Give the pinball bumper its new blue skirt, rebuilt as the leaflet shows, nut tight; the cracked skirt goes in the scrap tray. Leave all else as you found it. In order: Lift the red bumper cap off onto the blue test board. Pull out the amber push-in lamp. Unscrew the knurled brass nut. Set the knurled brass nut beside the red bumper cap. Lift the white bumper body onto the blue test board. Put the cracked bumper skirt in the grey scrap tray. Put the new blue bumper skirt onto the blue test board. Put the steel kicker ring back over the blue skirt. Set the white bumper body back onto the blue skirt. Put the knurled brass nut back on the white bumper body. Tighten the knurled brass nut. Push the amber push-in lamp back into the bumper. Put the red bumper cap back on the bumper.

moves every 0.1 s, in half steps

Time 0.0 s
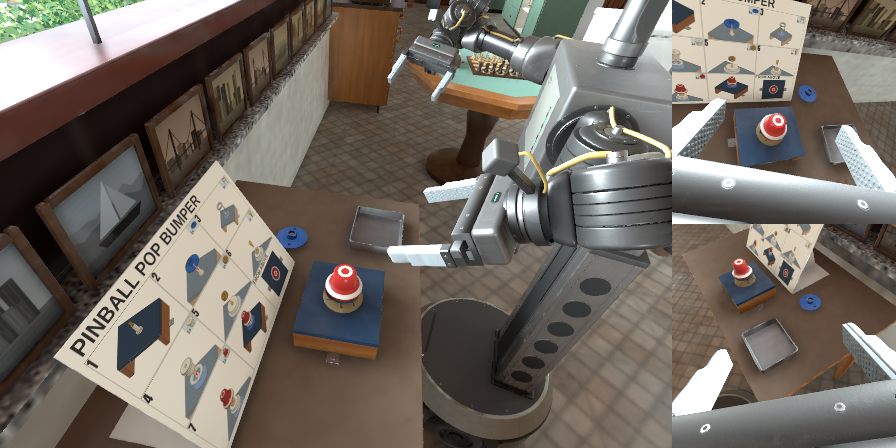C541 R549578466448556436418488556110e600562565 L528575338432555549551487585110e623565274

hold
B500500504
B499500515
B498500530
L502500497 B497500544
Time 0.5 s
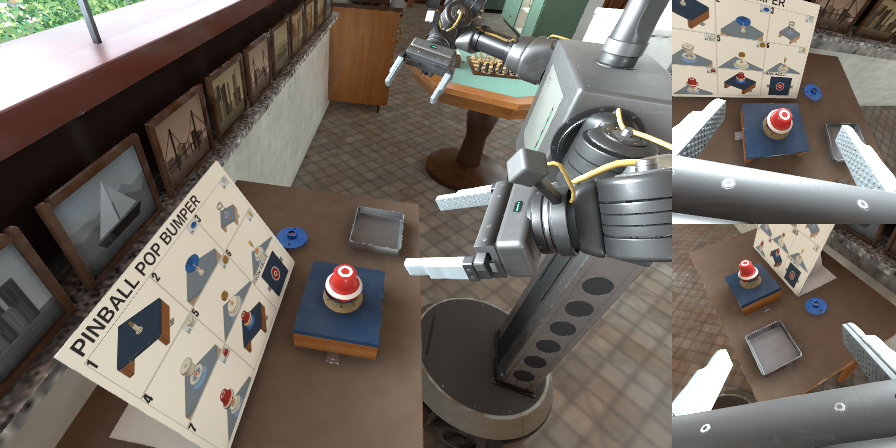C541 R547578460452556433415489552110e595562562 L533575331429555545545487588110e630565274

R500498496 L503500495 B496500556
B496500565
R501500498 B495500570
B495500575
R501500498 L503500499 B495500573
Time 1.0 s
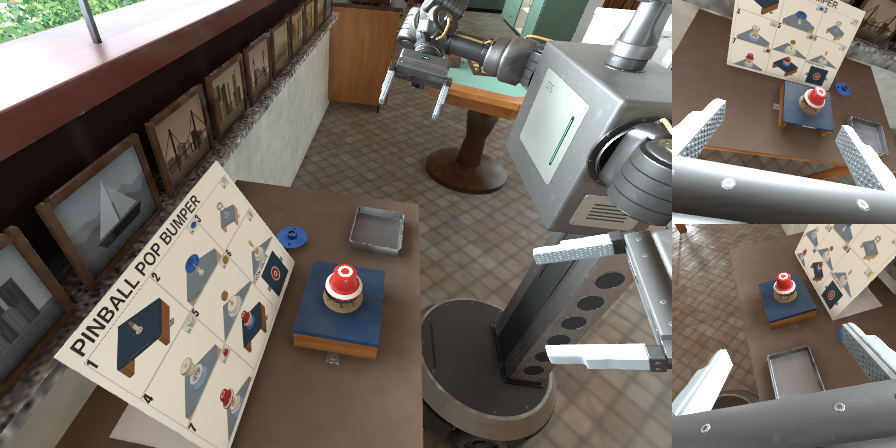C541 R542578436468556424406489531110e564562545 L558575307421555528525487596110e668565274

B496500570
B496500562
B496500553
R500500504 L498498503 B497500541
B498500527
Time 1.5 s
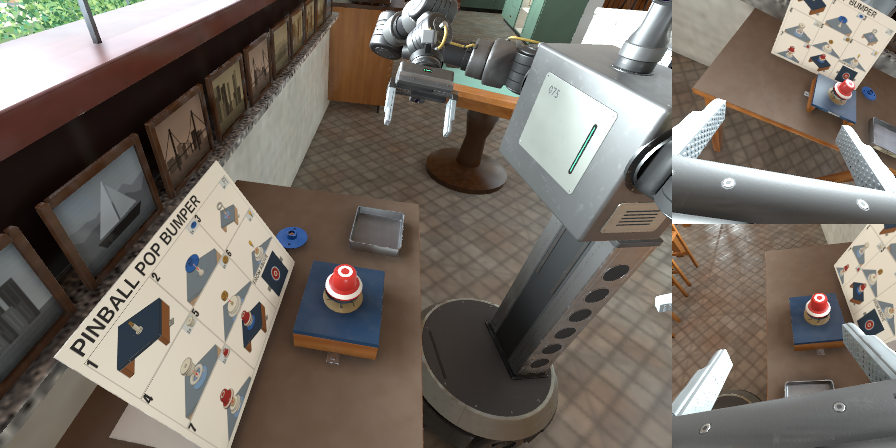C541 R544578412486556418401488509110e541562524 L588575290417555509502487599110e701565282

L496500502
R498500503
L496500502
hold
hold
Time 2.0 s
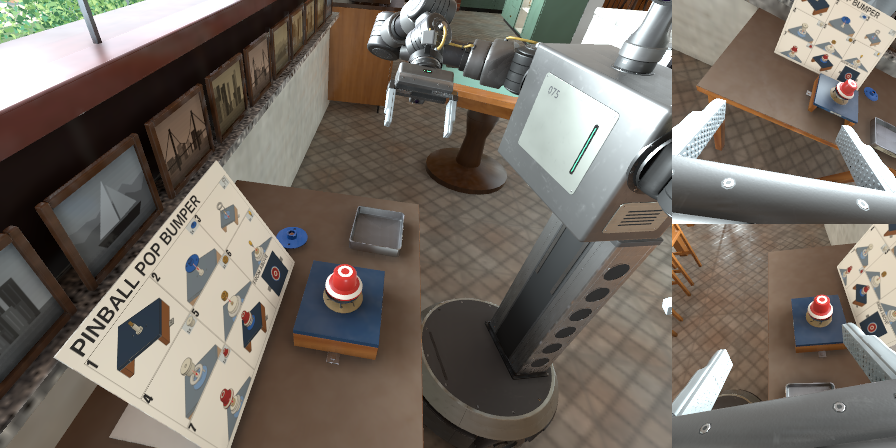C541 R543578411487556418401488508110e539562522 L589575290417555509501487599110e704565282

hold
R487506487510508492460 L473510513507504497460e477486481
R474514474517518485460 L443520530512506493460e444472457
R468520465522524481460e480442435 L419530541514508490460e411468439
R468526465522524481460e488436438 L413532547515508488468
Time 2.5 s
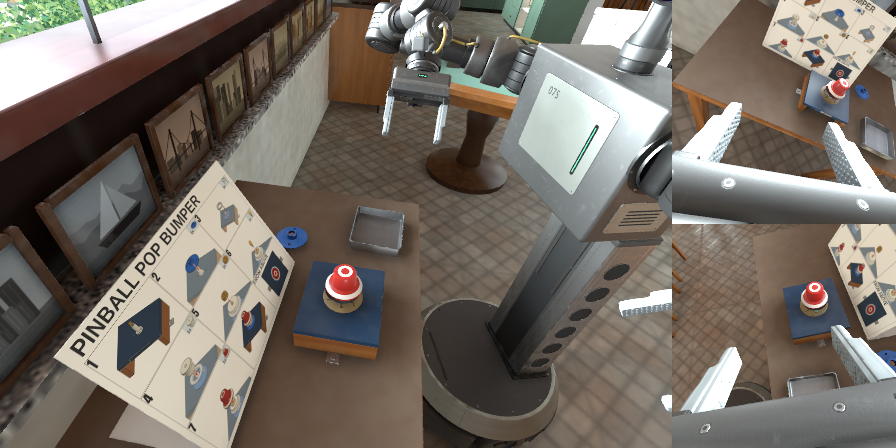C541 R539581406484567427402497520083e536555514 L577580296420558517505479598074e693560275

R473532471521524482460e493436444 L414532557514510485500
R476536478521526482460e496442443 L417530563511510483500
R479540482520528484471e499446442 L418532566508508484500
R479544484521528485500e501450439 L418534566506508483500
R483546486520528487500e503452440 L422536567505508482500
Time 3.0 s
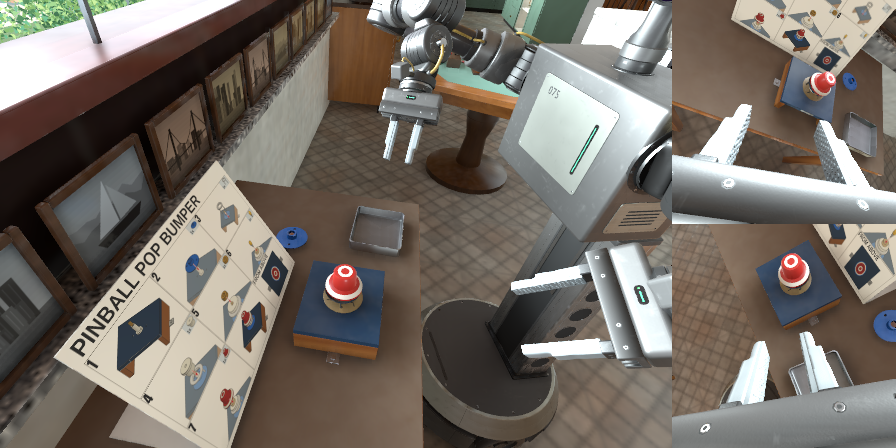C541 R533591400479581446409505542032e536541499 L556588311432567528509469595063e655561259

R485548490520528487500e504458438 L424536570501506479500
R489550495519528489500e503472436 L429536574498506480500e315524515
R492552497521530490500e504476434 L431536575496506481500e334502530
R494550501520530491500e506476435 L434536574493504481500e357478542
R497548501520530491500e510470435 L437536573490504482500e366464550
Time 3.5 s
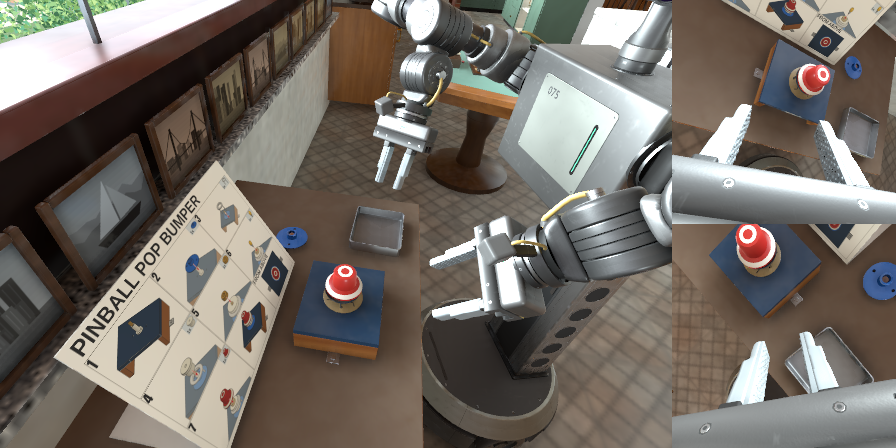C541 R530604399476591467424504565032e537533483 L537598330446579530508470595063e610565263

R498546503519528493500e513474439 L438538575489504481500e374452560
R500542504515524495500e508486446 L438540575486502481500e384446571
R500526504509516496500 L438540575482502484500e388438583
L438540572479502484500e396434593
L443538568478500486500e407438597
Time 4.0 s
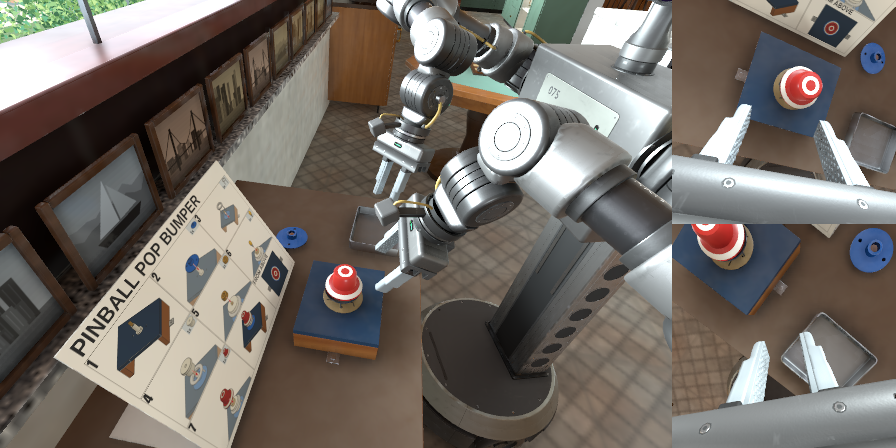C541 R530611400476595479435500576032e538530472 L521608348461590518506483598063e580552281

L447532561478500490500e419442600
L454526549480500494500e438450591
L462520537483500496500e453458581
L471516527487498499500e468466565
L477512521490500501500e478470553
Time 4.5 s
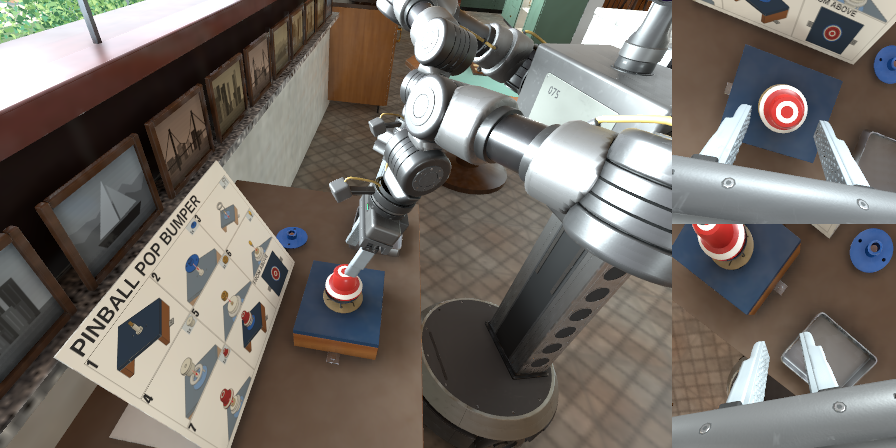C541 R530611400476595479435500576032e539530472 L511614358465594503505498600063e564539303

L487506513494500501500
hold
L500500500
hold
hold
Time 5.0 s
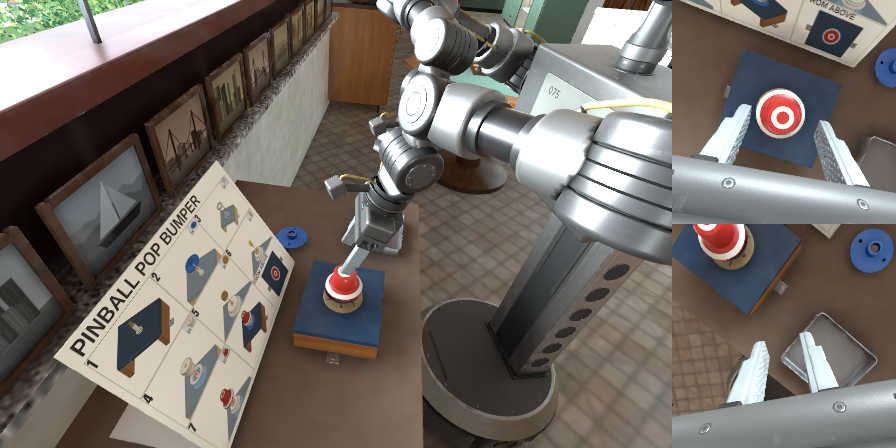C541 R530611400476595479434500576032e538530472 L509615359465594502505500600063e563537307

L466520509
L438542515501502498500
L448560512
L476564504
L498554499
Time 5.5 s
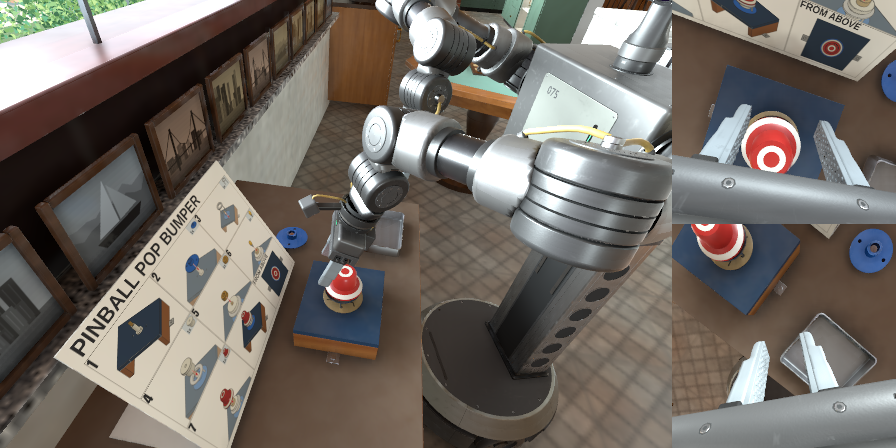C541 R530611400476595479435500576032e538530472 L500627361466594502506500600063e558545312

L503538499499500502500
L503520499
hold
hold
hold
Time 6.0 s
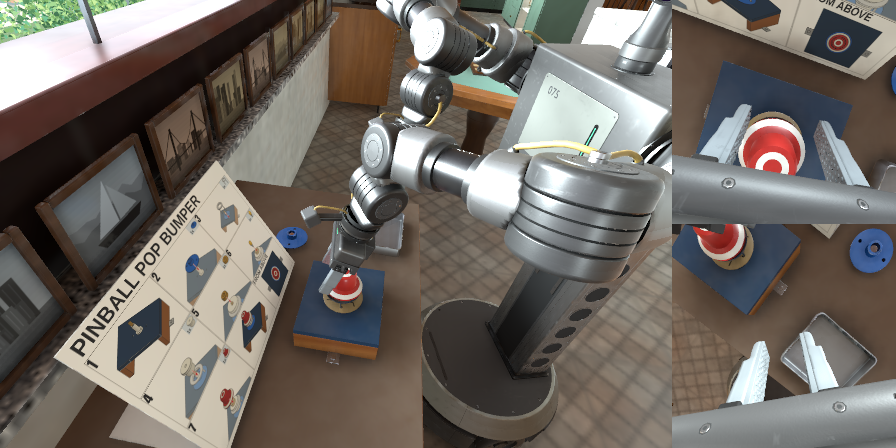C541 R530611400476595479435500576032e538530472 L500631361465594502506500600063e557549312

L500498500
L500498500500500500492
hold
L500500500500500500492
L500500500500500500492
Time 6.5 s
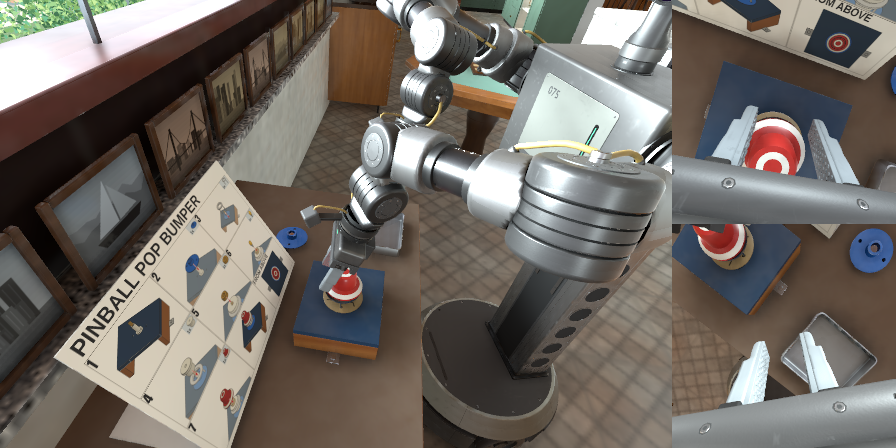C541 R530611400476595479435500576032e538530472 L500631361465594502506500600051e557549312

L500500500500500500492
L500500500500500500492
L502500501500500500492
L500500500500500500492
L500500500500500500492
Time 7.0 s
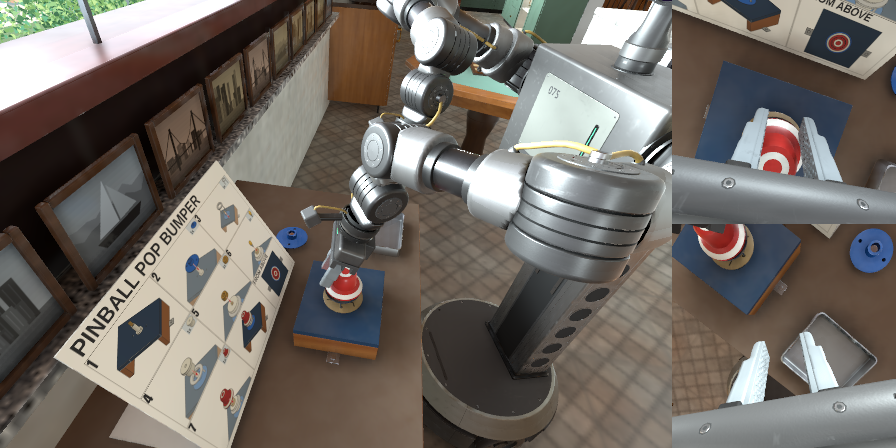C541 R530611400476595479435500576032e538530472 L500631361465594502506500600027e557549312

L500500500500500500492
L502500501500500500492
L502500501500500500492
L502500504500500500492
L501500503500500500493
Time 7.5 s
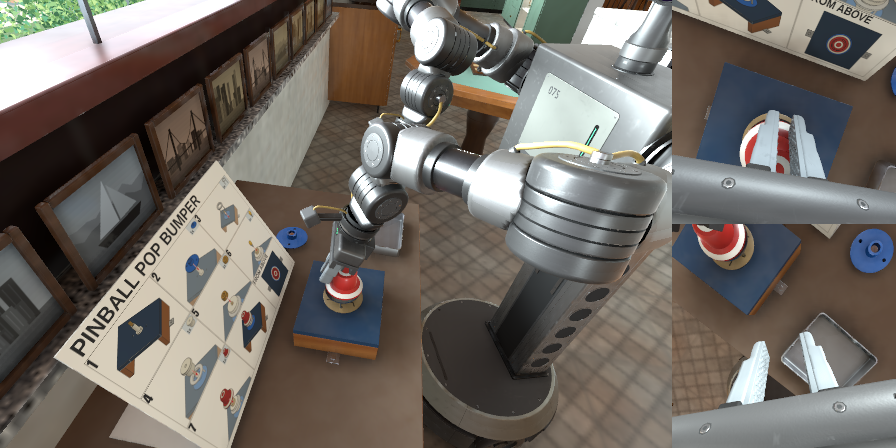C541 R530611400476595479434500576032e538530472 L500631361465594502506500600012e557549312

L503502502500500500495
L503502502500500500497
L503502499500500500497
L503502499
hold
hold
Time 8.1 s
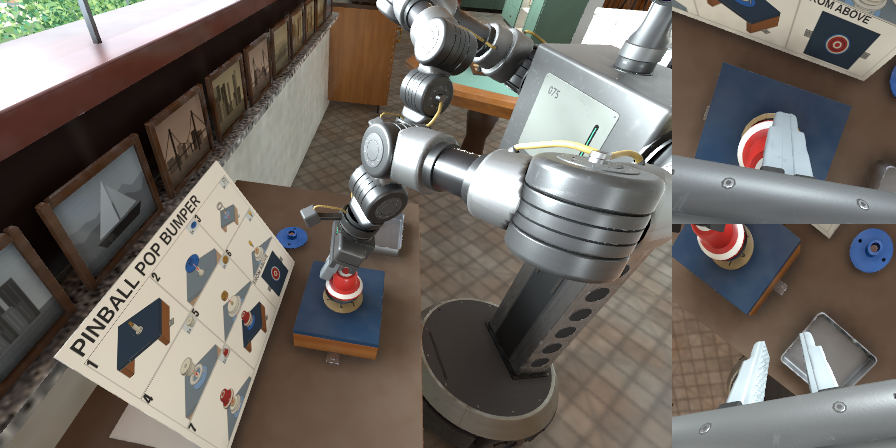C541 R530611400476595479435500576032e538530472 L500631361465594502506500600000e557549312

L503500499501500498540
L503500499501500498540
L503502499500500500540
L503502499500500500540
L503500499500500500540
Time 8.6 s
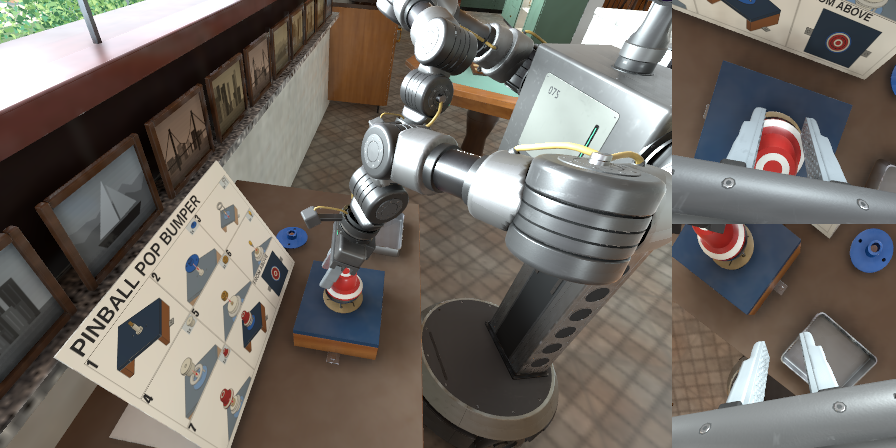C541 R530611400476595479434500576032e538530472 L500631361465594503506499600044e557549311

L500498500500500500527
hold
hold
L507500500
L518498497
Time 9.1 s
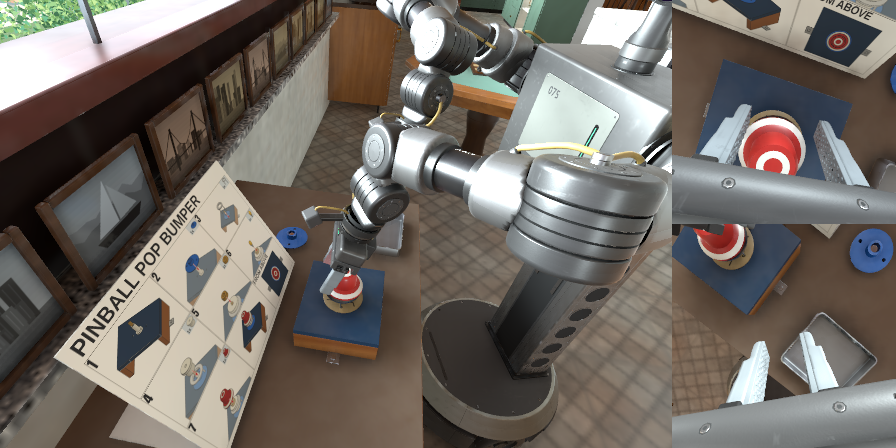C541 R530611400476595479434500576032e538530472 L501631361465594502506500600063e557549311

L528498494
L533498493e510490485
L532500494
L524500496
L515502498
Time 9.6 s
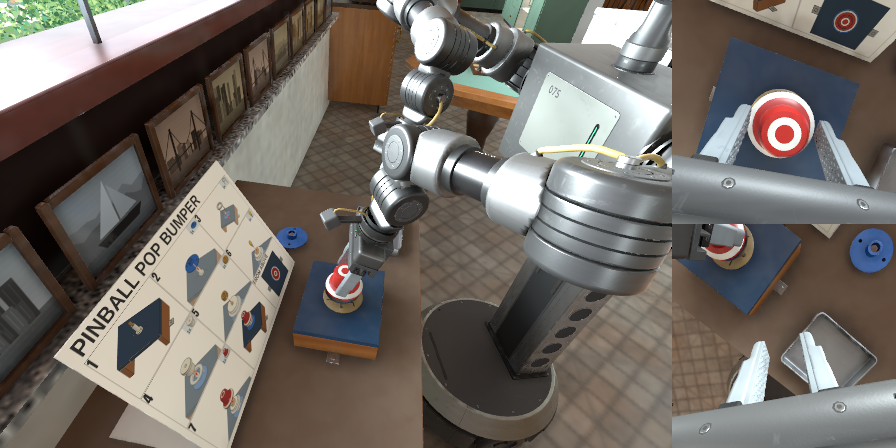C541 R530611400476595479435500576032e538530472 L508631360465594502506500600063e559547307

hold
L503500499
hold
hold
L500500500500500500492
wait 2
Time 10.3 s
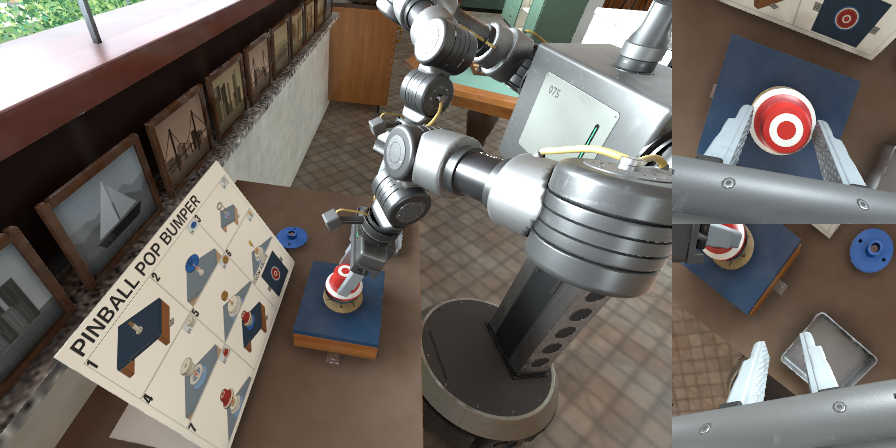C541 R530611400476595479435500576032e538530472 L509631360465594502506500600059e560547307

L500500500500500500492
hold
L502500501500500500492
hold
L500500500500500500492
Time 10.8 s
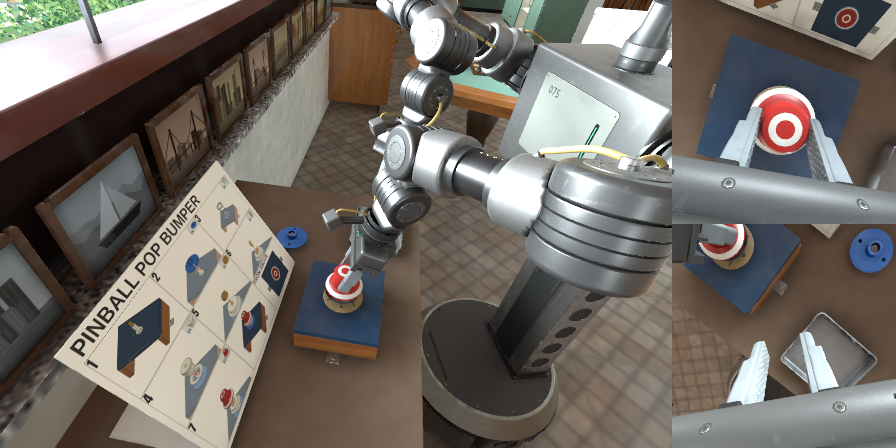C541 R530611400476595479435500576032e538530472 L509631360465594502506500600043e560547307

hold
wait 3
L500486500
R499500497 L500468500
R490500482499498502500 L500444500
R481500462 L498430496
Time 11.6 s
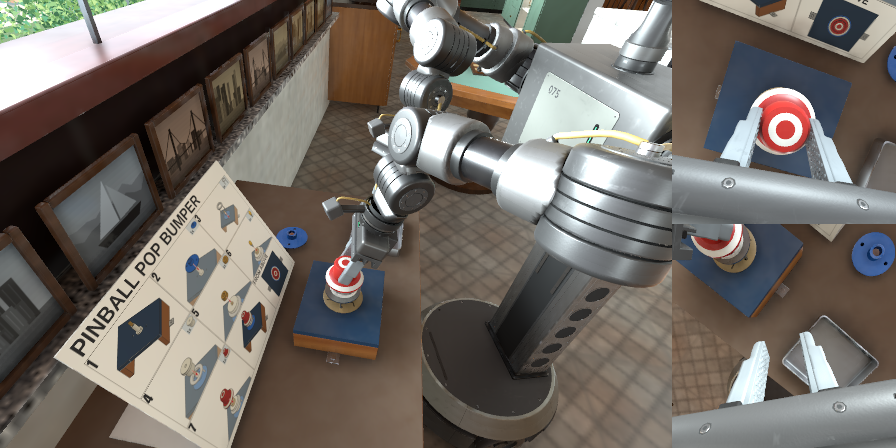C541 R529611397475594478434500575032e538530471 L509623360465594503506500600043e561544307

R469502440499496502500 L484436466498494499500
R460502425499494502500 L467454429498490499500
R452504415498494503500 L454484404500486500500
R451506409495494504500 L450506397500486500500e520510465
R451510409495494504500 L450528400500486500500e513520473
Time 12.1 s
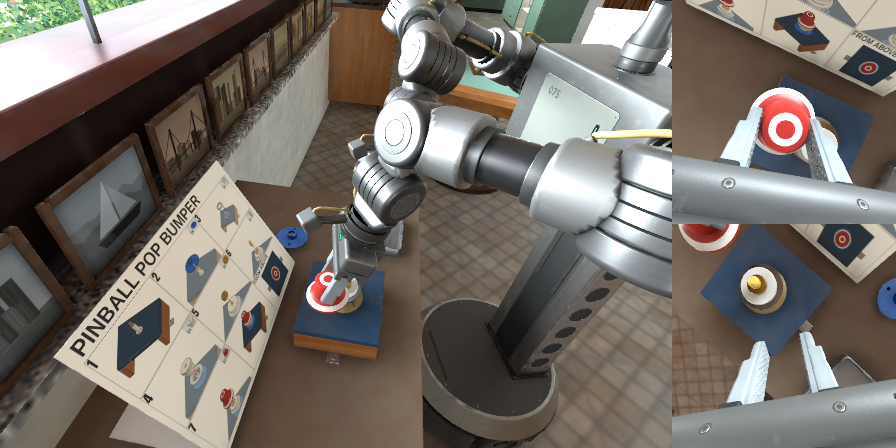C541 R518612377475594475430500572032e540534456 L499617340466594499496500600043e566540301

R453510413498494503500 L452540408500486500500
R458512424498494503500 L460558418499486502500
R465516435497496505500 L465574425499486502500
R475522453 L470590438499486502500
R483522470498498503500 L477598454499486502500
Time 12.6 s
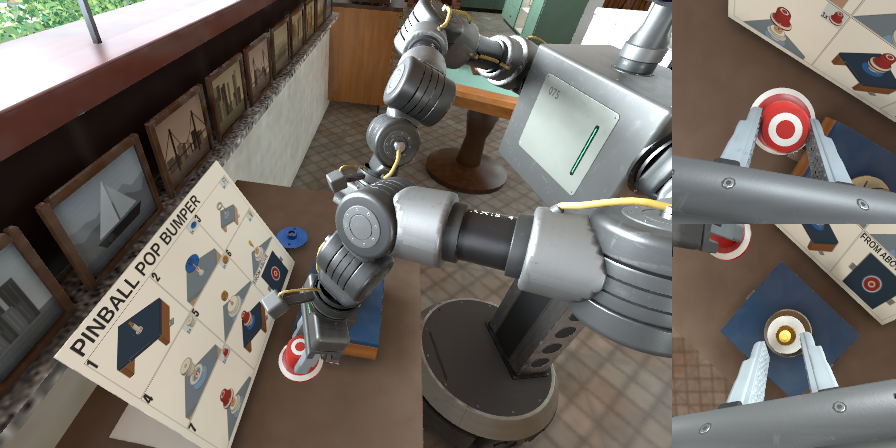C541 R510617360474593473428500569032e546541438 L490635320467594495484500599043e565551297

R490514486 L487598473499486502500
L494590487499488502500
L499574497
L500556500
L501530503
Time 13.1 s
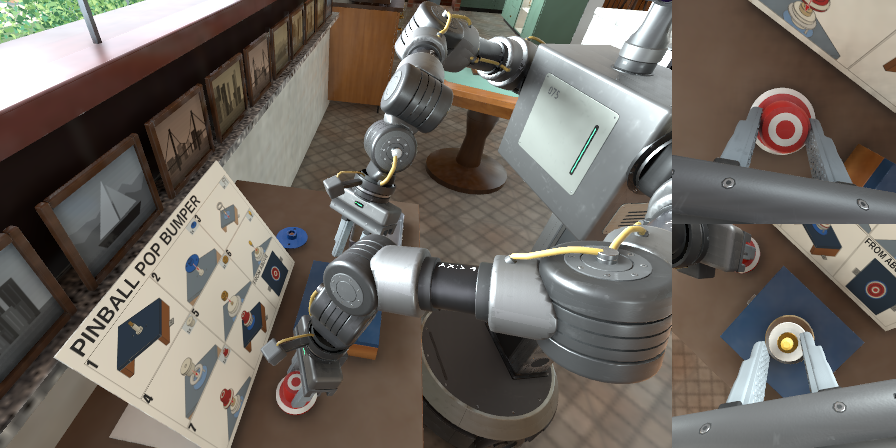C541 R509618359473592473428500569032e546543436 L489654317467594492477500597043e563564298

hold
hold
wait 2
L500500500500500500515
hold
hold
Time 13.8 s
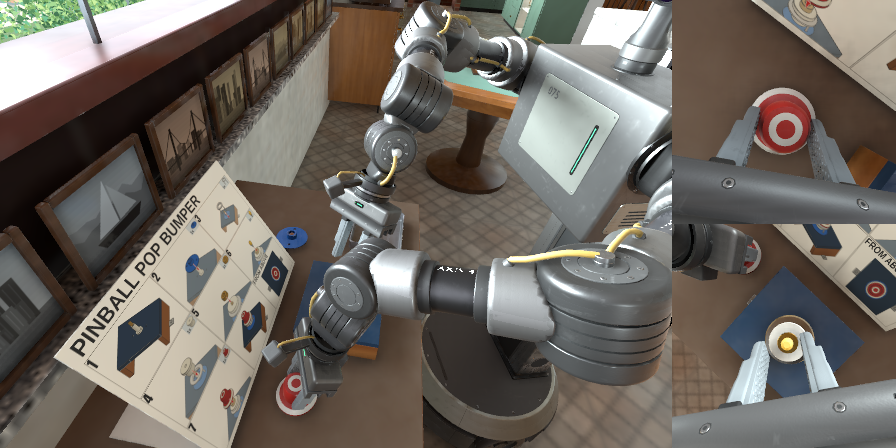C541 R509618359473592473428500569032e546543436 L489654317466594492477500597054e563565298

hold
R503502499 L500494500
R503516499 L500464500
R503532499 L502434501501500498500e508452495
R502542501 L507420500500508488500
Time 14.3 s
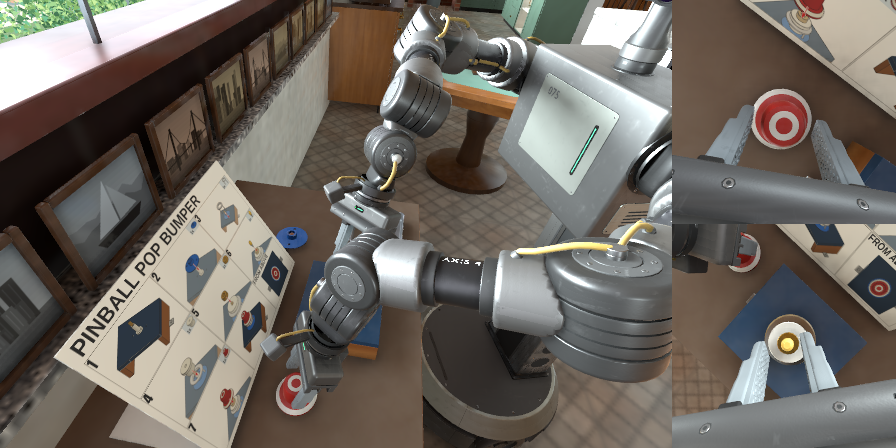C541 R509621359473592473428500569032e545545436 L489648317466594492477500597058e563561297

R499542502 L517426499500516478500
R499536502 L527432498501520472500
R500526500 L541440495502520471500
R501516498 L556452491502520471500
L564468489504520472500e507462504
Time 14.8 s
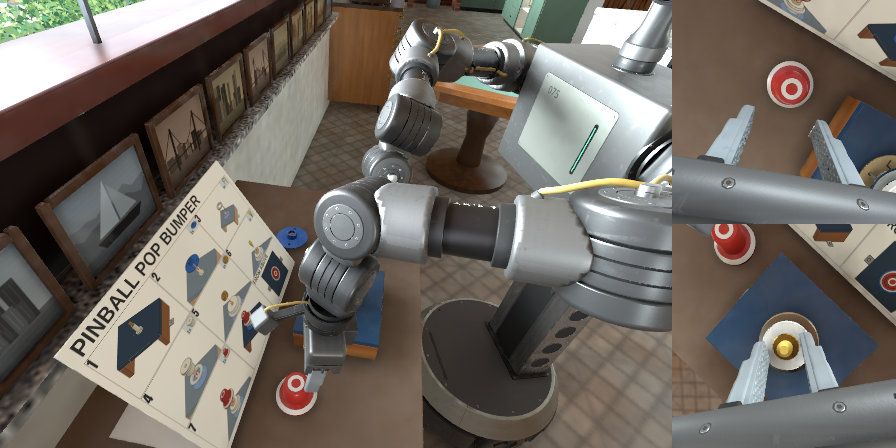C541 R509629359473592473428500569032e544550435 L497632316487599497494502600058e563549301

L560482488503516476500e508466503
R501498503 L548492492503512481500
L528498497500508488500
hold
hold
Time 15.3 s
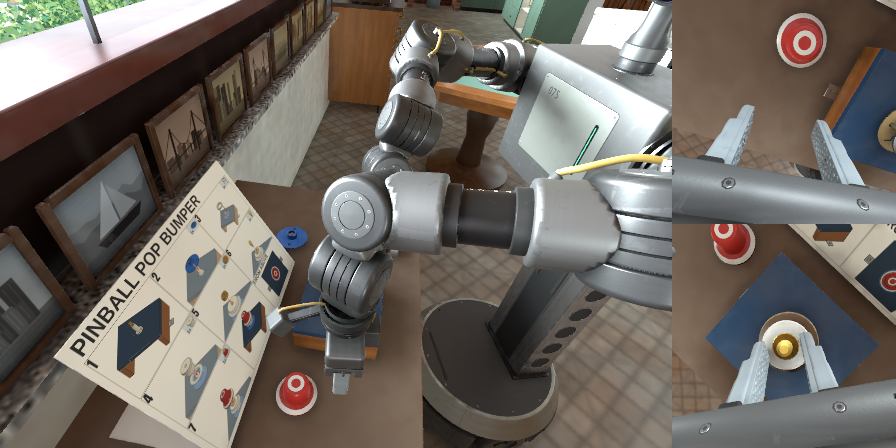C541 R509629359473592473428500569032e544550436 L507629315500600500503500600058e565544300

hold
R500500500500500500468 L500500500500542500500
L500500500500586500500
L500500500500610500500
L502500501500610500500
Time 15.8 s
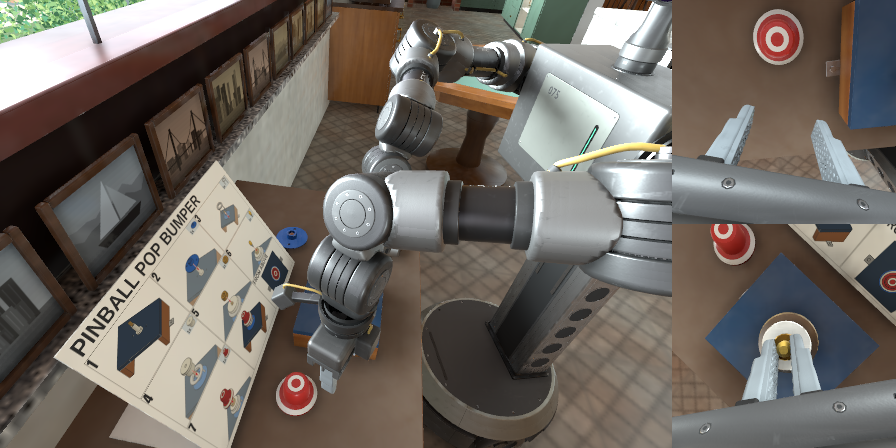C541 R509629359473592473428500569013e544550436 L507629315500600500558500582058e565542301

L500500500500610500500
L500500500500610500500e501492503
L500500500500610500500e498502499
L500498500500602500500
L501500498501566498500
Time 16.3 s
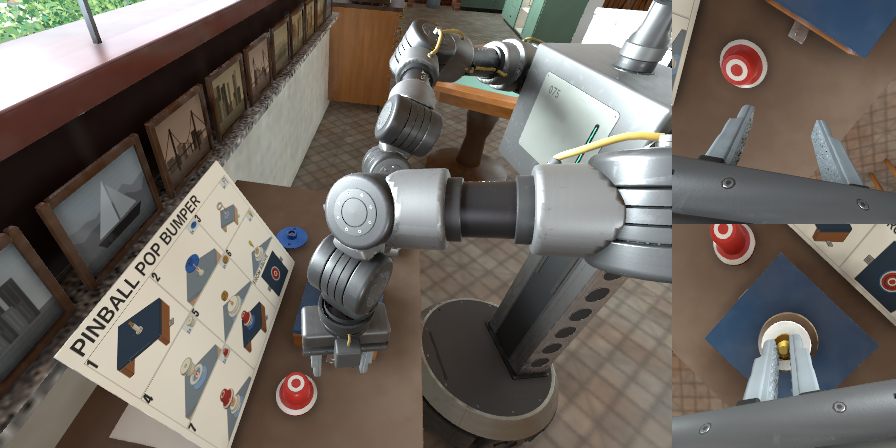C541 R509629359473592473428499569013e544550436 L507629314500600500600500503058e565540302

L502498501500528500500
hold
hold
hold
L500500500
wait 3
R503476499 L500500500500500500492
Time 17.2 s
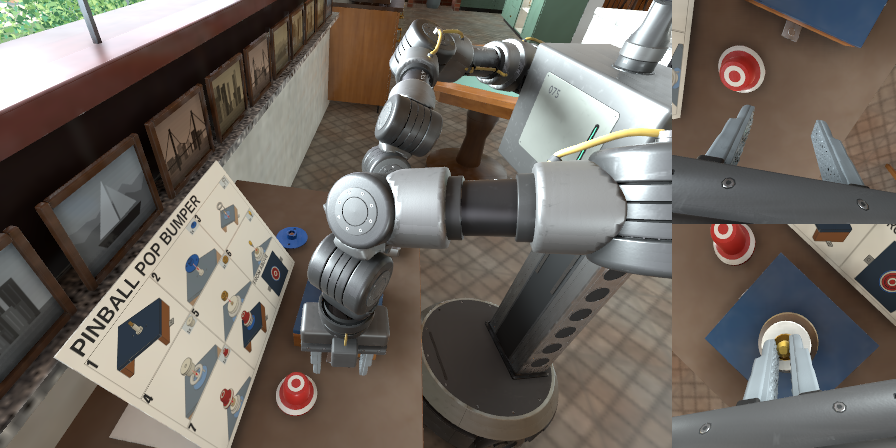C541 R509629359473592473428499569013e544550436 L507629315500600500600500498058e565539303

R501454506 L501498503
R505448537499506497500 L503490521500508500500
R508462574500512496500 L506482546500518500500
R508478602502516497500e472466589 L506482573500528500500
R509492612502516497500 L506484591500534500500
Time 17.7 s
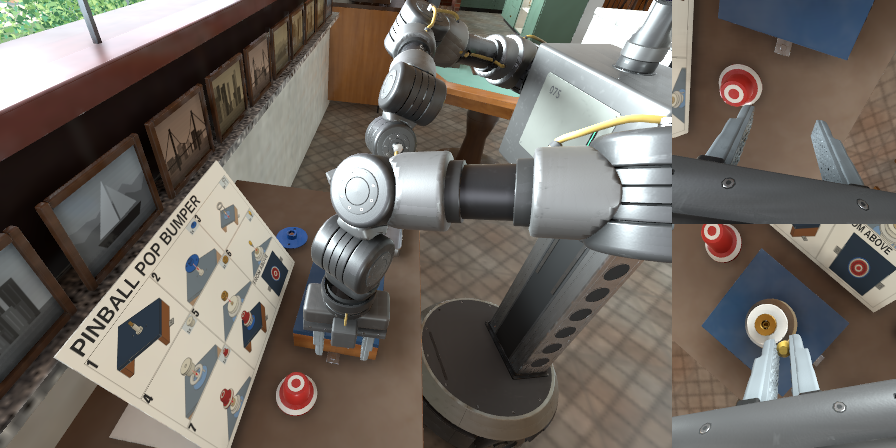C541 R510620368473593474431500573013e541542447 L507627320500600500599500489058e564537305

R509500612502516497500 L507486597500536500500
R510502611503518495500 L507488597500538500494
R510504611503518495500 L509492598501538498500
R511506614502518497500 L508498600501538498500
R512508612502518497500 L507506597500536500500
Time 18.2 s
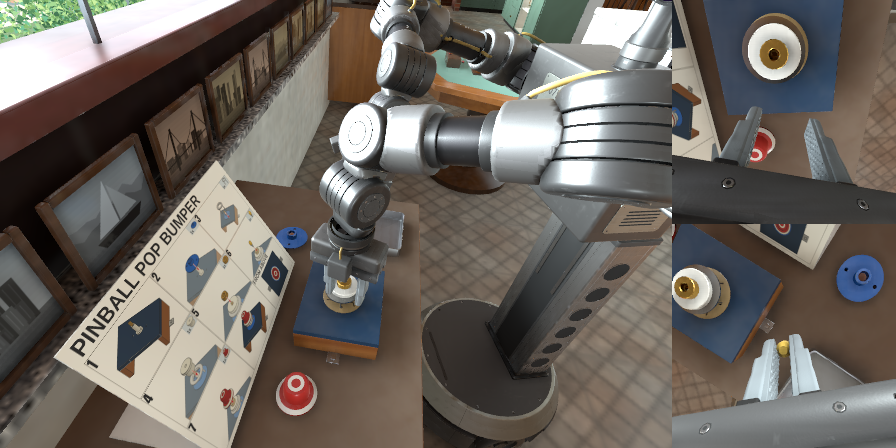C541 R512620400472594480444501583013e535539472 L509625348500600500589500455044e559533318

R511510614502518497500e500492590 L506518587500534500500
R510510611502516497500e503494588 L504538553500522500500
R509510608502516497500 L503554521
R509510598502516497500 L501544503
R509510586504514498500
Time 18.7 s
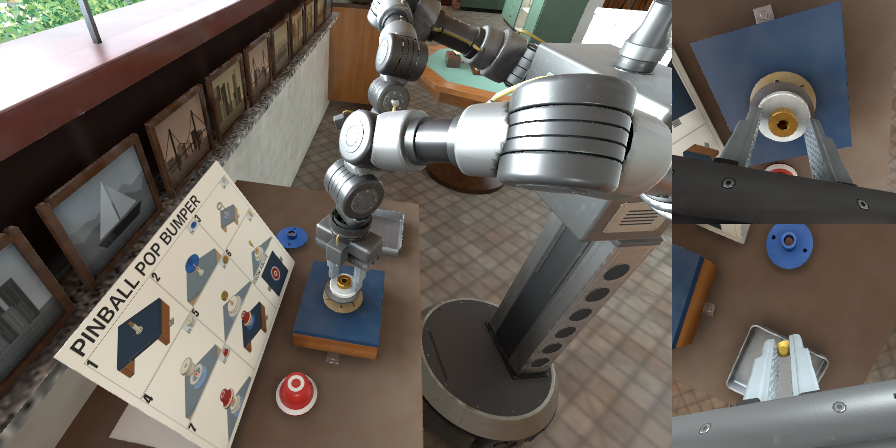C541 R514623427471595485457501590013e535539495 L510634360500600500580500441044e554538325

R508508569503512499500
R507504552501508498500
R503502528 L501498498
hold
R500502500502500501500
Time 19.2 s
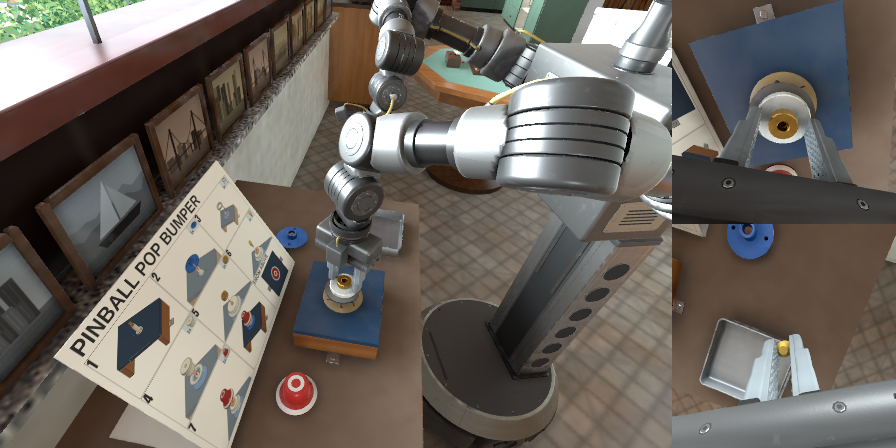C541 R516624439472595488463501593013e537540505 L510634360500600500581500441044e554538325

hold
hold
R500498500 L502500501500500500460
L500500500500500500460
L500500500500500500460
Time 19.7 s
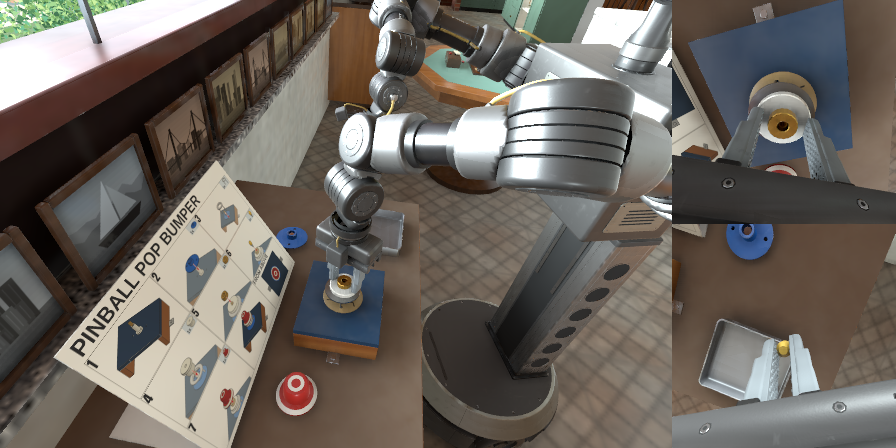C541 R516624439471595489463500593013e537540504 L510634360500600500581500441034e554538325

L500500500500500500466
hold
hold
L500500500500476500500
L500500500500434500500
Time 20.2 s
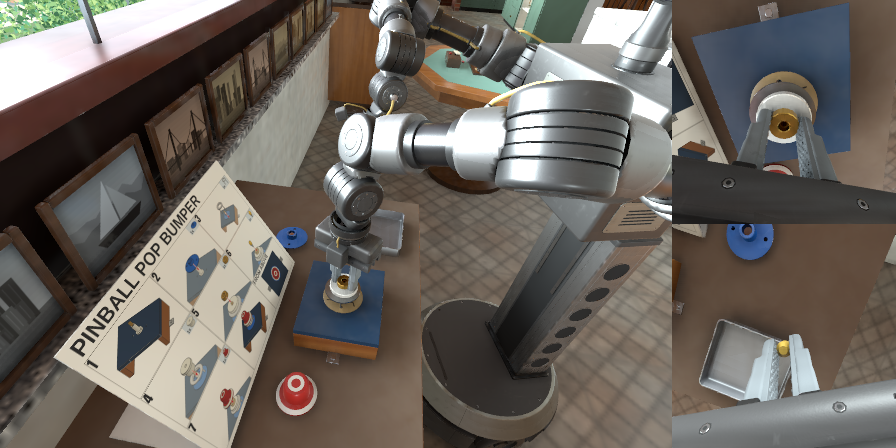C541 R516624439471595489463500593013e537540504 L510634360500600500583500445026e554538325

L500500500500400500500
L500500500500388500500
L500500500500388500500
L500500500500386500500
L500500500500386500500e499512494
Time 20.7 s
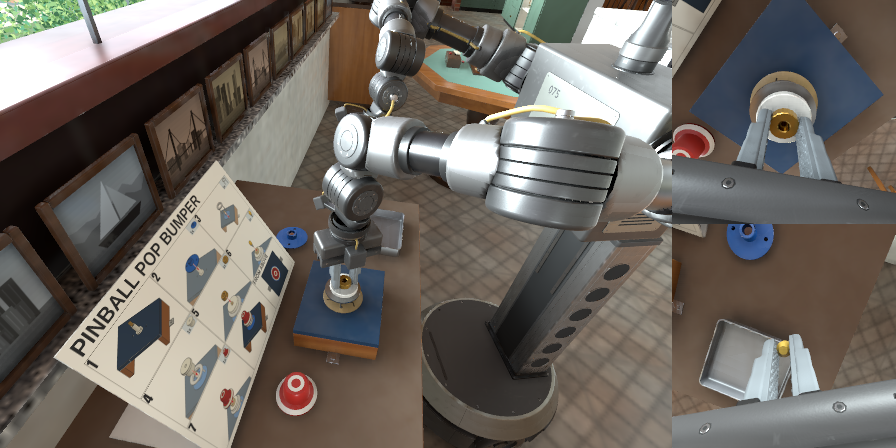C541 R516624439471595489463500593013e537540504 L509634360500600500590500544026e553544322

L500500500500386500500e501500498
L500500500500388500500e501500498
L500500500500388500500e501500498
L500500500500388500500e501498498
L500500500500386500500e502494501
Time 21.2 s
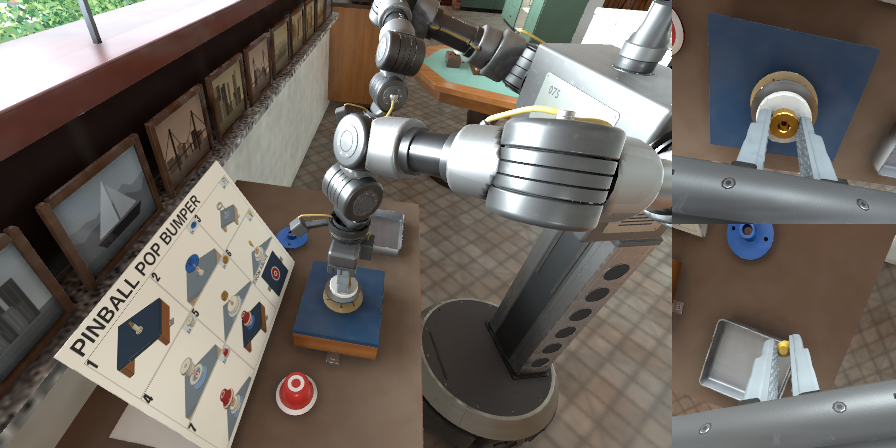C541 R516624439471595489463500593013e537540504 L509634360500600500511500599026e553544322

L500500500500388500500
L500500500500388500500e501500498
L500500500500388500500
L500500500500386500500e501498498
L500500500500388500500e500498500
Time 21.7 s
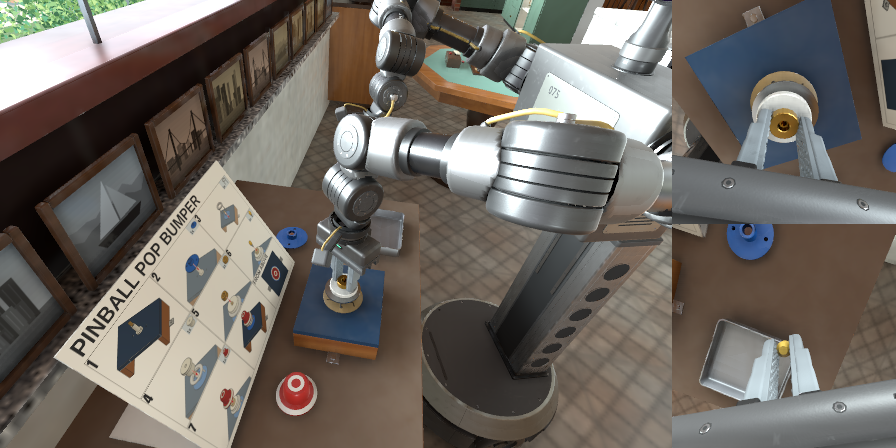C541 R516624439471595489463500593013e537540504 L509634360500600500422500563026e554545322

L500500500500388500500e501494503
L500500500500388500500
L500500500500388500500e500496504
L500500500500388500500
L500500500498388499500e500496504
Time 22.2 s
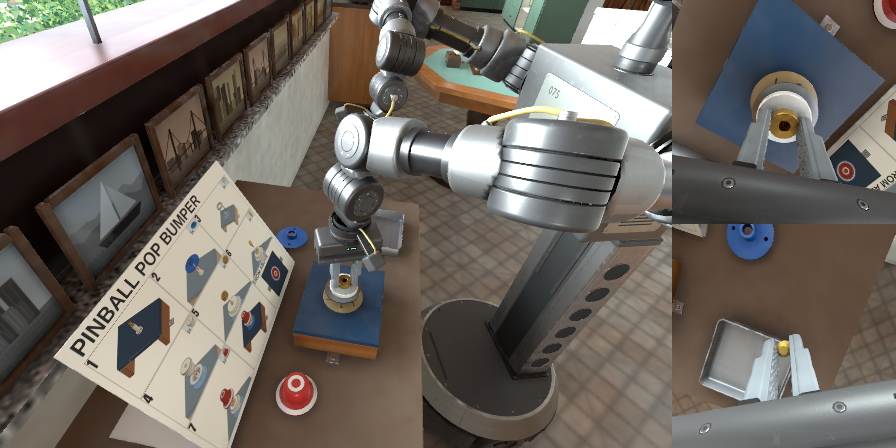C541 R516624439471595489463500593013e537540504 L510634360500600500405500470026e554544322

L500500500498386499500
L500500500500386500500e501494503
L500500500500388500500
L500500500500390500500e501494503
L500500500500388500500
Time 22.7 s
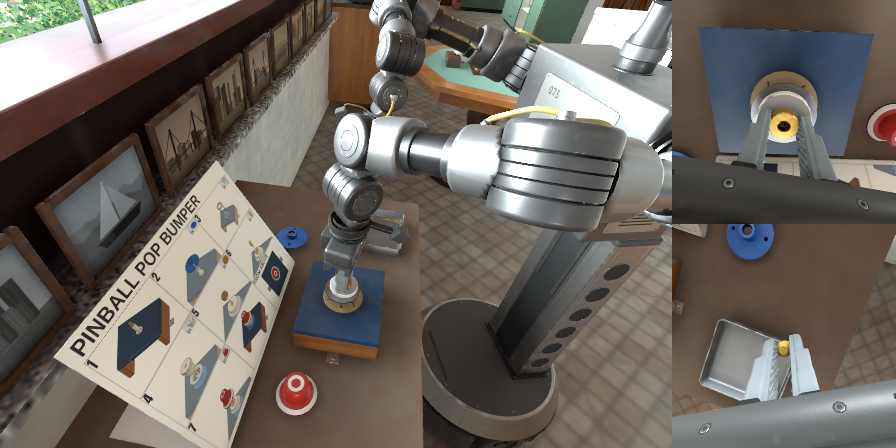C541 R516624439471595489463500593013e537540504 L510634360500600500474500403026e554544322

L500500500500388500500e499506497
L500500500500412500500
L500500500500454500500
hold
hold
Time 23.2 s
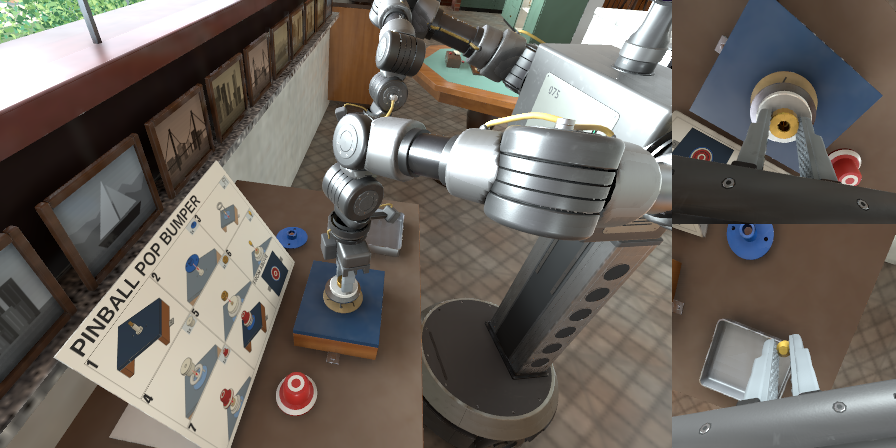C541 R516624439471595489463500593013e537540504 L510634360500600500525500403026e553546321

hold
L500500500500500500510
hold
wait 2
L500500500500526500500
L500498500500568500500
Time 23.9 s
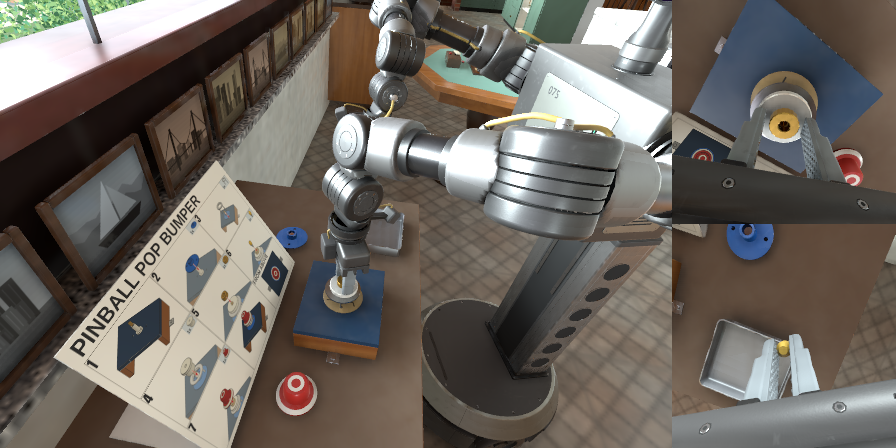C541 R516624439471595489463500593013e537540504 L509634360500600500519500402036e553546321

L502498501500602500500
L502498501500612500500e504476509
L500500500500614500500
L500500500500616500500
L502500501500616500500e504474512
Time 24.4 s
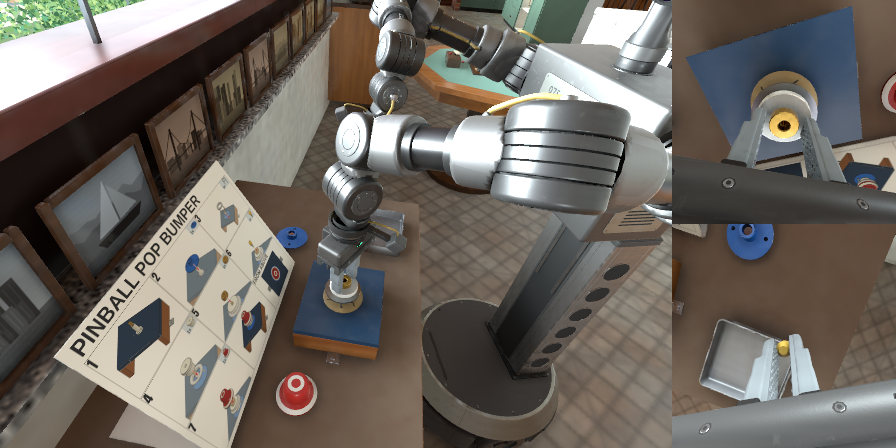C541 R516624439471595489463500593013e537540504 L510634360500600500431500428036e554541324

L500500500500614500500
L500498500500614500500e503488507
L500500500500616500500
L500500500500614500500e501498498
L500500500500614500500
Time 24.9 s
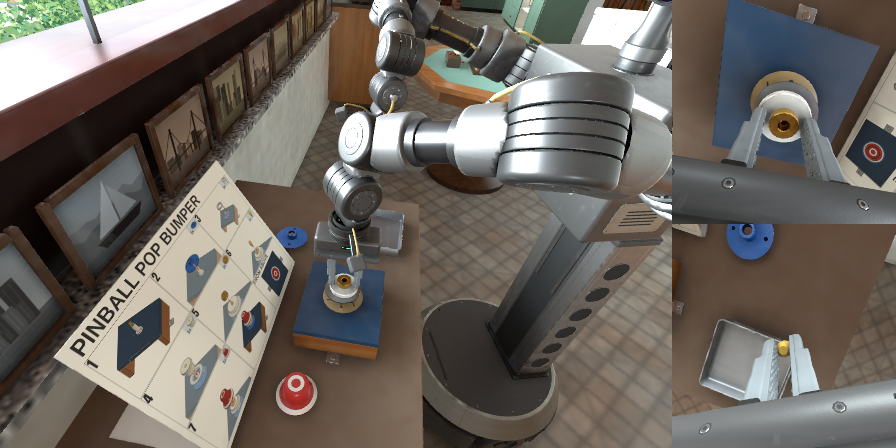C541 R516624439471595489463500593012e537540504 L509633360500600500402500522036e555537326

L501500498500614500500e501498498
L500500500500612500500e502500497
L500500500500614500500e500504496
L500500500500616500500e500504496
L500500500500614500500
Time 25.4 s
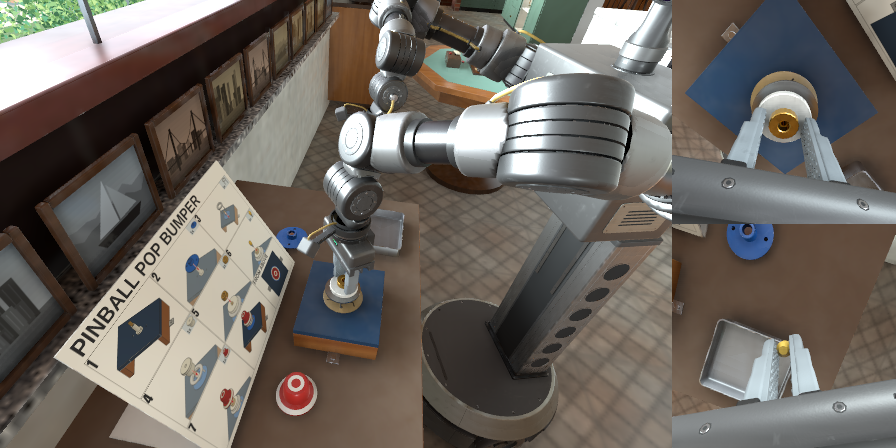C541 R516624439471595489463500593012e537540504 L509634360500600500467500594036e555537325

L500500500500614500500e501500498
L502498501500616500500
L502500501500614500500e500504496
L500498500500614500500
L501500498500614500500e499504497
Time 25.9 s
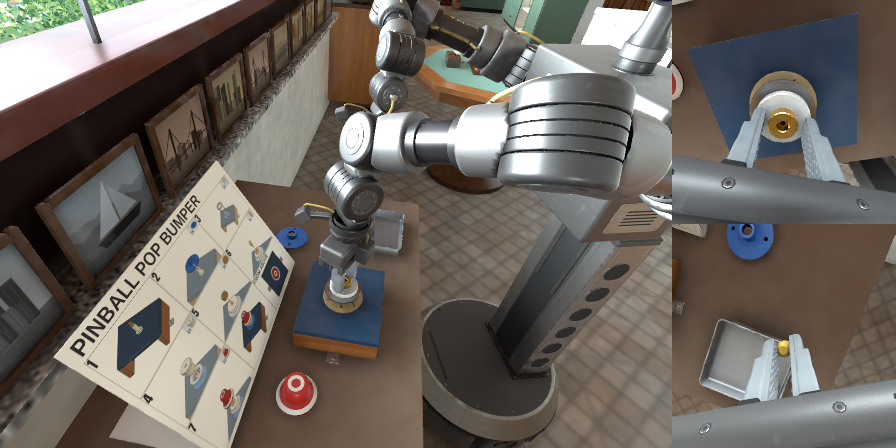C541 R516624439471595489463500593012e537540504 L510634360500600500563500577036e555537326

L500498500500614500500e499502497
L500500500501614498500e499504497
L500500500500614500500e499500502
L500502500500614500500e499500502
L500500500500616500500
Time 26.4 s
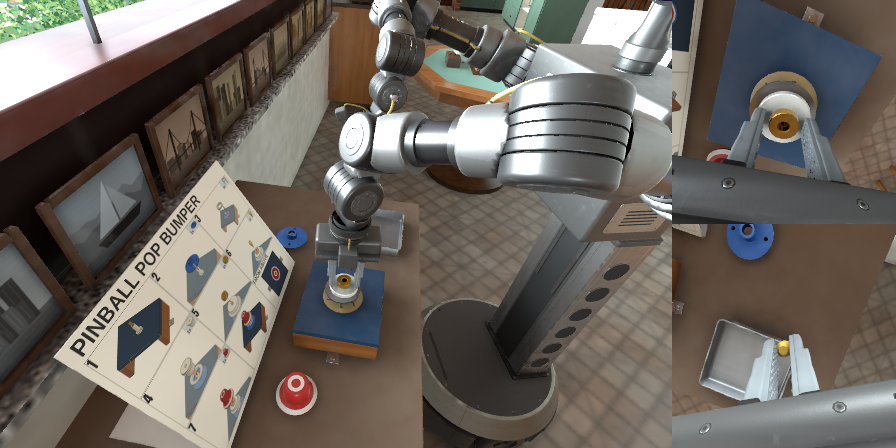C541 R516624439471595489463500593012e537540504 L509634360500600500599500487036e555537325

L500500500500616500500
L502498501500592500500
L500498500500546500500
hold
hold
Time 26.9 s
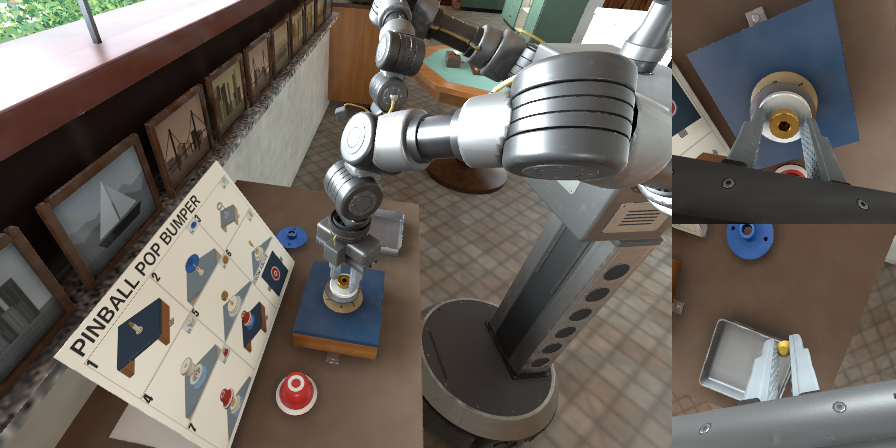C541 R516624439471595489463500593012e537540504 L509633360500600500573500432036e555534327

hold
L502500501500500500464
hold
hold
hold
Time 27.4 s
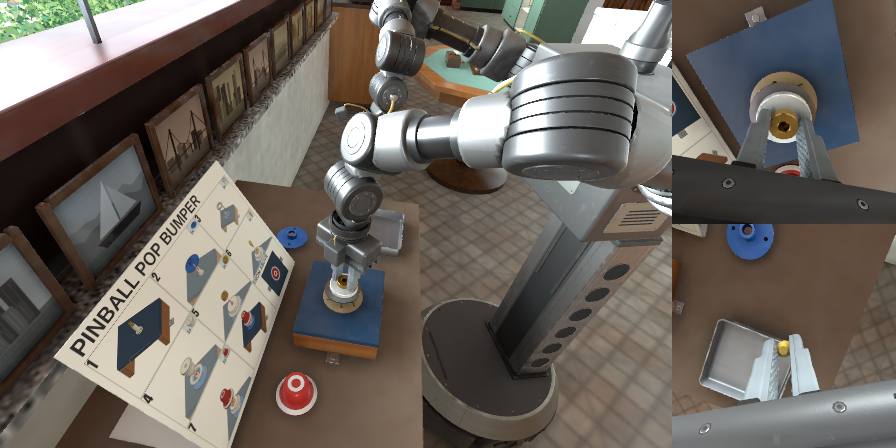C541 R516624439471595489463500593012e537540504 L510634360500600500573500432026e555534327

L500500500500492500500
L500498500500454500500
L500498500500414500500
L500498500500390500500
L500498500500386500500
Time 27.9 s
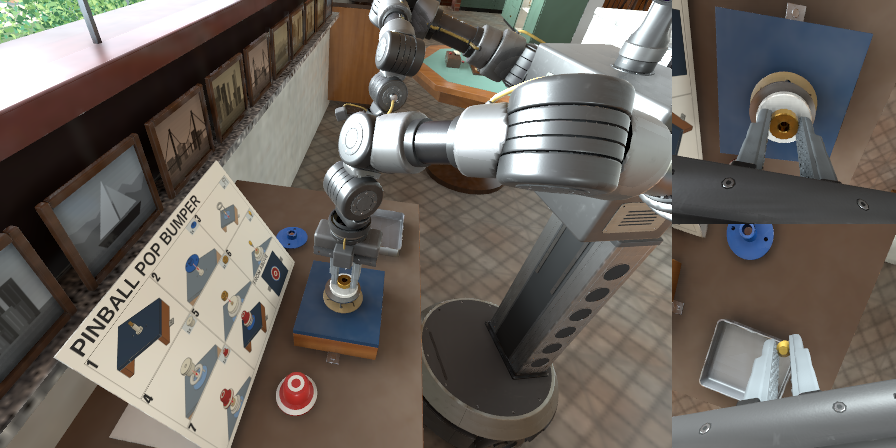C541 R515624439471595489463500593012e537540504 L510634360500600500599500485026e555537325

L500498500500386500500
L501498498500386500500
L501498498500386500500
L501498498500388500500
L501498498500388500500e499512494
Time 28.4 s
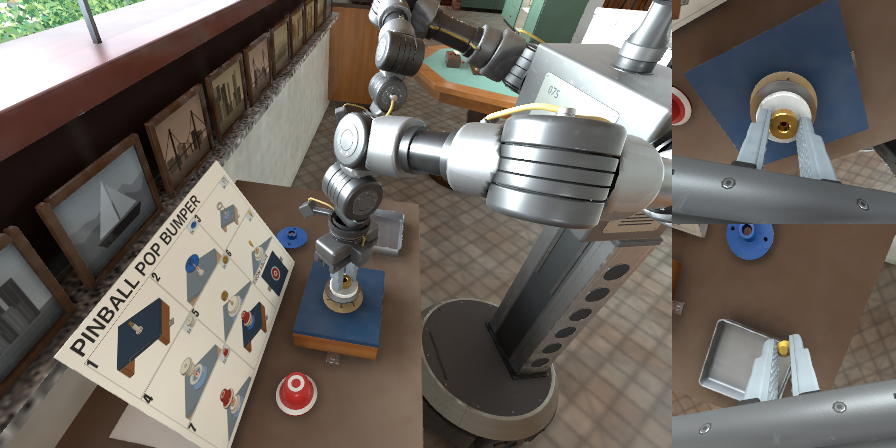C541 R515624439471595489463500593012e537540504 L509633360500600500565500576026e554544322

L501498498500386500500e500500500
L503498499500388500500
L502498501500386500500e500500500
L502498501500386500500
L502498501500386500500e501494503
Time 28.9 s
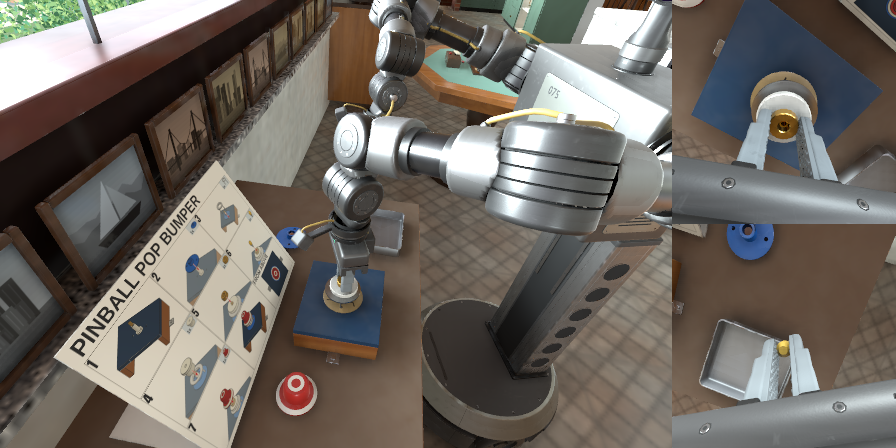C541 R515624439471595489463500593012e537540504 L509633360500600500471500596026e554545322

L502498501500388500500
L502498501500388500500e501494503
L502498501500386500500e501496503
L502498501500386500500e501494503
L502498501500388500500e500500500
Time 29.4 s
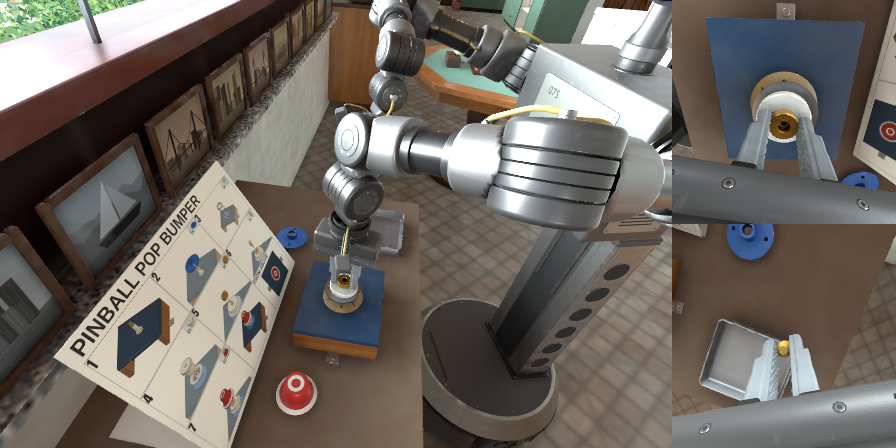C541 R515624439471595489463500593012e537540504 L509633360500600500403500526026e554544322

L502498501500386500500e501494503
L502498501500388500500
L502498501500386500500e500500500
L502498501500386500500e500500500
L499498502500388500500e501500498
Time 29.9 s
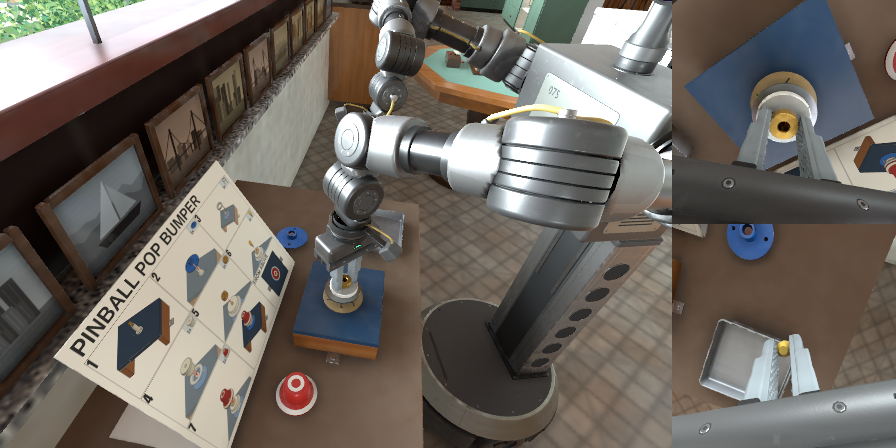C541 R516624439471595489463500593012e537540504 L510633360500600500426500433026e554544322

L499498502500386500500e501500498
L499498502500388500500e501500498
L500498500500388500500e501498498
L500498500500394500500
L500498500500430500500
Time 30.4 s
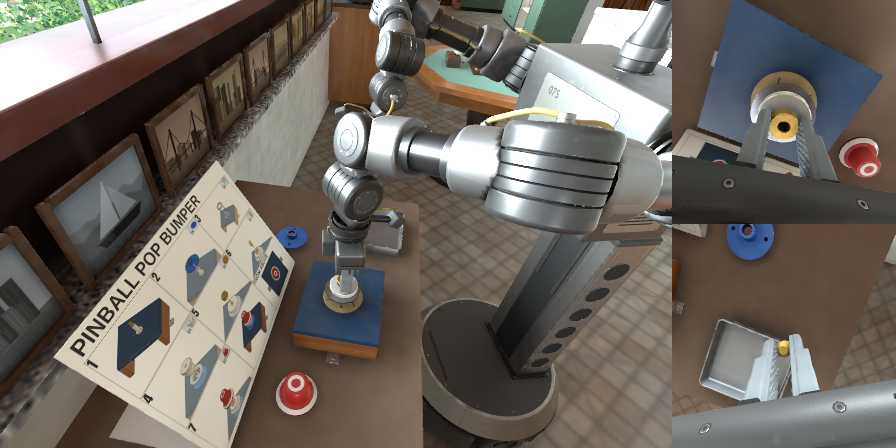C541 R516624439471595489463500593012e537540504 L510633360500600500512500401026e553545322

hold
hold
hold
L500500500500500500510
hold
hold
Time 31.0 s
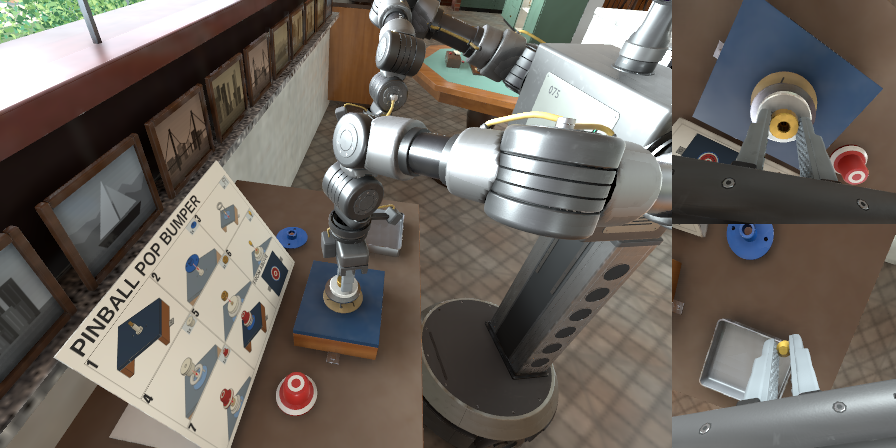C541 R516624439471595489463500593012e537540504 L510633360500600500517500402033e553546321

hold
hold
L500498500
L500498500500524500500
L500500500500568500500e503482507
L500500500500602500500
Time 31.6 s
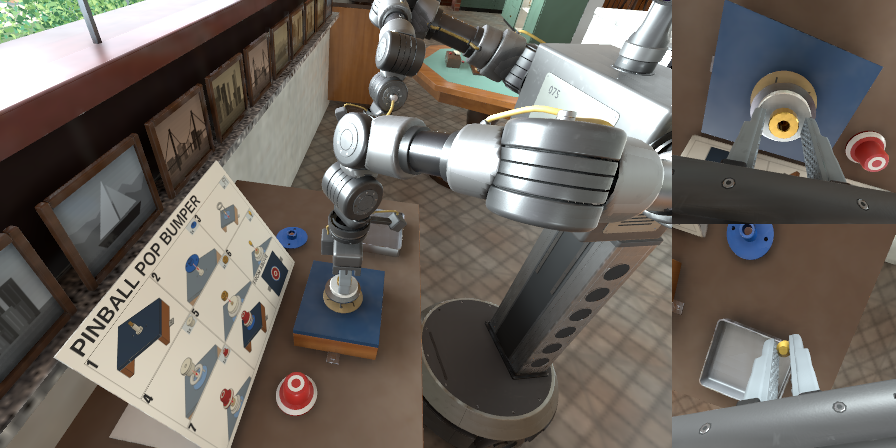C541 R516624439471595489463500593012e537540504 L509633360501600500487500401036e554544322

L502500501500612500500
L502498501500614500500e505474510
L500500500500616500500
L500498500502616501500
L500500500500616500500
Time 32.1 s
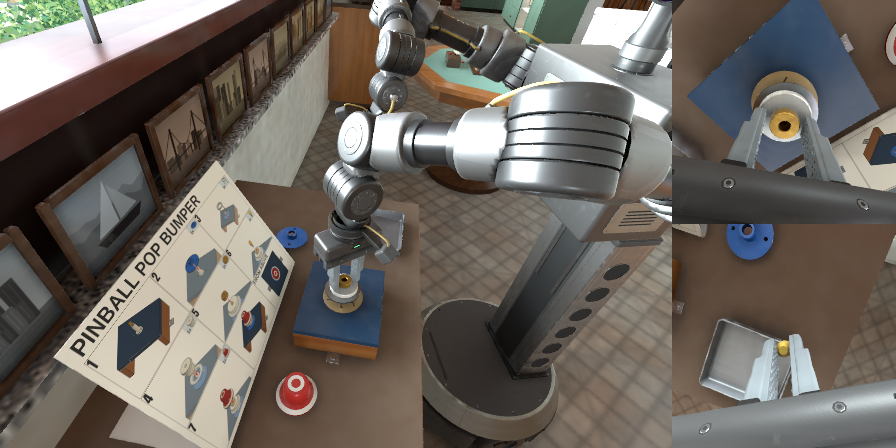C541 R516624439471595489463500593012e537540504 L510633360500600500409500460036e554539325

L500500500500614500500
L500500500500616500500e500498500
L500498500500614500500
L501500498500614500500e499508494
L502500501500614500500
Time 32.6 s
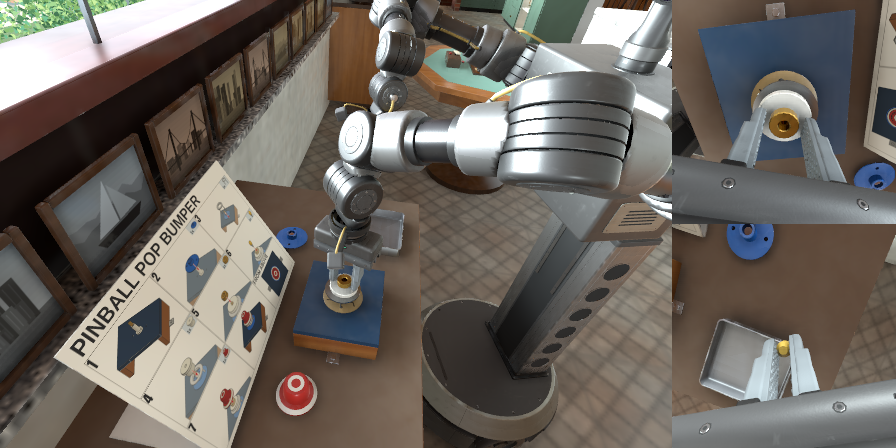C541 R516624439471595489463500593012e537540504 L510633360500600500418500557036e555537326

L500500500500616500500e501500498
L500498500500616500500e500500500
L500500500500616500500
L500500500500616500500e500500500
L500500500500616500500
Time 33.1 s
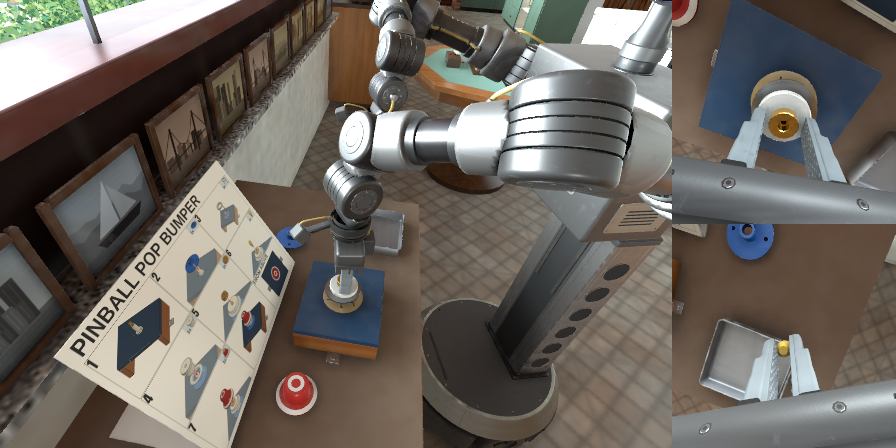C541 R516624439471595489463500593012e537540504 L510633360500600500506500600036e555537326

L500500500500614500500e499504497
L500500500500614500500
L500500500501614498500e500504496
L500498500501616498500
L501500498500616500500e500502496
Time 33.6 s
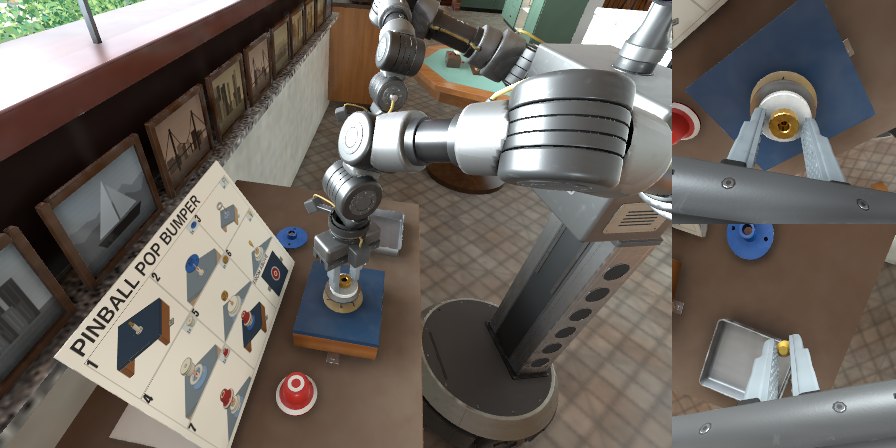C541 R516624439471595489463500593012e537540504 L509633360501600500588500547036e555537326

L500498500500614500500
L500500500500616500500e500504496
L500500500500616500500
L501500498500616500500
L502498501500616500500
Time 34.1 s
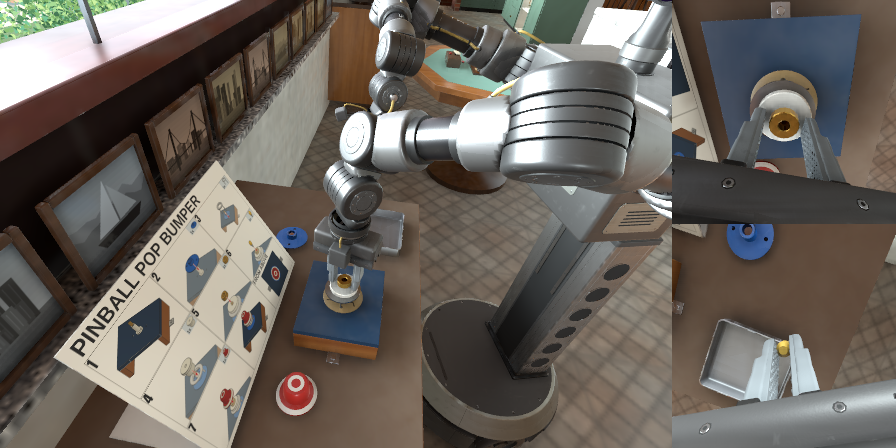C541 R515624439471595489463500593012e537540504 L509633360500600500591500458036e555535327

L502498501500590500500
L502500501500546500500
hold
hold
L498500499501500498500
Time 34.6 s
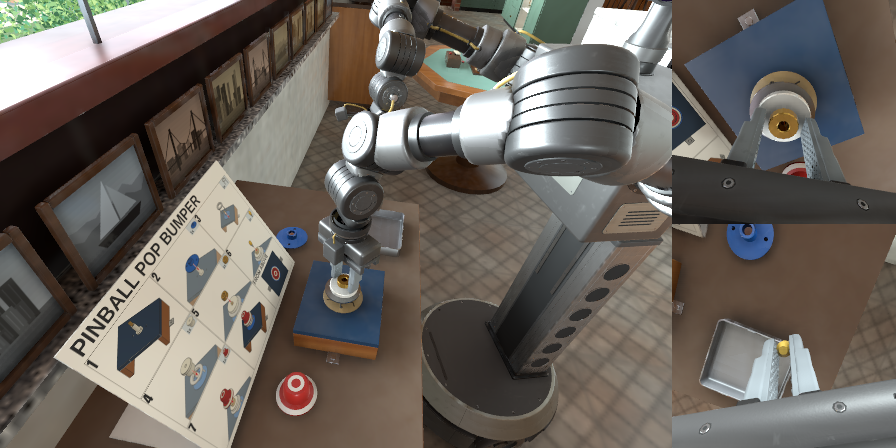C541 R516624439471595489463500593012e537540504 L510633360500600500566500425036e555533328

hold
L500500500500500500500
hold
hold
L500498500500500500464
hold
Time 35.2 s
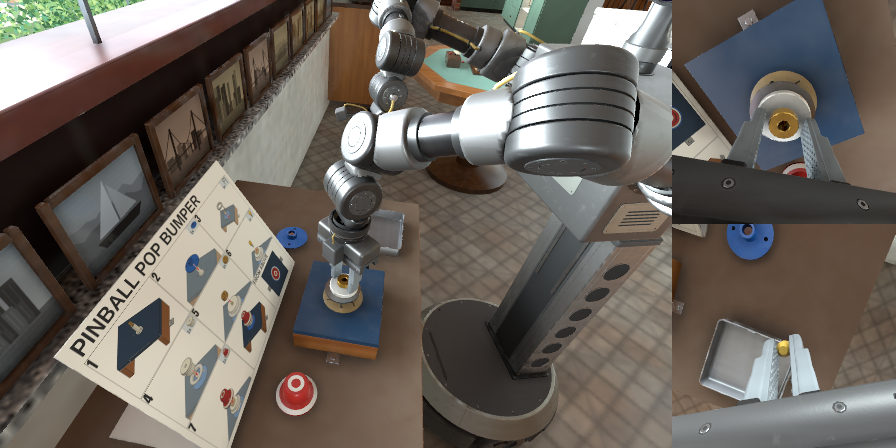C541 R516624439471595489463500593012e537540504 L510633360500600500566500425036e555533328

hold
hold
hold
hold
L500500500500492500500
L500500500500454500500
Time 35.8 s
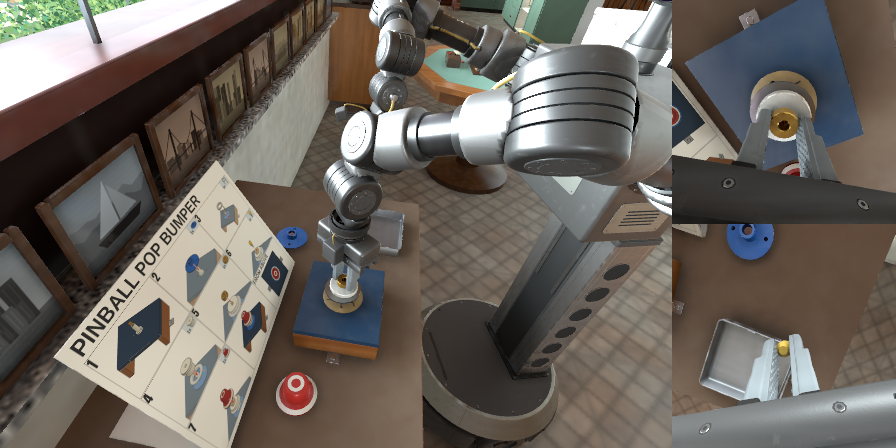C541 R516624439471595489463500593012e537540504 L510633360500600500570500428026e555533328

L500500500500412500500
L500500500500388500500
L500500500500386500500
L500500500500384500500
L500500500500384500500
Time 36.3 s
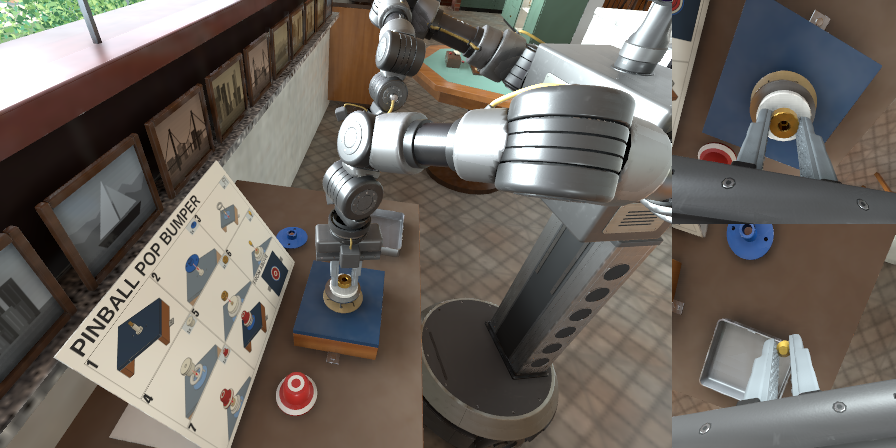C541 R516624439471595489463500593012e537540504 L510633360500600500599500517026e554539324

L500500500500384500500
L500500500500382500500
L500500500500384500500e497516493
L500500500500384500500e498506499
L500500500500382500500
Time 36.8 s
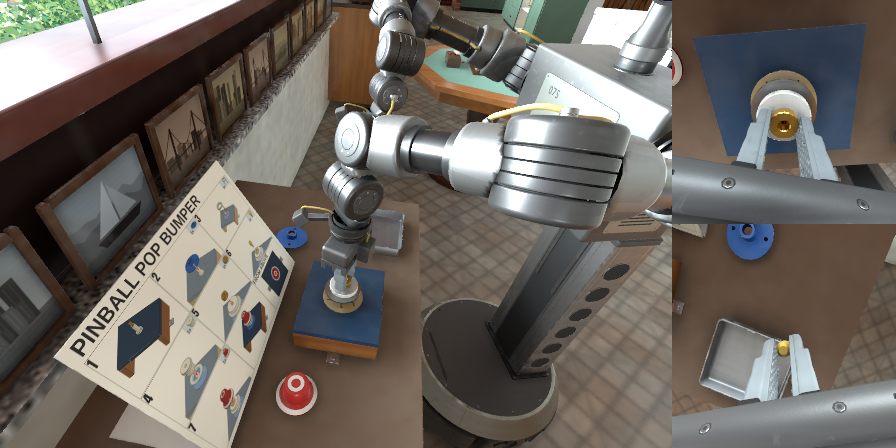C541 R516624439471595489463500593012e537540504 L510633360500600500536500593026e554544322

L500500500498384499500e499502502
L500500500498384499500e500496504
L500500500500384500500e501494503
L500500500500384500500e500500500
L500500500498386499500e501496503
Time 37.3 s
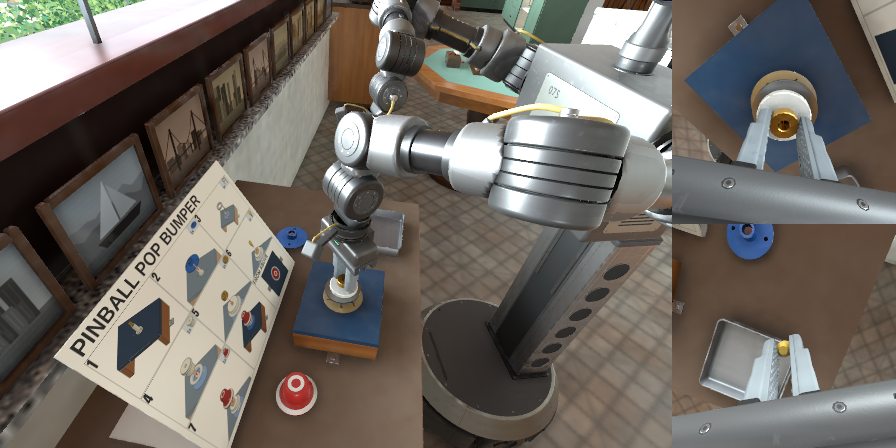C541 R516624439471595489463500593012e537540504 L510633360500600501438500579026e554544322

L500500500498382499500e499502502
L500500500498384499500e500502500
L500500500500384500500e499500502
L500500500500384500500e501496503
L500500500500384500500e499500502
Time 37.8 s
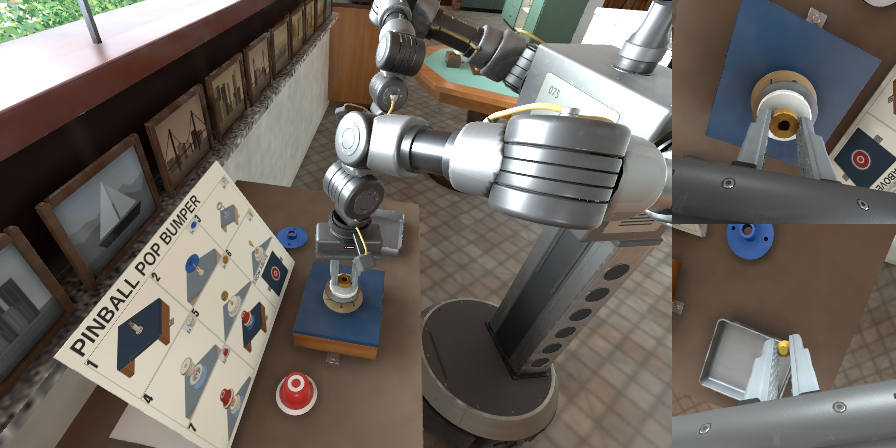C541 R516624439471595489463500593012e537540504 L509633360500600500401500487026e554544322

L500500500500384500500e499500502
L500500500500384500500e499500502
L500500500500384500500e501496503
L500500500500382500500e500500500
L500500500500384500500
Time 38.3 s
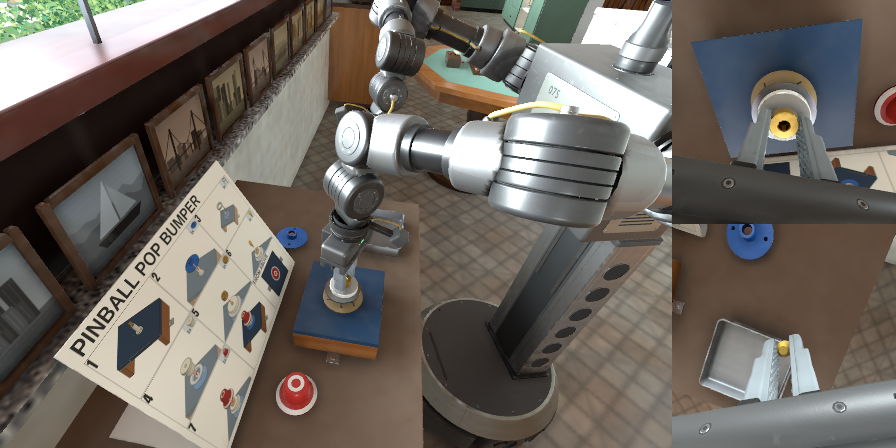C541 R516624439471595489463500593012e537540504 L509633360500600500460500408026e554543322

L500500500501382498500e498506499
L500500500500390500500
L500500500500430500500
L500500500500472500500e501500498
hold
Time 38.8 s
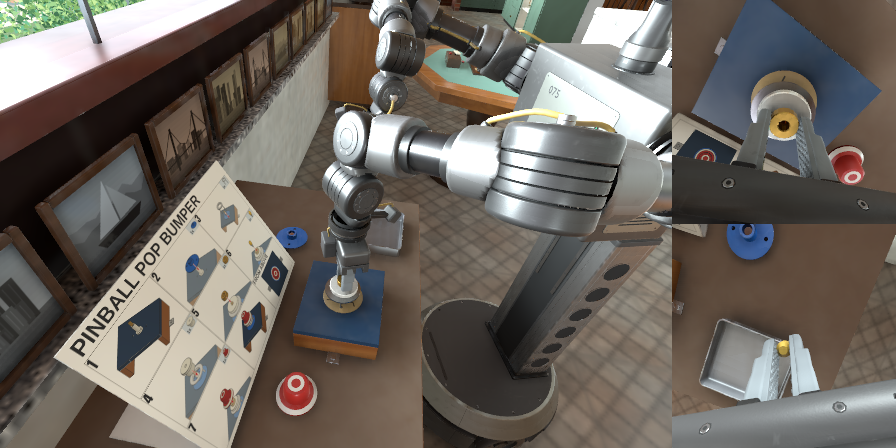C541 R516624439471595489463500593012e537540504 L509633360500600500521500402026e553545321

hold
hold
L500500500500500500510
hold
hold
hold
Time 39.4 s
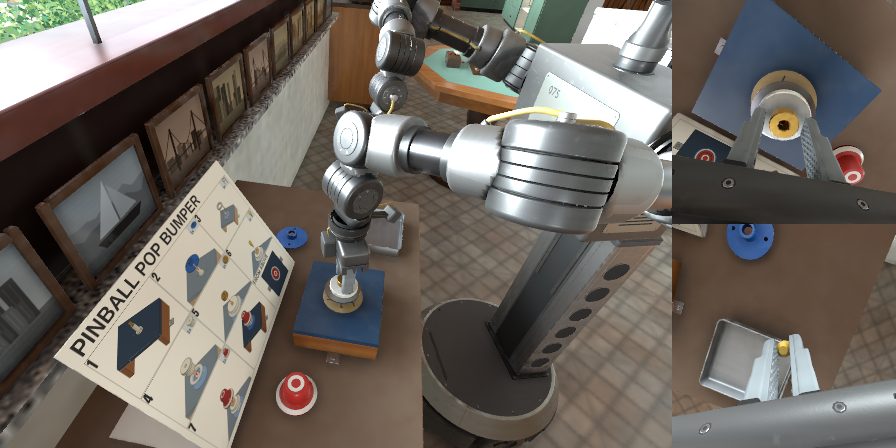C541 R516624439471595489463500593012e537540504 L509633360500600500521500402036e553545322

L502500501500524500500
L502500501500568500500
L500500500500600500500
L500500500500614500500e505474510
L500498500500614500500
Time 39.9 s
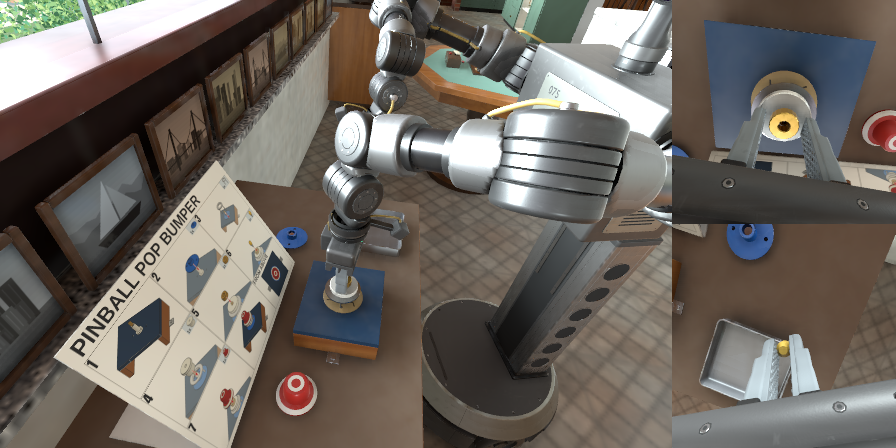C541 R516624439471595489463500593012e537540504 L509633360500600500462500407036e554542323

L502498501500616500500
L500498500500614500500e504474512
L500500500500614500500e503484507
L498500499500616500500
L500502500500614500500e500500500
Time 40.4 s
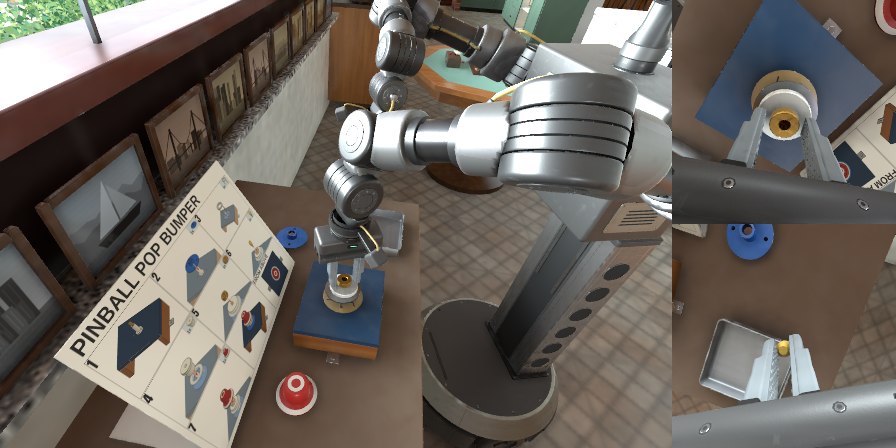C541 R516624439471595489463500593012e537540504 L510633360500600500401500485036e555537325

L500498500500614500500
L503498499500616500500e500504496
L502500501500614500500
L500500500500614500500e499504497
L500500500500614500500e498504499
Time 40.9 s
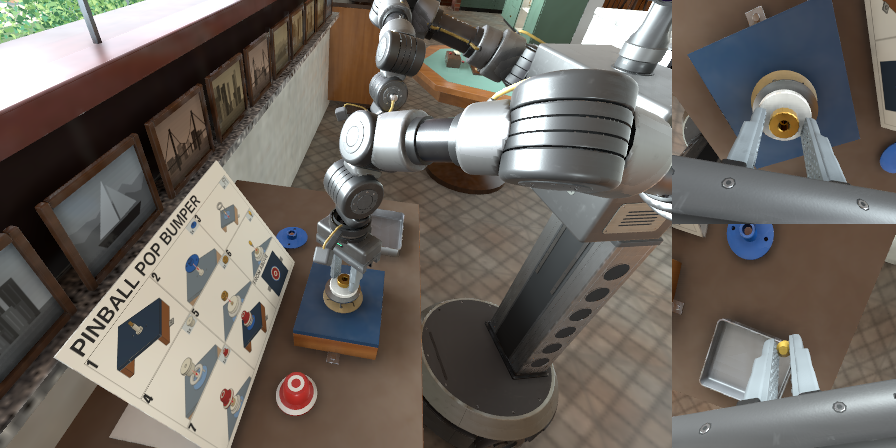C541 R516624439471595489463500593012e537540504 L510633360500600500435500576036e555537326

L500500500500614500500
L500500500500614500500e502496501
L500498500500614500500e501500498
L500500500500616500500e499508494
L500500500500614500500
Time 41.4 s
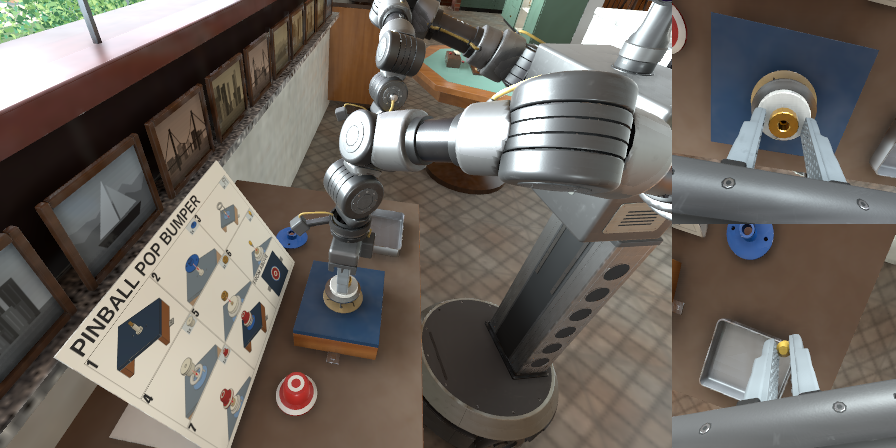C541 R516624439471595489463500593012e537540504 L510633360500600500530500596036e555537325

L500500500500616500500e500500500
L500500500500614500500
L500500500500614500500e499504497
L500498500500612500500
L501500498500614500500e499502497
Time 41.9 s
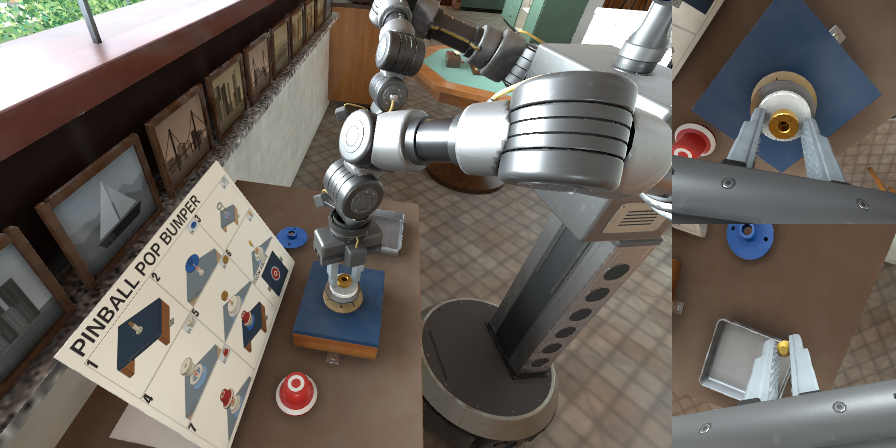C541 R516624439471595489463500593012e537540504 L509633360500600500597500526036e555537326

L501500498500616500500
L502500501500614500500
L502498501500616500500
L500498500500590500500
L500500500500546500500
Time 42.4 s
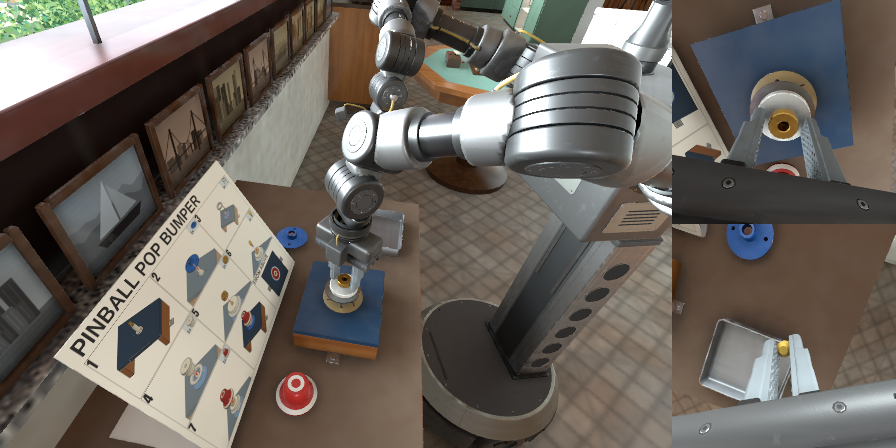C541 R516624439471595489463500593012e537540504 L510633360500600500576500435036e556533328

L500500500500514500500
hold
hold
L500500500500498500464
hold
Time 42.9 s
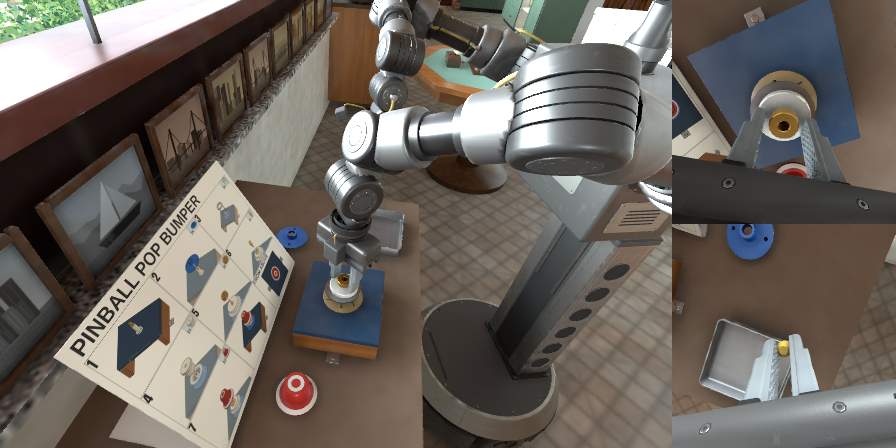C541 R516624439471595489463500593012e537540504 L510633360500600500572500430036e556533328

hold
hold
hold
hold
L500500500500492500500
L500500500500456500500
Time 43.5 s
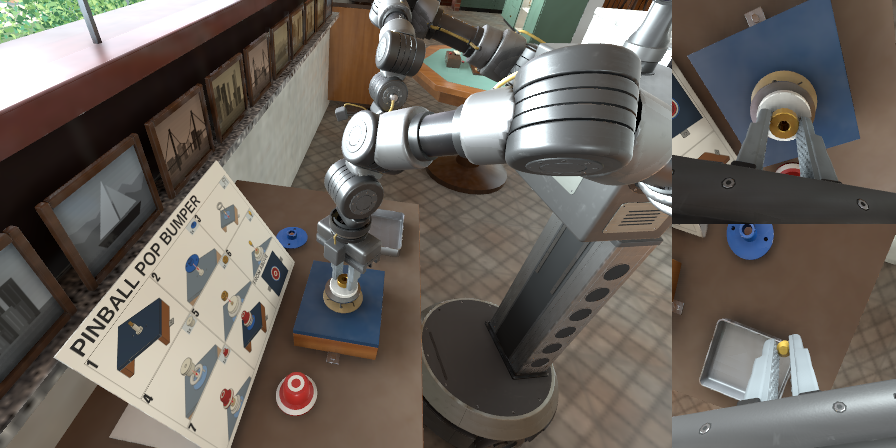C541 R516624439471595489463500593012e537540504 L510633360500600500573500432026e555533328

L500500500500414500500
L500500500500390500500
L500500500500384500500
L500500500500386500500
L500500500500386500500
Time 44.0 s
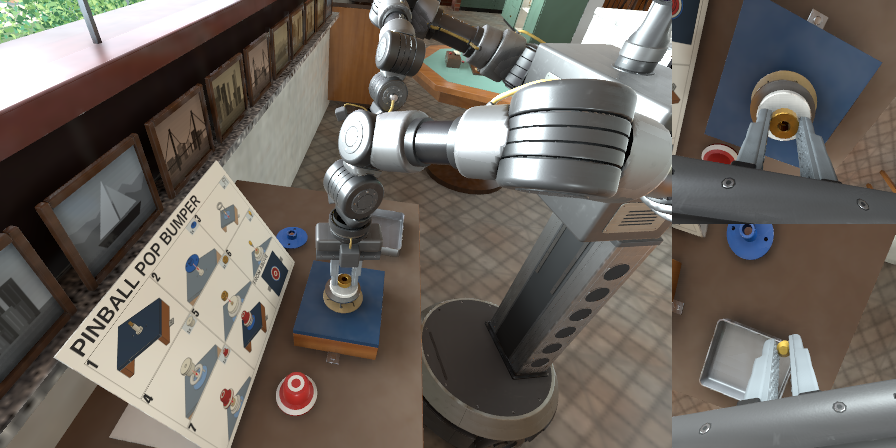C541 R516624439471595489463500593012e537540504 L510633360500600500599500514026e554539324

L500500500500384500500
L500500500500386500500
L500500500500386500500
L500500500500384500500e500506496
L500500500500386500500
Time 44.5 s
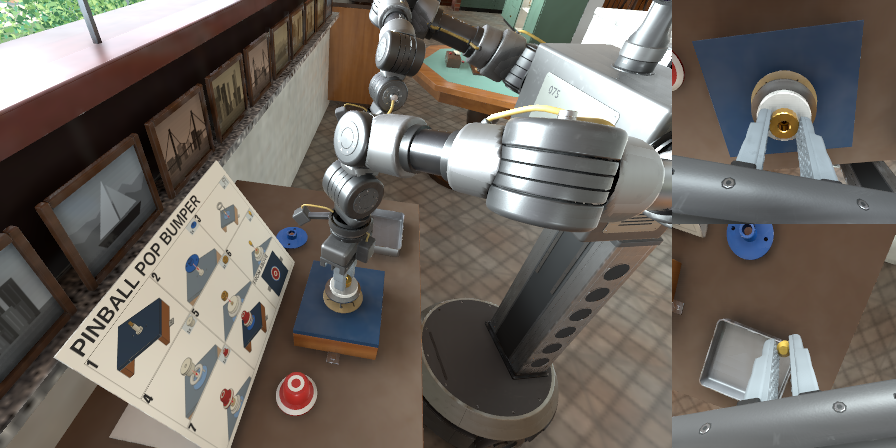C541 R516624439471595489463500593012e537540504 L509633360500600500539500592026e554544322

L500500500500388500500e502494501
L500500500500386500500
L500500500500386500500e501494503
L500500500500386500500
L500500500500386500500e501494503
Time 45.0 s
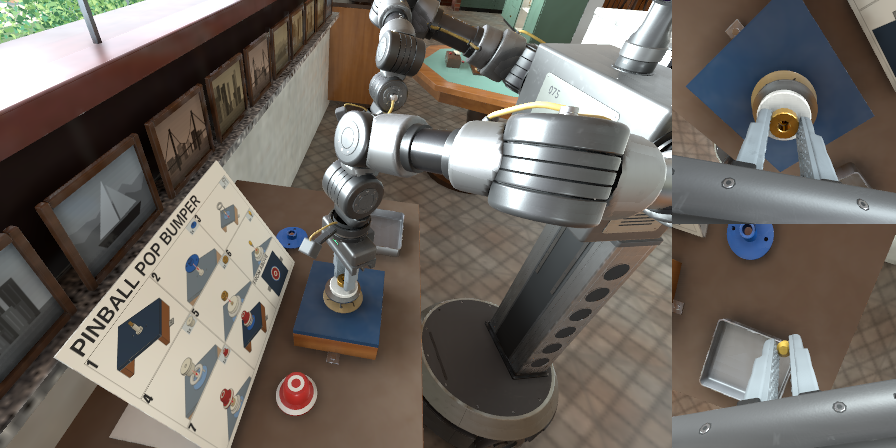C541 R516624439471595489463500593012e537540504 L509633360500600500444500583026e554544322

L500500500500384500500
L500500500500384500500e501494503
L500500500500386500500
L500500500500386500500e501494503
L500500500500384500500
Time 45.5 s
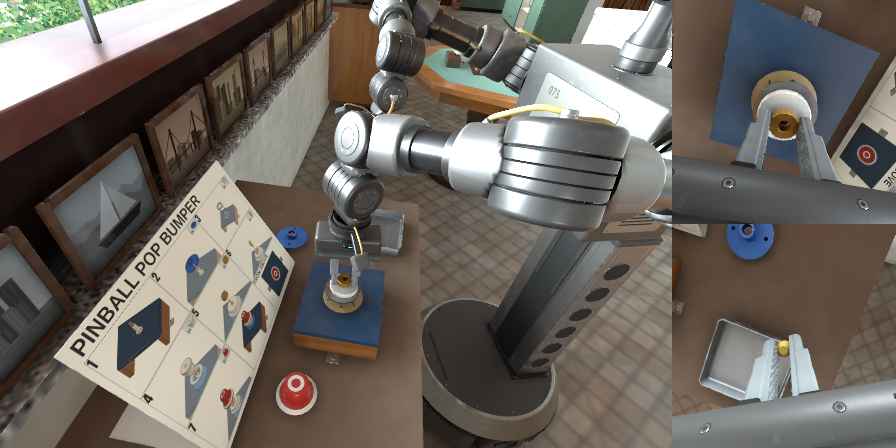C541 R516624439471595489463500593012e537540504 L510633360500600500400500495026e554544322

L500500500500384500500e500500500
L500500500500386500500e499500502
L500500500500386500500e499500502
L500500500500386500500e499500502
L500500500500386500500
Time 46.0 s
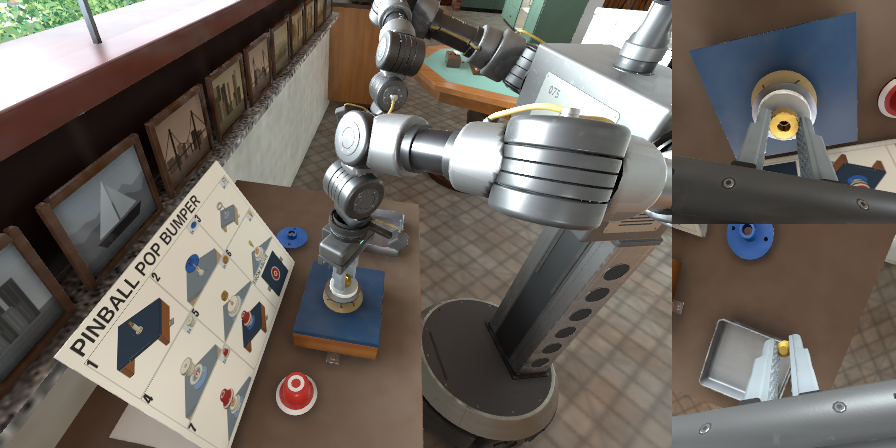C541 R516624439471595489463500593012e537540504 L510633360500600500452500412026e554544322

L500500500500386500500e499502502
L500498500500392500500
L502496501500430500500e501494503
L500492500
hold
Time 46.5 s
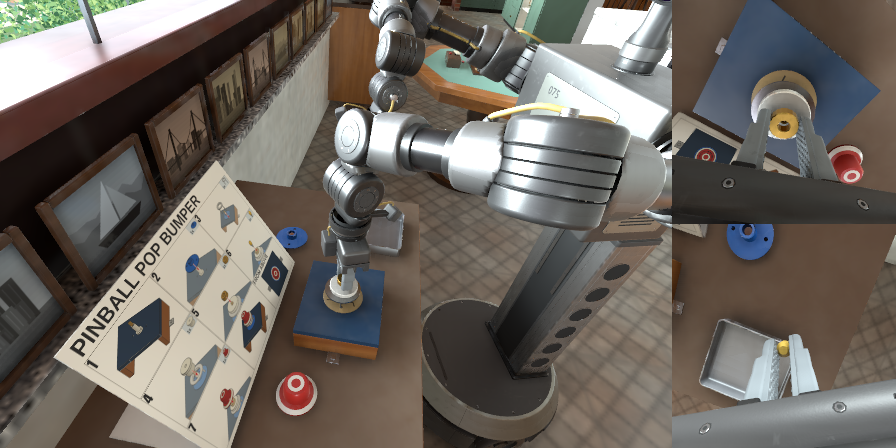C541 R515624439471595489463500593012e537540504 L510632360500600500521500402026e554543322

L500496500500500500500
hold
hold
L500484500
L502470494500502500500
L505466465500516500500
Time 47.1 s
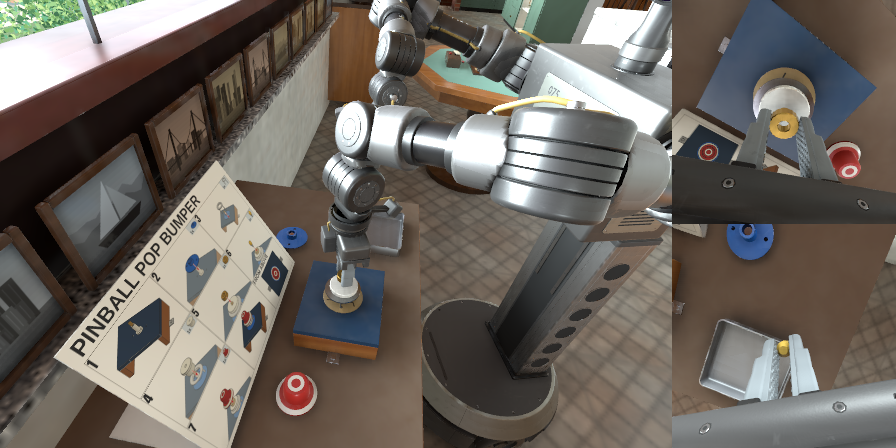C541 R515624439471595489463500593012e537540504 L509629360500600500521500402026e555541322

L511476431500530500500
L510492407501538498500
L511508400501538498500
L510520402500538500500
L510530407499540502500e530504446
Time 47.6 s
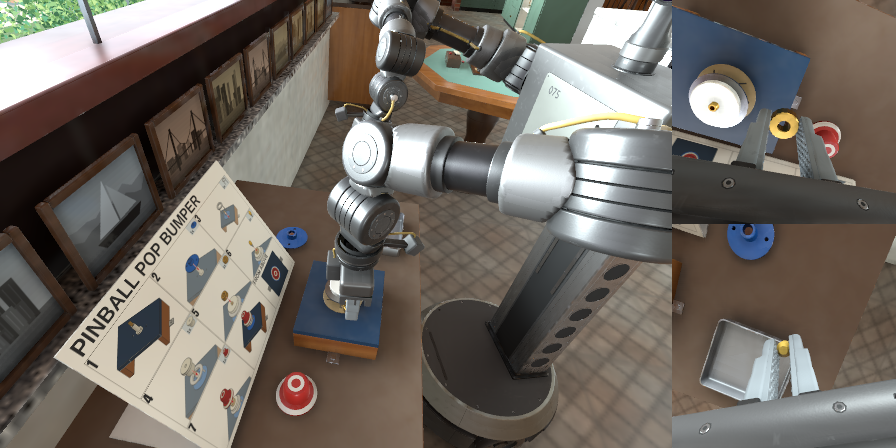C541 R516624438471595489463500593012e537540504 L512628338500600501491501400026e562540307

L510542414498540499500
L510552421500540500500
L508568432500540500500e514544459
L506580442500540500500e507558467
L503586462499538502500e500564478
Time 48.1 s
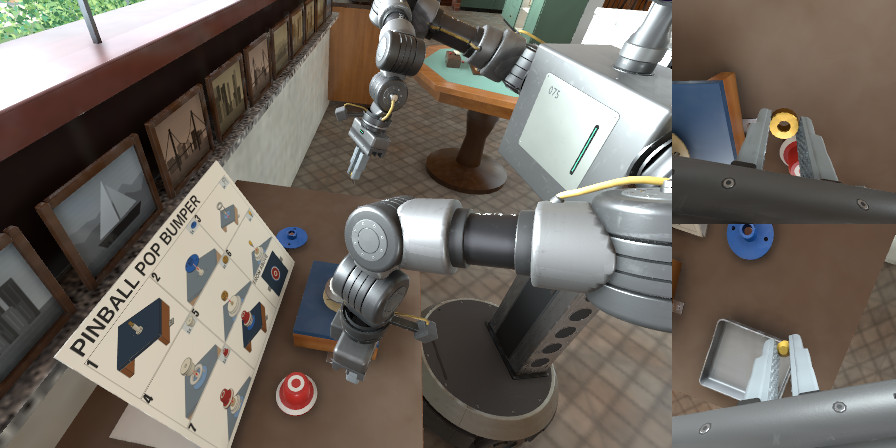C541 R516624439471595489463500593012e537540504 L514643319501600501456501410026e566548297

L502584478499534502500e498564485
L503570492499522502500e495556492
L501554498e493540500
L500528500
hold
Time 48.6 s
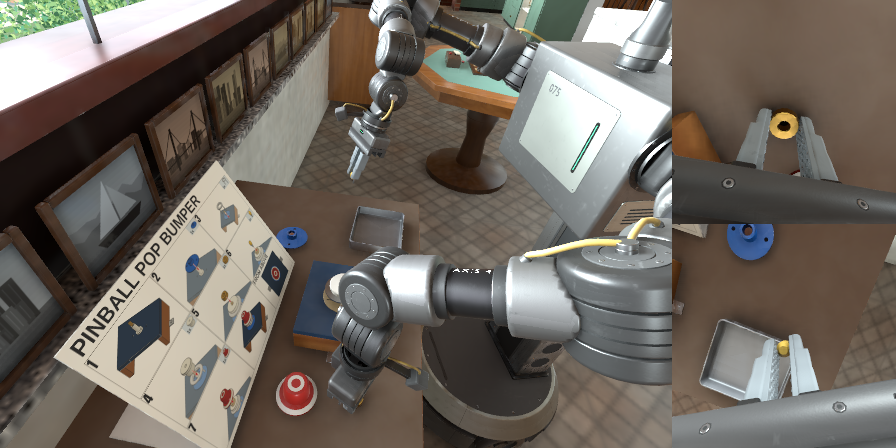C541 R515624439471595489463500593012e537540504 L515659316500600500442500419026e565560295

hold
hold
hold
L500502500500500500540
L500502500500500500540
L500502500500500500540
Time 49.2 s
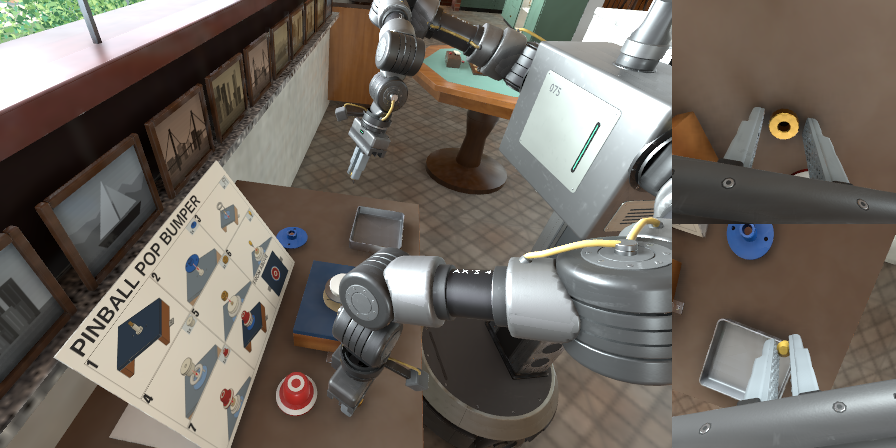C541 R516624439471595489463500593012e537540504 L515659316500600500442500419039e565560295

L500500500500500500531
hold
hold
L502474501
L500430500
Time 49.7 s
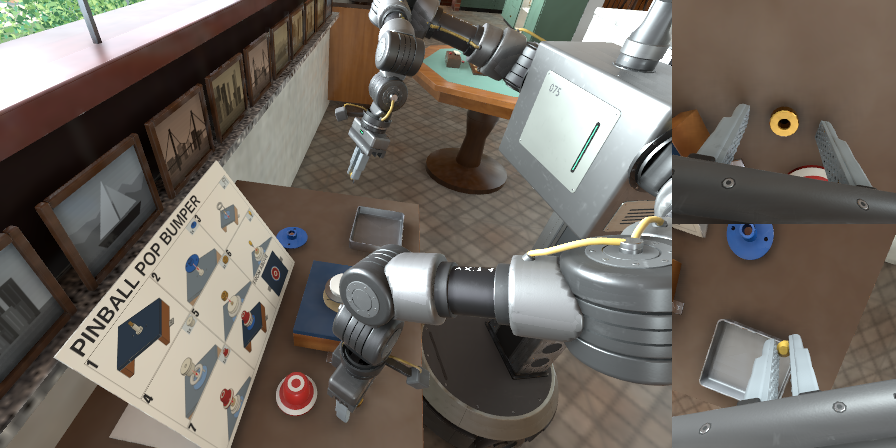C541 R515624439471595489463500593012e537540504 L515656316500600500442500419066e565559295

L500418500500520500500
L500450500500554500500
L502488501501580498500
L500502500501592498500
L498502499500594500500
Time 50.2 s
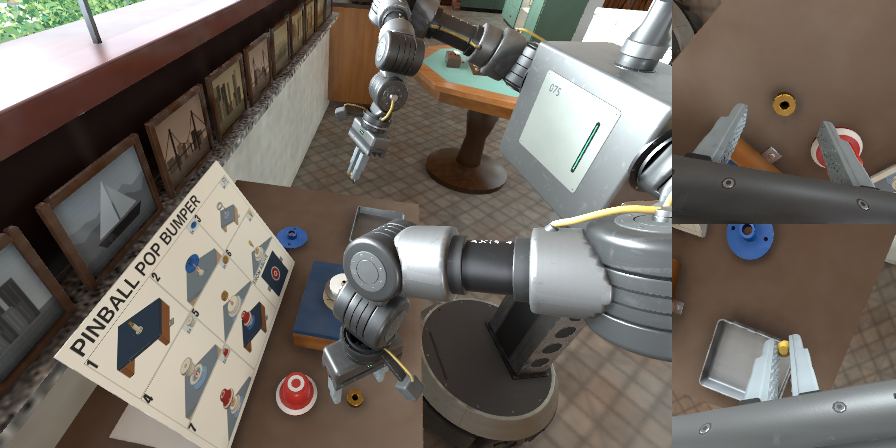C541 R516624439471595489463500593012e537540504 L515647316500600501411501455070e567551295

L500500500499594502500e502502497
L502498501500592500500
L503500499500592500500
L499488502501580503500e506494494
L498466506498560506500e513488487
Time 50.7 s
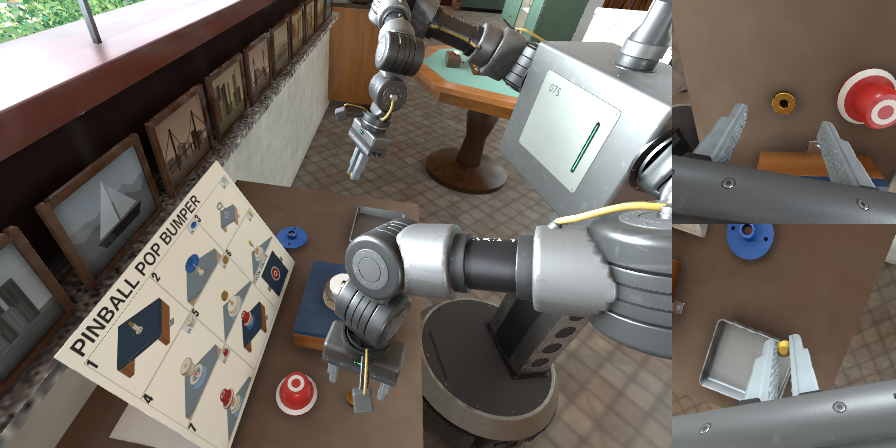C541 R515624439471595489463500593012e537540504 L515646316499600500408499538070e567550295

L496448514498544511500
L497444524500540512500
L496452533498538511500
L493458541498538511500
L493464545496538510500
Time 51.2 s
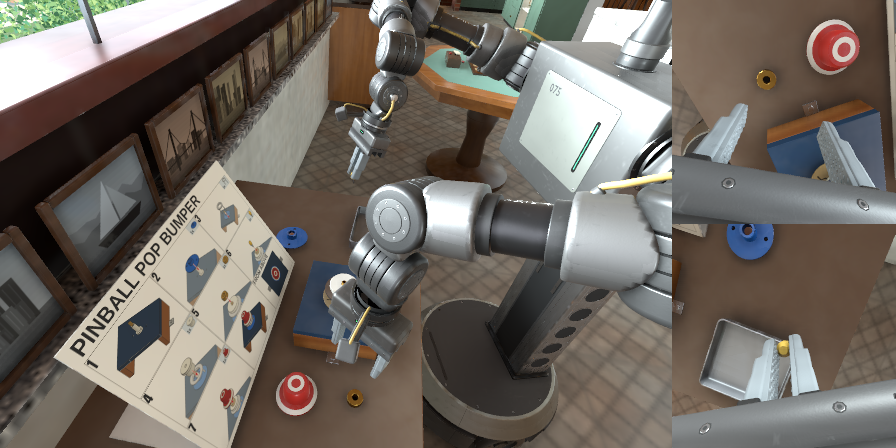C541 R516624439471595489463500593012e537540504 L514634322490600501425492566070e570543293

L494468551495538511500
L494472553495538511500
L493476555495538511500
L494482558495538511500
L494486558494538510500e488482526
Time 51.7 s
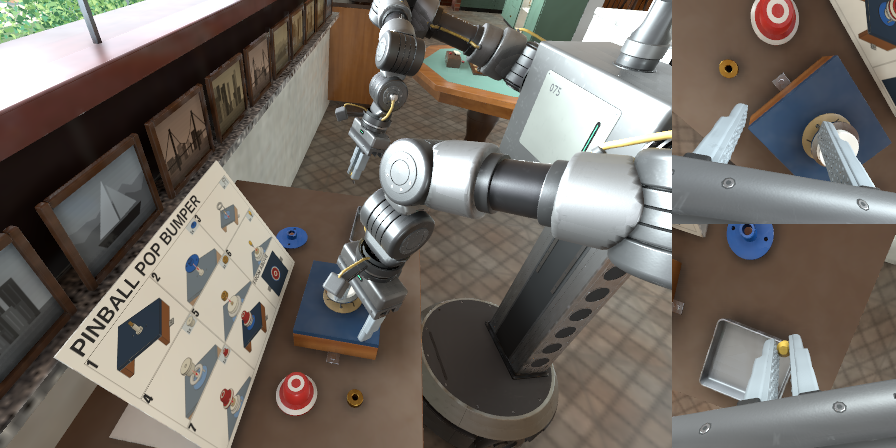C541 R516624439471595489463500593012e537540504 L512627338480598501455490589070e568538298

L494488558492538512500e488478530
L493490560492538512500e485484531
L496496559491536511500e482492531
L493498560491538511500e481496533
L492504557490538512500e482496536
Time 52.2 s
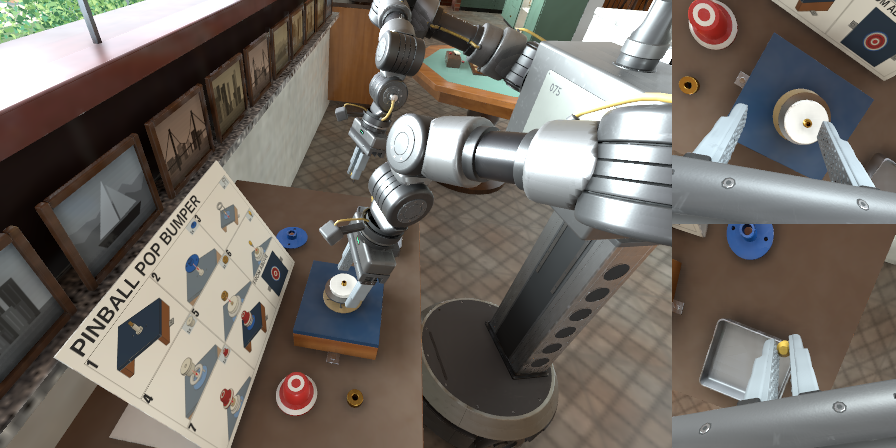C541 R516624439471595489463500593012e537540504 L510625353471596501489495599070e564534306

L493512555490536512500e480498539
L496530543492528509500e479514529
L498558522e478536517
L500562504499504502500
L499536497
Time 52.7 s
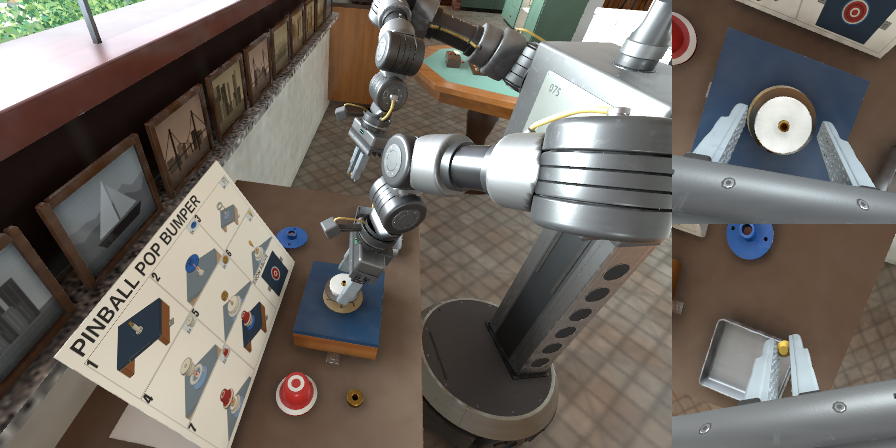C541 R515624439471595489463500593012e537540504 L508636360466594501505500600070e559539312

hold
hold
hold
hold
L500500500
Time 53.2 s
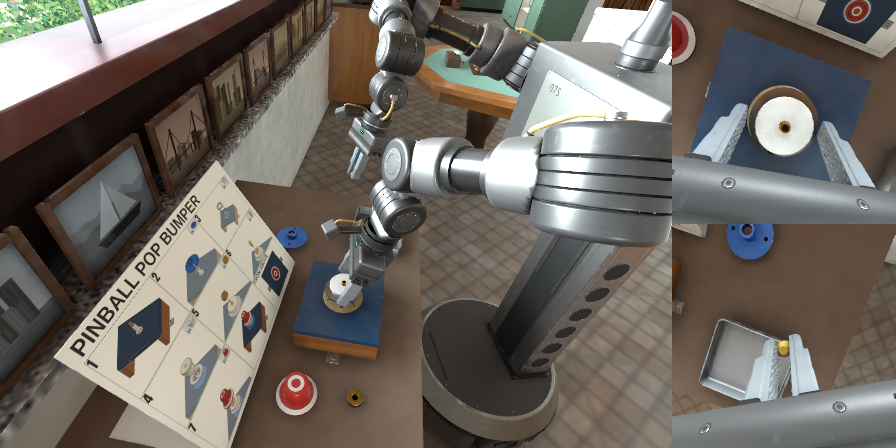C541 R516624439471595489463500593012e537540504 L509636360466594502505500600070e559540312

L500500500500500500460
L502498501500500500460
L502500501500500500460
L500500500500500500460
L500500500500500500490
L498500499500500500490
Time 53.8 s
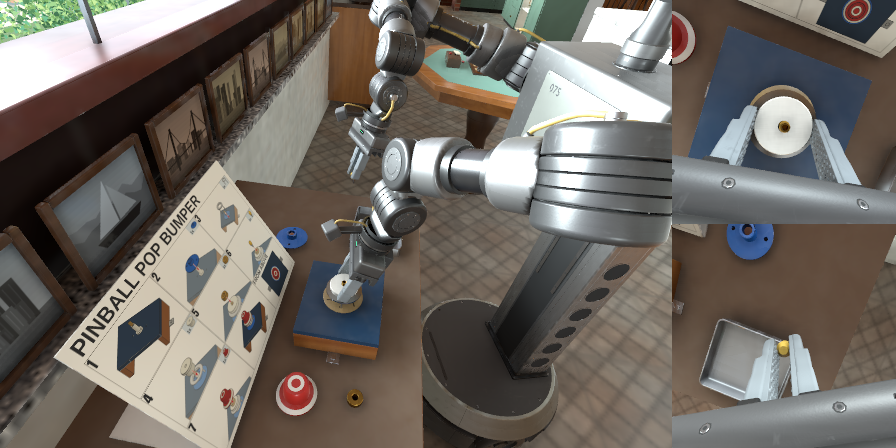C541 R516624439471595489463500593012e537540504 L509636360466594502505500600053e559540312

L500500500500500500490
hold
hold
hold
hold
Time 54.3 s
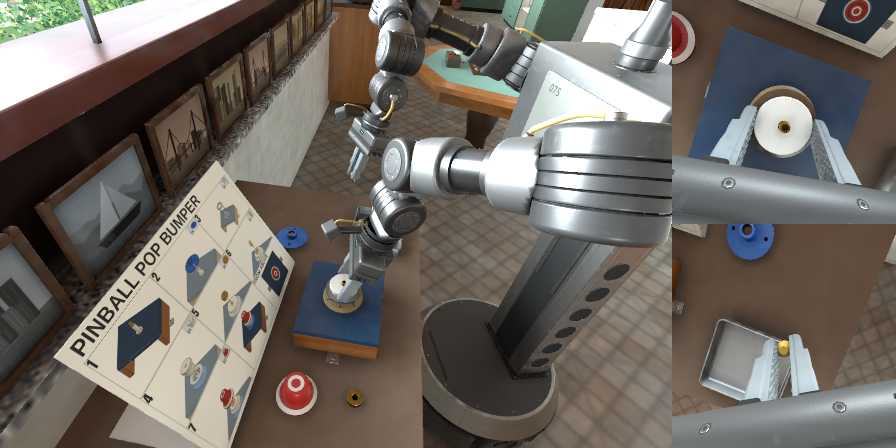C541 R516624439471595489463500593012e537540504 L509636360466594502505500600053e559540312

L500482500
L501462503
L501438503
L500428507500502500500
L495436535500506500500
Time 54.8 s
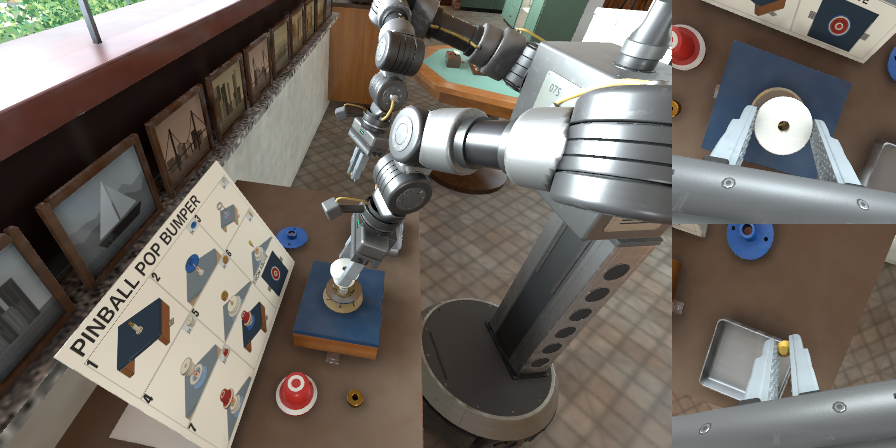C541 R516624439471595489463500593012e537540504 L509624361466594502506500600053e561534312

L489454566500510500500
L484480589498514499500e477484573
L482500600498514499500e471498579
L483520598500514500500e468514579
L483534594502514501500e469524578
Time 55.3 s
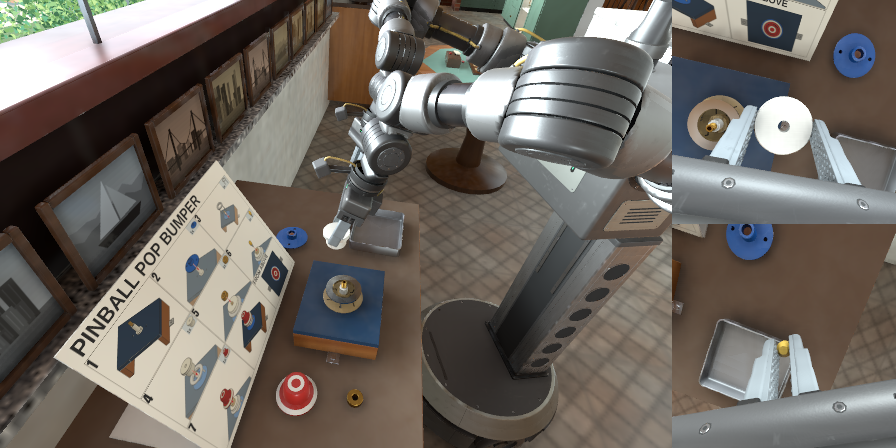C541 R516624439471595489463500593012e537540504 L504622384467594506518500598053e555531329

L484548585502514501500e471536572
L487560577502514501500
L490574565502514501500
L492582550502514501500
L495582530500512500500
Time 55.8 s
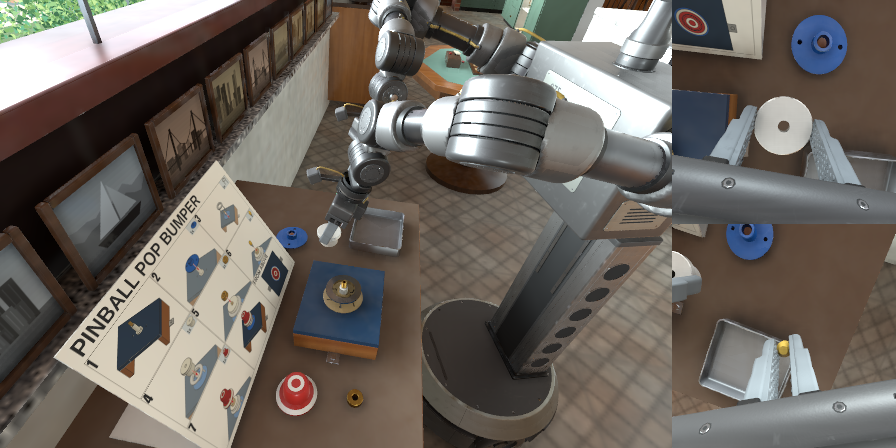C541 R515624439471595489463500593012e537540504 L501640401468594511530499596053e548544344

L498576515499510502500
L501566506501508503500
L502552501
L500528500
L500510500
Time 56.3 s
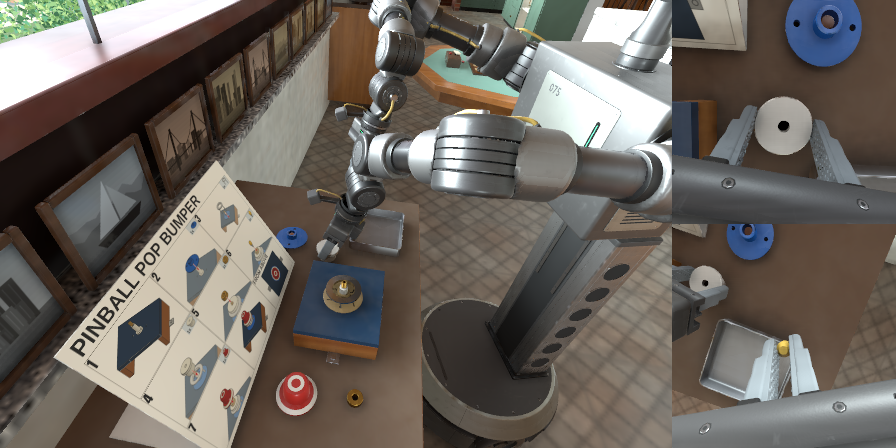C541 R515624439471595489463500593012e537540504 L501653402467594512534500594053e546555347

hold
L501500498
hold
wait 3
L498500499
hold
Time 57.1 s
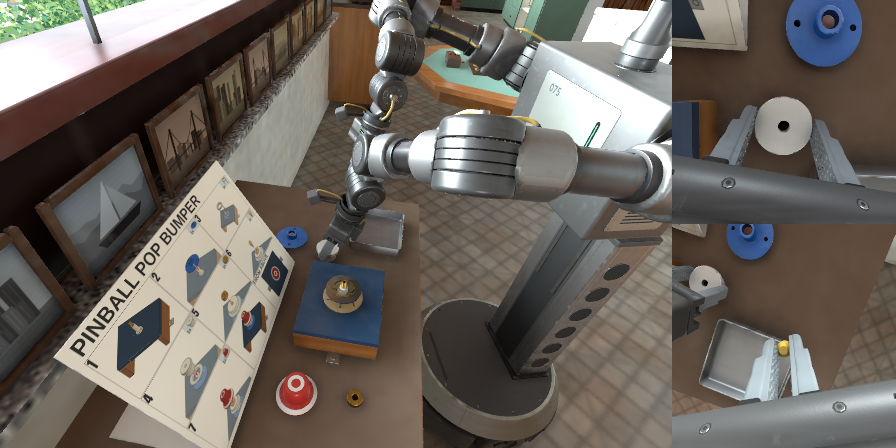C541 R516624439471595489463500593012e537540504 L501653402467594512534500594053e546555346

hold
hold
L501500498500500500515
hold
L500500500
hold
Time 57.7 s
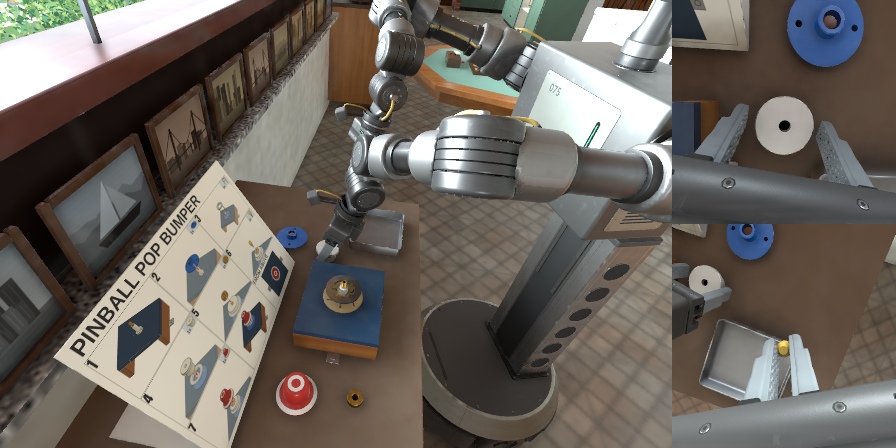C541 R516624439471595489463500593012e537540504 L500653402467594512534500594068e546555346

L502490501
L502470501
L500444493500496500500
L498420477499488497500e513436487
R498500489 L497414456499482497500
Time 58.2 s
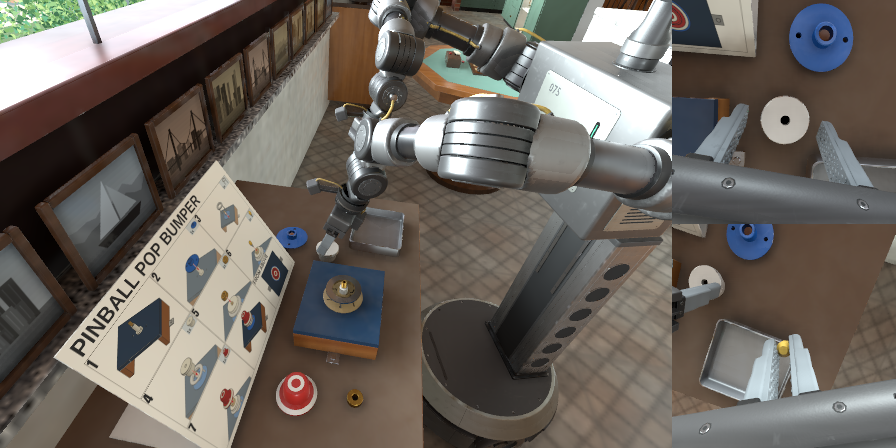C541 R515624439471595489463500593012e537540504 L500643400467594511530500595068e548547344

R488500471499498502500 L494420432498480499500
R478504446499494502500 L491434409500480500500
R470508424498490503500 L489450394501480498500
R464514411498488503500 L491464388501480498500
R462518407497488505500 L491472388498480499500
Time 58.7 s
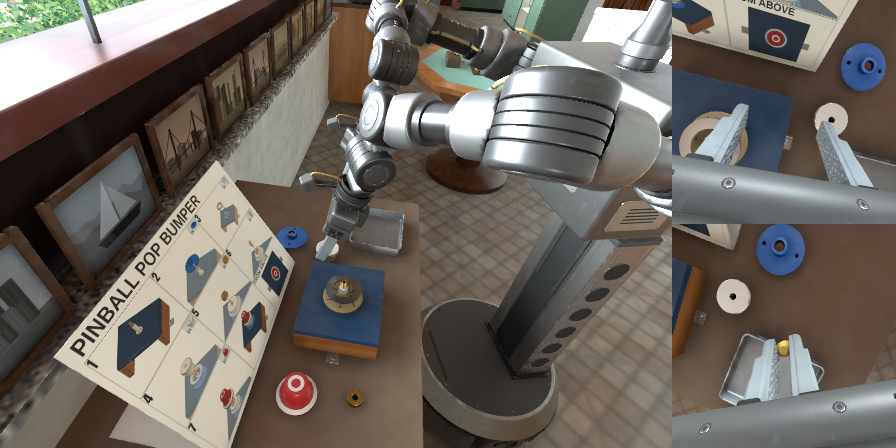C541 R510626424471595486457500590012e534542492 L499627377467594505513499599068e554536328

R463528410497488505500 L489478386498480499500e530482431
R465538414497488505500 L490484385500480500500
R469548426497488505500 L490490385500480500500
R475554442497490505500 L491494383499480502500
R483554463498492506500 L490496385499478502500
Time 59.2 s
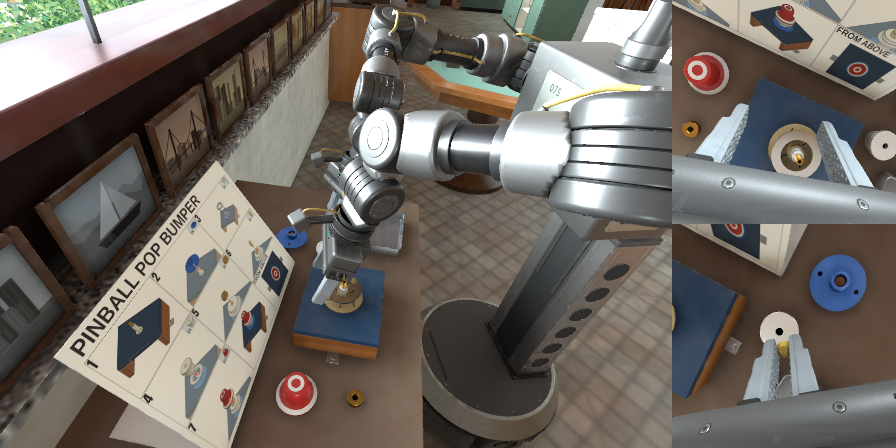C541 R502636404469593481448501586012e532552474 L497623348466594499495499600068e562535310

R493548481500494504500 L490498385499478502500
R497532493498496503500e499516494 L492502390499480502500e527504453
Re499506502 L492504400499482502500
L493502415499486502500
R502500501 L494502435499490502500
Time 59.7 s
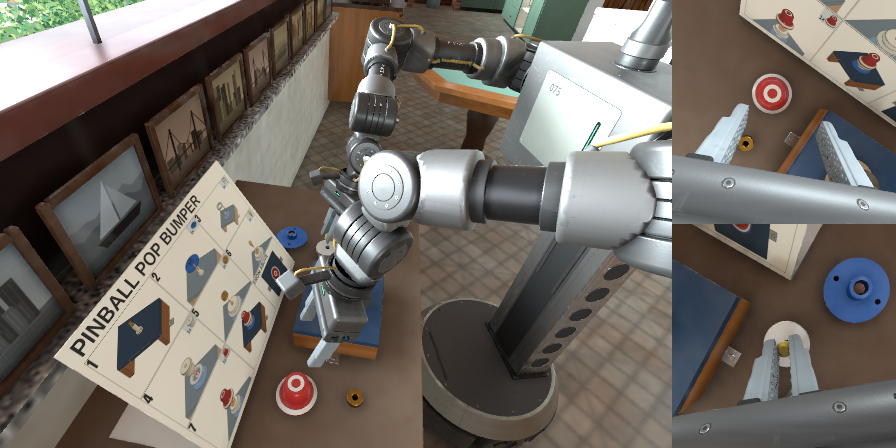C541 R501643401468592479446500584012e531556472 L495624321466594493478500598068e569536298

L496502457500492500500e510514480
L499502483500496500500e504512490
L499500497
hold
hold
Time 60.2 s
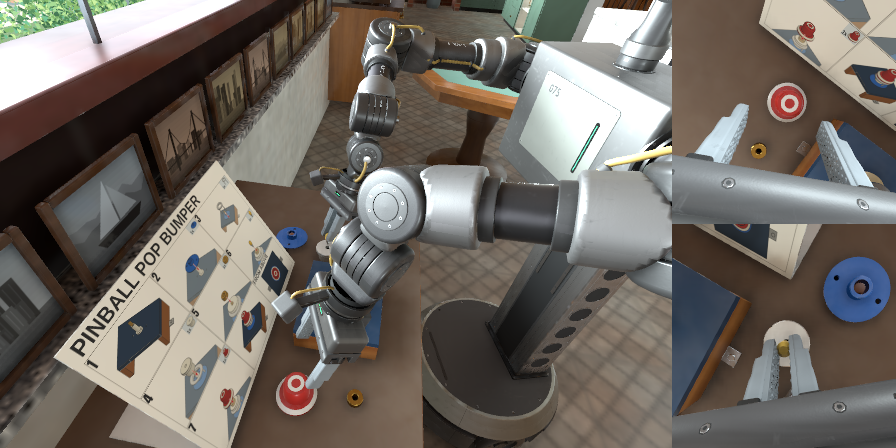C541 R501643401468592479446500584012e531557472 L494624315466594492475500597068e570538296

L502500501
hold
R500502500
R498504499
R499510497
R501516498
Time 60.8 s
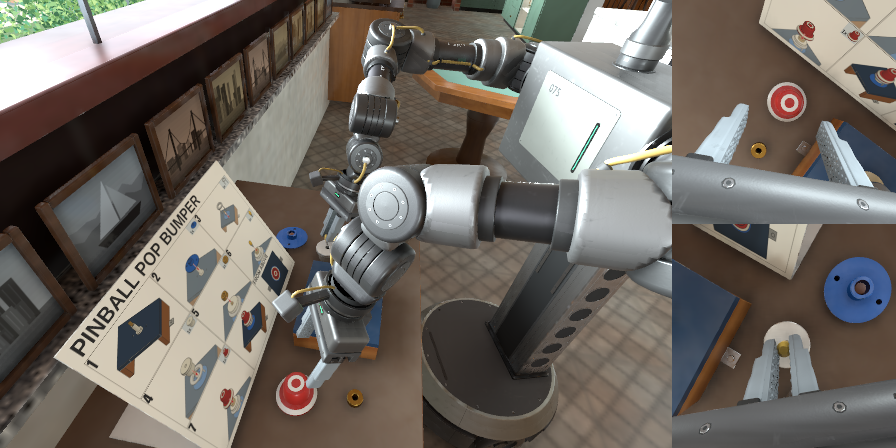C541 R501644401468592479446500584012e531557472 L494624315466594492475500597068e570538296

R500520500
R500522500
R499518502
R499514502
R499510502
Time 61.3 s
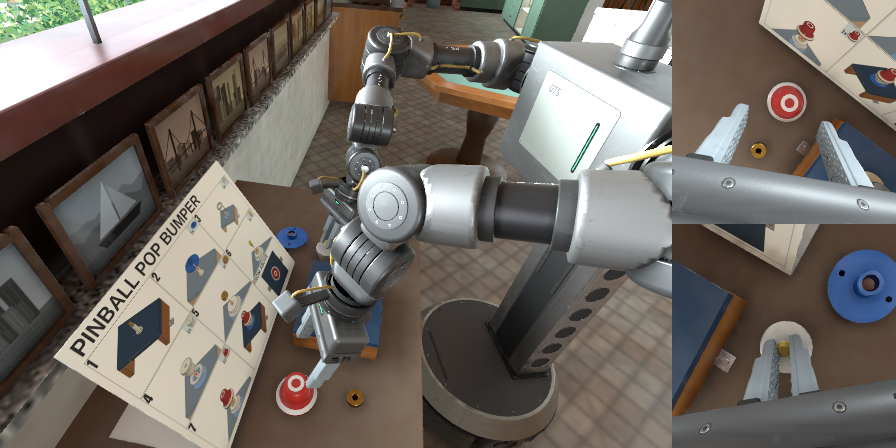C541 R500649401468592479446500584012e531561471 L494624315466594492475500597068e570538296

hold
hold
hold
R503500499500500500540
R502500501500500500540
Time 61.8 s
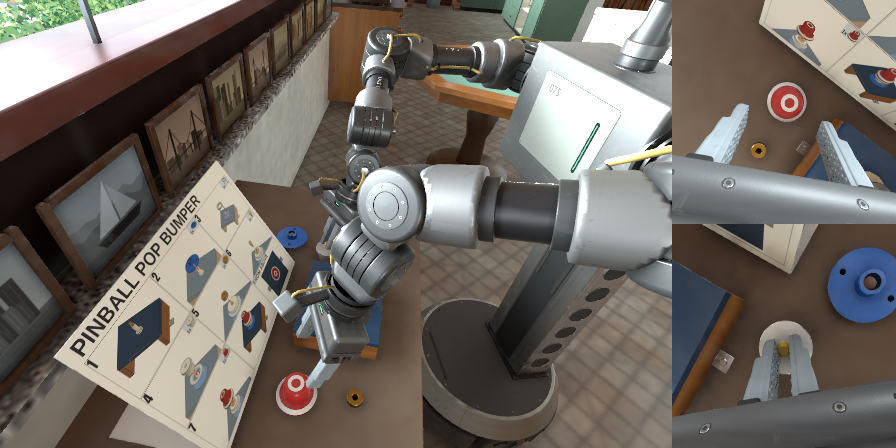C541 R501649401468592479446500584019e531561471 L494624315466594492475500597068e570538296

R500500500500500500540
R500498500500500500540
R500500500500500500540
R500500500500500500531
hold
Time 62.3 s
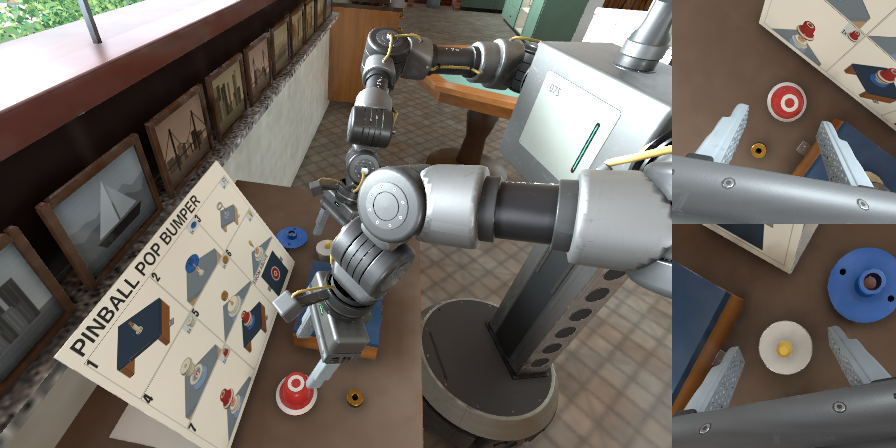C541 R500649401468592479446500584084e531561471 L494624315466594492475500597068e570538296

hold
R500486500
R500462500
R503438492500496500500
R505424477501492498500
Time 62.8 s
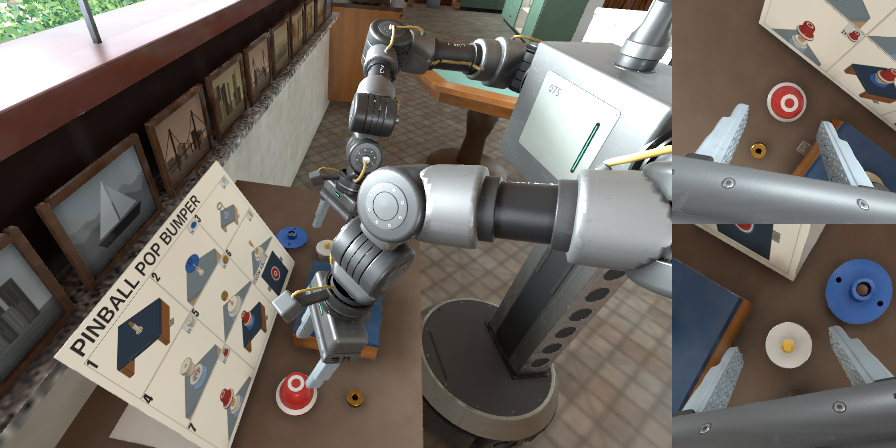C541 R501641400468592478444500583086e531557472 L494624315466594492475500597068e570538296

R509424456501488498500
R513438435500488500500e514456448
R516454415500486500500
R517466406500486500500
R519478403500486500500
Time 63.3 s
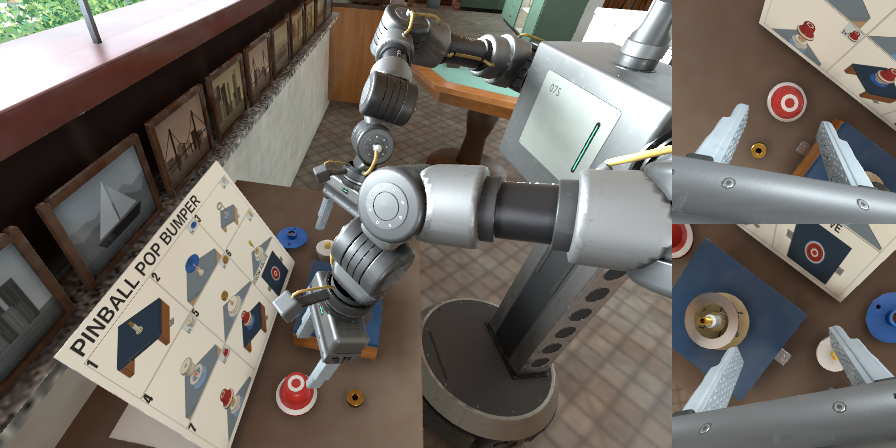C541 R505628381472593475435500576086e535547458 L494624315466594492475500597068e570538296

R519486403500486500500
R518496405500486500500
R517510406499488502500
R515530429499490502500
R508552462
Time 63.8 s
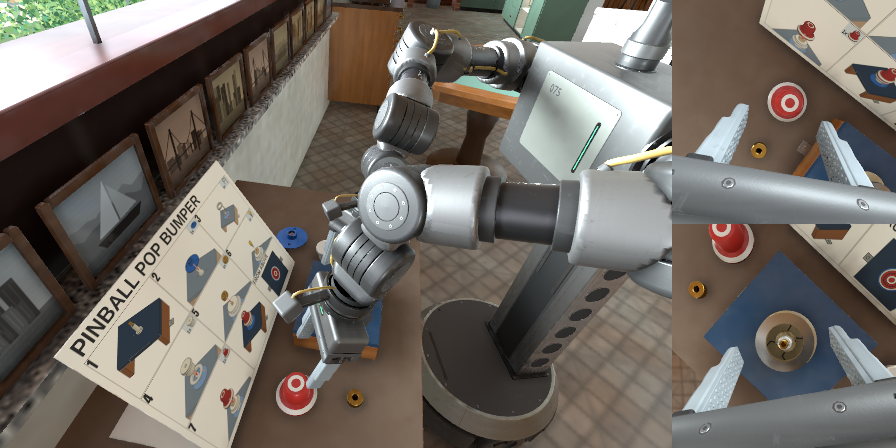C541 R509631359474593473427500568086e543551437 L495624315466594492475500597068e570538296

R500558493
R499552502
R500534504
hold
hold
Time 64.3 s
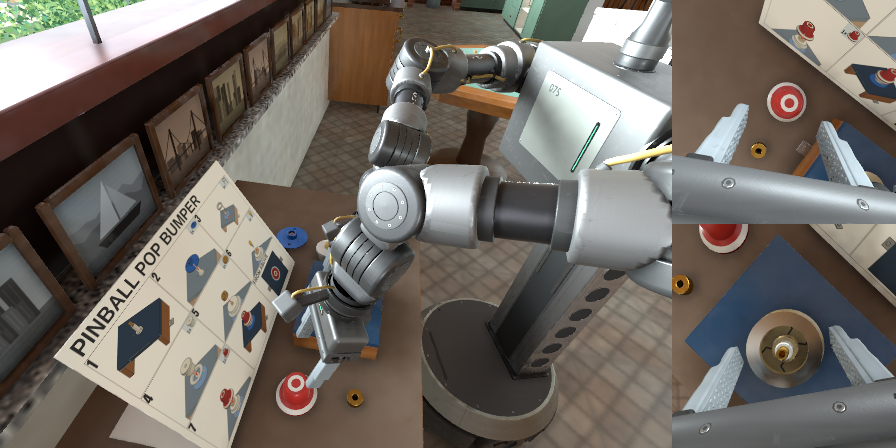C541 R509640359474593472427500568086e543558435 L494624315466594492475500597068e570538296

hold
hold
R500500500500500500460
R500500500500500500460
R500500500500500500460
R502500501500500500460
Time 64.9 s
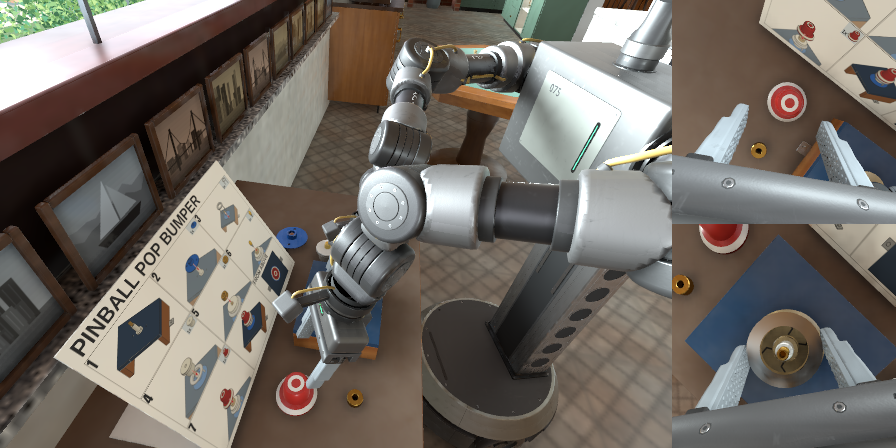C541 R509640359474593472427500568069e543558435 L494624315466594492475500597068e570538296

R502500501500500500460
R500500500500500500490
R500500500500500500490
R500500500500500500490
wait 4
R500480500 L500500500500500500474
R500456500
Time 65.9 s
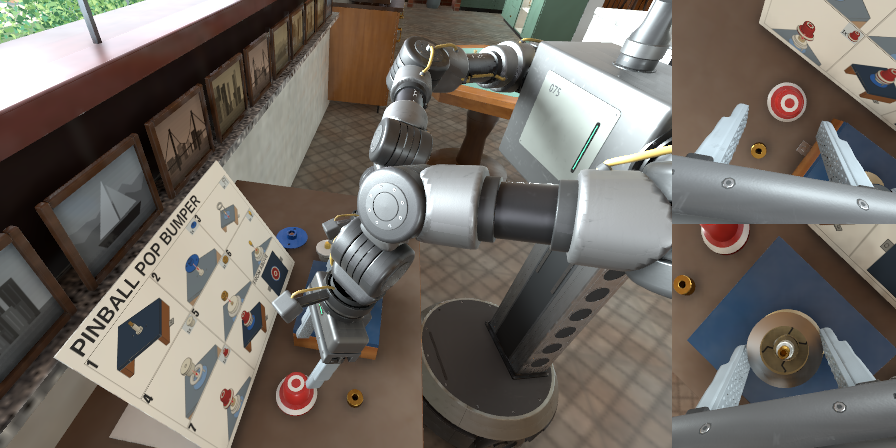C541 R509637359474593472427500568069e543557435 L494624315466594492475500597068e570538296

R499430502
R501416503
R500402500
R497404505500502500500 L502498504
R482424536501508498500 L508498521500504500500
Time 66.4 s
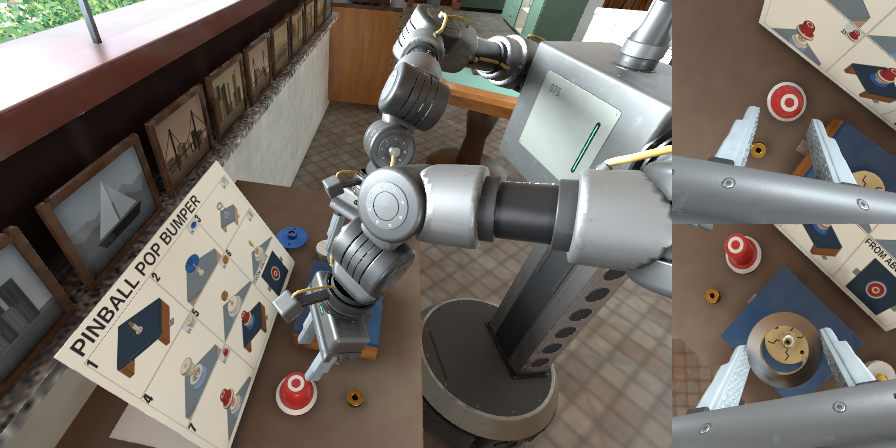C541 R508615360474592472428500569069e545544436 L495624316466594492476500597042e570538296

R462448571501514498500 L514496545500508500500
R449472595501518498500 L521494571498512499500
R446488603501520498500 L527494591499516497500
R445496605501520498500e477488578 L532496599499518497500
R446498603501520498500 L535498601501520498500
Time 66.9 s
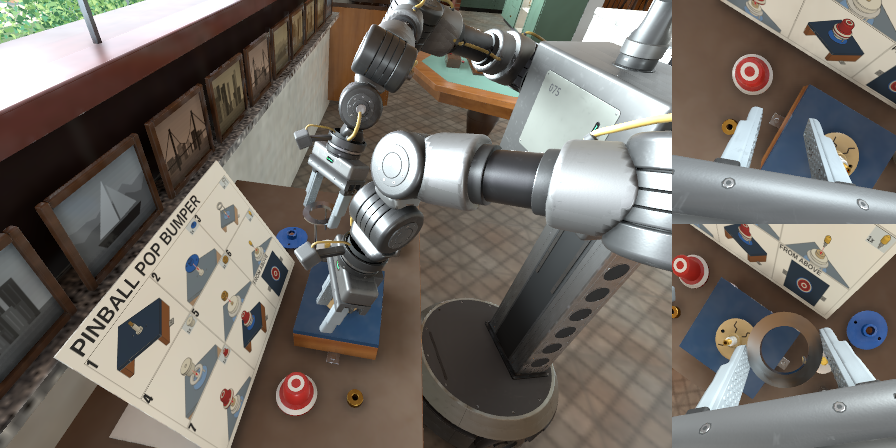C541 R495610384471593478440500580069e539538453 L501623336466594496488500599042e567536300

R447500602500520500500 L536504599501520498500
R447502602500520500500 L536512599501520498500e476496542
R446504603500520500500 L532528591501518498500e472506544
R443504604503520499500 L527544581501518498500e471520538
R444506602502520501500 L517562548501512498500e474536526
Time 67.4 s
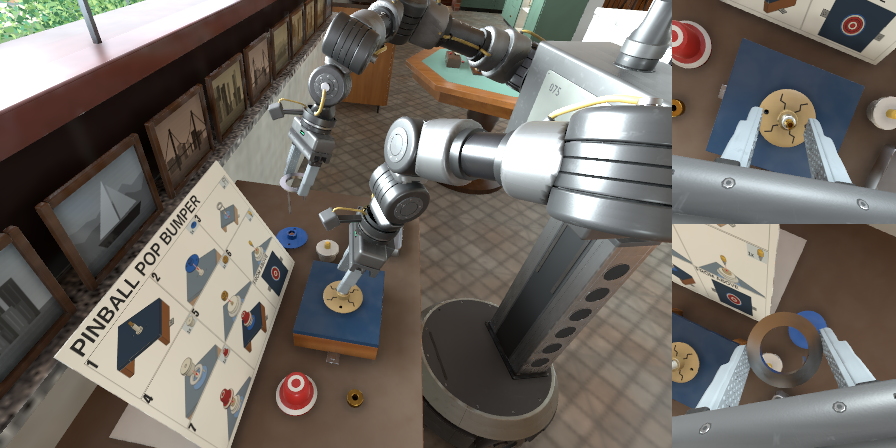C541 R481611410468593484455500589069e535538471 L509630359467594501505500600042e561537310

R447506599502520501500 L505568518
R447508602500520500500 L501564498
R447508602500520500500 L501546498
R446508603499520502500 L501524498
R447508602501520503500 L500506500
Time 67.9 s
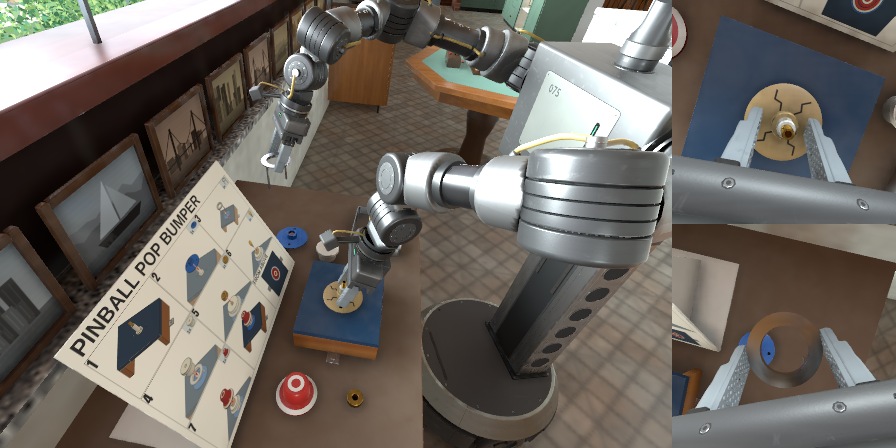C541 R466613436465593490472500596069e534541485 L509642360467594502506500600042e557545312

R450506596501518503500
R457506582501516503500
R465506566501514503500 L500500500
R474506548499510502500
R486502526
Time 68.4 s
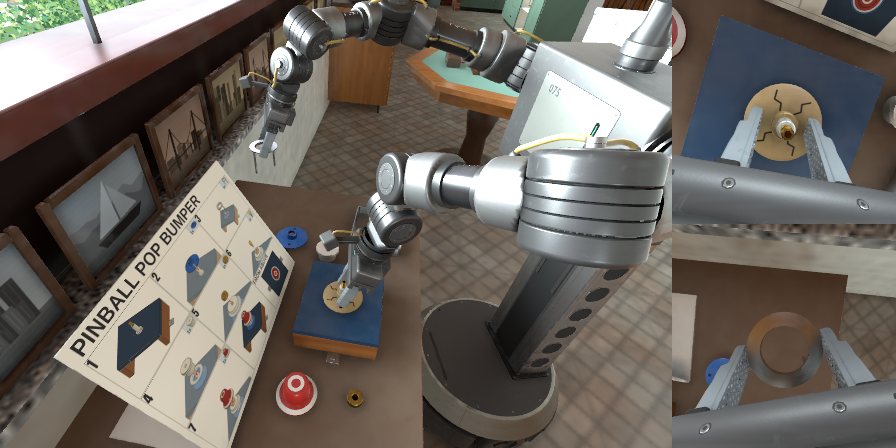C541 R457615453463593493483500599069e533544491 L509642360467594502506500600042e557546312

hold
hold
hold
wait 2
L502500501
R501498498
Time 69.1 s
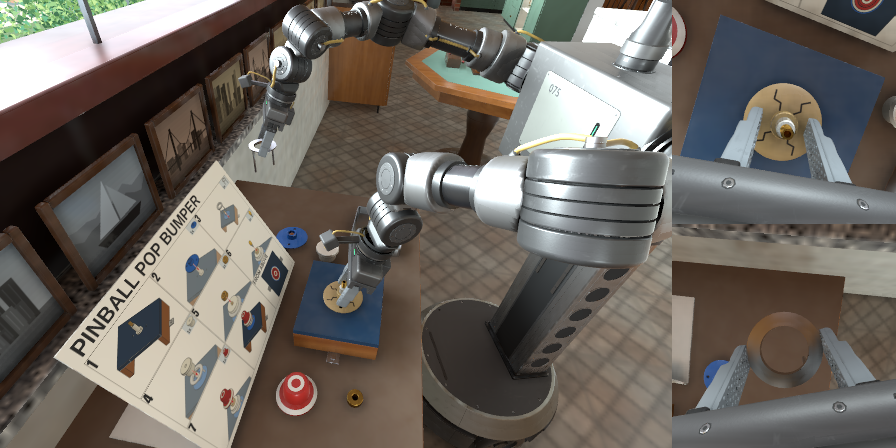C541 R456615454463593493483500599069e533544492 L509642360467594502506500600042e557546312

hold
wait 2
L500498500500500500460
L500498500500500500460
L500500500500500500460
L500500500500500500460
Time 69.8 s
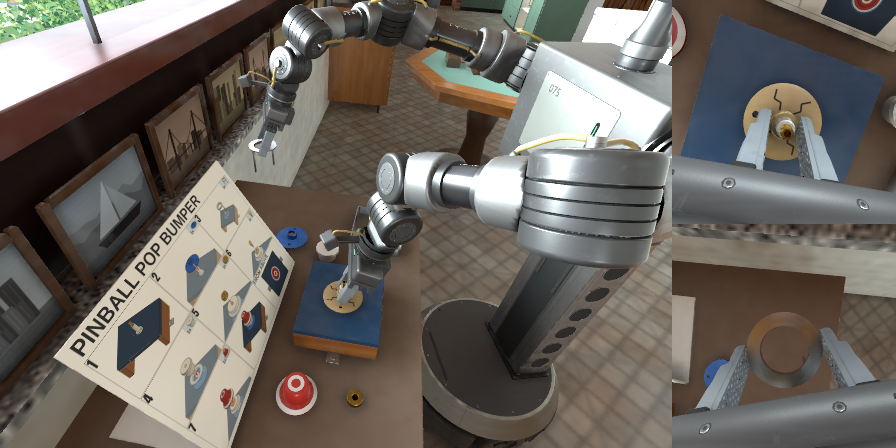C541 R457615454463592493483500599069e533544492 L509642360467594502506500600025e557546312

hold
hold
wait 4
L502480501
L502458501
L500434500
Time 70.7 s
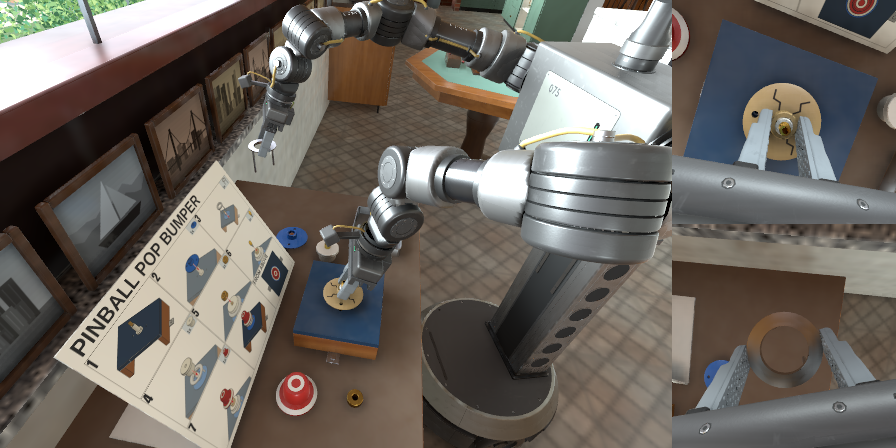C541 R456615454463593493483500599069e533544492 L509638360467594502506500600024e558543311

L503424507
L517436540500508500500e507450523
L532462577498518499500e492462547
L540486601498524499500e481480564
L542500610499524497500e477492570
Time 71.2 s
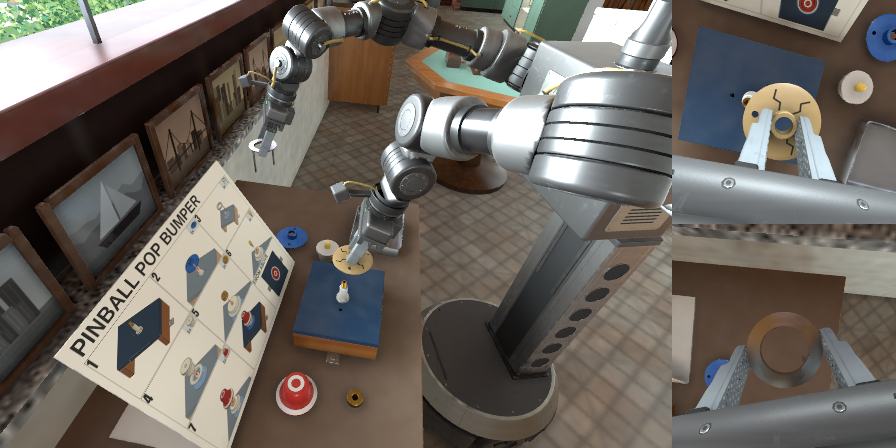C541 R457615454463593493483500599069e533544492 L514625373468594505516500599024e558533319

L544510606501524498500e477498573
L546514607501524498500
L547520606500524500500
L546522607500524500500
L544528606502524501500
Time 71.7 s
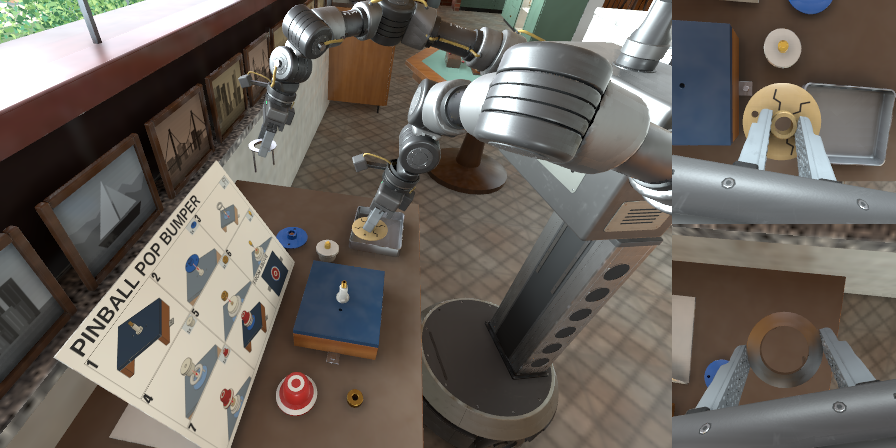C541 R457615454463593493483500599069e533544492 L525629400470595511536500593024e552534339

L542536602502524501500
L536542589502522501500
L529546573502520501500e490534565
L519544548502516501500
L512540526502512501500
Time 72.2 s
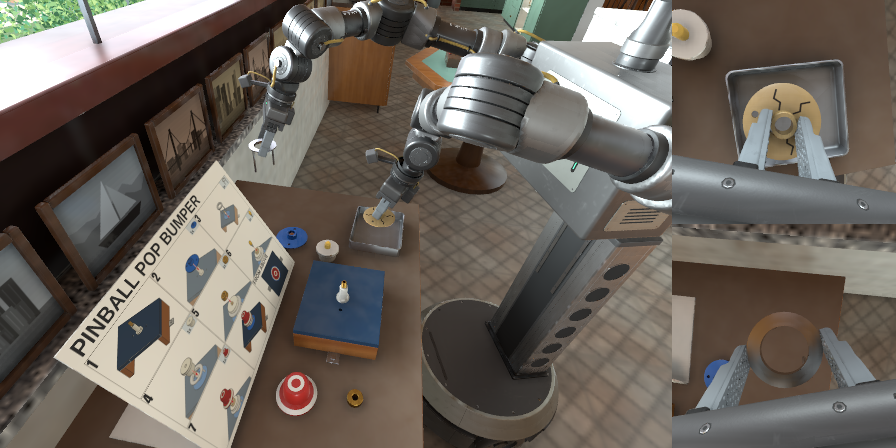C541 R457615454463592493483500599069e533544492 L533640422472595517553500585024e548543357

L506524509
L503510502
hold
hold
hold
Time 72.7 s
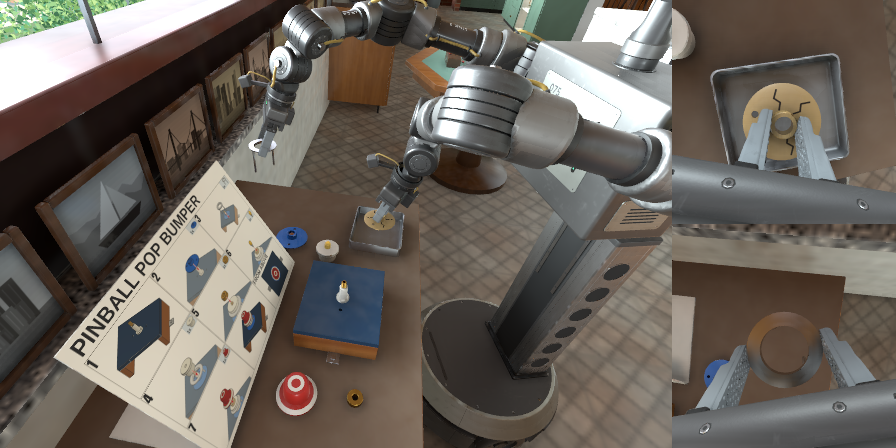C541 R457615454463593493483500599069e533544492 L534643423472594519555500584024e548546358

L500516500
L500534500
L500548500
R500500500 L498548499
L500542500
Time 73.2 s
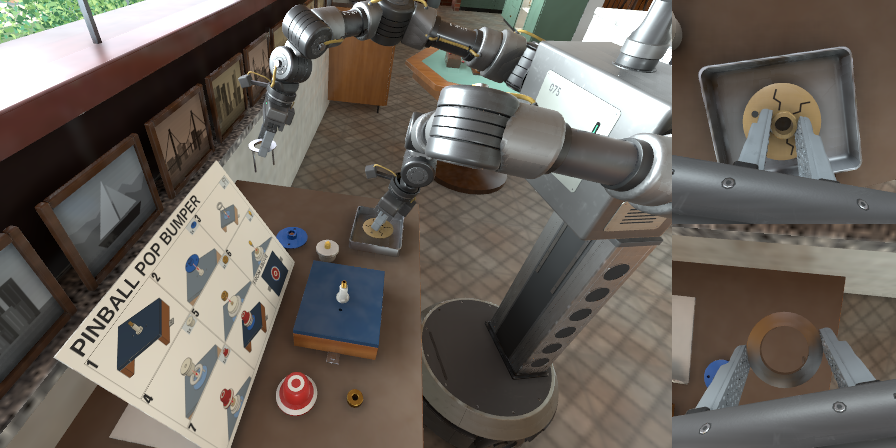C541 R457615454463593493483500599069e533544492 L533650423473594518555500584024e546552359

L500532500
L501516498
hold
hold
L500500500
hold
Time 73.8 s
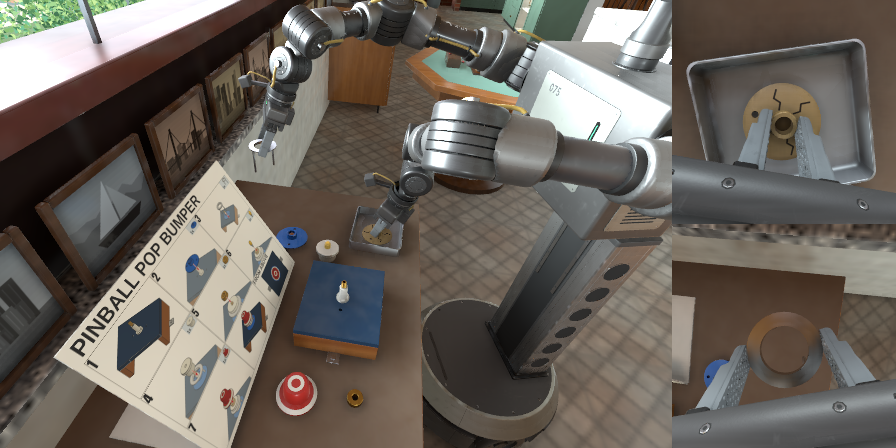C541 R457615454463593493483500599069e533544492 L533656423472594519555500584024e546556359

L500500500500500500518
hold
hold
hold
L500482500
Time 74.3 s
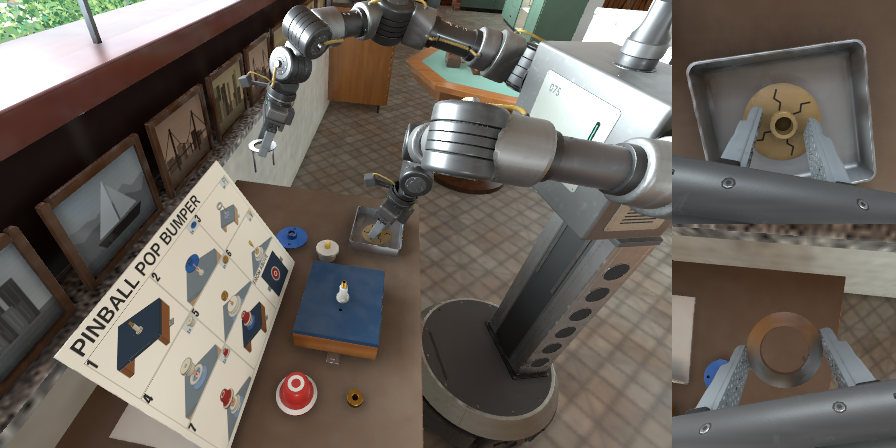C541 R456615454463593493483500599069e533544492 L533656423473594518555500584042e546556359

L500454500
L482434498500498500500e509444494
L451432495499490502500
L421450490499486502500
L402470490500484500500
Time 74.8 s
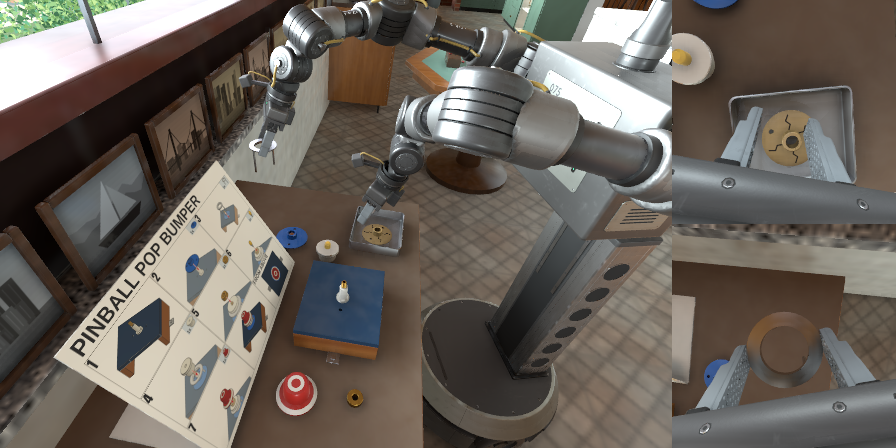C541 R457615454462592493483500599069e533544492 L522642421471594516549500587042e548546358

L392486488502484501500
L392494488502484501500
L390498487501484503500
L392500488501484503500
L396502488501484503500
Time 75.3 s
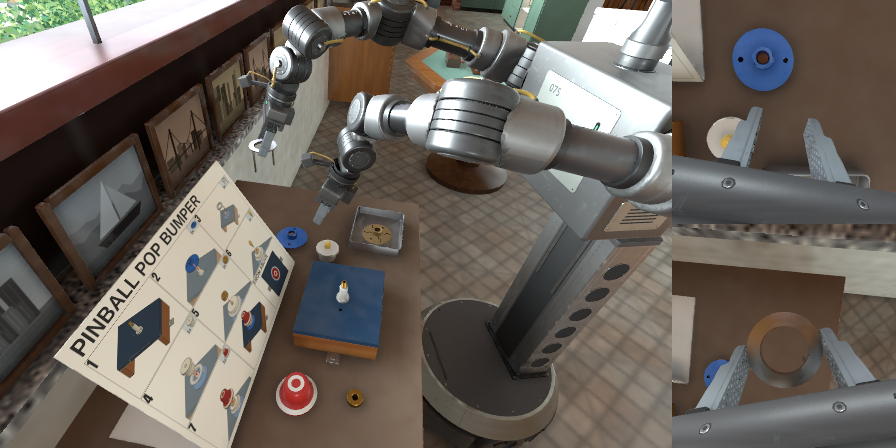C541 R457615454463592493483500599069e533544492 L494641418468594513536500593042e547550361

L405504489501486503500
L423504491501488503500
L440504493501492503500
L462502497501494503500
hold
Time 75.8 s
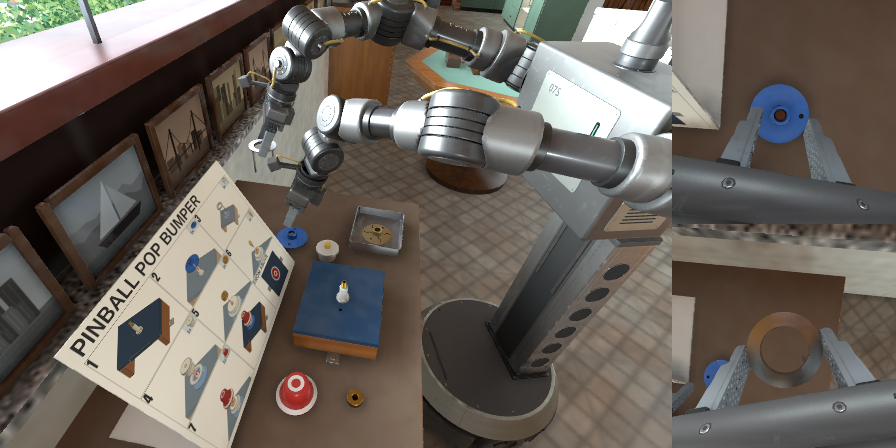C541 R456615454463593493483500599069e533544492 L478642416466594510528499596042e547557371

hold
hold
hold
L500516500
L499534502
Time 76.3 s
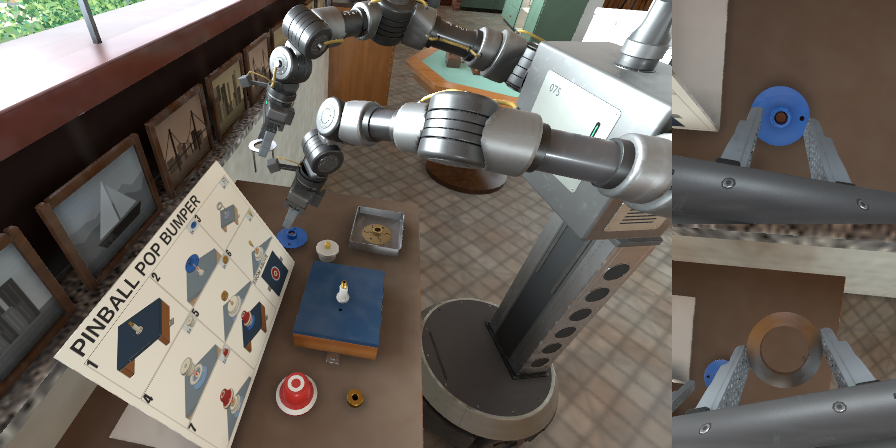C541 R457615454463592493483500599069e533544492 L478644416466593510528500596042e547558371

L499548502
L499550502
L500546500
L501534498
L501518498
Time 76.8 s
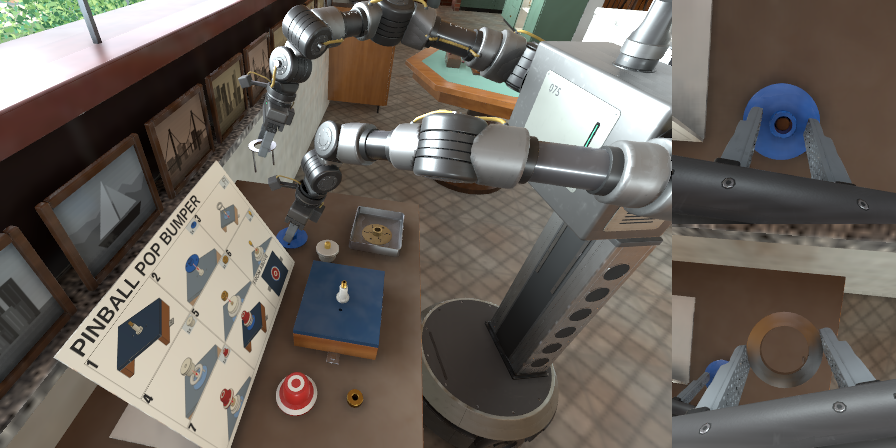C541 R456615454463593493483500599069e533544492 L478654416466594510528500596042e547567373

hold
L500500500
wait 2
L500500500500500500460
L500500500500500500460
L501498498500500500460
L501498498500500500463
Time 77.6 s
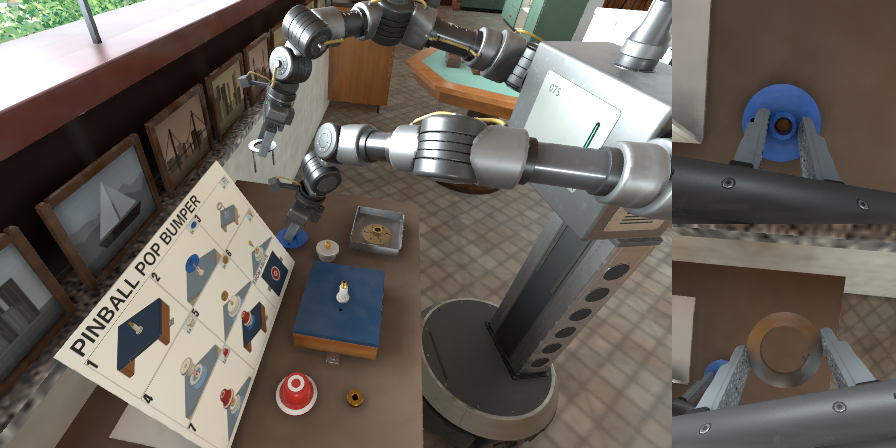C541 R456615454463593493483500599069e533544492 L478655416466593510528500596025e547568373

hold
hold
L502500501
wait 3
L500474500
L501446498
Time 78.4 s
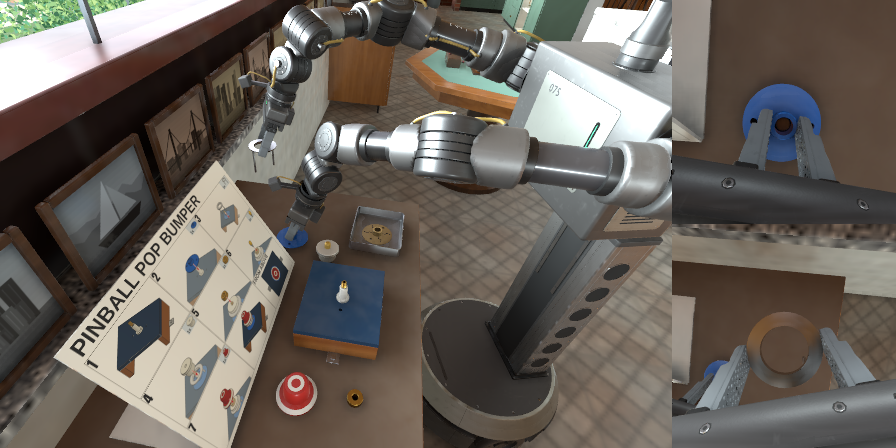C541 R456615454463593493483500599069e533544492 L478654416466593510528500596024e547566373

L506416487
L518406471
L529408447500500500500
L540422426
L548444410
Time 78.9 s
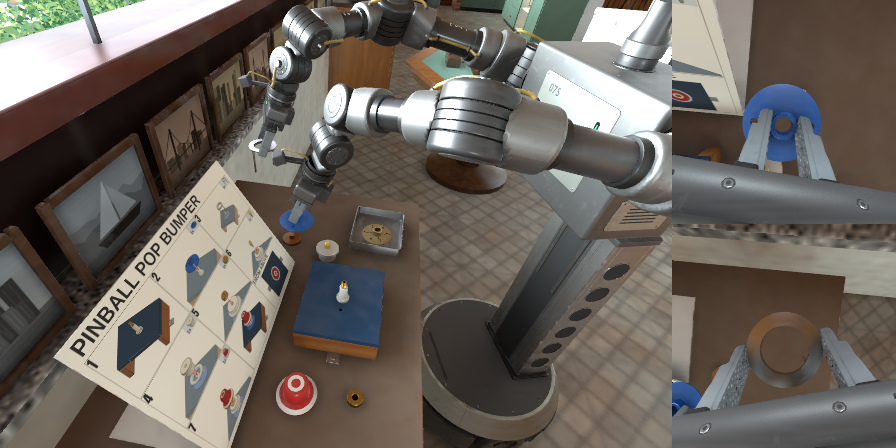C541 R457615454463593493483500599069e533544492 L483632407465593510528500596024e547548356

L553460401
L557474396e523456382
L558482394
L559490393
L558498394
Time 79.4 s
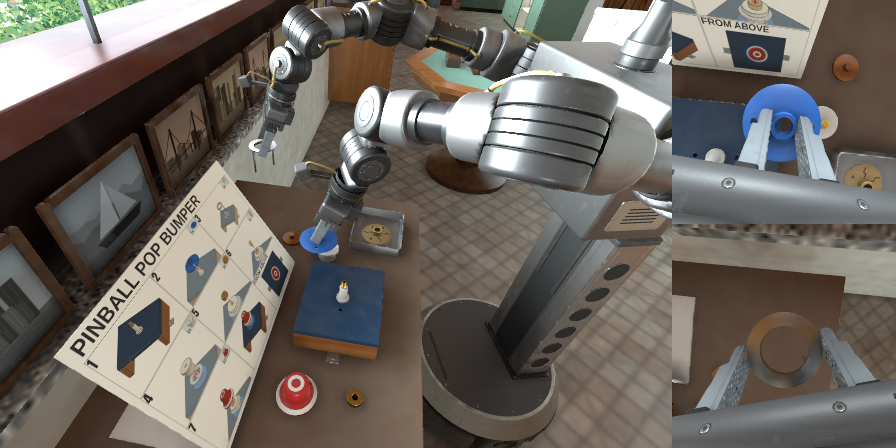C541 R457615454463593493483500599069e533544492 L497625381465593510528500596024e554538327

L554504400
L549510412
L539512432
L527514451
L513510475
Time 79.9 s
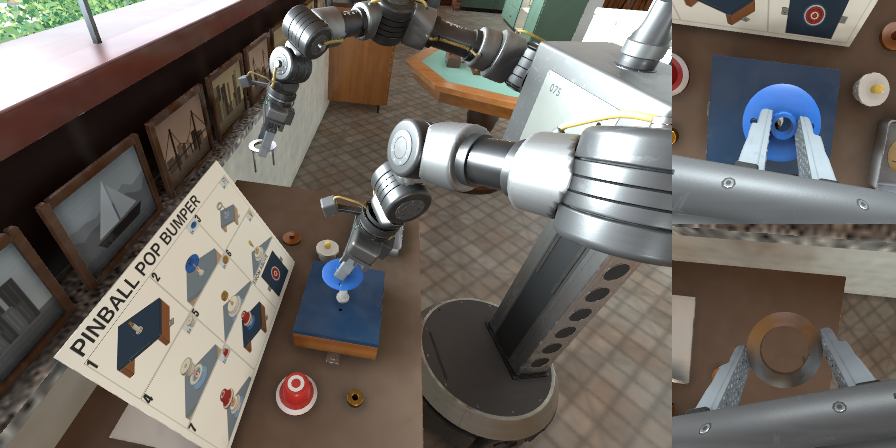C541 R457615454463592493483500599069e533544492 L508627361465593510528500596024e562539306

hold
hold
hold
hold
L500504500
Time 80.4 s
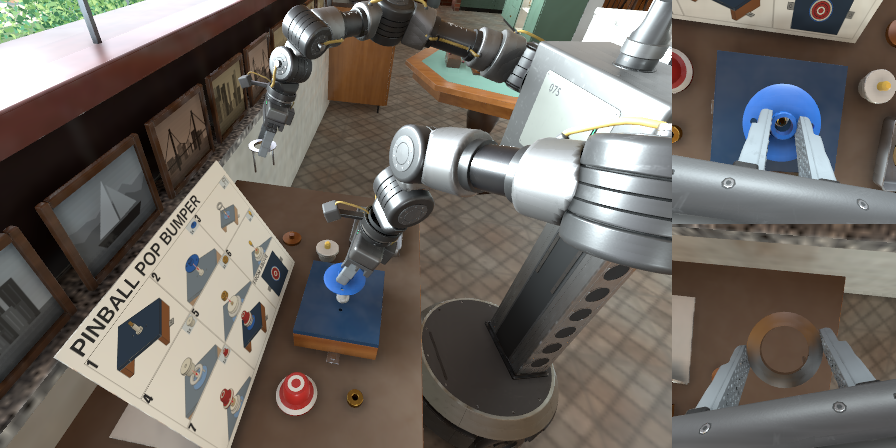C541 R456615454463593493483500599069e533544492 L509628360466593510528500596024e563539305

L500510500
L500522500
L500530500e493514503
L502528501
L502520501
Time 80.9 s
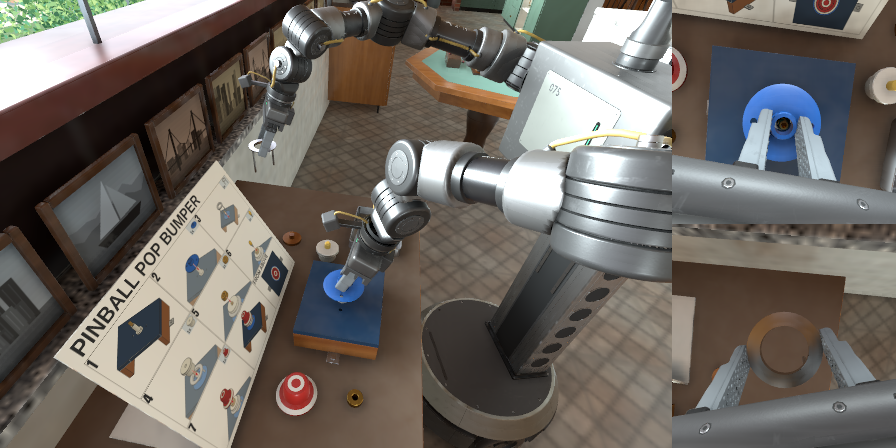C541 R456615454463593493483500599069e533544492 L509633360466593510528500596024e562542306

L502512501
hold
L500500500
hold
hold
L500512500
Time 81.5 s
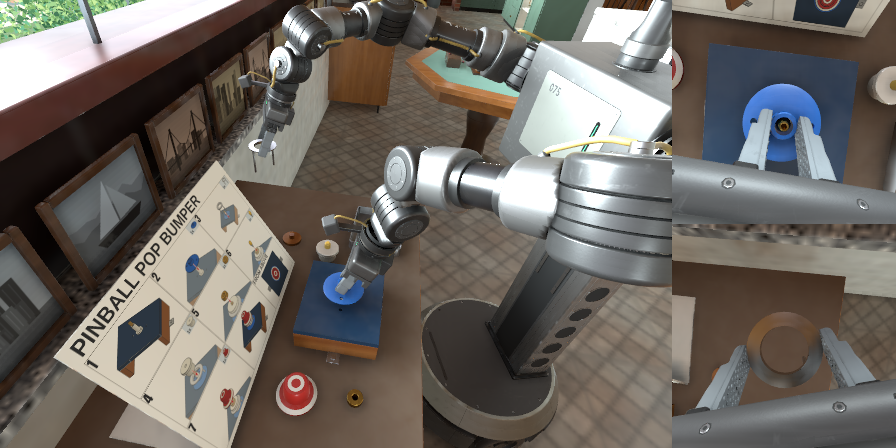C541 R457615454463593493483500599069e533544492 L509635360466593510528500596024e561543306

L500524500
L500528500
L500522500
L500518500
L502514501
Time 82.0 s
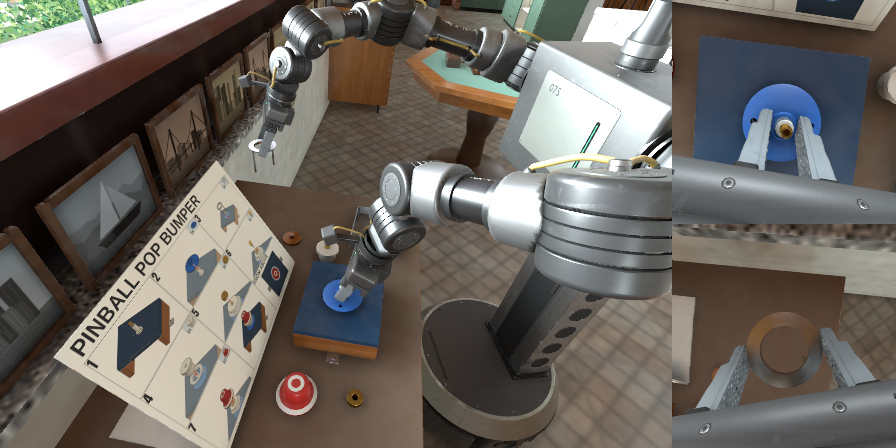C541 R457615454463593493483500599069e533544492 L509641360466593510528500596024e560547306

hold
hold
hold
L500500500500500500518
hold
hold
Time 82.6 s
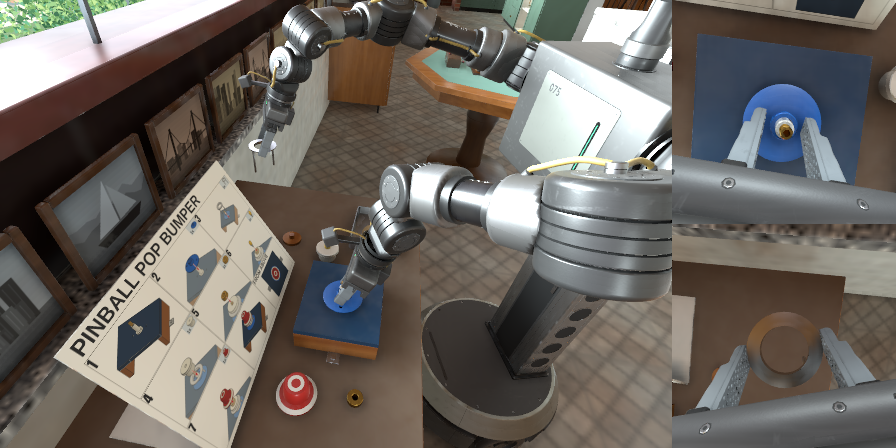C541 R457615454463593493483500599069e533544492 L509642360466593510528500596042e560548306

hold
R508496488500498500500 L500474500
R518494469500494500500 L500430500
R531490444501490498500 L496406481500492500500e524436492
R543486421501486498500 L486418448500478500500e530444483
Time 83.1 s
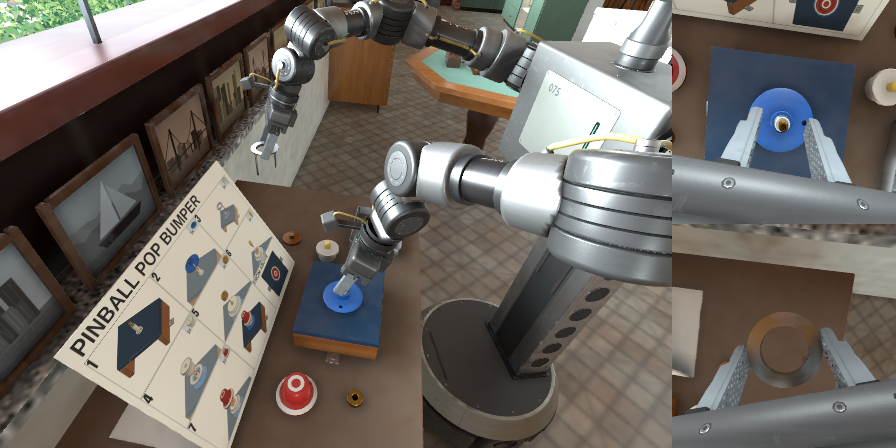C541 R460614448463593492480500598069e533543490 L508631359465593509526500597042e562541305

R551486405501482498500 L474446417499468497500
R552490400501480498500 L467472399499466497500
R553492398499480497500e504482457 L463488391501464498500
R552490403499480497500 L463498391500464500500
R555490402500482500500 L467500396499466502500
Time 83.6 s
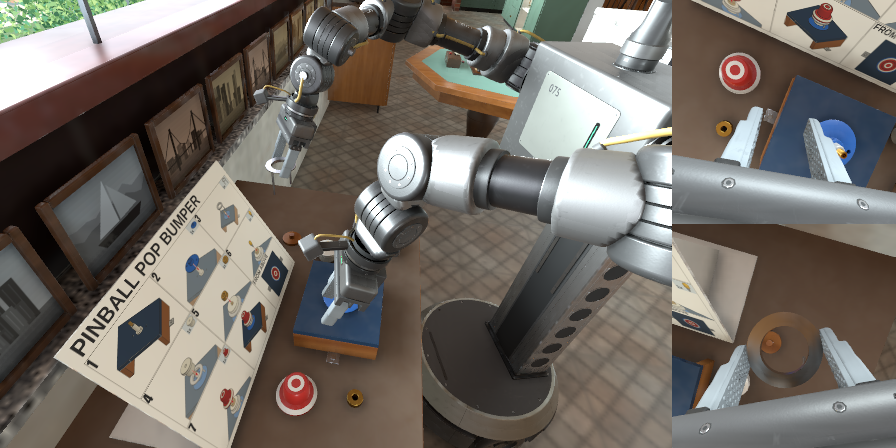C541 R473612423466593487464500593069e534539480 L500623334465594500497499600042e569538297

R554490400500480500500 L470502405499468502500
R554492400498480499500 L475504420499474502500
R552494400498480499500 L479504439499480502500
R552496403500482500500 L488502464499488502500
R553494401500482500500 L495500485
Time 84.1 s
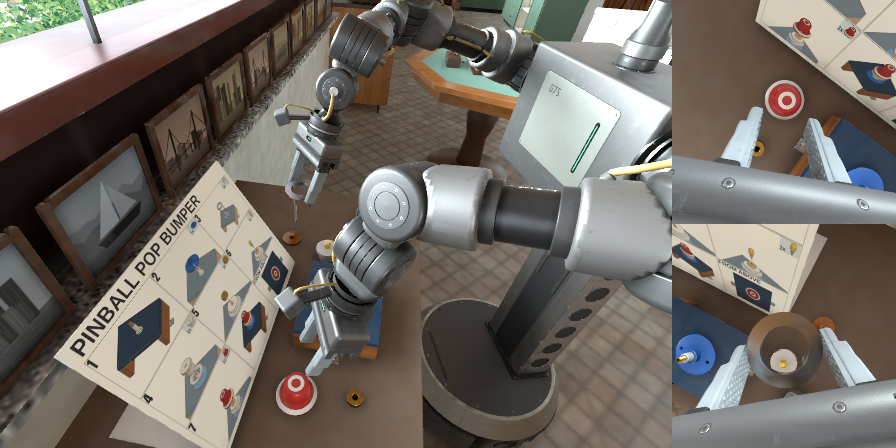C541 R487610398469593481448500586069e536538465 L495624316465594492476499597042e570541294

R555494402499480502500
R554496400497480501500
R554500400497480501500
R553504401499480502500
R551512405499482502500
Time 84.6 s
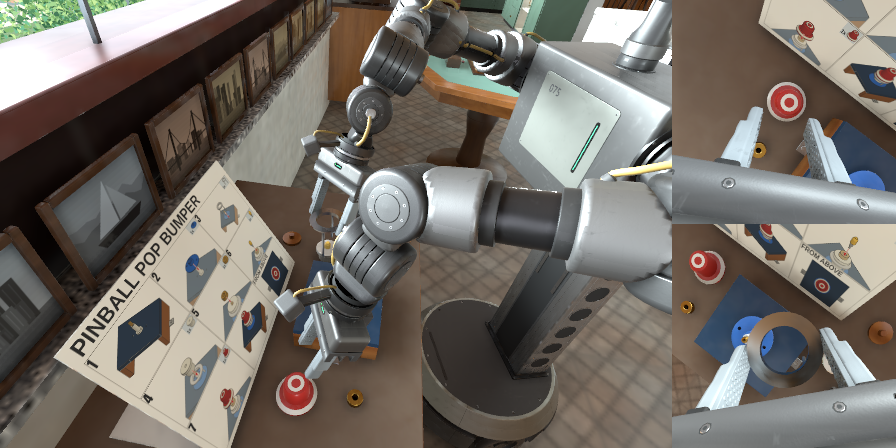C541 R501610373472593475434500575069e542538447 L495624315465593492476500597042e570541294

R549524408499482502500
R537542431499486502500
R519556467499492502500
R504560493 L499500502
R499548502
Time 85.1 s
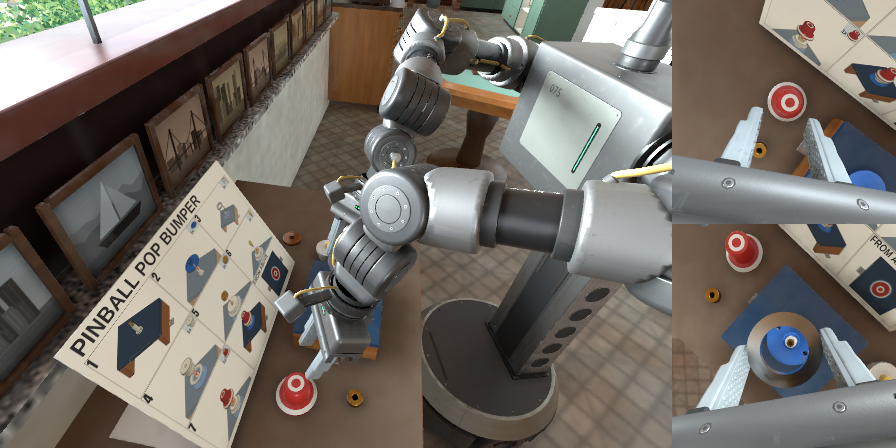C541 R509621359474593472427500569069e545546436 L495624315465593492476499597042e570541294

R501532503
hold
hold
R500498500
hold
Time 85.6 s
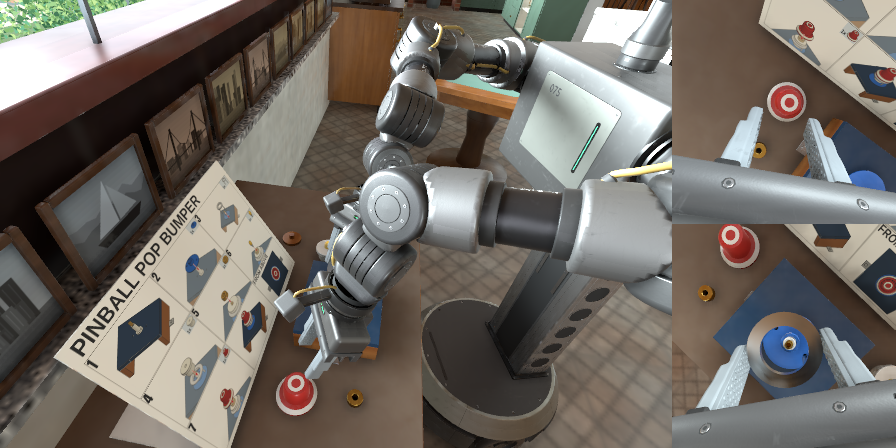C541 R509625359474592472427500569069e544548436 L495624315465593492476499597042e570541294

hold
R499504502
R499510502
R498518503
R501524503
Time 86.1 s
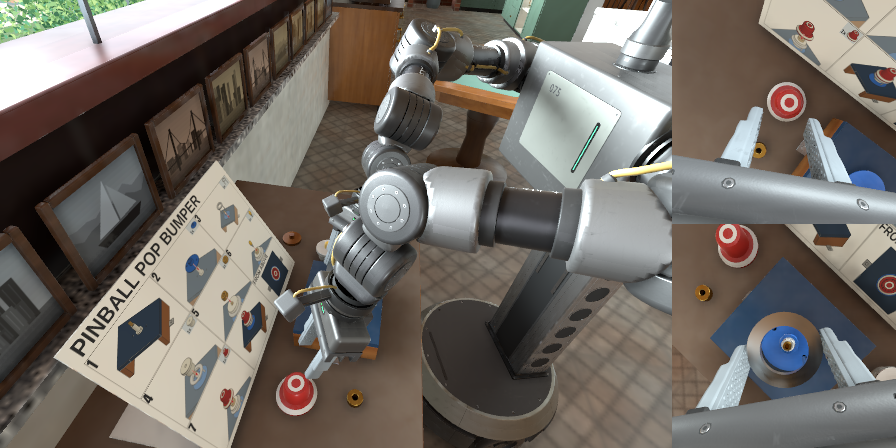C541 R509627359474592472427500569069e544550436 L495624315465593492476499597042e570541294

R502524501
R500520500
R500510500
hold
hold
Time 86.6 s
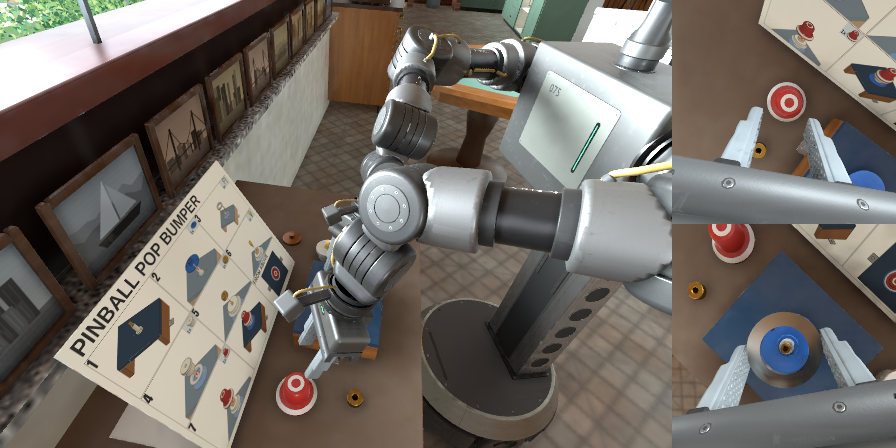C541 R509631359474592472427500569069e543553436 L495624315465593492476499597042e570541294

hold
hold
R500512500
R500524500
R502532501
R500530500
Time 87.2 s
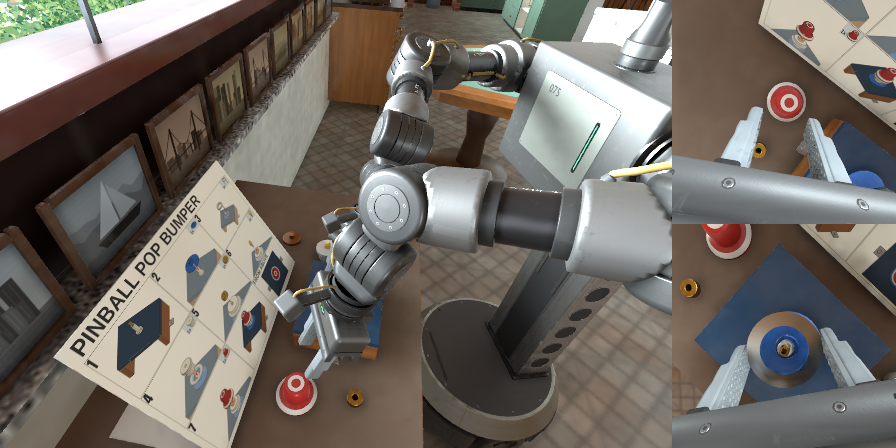C541 R509636359474592472427500569069e543555435 L495624315465593492476499597042e570541294

R502526501
R502520501
R499510502
R499504502
hold
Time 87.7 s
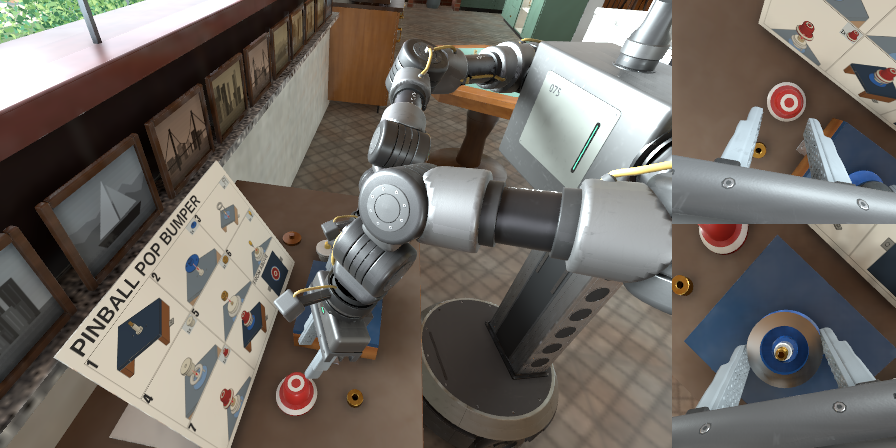C541 R509640359474592472427500569069e543558435 L495624315465593492476499597042e570541294

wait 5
R502500501500500500517
hold
hold
hold
R500500500
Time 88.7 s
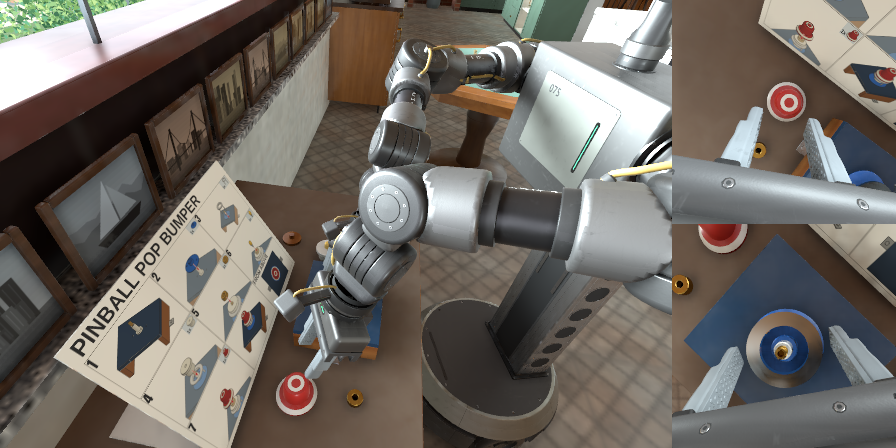C541 R509640359474592472427500569086e543558435 L495624315465593492476499597042e570541294

hold
hold
hold
R500462500
R498426506e504442509
R491424540500506500500
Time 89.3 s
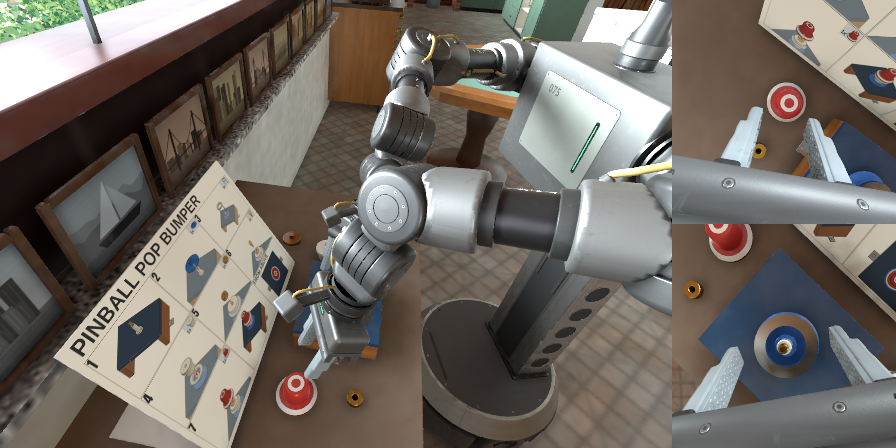C541 R508631360474592472427500569086e543553436 L495624315465593492476499597042e570541294

R487452577501512498500
R479480603501516498500
R478500612500516500500
R480516610500516500500
R482524607500516500500
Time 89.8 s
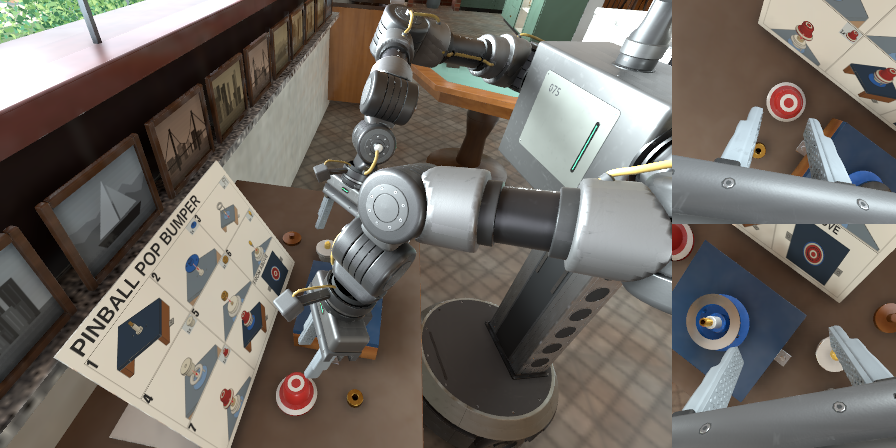C541 R503628386470592476437500578086e535547458 L495624316465593492476500597042e570541294

R485534595501516498500
R486540579501514498500
R490542553500510500500
R494538532500506500500
R499524513500504500500
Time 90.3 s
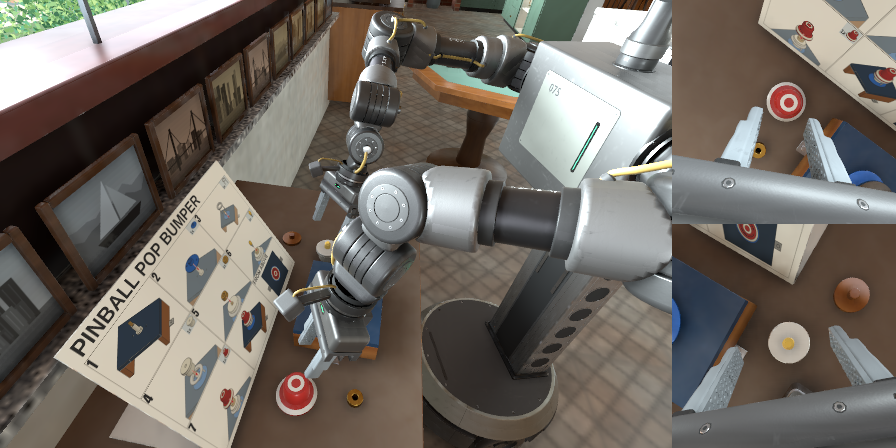C541 R501637401468592479445500583086e532553472 L495624316465593492476500597042e570541294

hold
hold
hold
hold
R501516498500500500460
R501532498500500500460
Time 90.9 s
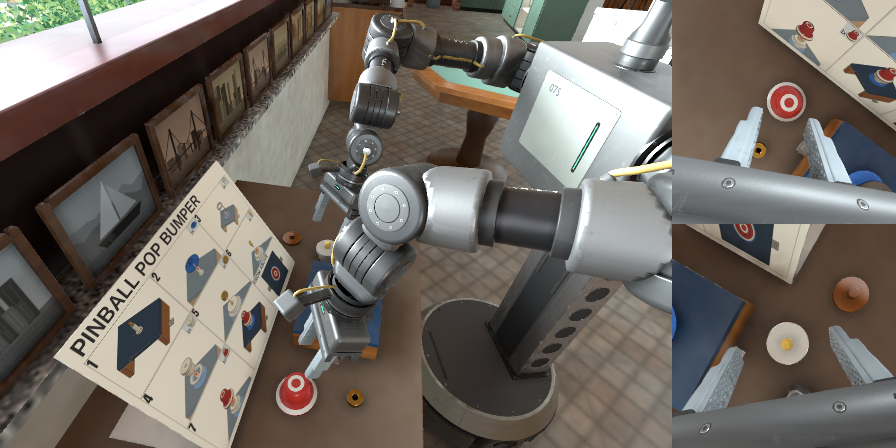C541 R500639401468592479446500584085e531554472 L495624315465593492476500597042e570541294

R503544499500500500460
R499542502500500500462
R502536501
R500524500
R502514501
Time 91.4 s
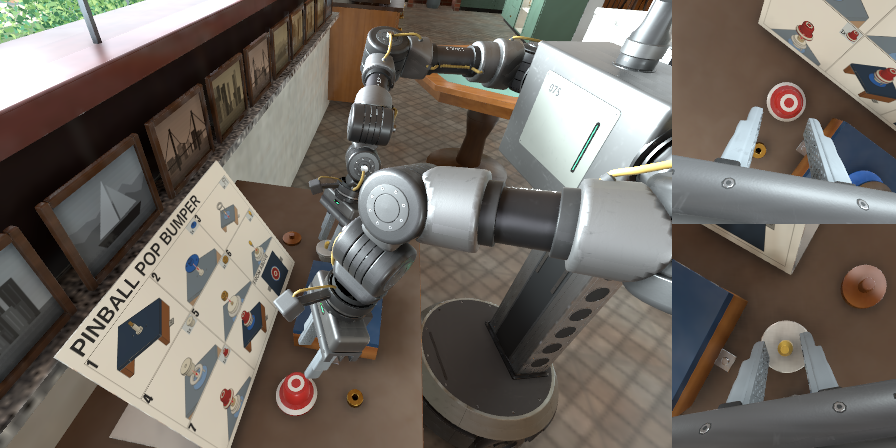C541 R501649401468593479445500584032e531561471 L495624316465593492476500597042e570541294

hold
hold
hold
R500500500500500500468
hold
hold
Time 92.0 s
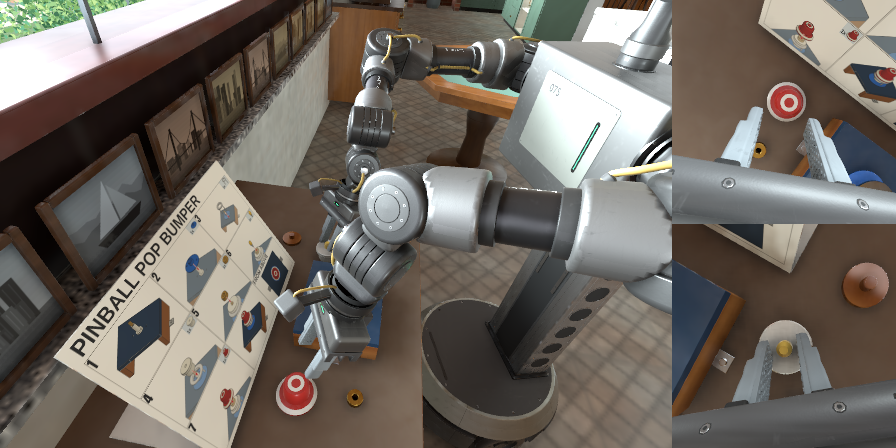C541 R501650401468592479445500584018e531562472 L495624315465593492476499597042e570541294

hold
hold
hold
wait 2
R500472500 L501494524498504499528
R501442503e503454502 L504490553498508499500e487484525
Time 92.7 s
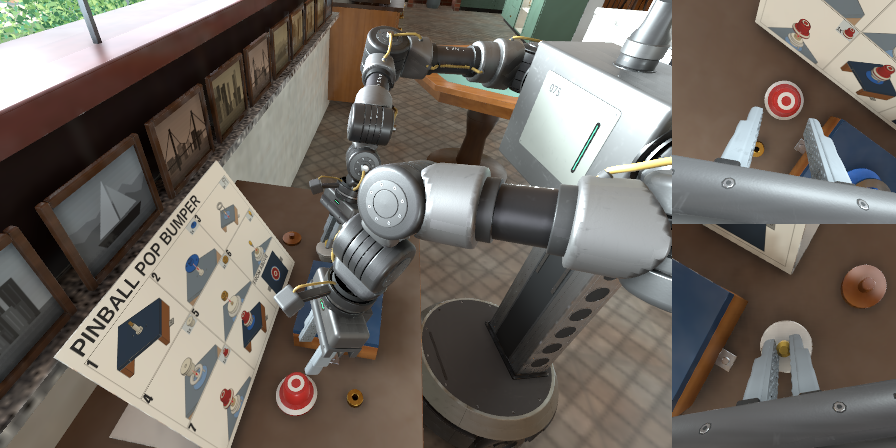C541 R501646401468592479445500584013e531561472 L495623319465593492478500597043e570540295

R509416513501502498500 L507490583501514498500e480482535
R522410528502506497500 L511494602501518498500e476486542
R538418548503508495500 L510498611501520498500
R551434566503508495500 L510502615498522499500
R564454579504508493500 L509504617498522499500
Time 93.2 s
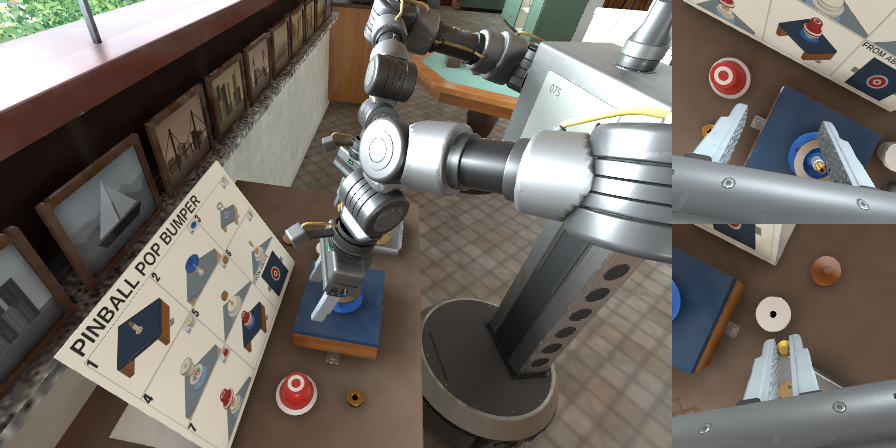C541 R509626412469594482450500587012e533545480 L497623345466594497494500600070e563537306

R568472583504508493500 L510506618501522498500
R566486582503506495500 L511510616501522498500
R560494574503506495500e515470555 L512514615501522498500e469500571
R546500558503506495500e517462537 L511514614500520500500
R536502544e514470526 L510518615502522501500
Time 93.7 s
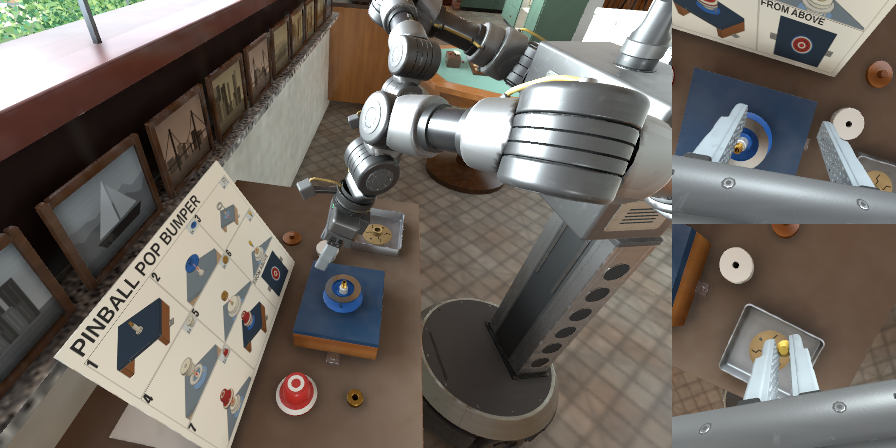C541 R523624430472595486455500589012e536537495 L499626375467594504513501599070e555537323

R521502523 L509526612502522501500
R507500507 L508532607500522500500
L507540597500520500500
L508546581502516501500
L506546554502514501500
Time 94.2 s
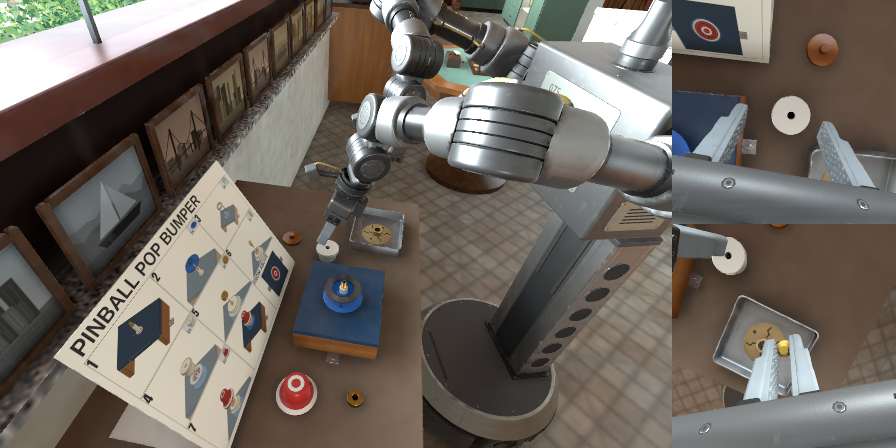C541 R525624432473595486455500589012e537535497 L501636399468594510530500596070e549544341

L502540530502510501500
L501524510
hold
hold
hold
L501516498
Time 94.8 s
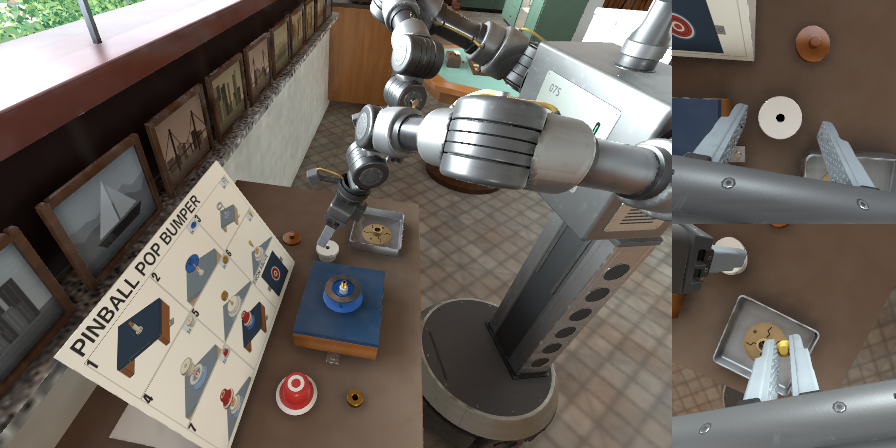C541 R525624432473595486455500589012e537535497 L501640402468594511533500595070e547548344

L501534498
L501548498
L500550500
L502544501e497524505
L502532501
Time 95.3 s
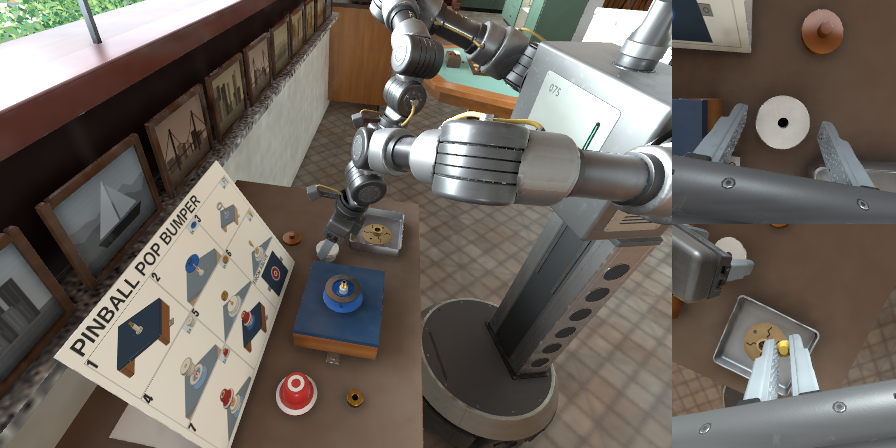C541 R525624432473595486455500589012e537535497 L501651402468594512533500595070e546556345

L500518500
L500506500
R500500500
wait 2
L500500500500502500460
L500500500500502500460
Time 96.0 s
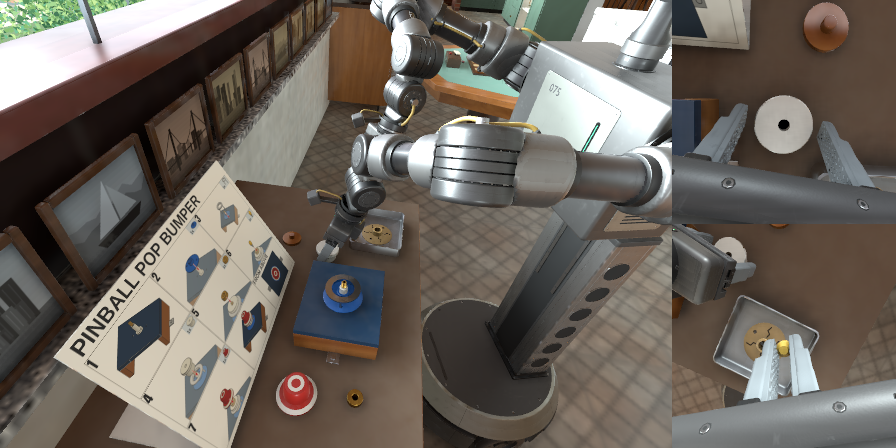C541 R525624432473595486455500589012e537535497 L501653402468594512533500594069e546557345

L501500498500500500460
L501500498500500500460
L500500500499500502490
L500500500500500500490
L500500500500500500490
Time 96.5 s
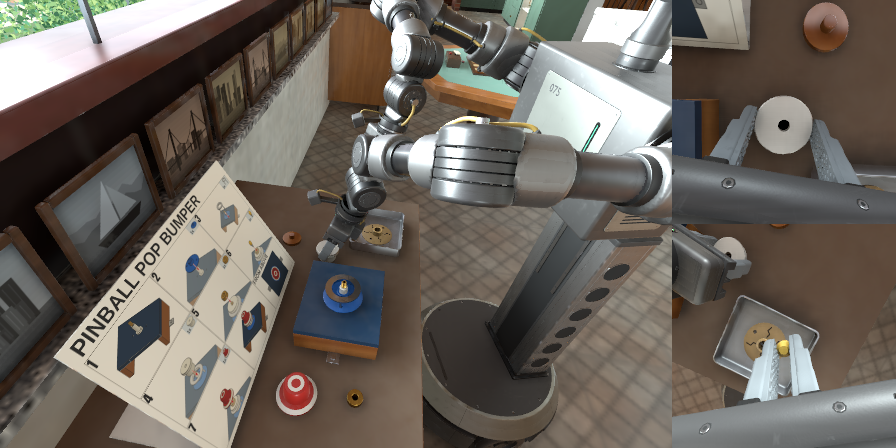C541 R525624432473595486455500589012e537535497 L501653401467594511533500594053e546557345

hold
hold
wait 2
L500480500
L500456500500498500500
L502426494500494500500
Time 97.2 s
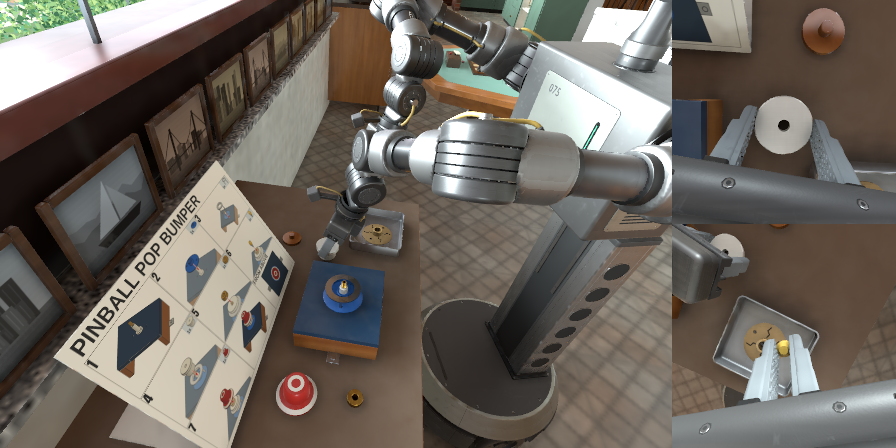C541 R525624432473595486455500589012e537535497 L501649401467594511533500594053e546554344

L505410484500490500500
L507402467500486500500
L510404447500484500500
L514420426499484497500
L515436410499484497500e532448428
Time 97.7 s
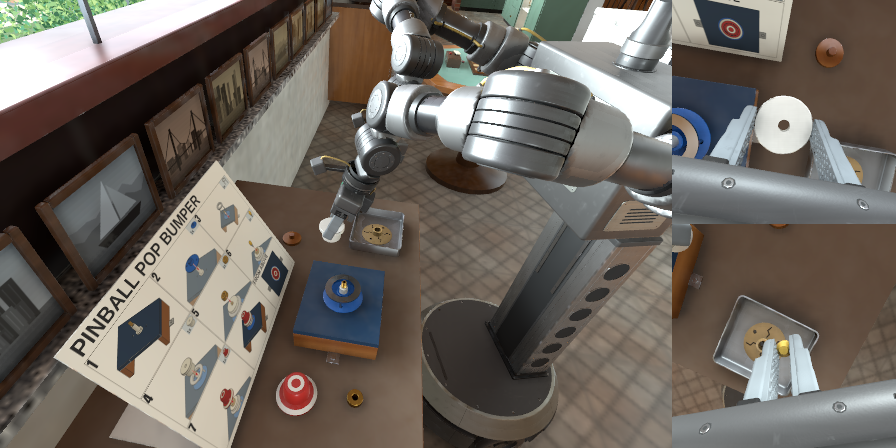C541 R525624432473595486455500589012e537535497 L503626391466594508522500598053e551539335

L518458398500484500500e534462417
L519476391500484500500e535476415
L521494397500486500500
L516506408498488499500
L511518434498490499500
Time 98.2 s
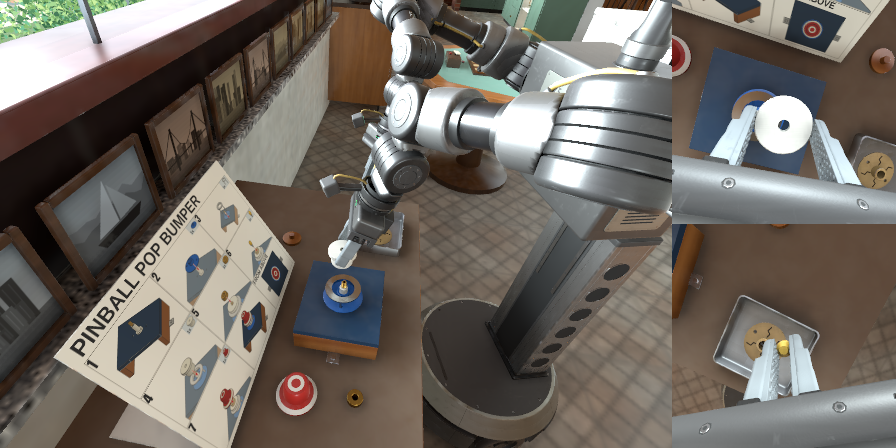C541 R525624432473595486455500589012e537535497 L508621365465594503509500600053e560533314

L507524459500494500500
L503516481500496500500
hold
hold
L502500501
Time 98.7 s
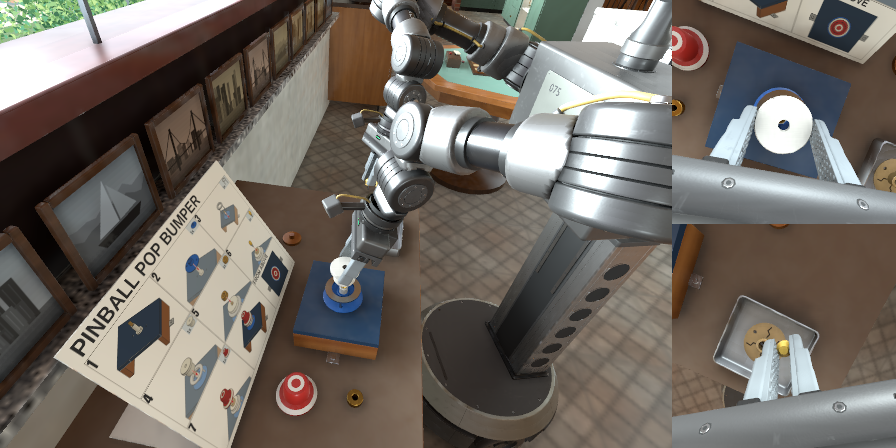C541 R525624432473595486455500589012e537535497 L509624360466594502505500600053e561536310

hold
L500504500
L500508500
L502514501
L502522501
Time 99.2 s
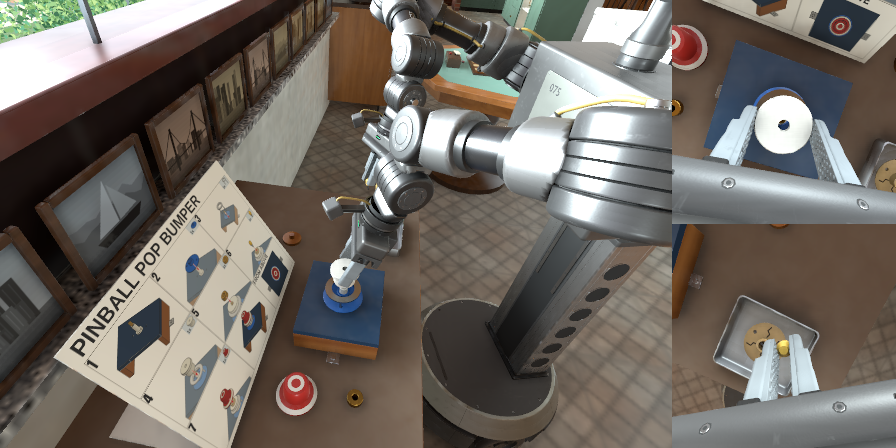C541 R525624432473595486455500589012e537535497 L509625360466594502505500600053e561537310

L500524500
L500524500
L500520500
L500516500
L500512500
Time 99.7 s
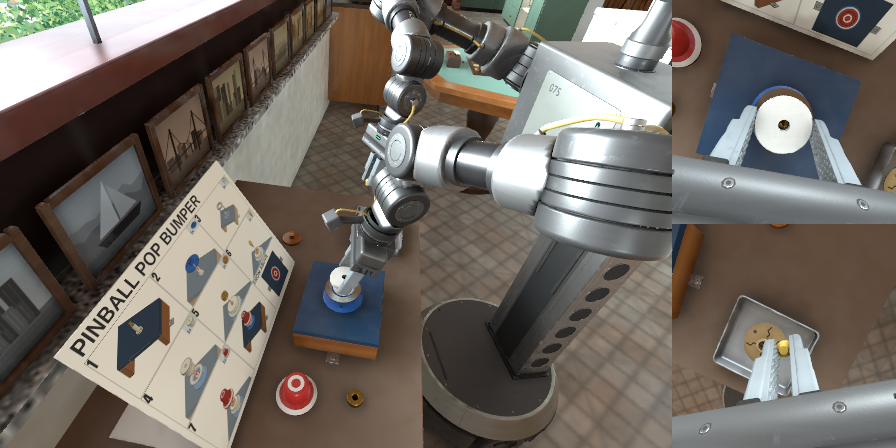C541 R525624432473595486455500589012e537535497 L509631360466594502505500600053e560541310

L500510500
L500512500
L500516500
L503518499
L501514498
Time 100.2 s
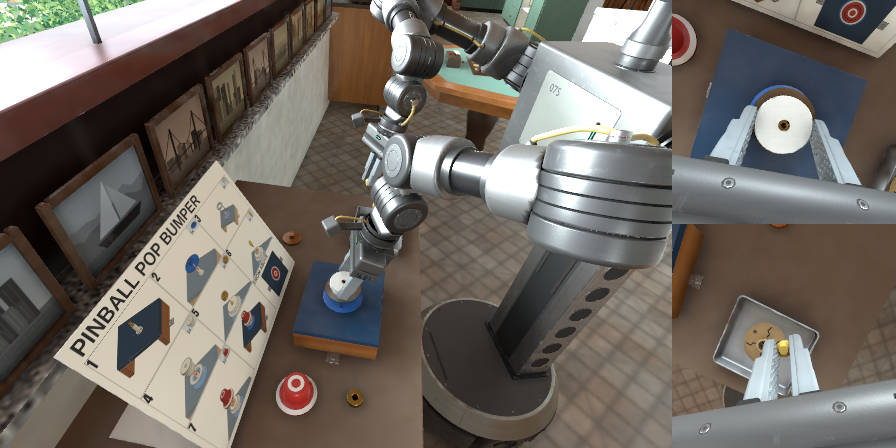C541 R525624432473595486455500589012e537535497 L509635360466594502505500600053e559543310

L501510498
hold
hold
L500500500500500500513
hold
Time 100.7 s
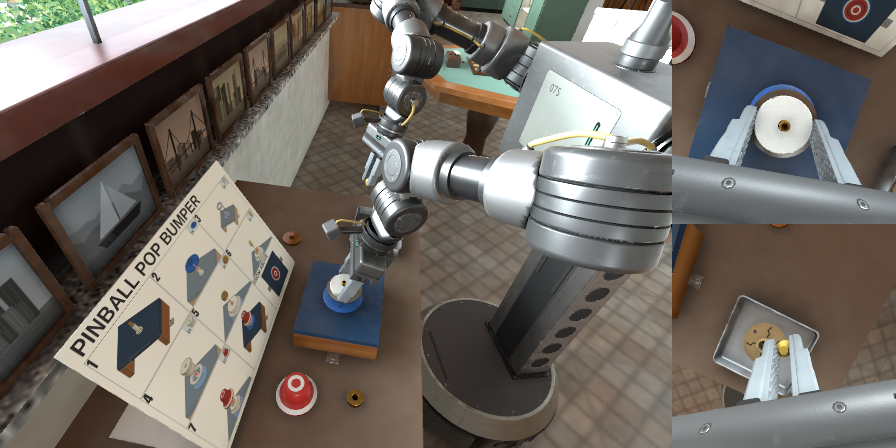C541 R525624432473595486455500589012e537535497 L509636360465594502505500600053e559544310

hold
hold
hold
hold
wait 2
L502494501
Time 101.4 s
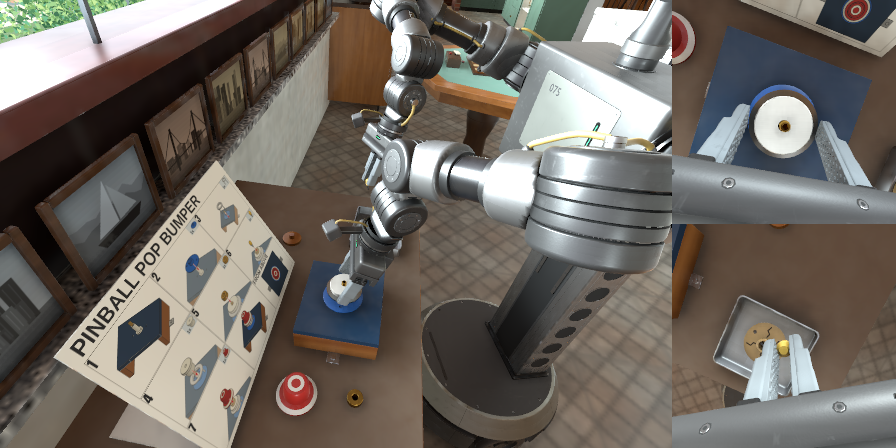C541 R525624432473595486455500589012e537535497 L509636360465594502505500600066e559544310

L500462500
L500432500503494499500e516450501
L500442500513466499500
L502476501524436499500
L500498500530418498500
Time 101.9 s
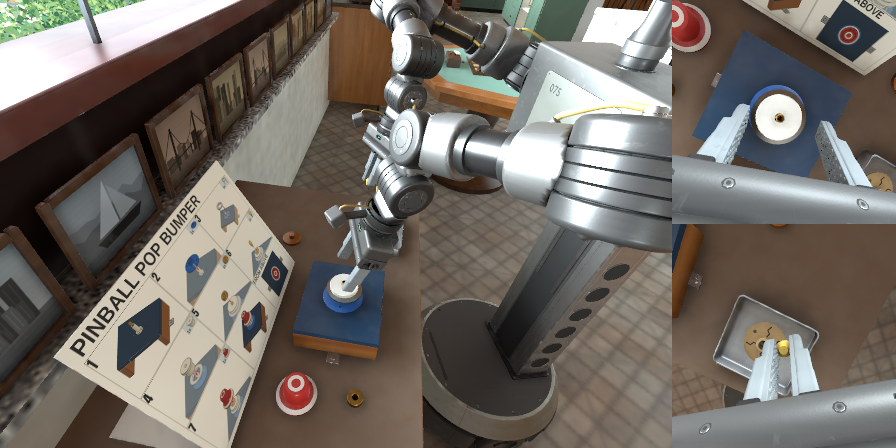C541 R525624432473595486455500589012e537535497 L509626360466594502490494599066e561538309

L498502499533412497500
L500500500533412497500
L502500501532414499500e498512496
L502500501530414498500
L501500498530416498500
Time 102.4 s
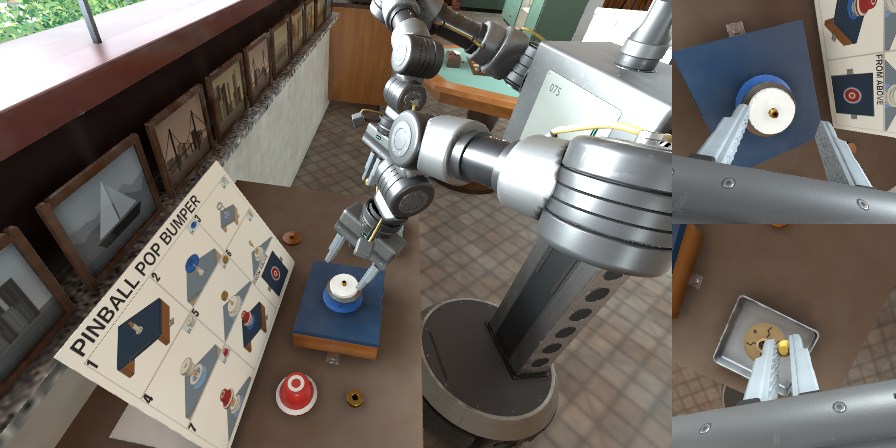C541 R525624432473595486455500589012e537535497 L509626360465594502421469553066e560542308

L502496478523432493500
L504490457518450490500
L505492444513460487500e521496466
L507500440510462488500e520498468
L507506440509462489500
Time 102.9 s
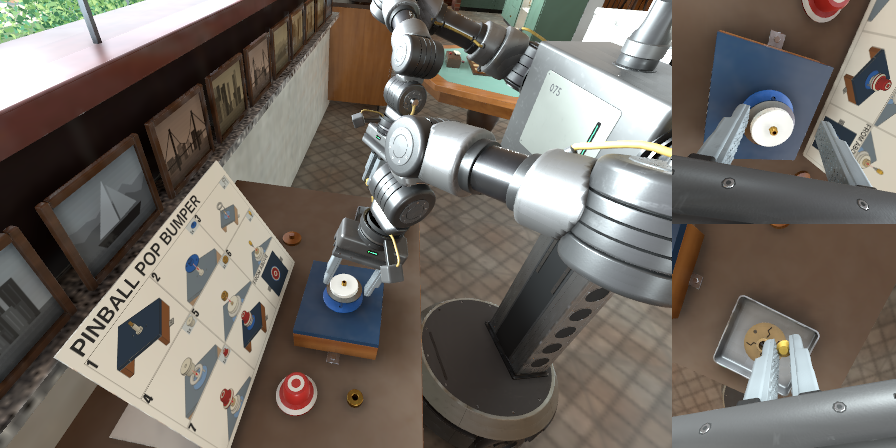C541 R525624432473595486455500589012e537535497 L510625350472596502404472505066e564543301

L507510440509462489500e520500472
L506512442508462488500e518492479
L506514442508462488500e515498481
L508516443508462488500
L508520443506462487500
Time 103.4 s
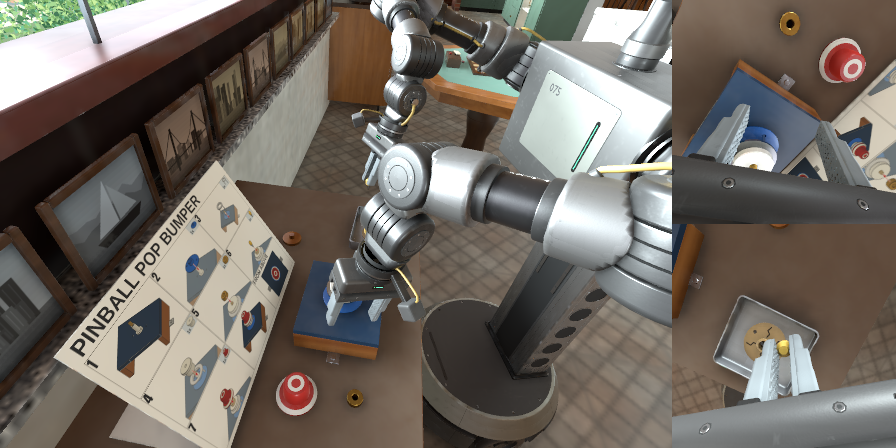C541 R525624432473595486455500589012e537535497 L512628335481598501406483471066e568544295

L505524444506460487500
L504528448505460489500
L506532449502460489500
L508536453502460489500
L506540461502462489500
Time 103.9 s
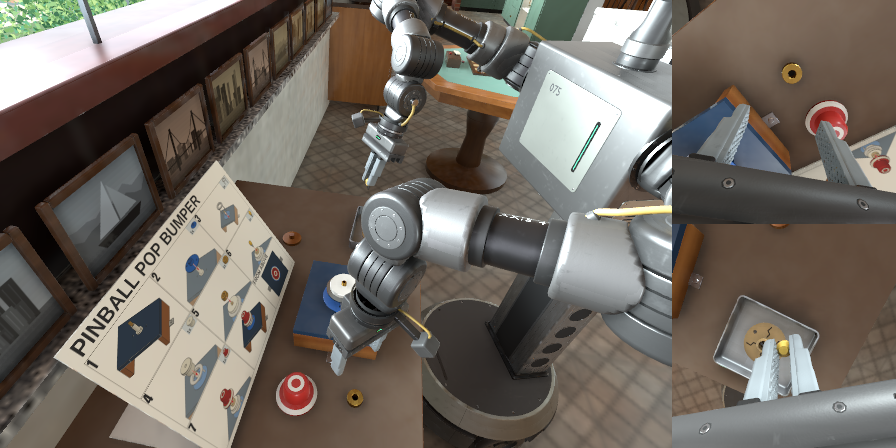C541 R525624432473595486455500589012e537535497 L514636321492600500421494439066e570550291

L505546465502462489500
L503548476500464488500
L504546486499468490500
L502528497499480494500
hold
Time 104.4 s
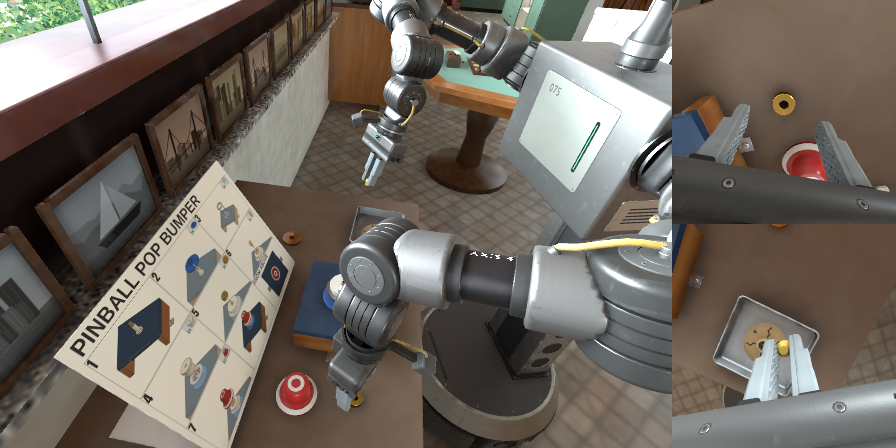C541 R525624432473595486455500589012e537535497 L515647316500600500441500419066e567558293

hold
L500498500
hold
L498508499500500500478
L500524500e500506500
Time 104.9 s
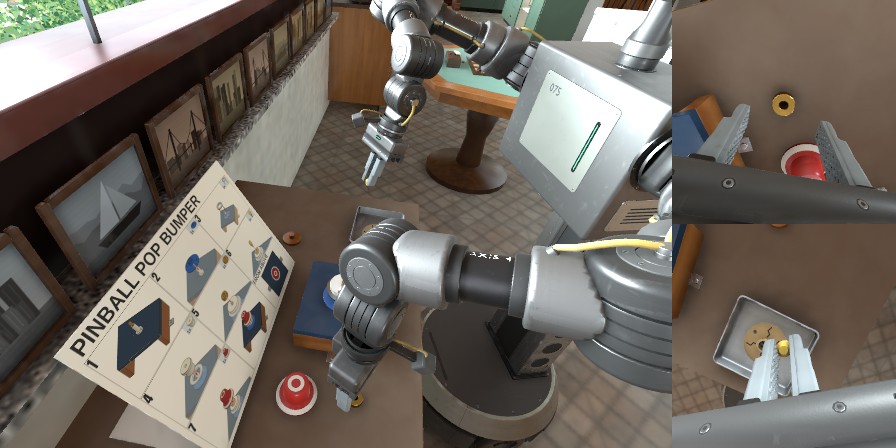C541 R525624432473595486455500589012e537535497 L515647316500600500442500419066e567558293

L500538500
L500546500
L500542500
L502536501
L500522500
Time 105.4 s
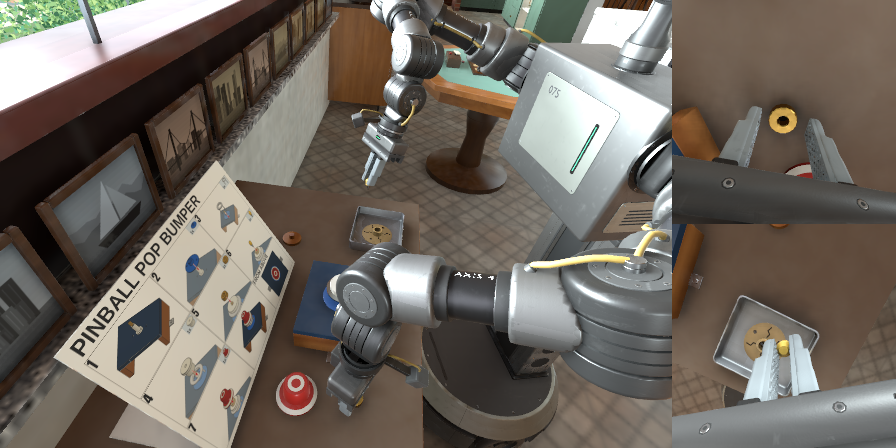C541 R525624432473595486455500589012e537535497 L515658316500600500442500418044e566563294

hold
hold
hold
L500500500502500501460
L500500500502500501460
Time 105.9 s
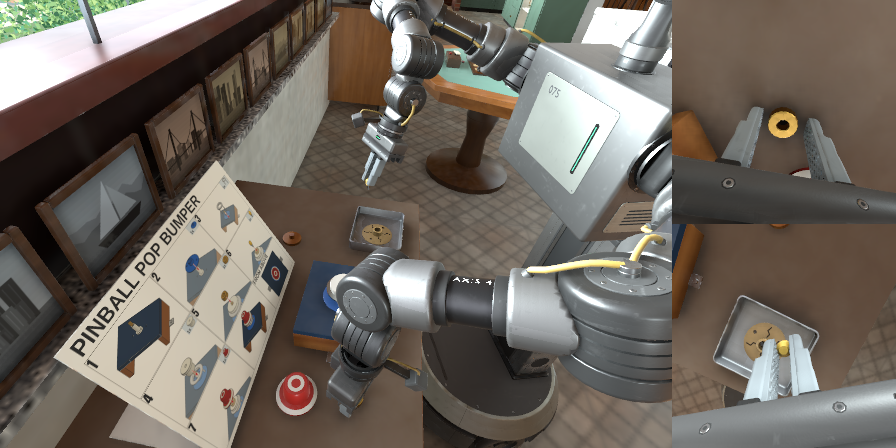C541 R525624432473595486455500589012e537535497 L515659316500600500442500419041e566564294

L502500501500500500460
L502500501500500500472
hold
hold
L500500500
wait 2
L500480500
L501458503
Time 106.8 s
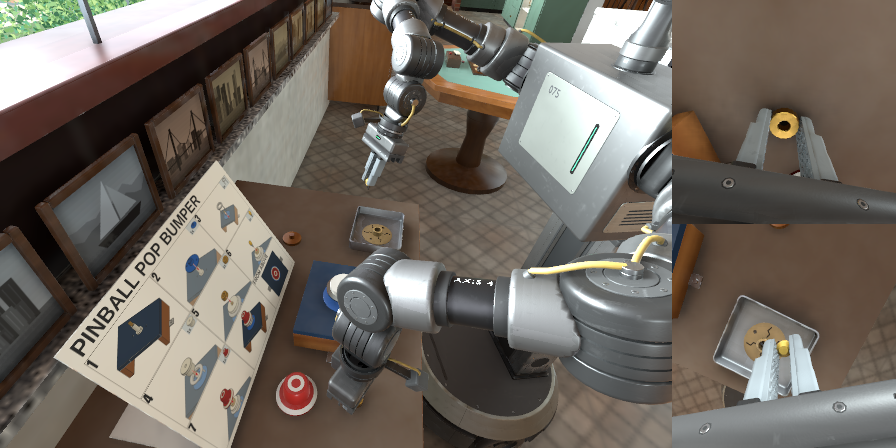C541 R525624432473595486455500589012e537535497 L515658316500600501442500419026e566564293

L500430507500488500500e506454499
L500416514498474499500e504434505
L497406531500466500500e498422518
L495410549500466500500e490430531
L495424568501466498500e485438542
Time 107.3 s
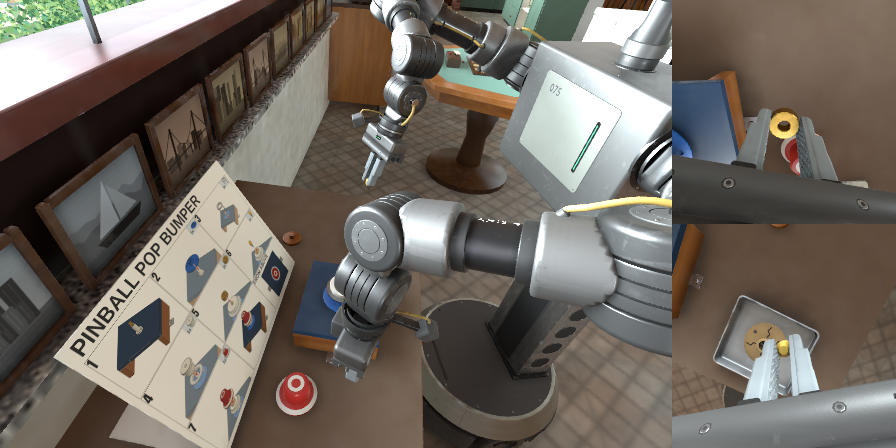C541 R525624432473595486455500589012e537535497 L514637322499600500460500408026e566548296

L492436580501464498500e478448553
L491448592500464500500e475458558
L491460596500464500500e475460565
L492474602500464500500e472472570
L492486599500466500500
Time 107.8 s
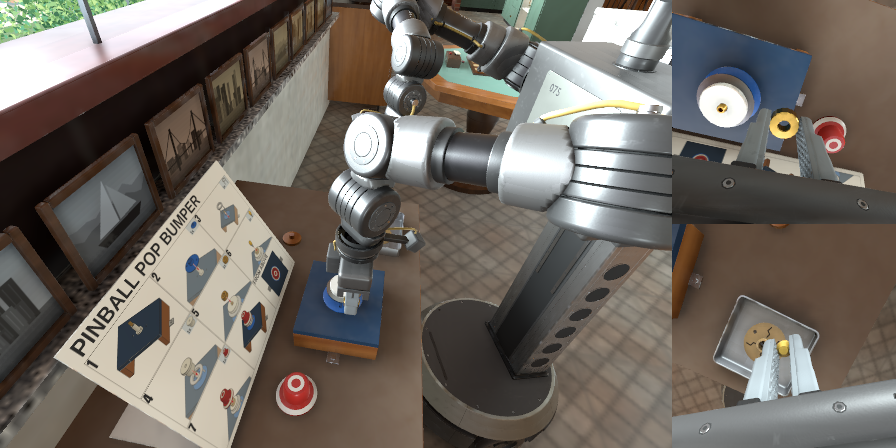C541 R525624432473595486455500589012e537535497 L512625345500600500491500400026e560537311

L492502590500468500500
L492514573500472500500
L495526542502484501500
L499532516
L502522501
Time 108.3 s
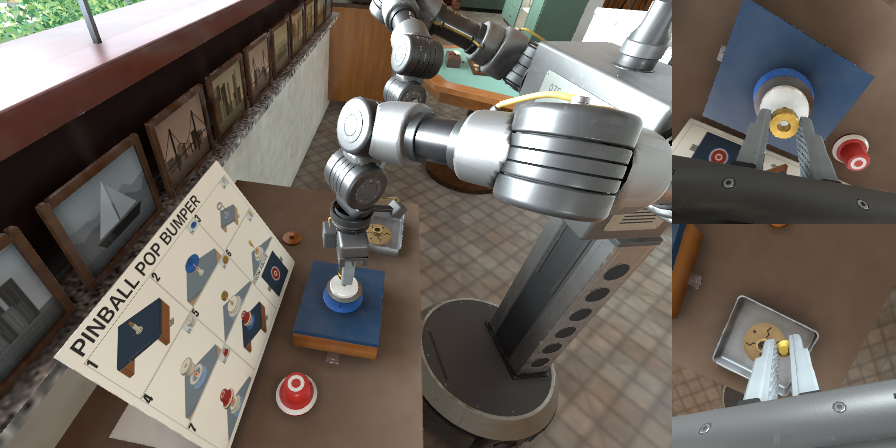C541 R525624432473595486455500589012e537535497 L510629360499600500510500400026e554542321

L501508498
L500500500500500500500
hold
hold
L498502499500492500500
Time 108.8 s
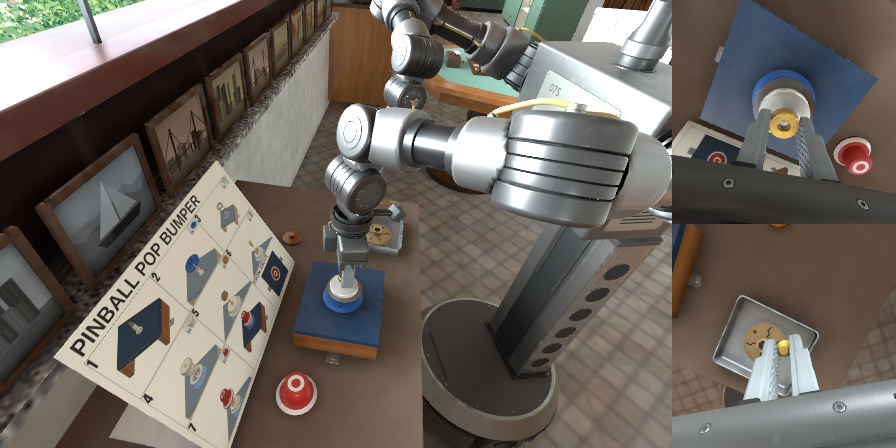C541 R525624432473595486455500589012e537535497 L510630360499600500510500400026e554542321

L498506499500486500500
L497510501500488500500
L499510502
L500510500
L500508500
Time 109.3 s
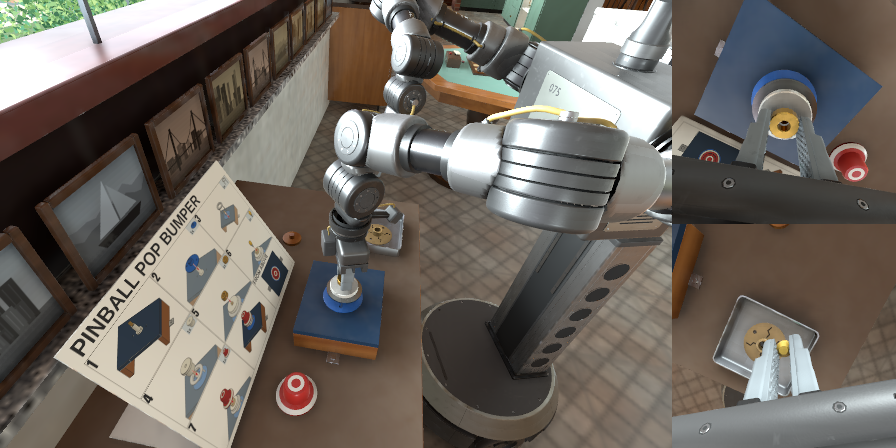C541 R525624432473595486455500589012e537535497 L509633360500600500517500401026e553544321

hold
hold
hold
L500504500500546500500e501488506
L500504500500592500500
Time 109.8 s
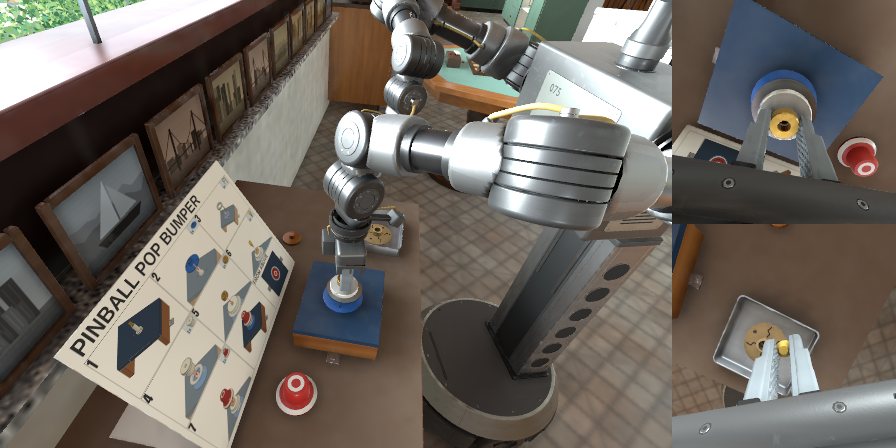C541 R525624432473595486455500589012e537535497 L509633360499600500507500400026e554544322

L500504500500616500500
L500504500500616500500e503474514
L500504500500616500500
L500504500500618500500
L500504500500616500500
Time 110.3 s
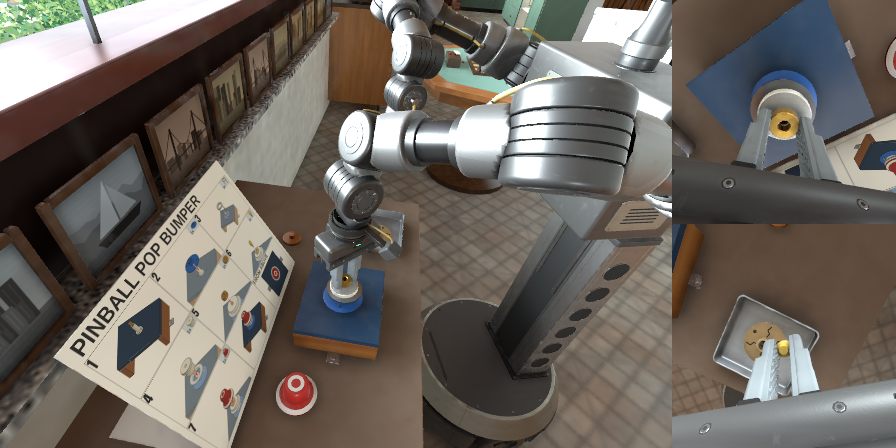C541 R525624432473595486455500589012e537535497 L509633360500600501413500450026e554537324

L500504500499618502500e500492507
L500504500499618502500e498506499
L500504500499618502500
L500504500499618502500e497506501
L500504500499618502500
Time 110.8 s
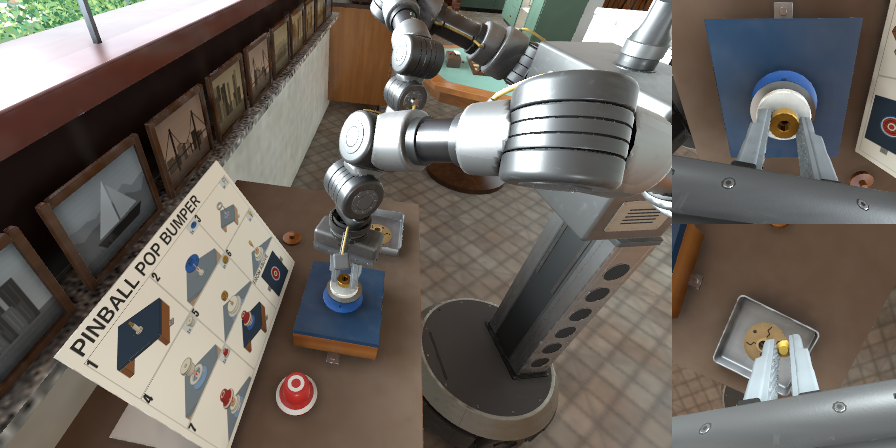C541 R525624432473595486455500589012e537535497 L510633360500600500413500549026e555537325

L500504500500616500500e498504499
L500504500500616500500e498506499
L500504500500616500500
L500504500500618500500e500502500
L500504500499618502500
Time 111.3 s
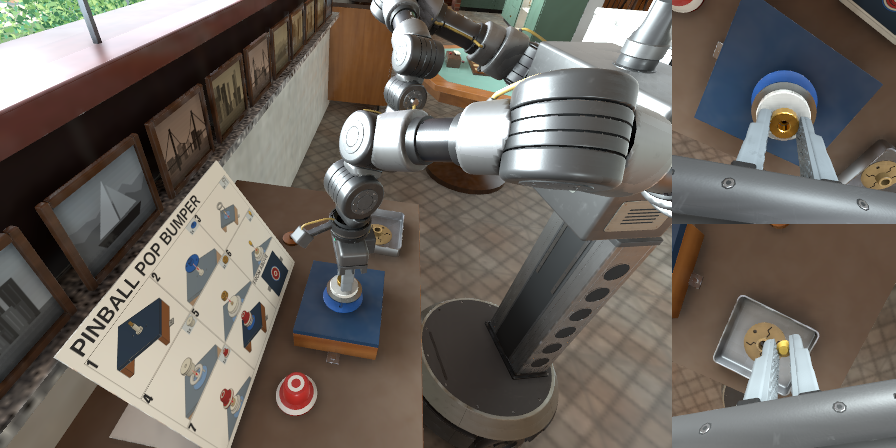C541 R525624432473595486455500589012e537535497 L510633360500600500496500600026e555536325

L500504500500618500500e498508496
L500504500500616500500
L500504500500616500500e498506499
L499504502500618500500
L499504502500618500500e498506499
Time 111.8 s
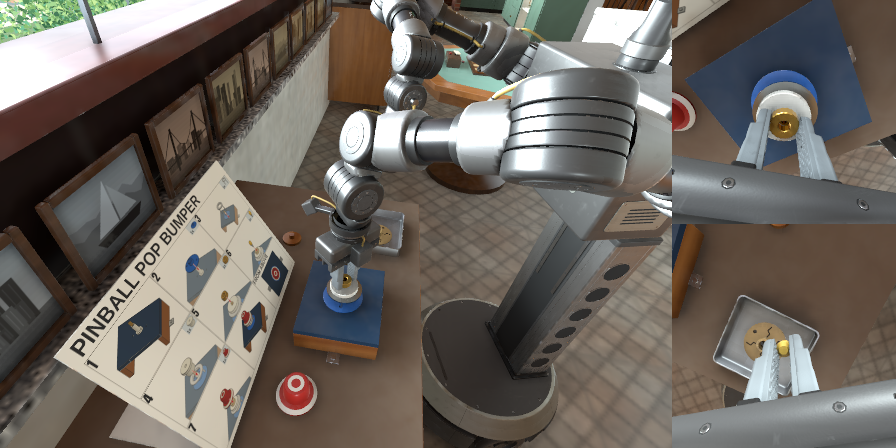C541 R525624432473595486455500589012e537535497 L510633360500600500577500563026e555536325

L499504502500616500500
L499504502500618500500e498504499
L500504500500616500500e499504497
L500504500500618500500e499504497
L500504500500618500500
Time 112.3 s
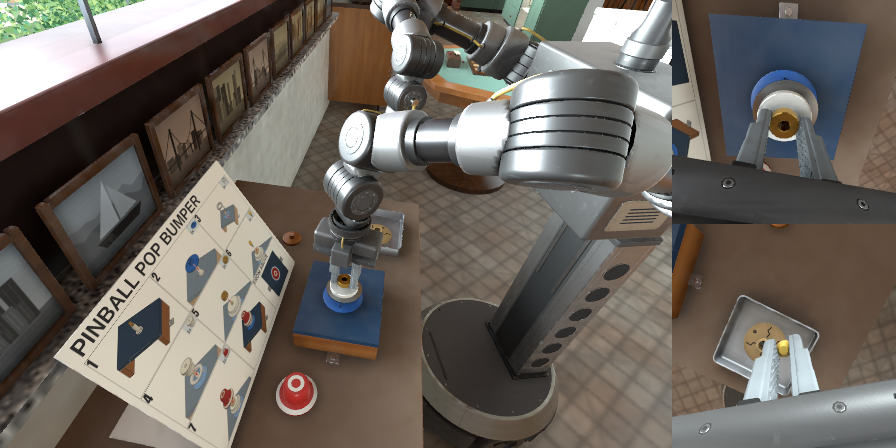C541 R525624432473595486455500589012e537535497 L509633360500600500591500458026e555536325

L500504500500608500500
L500498500500572500500
L500494500500532500500
L500492500
hold
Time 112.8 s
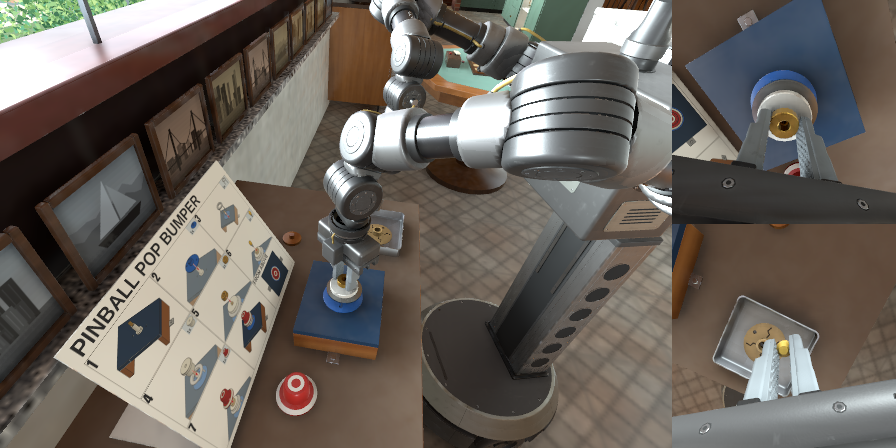C541 R525624432473595486455500589012e537535497 L509633360500600500565500424026e555534327

hold
L500492500500500500510
hold
hold
hold
L502502501500492500500
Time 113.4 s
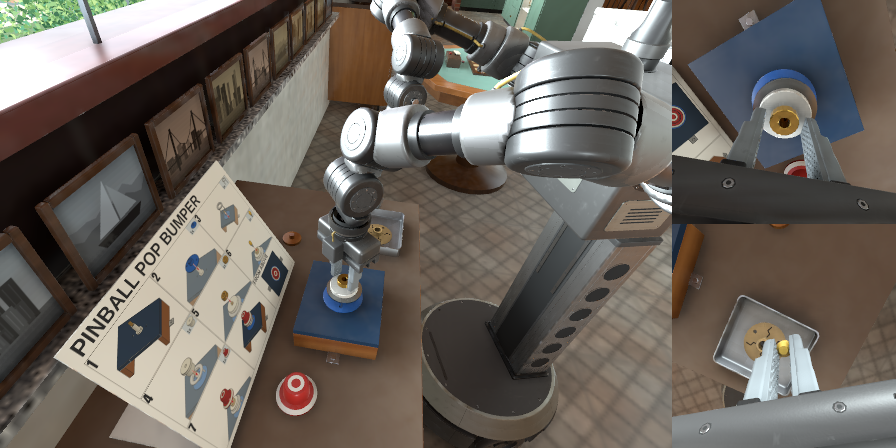C541 R525624432473595486455500589012e537535497 L509632360500600500565500424036e555533327

L502502501500454500500
L502502501500412500500
L501502498500390500500
L500500500500386500500
L500500500500386500500
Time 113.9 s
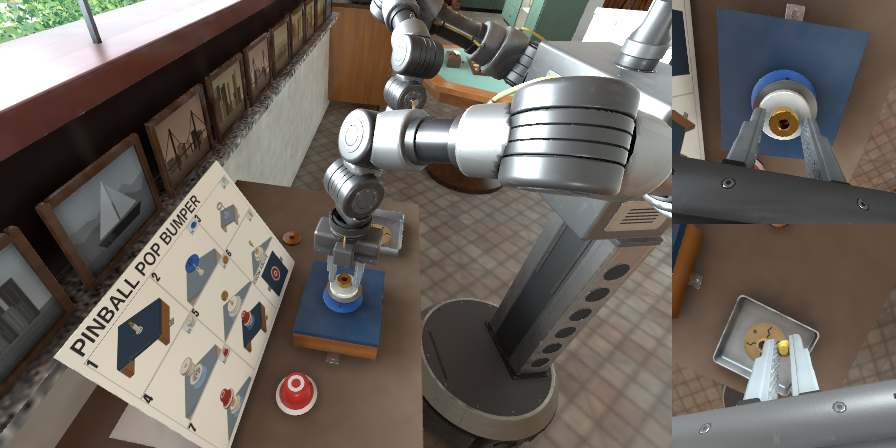C541 R525624432473595486455500589012e537535497 L510632360500600500599500485036e554538324

L500500500500384500500
L500502500500384500500
L500502500500386500500
L500502500500386500500e499508497
L500500500500386500500
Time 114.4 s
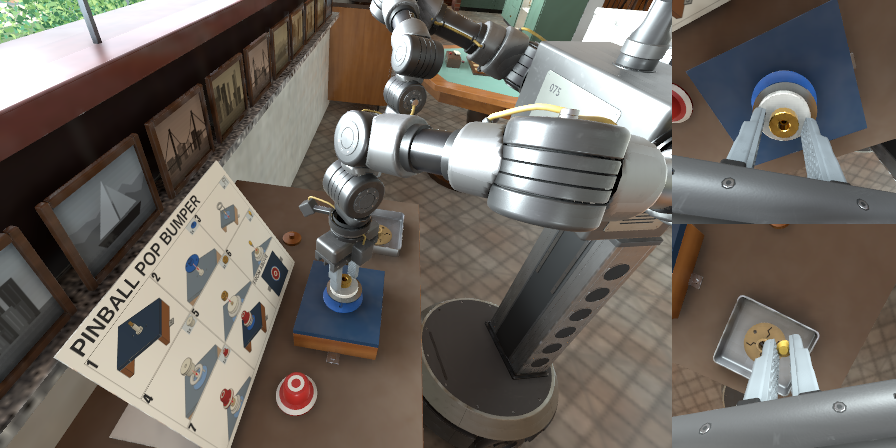C541 R525624432473595486455500589012e537535497 L509633360500600500564500577036e554543322

L502498501500386500500e501494503
L502500501500384500500
L500500500500384500500e500494504
L501502498500384500500
L500500500500384500500e500500500
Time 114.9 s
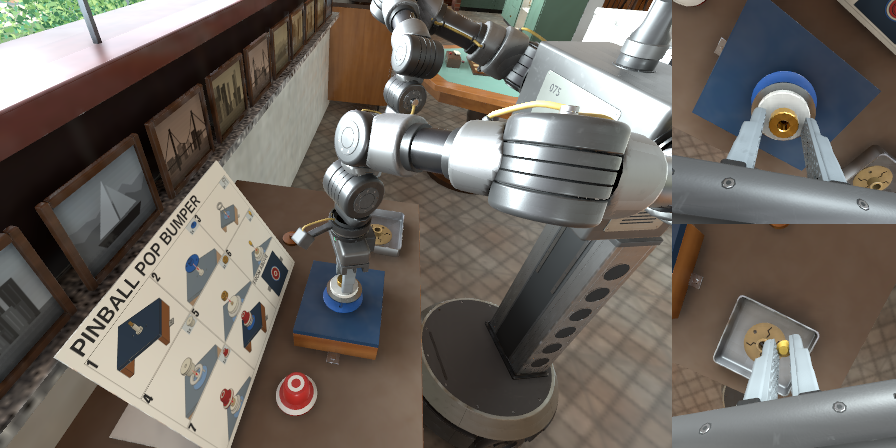C541 R525624432473595486455500589012e537535497 L509632360500600500469500595036e554543322

L500502500500386500500e500500500
L500500500500386500500e500500500
L500500500500384500500e501500498
L500500500500384500500e500500500
L500500500500384500500e502494501
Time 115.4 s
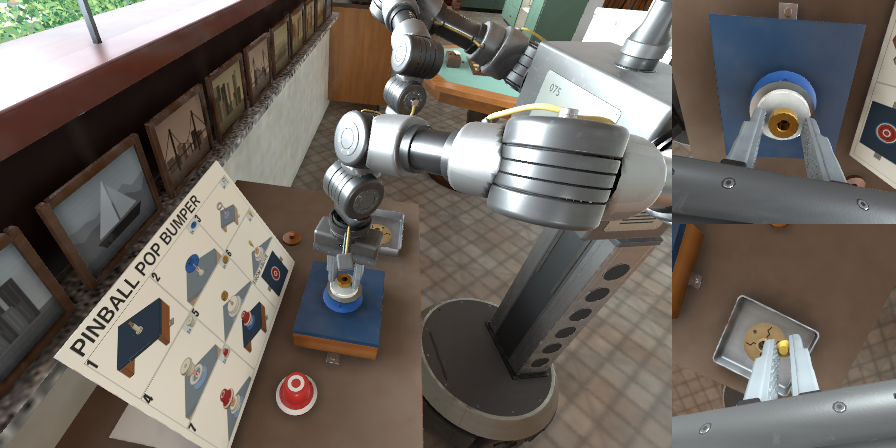C541 R525624432473595486455500589012e537535497 L509633360500600500406500533036e553544322

L502500501500386500500e500500500
L502500501500384500500e501500498
L500500500500384500500e501500498
L501502498500386500500e501500498
L500500500500386500500e500506496
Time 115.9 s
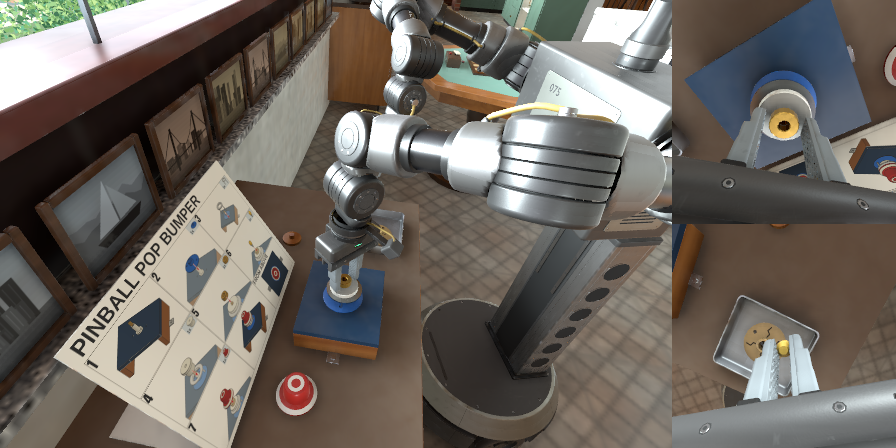C541 R525624432473595486455500589012e537535497 L509633360500600500423499437036e553544322

L500500500503386499500e500500500
L500500500502386501500
L500500500500392500500e498508499
L500500500500430500500
L500500500
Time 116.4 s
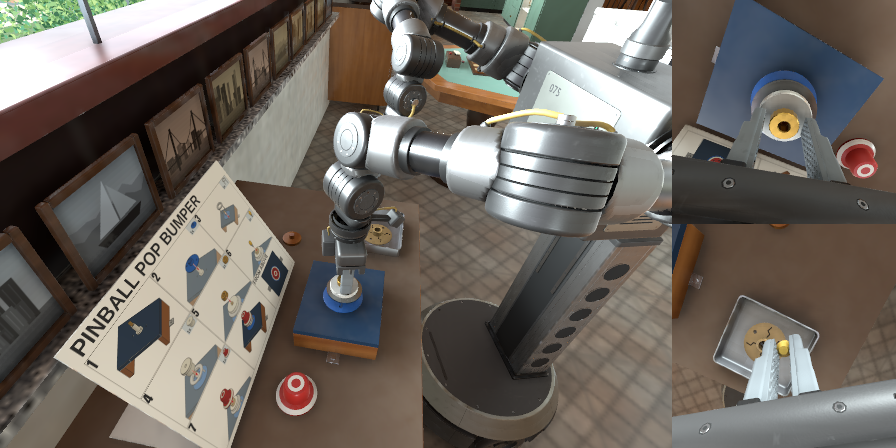C541 R525624432473595486455500589012e537535497 L509633360500600500512500401036e553545321

L500500500500496500500
hold
hold
L500500500500500500463
hold
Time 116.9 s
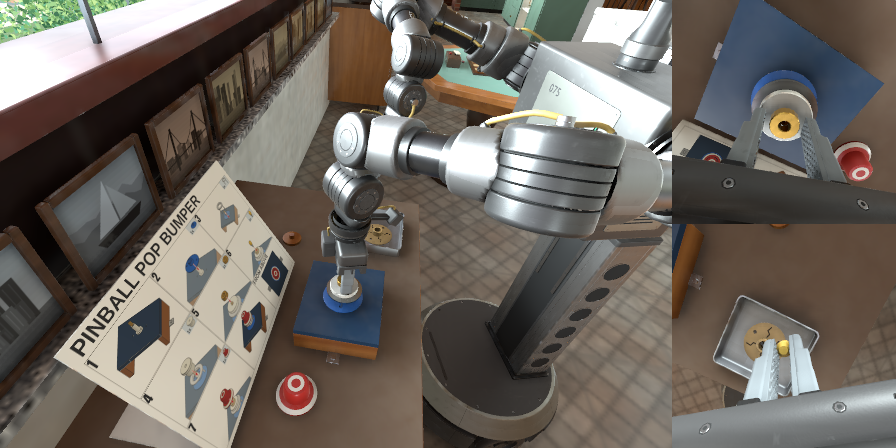C541 R525624432473595486455500589012e537535497 L509633360500600500514500401032e553545321

hold
hold
L502500501500524500500
L502500501500568500500
L502500501500602500500
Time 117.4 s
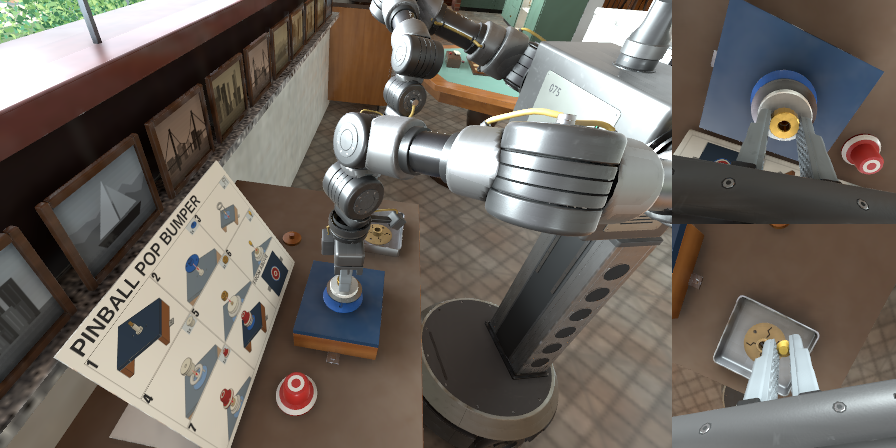C541 R525624432473595486455500589012e537535497 L509633360500600500493500400026e553544321

L502500501500614500500e504476509
L502500501500614500500
L500500500500614500500
L500500500500614500500e503474514
L501500498500614500500
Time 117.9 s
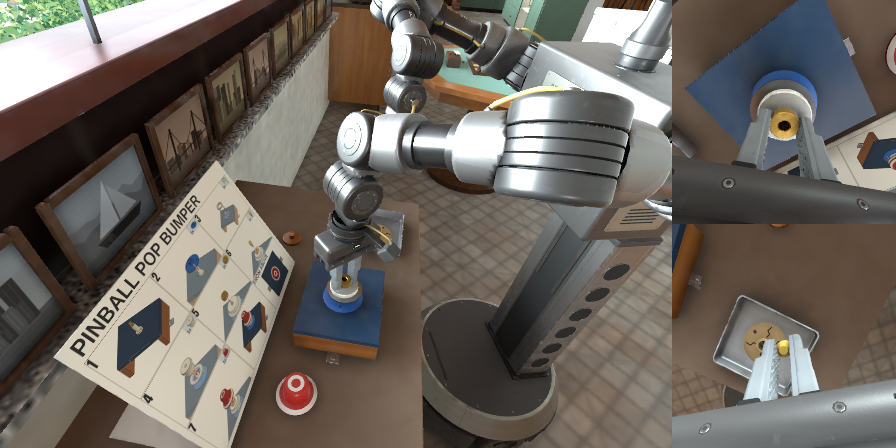C541 R525624432473595486455500589012e537535497 L509633360500600501412500453026e554539324

L501500498500614500500e502486508
L501500498499614502500
L500500500499614502500e500502500
L500500500499614502500
L498500499499614502500e499504497
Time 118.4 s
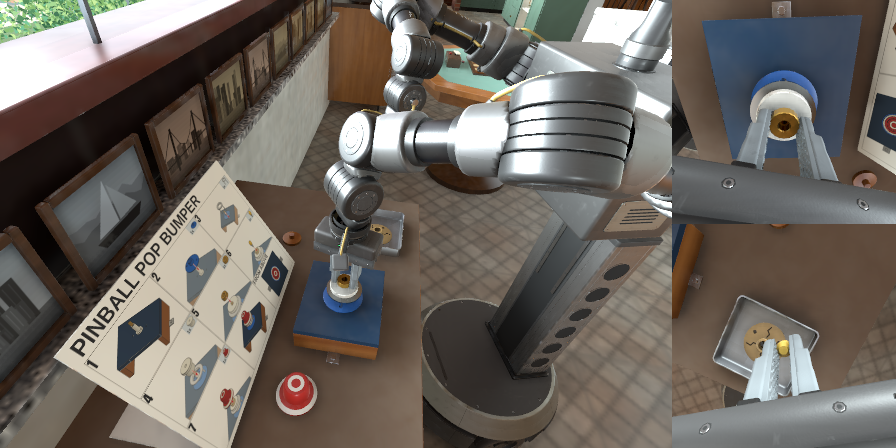C541 R525624432473595486455500589012e537535497 L510633360500600501414500551026e555537325

L498500499499614502500
L498500499500614500500e499502497
L498500499500614500500e500500500
L498500499500616500500e501500498
L498500499499616502500e501500498
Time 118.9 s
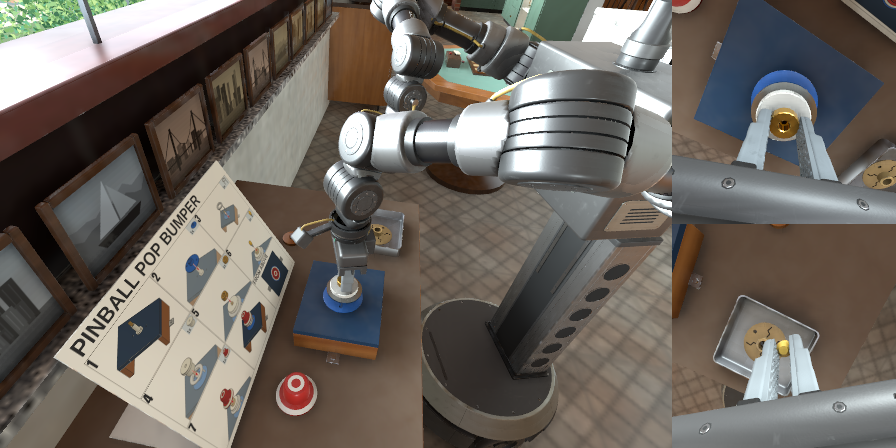C541 R525624432473595486455500589012e537535497 L510633360500600500497500600026e554537325

L498500499499614502500
L497500501500614500500e501500498
L499500502500614500500e500504496
L499500502500614500500e500504496
L499500502500616500500
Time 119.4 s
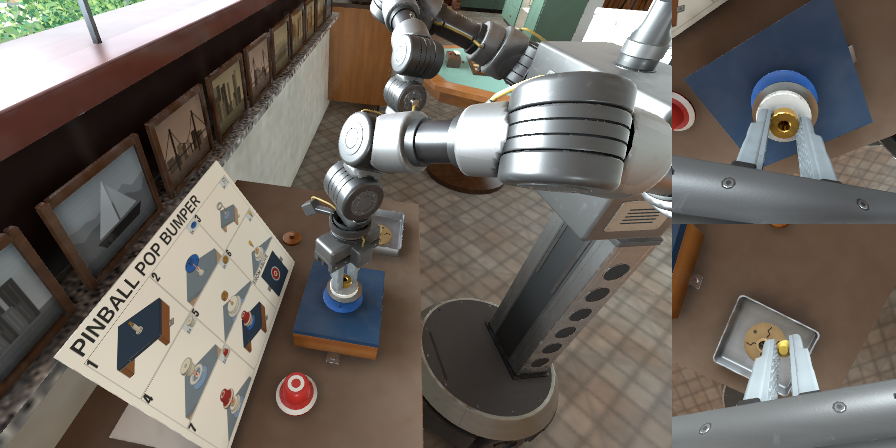C541 R525624432473595486455500589012e537535497 L510633360500600500583500555026e554537325

L499500502500614500500e501500498
L499500502500614500500e500504496
L499500502502614501500e500502496
L499500502502616501500
L501500503500616500500
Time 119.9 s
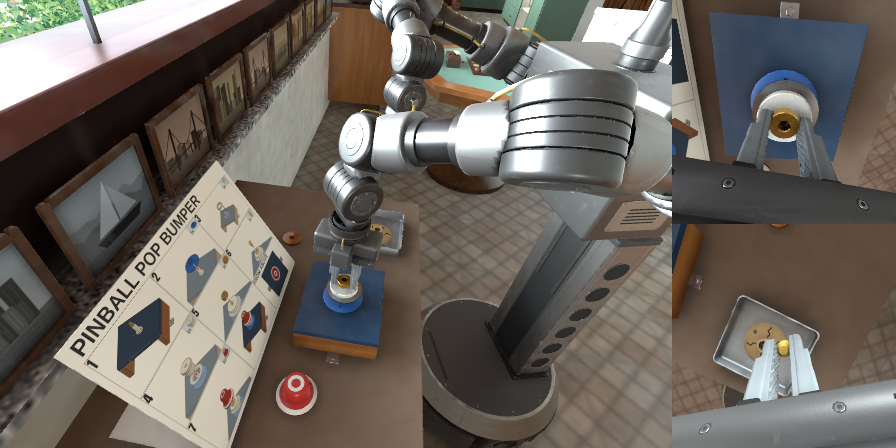C541 R525624432473595486455500589012e537535497 L509633360500600500591500458026e555536326

L502500501500590500500
L502500501500546500500
hold
hold
L502500501500500500510
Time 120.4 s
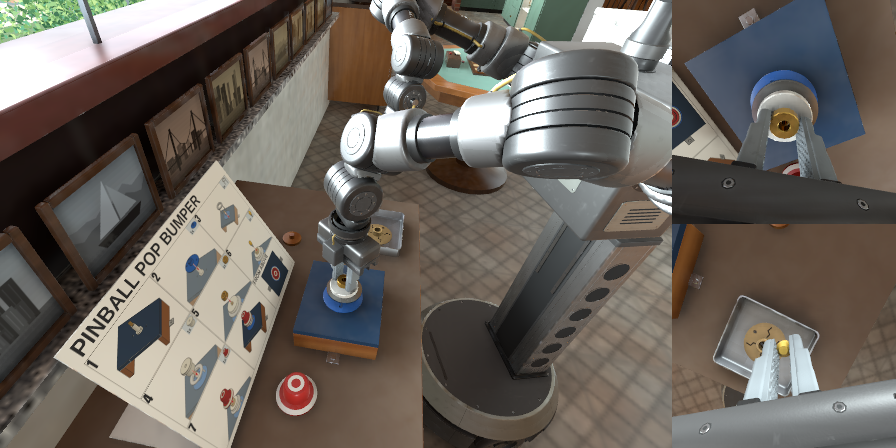C541 R525624432473595486455500589012e537535497 L509633360500600500566500425026e555534327

hold
hold
hold
L500500500500492500500
L498500499500454500500
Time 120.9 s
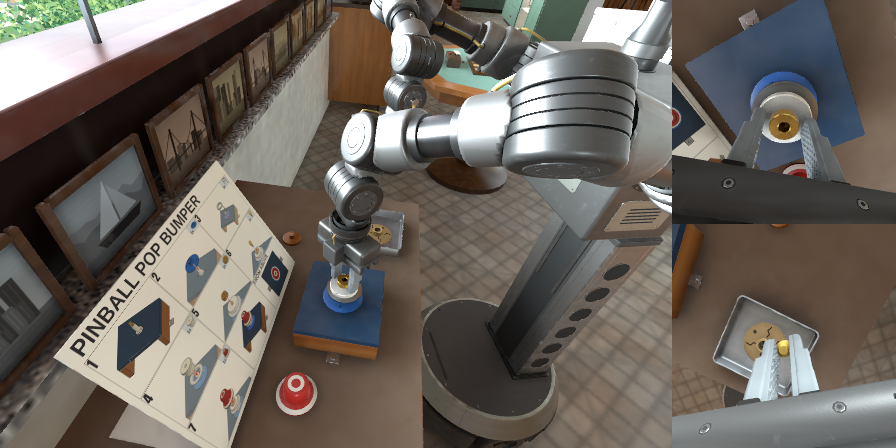C541 R525624432473595486455500589012e537535497 L510633360500600500567500426036e555534327

L498500499500412500500
L500500500500390500500
L500498500500386500500
L500500500500386500500
L500500500500386500500
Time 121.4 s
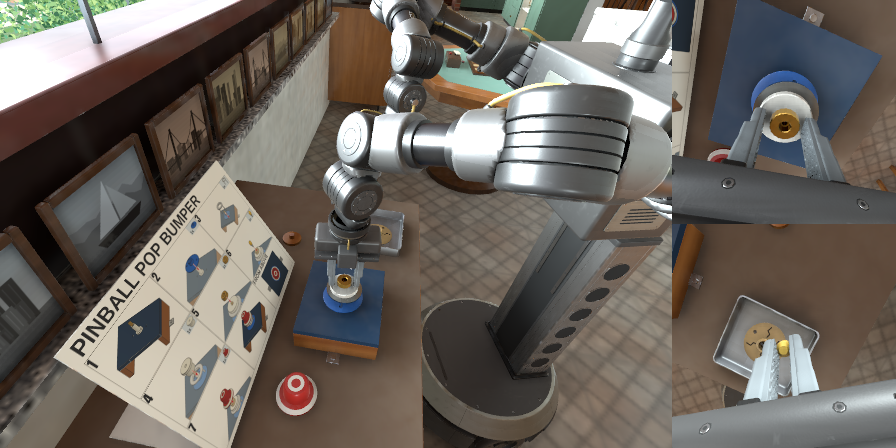C541 R525624432473595486455500589012e537535497 L509633360500600500600500507036e554539324

L502500501500384500500
L500498500500386500500
L500500500500386500500e498516492
L500500500500386500500e500504496
L503500499500386500500e500500500
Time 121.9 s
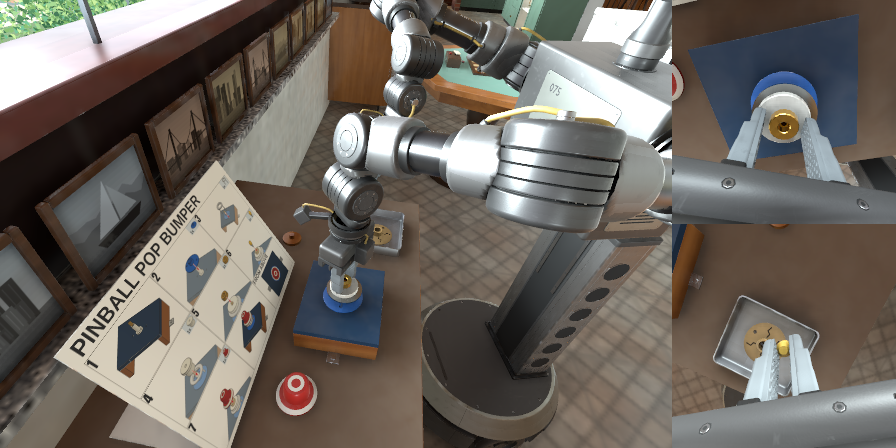C541 R525624432473595486455500589012e537535497 L509633360500600501546500589036e553544322

L501500498500384500500e502494501
L500500500500384500500
L500500500500386500500e499500502
L500500500500384500500
L500498500500384500500e501494503
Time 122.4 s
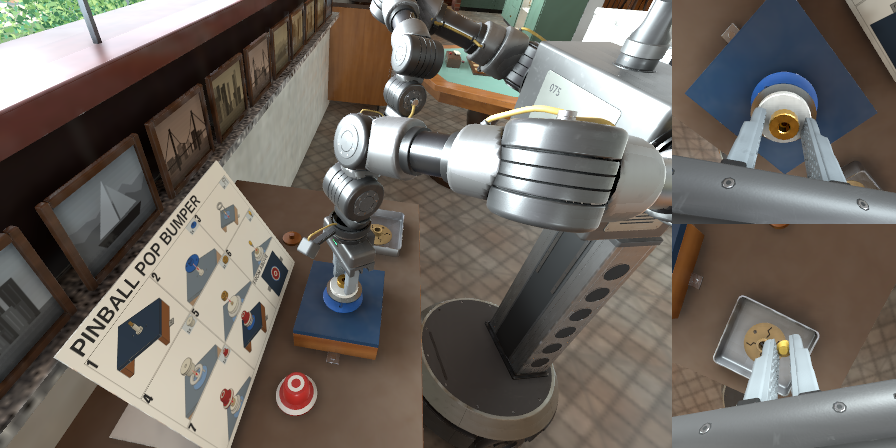C541 R525624432473595486455500589012e537535497 L509633360500600500448500586036e553544321

L502500501500384500500
L500498500500386500500e501494503
L500500500500386500500
L500498500500384500500e501494503
L502502501501384498500
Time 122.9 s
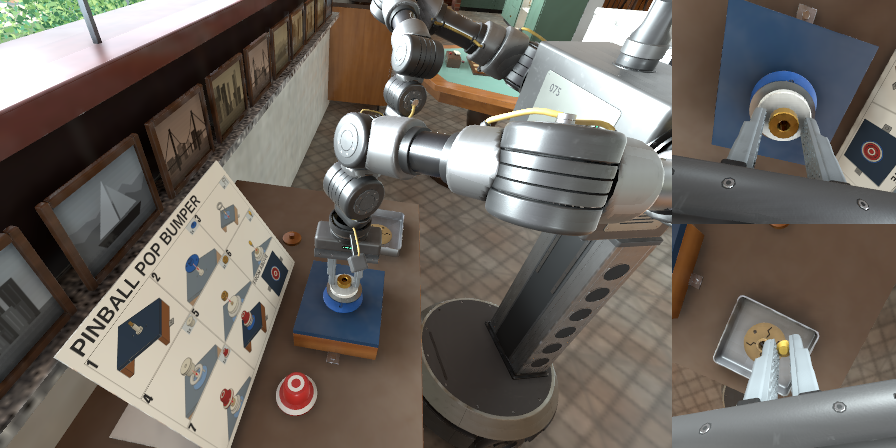C541 R525624432473595486455500589012e537535497 L510633360500600500400500500036e553545321

L500500500500386500500e501494503
L501502498500384500500
L500498500500386500500e502492501
L500500500500384500500
L499498502500386500500e502494501
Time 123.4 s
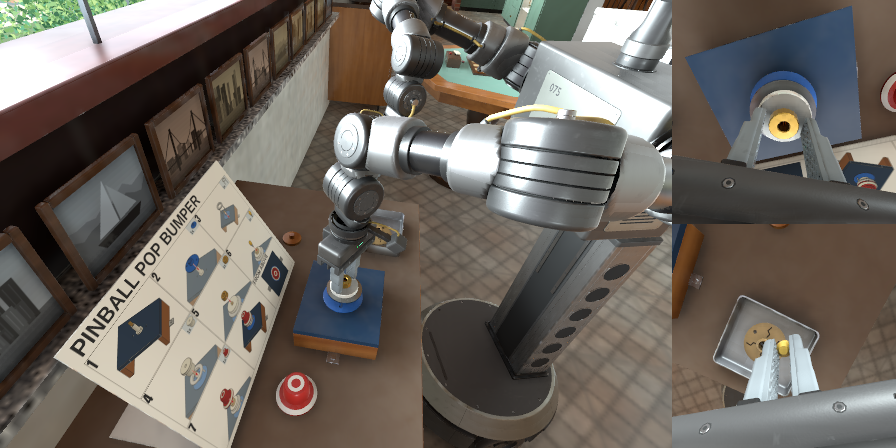C541 R525624432473595486455500589012e537535497 L509633360500600500447500415036e553544322

L502500501500384500500e501500498
L500498500502392501500
L501500498500430500500
L501500498500470500500
L500500500
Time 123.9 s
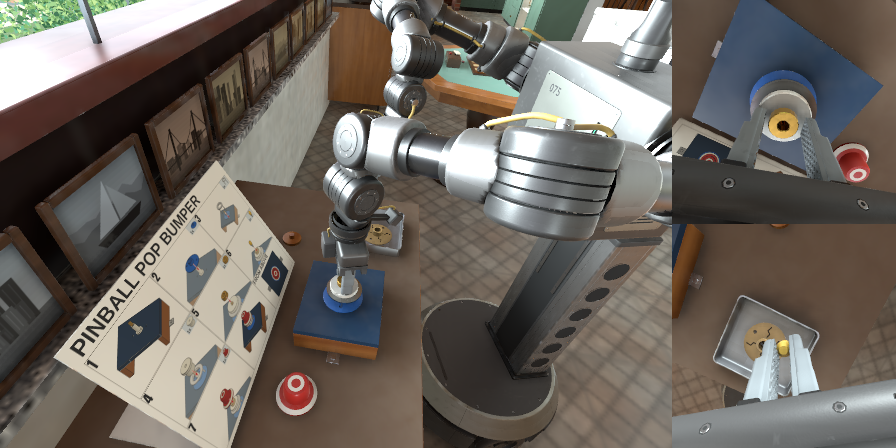C541 R525624432473595486455500589012e537535497 L509633360500600500516500401036e553546321

hold
hold
L502500501500502500464
hold
hold
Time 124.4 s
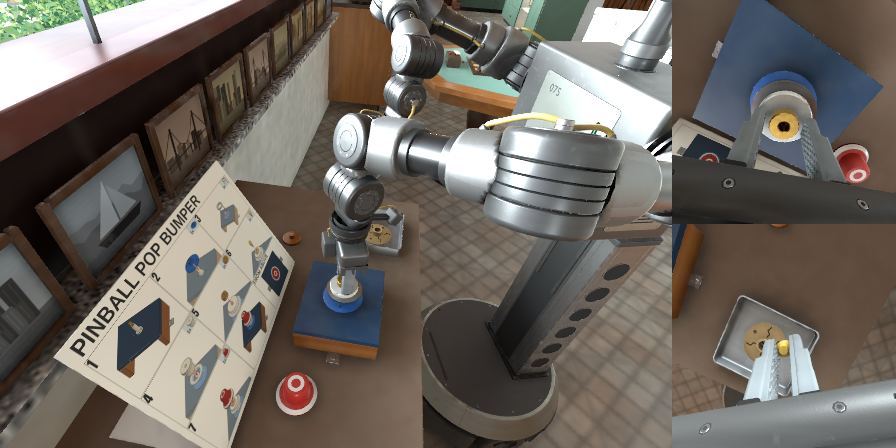C541 R525624432473595486455500589012e537535497 L510633360500600500516500401033e553546321

hold
hold
hold
L500500500500524500500
L500500500500568500500e503480507
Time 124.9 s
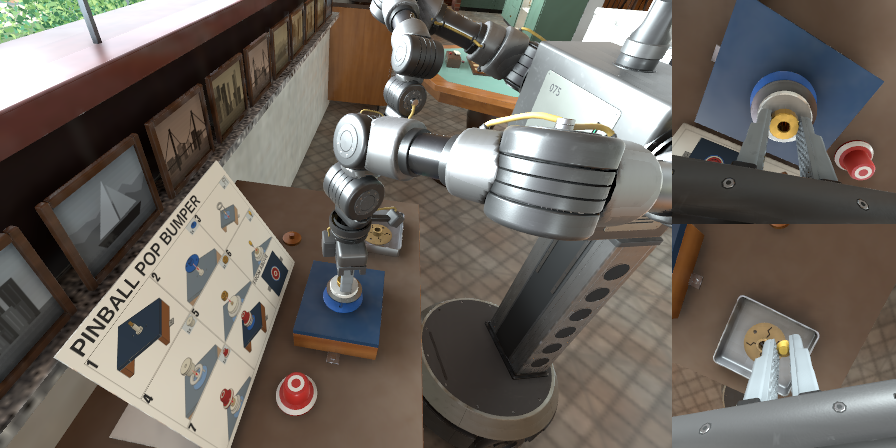C541 R525624432473595486455500589012e537535497 L510633360500600500504500400026e553546321

L500500500500602500500
L500500500500614500500
L500500500500616500500
L500500500500614500500e503474514
L500500500500614500500
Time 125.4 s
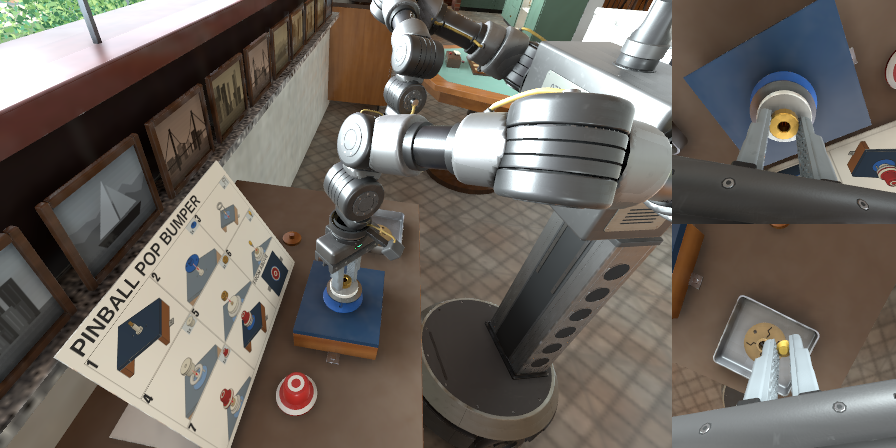C541 R525624432473595486455500589012e537535497 L510633360500600500418500443026e554540323

L500500500500614500500
L500500500500616500500e501488510
L500500500500614500500e500498504
L500500500500616500500e499502502
L500500500499616502500e499500502
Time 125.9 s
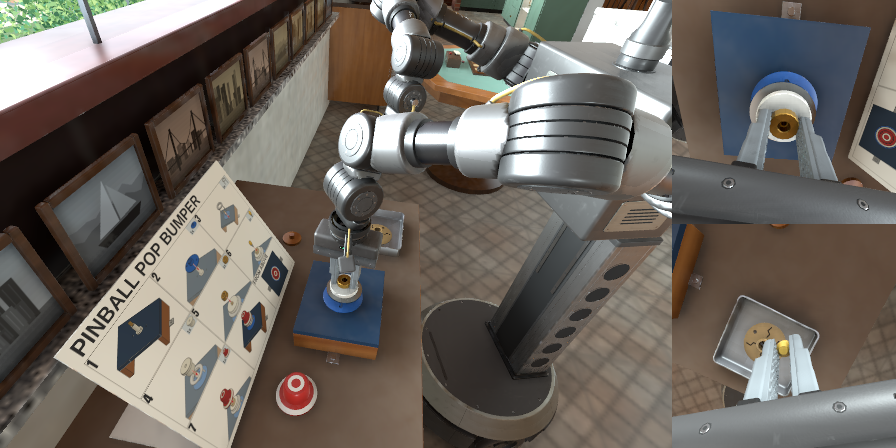C541 R525624432473595486455500589012e537535497 L509634360500600501408500540026e554537325

L500500500499616502500e499498502
L500500500499616502500e498504499
L500500500500616500500
L500500500500616500500e500500500
L500500500500616500500
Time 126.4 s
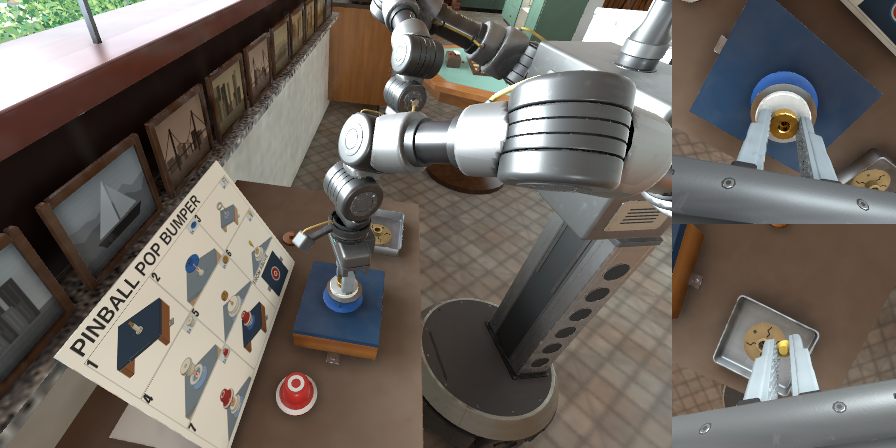C541 R525624432473595486455500589012e537535497 L509634360500600500487500599026e554537325

L500500500500616500500e499504497
L500500500500614500500e499506497
L500500500500616500500e499506497
L500500500500616500500
L500500500500614500500e500500500
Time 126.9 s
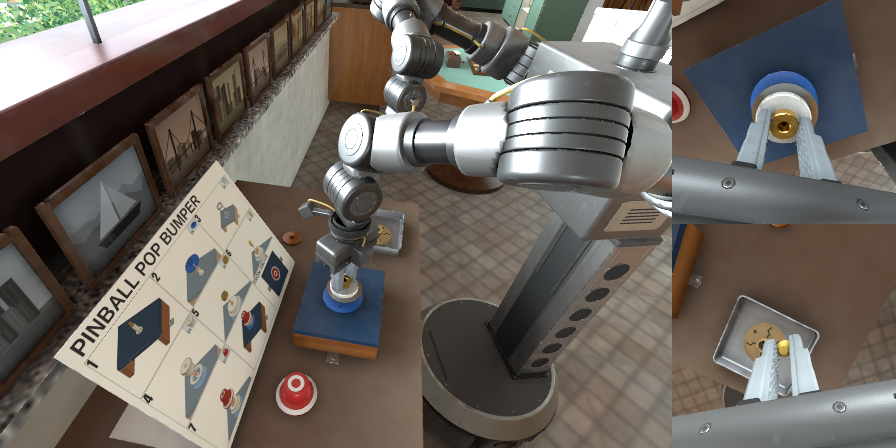C541 R525624432473595486455500589012e537535497 L509634360500600500578500563026e554537325

L500500500500616500500e500504496
L500500500500614500500
L500500500500616500500e500500500
L500500500500614500500
L500500500500614500500
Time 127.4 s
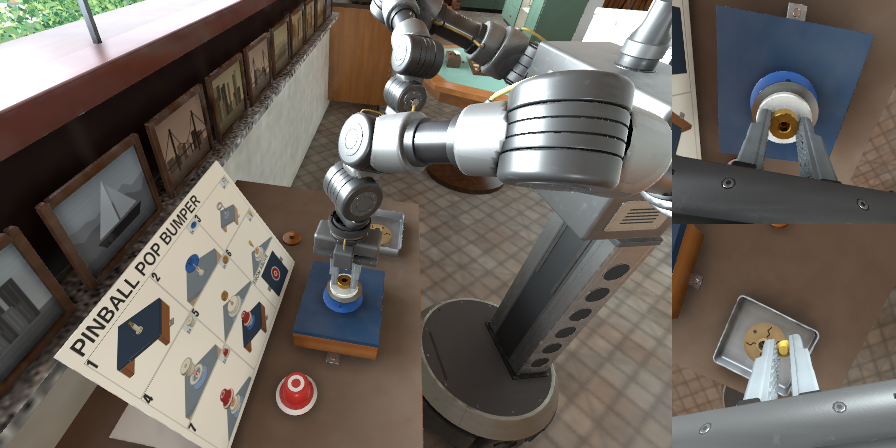C541 R525624432473595486455500589012e537535497 L510634360500600500594500467026e554537326

L500500500500616500500
L500500500500592500500
L500500500500546500500
L500500500500514500500
hold
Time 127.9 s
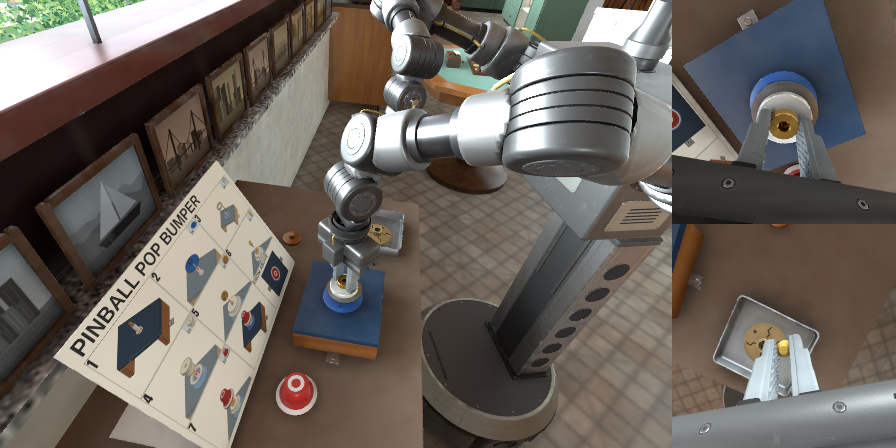C541 R525624432473595486455500589012e537535497 L510634360500600500565500424026e555533328

hold
L500500500500500500510
hold
hold
hold
L500500500500492500500
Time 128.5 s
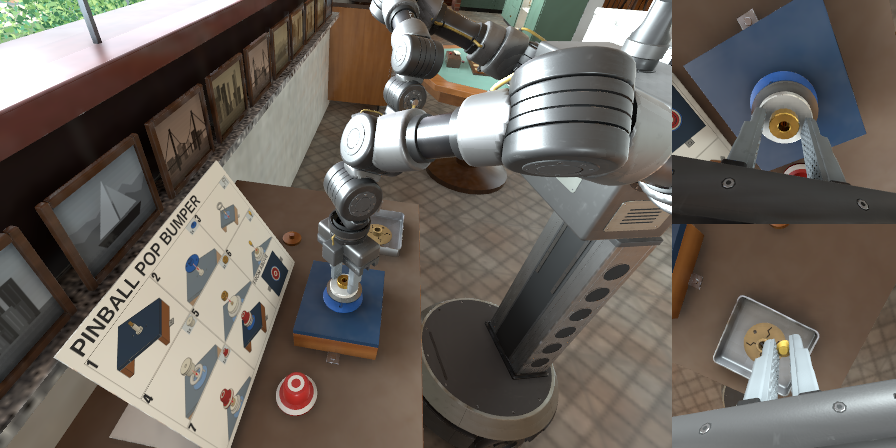C541 R525624432473595486455500589012e537535497 L509634360500600500566500424036e555533328

L500500500500454500500
L500500500500412500500
L500500500500390500500
L500500500500386500500
L501500498500386500500
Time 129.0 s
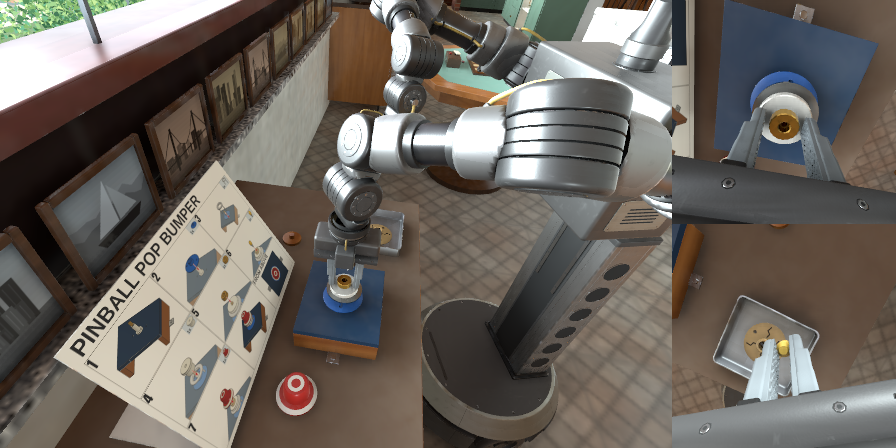C541 R525624432473595486455500589012e537535497 L509634360500600500600500495036e554538325

L500498500499384502500
L500500500500384500500
L500500500500386500500
L502500501500386500500
L500500500500384500500e499508497
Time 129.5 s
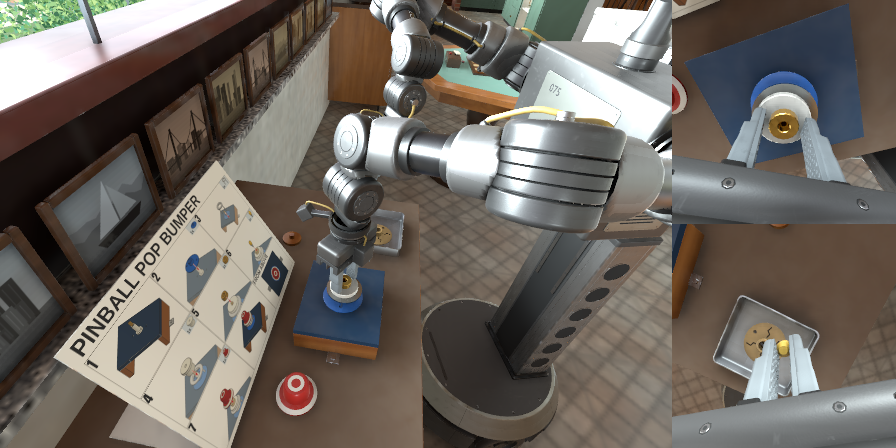C541 R525624432473595486455500589012e537535497 L510634360500600500556500583036e553544322

L500500500500386500500
L500498500500388500500e501498498
L502500501500386500500e500498500
L500500500500384500500e501492503
L500500500500386500500e500500500
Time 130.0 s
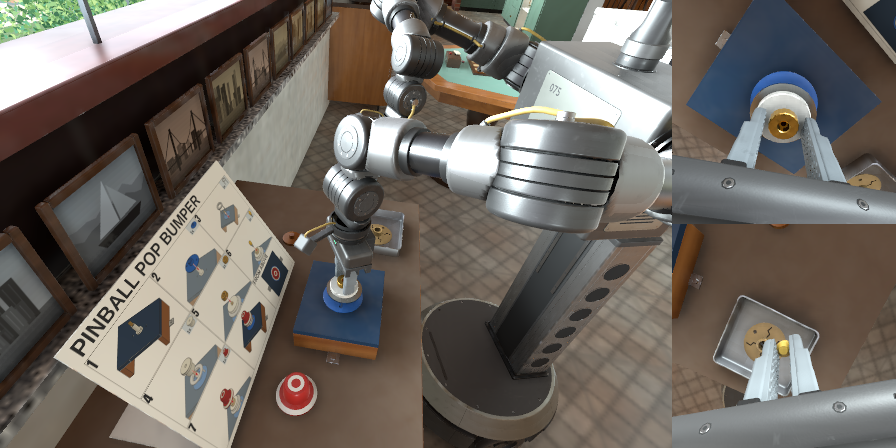C541 R525624432473595486455500589012e537535497 L509634360500600500459500591036e553544322

L500498500500386500500e500500500
L500500500500386500500e500500500
L501500498500384500500e501494503
L500500500500386500500e501500498
L502500501500384500500e498508499
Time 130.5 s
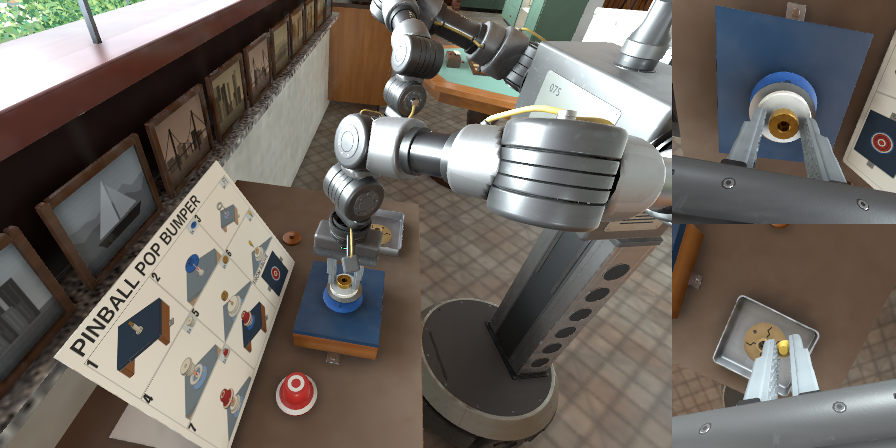C541 R525624432473595486455500589012e537535497 L509634360499600500401499514036e553544322

L500500500500384500500e500502500
L500500500500386500500e501500498
L500498500500386500500e501494503
L500500500501386498500e500500500
L500500500500384500500e500500500
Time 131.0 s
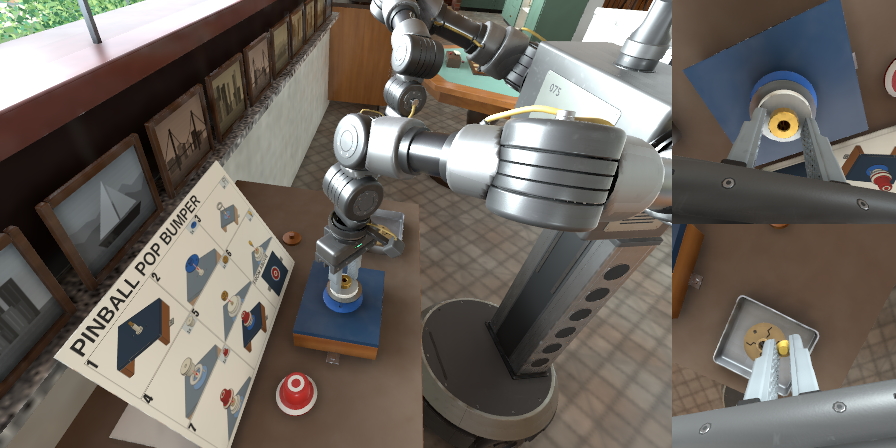C541 R525624432473595486455500589012e537535497 L509634360500600500437500423036e553544322

L502500501500386500500e499506497
L500500500500386500500e501498498
L500500500502392501500
L500498500502432501500
L501500498500472500500e501500498
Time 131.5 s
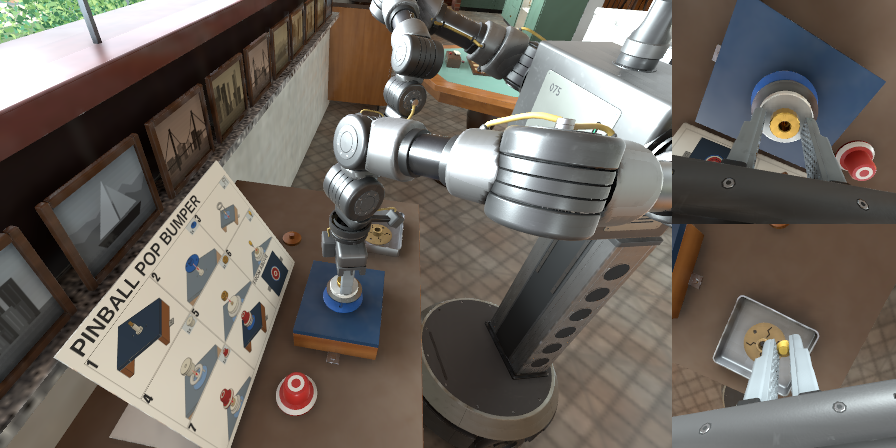C541 R525624432473595486455500589012e537535497 L509634360499600500513500401036e553546321

L501500498
hold
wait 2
L500500500500500500464
hold
hold
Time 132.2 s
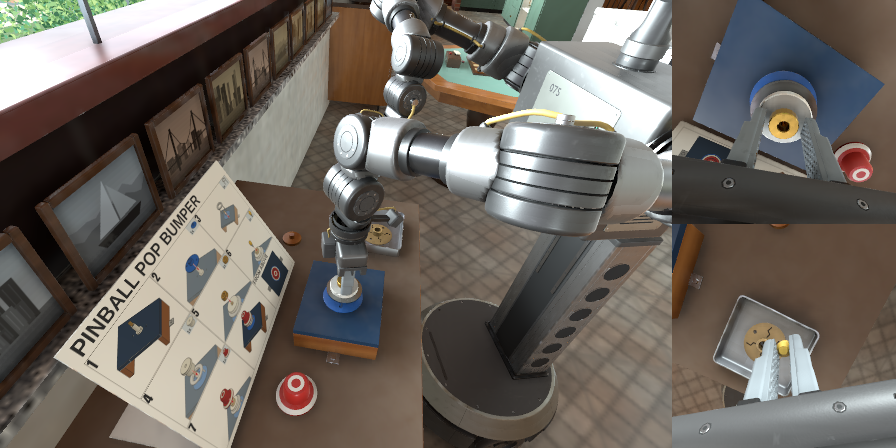C541 R525624432473595486455500589012e537535497 L509634360500600500513500401036e553545321

hold
hold
hold
L500500500500508500500
L500500500500546500500
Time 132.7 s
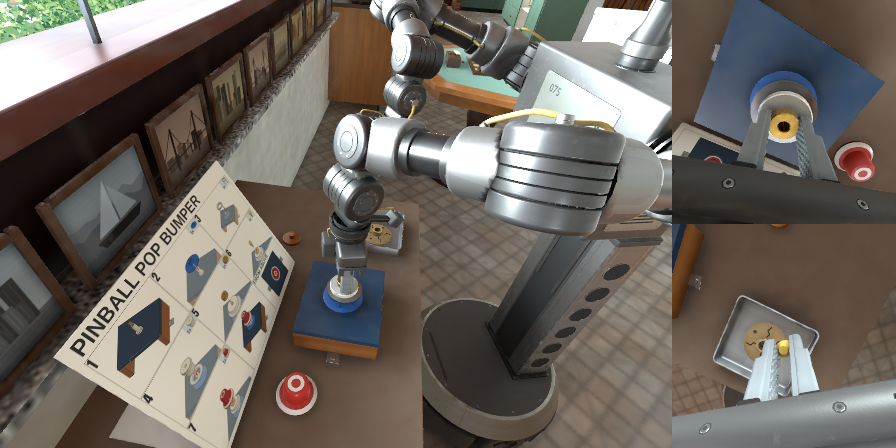C541 R525624432473595486455500589012e537535497 L509634360500600500508500400026e553545321

L500500500500586500500
L500500500500608500500e504476509
L500500500500614500500
L500500500500614500500
L500500500500614500500e503476514
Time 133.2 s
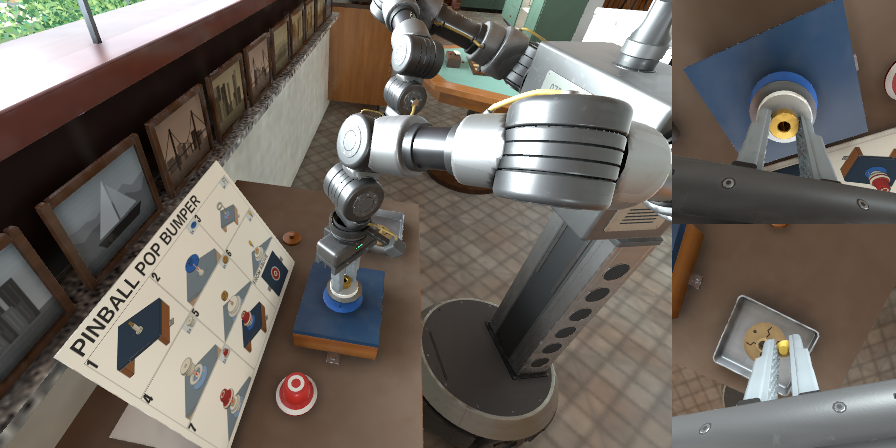C541 R525624432473595486455500589012e537535497 L509634360500600500430500428026e554540323

L500500500500616500500
L500500500500616500500e500490507
L500500500500614500500
L500500500500616500500e499500502
L500500500499616502500e500502500
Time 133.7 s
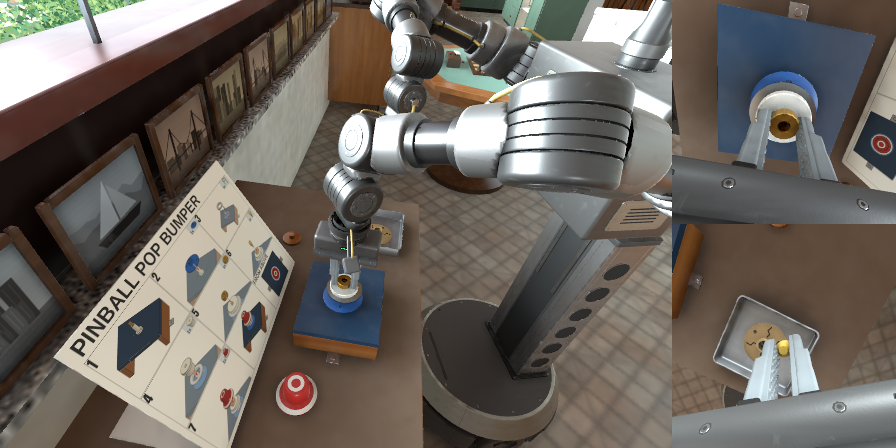C541 R525624432473595486455500589012e537535497 L510634360500600500402500522026e554537325

L500500500499616502500e500502500
L500500500499614502500e500500500
L500500500500614500500
L500500500500616500500e499504497
L500500500500614500500
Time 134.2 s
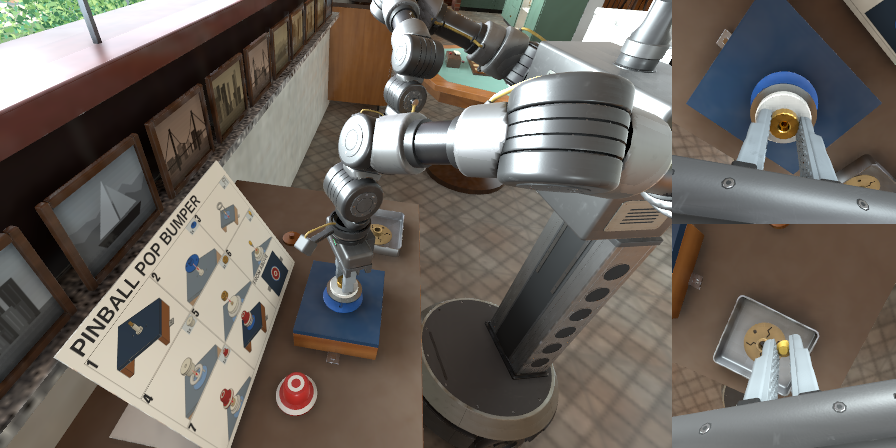C541 R525624432473595486455500589012e537535497 L510634360500600500478500597026e554537325

L500500500500614500500e500504496
L500500500500616500500
L500500500500616500500e500504496
L500500500500616500500
L500500500500616500500e501500498
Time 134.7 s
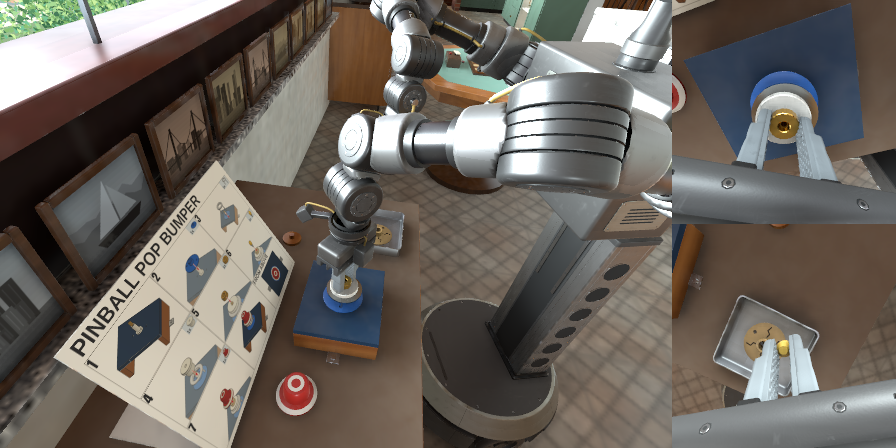C541 R525624432473595486455500589012e537535497 L510634360500600500563500577026e554537325

L500500500500616500500e499504497
L500500500500616500500
L500500500500614500500e499504497
L500500500500614500500
L500500500500614500500
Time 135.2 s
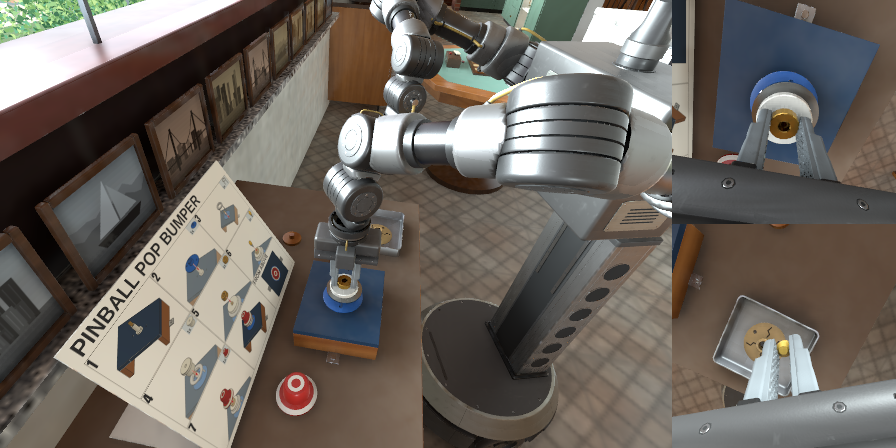C541 R525624432473595486455500589012e537535497 L510634360500600500599500487026e554537325

L500500500500616500500
L500500500500610500500
L500500500500574500500
hold
hold
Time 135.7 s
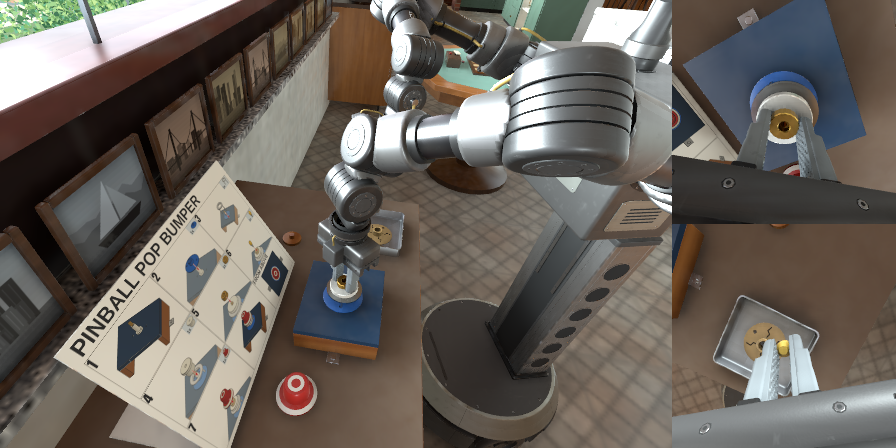C541 R525624432473595486455500589012e537535497 L509634360500600500566500425026e555533328

L500500500500502500500
hold
hold
L500500500500500500538
hold
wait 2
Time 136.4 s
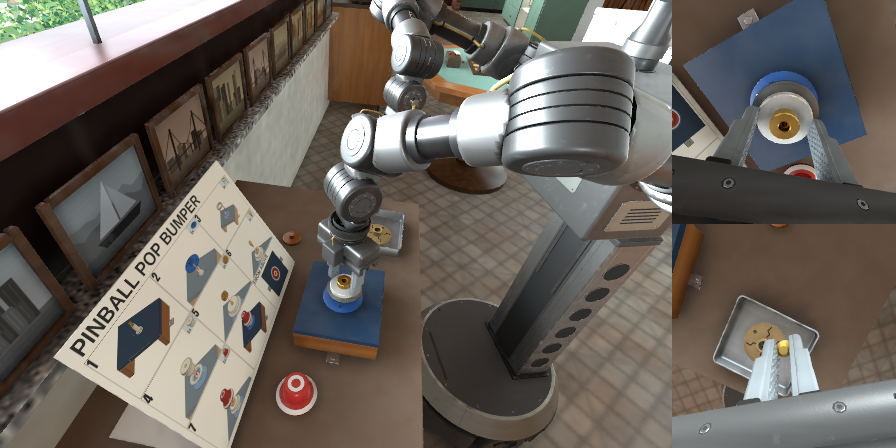C541 R525624432473595486455500589012e537535497 L509634360500600500566500425057e555533328

hold
hold
R499496487500498500500 L500486500
R493488467500496500500 L500464500
R486480436499492502500 L495454482500492500500
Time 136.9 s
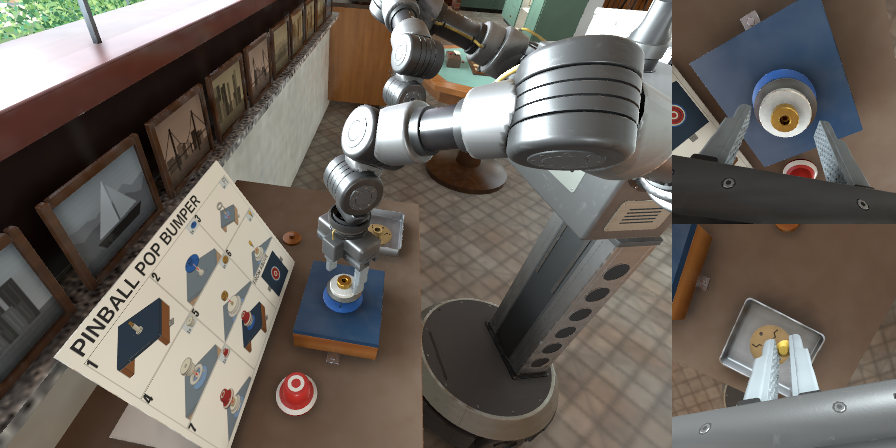C541 R524622428473595486453500588012e537535495 L509630360500600500566500425064e556531328

R479478411499488502500 L483464452500478500500
R476482392498484503500 L472480425500464500500
R473486383498484503500 L465494414500460500500
R472488385498484503500 L465502414500460500500
R472488387496484502500e509500408 L467502415500460500500
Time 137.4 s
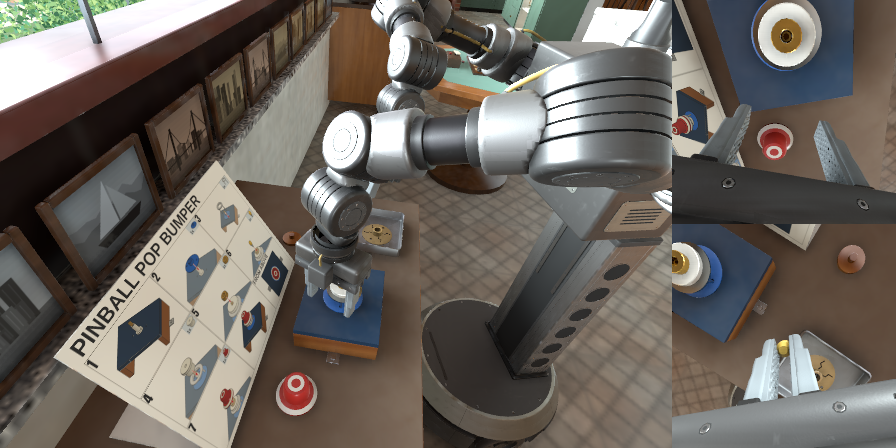C541 R518619403474595482443500582012e536535473 L503626343500600500584500446064e558532321

R475488387495484504500 L468504416500460500500
R474490384497484505500 L467506415500460500500
R473496383497486505500 L467508415499460502500
R470500386497486505500 L467510417499462502500
R475506394497486505500 L471510427499466502500
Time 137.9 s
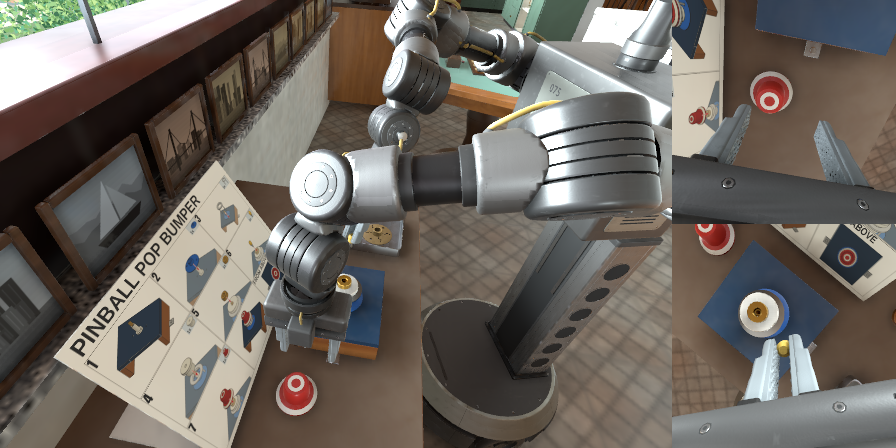C541 R511617370474593475431500573012e541537448 L494628319500600500598500482064e556539318

R478516408497486505500 L477510443500472500500
R484526435497490505500 L485506464500482500500
R491534470 L494502484
R496530495 L499500497497498501500
L501498503
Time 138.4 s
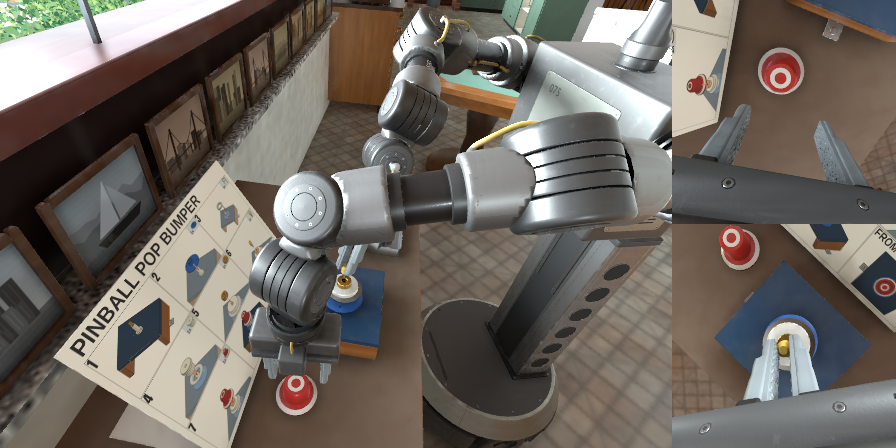C541 R509624359474592472427500569012e545545435 L491629312500600500600500493064e555544319

hold
R502500501
hold
hold
hold
R499504502
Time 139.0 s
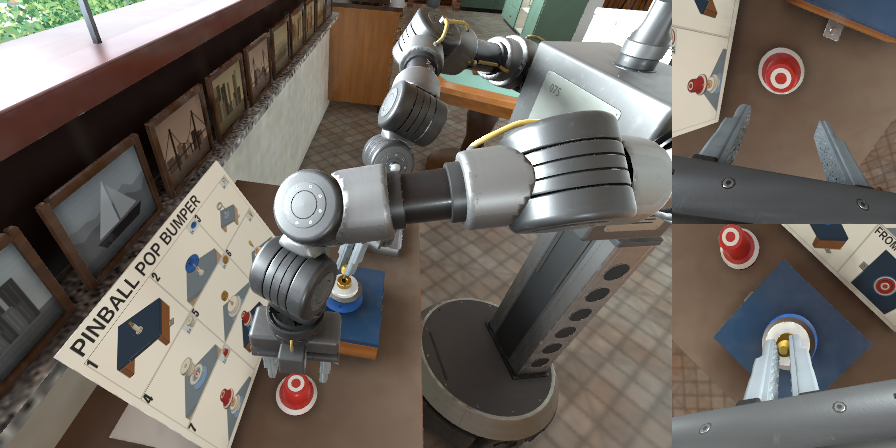C541 R509624359474592472427500569012e545545436 L491629312500600500600500493064e554544319

R499508502
R500514500
R500518500
R500516500 L500500500
R500512500
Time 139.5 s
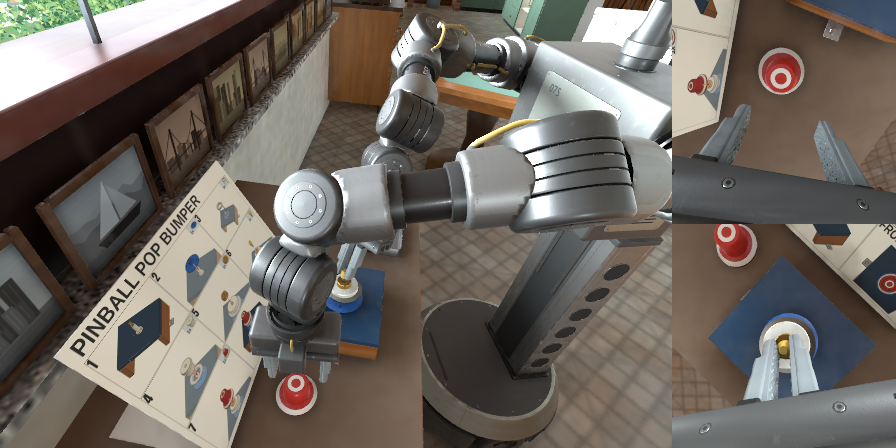C541 R509627359474592472427500569012e545547435 L491629312500600500600500493064e554544319

hold
hold
hold
hold
R499508502 L500500500500460500500e496518500
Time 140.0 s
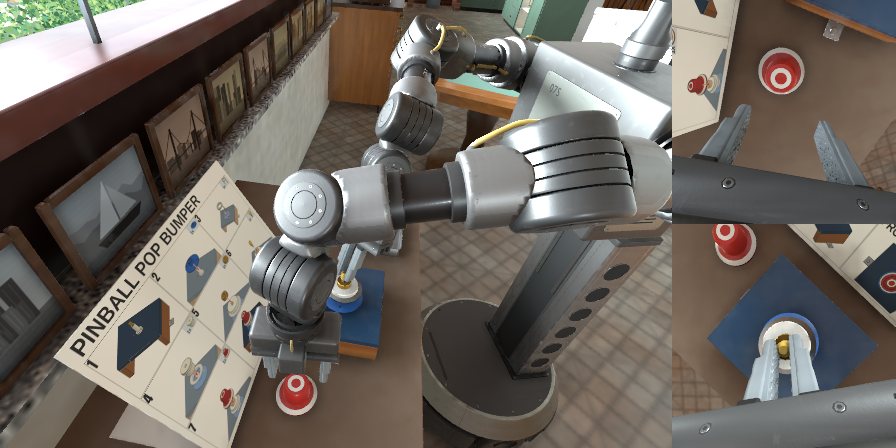C541 R509628359474592472427500569012e545548435 L491629312500600500600500495064e554544319

R500516500 L500500500500420500500
R500520500 L500502500500400500500
R500522500 L500500500500398500500
L498502499500400500500
L497504501502404501500
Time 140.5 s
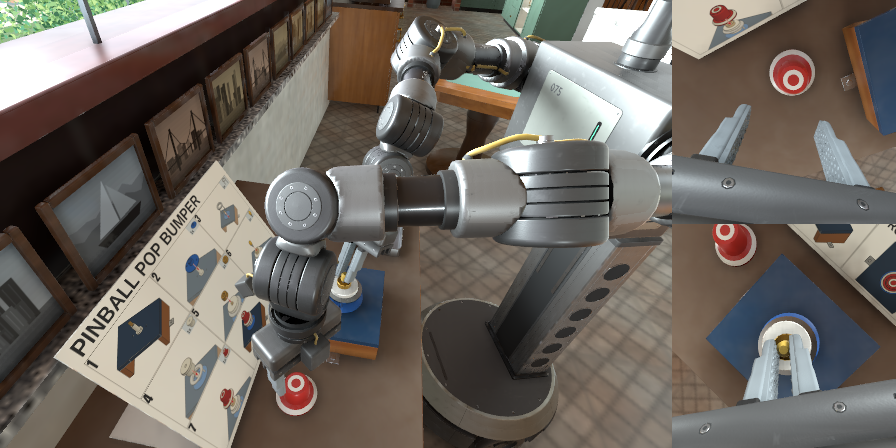C541 R509629359473592471427500569013e544549436 L492629312499600499568501573064e553550319

R499512502 L495508508501426506500
R499504502 L496510514500446512500
R499498502 L495514516499460516500
R500492500 L495514516500464519500e523500448
R500490500 L496516514501464517500
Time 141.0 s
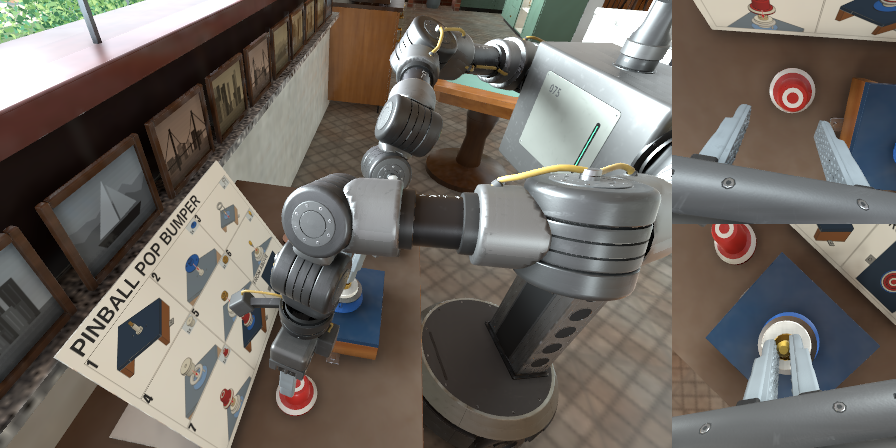C541 R509629359474593473427500569013e544549436 L490632315488599497529506595064e557552309

R499490502500500500500 L497518512501464517500
L499520509503464518500
L497520508504464519500
L498522503505464518500
L498522503507464519500
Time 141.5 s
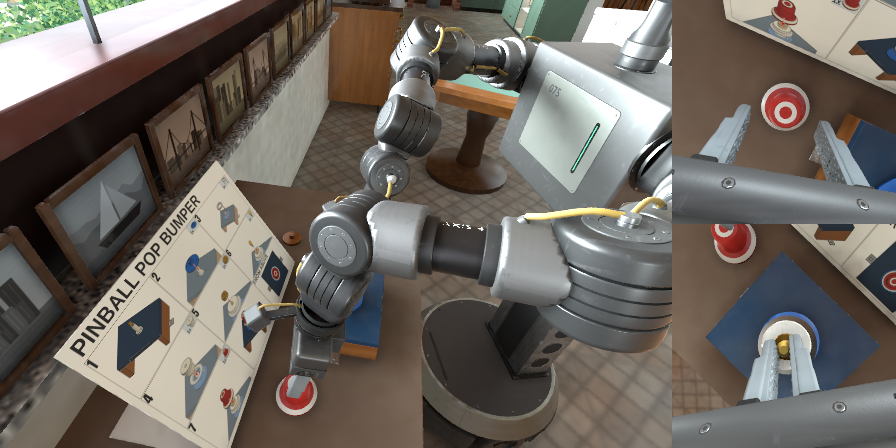C541 R509629359475593473427500568013e544548435 L489637317476597494499506600064e562556300

L498522503507466519500
L498520503508468517500
L499512502505480510500
L500504500
L502500501
L502500501500500500500
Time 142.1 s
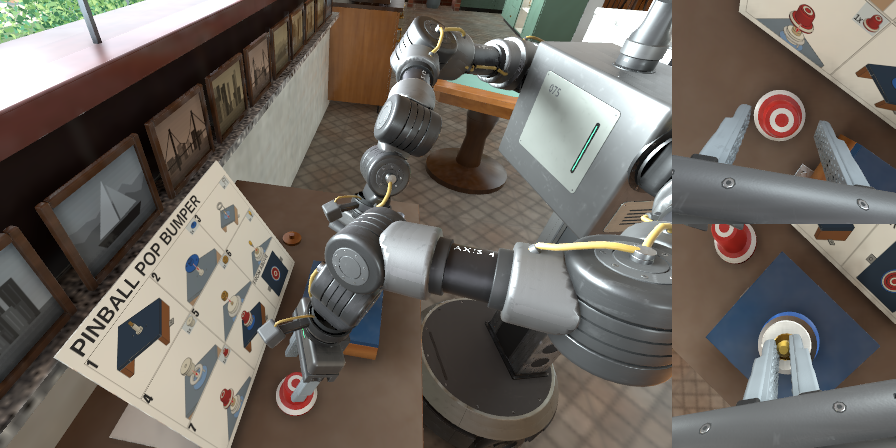C541 R509629359475593472427500568013e544548435 L489641317466594493478500597064e565561296

hold
R499490502499500502540 L502508501
R499490502499500502540 L502524501
R499490502499500502540 L502538501
R502498501502500501540 L501548503
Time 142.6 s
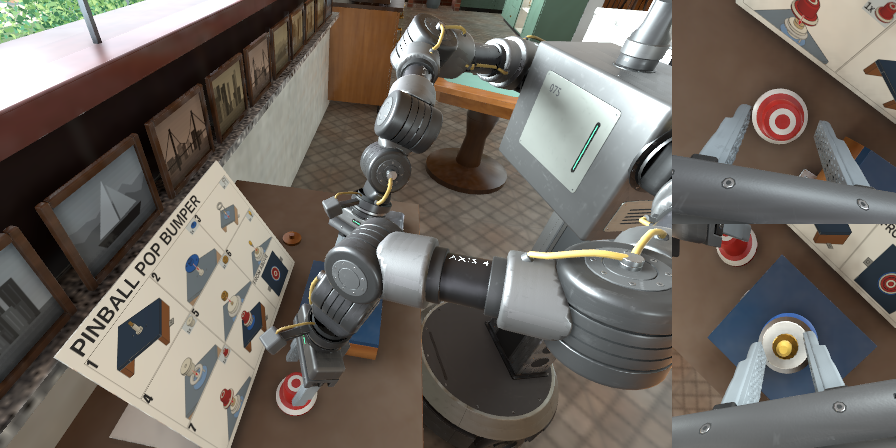C541 R509628359474592472427500568046e544548436 L489647317466594493477500597064e564563296

R501502498502500501531 L500548500
R501502498 L500540500
L500526500
hold
hold
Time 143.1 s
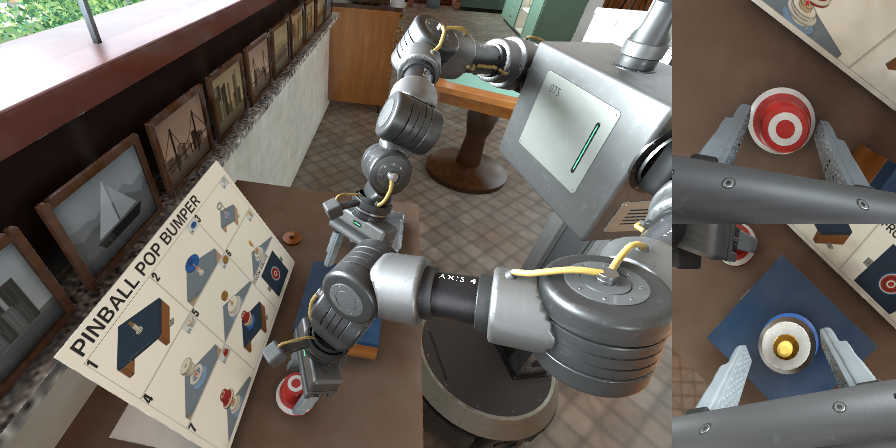C541 R509628359474592473427499568070e545548435 L489654318466594493478500597064e564569297

hold
hold
R500476500 L501500498500500500494
R502450504
R503426521501504498500 L502498501
R508418540501508498500 L501498503500500500494
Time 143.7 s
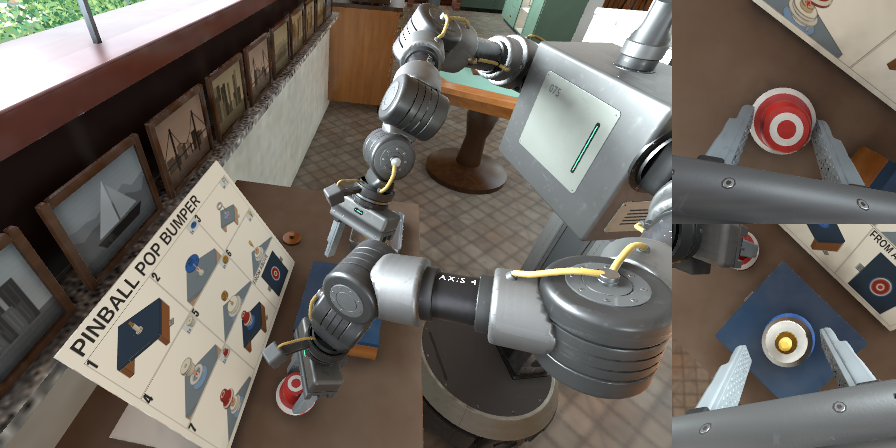C541 R509620361474593473428499569070e545542437 L489654317466594493478500597058e564569296

R509426567501510498500
R514446590502510497500e484446585 L501500503500500500494
R516466605502512497500e481456597
R517478608502512497500e482468600 L500498500500500500494
R517488611502510497500e483478601
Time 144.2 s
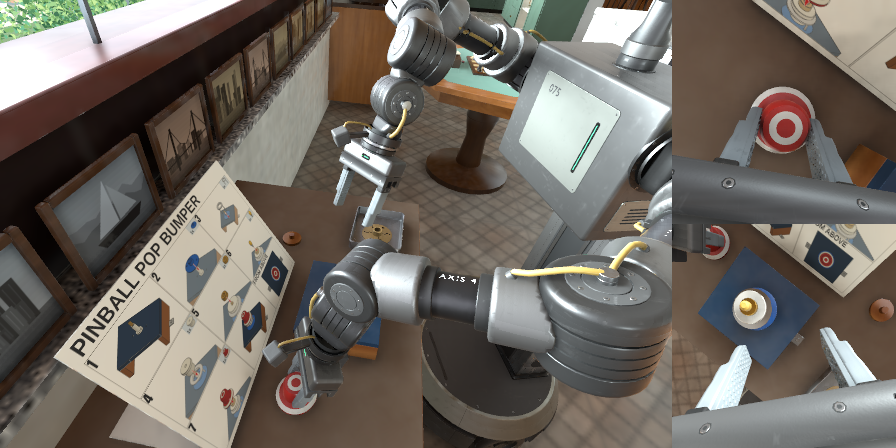C541 R512607382473593476435500576070e541530458 L489654318466594493478500597043e564569297

R517492611502510497500 L500500500500500500494
R515498602502510497500
R514502590502508497500 L500500500500500500494
R513504570502506497500
R508504550
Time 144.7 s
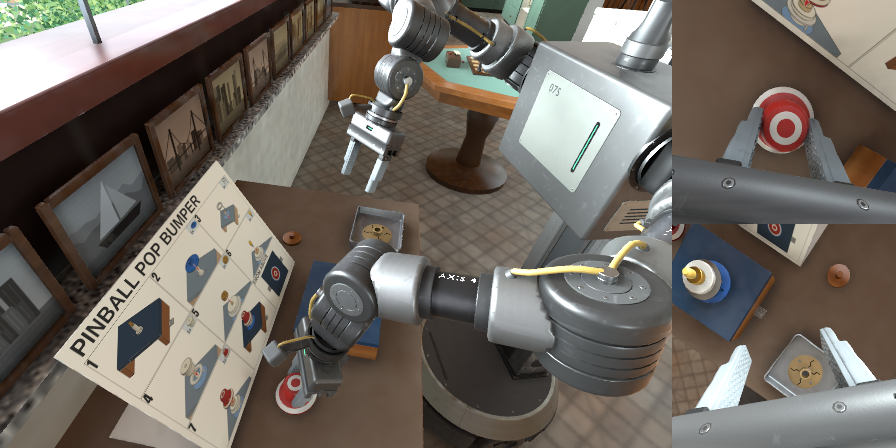C541 R516606407473594479440500580070e539527480 L489654318466594493478500597041e564569297

R504502527501504498500
R502502511 L500498500500500500504
hold
hold
L502500501
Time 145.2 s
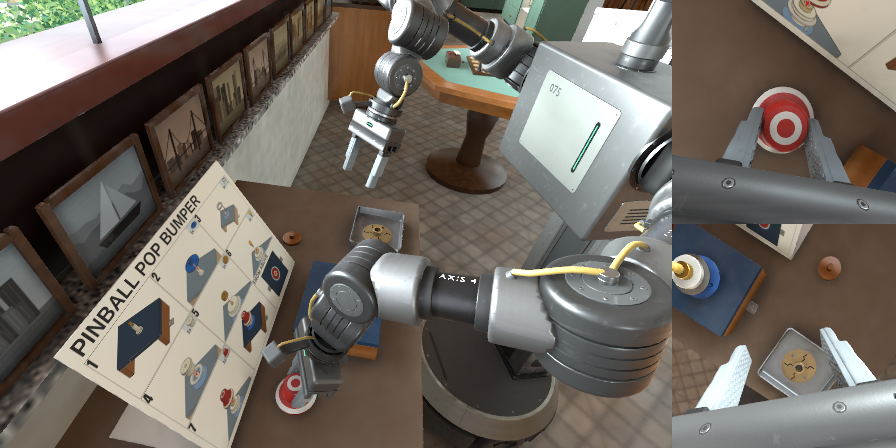C541 R516606410473594480442500581070e539528483 L489654317466594493478499597040e564569297

hold
hold
L501480498
L500458500
L501426506500504500500
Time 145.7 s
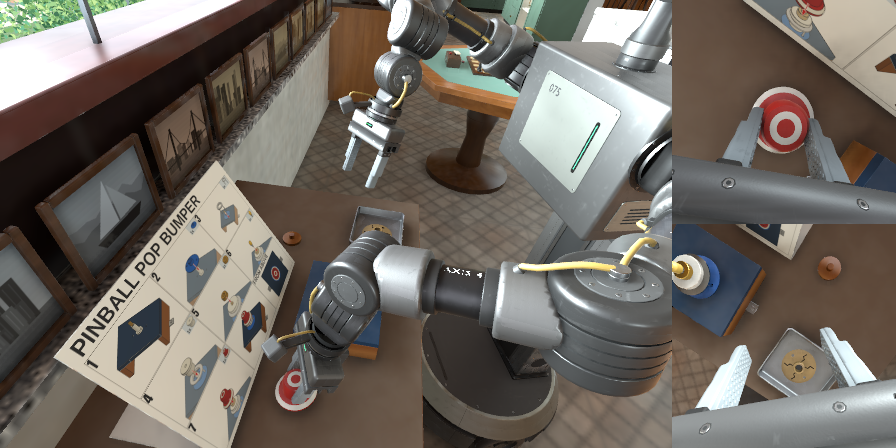C541 R516606410473594480442500581070e539528483 L489649318466594493478499598040e564566296

L506406513500510500500
L513394527500512500500
L521396542498514499500e509432501
L529408559498514499500
L535420572498514499500e502436515
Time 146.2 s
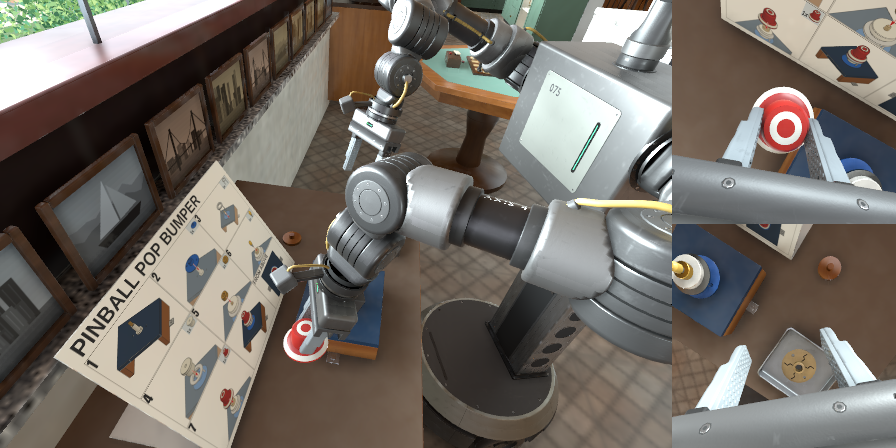C541 R516606410473594480442500581070e539528483 L494624328465594496489500599040e566551295

L541436585501514498500e499436523
L544450595501514498500e497432534
L550470600501514498500e492448538
L552486602500514500500
L545508593500512500500
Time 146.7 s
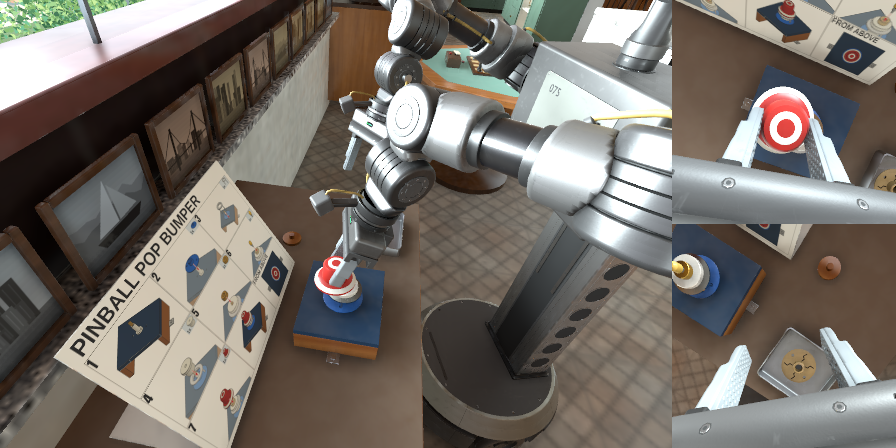C541 R516606410473594480442500581070e539528483 L505615352464593500501500600040e565538303

L535528575501510498500
L521542544501508498500
L509544515
L502530501
hold
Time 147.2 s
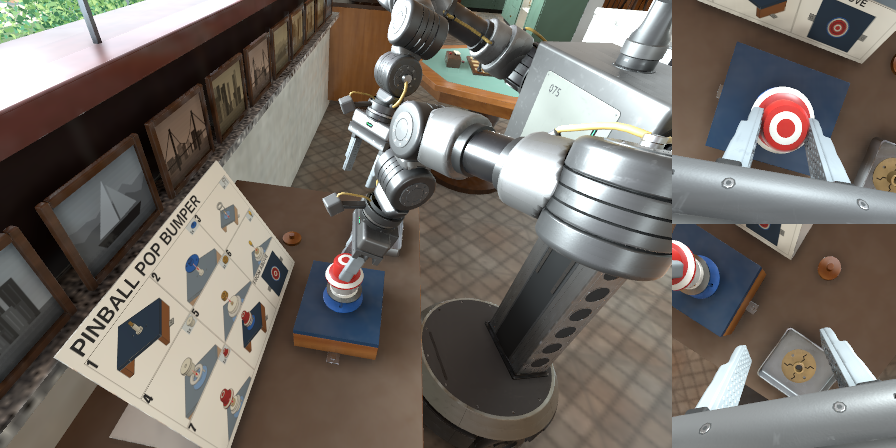C541 R516606410473594480442500581070e539528483 L509623360465594502506500600041e561542307

hold
hold
L502502501500500500504
L503508499
L501514498
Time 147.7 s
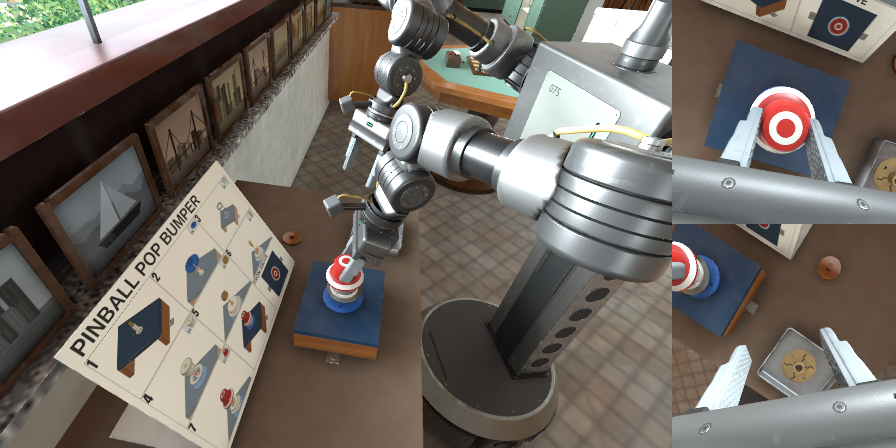C541 R516606410473594480442500581070e539528483 L509624360465594502506500600042e560543307

L500516500
L500516500500500500504
L502516501
L500518500
L500516500
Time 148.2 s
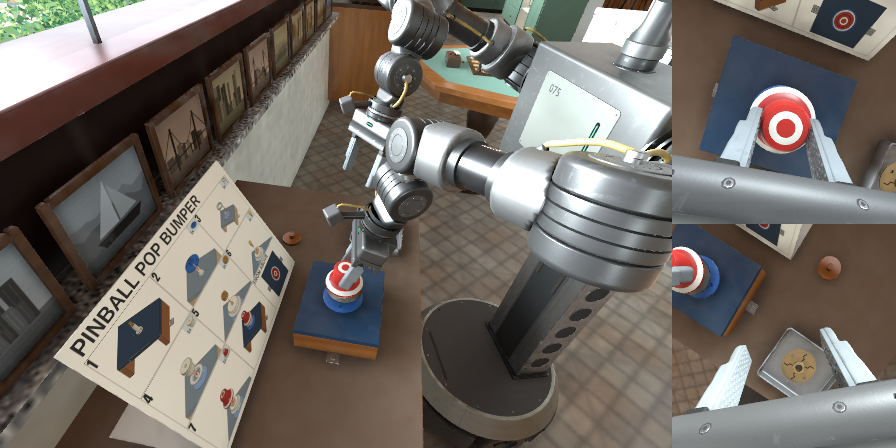C541 R516606410473594480442500581070e539528483 L509629360465594502506500600043e560546307

L500514500
L500510500
L500510500
L500512500
L500514500
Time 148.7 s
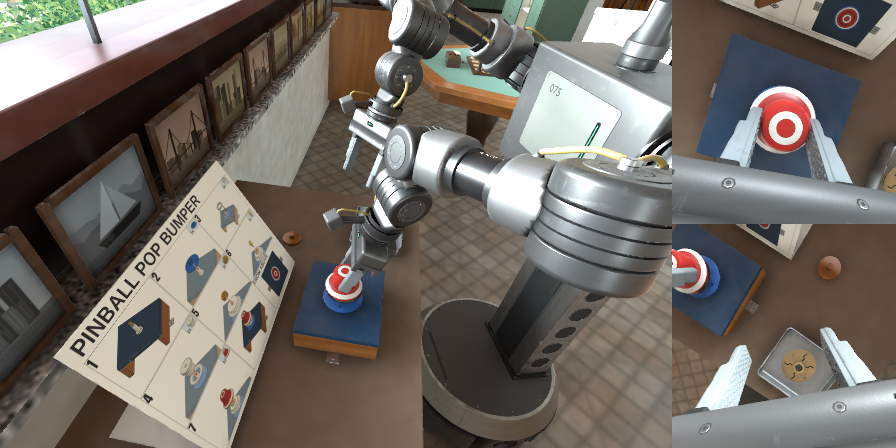C541 R516606410473594480442500581070e539528483 L509631360465594502505500600043e559548307

L500520500
hold
hold
L500510500
L500502500
L500496500
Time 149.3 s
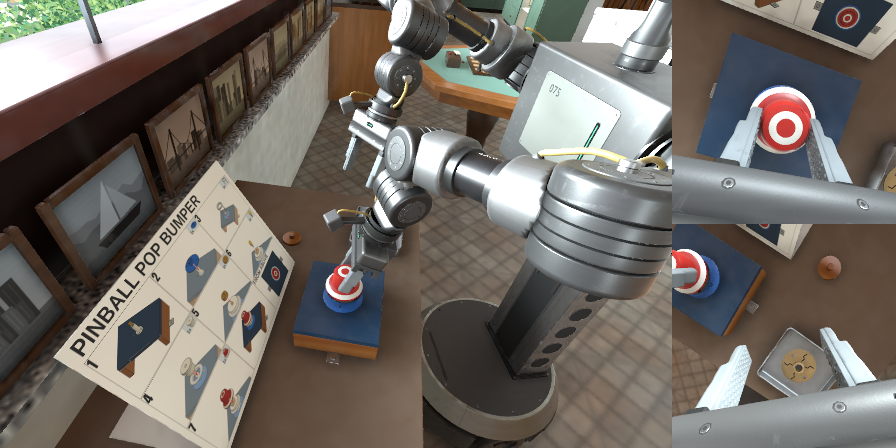C541 R516606410473594480442500581070e539528483 L509631360465594502505500600043e559548307

L500490500
L499488502
hold
hold
L499488502499500502527
Le502488501
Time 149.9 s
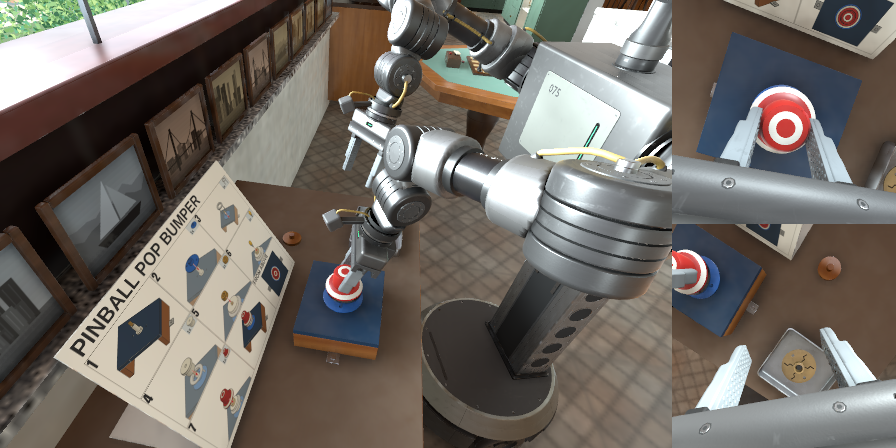C541 R516606410473594480442500581070e539528483 L509631360466594502505500600043e559548307

hold
hold
hold
hold
L501484498
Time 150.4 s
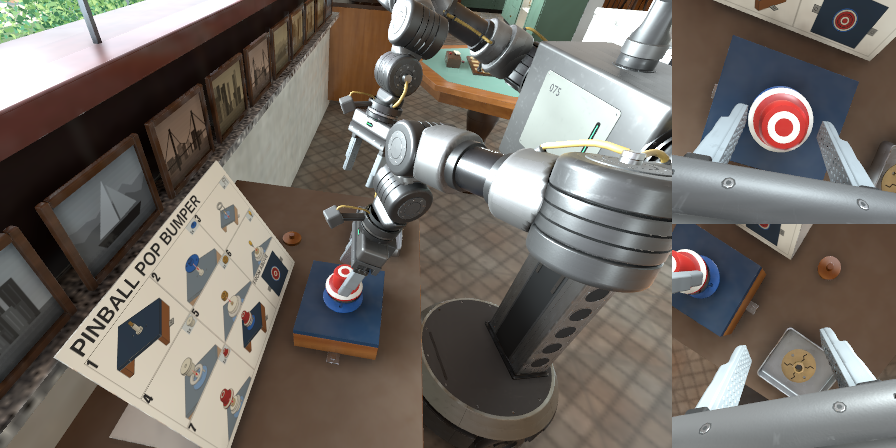C541 R516606410473594480442500581070e539528483 L509629360465594502505500600070e559546307

L502450501
L503416495500496500500e519440500
L507398485501488498500e532412502
L512396463499484497500e546400494
L519408436499482497500e558414475
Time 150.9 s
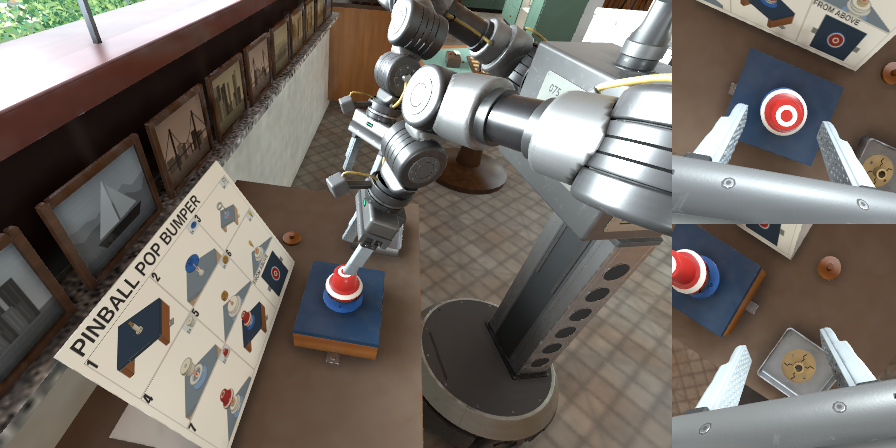C541 R516606410473594480442500581070e539528483 L510610356466594500499500600070e566530307

L526430415500482496500e562442454
L530456401500482496500e567458448
L527476406499484497500e558474449
L524488421498486499500e545492455
L516496449498490499500e528502468
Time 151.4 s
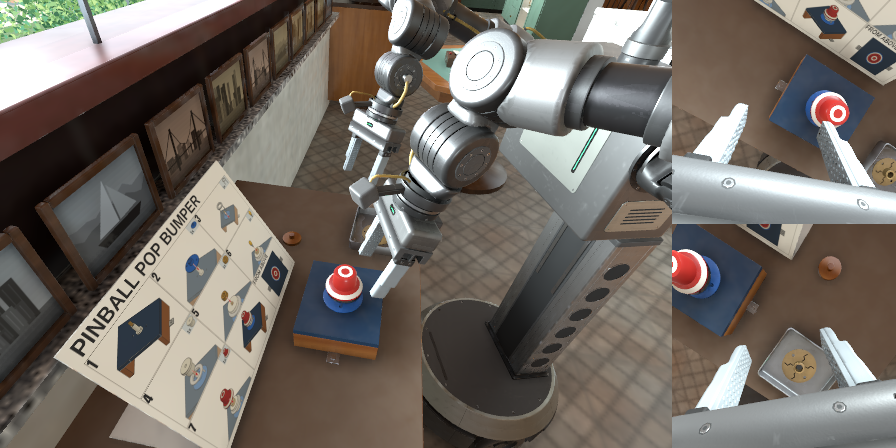C541 R516606410473594480442500581070e539527483 L517599334468595495484500599070e581520295

L508502477e512502484
hold
hold
L499500502500500500500
hold
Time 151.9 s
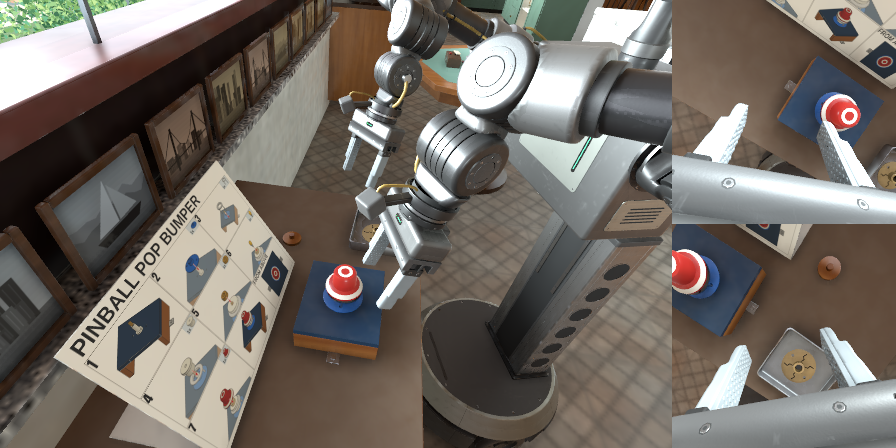C541 R516606410473594480442500581070e539527483 L518599331468595494482500598070e582520293

hold
hold
hold
hold
hold
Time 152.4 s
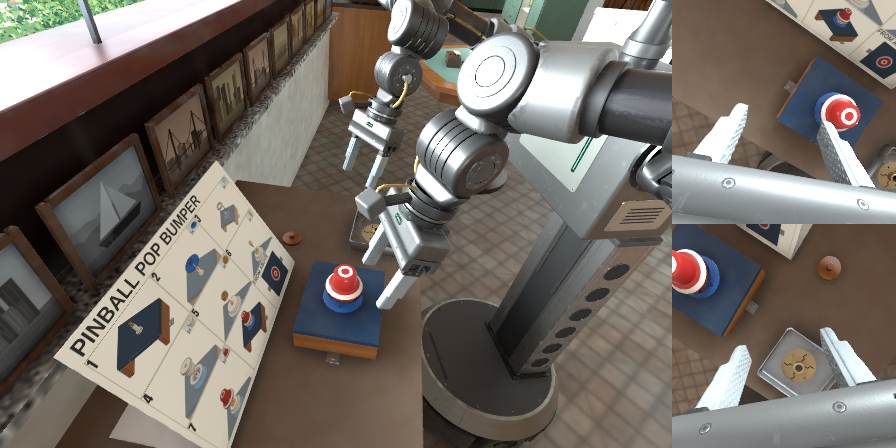C541 R516606410473594480442500581070e539527483 L518599331468595494482500598070e582521293

hold
hold
hold
hold
hold
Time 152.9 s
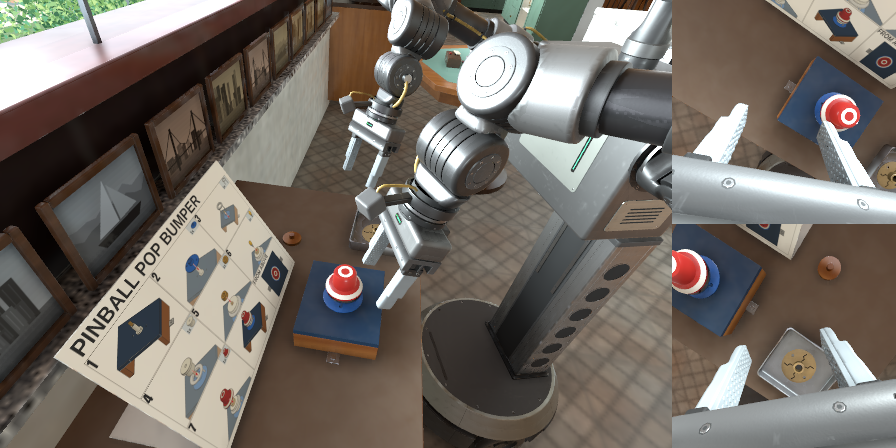C541 R516606410473594480442500581070e539527483 L518599331468595494482500598070e582521293

done
